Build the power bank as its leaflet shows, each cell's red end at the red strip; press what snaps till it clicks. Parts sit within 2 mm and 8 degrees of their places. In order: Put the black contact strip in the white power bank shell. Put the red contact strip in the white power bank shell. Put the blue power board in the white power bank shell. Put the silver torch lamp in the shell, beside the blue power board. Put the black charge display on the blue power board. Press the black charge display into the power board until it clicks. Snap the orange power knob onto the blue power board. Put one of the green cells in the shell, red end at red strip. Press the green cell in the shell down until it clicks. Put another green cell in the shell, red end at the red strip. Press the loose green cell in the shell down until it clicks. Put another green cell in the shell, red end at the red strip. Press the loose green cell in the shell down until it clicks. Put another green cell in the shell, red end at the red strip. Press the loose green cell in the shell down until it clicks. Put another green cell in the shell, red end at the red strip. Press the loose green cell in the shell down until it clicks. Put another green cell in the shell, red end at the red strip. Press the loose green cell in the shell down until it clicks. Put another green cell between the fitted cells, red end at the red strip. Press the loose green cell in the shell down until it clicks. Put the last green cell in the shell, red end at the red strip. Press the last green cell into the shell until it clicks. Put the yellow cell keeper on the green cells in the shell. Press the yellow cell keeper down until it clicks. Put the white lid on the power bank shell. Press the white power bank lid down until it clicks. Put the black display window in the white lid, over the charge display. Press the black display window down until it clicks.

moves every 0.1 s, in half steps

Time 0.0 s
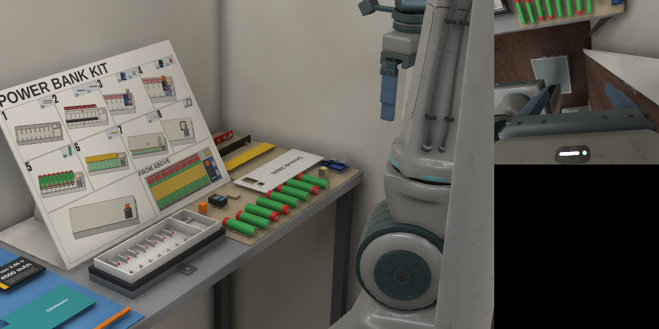C524 R564605547500600500564500577110e559523462

R500500500500500500460
R493500502500500500460
R479500505500500500460
R457500512500498500460
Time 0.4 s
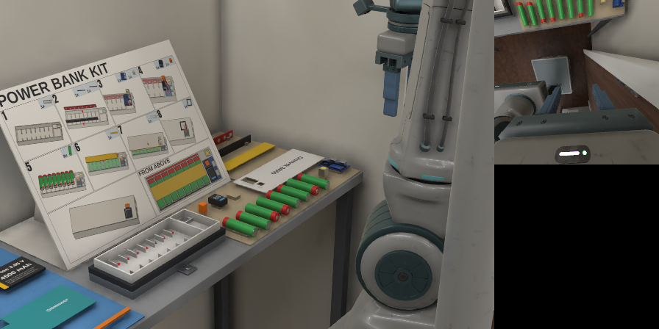C524 R561605548500600499564501577046e558523463

R433500518500498500460
R413500522500498500485
R406500524
R404500524500498500500
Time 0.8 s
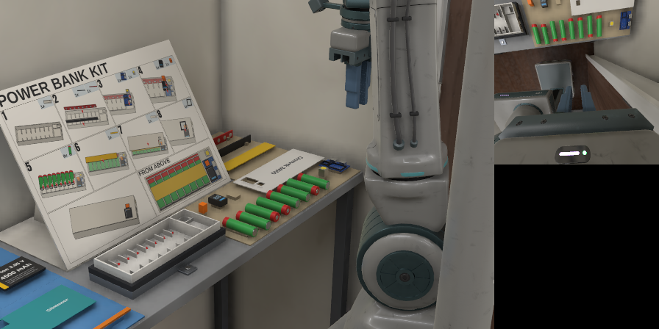C524 R542604553500600499562500578016e540523467

R405500525
R405500525501498501500
R404500524
R406500524500498500500e434520517
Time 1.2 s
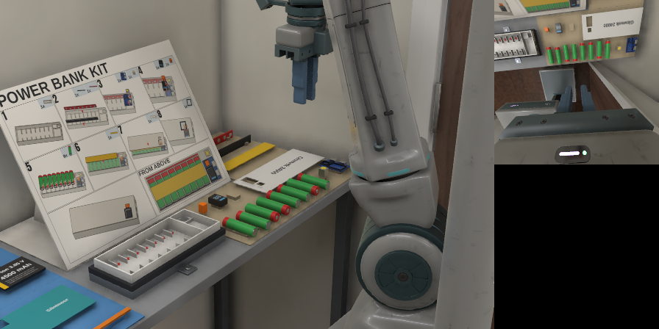C524 R521604558500600500561500579016e524526472

R412500523500496500500e436522518
R429500517
R454500510
R476500506
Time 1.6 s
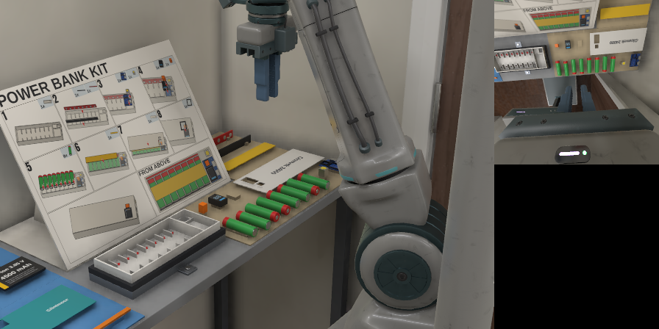C524 R508604562500600500560500580016e514530475

hold
hold
hold
hold
hold
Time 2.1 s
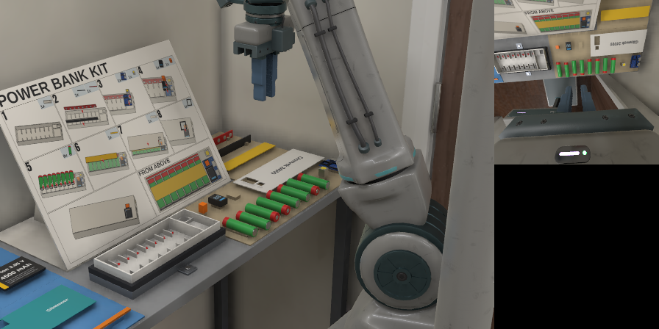C524 R507604562500600500560500580016e513530475

hold
hold
B504500500
B517500500
B533500500
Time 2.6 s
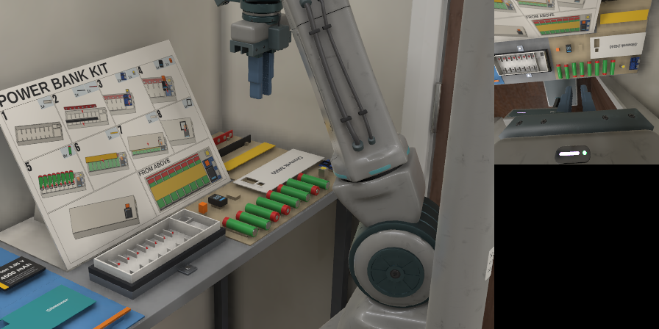C524 R504604565500600500560500580016e511530477

B544500500
B547500499
B541500499
B528500500
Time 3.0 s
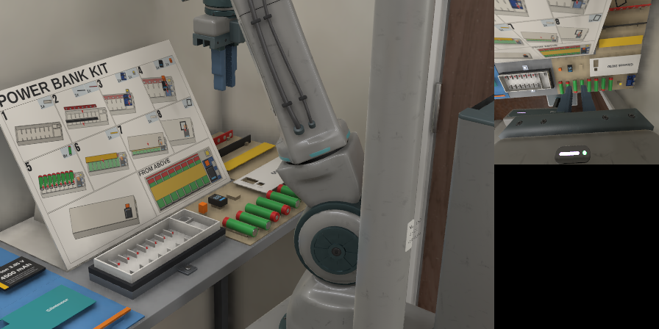C524 R489605577500600500560500580016e496530489

hold
hold
hold
hold
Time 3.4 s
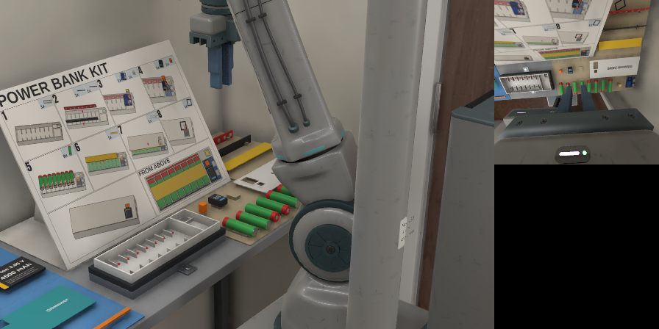C524 R488604577500600500560500580016e494530491

hold
hold
hold
hold
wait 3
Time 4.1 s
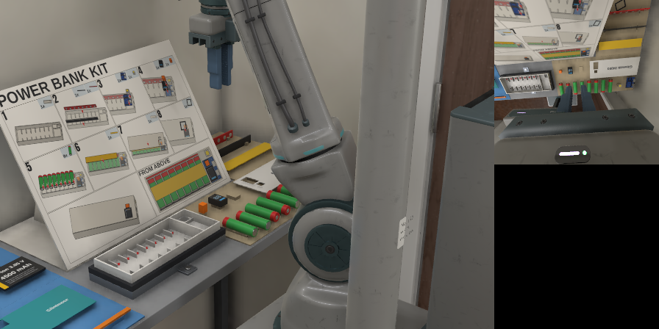C524 R488604577500600500560500580016e494530491

R502508513500510500500
R503520530500522500500
R505536555500538500500
R507548576500554500500
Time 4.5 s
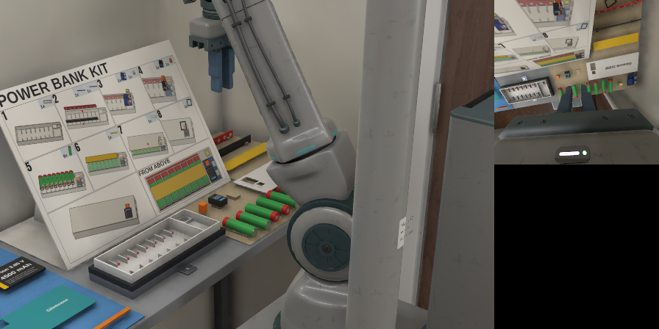C524 R489609584500600500573500569016e488535497

R509558589500564500500
R510562592500568500500e453574592
R510562592501568501500e463580593
R510560594501568501500
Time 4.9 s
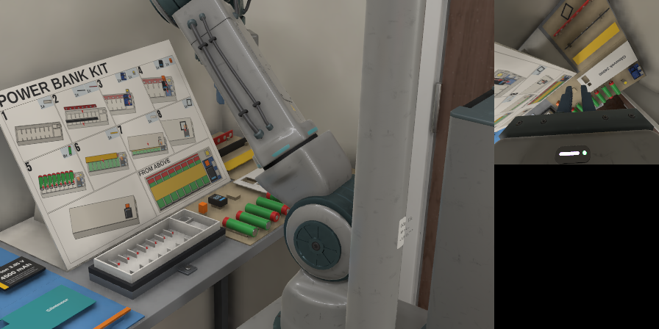C524 R491622604500600499597500525016e478551518

R510560594501570501500
R510560594501570501500
R510560592503568500500
R508562590503566500500
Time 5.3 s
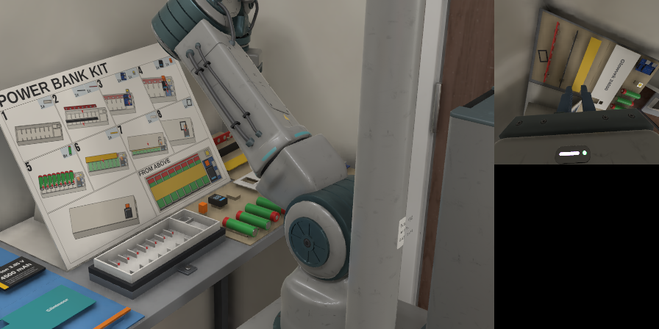C524 R493635624500600499596500473016e479569538

R506568580501560501500
R505572566501550501500
R504558541501530501500e518560537
R500538518501512501500
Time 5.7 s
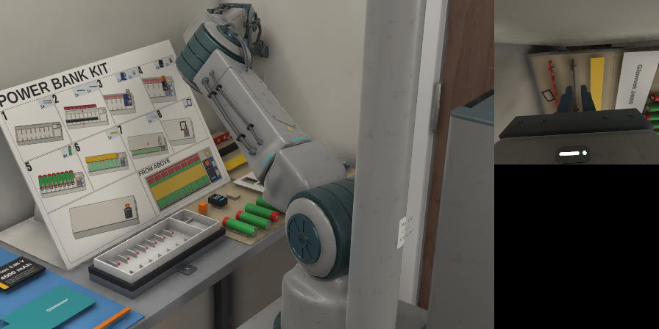C524 R495649638500600499581500441016e486586551

R498518506
hold
hold
hold
hold
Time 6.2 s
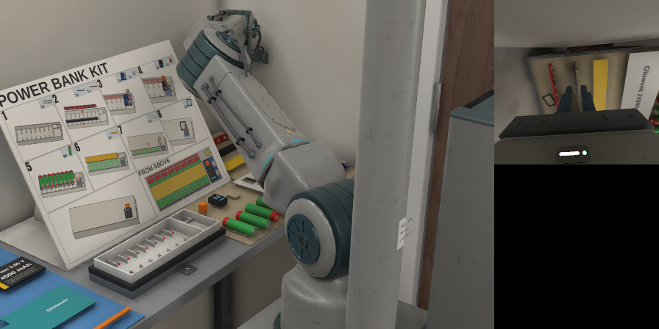C524 R495652639499600500580500440016e486588551

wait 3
R501508501500502500500
R501518501
R501522501
R501520501
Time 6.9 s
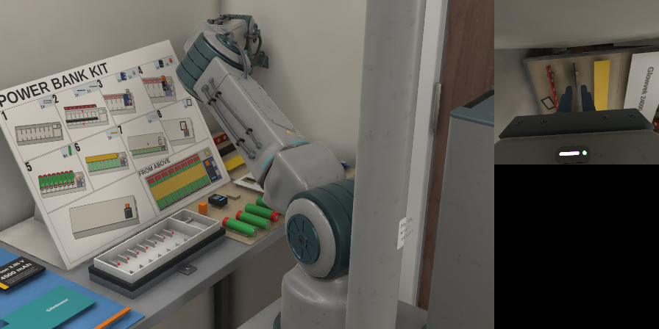C524 R495655639499600500580500439016e485589552

hold
R500504500
hold
hold
R500498500500500500484
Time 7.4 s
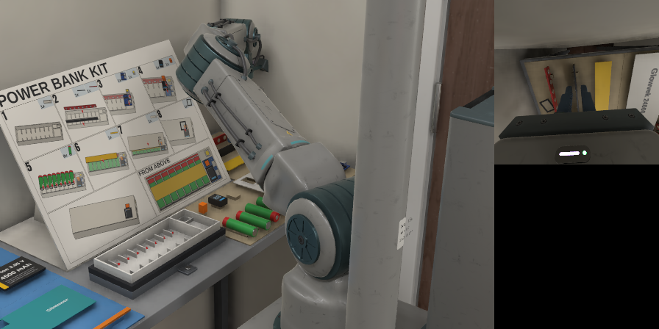C524 R495656639499600500580500439016e485590552

hold
hold
hold
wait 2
R500486500
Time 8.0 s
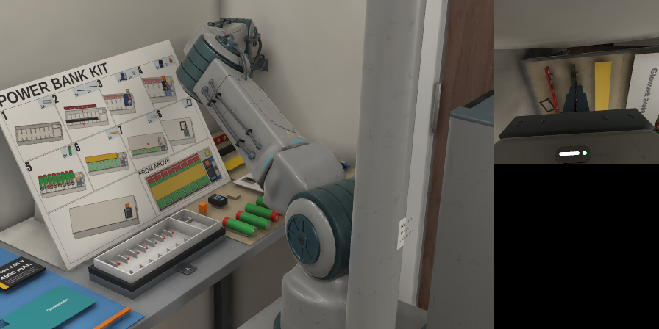C524 R495656639499600500580500439002e485589552

R503466497
R515442486
R530430473
R551442452e484440461
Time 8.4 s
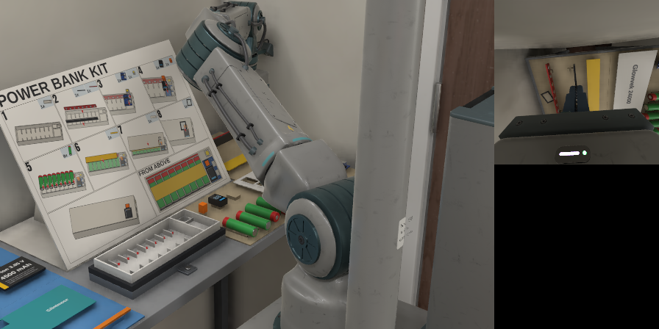C524 R498645636499600500580501439002e486582549

R570466434501500499500e475438453
R576486423e479440452
R576494418e485446454
R563498409
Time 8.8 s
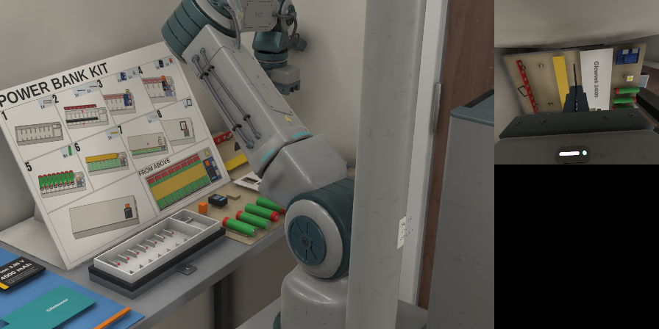C524 R514640620499600501580501439002e481568539

R544500400
R518500393500500497500
R495498391e467452417
R471498394e464460411
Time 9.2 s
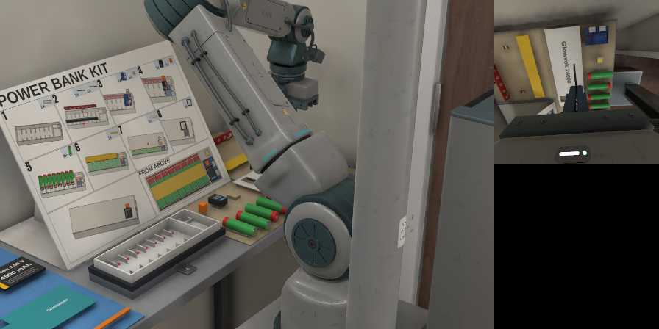C524 R518640598500600502579501439002e476556523

R454500398e465462407
R446500401e469466403
R443498404500500497500e473472398
R442498406e477478396
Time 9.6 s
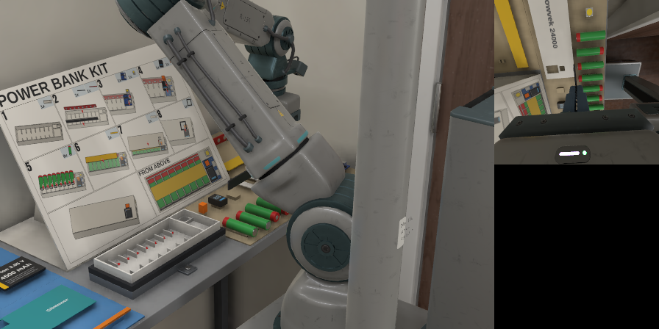C524 R507640576501600502580500439002e470549502

R439500406e481480395
R439500406e485486393
R439498406500500500500e488492390
R441498407e491500390
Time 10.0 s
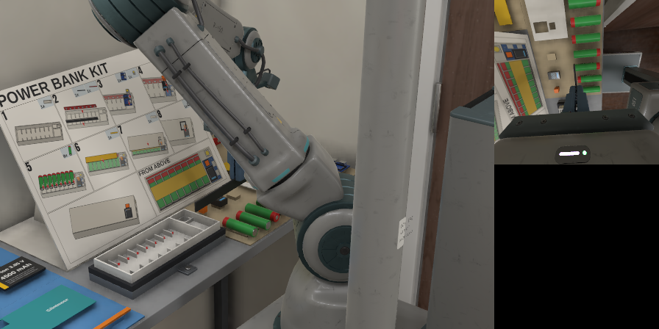C524 R494640555501600502580500439002e466545478

R441500407e495506388
R442500406e499512387
R442500406500500500500
R442508411
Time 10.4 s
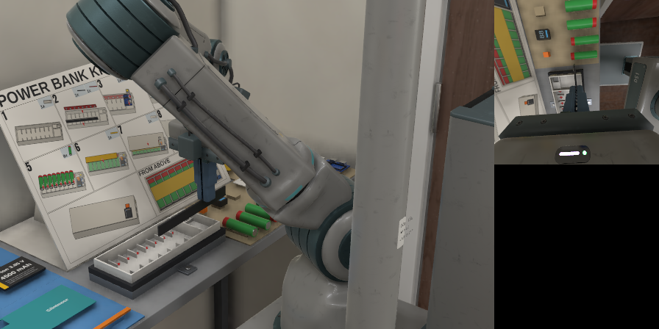C524 R481640534502600503579500439002e466548452

R450516421
R467524447
R483526474
R494518495
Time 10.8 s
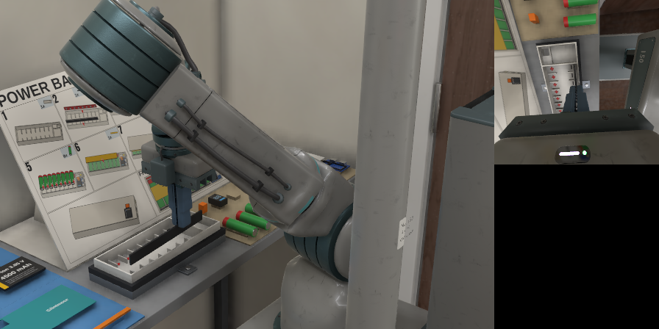C524 R473645522502600503580500439002e467552439

R500506500500500500500
hold
hold
hold
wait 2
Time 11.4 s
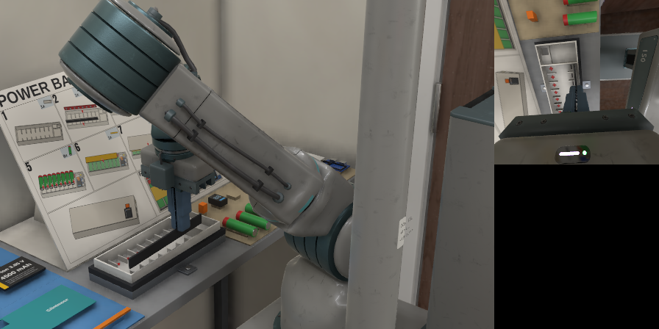C524 R473645522502600503579500439002e467552439

R500508500
R501516499
R501516496
R500510494
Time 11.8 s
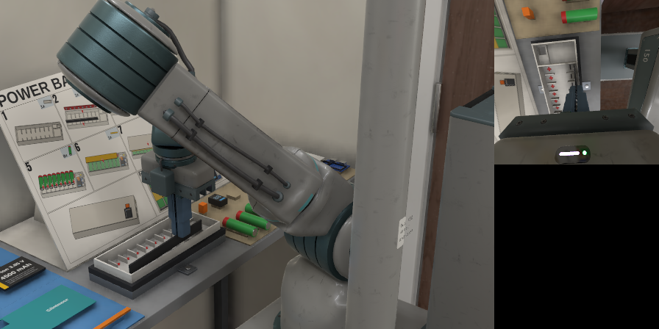C524 R473648522502600503579500439002e466552440

R501510496497500500500
R503514497496500502500
R503516500496500504500
R501514501497500503500e492500515
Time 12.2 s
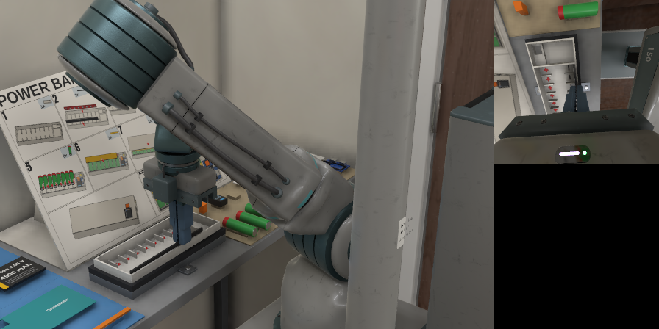C524 R474651521500600500579500439002e466551443

hold
hold
R500502500500500500511
hold
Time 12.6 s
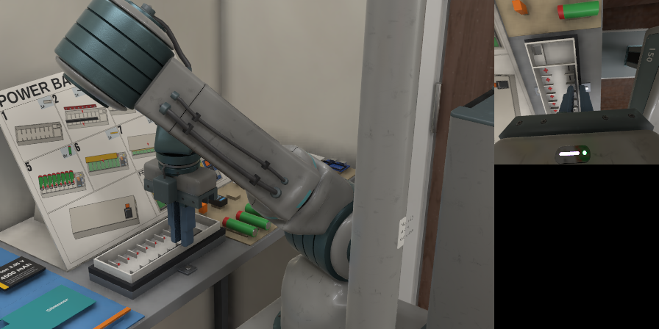C524 R474652521500600500580500439013e465552443

hold
hold
hold
hold
R500486503500500500503
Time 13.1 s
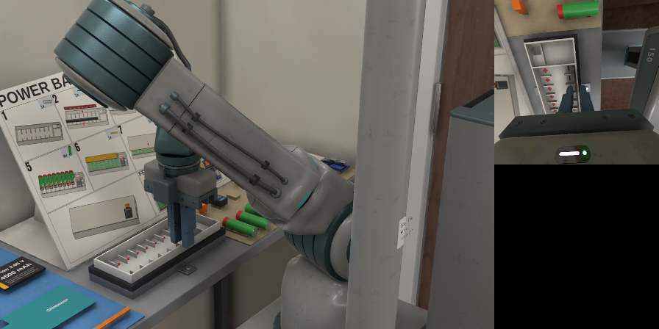C524 R474652521500600500580500439013e465552443

R502472510
R511466539
R520468571500500503500
R525480595e486486594
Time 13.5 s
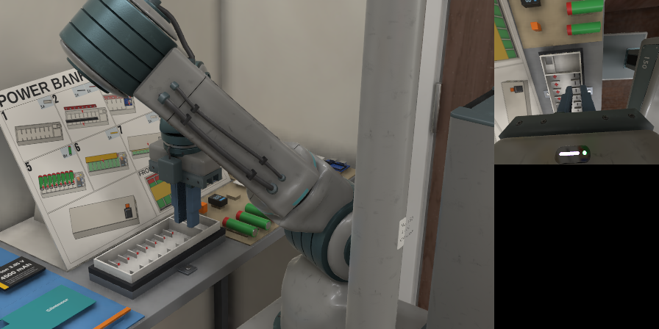C524 R476645530499600500579501439016e466549450

R529492603501500501500e481496606
R526500606e485500610
R527500607503500503500e491504610
R529498606e495510605
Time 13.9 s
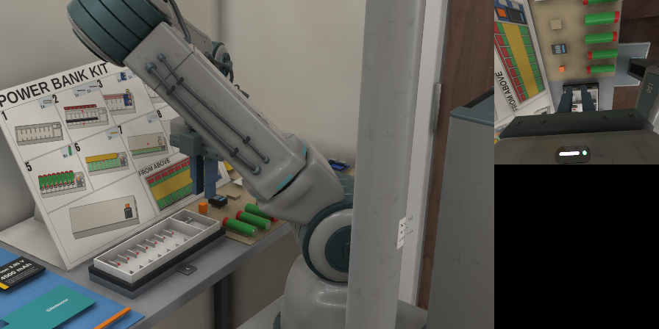C524 R482644553498600501579502439016e462549475

R527498605e497514602
R527500605503498503500e502520600
R529500606e507524597
R529500606503500503500e511528596
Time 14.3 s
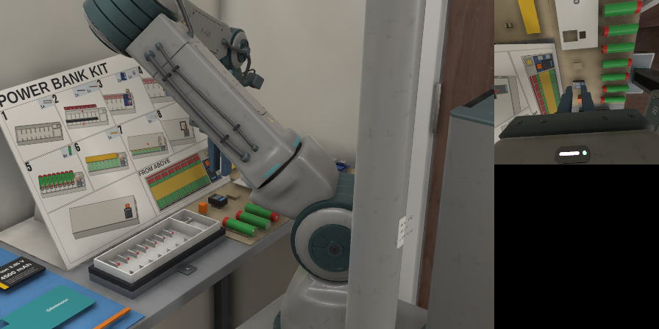C524 R488644576496600502580504440016e463553497

R526500606e514532593
R523500606503500503500e519534590
R517500607503500503500e523538588
R512498607503500503500e526542585
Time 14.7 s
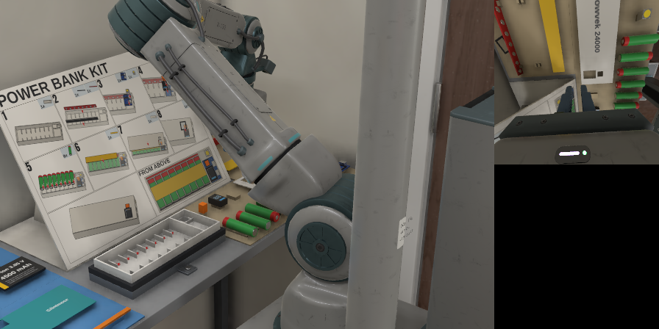C524 R494644599495600503580506440016e467561518

R503500607503500503500e529546582
R492500608503500503500e533550580
R484500609503500503500e537554579
R472502606503500503500e541562577
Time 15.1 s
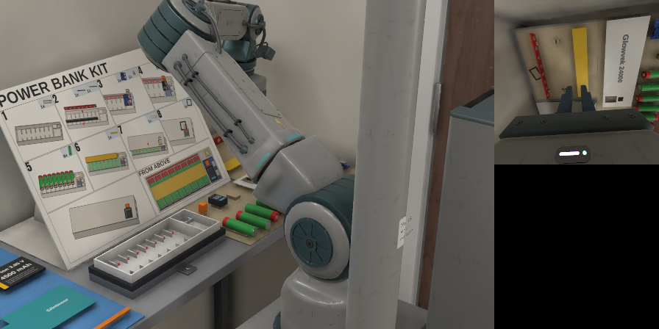C524 R493644623494600504580507440016e474572536

R465504603503500503500
R462516594503500503500
R465528584
R476534554503500503500
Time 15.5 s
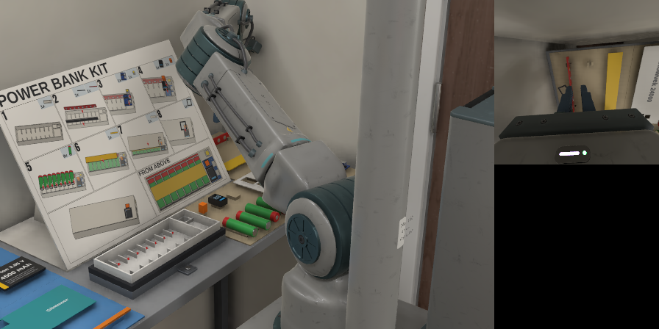C524 R486647644493600505580509440016e488588553

R487532523
R490518505
hold
hold
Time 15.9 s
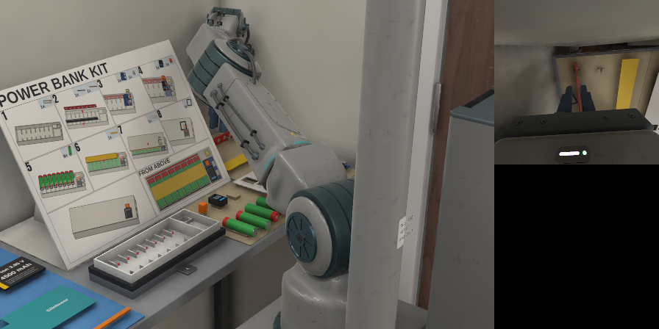C524 R485651647492600506580510440016e490593555

hold
hold
hold
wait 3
R501508499
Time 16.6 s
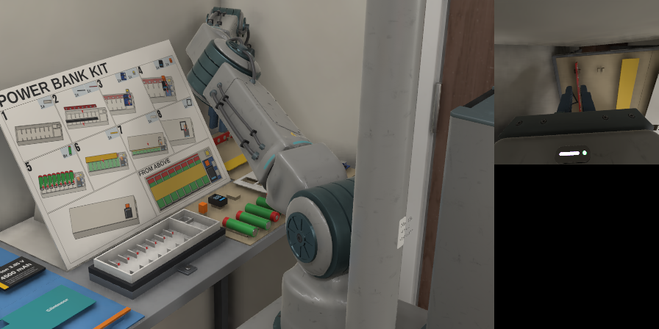C524 R485651647492599506580510440016e490592555

R501518499
R500522500500502500500
R500522500
hold
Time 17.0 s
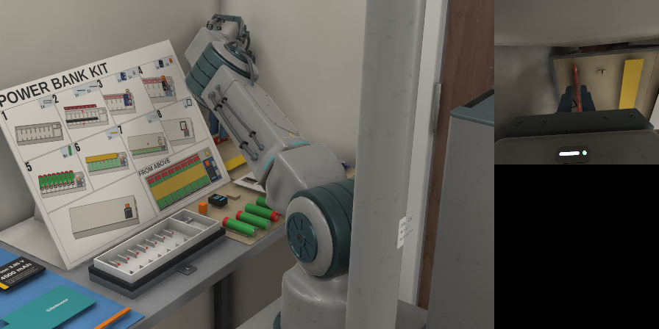C524 R485655647492599506579510440016e489594555

hold
R500500500
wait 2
R499500499
R500500497499498501500
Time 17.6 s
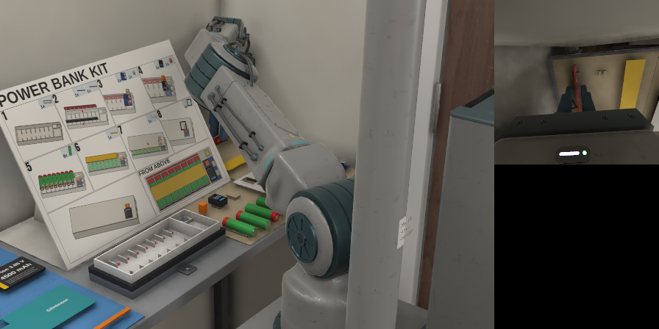C524 R485656647492599506579510440016e488594555

hold
R500500500500500500500
hold
hold
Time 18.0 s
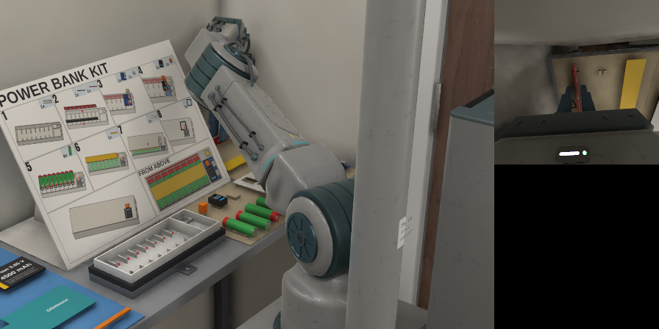C524 R485656647491599506579510440016e489594555

R501500501500500500484
hold
hold
hold
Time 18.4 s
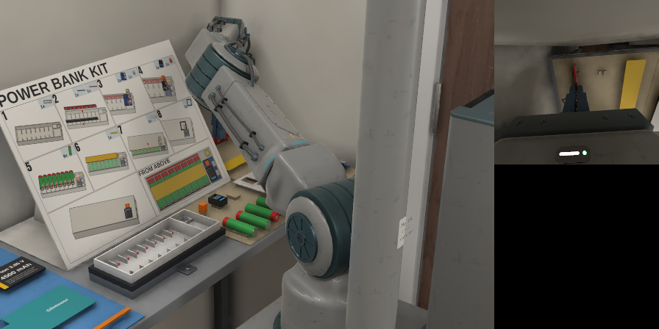C524 R485656647491599506579510440002e489594555

hold
hold
R500484500
R503466497
R515442489
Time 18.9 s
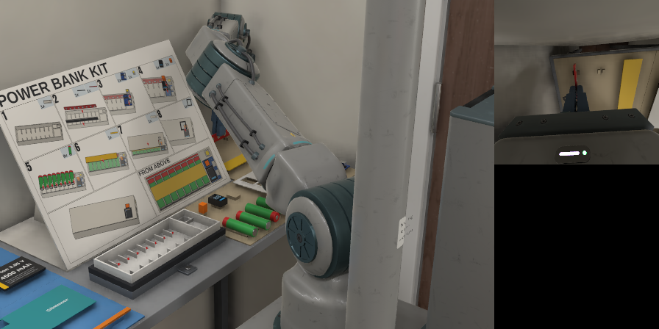C524 R485653647491599506579510440002e489592555

R531428477e489452477
R557440457
R577466440500500497500
R585486429
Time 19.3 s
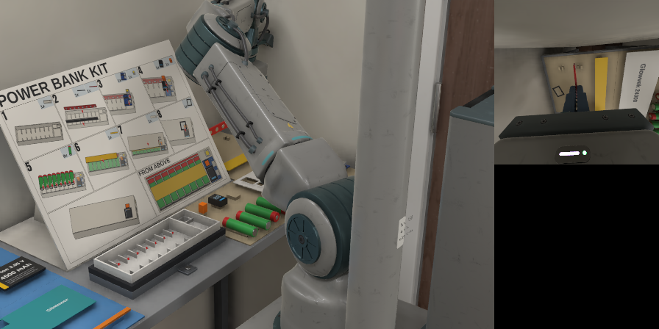C524 R496641638491599506579511440002e485579547

R580496422e477444453
R560498412e470450446
R535498400498500496500e465446434
R505498392e460444422
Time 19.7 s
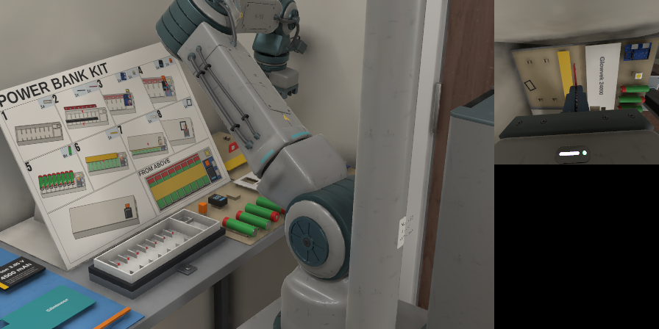C524 R509640619492599507579510440002e479566535

R478500392498500496500e455450415
R460500397e455458409
R448500402e459464407
R441500404e463470406
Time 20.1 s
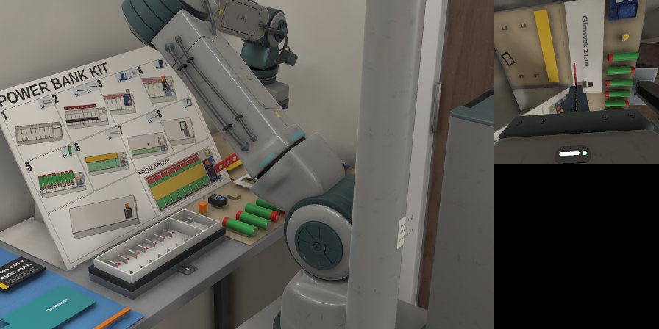C524 R502640596494600506580509440002e470556515

R438500404499500499500
R438500404500500497500
R439498406e479480398
R441498407499500499500e480488399
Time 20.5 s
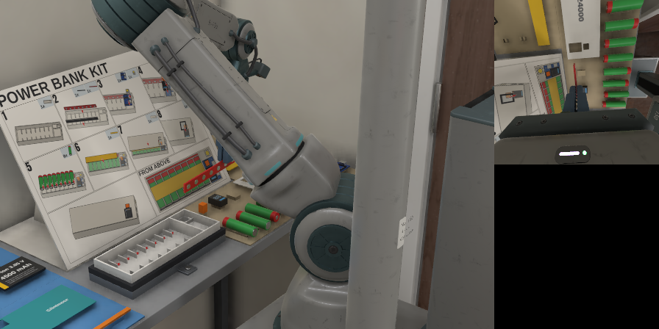C524 R488640575495600507580508440002e464550493

R439500406e486492399
R439500406499500499500
R439500406
R439500406499500499500e498504397
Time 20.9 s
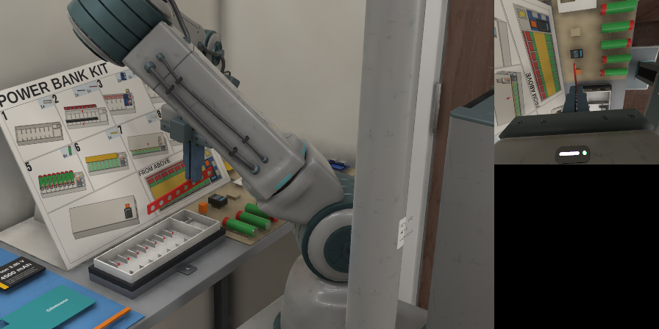C524 R475640554496600506580507440002e462549470

R441500407e500512398
R442508411499500499500
R447516421
R466524448
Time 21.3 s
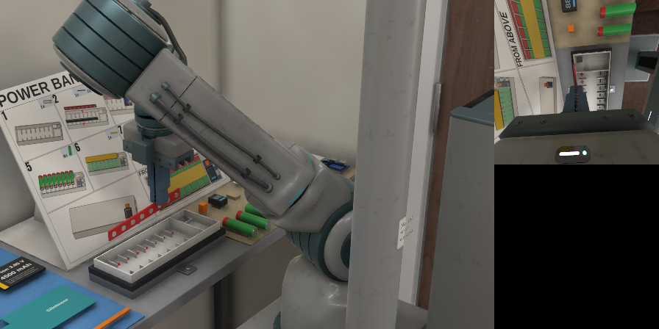C524 R462642535497600506580506440002e463552449

R484526475
R495518493500500500500
hold
hold
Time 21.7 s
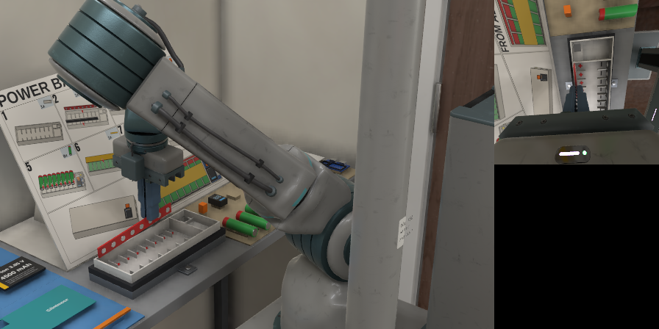C524 R460646532497600506580506440002e462553447

hold
hold
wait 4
R499508499
R497516497
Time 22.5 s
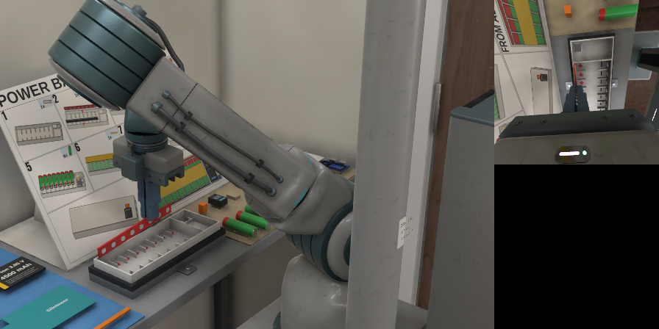C524 R460646532497600506580506440002e462553447

R497514497
R496510496497500500500
R496510499
R497514500496500502500
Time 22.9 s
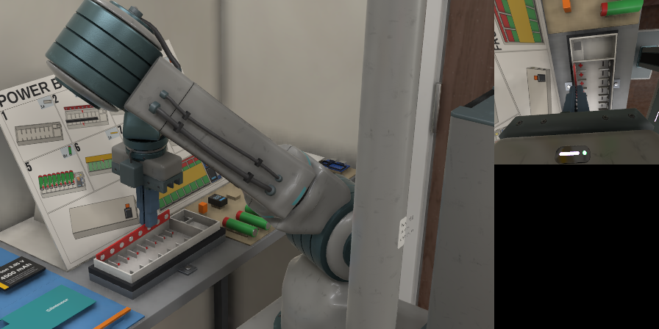C524 R459649532497600505580505440002e461554448

R497516500497500503500
R499516501497500503500e492504512
hold
hold
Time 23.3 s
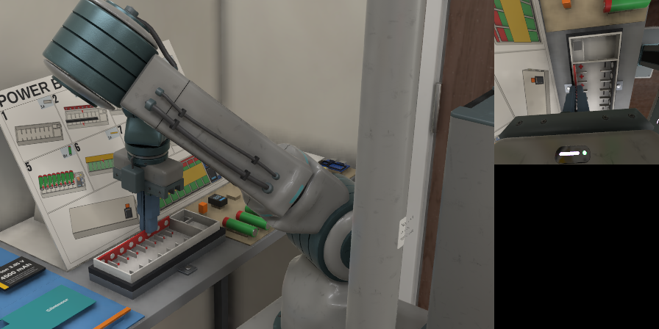C524 R459651532496600503580505440002e460554451

R499502499500500500511
hold
hold
hold
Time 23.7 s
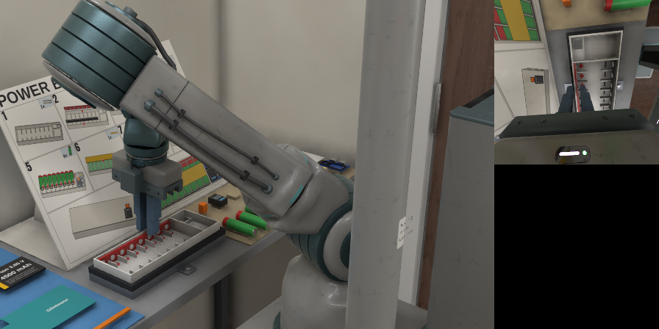C524 R459652532496600503580505440013e460555450

hold
hold
R501486501500500500511
R507472507
R529464528
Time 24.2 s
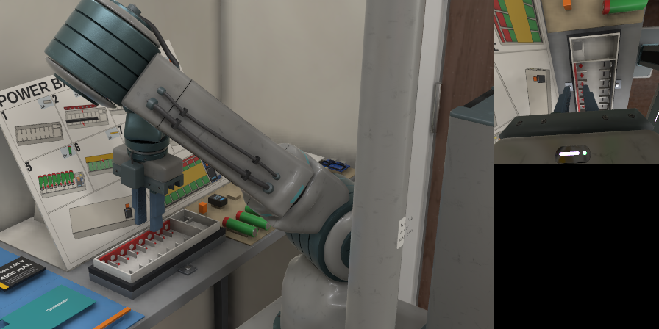C524 R460649532496600503580505440024e461553450

R550466552503500497500
R566478570504500496500e495490557
R574492574504500496500e490496571
R577500576504500496500e493496583
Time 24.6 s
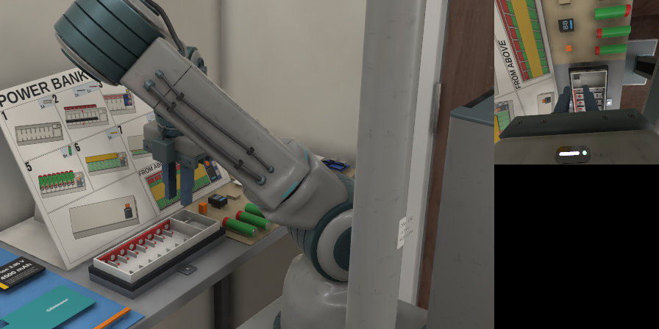C524 R473644546498600505580505440024e461550462

R577500579505500494500
R577498579505500494500
R575500578504500496500
R577500579504502496500e506508586
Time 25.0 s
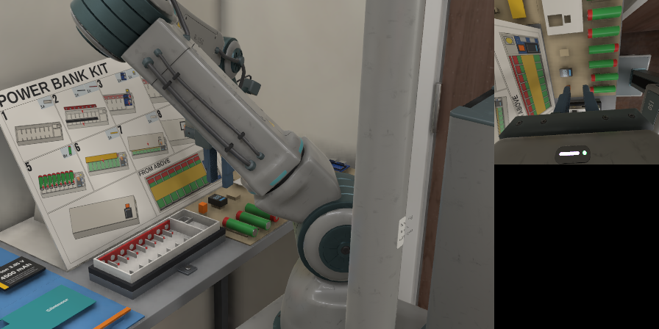C524 R490644563501600508580504440024e462549482

R577500576505502494500e506514583
R575500575504500493500e512514583
R577498576505500494500e519512584
R577498579505500494500e522516584
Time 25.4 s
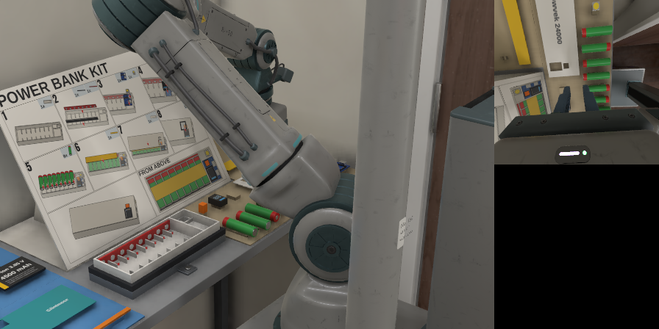C524 R507644580506599511580502440024e465552501

R575500578504500496500e526518582
R575500578504500496500e532520582
R577500576507500495500e533522577
R577502576507500495500e537526576
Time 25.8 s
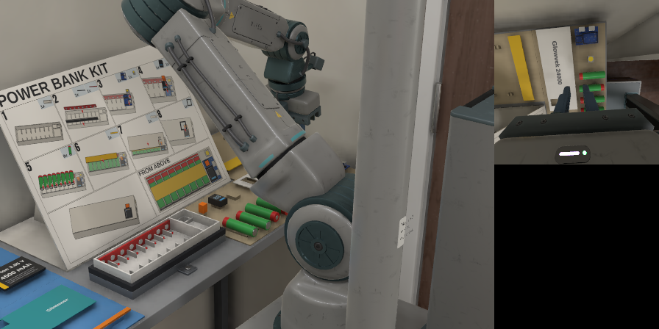C524 R524644597509599514580501440024e472557519

R574506576504500496500e541530574
R568520571504500496500e538536571
R559532560504500496500
R536534538
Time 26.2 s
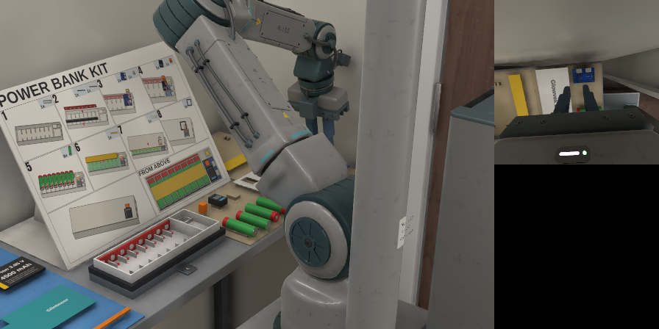C524 R539648612513598516580500440024e480564535

R515530516
R503518503
hold
hold
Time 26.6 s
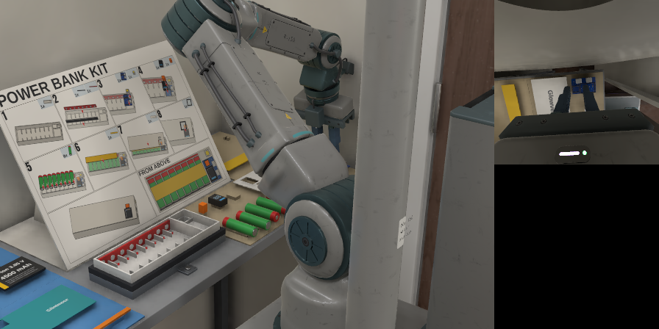C524 R541652614513598517580500440024e482567538

hold
hold
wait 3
R500510500503500500500
R500520500
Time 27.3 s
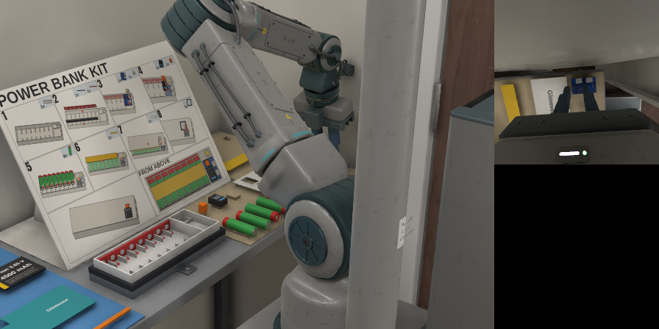C524 R541654614513597518580501440024e482567538

R499524501
R499522501500502500500
R500512500
hold
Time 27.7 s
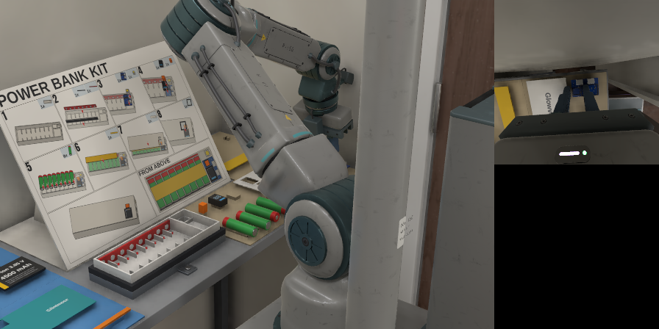C524 R541657614513597518579501439024e482568539

hold
R500500500500500500476
hold
hold
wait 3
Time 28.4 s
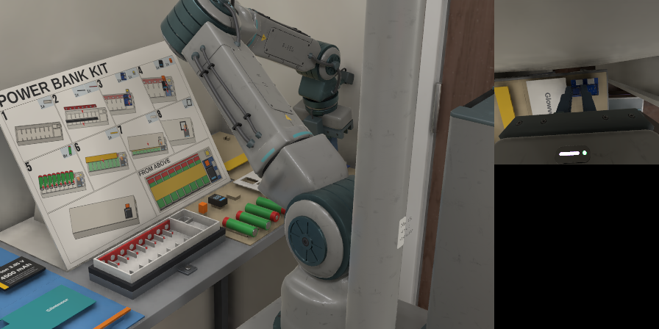C524 R541657614513597518579501439017e482568539

R500486500
R497470497
R486448485e489476474
R473438468499500501500e479466454
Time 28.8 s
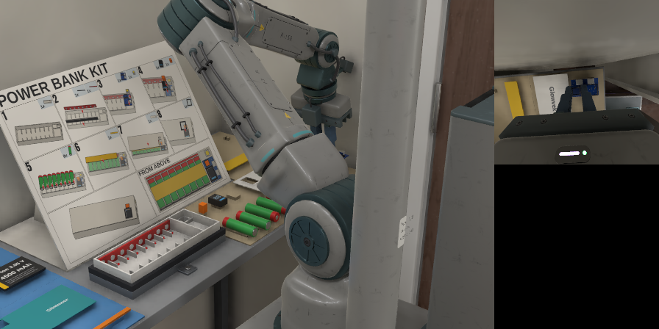C524 R539649612513597518579501439017e481565536

R454450446e468462440
R439470430496500502500e460464427
R429486423495500503500e459470423
R429494421495500503500e460474422
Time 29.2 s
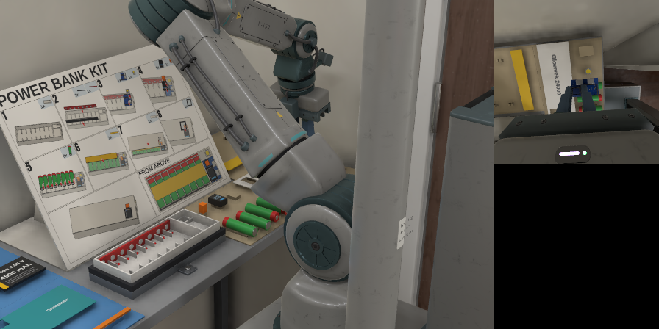C524 R525643597511598516579501439017e473557520

R430498419e463478419
R430500419496500502500e465482416
R429500421495500503500e470486417
R429500421495500503500e474486415
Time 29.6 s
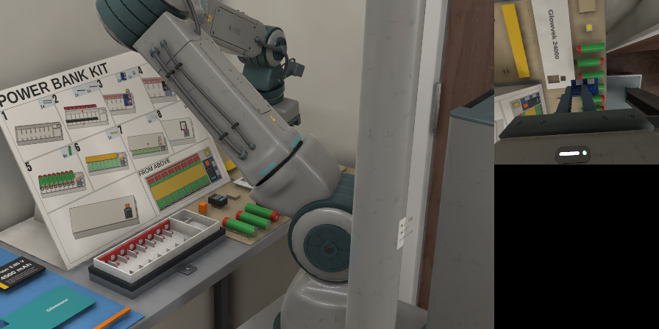C524 R509643579509599513579501439017e465553502

R429500421496500502500e477490412
R429500421496500502500e479494412
R430500422495500503500e484498410
R432498420495500503500e489500410
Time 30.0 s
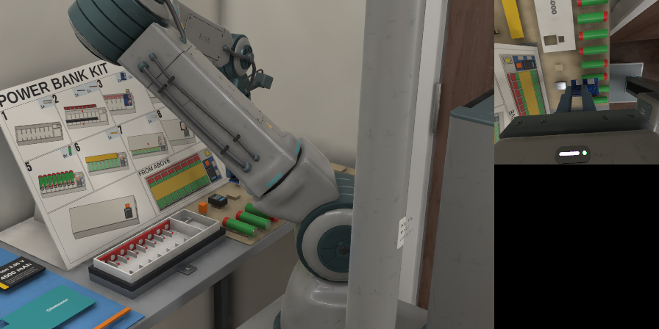C524 R494643562508599510579500439017e460551482

R430498419495500503500e490502408
R430502422e493506411
R433510427496498502500e497510419
R442518435495498503500e498514434
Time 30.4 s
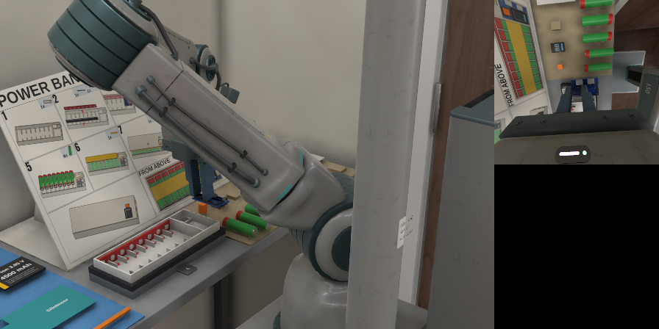C524 R479644545506599508580500440017e459553462

R462524458497500503500e496512462
R482524481
R494516495
hold
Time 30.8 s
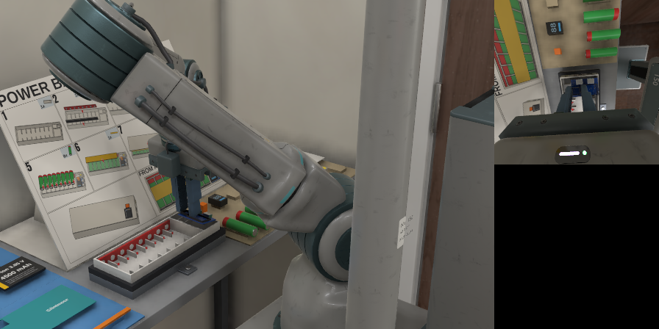C524 R475648541505600507580500440017e458555457

hold
hold
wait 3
R500504500501500499500
R500506500502500494500
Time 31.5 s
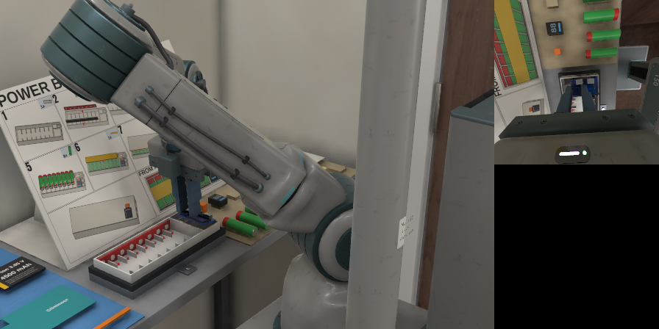C524 R475649541506600508580500440017e458555457

R500508500504500493500
R500508500504500493500
R501508501
R501508501
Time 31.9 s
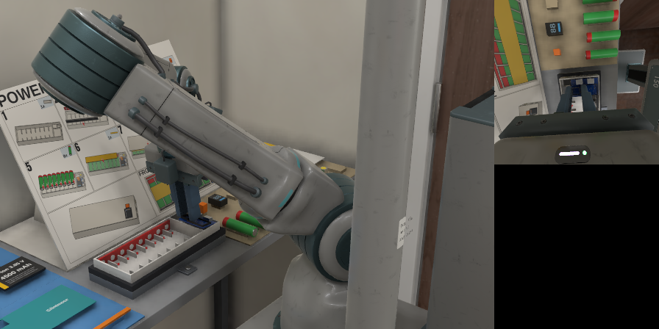C524 R475650541510599510580498440017e456558455

R501508501
R501508499
R501510499
R500512500
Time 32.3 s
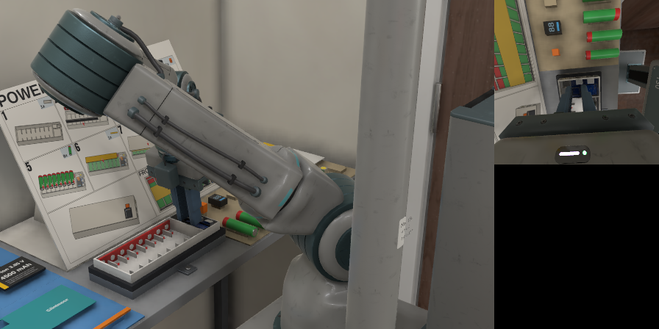C524 R475652541510599510580498440017e455558456

R500508500
hold
hold
R500500500500500500510
R500500500500500500506
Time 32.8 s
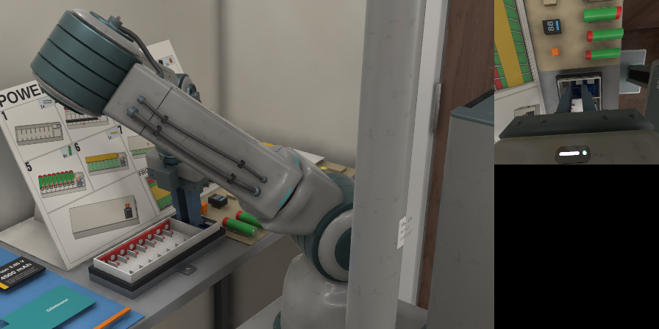C524 R475653541510599510580498440020e455559456

hold
hold
hold
hold
R500486500500500500504
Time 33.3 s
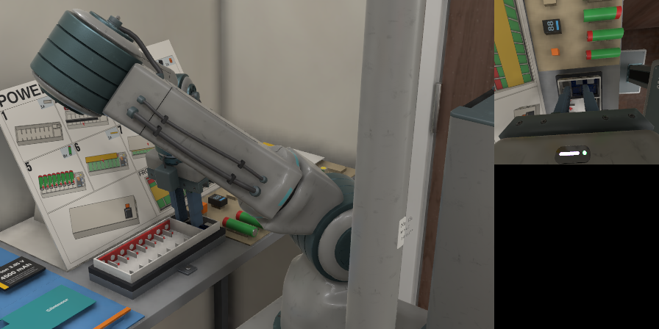C524 R475653541510599510580498440023e455559456

R504472504
R521460519
R540458539499500501500e511478539
R559472558497500503500e510476573
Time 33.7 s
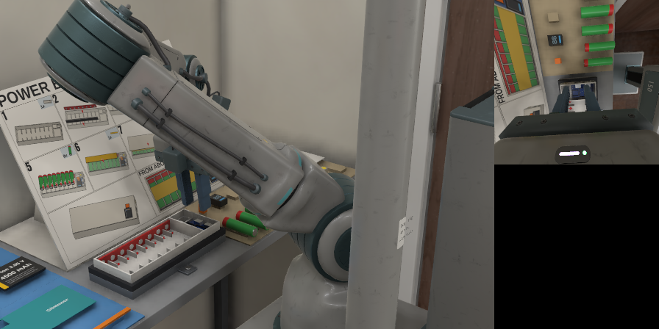C524 R480645545510599509580498440027e457555459

R571488568496500504500e513478597
R573498571496500504500
R575500572496500502500
R573500571497500503500
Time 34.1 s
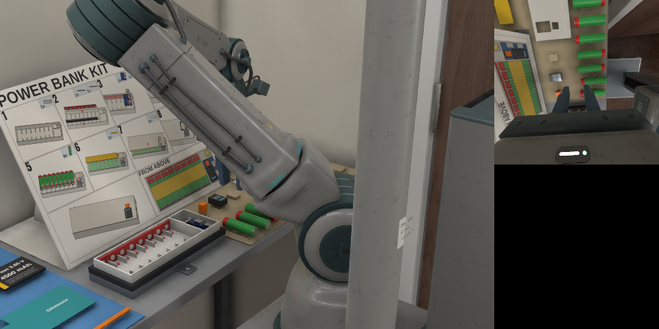C524 R496644561507600506580498440027e461550482

R573500571497500503500e527498602
R575500572497500503500e528506600
R572502572497500503500e533510599
R573500571497500503500e538512596
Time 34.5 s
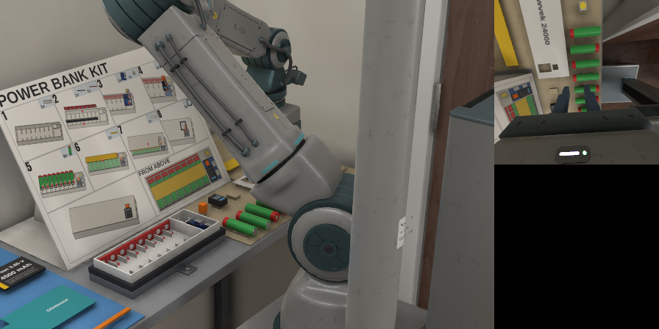C524 R512644576504600504580499440027e468551504

R573500571497500503500e544516592
R573500571497500503500e548522591
R573502571497500503500e549526586
R568510566499500504500e550530582
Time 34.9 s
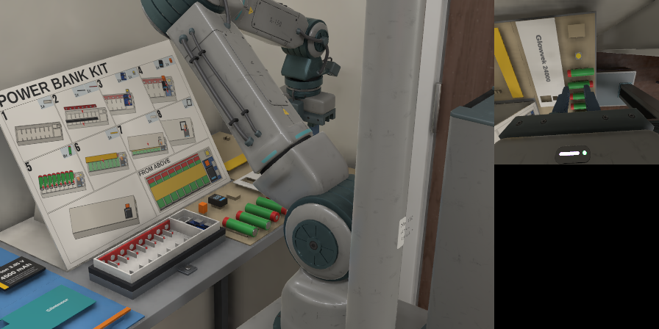C524 R528644592502600501580499440027e478556524

R559520558499500504500e545532572
R539526537
R518526516500500500500
R504516504
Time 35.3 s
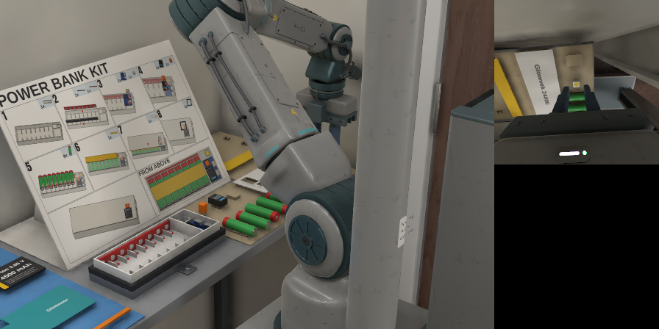C524 R537649600500600500580500440027e485561536

hold
hold
hold
hold
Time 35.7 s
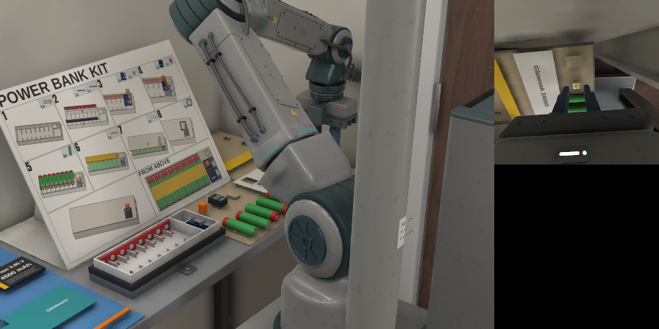C524 R538650601500600500580500440027e485562536

hold
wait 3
R500508500
R500518500
R500522500
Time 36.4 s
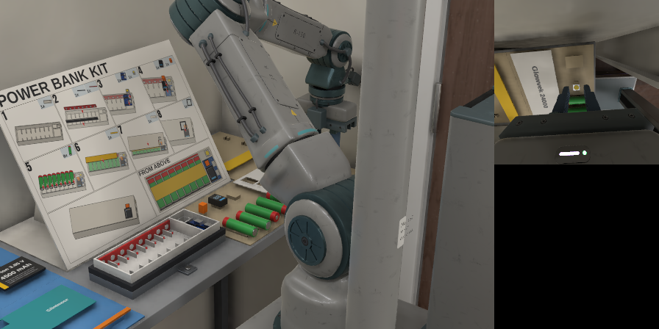C524 R537653601500600500580500440027e485562537

R500520500
R500512500
hold
hold
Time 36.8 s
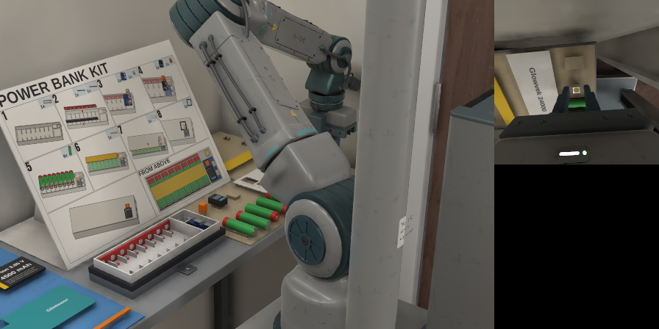C524 R538655601500600500580500440027e485563537

R500500500500500500473
hold
hold
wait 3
R500486500
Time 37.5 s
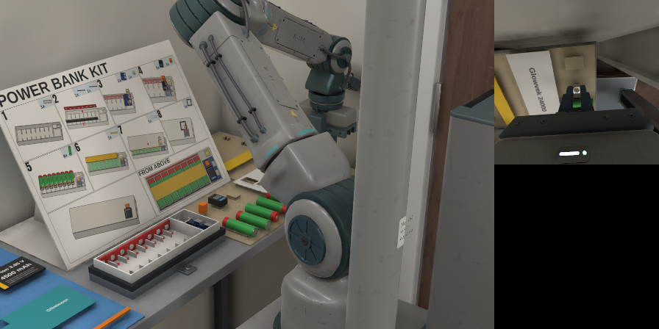C524 R538655601500600500580500440013e485563538

R497468497
R484448485501500501500e488474468
R467438471503500500500
R445450451504500501500
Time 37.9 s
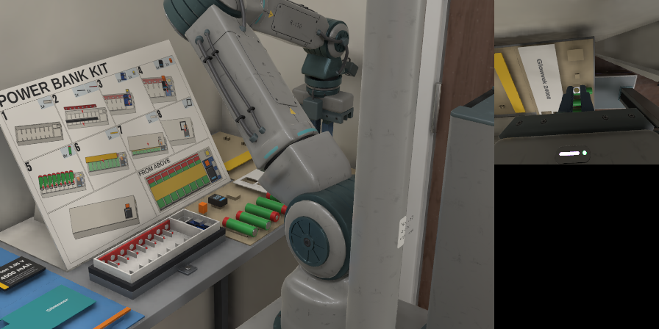C524 R534645598500600501580501440013e483558530

R427470438506500500500
R420488431506500500500e455466406
R418496430506500502500e458472406
R420498431506500502500e465476404
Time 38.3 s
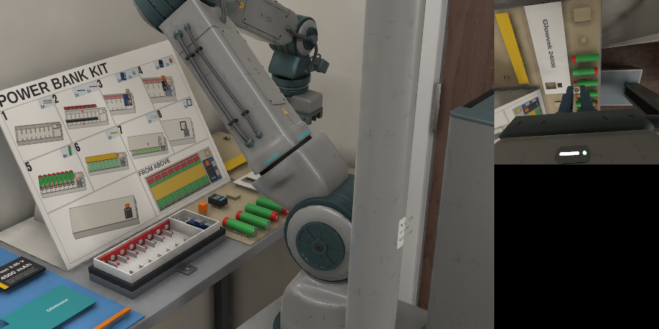C524 R517641583499600506580505440013e474549510

R421498429507500501500e470478401
R421500429506500500500e473484398
R420500431507500501500e479490398
R420500431506502502500e480496396
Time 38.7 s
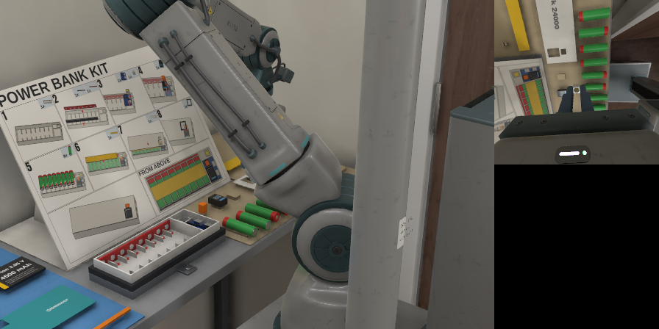C524 R499641568498599512580508440013e468545487

R418500430506500502500e481502395
R418500430506500500500
R420504431506500500500
R428520439506500502500
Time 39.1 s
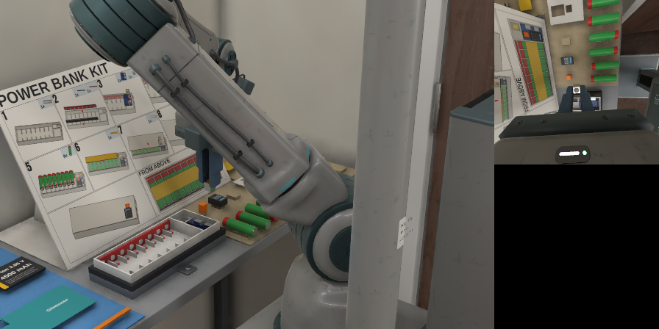C524 R481641553498599517579512440013e464547464

R442534451506500502500
R464538471
R488534489e487514499
R500520500
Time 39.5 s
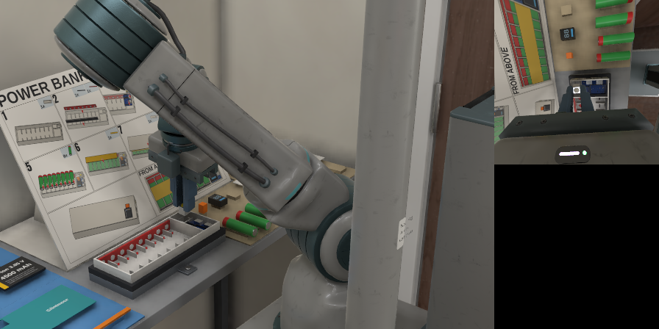C524 R473648545497598519579514441013e462551456

hold
hold
hold
hold
hold
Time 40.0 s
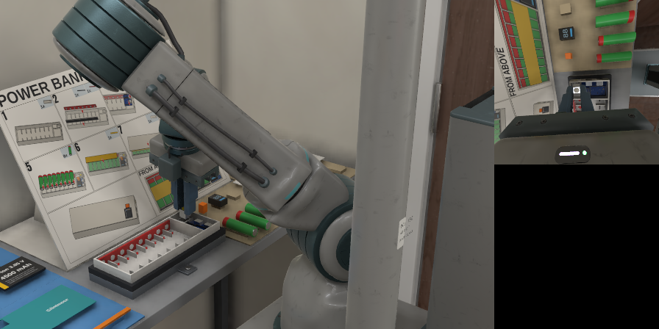C524 R473649546497598519579514441013e462551457

R499502501501500501500
R499504504503500503500
R499508504502500504500
R497508503
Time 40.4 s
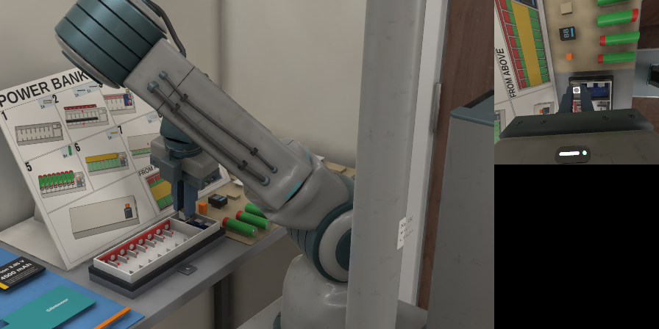C524 R473650546495598520579516441013e462551458

R499506499501498501500
R501504496
R501504496500500500500
hold
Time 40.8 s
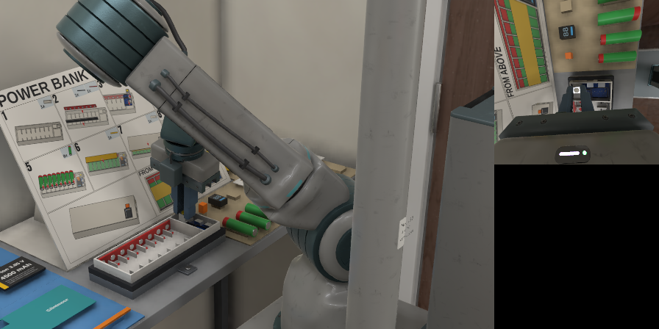C524 R473651546495598521579517441013e462550458

hold
hold
R500502500500500500510
R500502500500500500507
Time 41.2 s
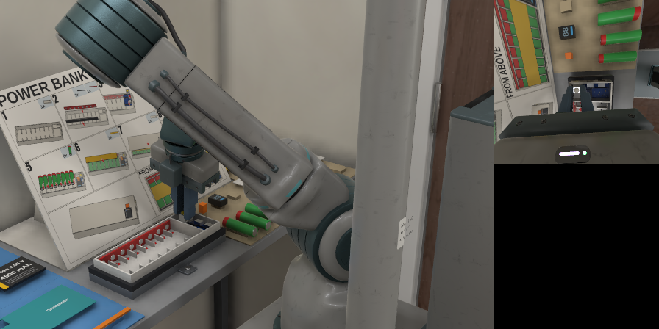C524 R473652546495598521579517441022e462550458

hold
R500500500
hold
hold
R500486500500500500513
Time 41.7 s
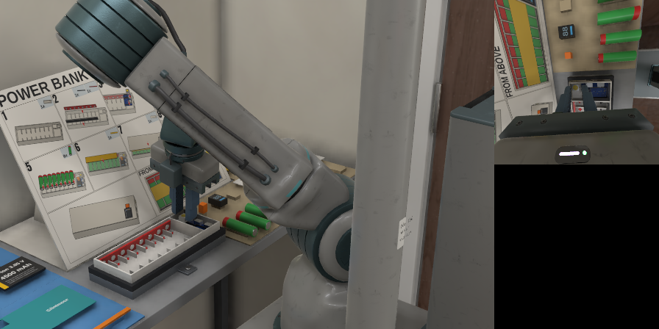C524 R473651546495598521579517441020e462550458

R502470504499496499500
R508462515497472495500
R516462530495446488500
R522478541492428485500e529466563
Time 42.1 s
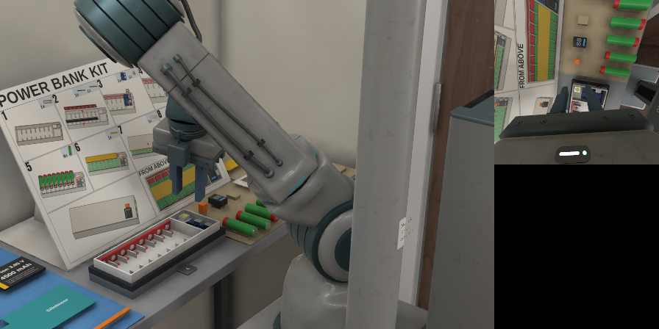C524 R475643550496598517593510466033e467546461

R524494545491418484500e529470579
R525502547492416485500e530474583
R525502547492414488500e529480579
R525502547491414489500e528486576
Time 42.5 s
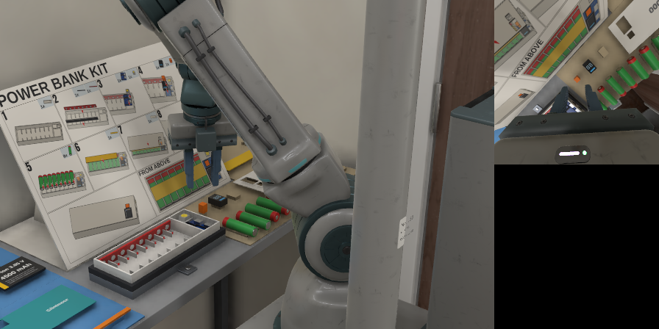C524 R481644560498600508596500529033e473540478

R525506547490416491500e527494575
R525514544490418494500e520502574
R522524538491426495500e511508569
R513530525494452498500e501512549
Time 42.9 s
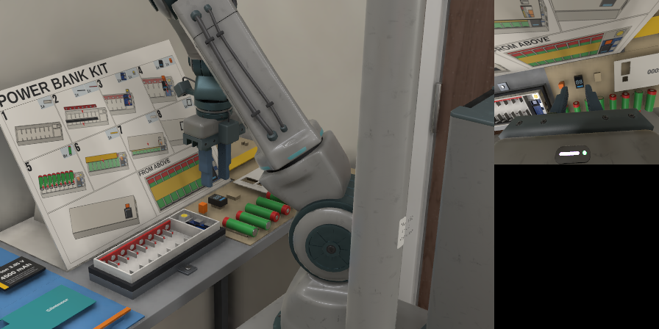C524 R486648569500600500564500576033e477540495

R506530511497478500500e496512529
R501518501
R500506500
hold
hold
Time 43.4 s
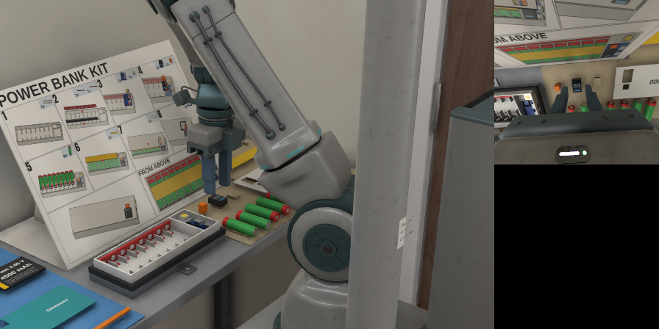C524 R486651570500600499560501580033e477542499

hold
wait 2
R500510500
R503518500
R503522500
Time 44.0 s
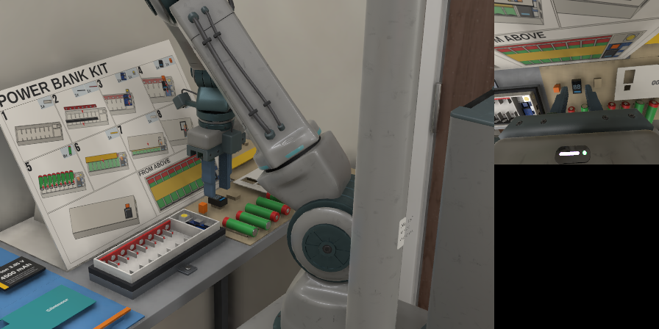C524 R486653570499600499560501580033e476542499

R500520500
R500514500
hold
hold
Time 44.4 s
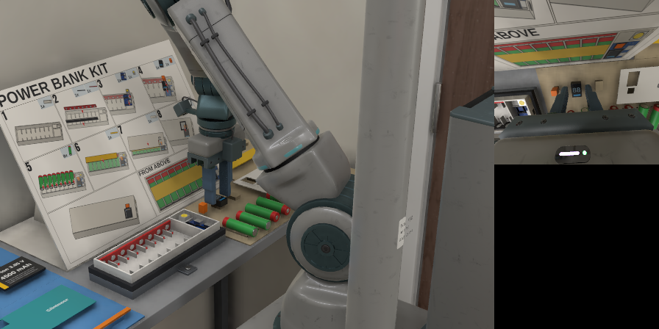C524 R486656570500600499560501580033e476544501

hold
R500500500499500499467
hold
hold
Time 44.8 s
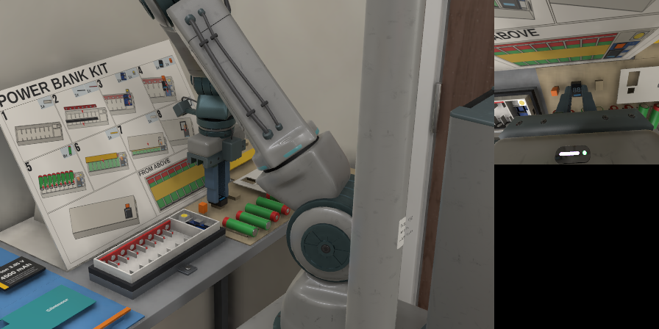C524 R486656570500600499560501580019e475544501

hold
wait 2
R500482500
R498462496501500501500
R496442472499500504500
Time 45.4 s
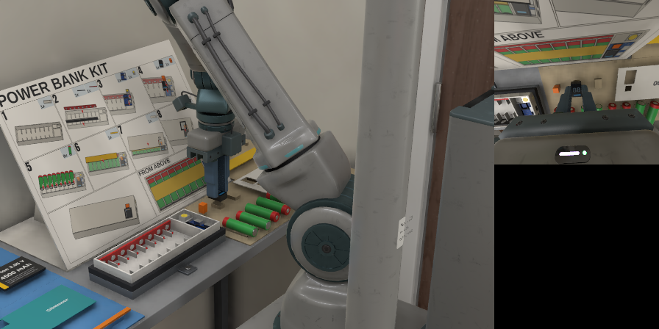C524 R486652570500600499560501580019e477542499

R491434444496500507500e545454438
R487452416494500510500
R481478395491500513500
R481502389491500513500
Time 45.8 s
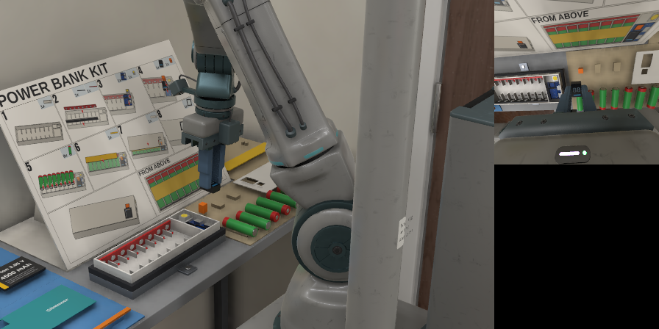C524 R483642552492600495560509580019e490531485

R483518399491500513500e563472462
R486528434495500509500e525490484
R494530471497500503500
R500520492
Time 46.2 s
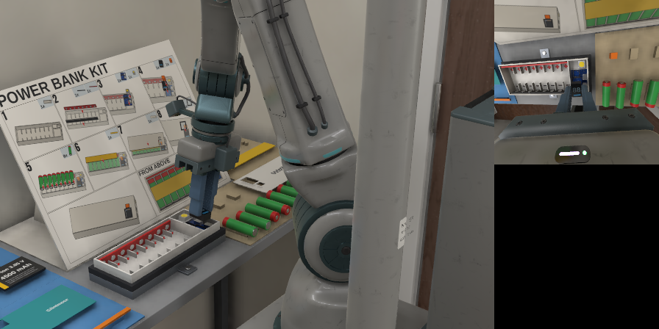C524 R480647537486599491559516579019e497528480

hold
hold
hold
hold
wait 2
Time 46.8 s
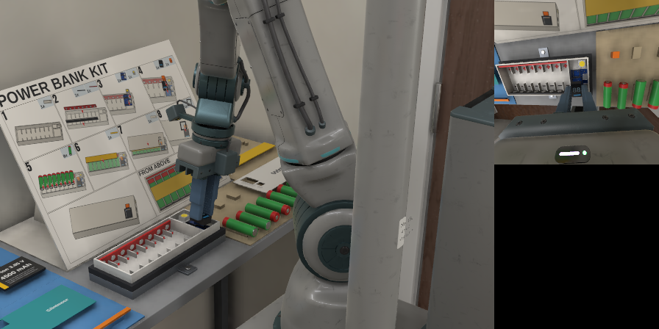C524 R480648537486599491559516579019e496528480

R497508500500500503500
R497516500
R497518500
R499514499
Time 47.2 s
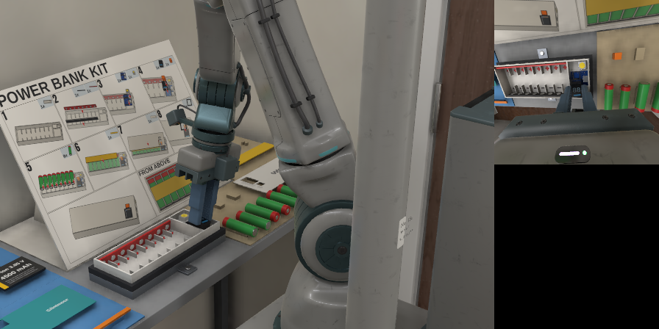C524 R480651537484598491559516579019e494529482

R501508499
R504504501
hold
hold
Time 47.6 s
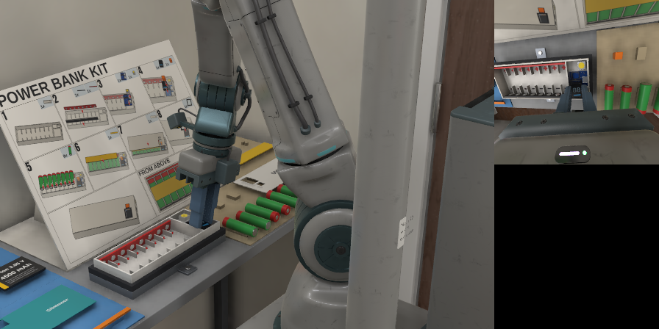C524 R480652537484598491559517579019e494529483

hold
R500502500500500500510
R500502500500500500505
hold
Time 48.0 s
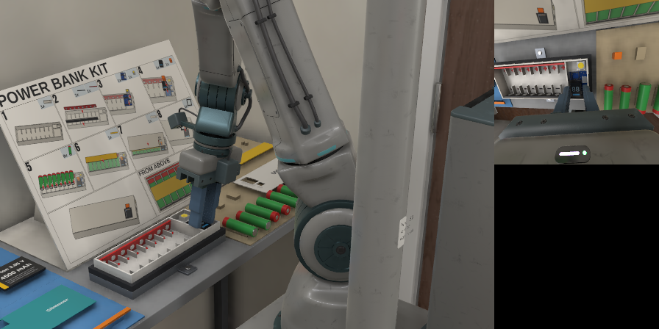C524 R480652537484598491559517579023e494529483

hold
hold
hold
R500498500503500497500
R499494499504500493500
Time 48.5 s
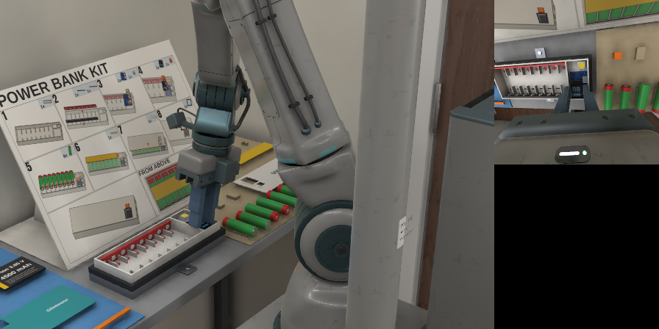C524 R480651537486599492559515579024e494529482

R499492499509500487500
R499494499510500482500
R497498497509500484500
R497500500506500487500
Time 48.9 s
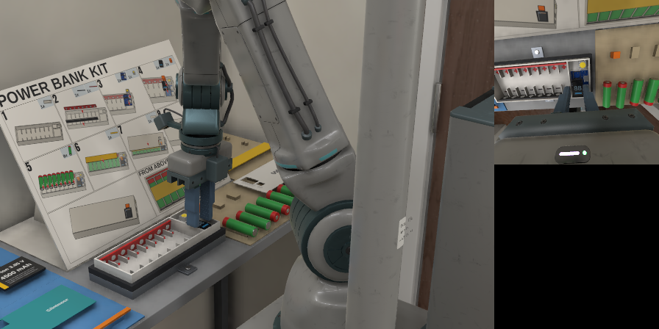C524 R480650537497600499560503580024e491530476

hold
hold
hold
R500500500500500500476
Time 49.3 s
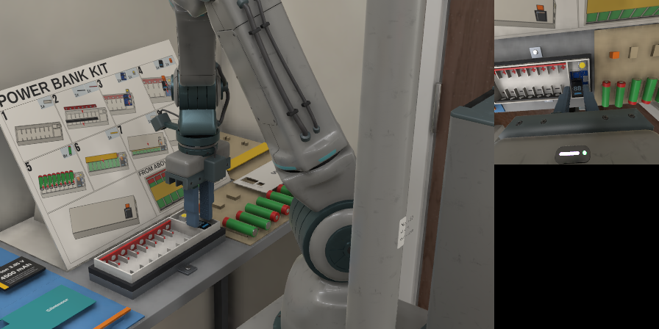C524 R480650537499600499560501580021e489530475

hold
hold
hold
R500502500
R500510500
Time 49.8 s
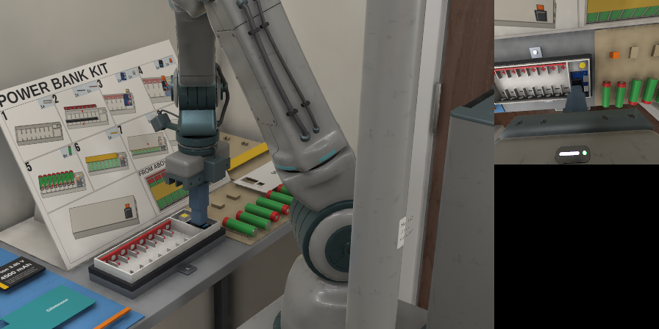C524 R480651537499600499560501580000e489530475

R500514500
R500514500
R500516500
R500518500
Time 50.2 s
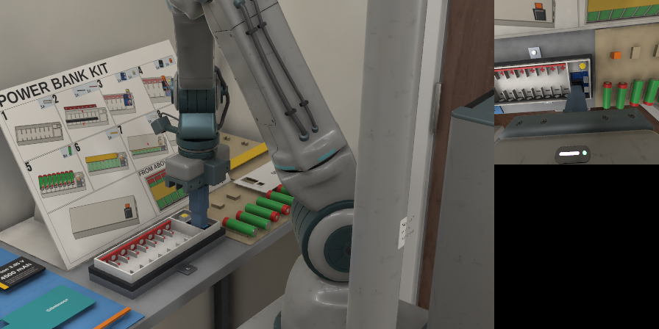C524 R480652537499600499560501580000e488531476

R500520500
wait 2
R500510500
R500502500
R500492500
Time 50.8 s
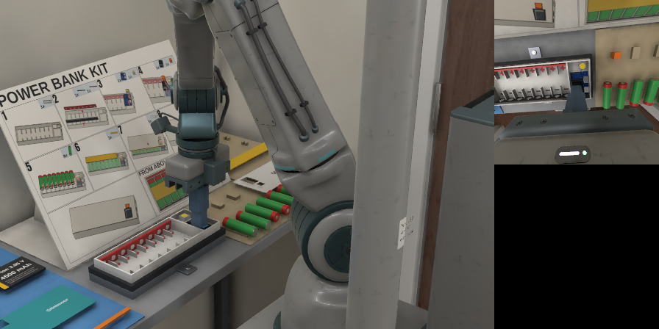C524 R480652537499600499560501580000e489531476

R500484500e508496488
R500486500
R500494500
hold
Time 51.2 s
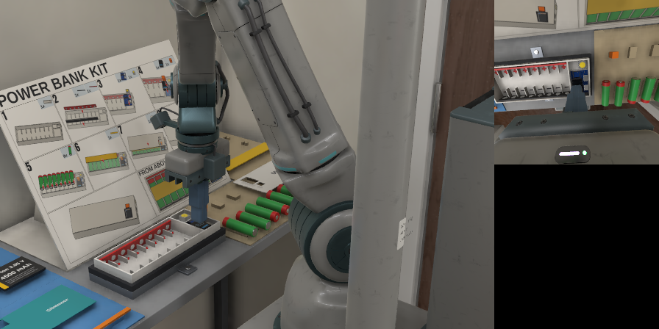C524 R480649537499600499560501580000e490530474

hold
R500486503500508500525
R499472510500520500500
R500474527500548500500
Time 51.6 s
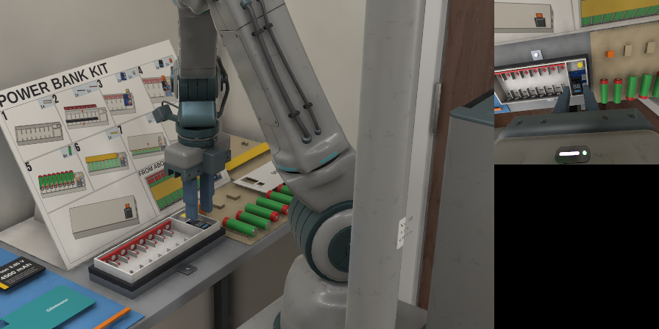C524 R480646538499600499566501575025e491530473

R500484543500576500500
R500492551499590499500e421540507
R500498551499596499500e414550515
R499502552501598499500e422552521
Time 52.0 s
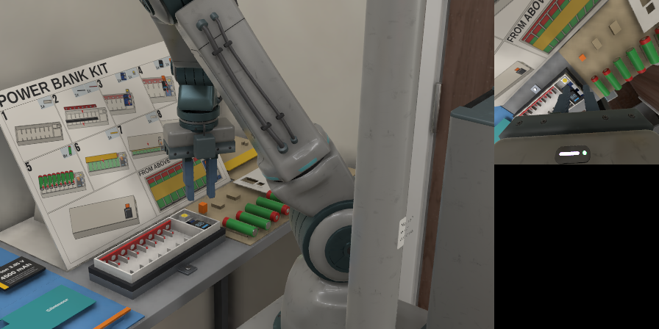C524 R480644548500600499598500520025e476538474

R500502554501596499500e431554527
R500506551500592500500e435556533
R500514545501586501500e444554536
R500526533501560501500e461542529
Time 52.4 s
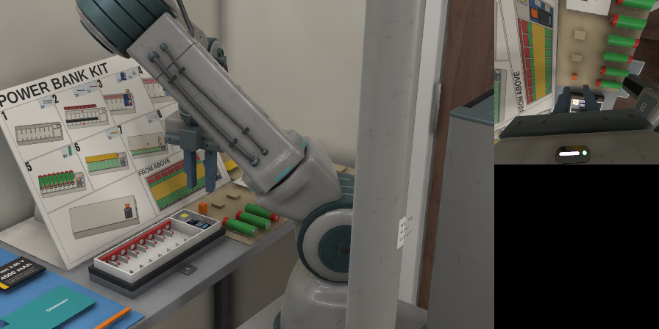C524 R480646559500600499588500452025e462550481

R501530517500530500500
R500520506500510500500
hold
hold
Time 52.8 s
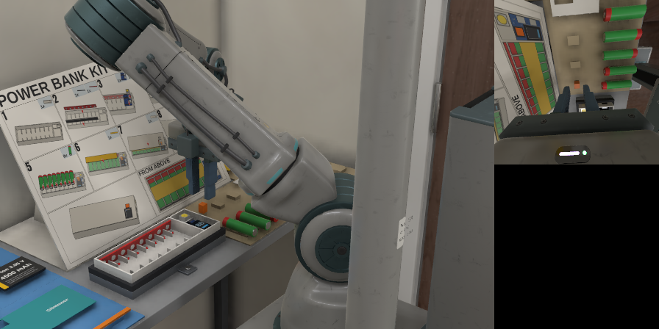C524 R480650561500600499580499440025e459554485

hold
hold
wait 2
R500510500500502500500
R501520501
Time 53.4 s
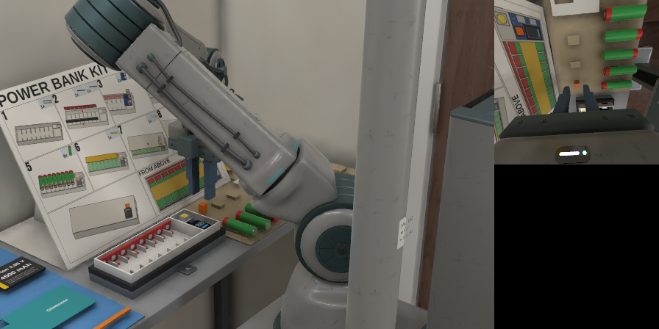C524 R480651561500600499580500440025e458554485

R501522501
R503520500
R501514499
hold
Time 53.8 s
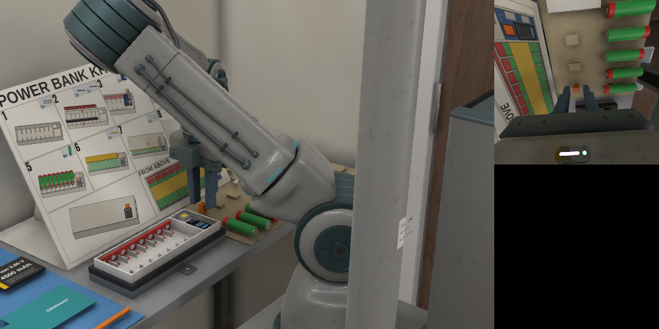C524 R480655561500600499580500440025e458555486

hold
hold
R500500500500502500475
hold
hold
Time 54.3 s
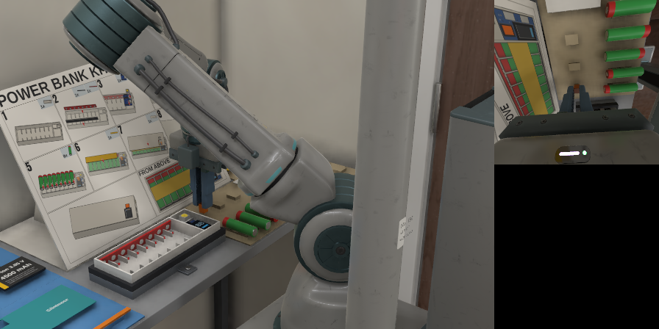C524 R480655561500600499579500439010e458555486

hold
hold
hold
R500488500
R500472500
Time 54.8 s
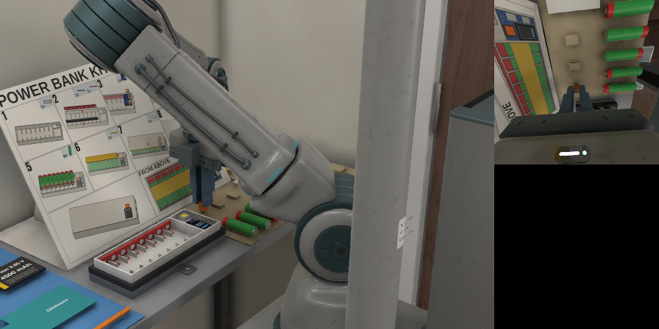C524 R480653561500600499579500439011e458555486

R498452493e511482475
R495438479497498500500e514478464
R486448450489498498500
R480470426483500498500
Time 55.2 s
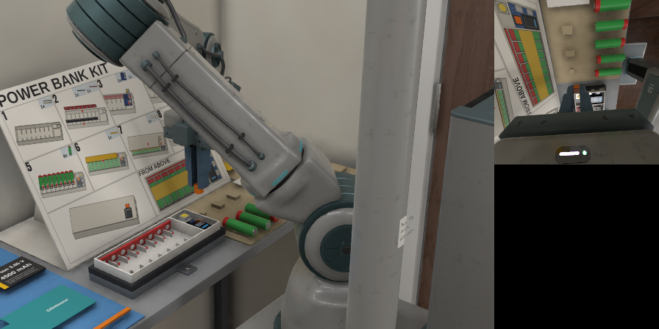C524 R478642554501600494580496440011e461550478

R480498420483502498500
R483520429484502497500
R489528458
R496526483496500499500e487514499
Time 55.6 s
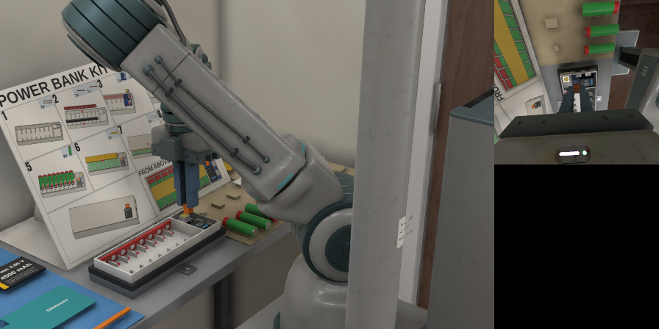C524 R475646541502599486579490440011e461550471

R500516497
R500506500
hold
hold
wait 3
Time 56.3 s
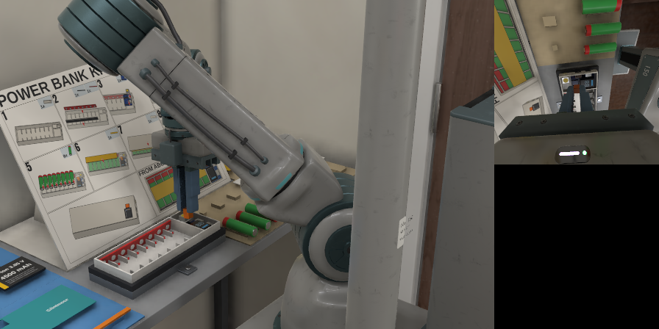C524 R475647541502599485579489440011e460551471

R500508500503500503500
R500516500505500507500
R501516501505500507500
R500512503504500504500
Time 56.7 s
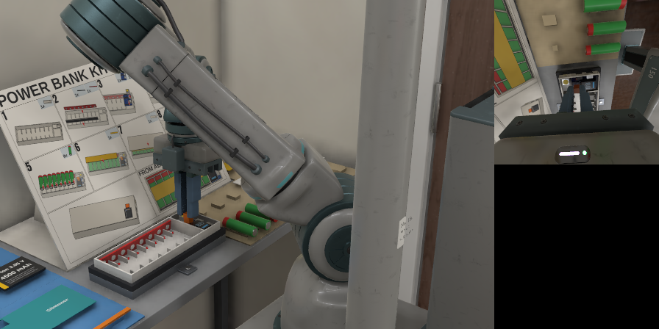C524 R475650541499599488580494440011e460550472

R499508504
R499502504
R500500503503500500500
R501500501507500501500
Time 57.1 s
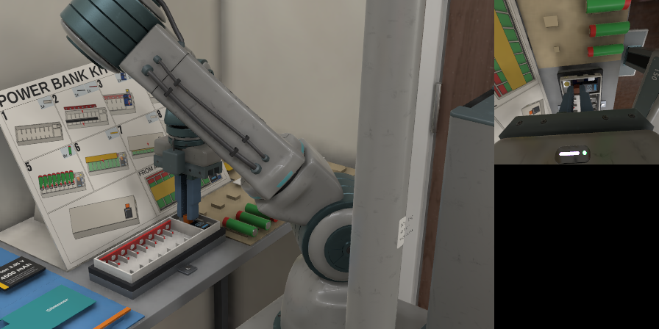C524 R475651542498599489580495440011e460550472

R501502501510500501500
R500502500511500502500
R500502500511500502500
R501500499510500501500
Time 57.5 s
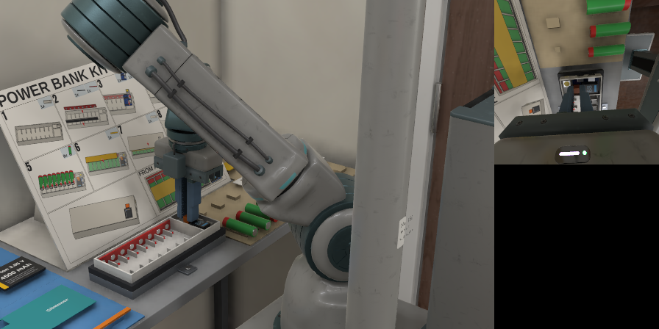C524 R475651542497600497580501439011e462549468

R501500499510500501500
R500502500510500501500
hold
R500500500
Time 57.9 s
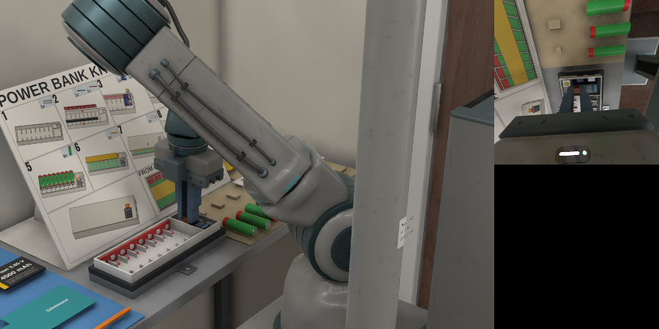C524 R475651541496600504579505440011e462549464

hold
hold
R500504500
R500510500
R501514499
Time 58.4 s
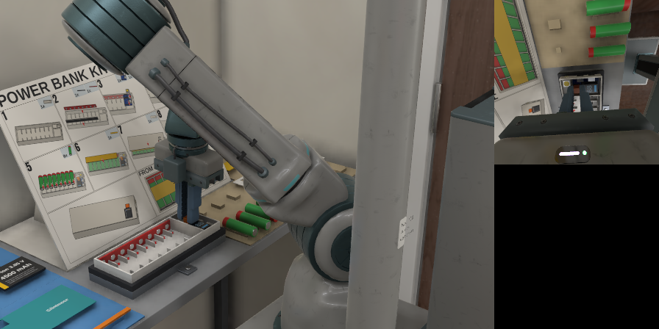C524 R475652541496600504579506439011e462549464

R501518499
hold
hold
R500508500
R501500499
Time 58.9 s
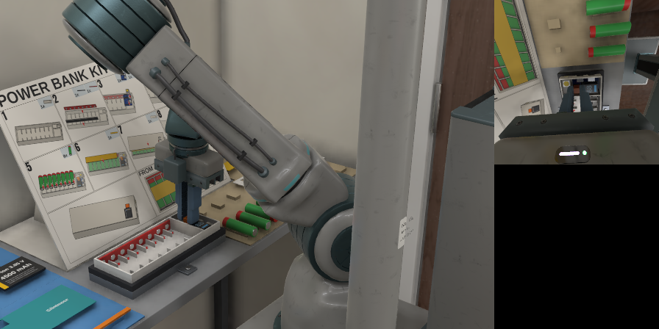C524 R475652541496600503579505439011e463549464

R501498499
hold
hold
hold
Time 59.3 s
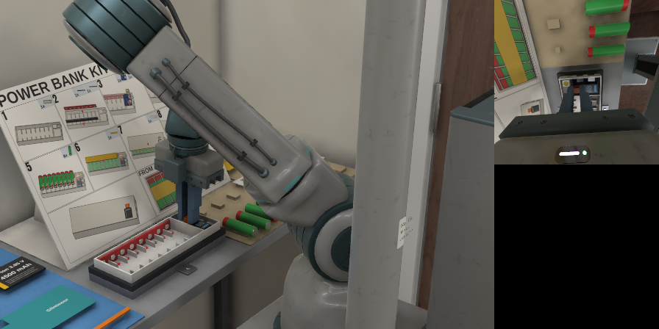C524 R475652541496600504579505440011e463549464

R500500500500500500511
hold
hold
hold
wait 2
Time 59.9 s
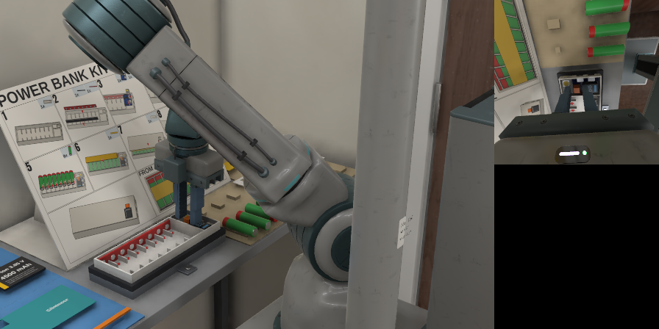C524 R475652541496600504579505440022e463548464

R501482501500500500540e502500494
R509466502499500501540e509492492
R540464509493500502538
R575472518487500502500
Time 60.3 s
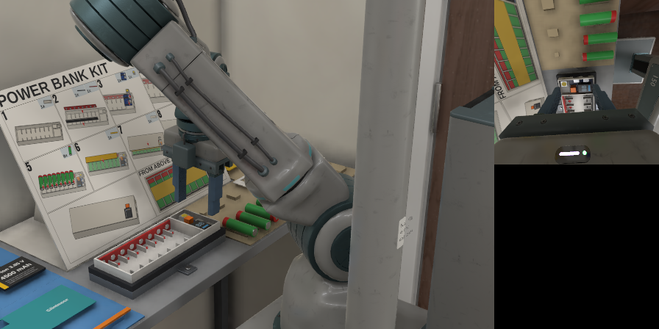C524 R481645542495600500580504440076e465546465

R592496523485500502500
R589520518486498501500
R557534511492498500500
R524534506
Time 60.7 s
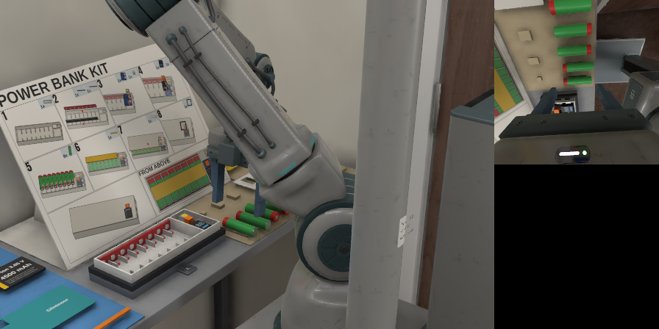C524 R496650546493599492580500440078e470542482

R507520501
hold
hold
hold
hold
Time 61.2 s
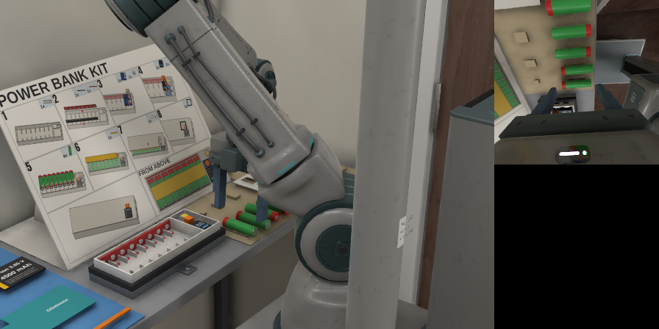C524 R496651546494600492580500440078e470543484

hold
hold
R500510500
R500520500497502500500e490514515
R499524501e487516518
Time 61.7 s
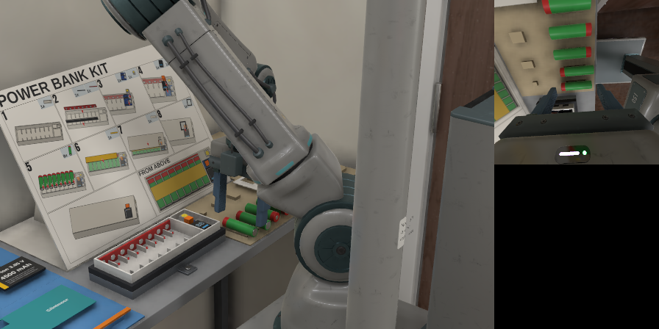C524 R496654546494599491580500439078e469544486

R499522501500500500500e491510513
R501512499
R501504499
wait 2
R500500500500500500460
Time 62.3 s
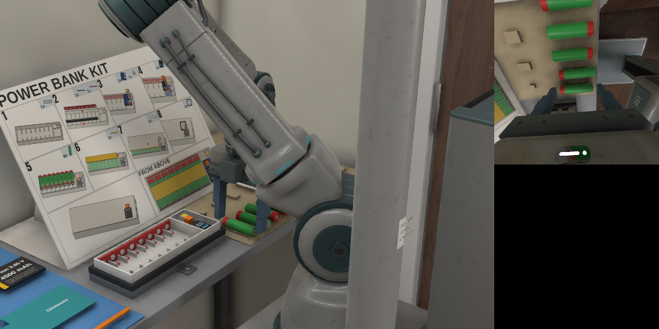C524 R496656546494599491580500440078e468546487

R500500500500500500460
R500500500500500500460
R500500500500500500490
R500500500500500500490
R500500500500500500490
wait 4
R500486500
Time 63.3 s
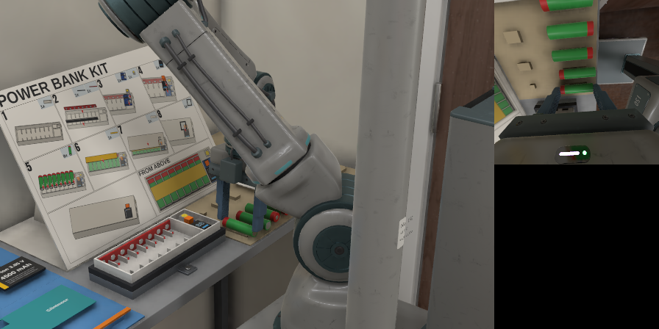C524 R496656546494599491580500440064e468546487

R499466499
R488444489
R475432477501500499500e511482424
R451444456503500497500e501494402
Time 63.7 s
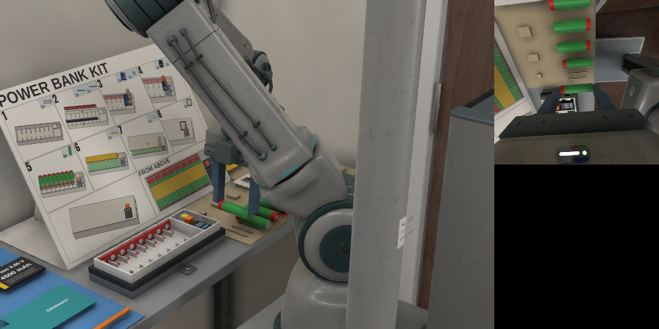C524 R494645543494599492580500440064e471542477

R430466437503500497500e494508390
R421486429503500497500e491520387
R419496428504500498500e492526391
R421500429504500498500e498530397
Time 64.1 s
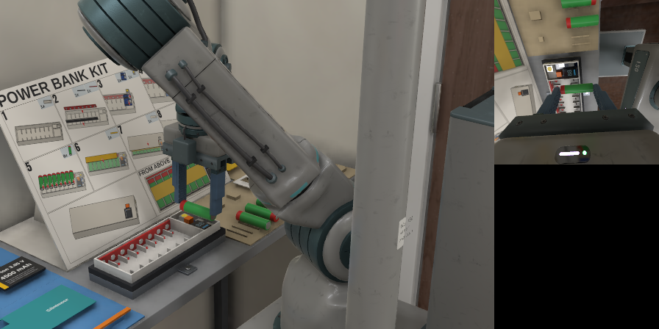C524 R477641529497600495580500439064e469546452

R421500429504500498500e501534402
R419500428503500497500
R419504428503500497500
R427516435
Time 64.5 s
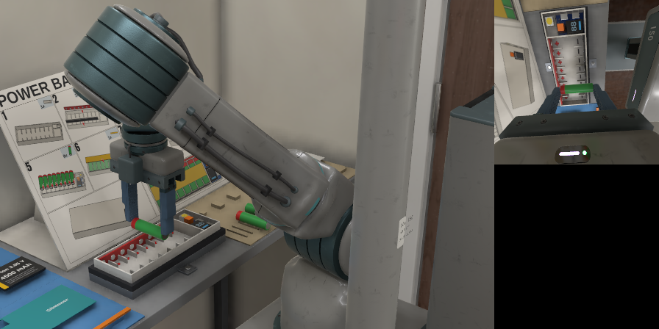C524 R460641513500600498579499439064e470554432

R436526443503500500500
R461530465e495530466
R486530485
R499520499
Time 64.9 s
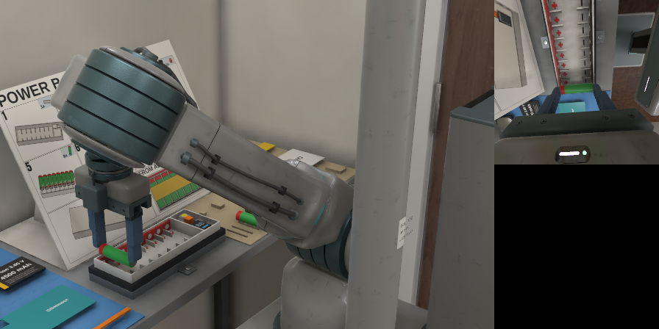C524 R450647505500600500579500439064e469560424

hold
hold
hold
hold
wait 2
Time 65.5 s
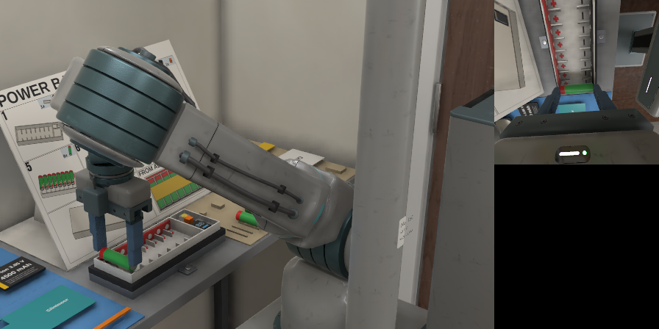C524 R451648505500600499579500439064e469560424

R500506503
R500512503
R499514501
R500512500
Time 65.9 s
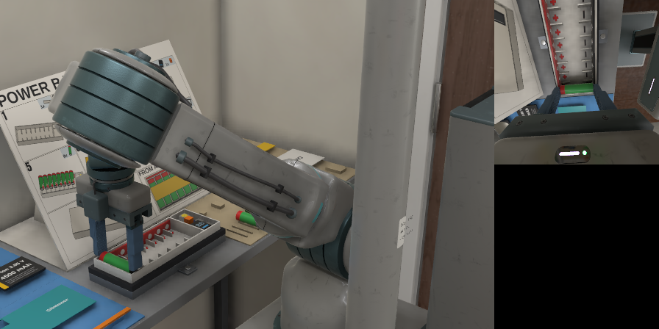C524 R450651506500600499579500439064e468560425

hold
hold
hold
R500500500499498499510
hold
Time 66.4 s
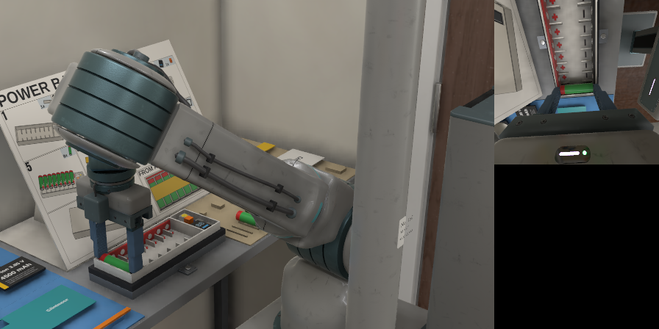C524 R450651505500600499580499440070e467561425

R500500500500500500500
R500500500
hold
hold
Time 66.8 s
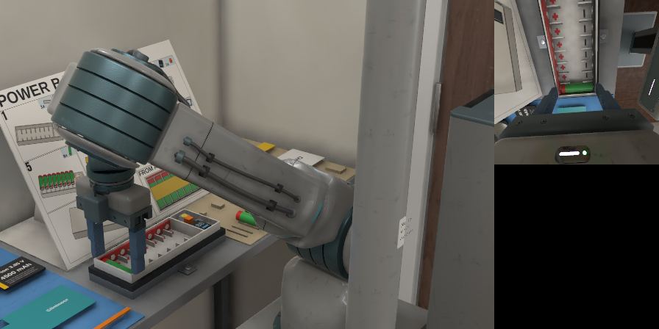C524 R450651505500600499580499440074e467561425

hold
hold
hold
hold
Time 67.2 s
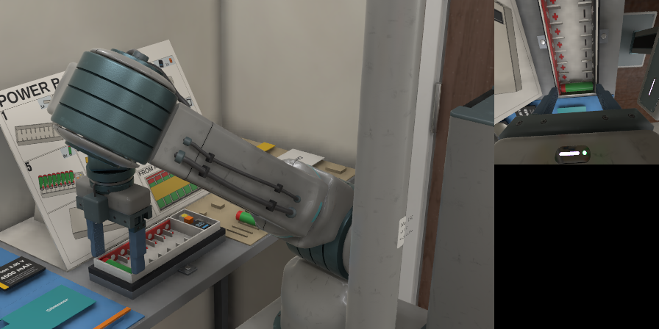C524 R450651506500600499580499440074e467561425

R500500500500500500466
hold
hold
hold
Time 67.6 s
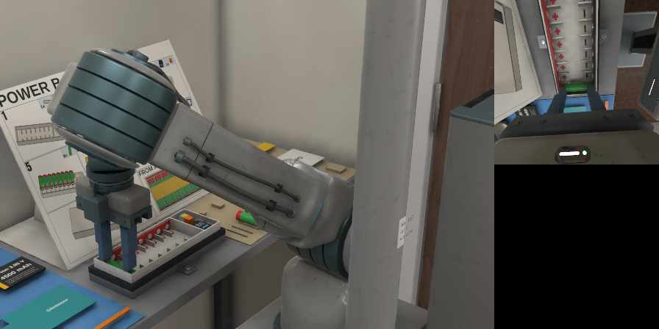C524 R450651505500600499580499440040e467561425

hold
R503498503
R503498505
R503506505
R501514501
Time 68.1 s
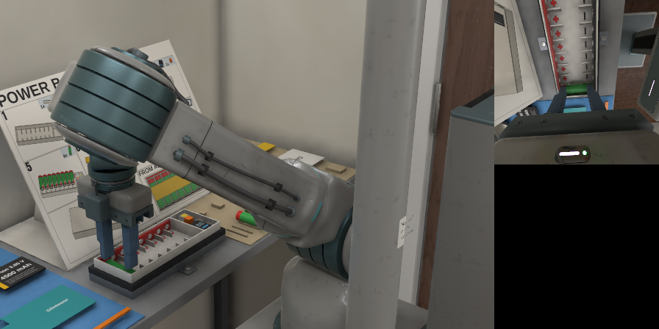C524 R451652506500600499580499440040e467560426

R500518500
R500520500
R500522500
hold
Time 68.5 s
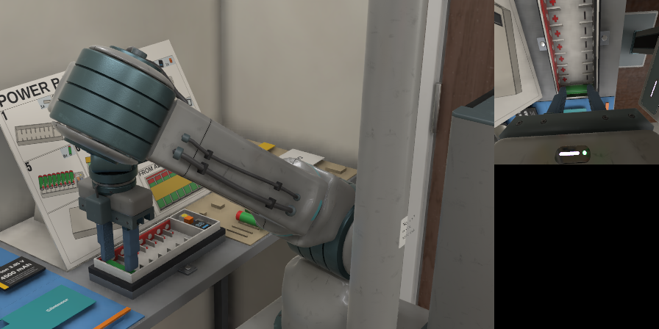C524 R451652506500600499580500440040e466560427

hold
R501502499
R501484499
R501482499
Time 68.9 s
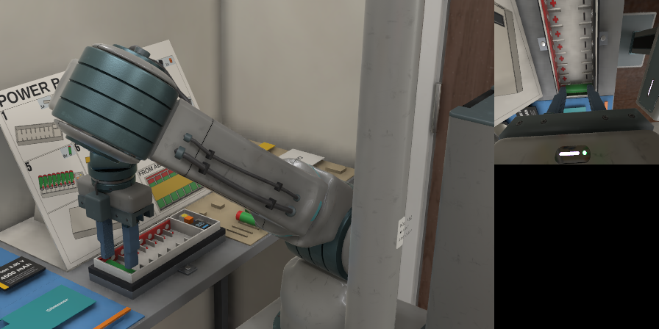C524 R451650506500600499580499440040e467560426

R500490500e501504493
hold
hold
R504488504500500500538
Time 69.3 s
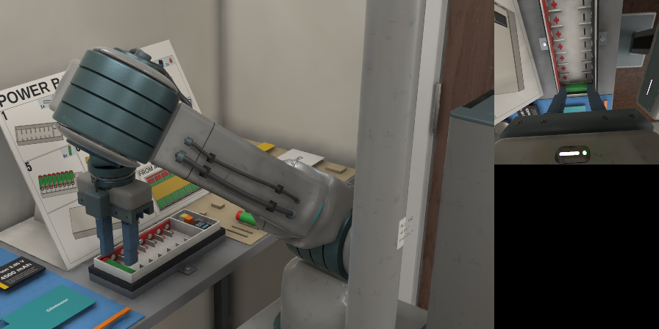C524 R451649506500600499580499440041e468560425

R513476512
R536474532
R557478553
R570486565
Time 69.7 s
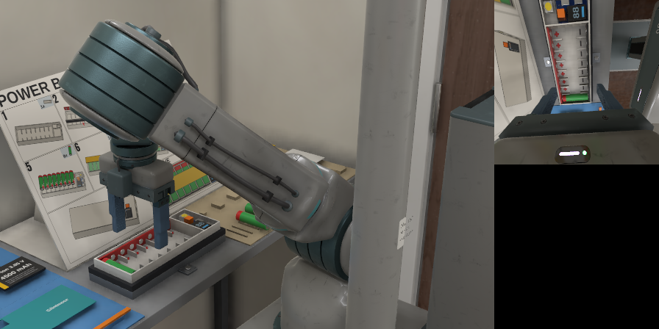C524 R460644515500600499580500440078e468556431

R578496569e484474569
R579500571
R578500572
R578500572
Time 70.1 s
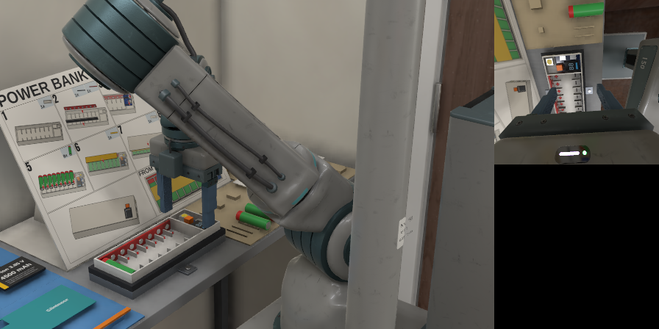C524 R477644530500600499580500440078e466549449

R579500571e497480591
R579500571e500484594
R576504571e506486599
R572514567e509490599
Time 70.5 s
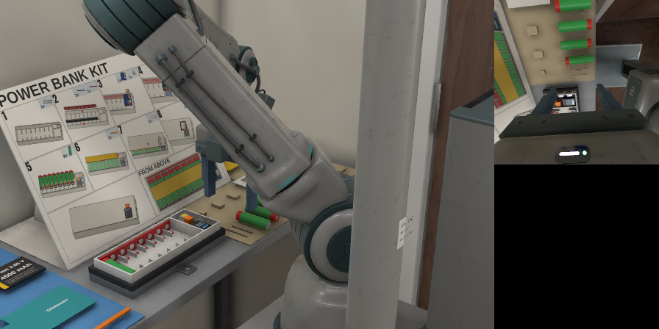C524 R494645545499600499580500440078e467545470

R564526557e507498592
R540530536
R517528517
R503516503
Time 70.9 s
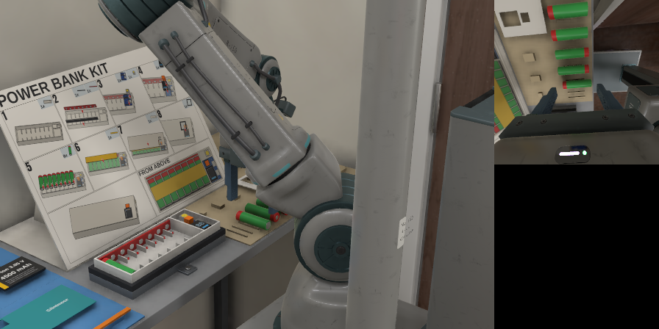C524 R502651552500600499580500440078e468545486

hold
R500500500
hold
hold
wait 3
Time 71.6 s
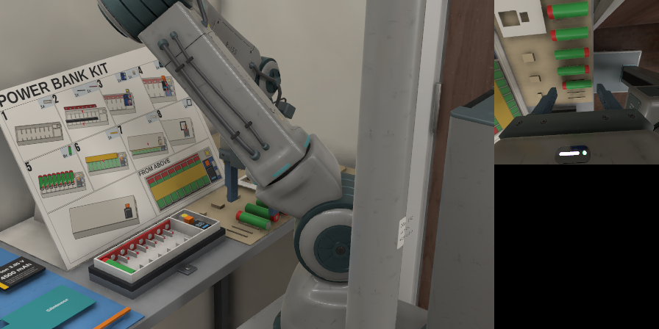C524 R502651552500600499580500440078e468545486

R500510500
R501520499
R501524499
R501520499501500499500
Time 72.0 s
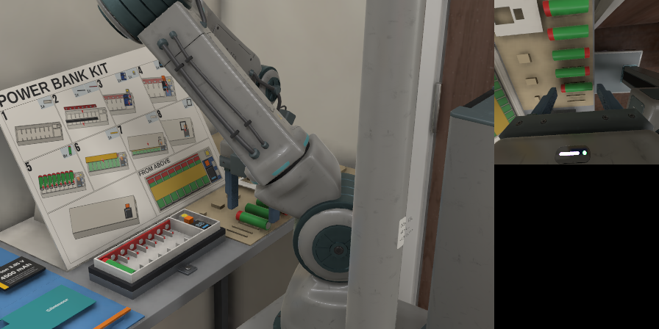C524 R502655552500600499580500440078e467546488

R500512500
R500504500
hold
hold
R500500500500500500460
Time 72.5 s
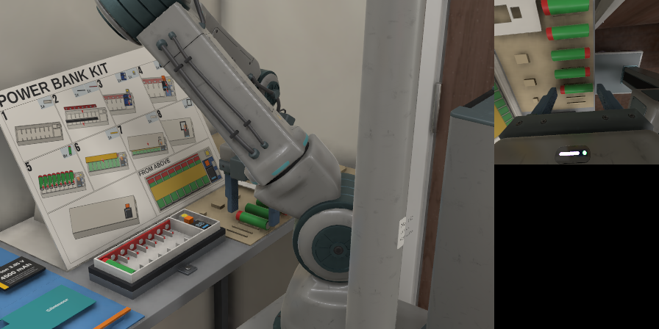C524 R502656552500600500580500440078e467547489

R500500500500500500460
R500500500500500500460
R500500500500500500490
R500500500500500500490
R500500500500500500490
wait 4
R500484500
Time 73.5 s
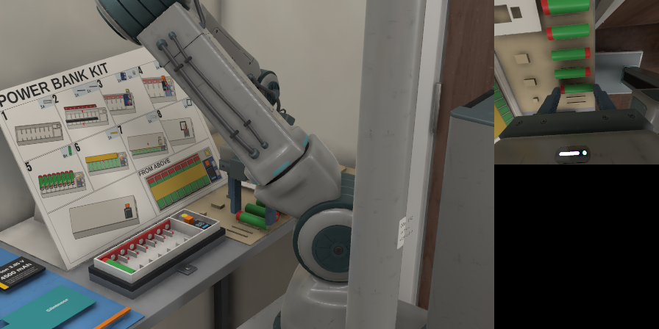C524 R502656552500600500580500440064e467547489

R499466499
R487444488e507486450
R470432473e504486423
R446444452e497496404
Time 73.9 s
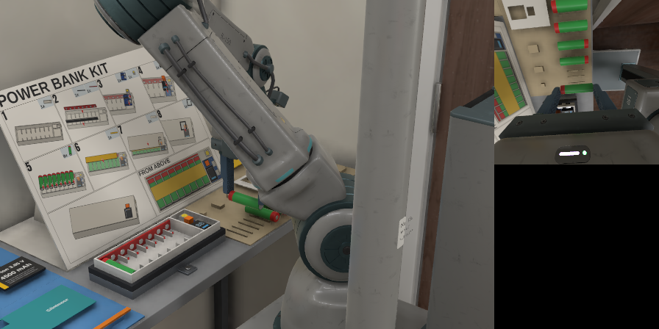C524 R497643548500600500580500440064e468544478

R427468438e490508394
R417486428e490518394
R416496425499500501500e494524398
R418500427e499526402
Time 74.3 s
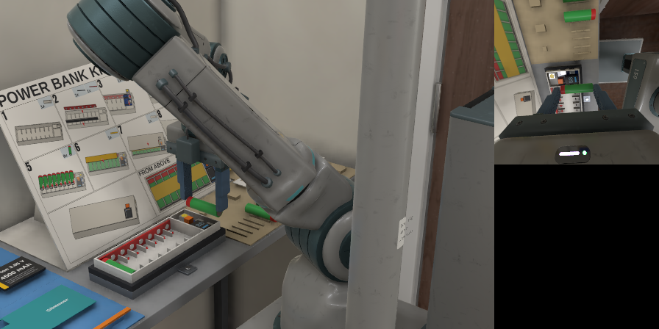C524 R480641532500600500580500440064e466547454

R418500427e503528406
R416500425e506530412
R418504427
R421514432
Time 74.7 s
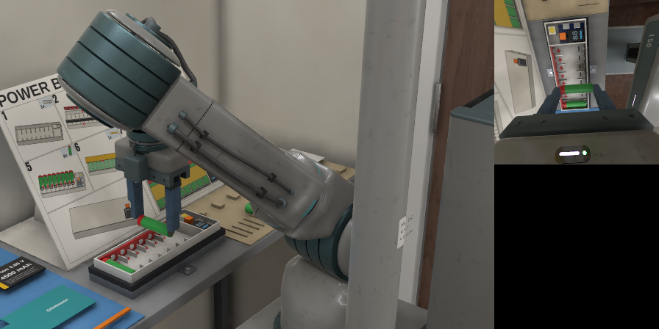C524 R462641516501600500580500440064e467554435

R431526442
R457532464
R484532485
R497520497
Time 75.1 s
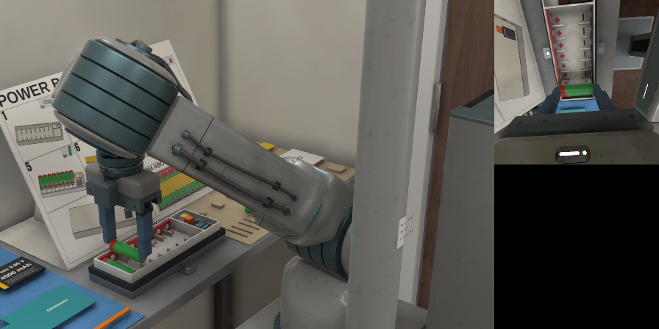C524 R454648510500600500580499440064e467559428

hold
hold
hold
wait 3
R500506500e494508500
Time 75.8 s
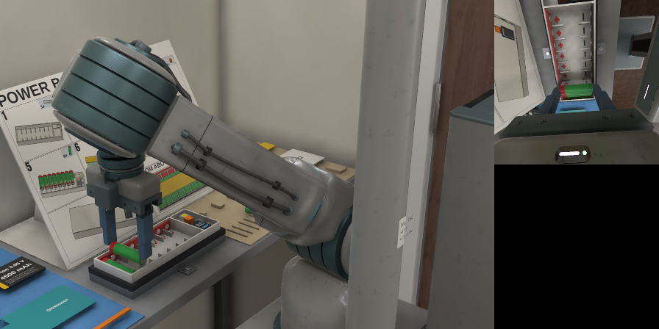C524 R454648510500600500580500440064e467559428

R500514500500502500500e492510500
R500516500e492508503
R500512500e495504503
R500506500e497502503
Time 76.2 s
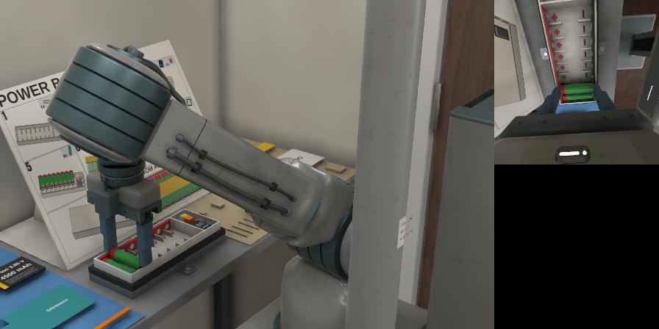C524 R454651510500600499579499439064e465560428

Re499502501
hold
hold
R500500500500500500510
hold
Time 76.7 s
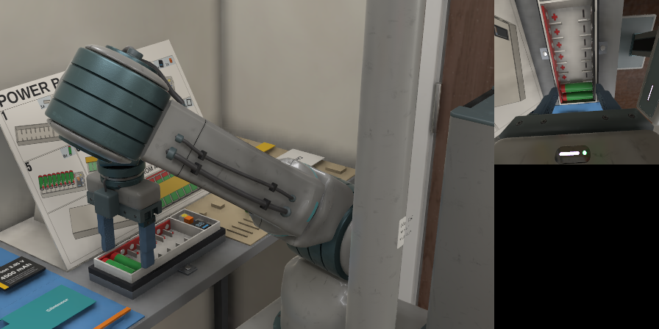C524 R454651510500600499579500439074e465561428

hold
hold
hold
hold
R500500500500500500466
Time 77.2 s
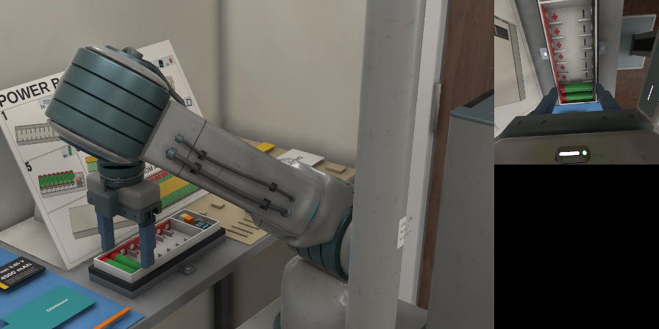C524 R454651510500600500579500439073e465561428

hold
hold
hold
R501504501
R501510501
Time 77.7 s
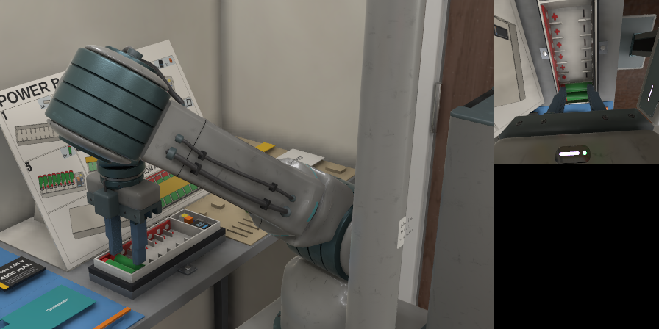C524 R454652510500600500579500439040e465561428

R500514500
R500518500
R500522500
hold
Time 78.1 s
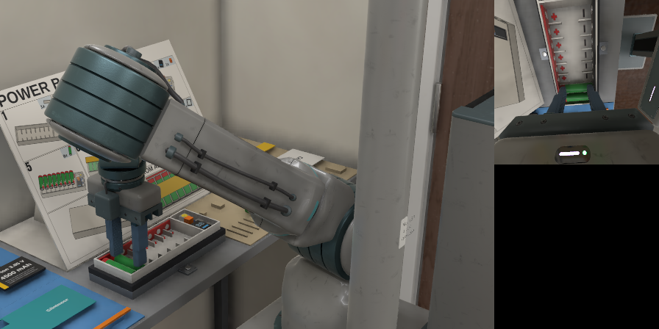C524 R454652510500600500579500439040e465561429

hold
R500502500
R500486500
R500482500
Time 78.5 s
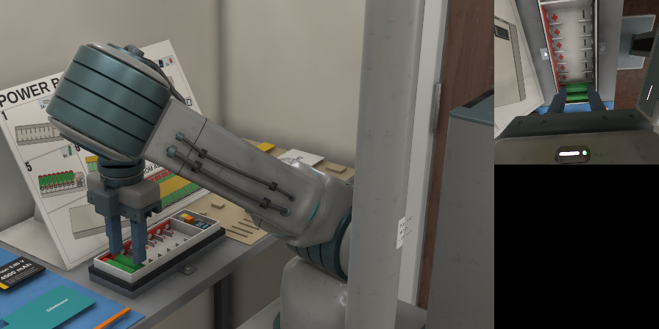C524 R454650510500600499579499439040e465560429

hold
hold
hold
R506486505500500500538
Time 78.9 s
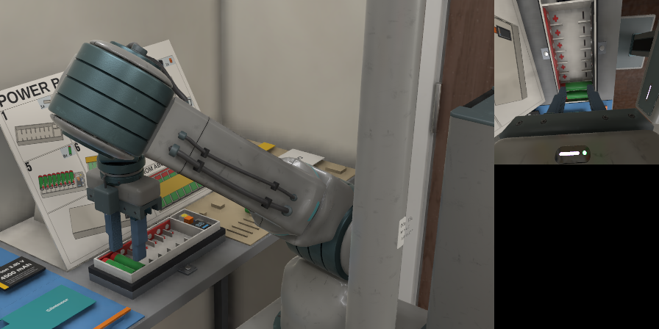C524 R454650510500600500579499439041e466560428

R515474513e505490507
R536474535e499484526
R559480558e492474551
R573488571e489470573
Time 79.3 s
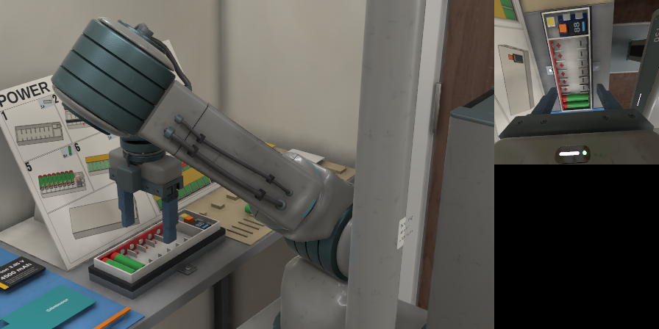C524 R463644519500600499579500439078e466556434

R578496575e486470584
R579500576e488474591
R579500576e491476597
R581500578e497478599
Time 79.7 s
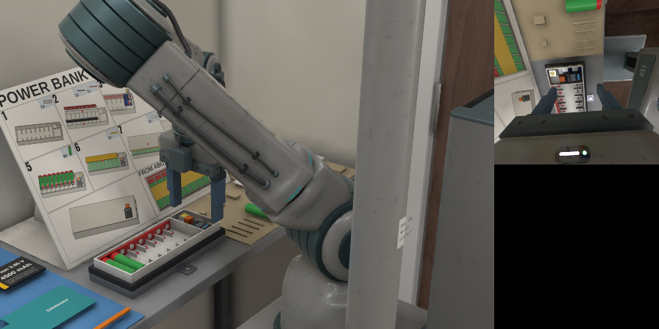C524 R481644535500600499579500439078e464549455

R579500576e503480602
R579500576e507486603
R579504573e512490604
R575514572e513498603
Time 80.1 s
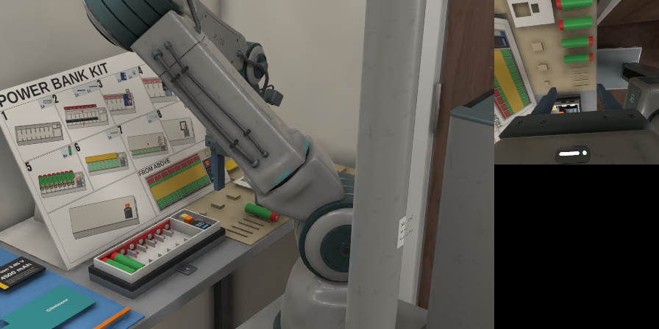C524 R498645552500600499579500439078e466546478

R566524561e513506597
R542530540e507510568
R518528519e501510538
R506518505e498506514
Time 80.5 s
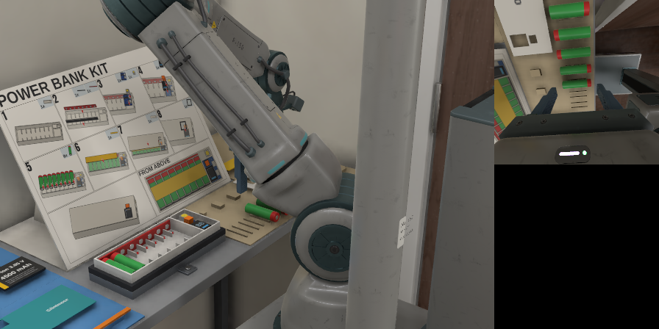C524 R506651559500600499579500439078e467547494

Re500502503
hold
hold
hold
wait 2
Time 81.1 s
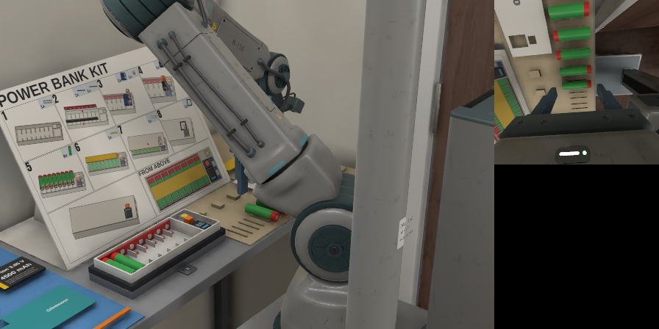C524 R506651559500600500579500439078e467548494

R499510499
R499520499
R500522500
R501520501
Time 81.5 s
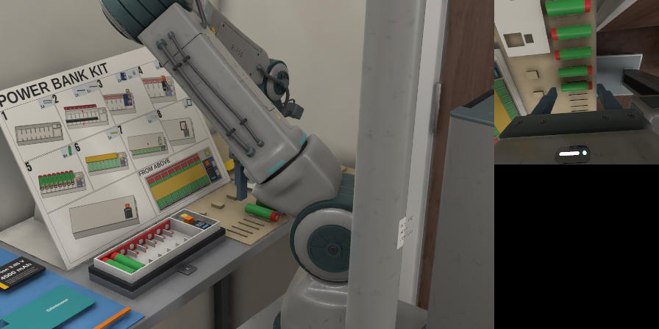C524 R506655559500600500579500439078e467549496

R501512499
hold
R500500500
hold
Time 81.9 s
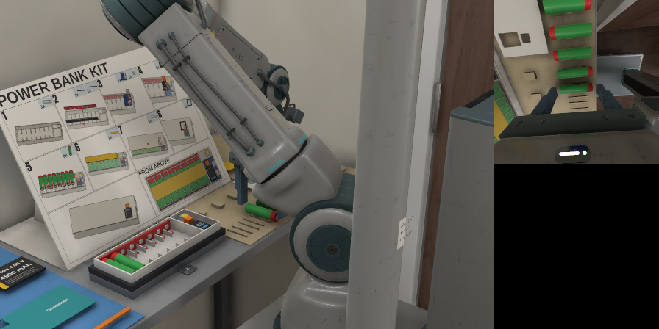C524 R506656559500600500579500439078e467549497

R500500500500500500460
R500500500500500500460
R500500500500500500460
R500500500500500500490
R500500500500500500490
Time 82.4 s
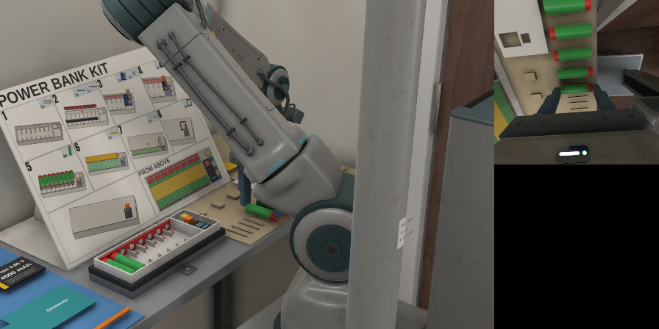C524 R506656559500600500579500439064e467549497

R500500500500500500490
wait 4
R500486500
R499468499500498500500
R493444493500486500500e509478460
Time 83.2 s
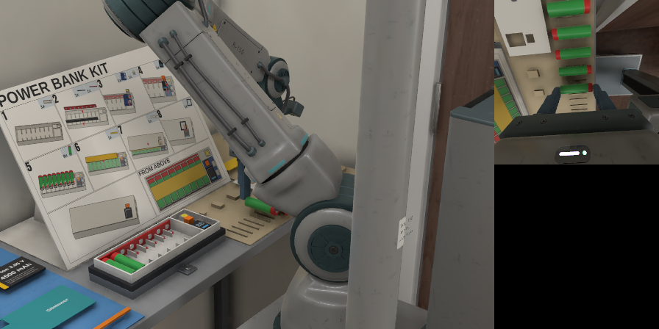C524 R506651559500600500580500441064e468548495

R484428485500470500500e519468442
R470442471500444500500e534458431
R458468460500422500500e546456434
R454488456499414499500e551460443
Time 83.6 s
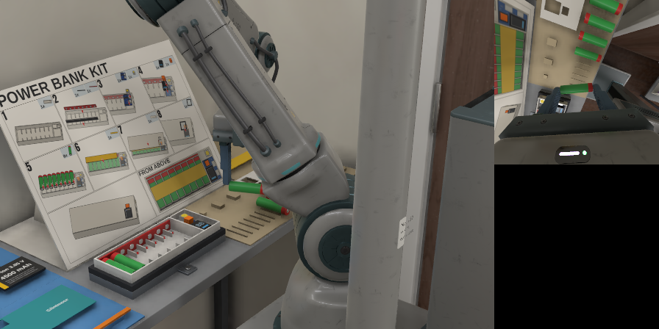C524 R499641552500600500599500484064e475539481

R451496456499412499500e553464453
R451500456500410500500e557466460
R452500455499412501500e559468467
R452500455499412501500e559472475
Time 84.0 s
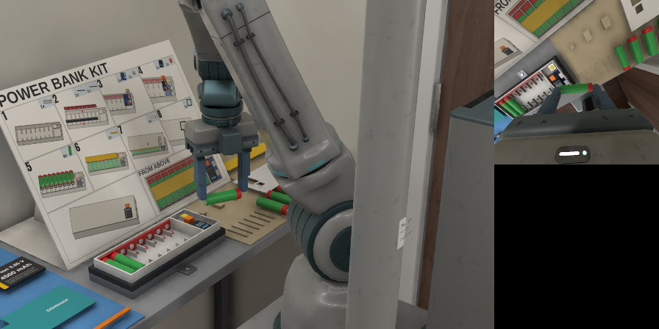C524 R488641542500600500587500549064e487532471

R452500455499412501500
R452500455500412500500
R451498456500414500500
R451498456500414500500e545484500
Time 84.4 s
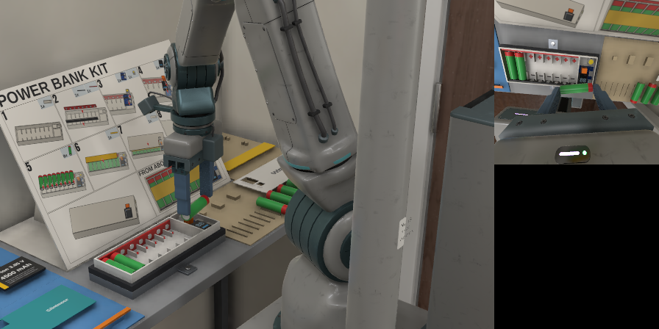C524 R477641532500600500537500593064e500526469

R451500456499412501500e539488505
R452502455499412501500e532492510
R454500456499412501500e525494509
R452498455500412500500e514496505
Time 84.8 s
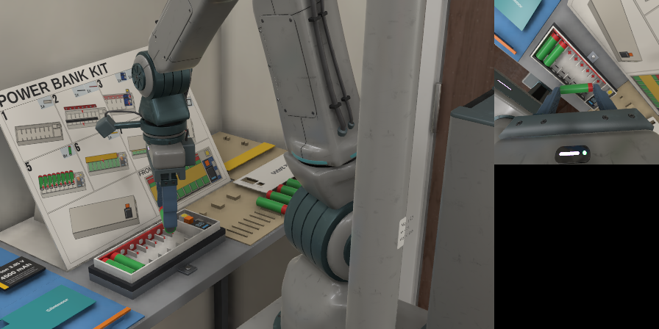C524 R467641523500600499470501595064e506525470

R452502455500414500500e503498500
R454514459499418501500e483504495
R461526465499426501500e467508492
R477532477499454501500
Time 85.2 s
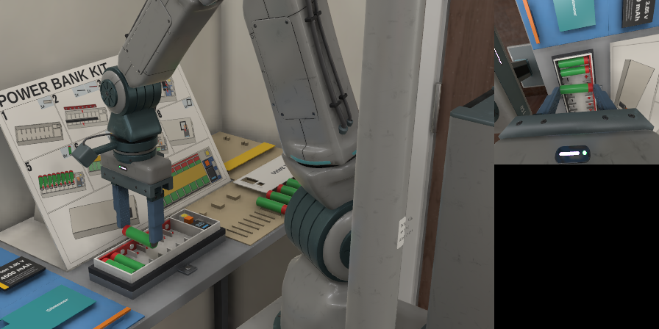C524 R457645514500600499423501563064e503525469

R492530491500484500500
R499518499
hold
hold
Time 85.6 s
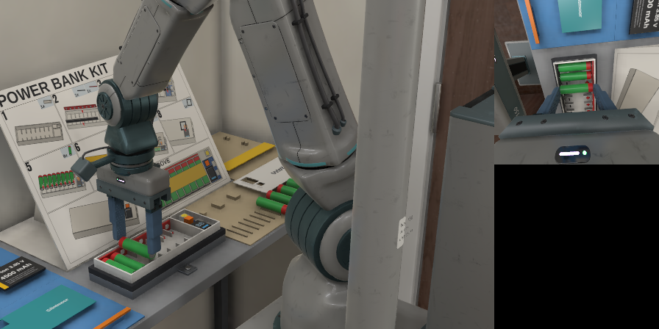C524 R457648514500600499421501561064e498527469

R501500501
hold
R500500500500498500500
hold
hold
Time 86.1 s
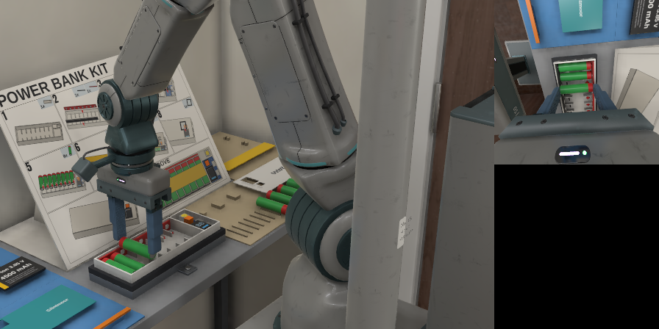C524 R457648514500600499420501560064e498527469

R500506500
R500512500
R501514501
R500512500
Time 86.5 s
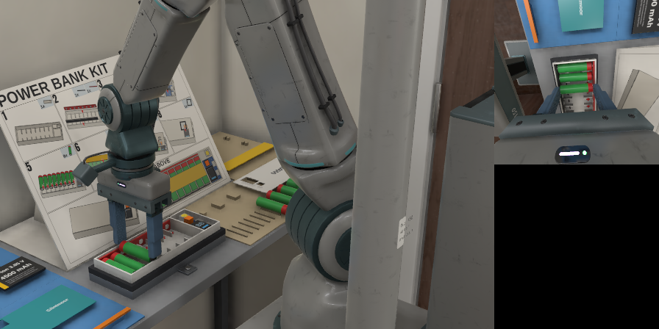C524 R457650514500600499420501560064e496528469

R500506500
hold
hold
R500500500501502501510
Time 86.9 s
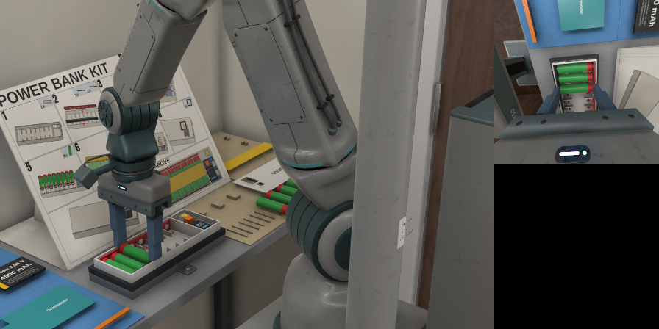C524 R457651514500600499420501560064e495528469

hold
R500500500500500500500
hold
hold
hold
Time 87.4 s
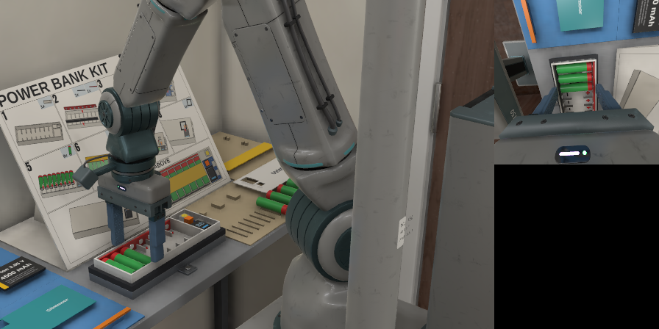C524 R457651514500600499421500561074e496528469

R500500500500500500466
hold
hold
hold
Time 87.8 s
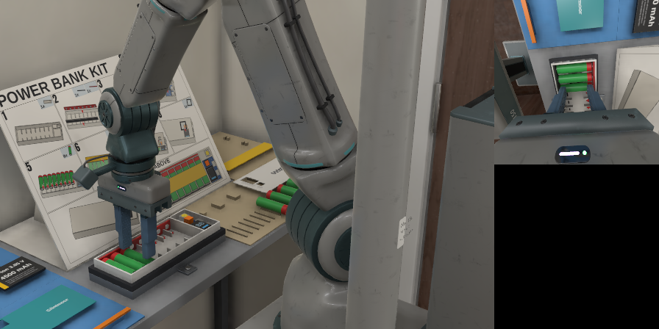C524 R457651514500600499421500561040e496528469

R501504501
R501510501
R500516500
R500518500
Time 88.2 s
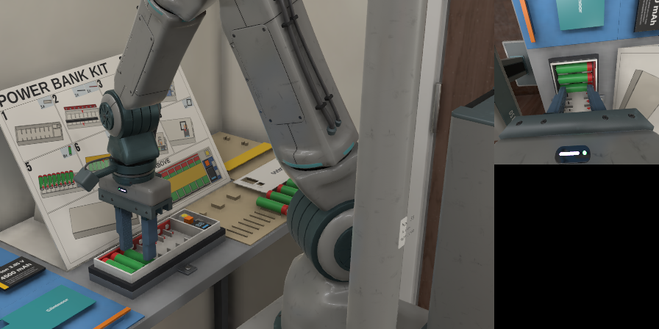C524 R457652514500600499421500561040e494528469

R500522500
hold
hold
R500502500
R500486500
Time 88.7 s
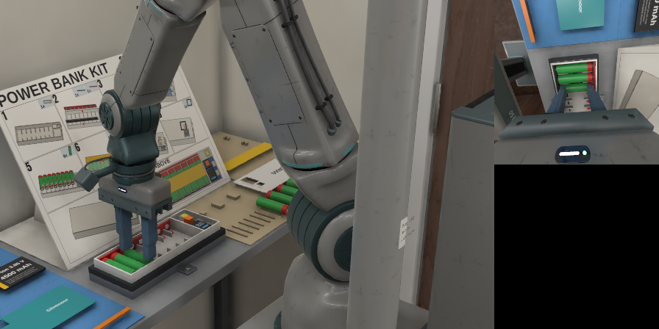C524 R457652514500600499420501561040e495528469

R500482500
hold
hold
hold
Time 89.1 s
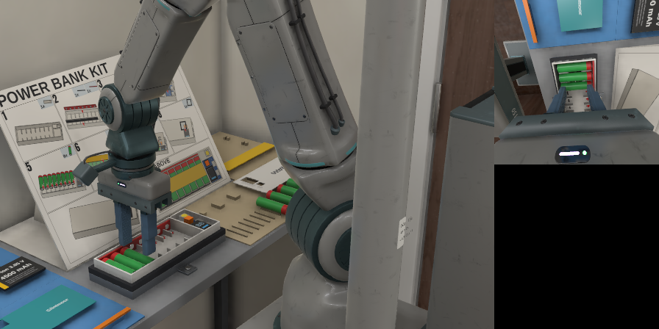C524 R457650514500600499421500561040e497527469

R506486505500500500538
R515474513
R537472536e536488514
R562480560e534490522
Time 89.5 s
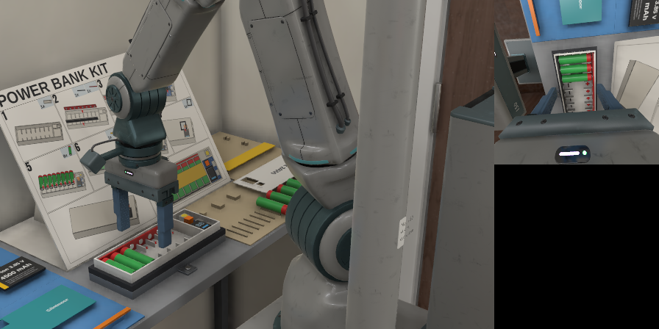C524 R461645518500600499421500561078e503525471

R576490574e526494528
R582496579e511498526
R582500579e497502527
R581500578e488504529
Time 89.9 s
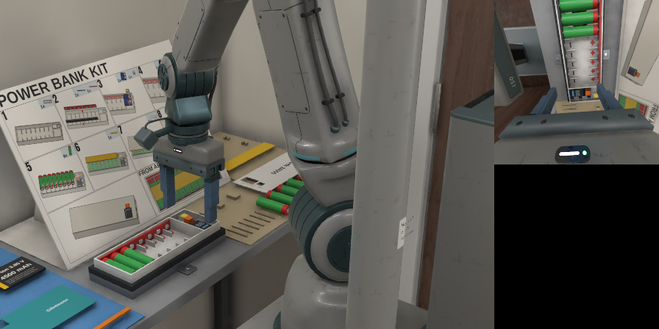C524 R478644534499600499421500561078e506525477

R582500579e481508534
R582502579501500499500e477510541
R581502580e475514550
R580504579e474518557
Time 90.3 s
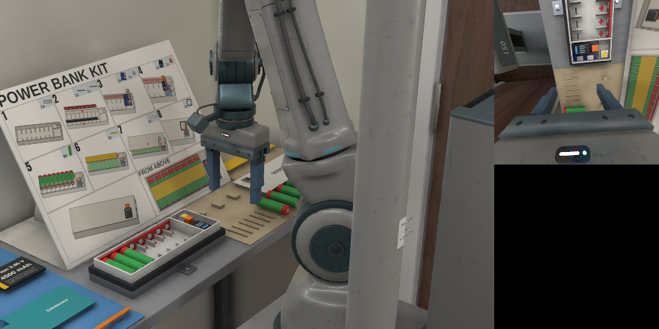C524 R496644551499600499421500561078e501527486

R578514575e473522567
R569524567e477526571
R545530543e491520559
R521530519e504512538
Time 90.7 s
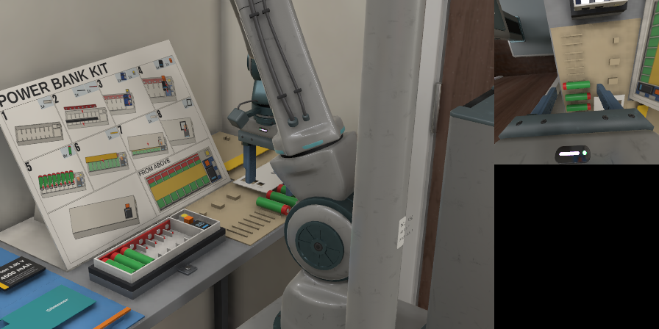C524 R511649565499600499421500561078e497532501

R506518505
R501506501
hold
hold
hold
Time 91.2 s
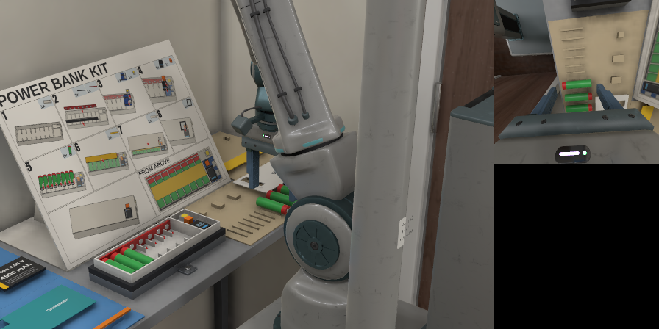C524 R512651566500600499421500561078e498533503

hold
hold
R500510500
R499518499e505504512
R499522499500498500500e508504515
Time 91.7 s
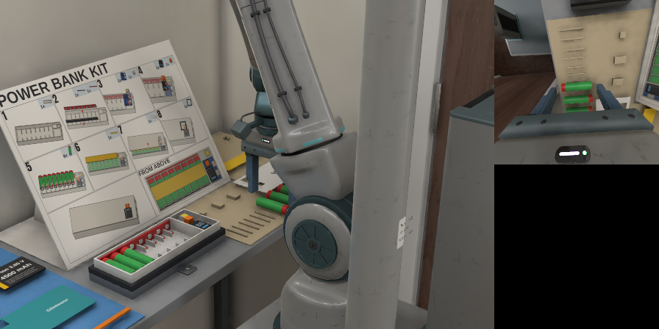C524 R511654566500600499420500561078e498533504

R501520499e505504515
R500512500e502502510
R500504500
hold
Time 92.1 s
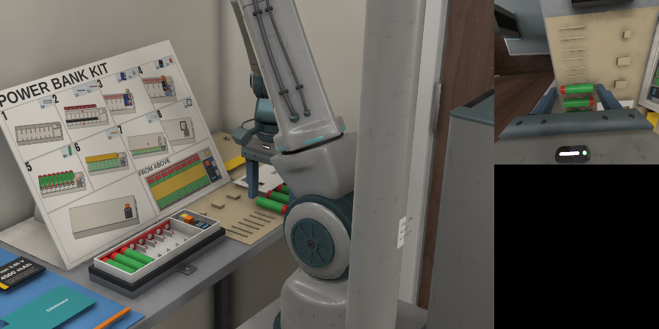C524 R511656565500600499420500560078e498534506

R500500500
R500500500500500500460
R500500500500500500460
R500500500500500500460
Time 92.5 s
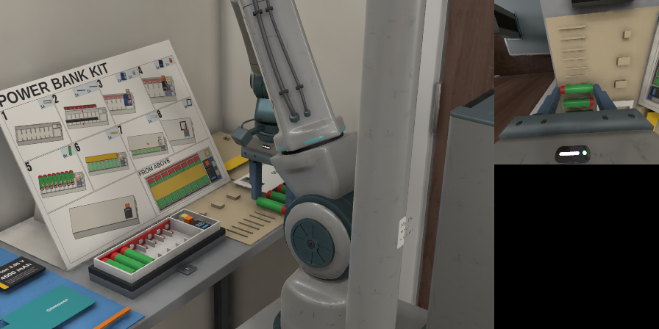C524 R511656566500600499420500560064e498534506

R500500500500500500490
R500500500500500500490
R500500500500500500490
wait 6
R500486500
R499468499500502500500
R493444493500514500500
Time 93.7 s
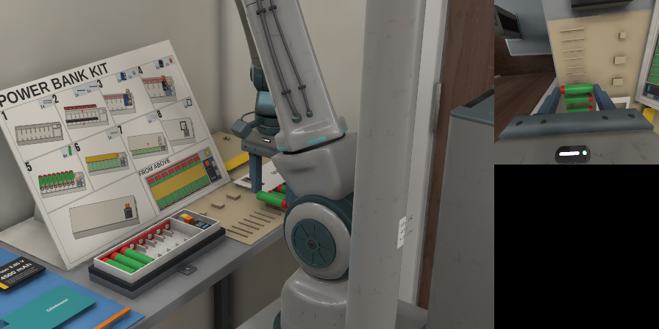C524 R511651565500600500421500562064e500532504

R482428484500530500500
R467442468500556500500
R455468457500578500500e501486442
R449488455499588499500
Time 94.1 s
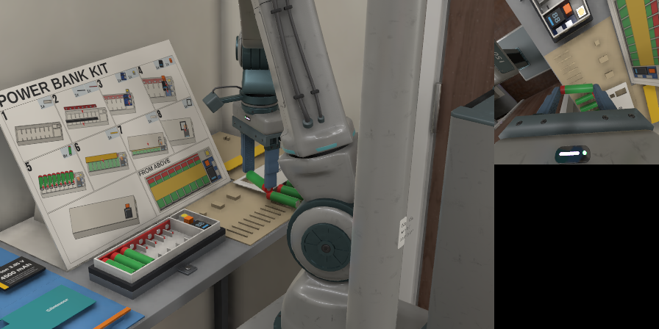C524 R503641558500600500458500591064e503527491

R448496453499590501500
R451500453499590501500e486498458
R451500453499588501500e478502456
R448500453500588500500e470504452
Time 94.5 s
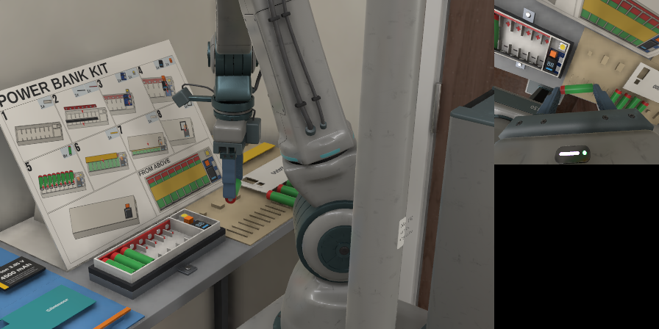C524 R492641548499600500524500597064e500527481

R449500452500590500500e463508448
R451500453500590500500e453516442
R451500453499588501500e444524437
R449500452499588501500
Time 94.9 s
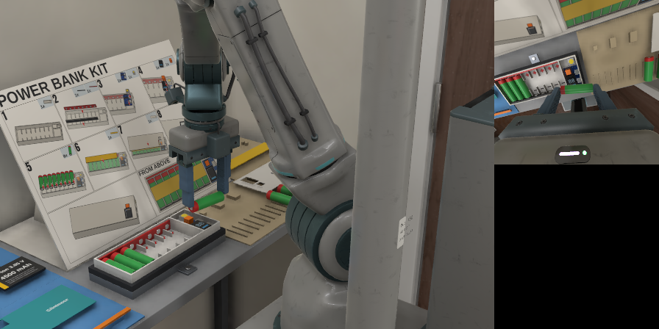C524 R481641538500600500580500560064e490530468

R451498453499590501500
R451500453500590500500
R451500453500588500500e437556423
R449500455499588501500e442562424
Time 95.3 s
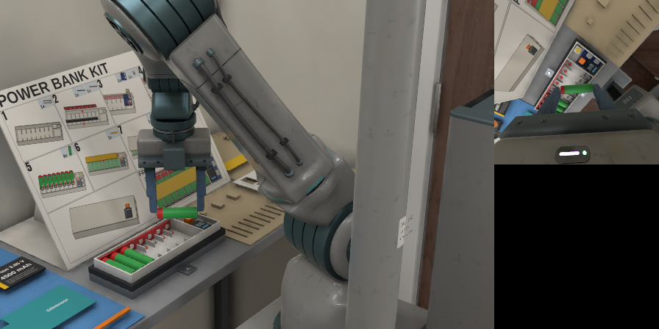C524 R470641527500600500600500497064e476540451

R449502455499588501500e449566428
R454514456499582501500
R460528461500572500500
R476534476500546500500
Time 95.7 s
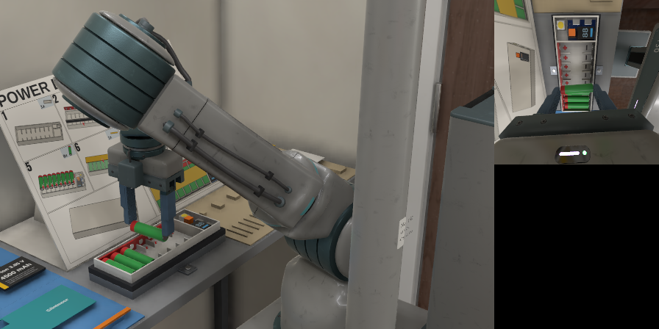C524 R460645519501600500582500443064e466555436

R491530492499518501500
R500518500499504501500
hold
hold
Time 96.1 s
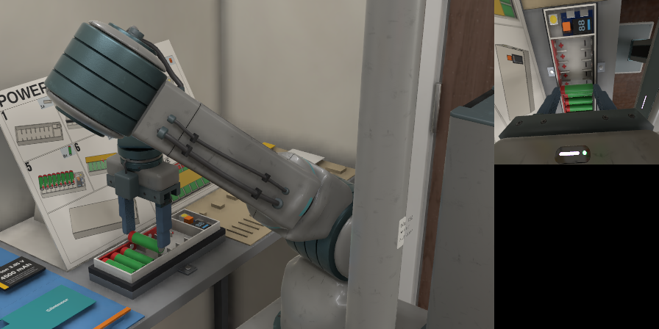C524 R460648518500600500580500440064e464557436

hold
hold
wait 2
R500506500
R500514500
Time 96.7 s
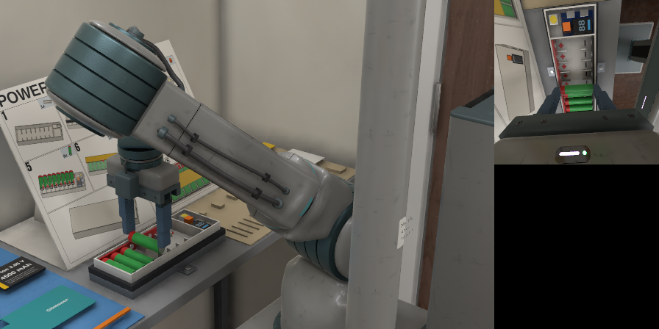C524 R460648518500600500580500440064e463557436

R500516500
R500512500
hold
R501502501
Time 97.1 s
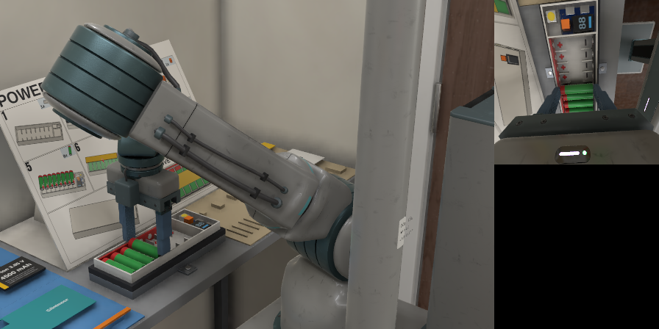C524 R460651518500600500580500440064e462558437

hold
hold
R500500500500500500510
hold
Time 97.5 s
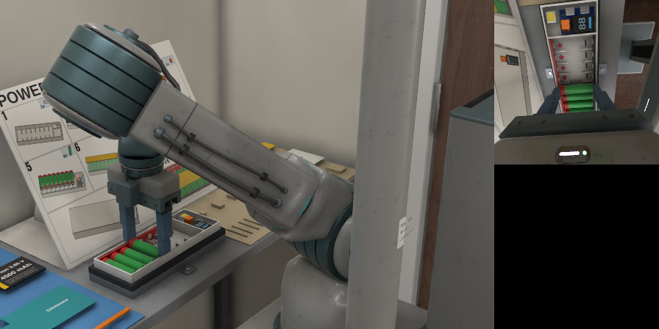C524 R460651518500600500580500440073e462558437

hold
hold
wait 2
R500500500500500500466
hold
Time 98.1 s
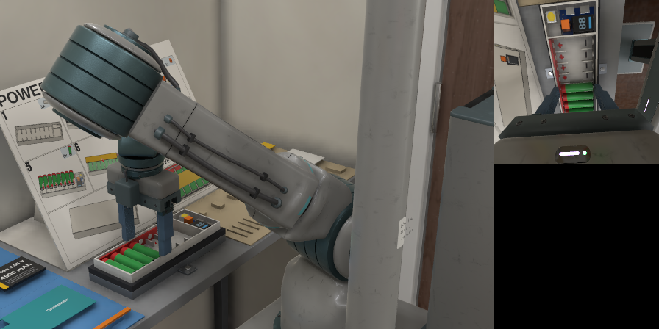C524 R460651518500600500580500440053e462558437

hold
hold
R500502500
R500510500e493508499
R500516500e490510502
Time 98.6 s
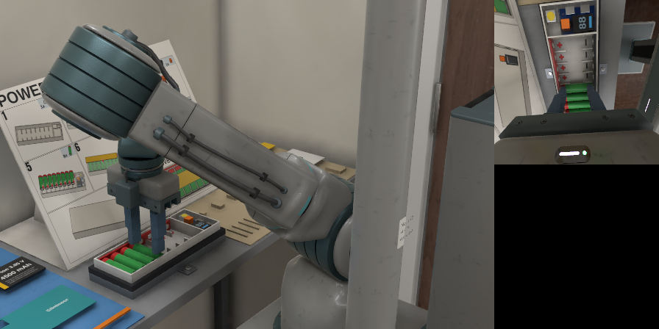C524 R460652518500600500580500440040e462558437

R500518500e492508503
R499522499
hold
hold
R499502499
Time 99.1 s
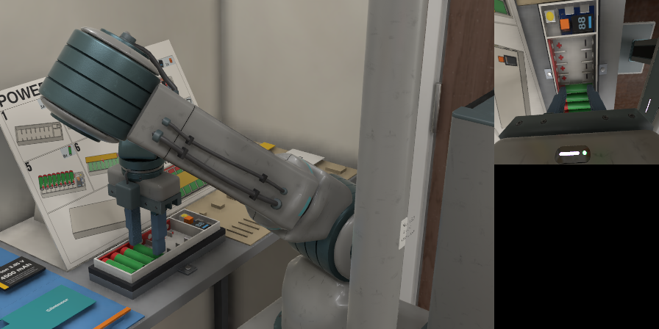C524 R460652518500600500580500440040e461559437

R499486499
R500482500
hold
hold
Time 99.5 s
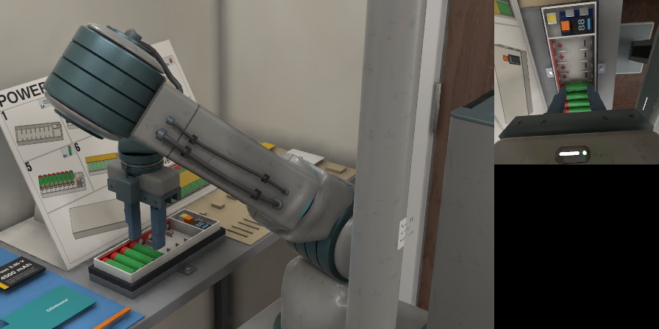C524 R460650518500600500580500440040e463558437

hold
R503488503500500500538
R512476511
R532474531
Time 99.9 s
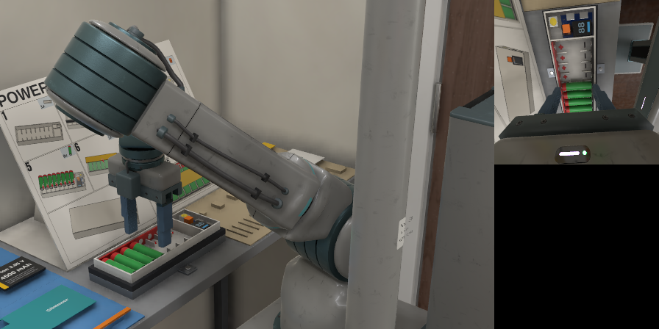C524 R461647519500600500580500440076e464556437

R553478552e493478553
R566486567e489478573
R572496572e491478586
R575500572e495480592
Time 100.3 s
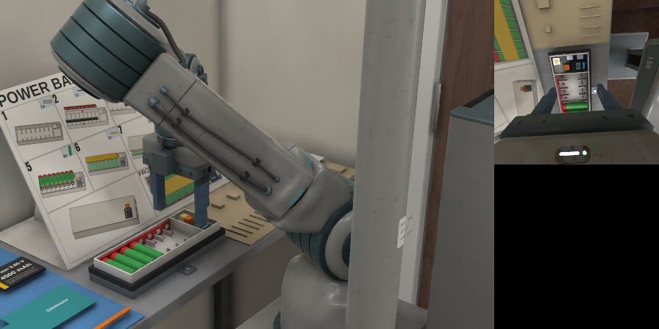C524 R474644532500600499580500440078e462551452

R574500574e498482595
R574500574e503484596
R574500574e509488599
R575500572e513492597
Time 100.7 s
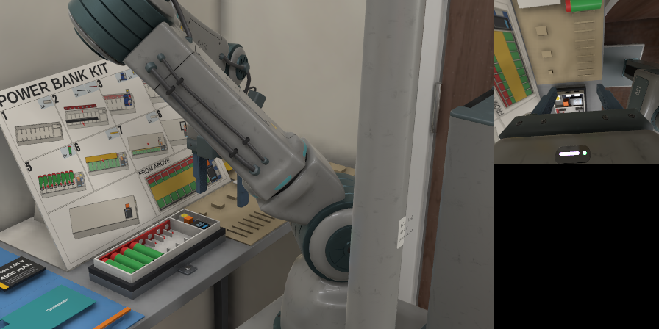C524 R491644548500600499580500440078e463548474

R575500572e515496597
R575500572e518502597
R572504572e522508595
R568516568e522514592
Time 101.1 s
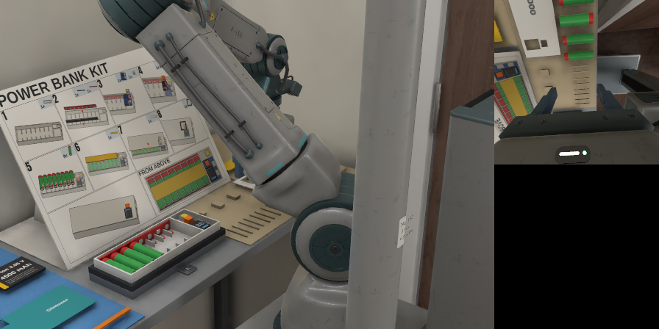C524 R507645564499600499580500440078e468548496

R559526558e519518584
R537530536e510518557
R516528515
R504516504
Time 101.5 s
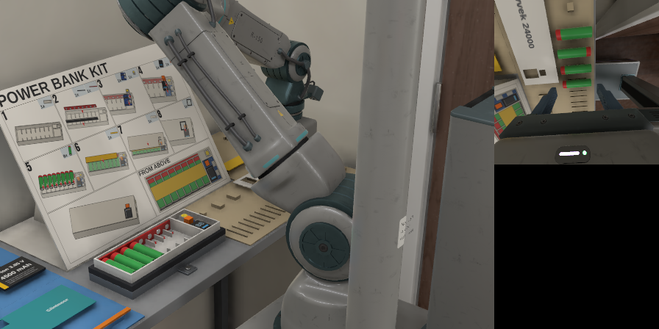C524 R516651573500600500580500440078e470552509

R500504500
hold
hold
hold
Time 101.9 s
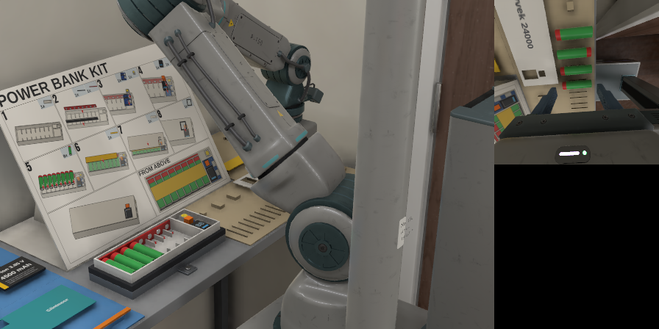C524 R516651573500600500580500440078e470552509

hold
hold
R500510500
R500520500
R500524500
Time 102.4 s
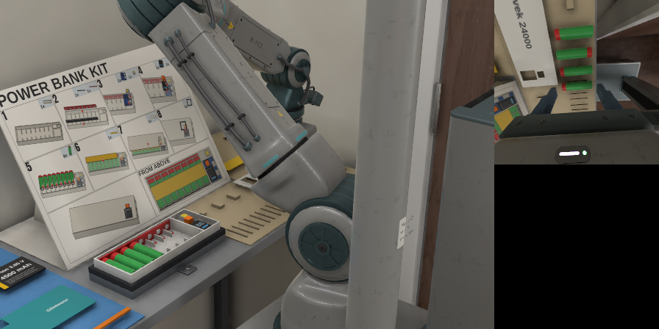C524 R516653573500600500580500440078e470552510

R501522499
R501512499
R500504500
hold
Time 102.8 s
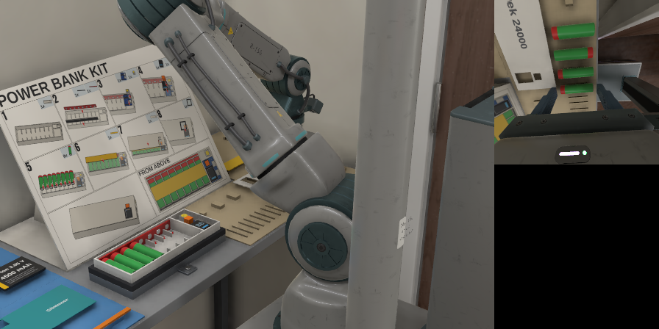C524 R516656573500600500580500440078e470553512

hold
R500500500500500500460
R500500500500500500460
R500500500500500500460
R500500500500500500490
R500500500500500500490
R500500500500500500490
hold
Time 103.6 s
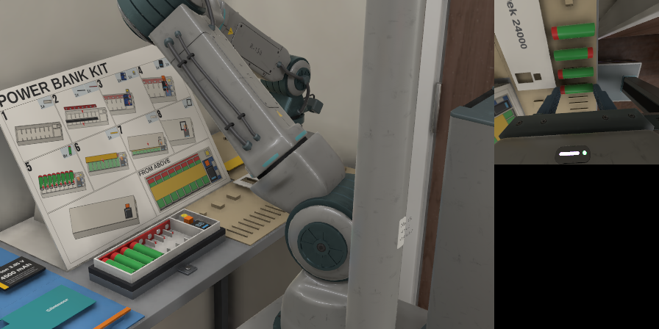C524 R516656573500600500580500440064e470553512

hold
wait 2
R500484500
R499468499
R488446489e498480460
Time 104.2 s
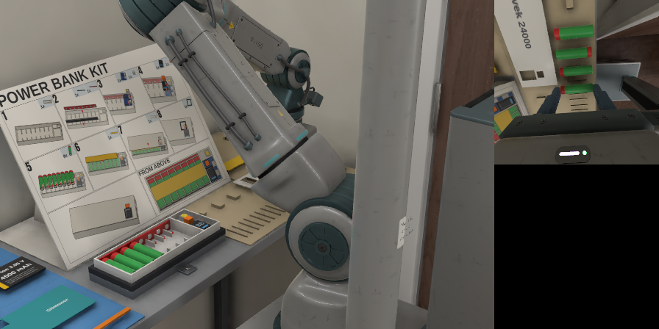C524 R516652572500600500580500440064e471552510

R473432476e495474437
R452444452e487474416
R435466434e480480402
R425484428e477490399
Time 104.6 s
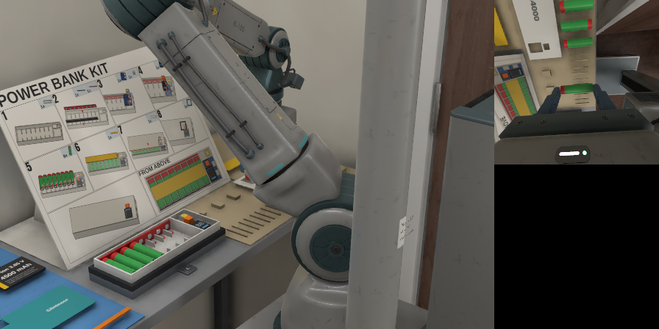C524 R504641561500600500580500440064e468547492

R422494425e479498401
R422500425e482504400
R422500425e486510402
R424500426e489516401
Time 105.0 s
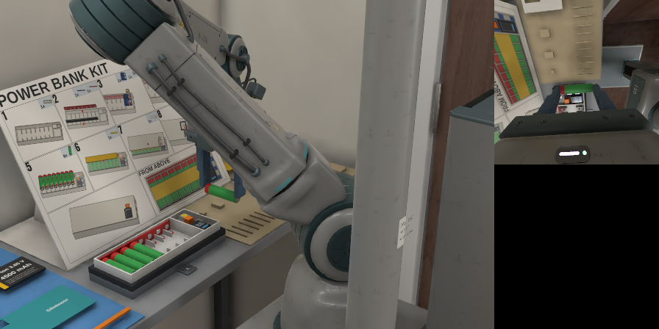C524 R487641545500600500580500440064e464547470

R424500426
R422502425
R424504426
R429514432e500528422
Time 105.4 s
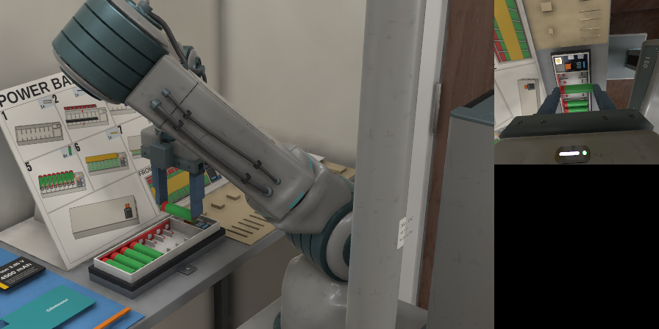C524 R470641529500600500580500440064e463552448

R437526441e496530438
R463532464
R486530485
R499518499
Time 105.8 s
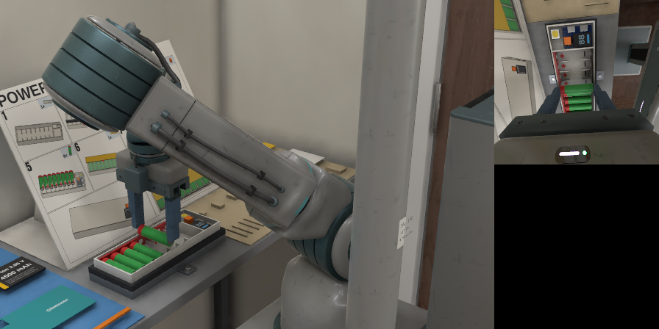C524 R463648522500600500580500440064e462557440

hold
R500500500
hold
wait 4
R500506500
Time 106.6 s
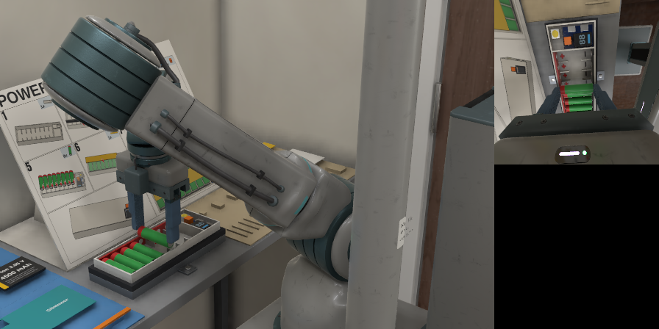C524 R463648522500600500580500440064e462557440

R501512501
R501514501
R500512500
hold
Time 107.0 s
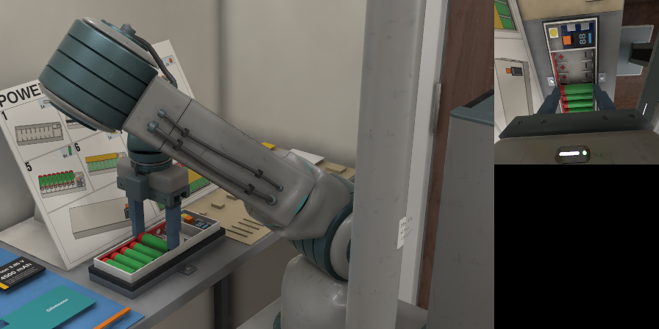C524 R463651522500600499580500440064e461557441

R500502500
hold
hold
R501500501500500500510
hold
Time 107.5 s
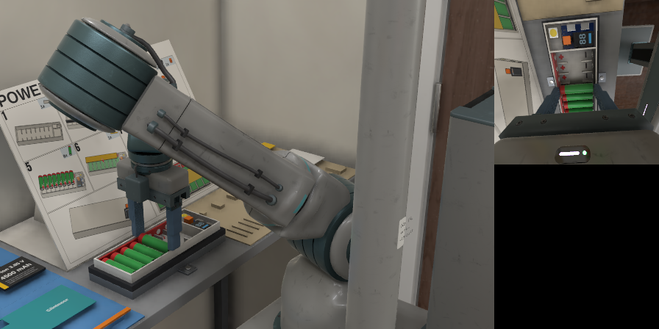C524 R463651522500600500580500440074e461557441

hold
hold
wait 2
R500500500500500500466
hold
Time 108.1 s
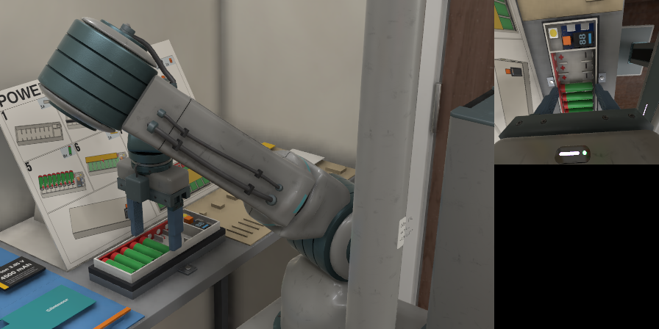C524 R463651522500600500580500440056e461557441

hold
hold
R500502500
R500510500
R500516500
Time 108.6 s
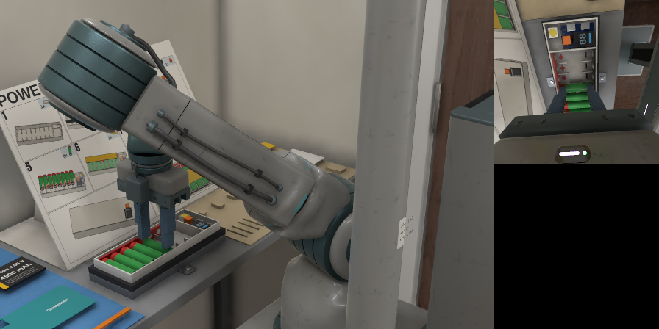C524 R463652522500600500580500440040e460558442

R500518500
R500522500
hold
hold
R500502500
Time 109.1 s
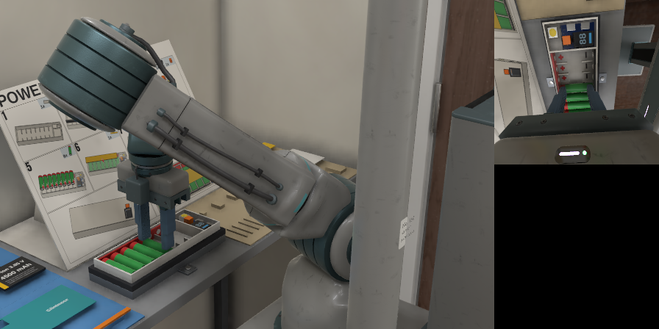C524 R463652522500600500580500440040e460557442

R501486499e505500491
R501482499
hold
hold
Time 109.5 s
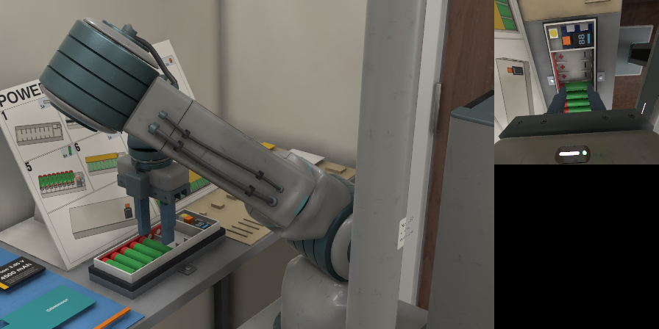C524 R463650522500600500580500440040e461557441

hold
R504488504500502500538
R512476513
R533474535
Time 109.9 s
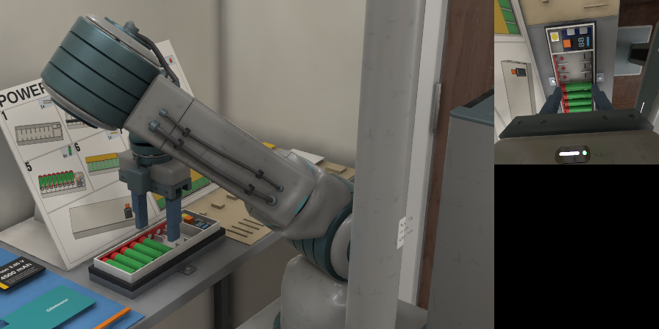C524 R464647523500600500579500439073e462556441

R556478555
R569486570e495476581
R575496575e494480594
R577500576e497484599
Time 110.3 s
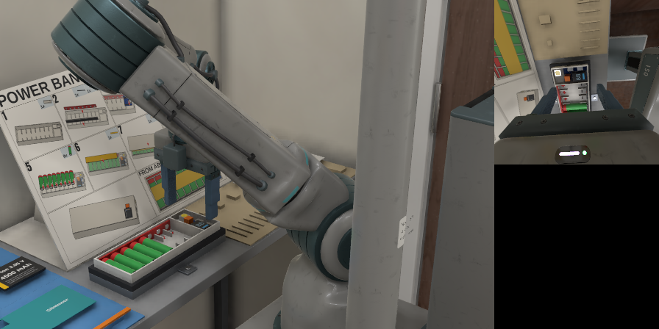C524 R478644537500600499579500439078e461551458

R577500576e504486600
R576500574e510488600
R577500576e513494600
R577500576e517498601
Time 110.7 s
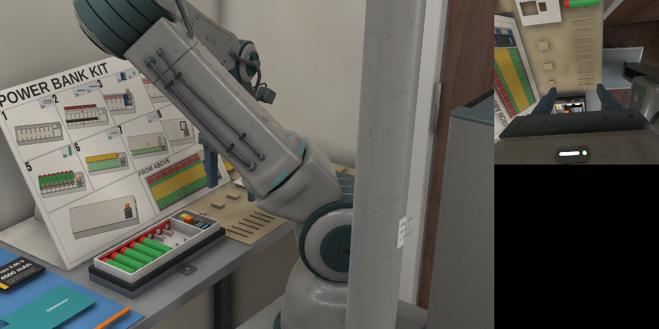C524 R495644554500600499579500439078e463548481

R577500576e521502599
R575500575e524506596
R574504574e528512595
R571514568e528518592
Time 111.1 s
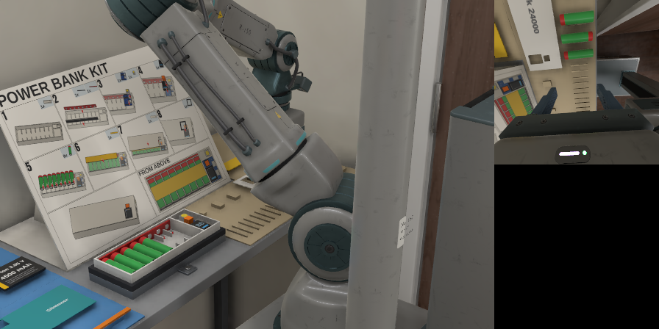C524 R512645570500600499579500439078e469550503

R563526562e525524584
R539530540e515522559
R517528517e506516529
R504516504e501508511
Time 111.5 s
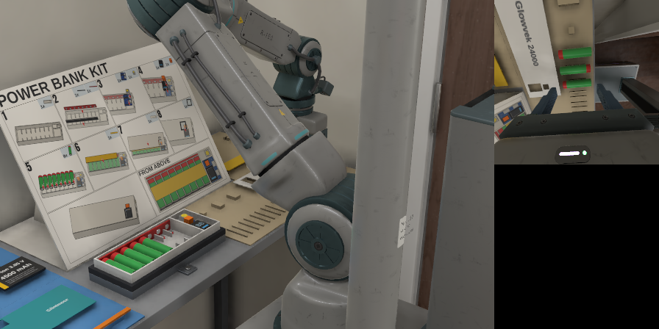C524 R521651579500600500579500439078e473554516

hold
hold
R499500499500498500500
hold
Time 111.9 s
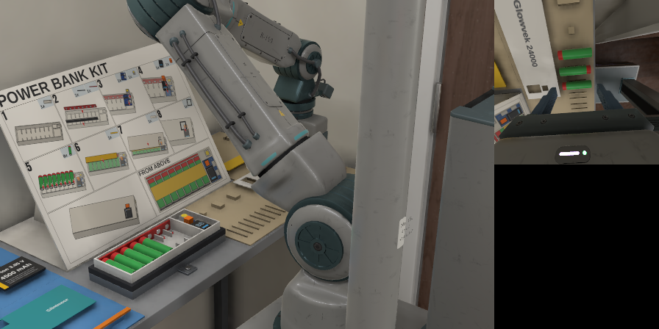C524 R521651579500600500580500440078e473554517

R500500500500500500500
hold
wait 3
R501510499
R501518499
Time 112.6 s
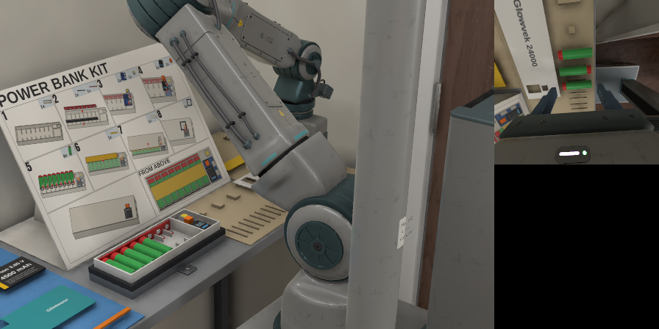C524 R521652579500600500580500440078e473555517

R500522500
R500520500
R500512500
R500504500
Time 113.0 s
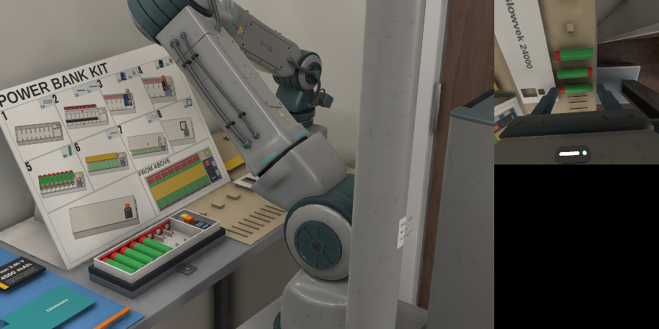C524 R522656579500600500580500440078e473556519

hold
hold
R500500500500500500460
R500500500500500500460
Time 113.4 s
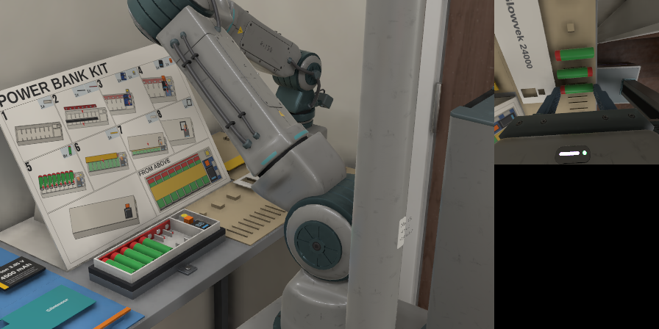C524 R521656579500600500580500440064e473556519

R500500500500500500460
R500500500500500500490
R500500500500500500490
R500500500500500500490
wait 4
R500484500
R499466499
R488444487e495476461
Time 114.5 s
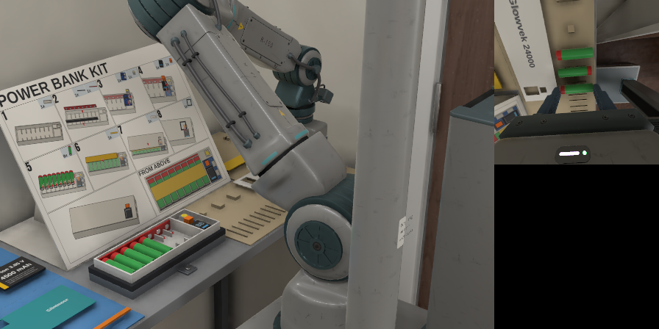C524 R521653579500600500580500440064e473554517

R471432472e489470437
R449444449e481470416
R431468433e475476402
R421486424e471484397
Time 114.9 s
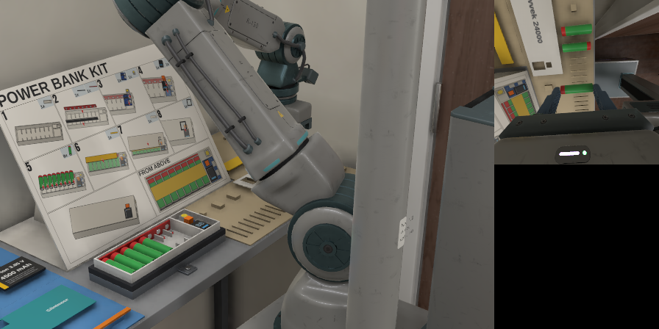C524 R511641569500600500580500440064e469548499

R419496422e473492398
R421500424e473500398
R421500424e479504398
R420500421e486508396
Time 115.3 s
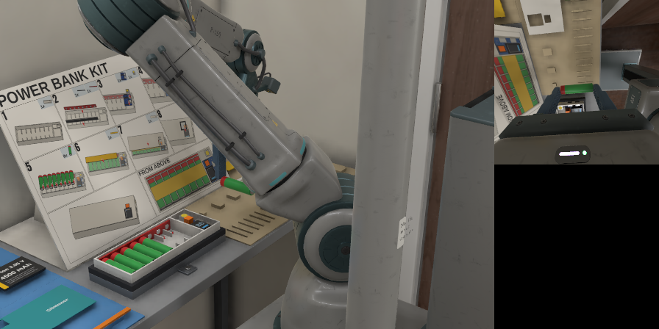C524 R493641552500600500580500440064e464548476

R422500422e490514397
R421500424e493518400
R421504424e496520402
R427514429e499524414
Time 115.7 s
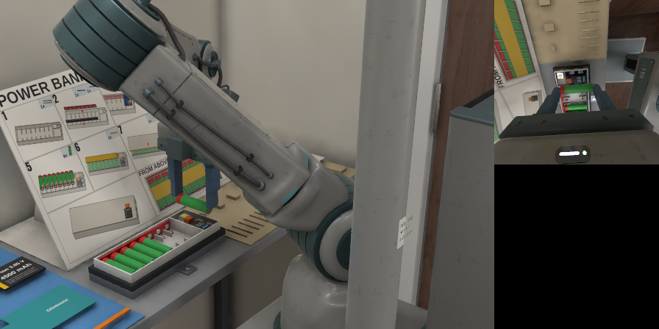C524 R476641535500600500580500440065e462552454

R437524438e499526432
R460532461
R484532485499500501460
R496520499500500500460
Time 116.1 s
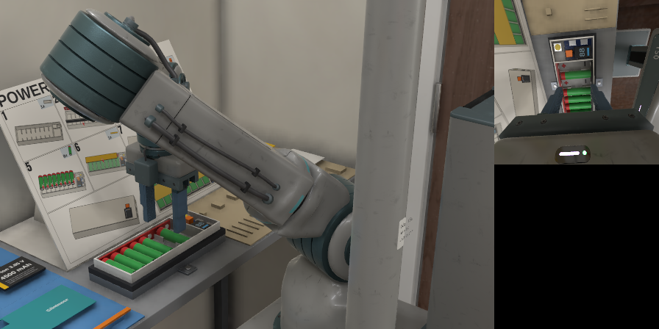C524 R466647526500600499580499440048e461556445

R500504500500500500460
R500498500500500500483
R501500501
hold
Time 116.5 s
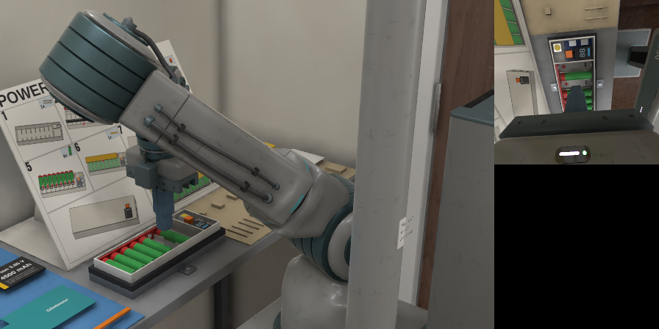C524 R466648527501600500580499439000e460556445

hold
R501498501500500500540
R504484504500500500540
R509466508500500500540
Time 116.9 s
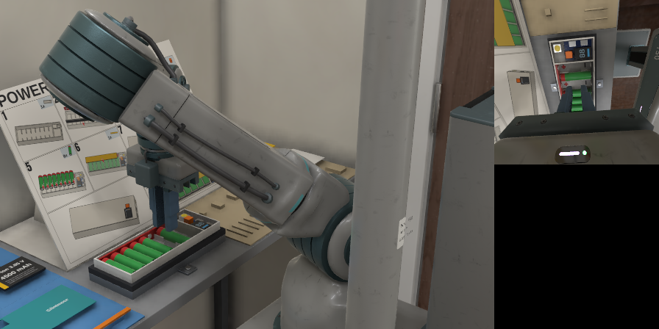C524 R467646527501600500580499439031e461556445

R519444514500500500540
R527428521500500500538
R525438520
R516458512e509490505
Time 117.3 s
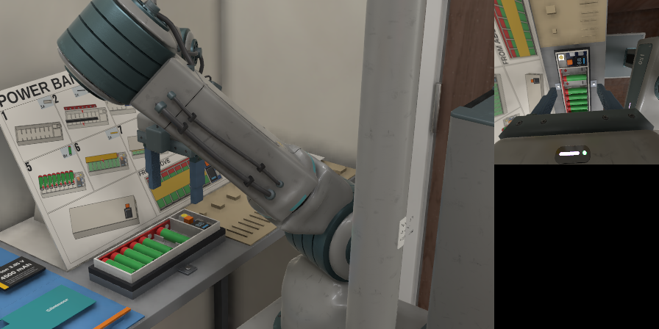C524 R471633531500600500580500439078e466551446

R507480504e501498501
R503494503500500500500e499500501
hold
hold
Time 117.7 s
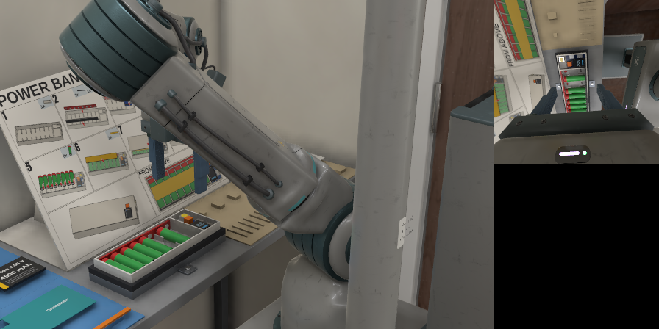C524 R472631531500600500580500439078e466550446

hold
hold
hold
R499516499500500500462
R494534498
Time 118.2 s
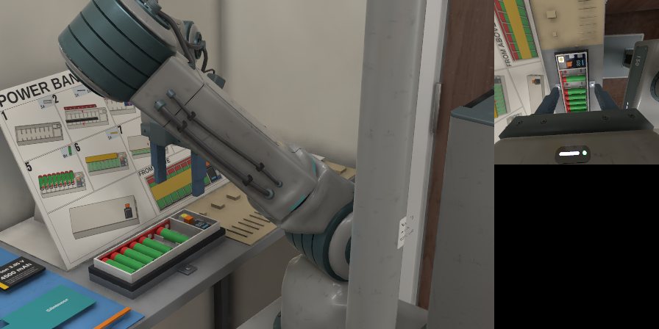C524 R472633531500600499580499439054e465550446

R489558498
R486576498
R489566498
R493544499e482516511
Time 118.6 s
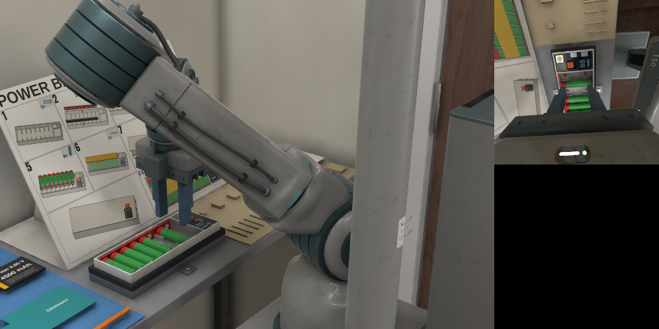C524 R469647531500600499580499439040e461553450

R499520499e490510505
Re499502501
hold
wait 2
R500500500
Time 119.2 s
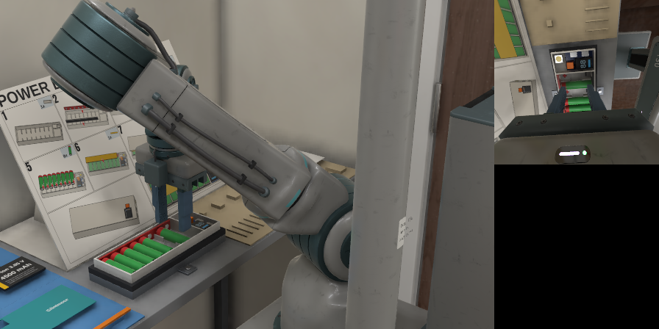C524 R469649530500600500580500439040e460555450

hold
hold
R500512500
R500524500
R499524501
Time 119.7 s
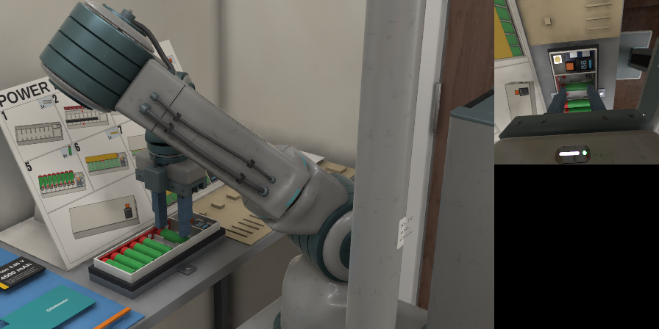C524 R469652530500600499580499439040e459555451

R501518501
R500516500
R500522500
hold
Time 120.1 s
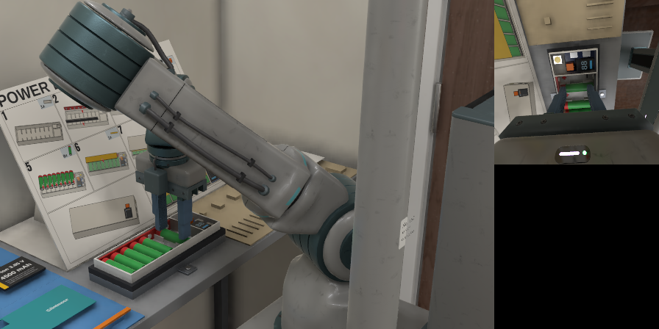C524 R469652531500600500580500439040e459555452

hold
R500502500
R501486499e505498494
R503482500e505496494
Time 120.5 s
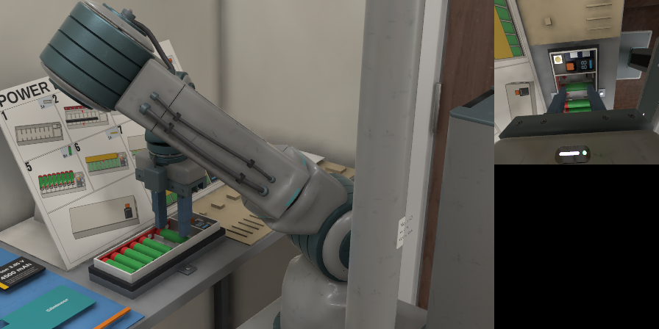C524 R469650531500600499580500439040e459555451

Re503498497
hold
hold
R503488503499500501538
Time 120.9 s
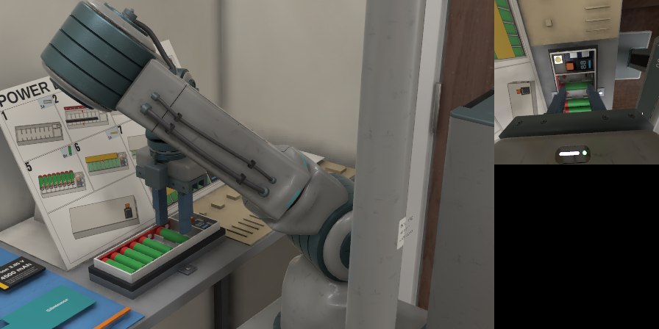C524 R470650531500600499580500439040e459555451

R511476512
R532474534
R554478554
R569486567e500484578
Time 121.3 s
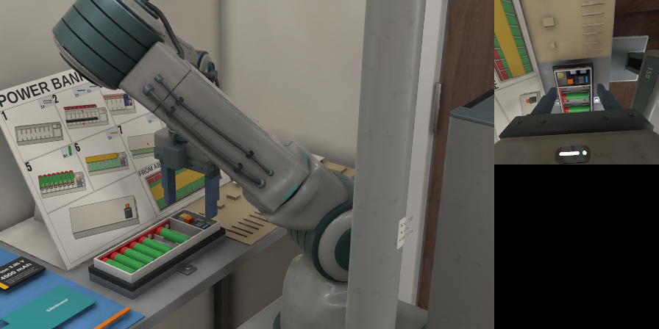C524 R478644539499600499580500439078e461551458

R575496572e498490589
R574500574501500499500
R575500575
R576500574
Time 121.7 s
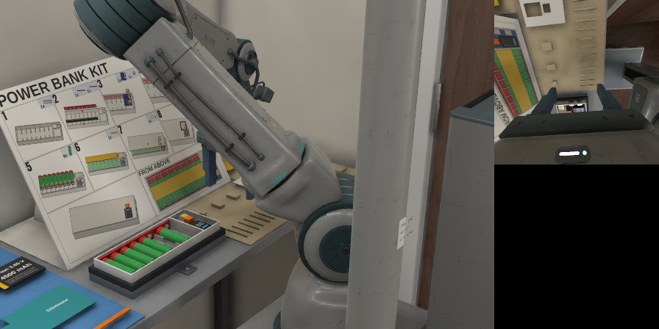C524 R495644555500600499580500439078e463549479

R576500574e518502597
R574500574e518508594
R574500574e524510594
R575500572e531514592
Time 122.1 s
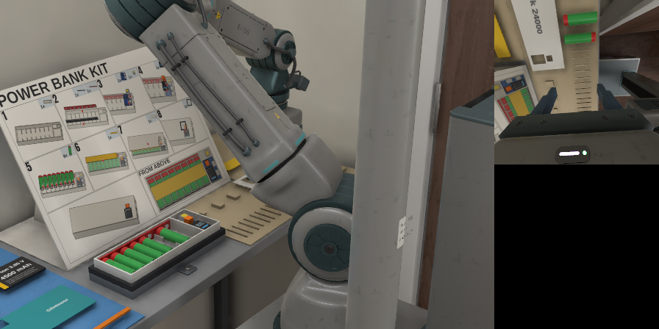C524 R511644571500600499580500439078e468550501

R575504572e532518590
R568516568e532524587
R559526560e530528578
R537530536e519524551
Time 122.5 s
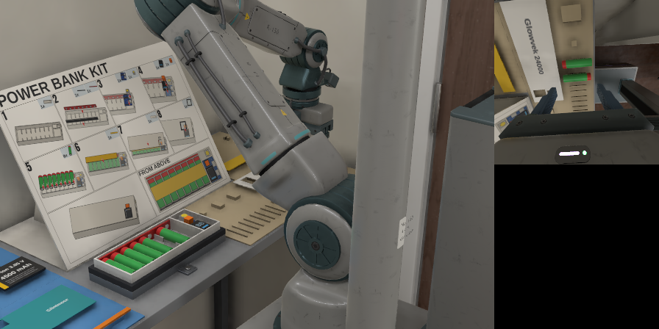C524 R525648585499600499580500439078e475555520

R516528515e507516528
R504516504e501508511
hold
hold
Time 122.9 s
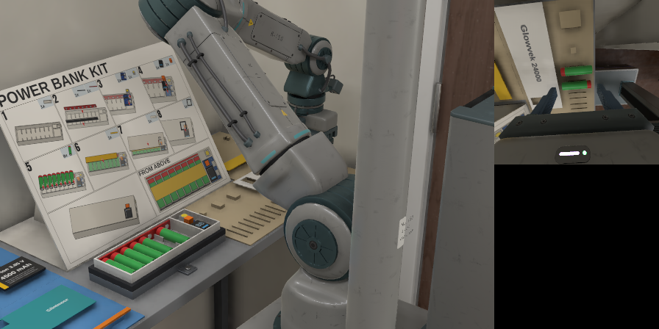C524 R527651586500600500580500439078e476557524

R499500499
hold
hold
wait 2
R500508500
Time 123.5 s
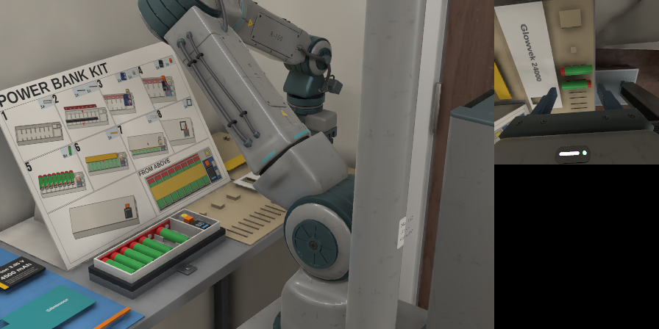C524 R526651586500600500580500439078e476557523

R500518500
R500522500
R500520500
R501512499
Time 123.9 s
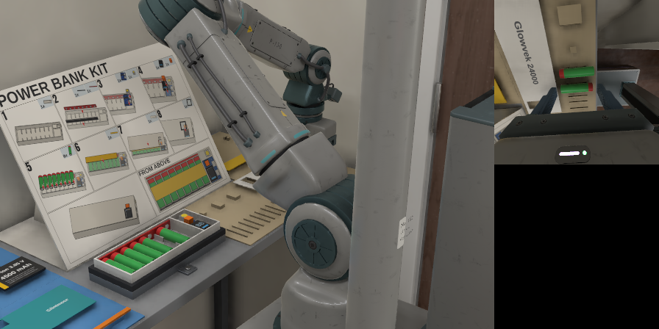C524 R526656586500600500580500439078e476559525

hold
R500500500
hold
R500500500500500500460
R500500500500500500460
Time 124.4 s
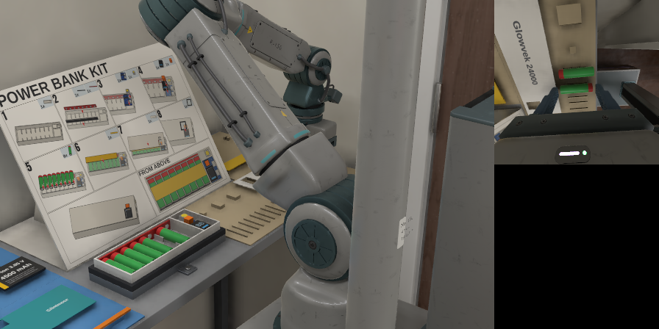C524 R526656586500600500580500439064e476559525

R500500500500500500460
R500500500500500500490
R500500500500500500490
R500500500500500500490
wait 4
R500486500
R499468499500498500500
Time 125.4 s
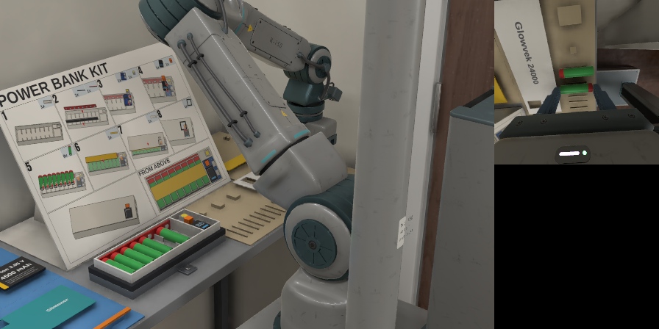C524 R526654586500600500580500440064e476558525

R491444492500488500500e502472467
R481428483500472500500e504458450
R464442462500444500500e507448432
R449466446500422500500e511444421
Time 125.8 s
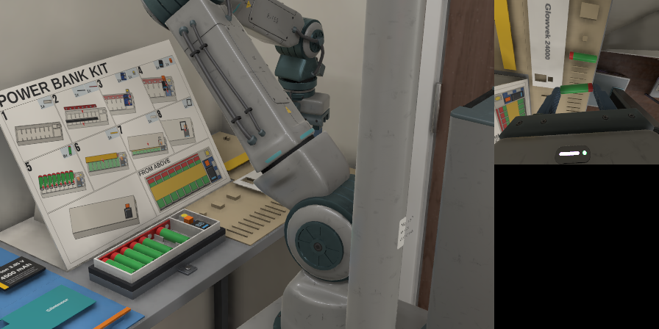C524 R520642580499600500595501467064e477549514

R443486441500414500500e520446421
R443496441499412499500e527450428
R441500440499410499500e533454430
R440500441500410500500e539456435
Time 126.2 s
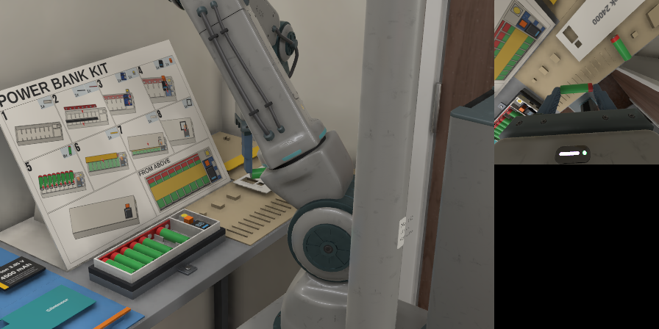C524 R507641567500600500594500534064e482538497

R440500441499412501500e545460441
R441500442499412501500e551464446
R440500441500412500500
R441498440500412500500
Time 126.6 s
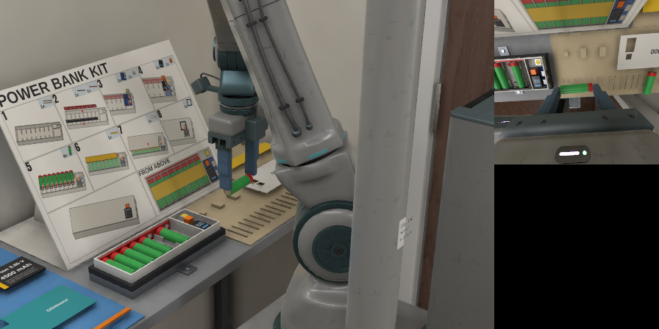C524 R494641554500600500551500586064e493530485

R441500440499412499500
R441500442500412500500
R441500442500412500500e543486479
R443498441499412501500e533490484
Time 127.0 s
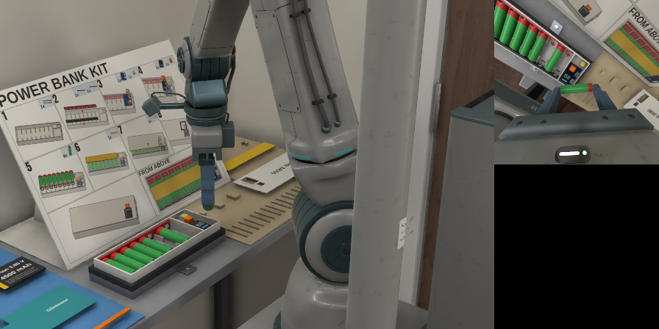C524 R481641541500600500486500599064e505525479

R441500440499412501500
R441502442500414500500
R444514445500420500500
R450526450499428501500
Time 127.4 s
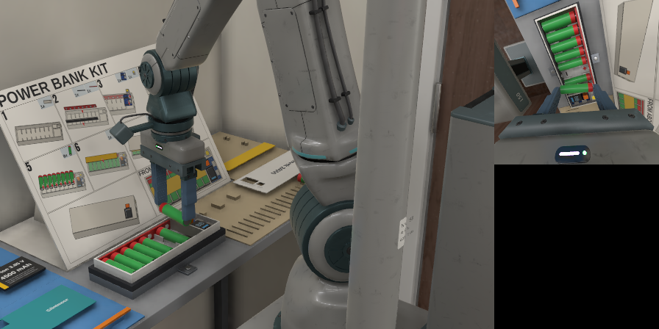C524 R469643529500600500429500571064e508524477

R471532469499456501500
R491530489500484500500
R499518499
hold
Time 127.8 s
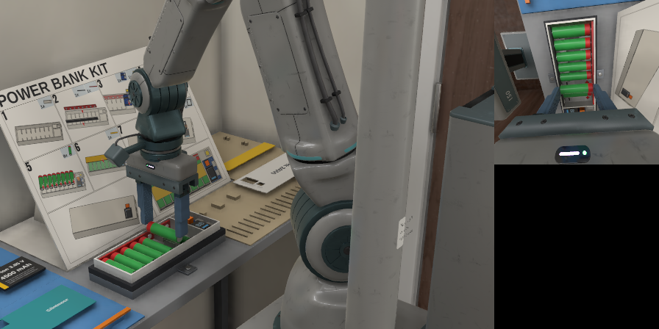C524 R466648526500600500420500561064e502526477

hold
hold
hold
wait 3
R500508500
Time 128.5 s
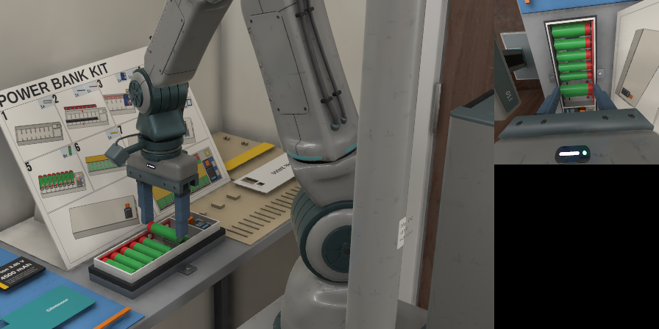C524 R466648526500600500421500561064e502526477

R500514503
R499516501499498499500
R500514500
hold
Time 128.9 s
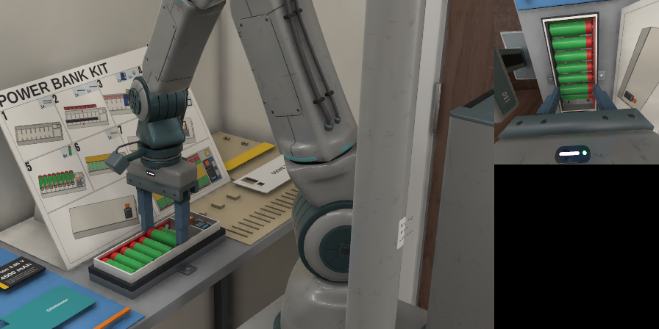C524 R466651527501600499420501560064e498527478

hold
hold
hold
R500500500500500500510
hold
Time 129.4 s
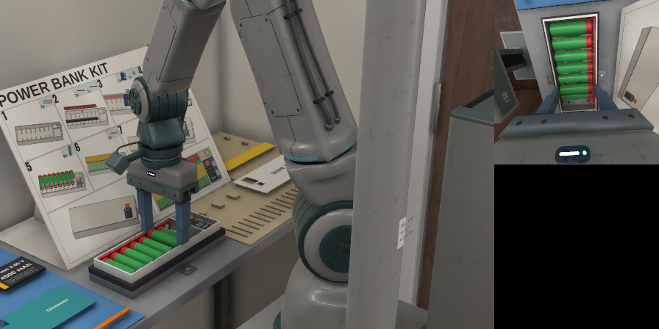C524 R466651527500600499420501560074e498527478

hold
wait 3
R500500500500500500466
hold
hold
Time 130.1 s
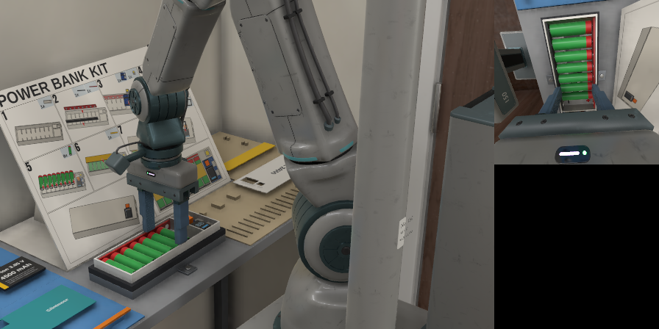C524 R466651527500600499420501560043e498527478

hold
R500504500
R500510500
R500516500
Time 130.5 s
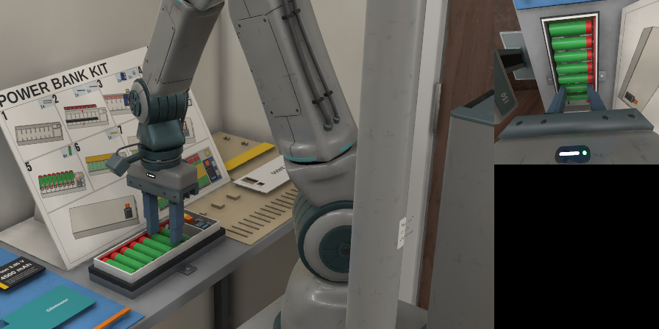C524 R466652527500600499420501560039e497527478

R500518500
R501522499e476510500
hold
hold
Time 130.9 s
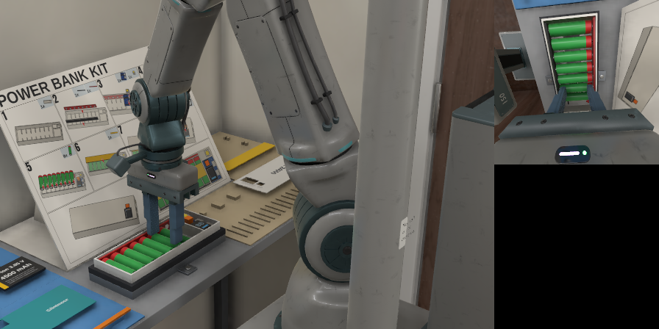C524 R466652527500600499420500560039e496528478

R501504499
R500486500
R500484500
R503490500
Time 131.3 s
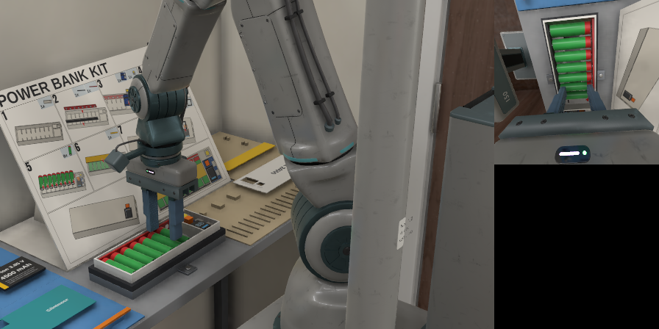C524 R466650527500600499420501560040e499527477

R500498500
hold
R500498500500500500538
R504486504
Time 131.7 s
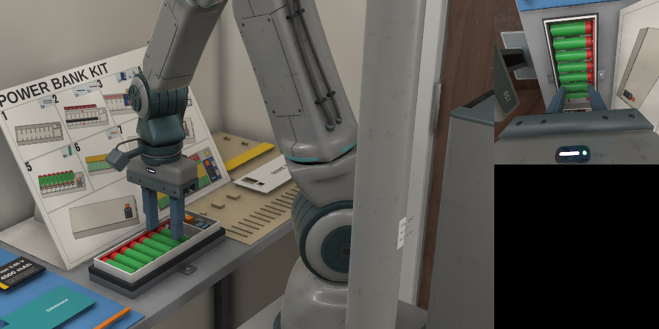C524 R466650527500600499420501560058e499527477

R511476512
R532474534
R554478556
R569488570
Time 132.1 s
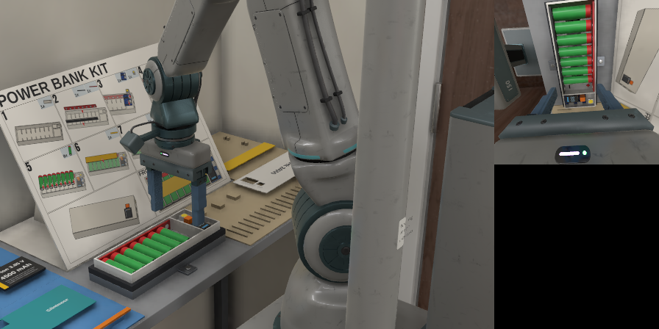C524 R473645534500600499420501560078e505525479

R575496575e493504526
R575500575e483508531
R574502576e481510537
R575502578e480512544
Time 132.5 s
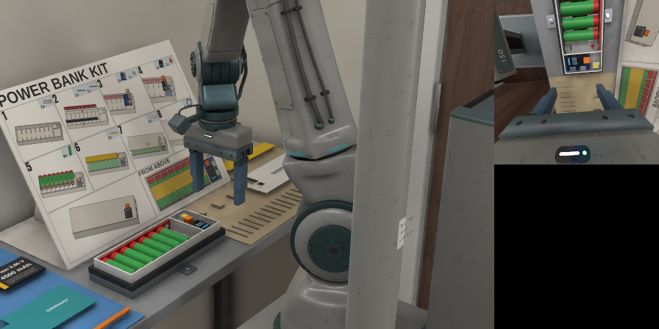C524 R490644550500600499420501560078e503527486

R575500578e480514549
R575500575e483518555
R575500575e488520559
R577500576e492522563
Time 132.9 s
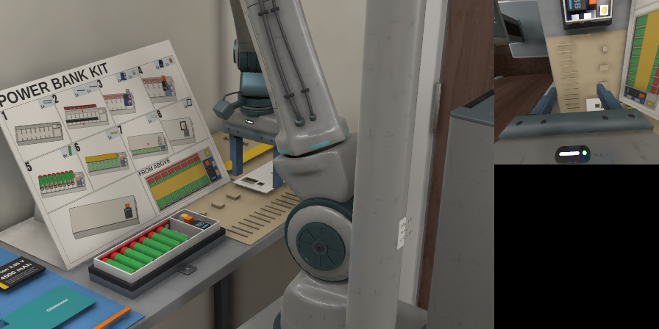C524 R506644567500600499420501560078e499531499

R577500576
R574502576e521522570
R572506575501500501500e542518570
R571516571e552520568
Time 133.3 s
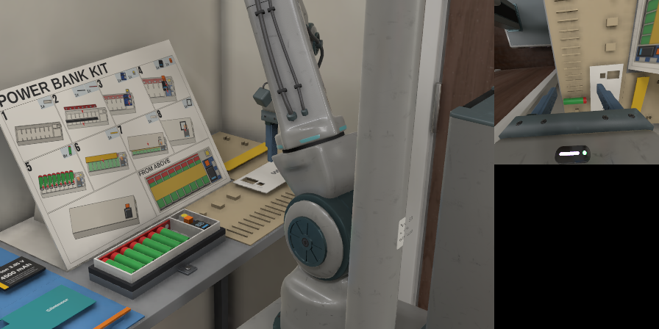C524 R523645583499600499420500560078e503536514

R562526560e552522562
R538530539e541516544
R517526517e527508524
R504516504e513504509
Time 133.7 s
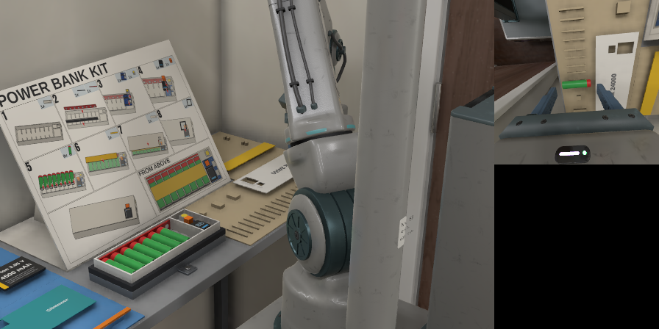C524 R532651592499600499420500560078e512540525

hold
hold
hold
hold
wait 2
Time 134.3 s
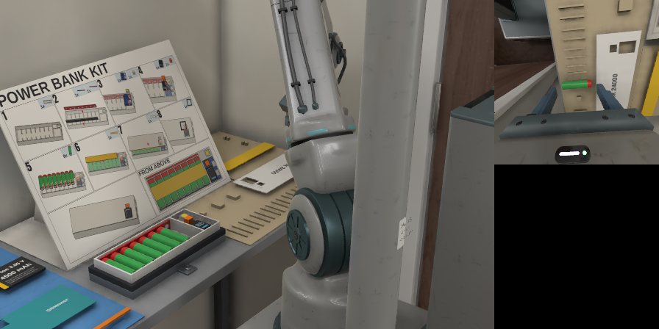C524 R532651592499600499420500560078e513540525

R500510500
R500518500e507504507
R500522500e512504508
R499520499e510502509
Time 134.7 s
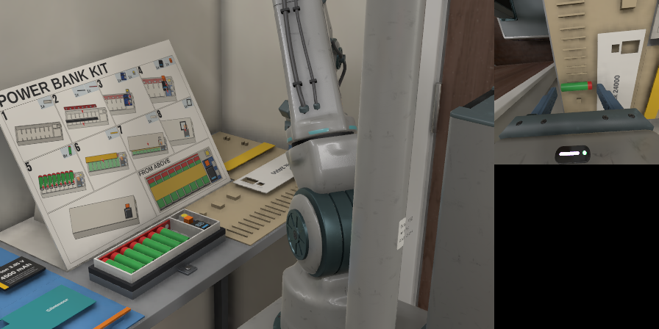C524 R532654592499600499420500560078e514541526

R499512499
R500504500501502499500
hold
R500500500500500500500
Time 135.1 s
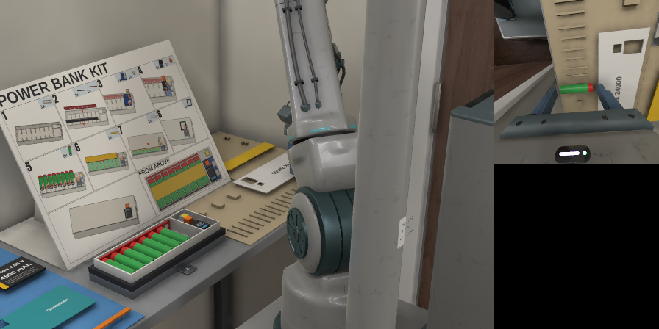C524 R532656592500600500421500561078e514541527

R500500500500500500460
R500500500500500500460
R499500499500500500460
R500500500
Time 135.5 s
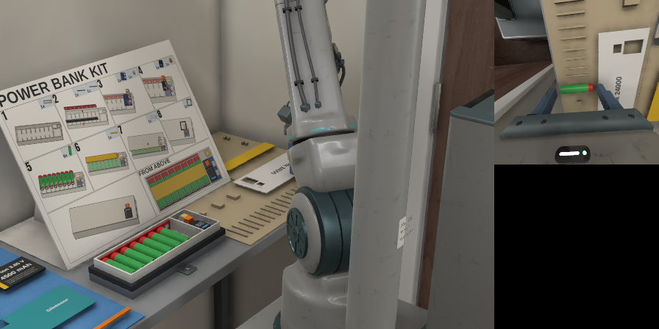C524 R532656592500600500421500561078e514541527

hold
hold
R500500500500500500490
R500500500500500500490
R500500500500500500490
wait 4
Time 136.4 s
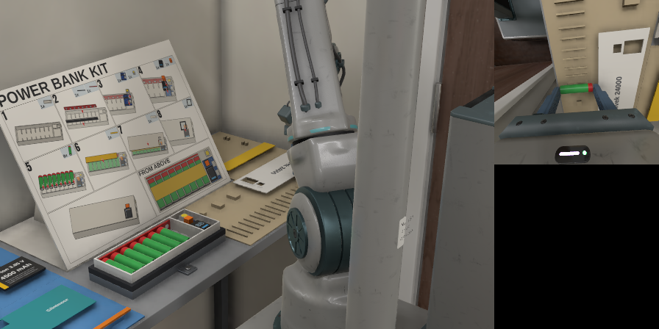C524 R532656592500600500421500561064e515541527

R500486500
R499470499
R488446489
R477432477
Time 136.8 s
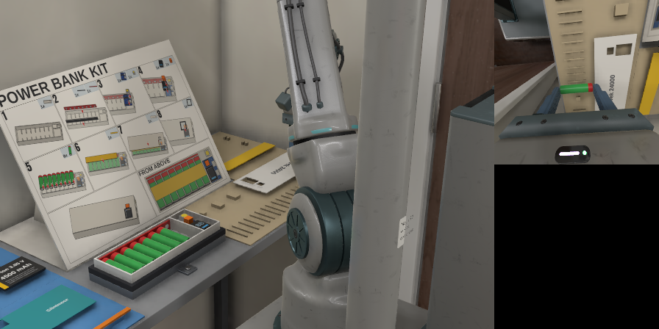C524 R530647591500600500421500561064e515538523

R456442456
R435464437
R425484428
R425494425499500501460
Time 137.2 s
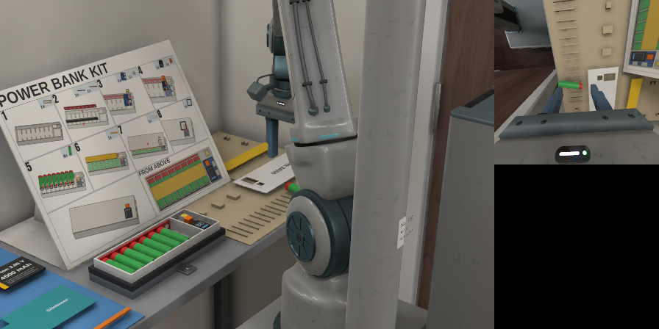C524 R516641577500600500421500561053e514530508

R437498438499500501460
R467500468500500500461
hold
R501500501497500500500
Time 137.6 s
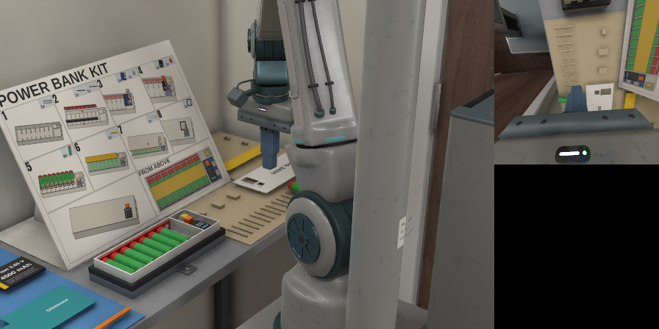C524 R510641571500600500421500561000e514528501

R501500501
hold
R500500500500500500540
R506494505500500500540
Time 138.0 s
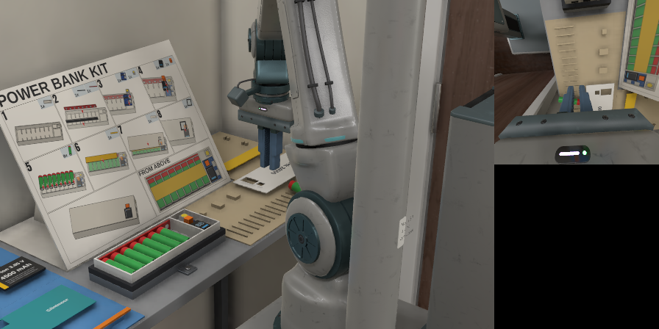C524 R510640571500600499420500561025e514528502

R517486517500500500540
R533472535500500500539
R548460551
R550460550
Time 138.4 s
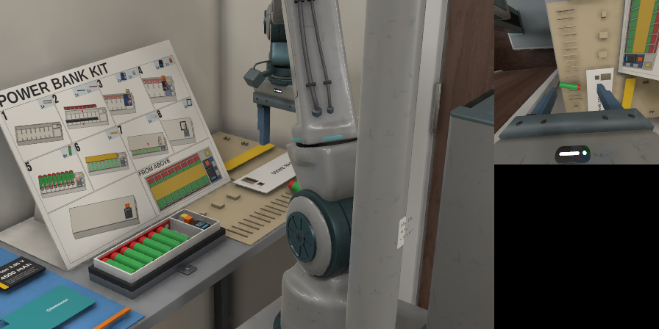C524 R518634580500600500421500561078e515529504

R536470538
R521484521
hold
hold
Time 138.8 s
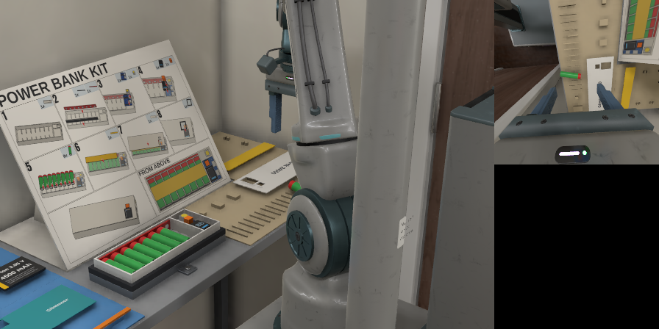C524 R522631583500600499420500561078e516530507

hold
hold
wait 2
R501510499500502500500
R505522497500506500500
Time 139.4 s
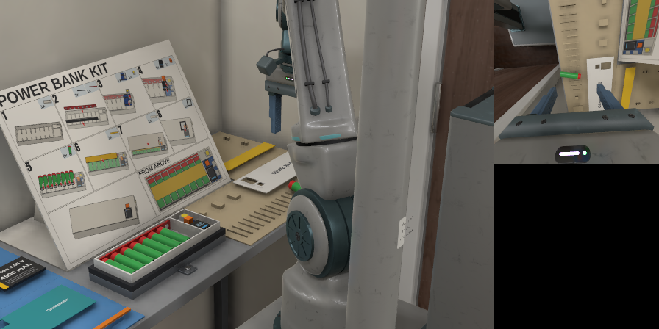C524 R522631583500600499421500561078e516530507

R510544495501512501500
R514562491501518501500
R514570491500518500500
R514566491500518500500
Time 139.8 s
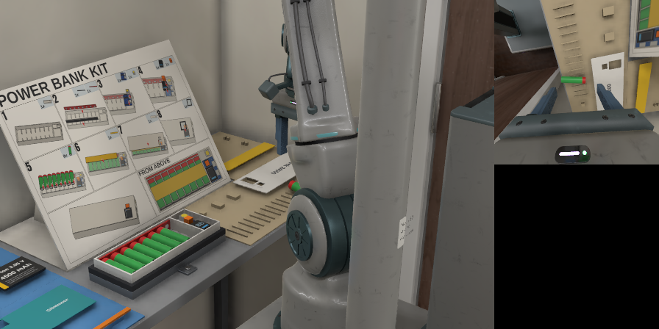C524 R525644582499600500428500570078e515532512

R511550494500512500500
R505530497500506500500
R501514499
hold
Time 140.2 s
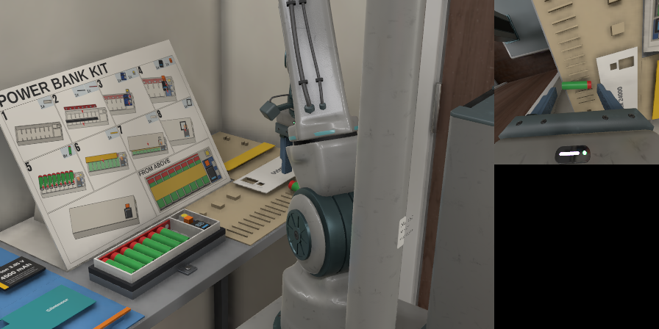C524 R526651581499600500433500574078e514534516

hold
hold
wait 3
R500508500503502503500
R501516501506504505500
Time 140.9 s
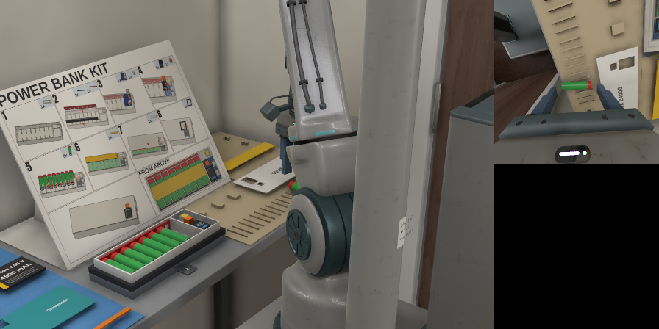C524 R526652581499600501433498574078e515534516

R501520501506504505500
R499520501
R500512500501500501500
R500504500
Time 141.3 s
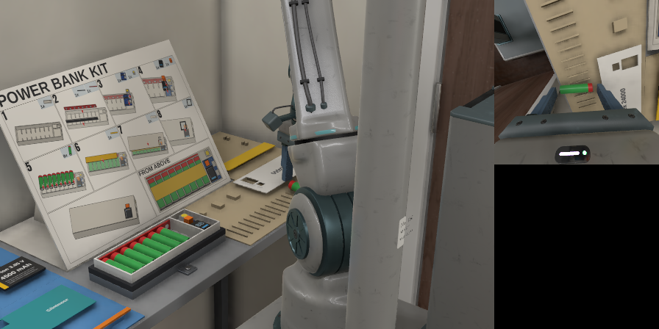C524 R526656581496600504434495575078e516535518

hold
hold
hold
R500500500500500500460
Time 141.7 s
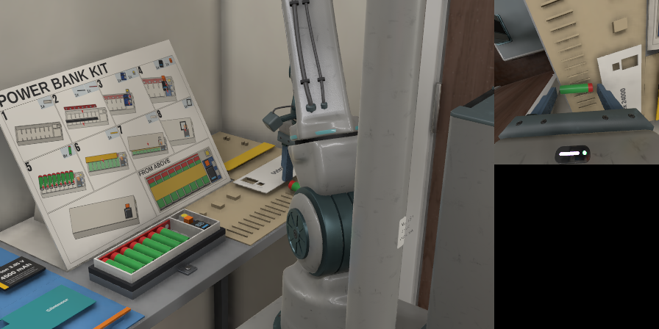C524 R526656581496600504434494575078e516535518

R500500500500500500460
R500500500500500500460
R500500500500500500490
R500500500500500500490
R500500500500500500490
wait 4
R500486500e494496489
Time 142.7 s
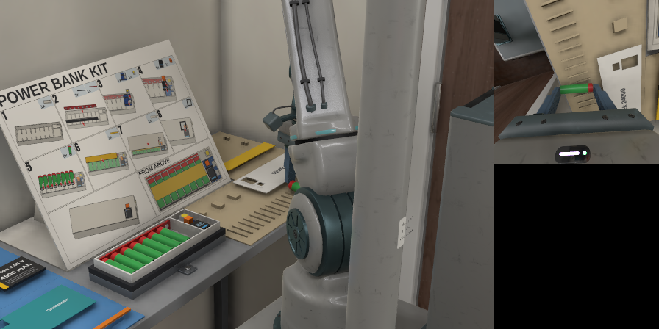C524 R526656581496600504435495575064e516535518

R499468499e496488478
R488446489e502478459
R476432479500498500500e504472442
R454444459499494499500
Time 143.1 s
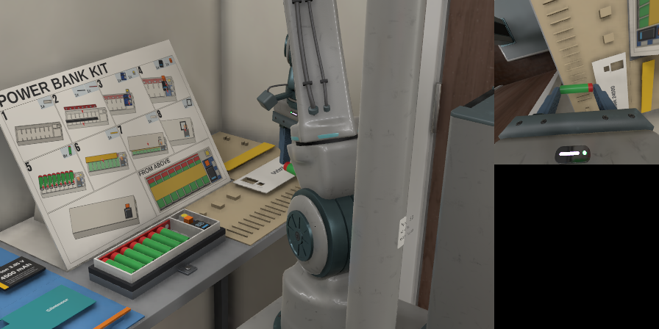C524 R522644578496600504434494575064e516531509

R433466443499492499500
R423484434499492499500
R420494431497492497500
R420498431497490497500
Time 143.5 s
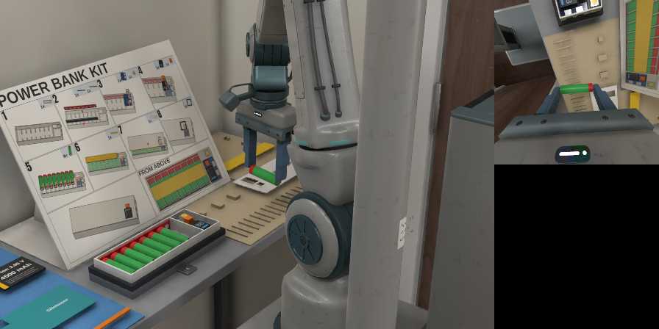C524 R505641563498600503429497570064e516526496

R420500431499490499500
R422500431497492500500
R422500431497492500500
R420502431497490497500
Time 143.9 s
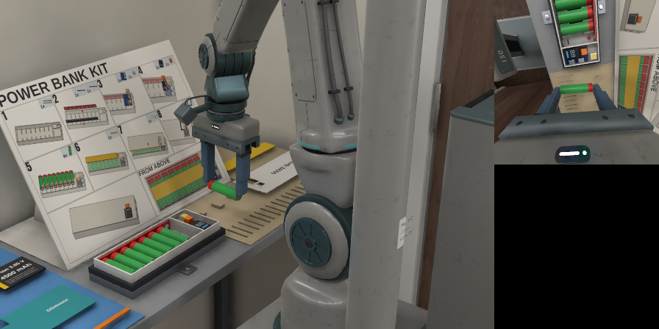C524 R488641548499600501424498565064e516524488

R421504432497490497500
R427516438497492500500
R439528445497494500500
R463532467
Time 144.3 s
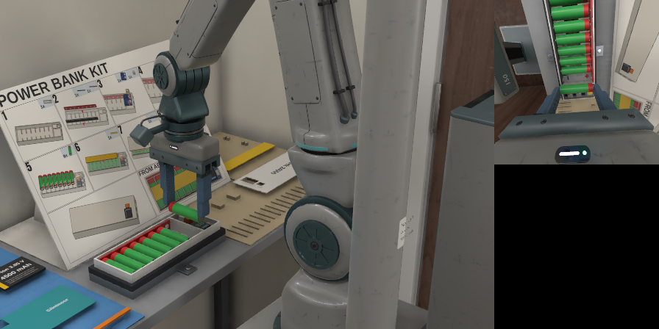C524 R473645536500600500421500561064e513524486

R484528488500498500500
R497516497
hold
hold
R501500501
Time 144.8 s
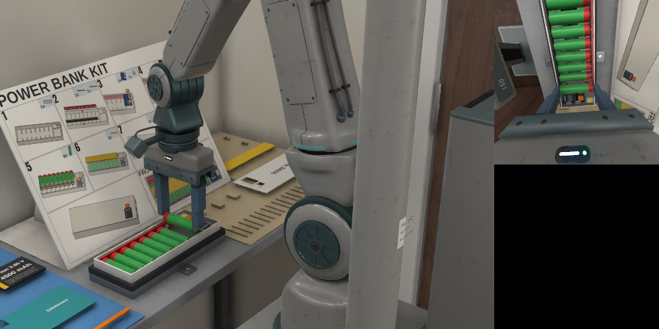C524 R472648535500600500420500560064e510525488

hold
hold
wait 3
R500506500
R501514501
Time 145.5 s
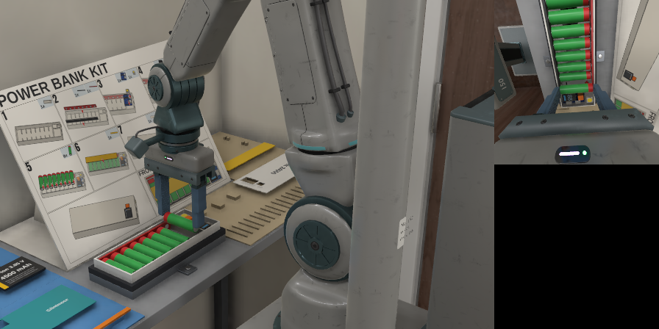C524 R472648535500600500420500560064e509525488

R501516501
R500512500
hold
hold
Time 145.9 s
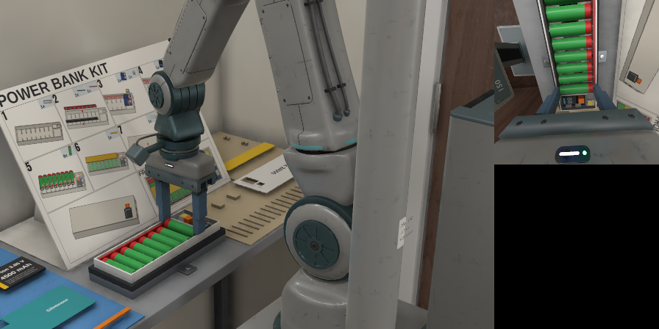C524 R473651535500600500420500560064e507526490

hold
R501500501499500501510
hold
R500500500
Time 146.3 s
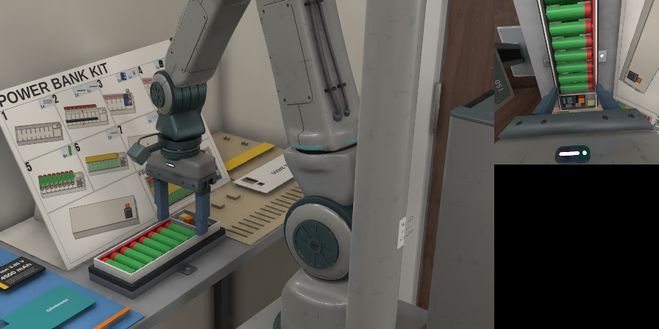C524 R473651535499600499420500560074e508526490

hold
hold
hold
R500500500500500500466
hold
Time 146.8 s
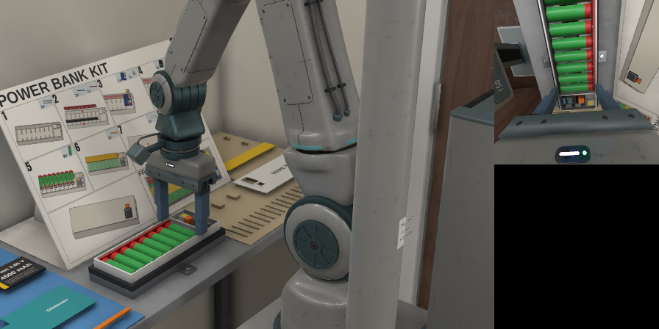C524 R473651535500600499420500560059e508526490

hold
hold
R499500499
R497500495
R495502493
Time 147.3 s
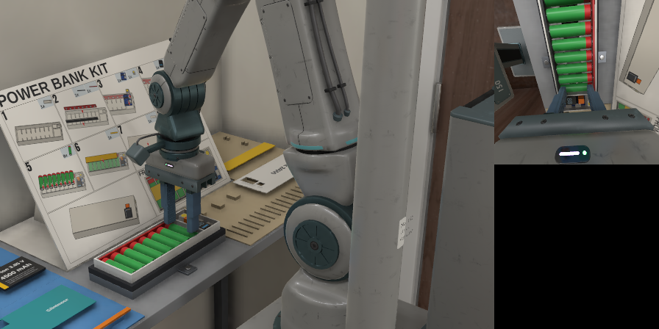C524 R472651535500600499420500560040e508526490

R498510496
R499516499
R500518500
R500522500
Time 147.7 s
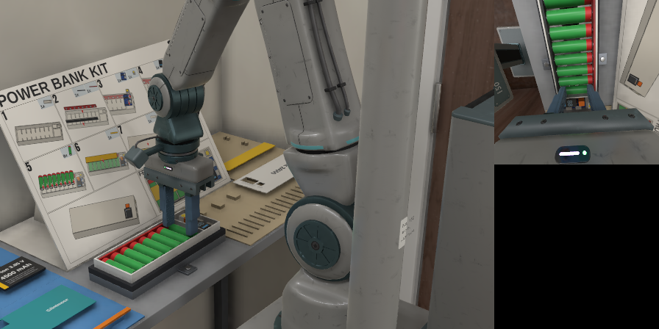C524 R472652534499600499420500560040e507526490

hold
hold
R500502500
R500486500
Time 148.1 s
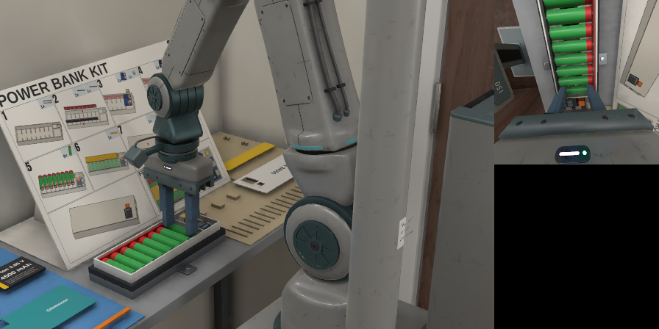C524 R472652534500600499420501560040e507526490

R500484500
hold
R500498500
hold
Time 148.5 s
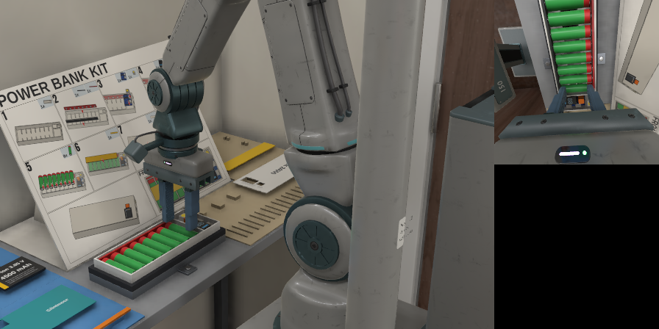C524 R472650534500600499420500560040e509526489

hold
hold
R502488507500500500503
R507474517
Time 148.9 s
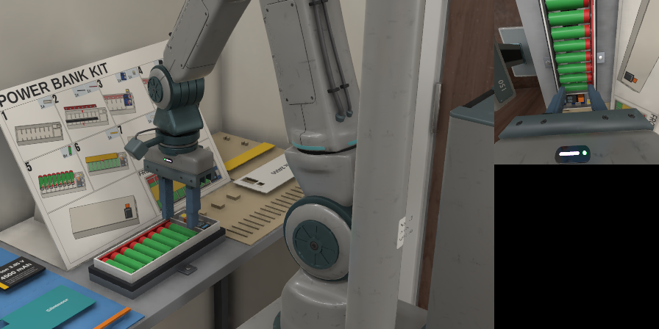C524 R472648535499600499420500560043e509525488

R520472544
R533480575
R539490594
R541496598
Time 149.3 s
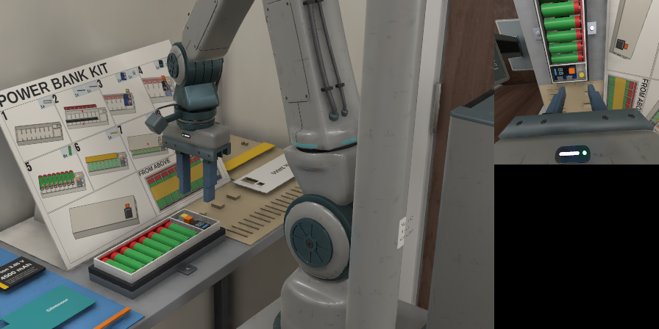C524 R479644551499600499420500560043e510526493

R543500600e477518549
R543500600
R541500601
R541500601503500500500
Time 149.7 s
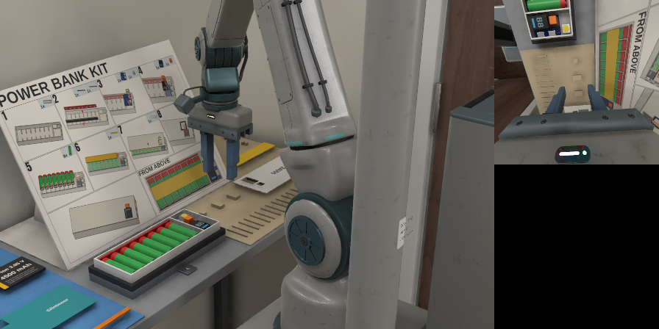C524 R489644574499600499420500560043e506531505

R538502601
R534500603
R530500605
R524500605
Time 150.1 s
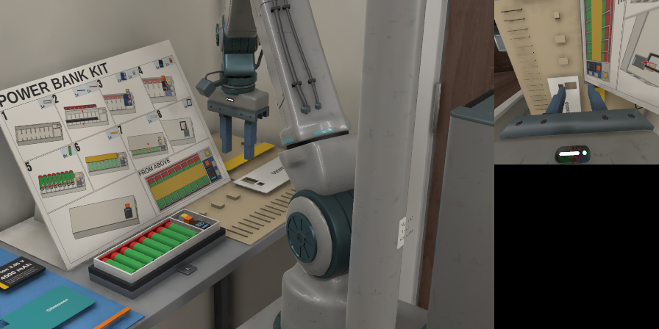C524 R496644596499600499420500560043e505539520

R516502605e490552571
R509506604
R504524595
R505538579
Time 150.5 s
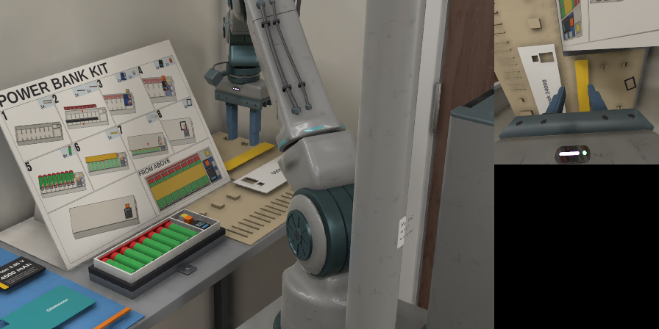C524 R498647618499600499420500560043e503551536

R501542549
R500534518
R500518503
hold
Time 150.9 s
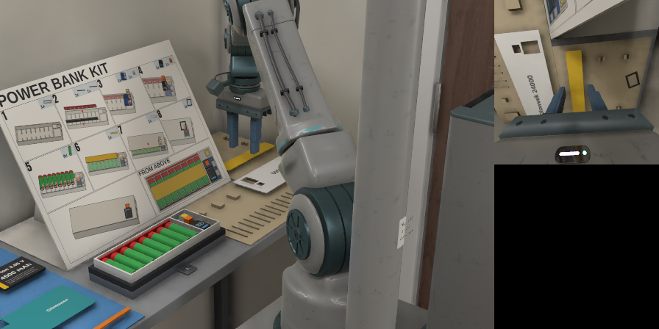C524 R499653622499600500420500560043e503558542

hold
hold
hold
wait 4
R498512496
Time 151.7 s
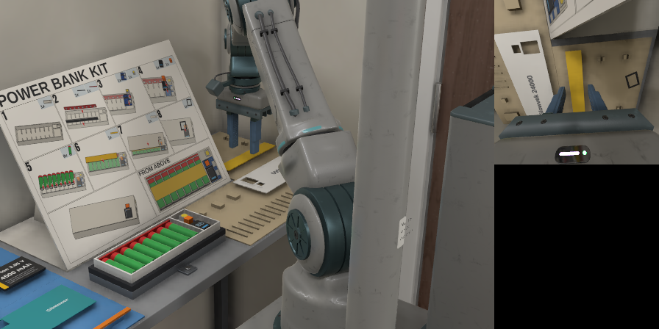C524 R499653622499600500420499560043e503558542

R497522495
R496524496
R499518499
R500510500
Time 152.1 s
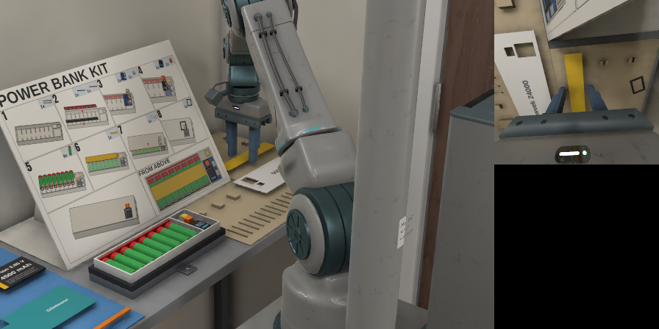C524 R498658622499600500420500560043e503560543

R500504500
hold
hold
R500500500500500500460
R500500500500500500460
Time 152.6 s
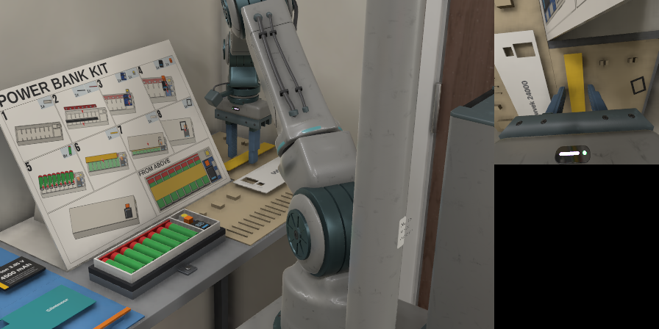C524 R498658622499600500420500560037e503560543

R500500500500500500463
hold
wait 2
R500484500
R503464497
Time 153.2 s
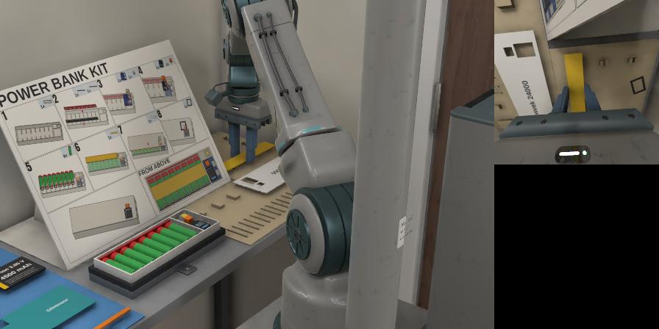C524 R498657622499600500420500560029e503559543

R511438488
R515426474
R516446440e505442446
R510478410e502438432
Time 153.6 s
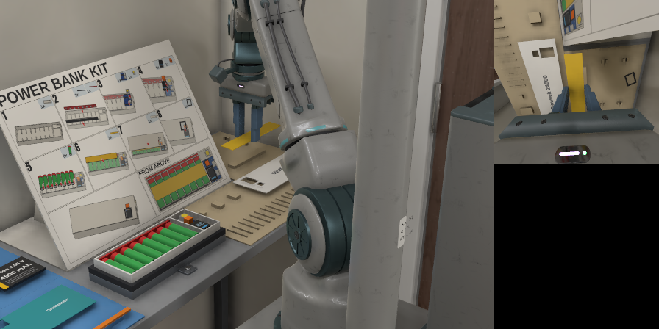C524 R501644615499600500420499560029e505549534

R491496396497500500500e499442429
R471500394
R459500396
R454500398
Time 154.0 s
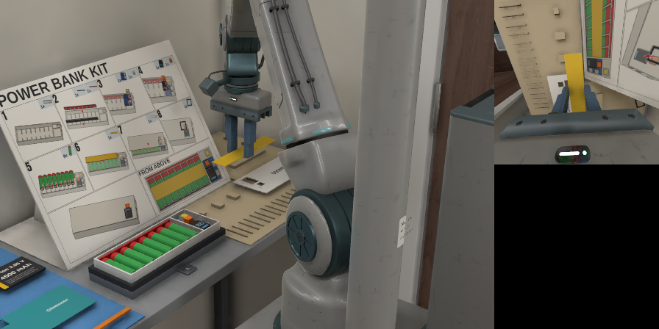C524 R495644592499600499420500560029e504538519

R453498399
R452498398497500500500
R452500398
R450500399
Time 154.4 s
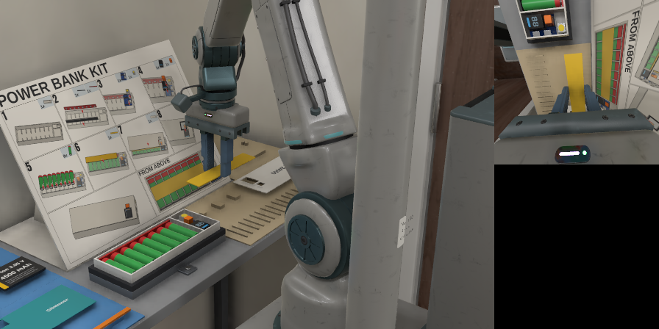C524 R485644569499600499420500560029e505531504

R450500399
R452500398
R453500399499500501500
R450498399
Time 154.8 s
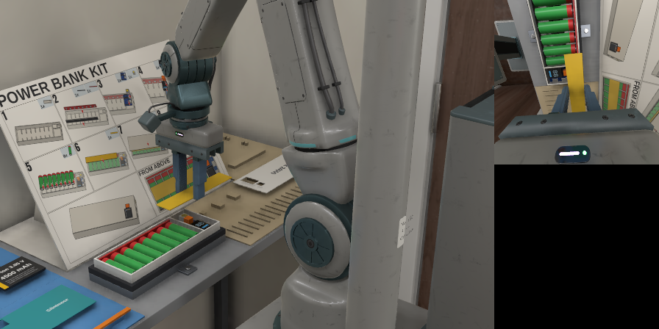C524 R474644547499600499420500560029e508526492

R450498399497500500500
R453500399
R455504403
R458510412499500501500
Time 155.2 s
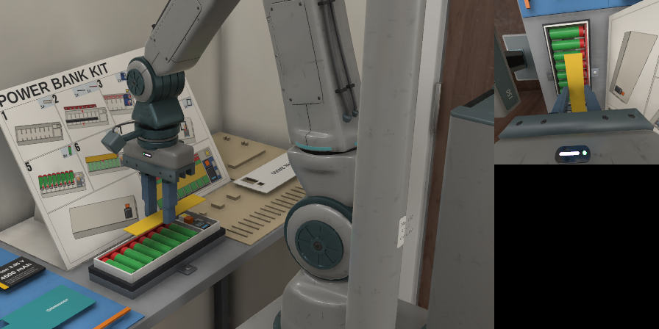C524 R463644525499600498420501561029e510524484

R470518441
R484522470
R494514489
hold
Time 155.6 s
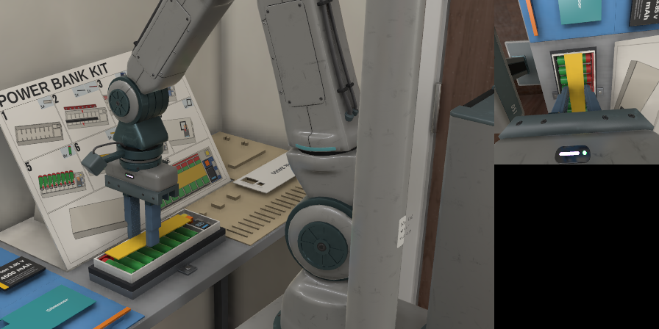C524 R459648517499600497420501561029e508525483

hold
R501500501
hold
hold
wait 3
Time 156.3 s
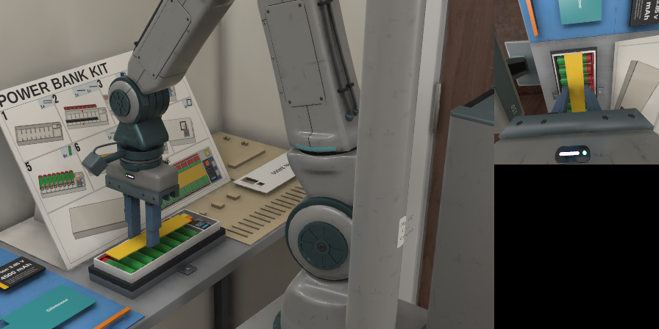C524 R459648517498600497420500561029e508525483

R499510501
R499520501499500499500
R501518501
R501510501
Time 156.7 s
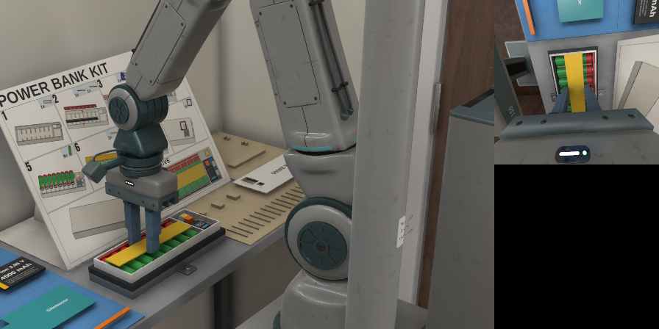C524 R459651517499600496420501561029e505525485

R503504503
hold
R501504501500500500500
R501504501503500500500
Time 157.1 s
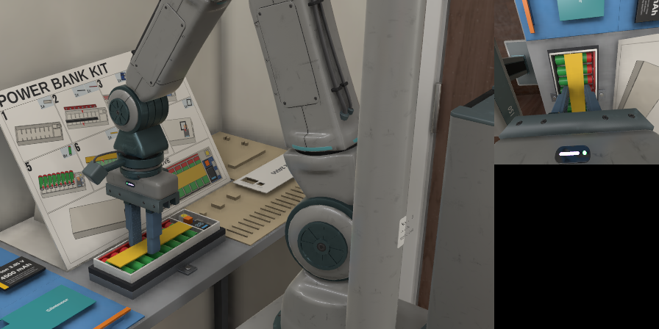C524 R459651517500600497420501560029e505526485

R501506501
R500506500503500500500
hold
hold
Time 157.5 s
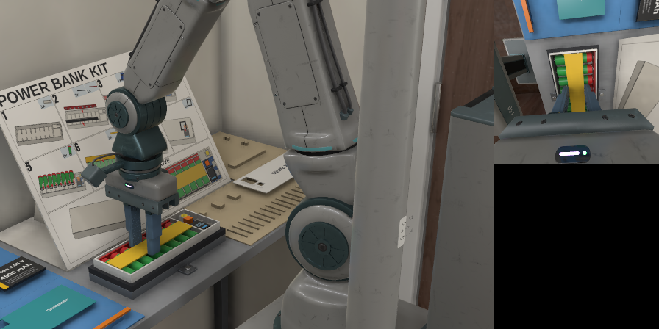C524 R459652517501600499420501560029e504526485

R500504500500500500510
R500504500500500500507
R496504504
hold
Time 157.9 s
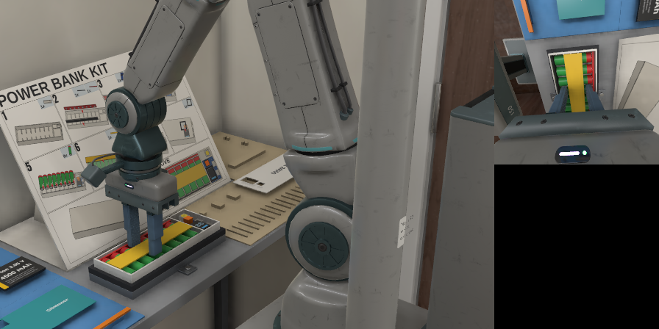C524 R459652517501600499420501560035e504526485

hold
hold
R500492500
R501482501
R501484501
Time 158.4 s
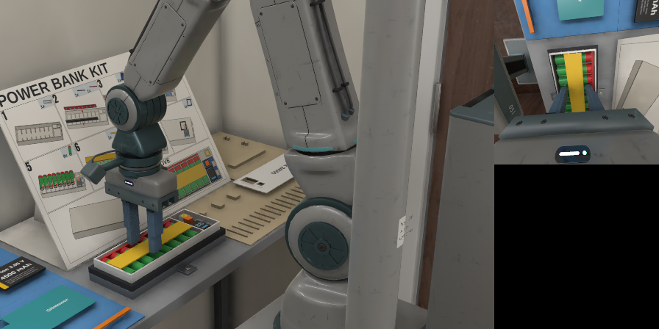C524 R459650517500600499420501561036e506525484

hold
hold
R505500510500500500464
R511502518
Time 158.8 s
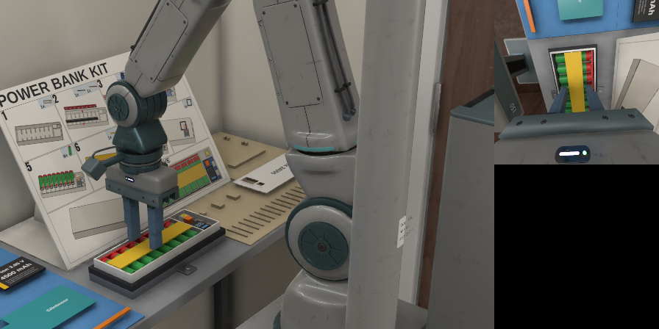C524 R460649518501600499420501561033e507525484

R511510515
R505518507
R502518504
R500516503501500501500
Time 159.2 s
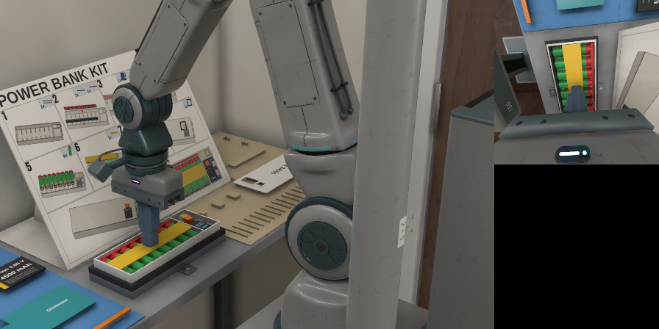C524 R461651520500600499420501560000e505526486

R500520503
R500524503e482508502
hold
hold
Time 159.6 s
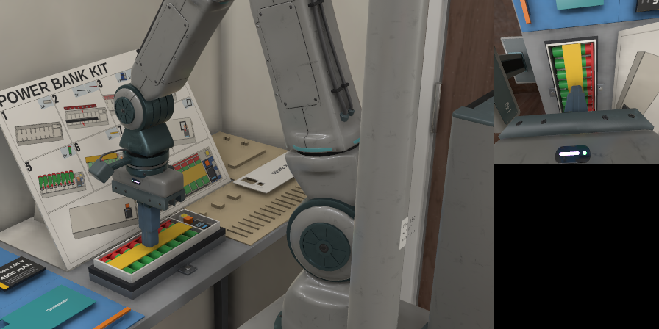C524 R461651520500600499420500560000e505526485

hold
R501514501
R501504501
R501494501
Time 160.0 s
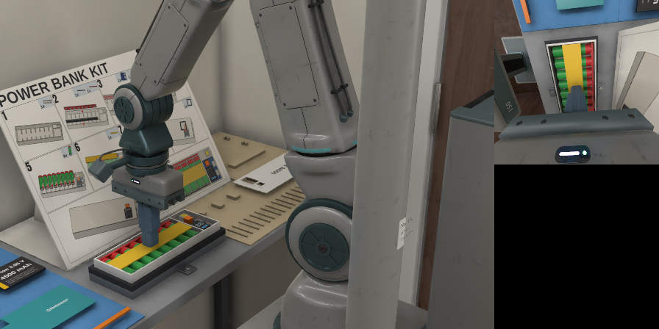C524 R461651520500600499420501560000e505526485

R501484501
R500486500
R500494500
hold
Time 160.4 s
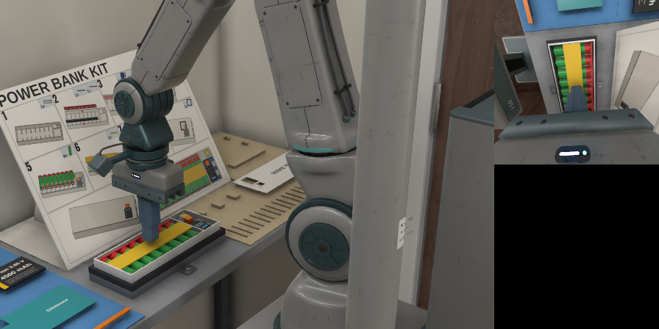C524 R461649521500600499420501561000e507525484

hold
R503488505500500500540
R509478516500500500540
R527476542500500500540
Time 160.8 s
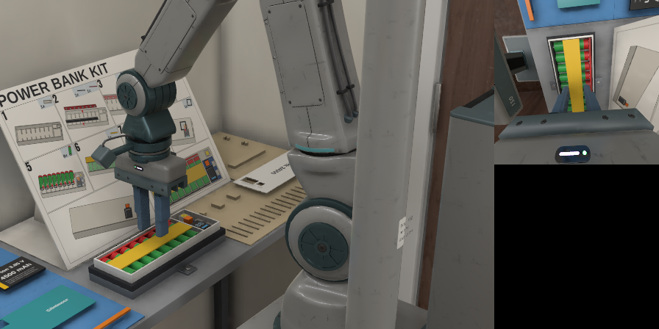C524 R463646523500600499420500560040e509525483

R542482570500500500540
R552492586500500500540
R558498592500500500525
R559500593
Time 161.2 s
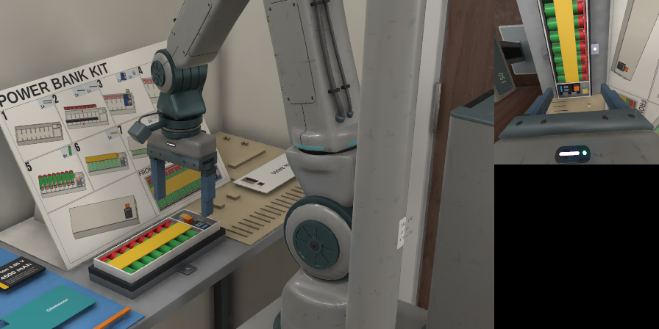C524 R475644542500600499420500560093e510525488

R558500592
R558500592
R556500593
R556500593
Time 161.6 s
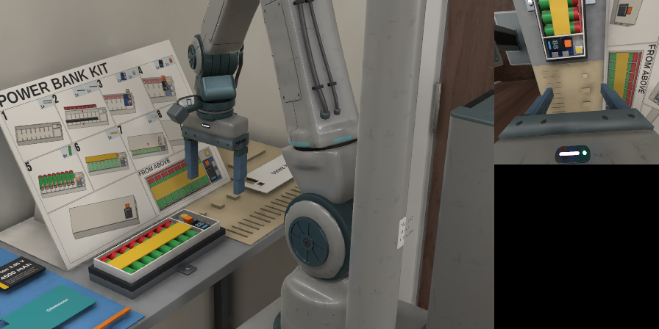C524 R487644562500600499420500560093e509528498

R558500592
R558500592e490522556
R558502592e491526559
R556504593
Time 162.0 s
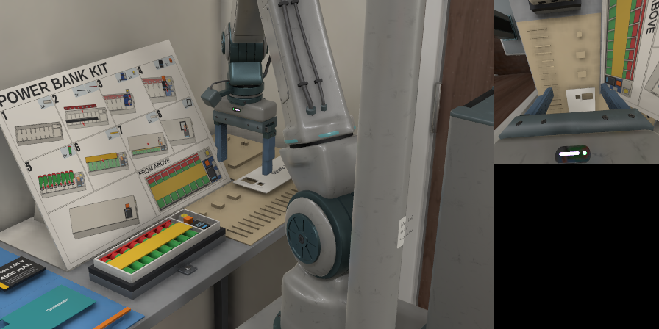C524 R500644582500600499420500560093e507533510

R558510592
R552524583
R544536571
R527538545
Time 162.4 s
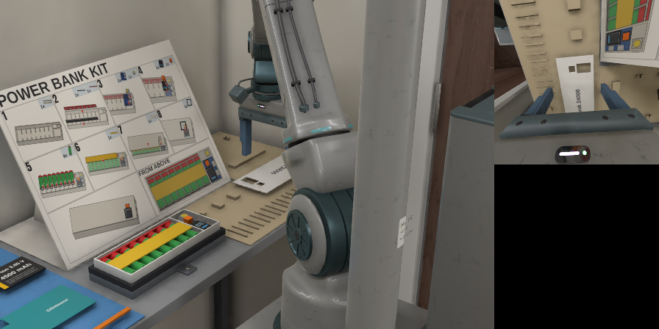C524 R511650599500600498420501560093e508541526

R511532518
R501518501
hold
R500500500
hold
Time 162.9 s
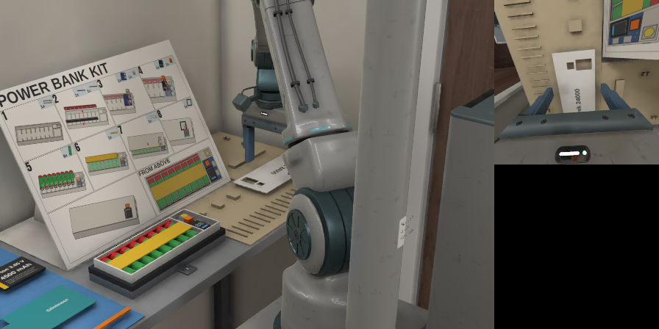C524 R512653600500600499420500561093e508544529

hold
hold
R500500500
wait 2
R500510500
R501520499
R501522499
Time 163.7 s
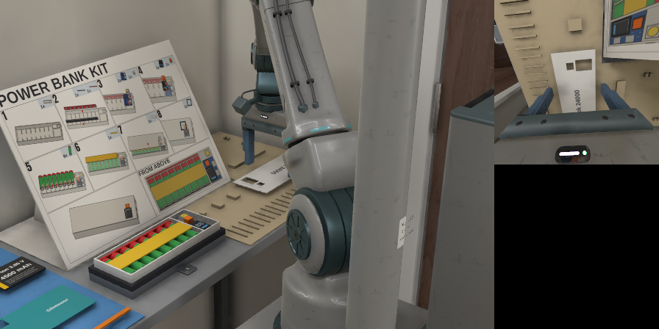C524 R512655600500600499420500561093e508545530

R500520500
R499514499
hold
hold
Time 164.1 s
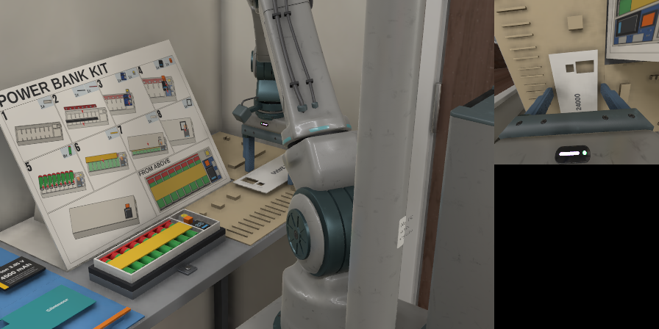C524 R512658600500600499420500561093e508546531

R500498500
R500500500500500500460
R500500500500500500460
R500500500500500500460
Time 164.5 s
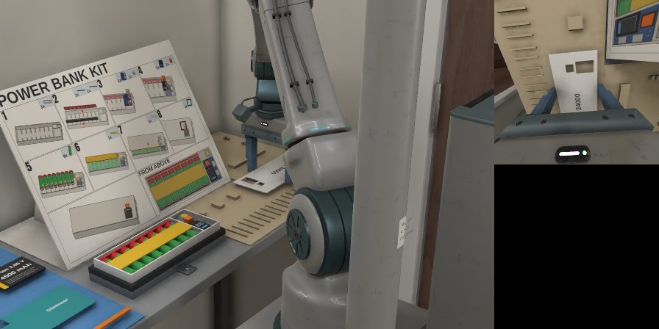C524 R512658600500600499420500560079e508546531

R500500500500500500490
R500500500500500500490
R500500500500500500490
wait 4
R500484500
R499464499500502500500e496486480
R491442484500522500500e489472461
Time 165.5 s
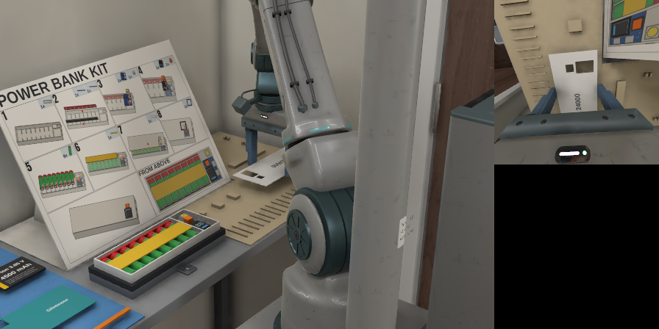C524 R511653600499600499422500563079e508544529

R480432466500546500500e485464444
R467448447500568500500
R459474432499586499500
R456492429499594499500
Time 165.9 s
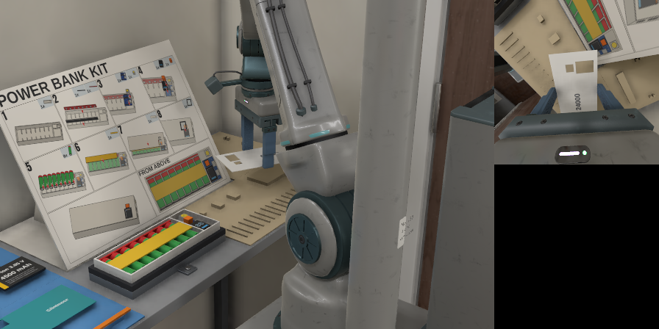C524 R504644587500600500467500595079e504537516

R456498426499594499500
R458500427500596500500
R456500429500596500500e477484442
R455500428499596501500e478486443
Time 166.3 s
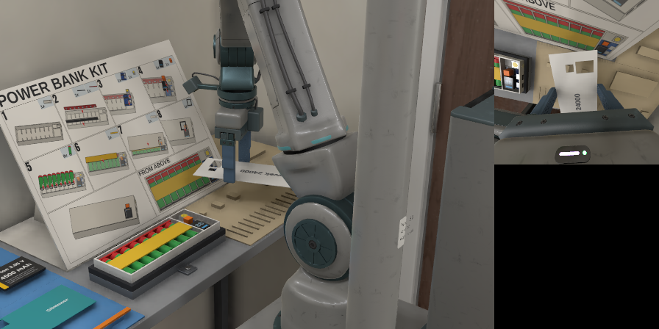C524 R494644571500600500538500592079e499532503

R456500426497596500500e484488443
R458500427499594499500
R458500427500594500500
R455500428500596500500
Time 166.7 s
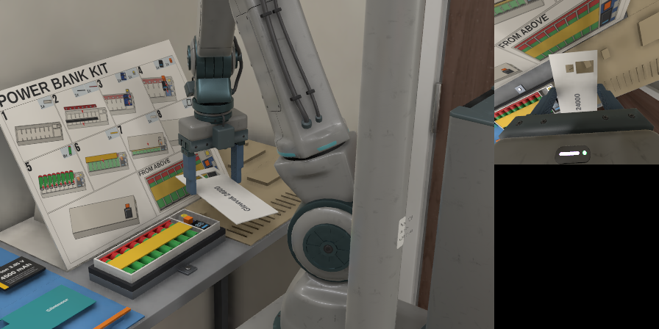C524 R484644555500600500590500544079e497529490

R456500426499596501500
R455500428499596501500e494494444
R458500427499596501500
R458506430499592499500
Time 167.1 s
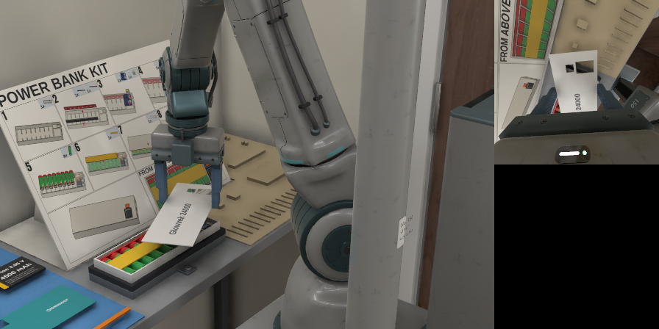C524 R474644539499600500596501473079e496528478

R461512436499584499500
R473522455499558501500
R487528478499528501500
R497520495500510500500
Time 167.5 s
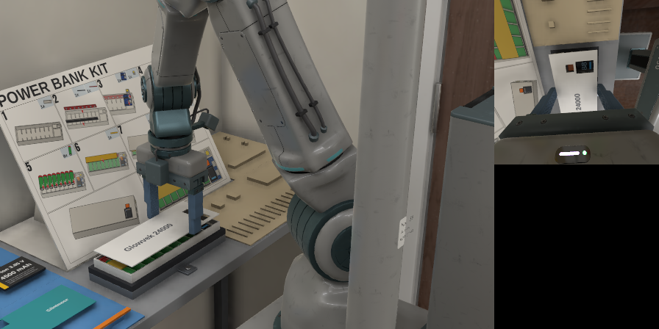C524 R470649531500600499580500440079e491530471

hold
hold
hold
hold
hold
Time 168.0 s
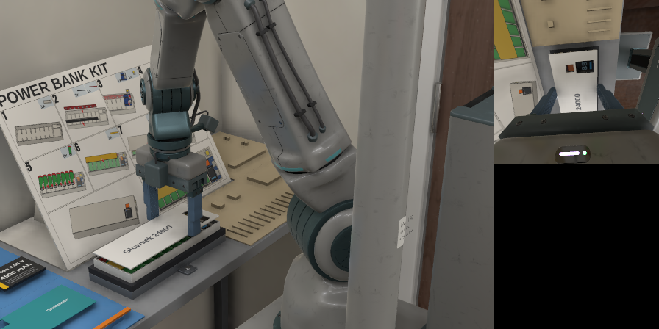C524 R469649531500600500580500440079e490530471

hold
R500506500500502500500
R501510499
R501510499
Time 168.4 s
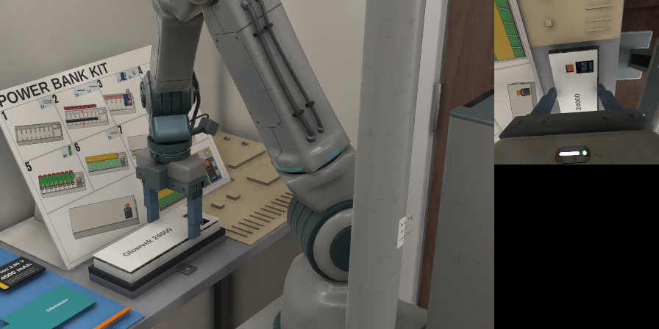C524 R469651531500600500579500439079e489530471

R501506501
hold
hold
R500502500499500501510
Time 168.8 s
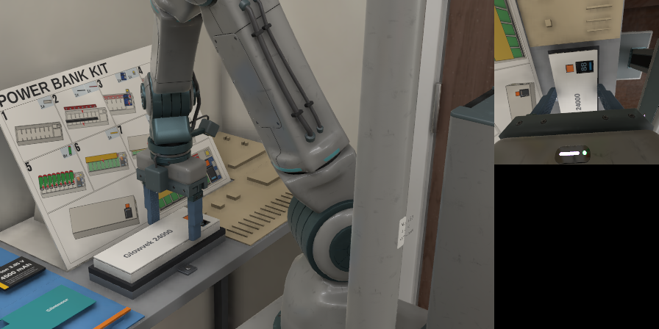C524 R470651531500600500580500439079e488531471

R500502500500500500507
hold
hold
hold
hold
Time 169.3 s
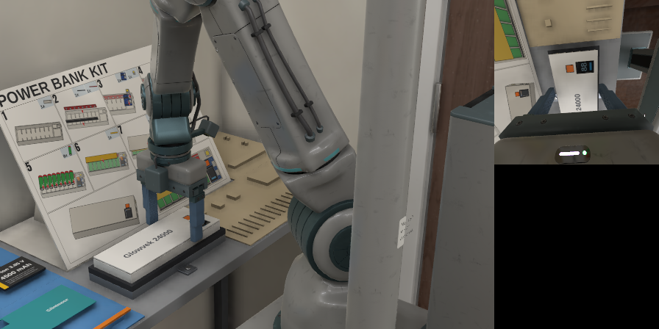C524 R470652531500600500580500439086e488531471

R500488500
R500480500
R500486500
hold
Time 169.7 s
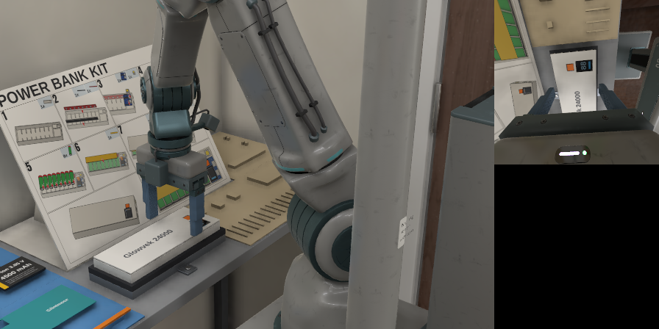C524 R470649531500600500580500439086e490530470

R500500500
hold
R499500499499500501460
R491500489499500501460
R485498478500500500460e498502482
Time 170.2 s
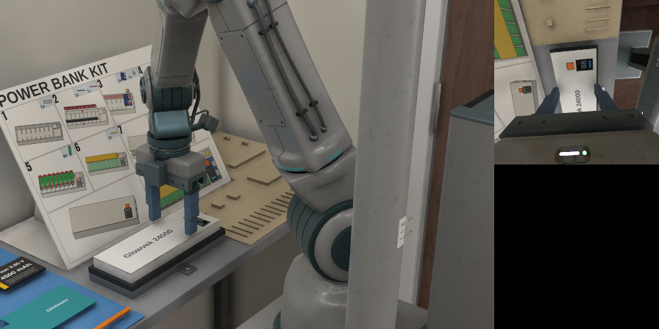C524 R469649530500600499580500439052e491530470

R477500469500500500460e497502476
R474506466500500500460
R485514478500500500486
R495520493
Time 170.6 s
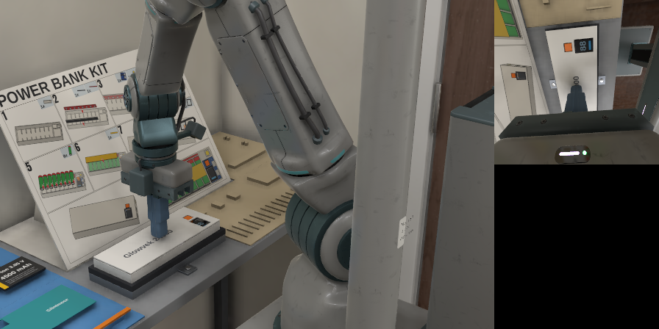C524 R464650524500600500580500439000e489530466

R500518500
R500518503
R500524503
R500528503
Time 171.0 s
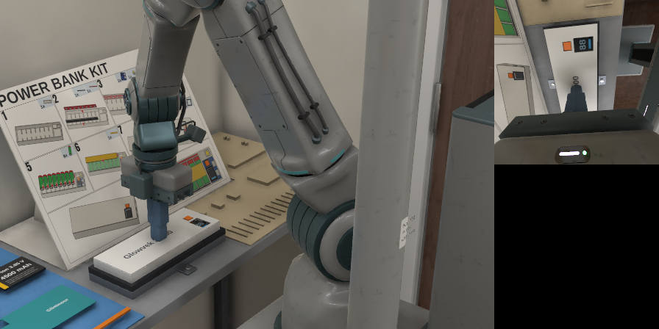C524 R464651524499600499580500439000e488531467

hold
hold
R500516503
R500504503
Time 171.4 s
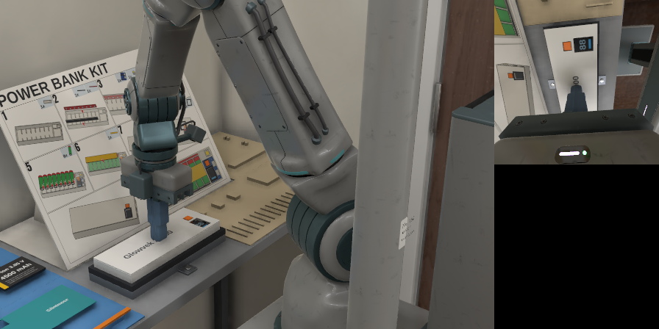C524 R464651524500600499580499439000e489531467

R500494503
R500484503
R500484500
hold
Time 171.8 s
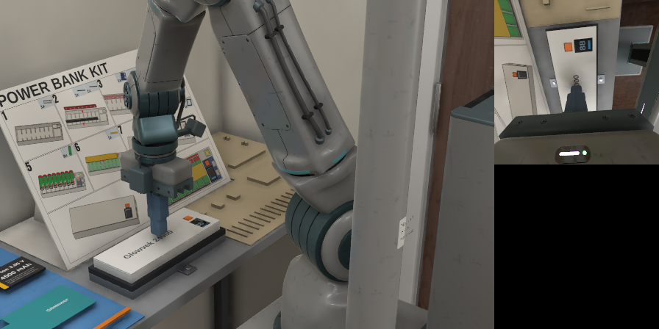C524 R464648524500600499579500439000e491530466

hold
hold
R505488507500498500540
R511476521501492501540
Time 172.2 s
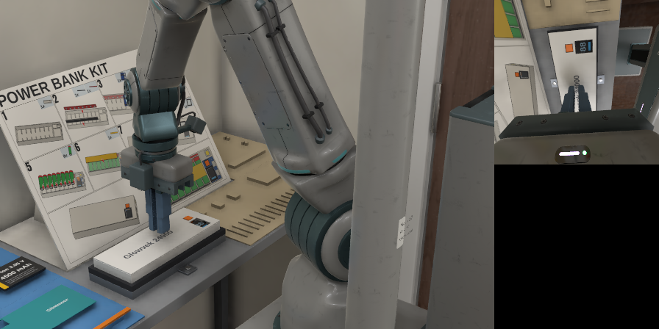C524 R465647525500600499580500441022e492529466

R526478550502478504540
R538486577502466504500
R547494595502458504500
R550498601503456505500
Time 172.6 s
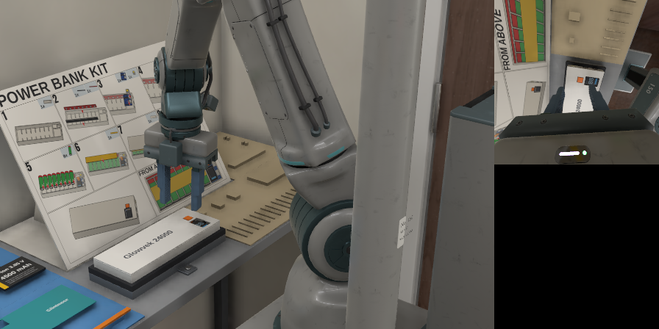C524 R473644542496600500593504464047e495528476

R550500601505456507500e487512566
R550500601506454505500
R550500601506454505500
R551500602506456505500
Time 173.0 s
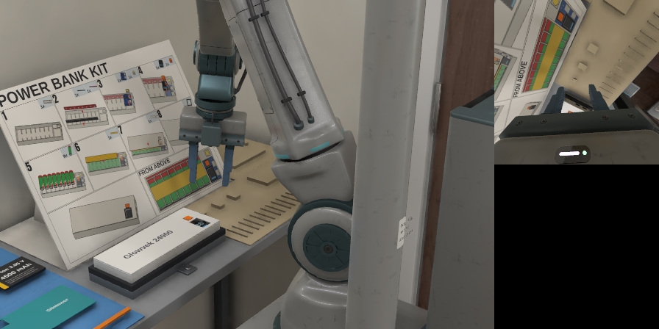C524 R484644564491600502600509498047e493531492

R553500600507456504500
R550500601507454504500
R547498601507454504500
R543500605509454505500e509534580
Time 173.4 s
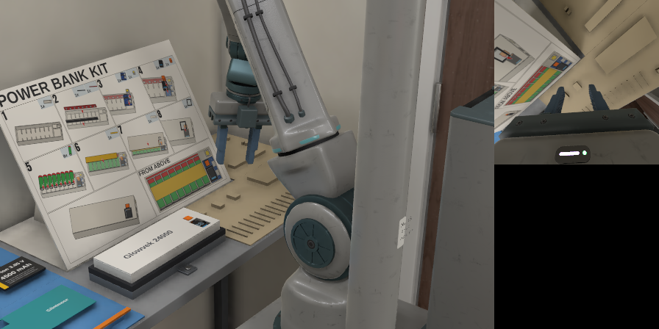C524 R495644587486599503594512532047e495537509

R529500606510452506500e509540580
R513500608512450505500
R492498608513448504500
R472498606512448505500
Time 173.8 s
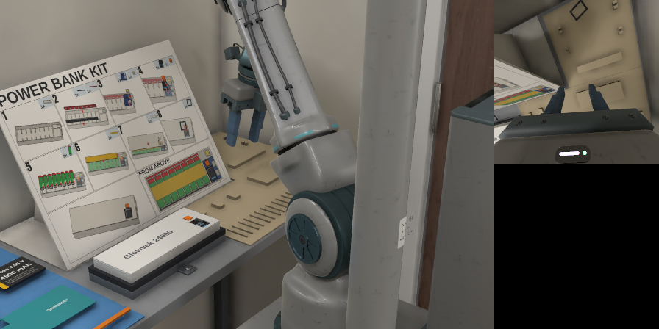C524 R496643611481598504574511566047e497546527

R451500601512450505500
R435502594514452505500
R426502586514456505500
R424508582513458504500
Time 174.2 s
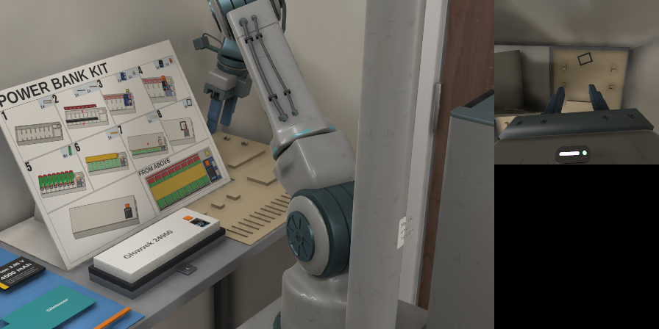C524 R483644631476597506546506589047e498560542

R431528575513462504500
R443548561510470504500
R464548535507482501500e489560530
R485538511e488528511
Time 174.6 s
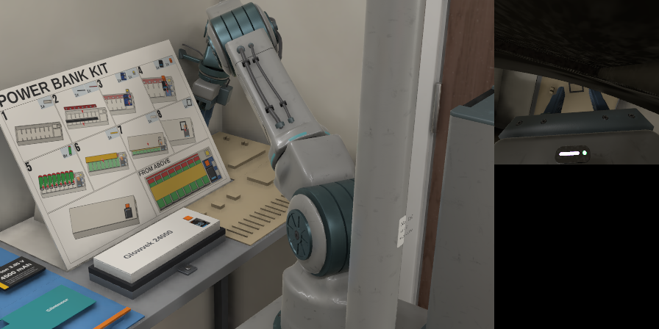C524 R473653642474596506528501596047e497577552

R494518500e494506500
R500508500e499500499
R500502500e499498499
Re499500499
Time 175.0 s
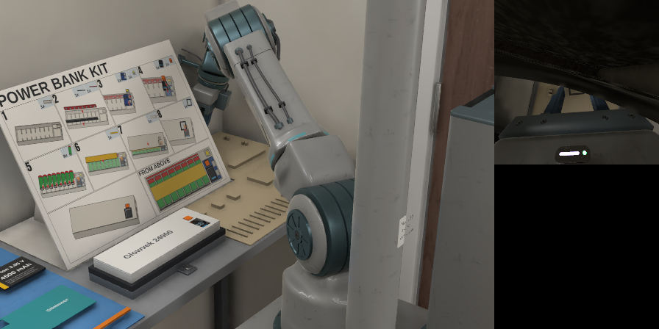C524 R473654642474596507528501596047e496578552

hold
hold
hold
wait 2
R499512499
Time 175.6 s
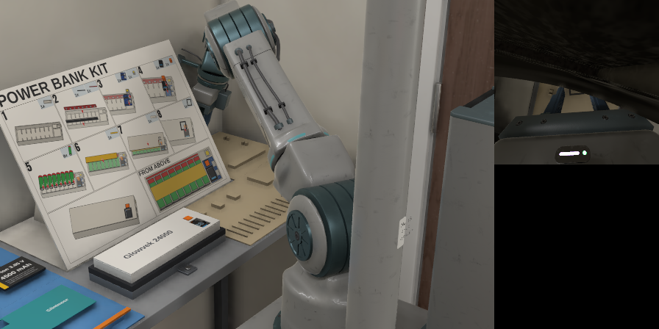C524 R473654642474596507528501596047e496578552

R499522499501498501500
R499524499
R500518500
R499510499
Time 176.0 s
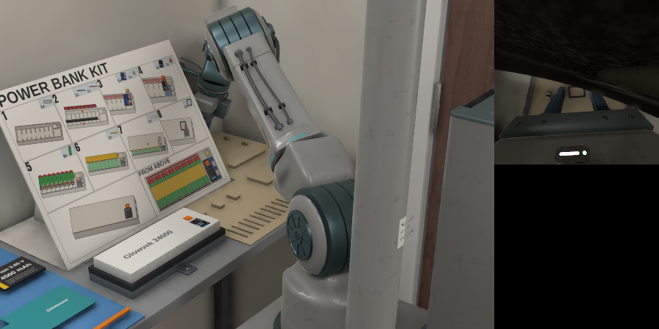C524 R473659642473596507527500596047e496579553

hold
hold
R500502500499500501484
hold
hold
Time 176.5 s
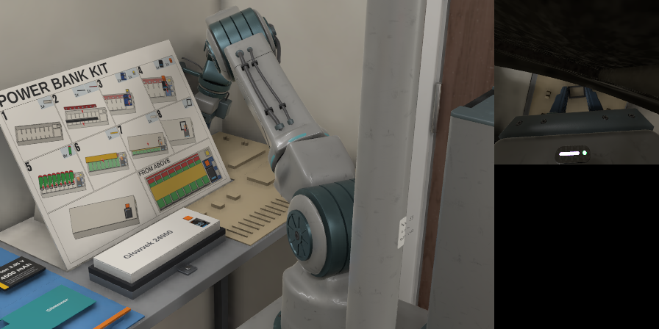C524 R473659642473596507528501596033e497579553

hold
hold
R497502500500500500496
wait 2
R500502500
R500494500
R500482500
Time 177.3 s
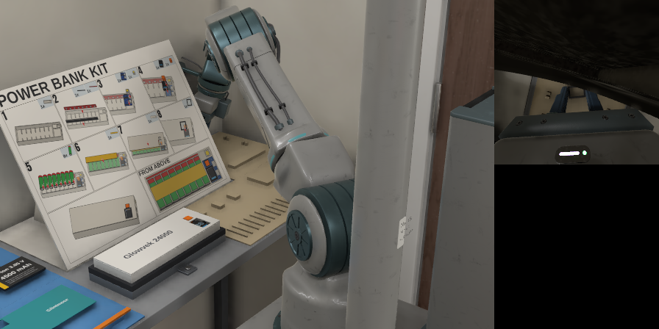C524 R473658642473596507527501596033e496579553

R502456494500496500500
R510430485501490499500
R525430463501478496500
R544452435500464494500
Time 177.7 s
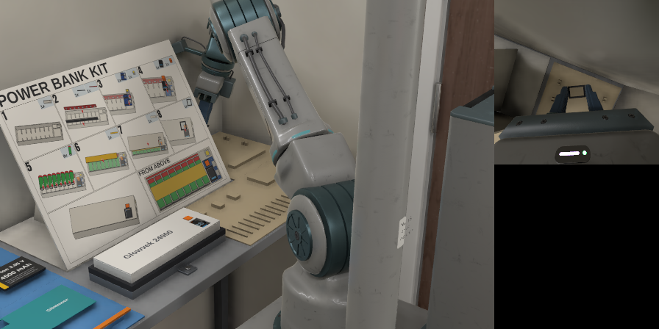C524 R476645636474596505515499599033e498570549

R556474416500452494500e514424454
R560488409500448494500
R557498406498446496500
R555500405497444497500
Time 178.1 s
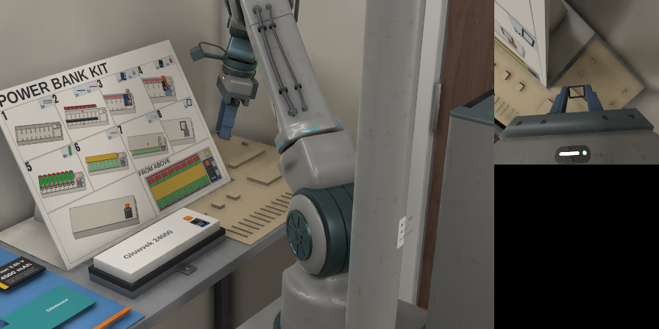C524 R489643616477597495476499597033e503554538

R550500402497442497500
R537500396497442500500
R521502393496442502500
R502506392496444502500
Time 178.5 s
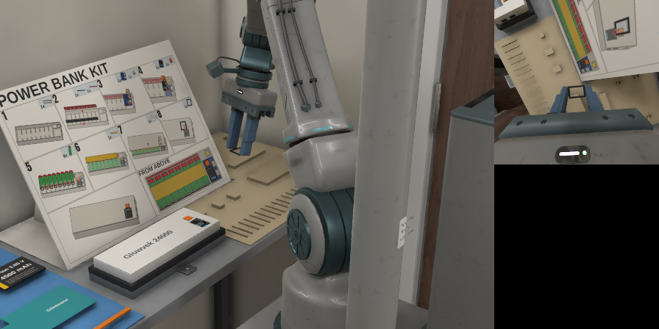C524 R495643593481597484437500578033e509543528

R490522403497452503500
R487546424497462503500
R492556452496476502500e488508505
R495548482
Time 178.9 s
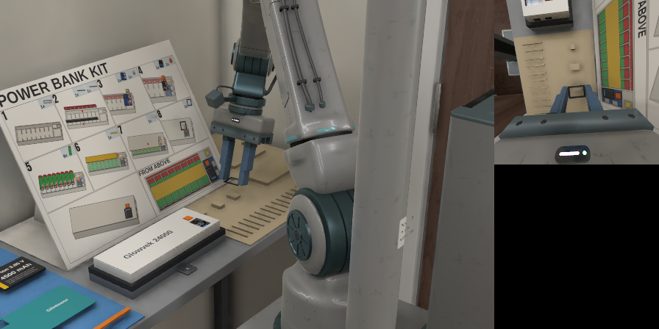C524 R493653579484596478421500561033e509540524

R498528496500498500500
hold
R500502500
hold
hold
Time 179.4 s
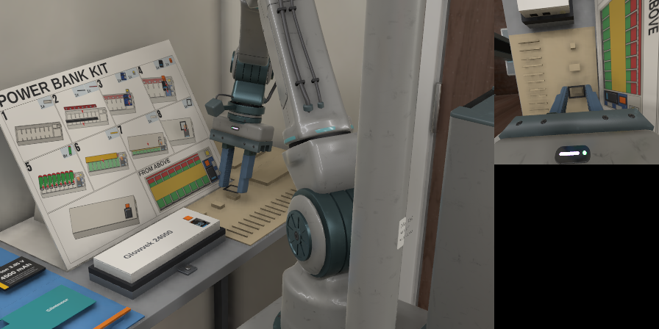C524 R493655579484596478420500560033e508541525

hold
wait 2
R500506500
R500512500
R500514500
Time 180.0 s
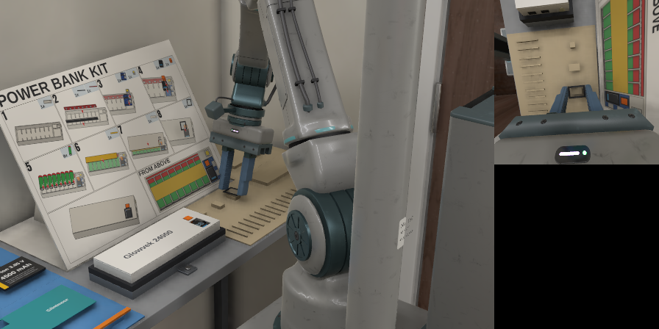C524 R493657579484596478420500560033e508542526

R500510500
hold
hold
R500502500500500500510
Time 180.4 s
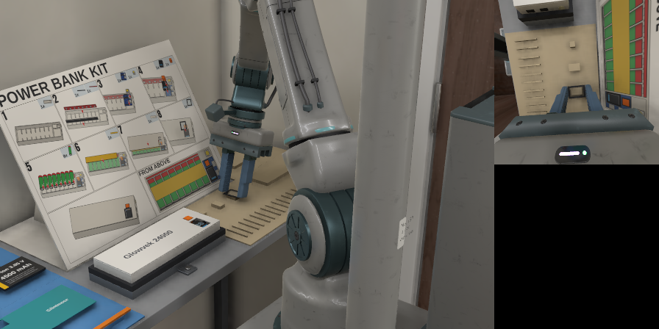C524 R493658579483596478420500560033e508542527

hold
hold
hold
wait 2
R500484500
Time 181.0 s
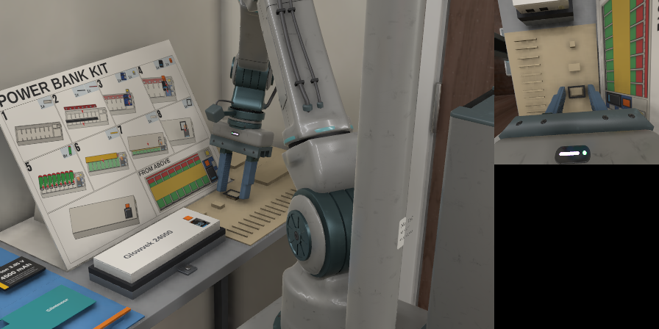C524 R493658579483596478420500560043e508542527

R500464500500504500500
R500444500500522494500
R500434500499542486500
R500450500499564480500
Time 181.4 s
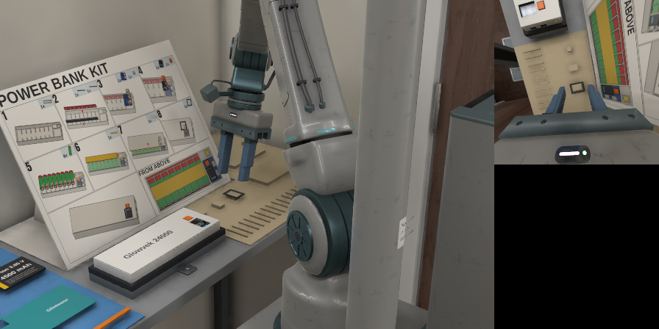C524 R493647579485597481432504573043e508538520

R500476500500580479500
R501494501502588477500
R501500501503588479500e466496475
R500504503505588483500
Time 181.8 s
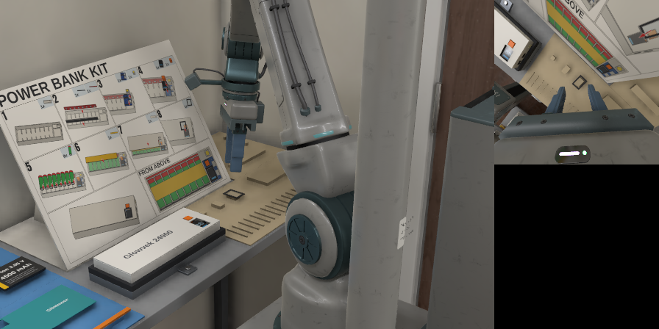C524 R493644579491599489490510599043e503535513

R499508501506588484500
R501520501508586485500
R501534501508578488500
R501540501505552494500
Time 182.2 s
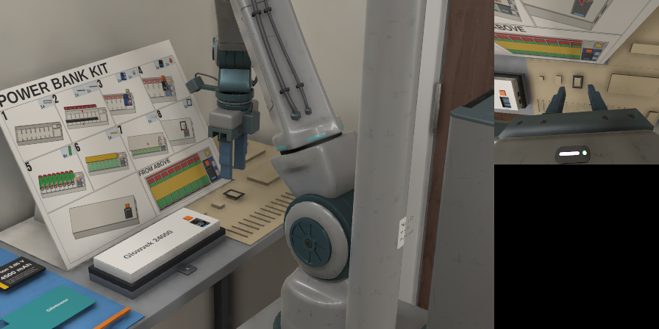C524 R493648579498600498552503586043e496537510

R501536499503522497500
R500520500501506499500
R500506500
hold
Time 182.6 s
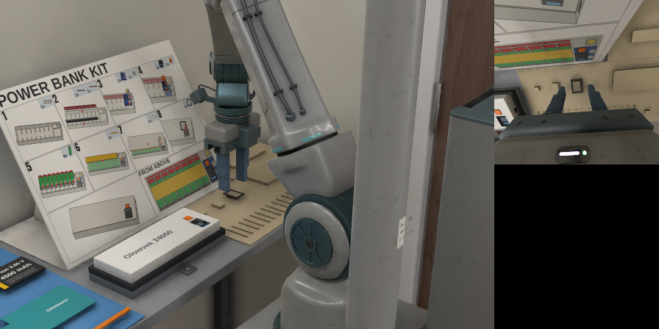C524 R493653579500600500560501580043e493538512

hold
hold
hold
hold
R500510500500500500495
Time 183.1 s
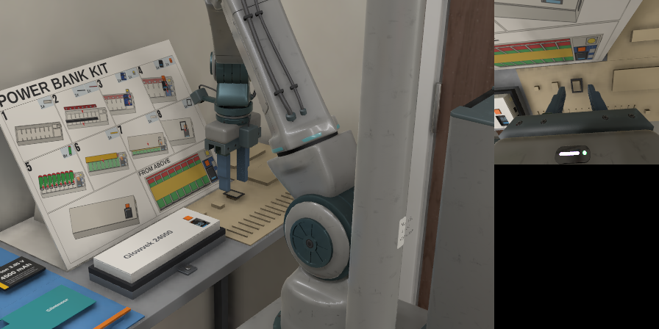C524 R493653579499600500560501580041e493538512

R500520500
R499524501
R499520501
R500512500
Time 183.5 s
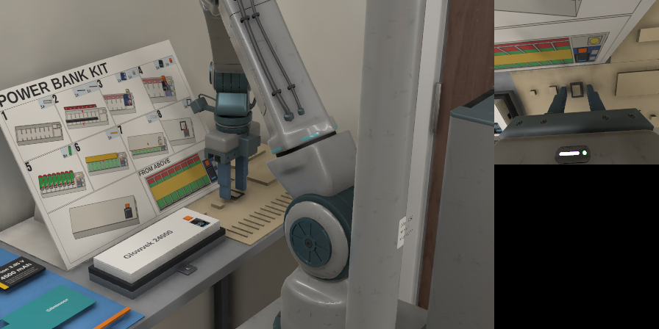C524 R493658579499600499560501580038e492540514

hold
hold
hold
R500500500500500500462
hold
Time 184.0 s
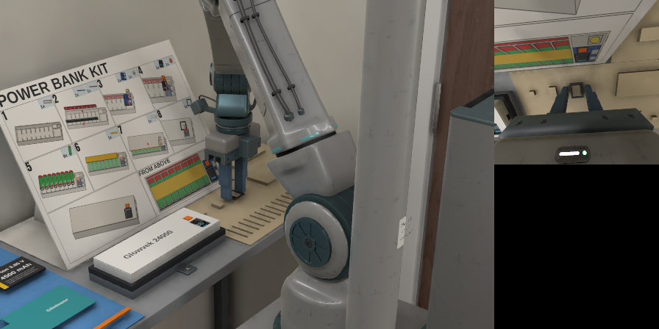C524 R493658579499600499560501580024e492540515

hold
hold
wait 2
R500484500
R500464497
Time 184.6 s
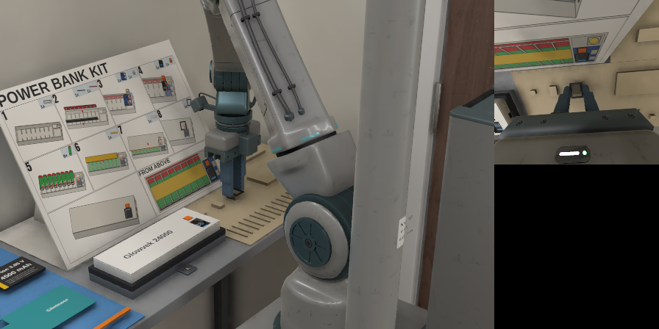C524 R493656580499600500560501580024e492540514

R493444478e510472456
R483436453
R476450422
R472474402
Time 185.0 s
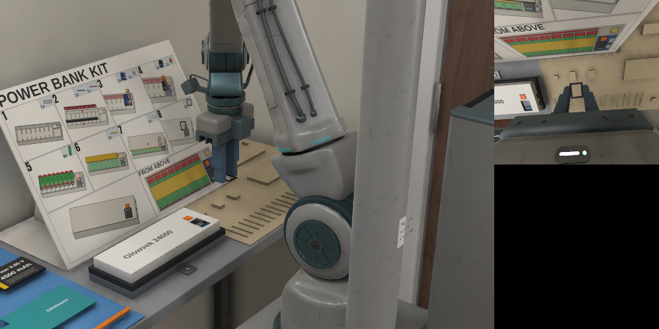C524 R489645567499600500560500580024e497532501

R467490396
R465498391
R467504396
R471508407
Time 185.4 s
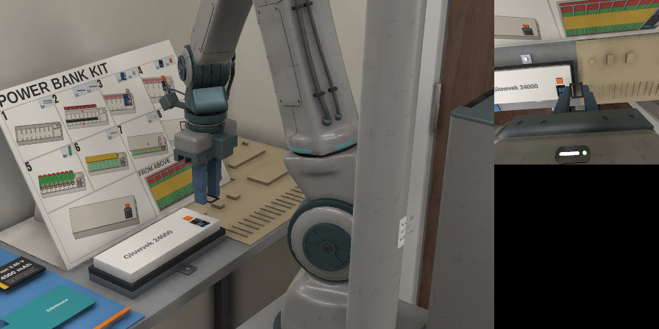C524 R482645544500600500560500580024e506526487

R479516436
R490520467
R497516489
R500506497
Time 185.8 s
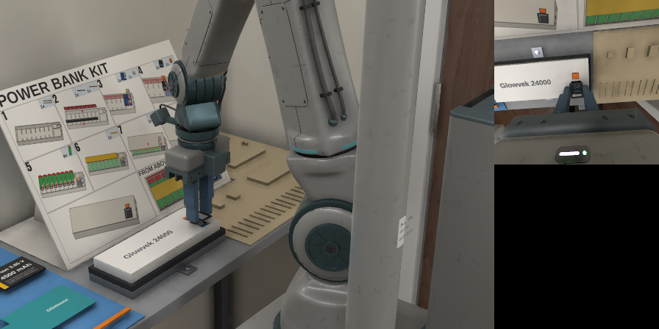C524 R480648537500600499560501580024e507525484

R500500500
hold
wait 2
R500500500500502500500
hold
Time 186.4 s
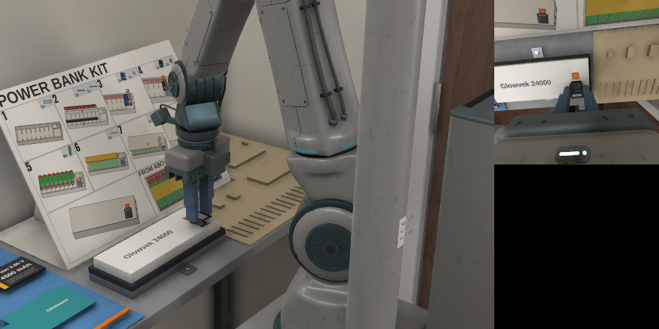C524 R480648537500600499561501579024e507525484

R500500500500500500500
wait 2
R500506500503500497500
R500512500505500497500
R500514500
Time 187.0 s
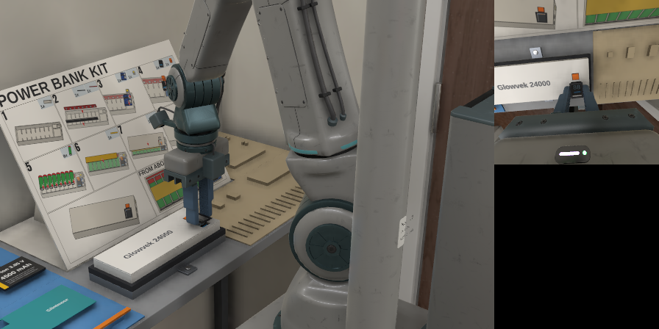C524 R480650537501600501560498580024e506525484

R501510501501500499500
R501506501
hold
hold
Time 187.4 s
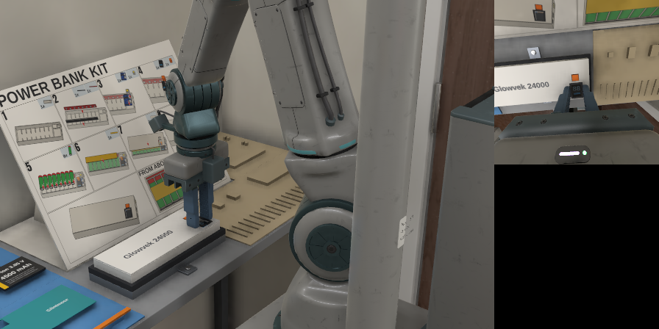C524 R480651537502600502560498580024e505526484

R500502500500500500510
R500502500500500500507
hold
hold
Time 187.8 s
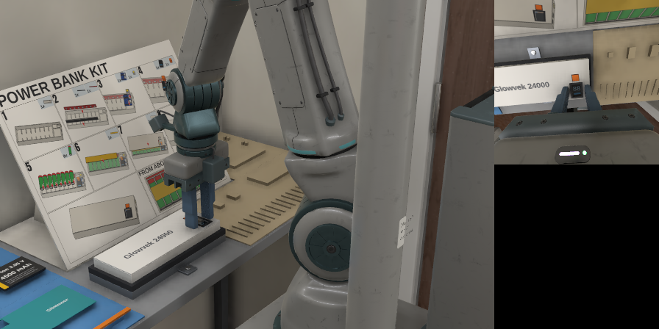C524 R480651537501600502560498580031e505526484

hold
hold
R500496500
R500490500499500501500
R500490500497500503500
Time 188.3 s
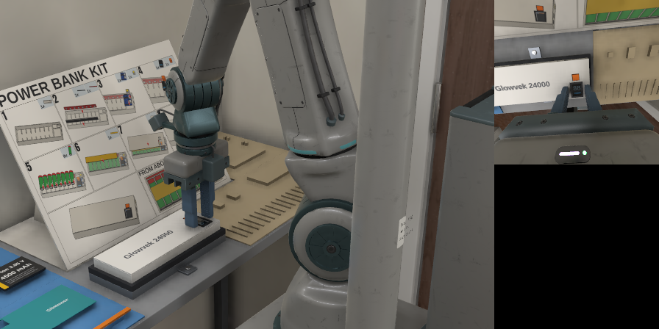C524 R480650537501600501560498580031e506525484

R500494500497500503500
R500498500496500502500
hold
R500500500
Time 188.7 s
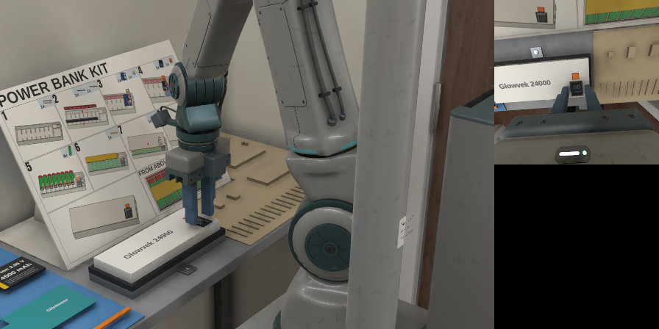C524 R480649537500600499560501580031e506525485

hold
R500500500501500501481
R500500500
hold
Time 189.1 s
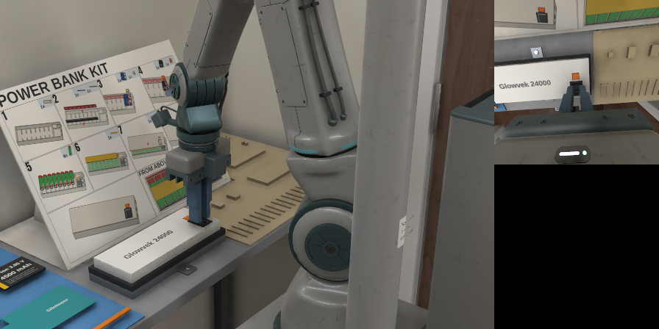C524 R480649537499600500560501580012e507525484

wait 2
R500506500
R500512500
R500514500
R500514500
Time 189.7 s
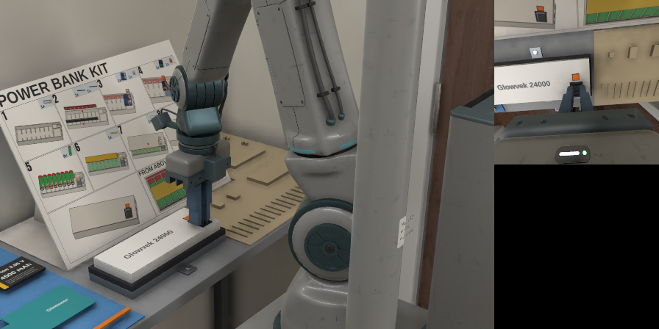C524 R480650537499600500560501580012e505525485

R500518500
R500518500
R500520500
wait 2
R500510500
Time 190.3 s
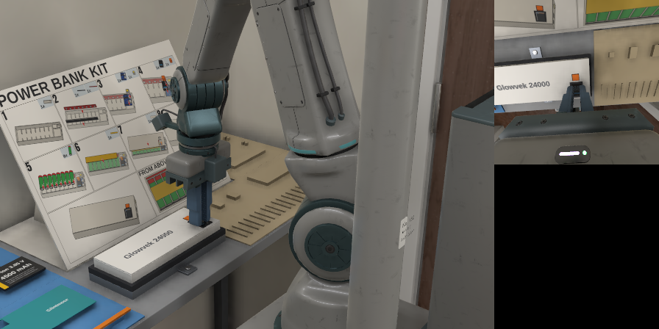C524 R480650537499600500561501580012e505526485

R500500500
R500492500
R501484499
R501486499500500500500
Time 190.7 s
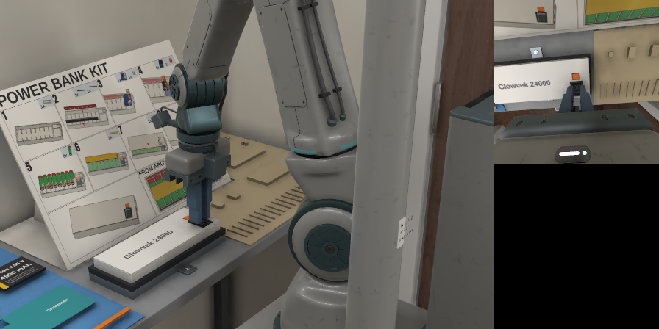C524 R480649537499600499561501580012e507525484

hold
R499500501
hold
R500498500500500500540
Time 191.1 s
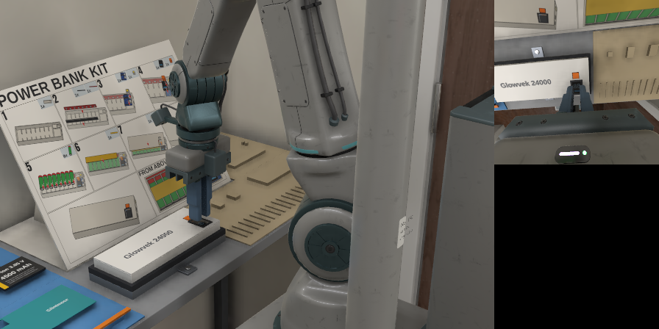C524 R480648537499600500560501580012e508525484

R500486500500500500540
R501470499500500500527
R509446492
R516426488
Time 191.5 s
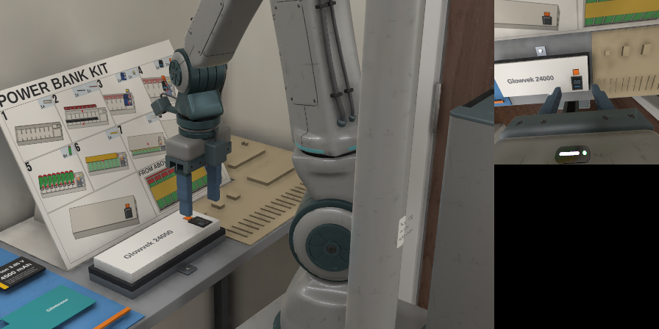C524 R481641537499600500560501580060e515523481

R526418483
R529422480
R523442483
R515464489e552504493
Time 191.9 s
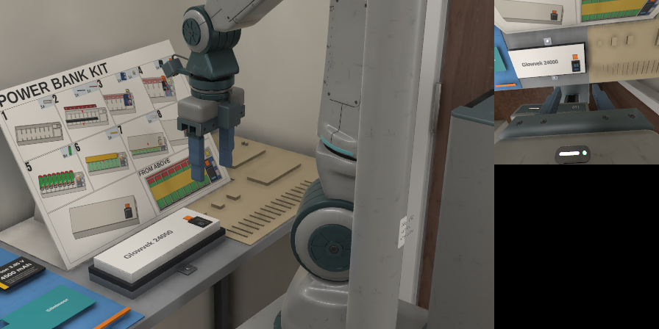C524 R486625533499600500560501580060e537522476

R507486495
hold
R500500500
hold
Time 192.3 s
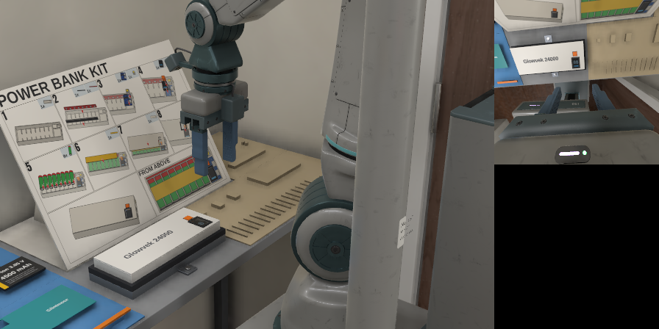C524 R487623532499600500560501580060e540523476

hold
hold
hold
hold
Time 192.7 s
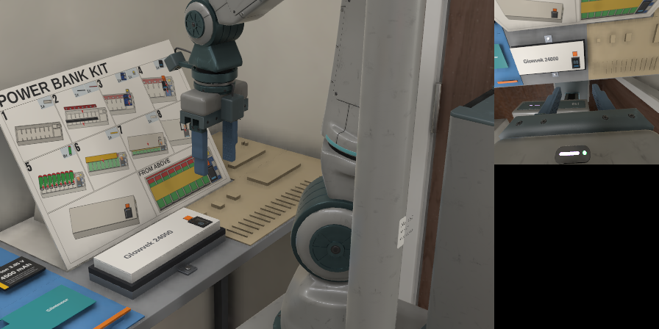C524 R487623532499600500560501580060e540523476

hold
hold
hold
hold
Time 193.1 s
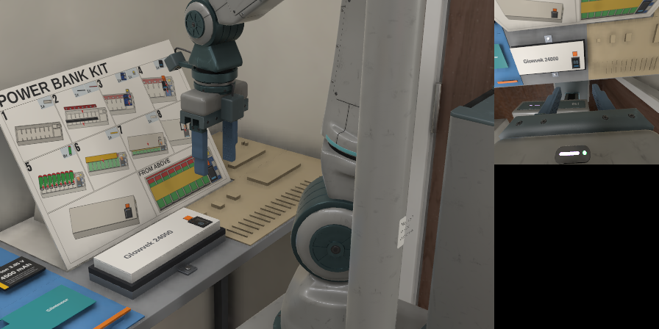C524 R487623532499600500560501580060e540523476

done
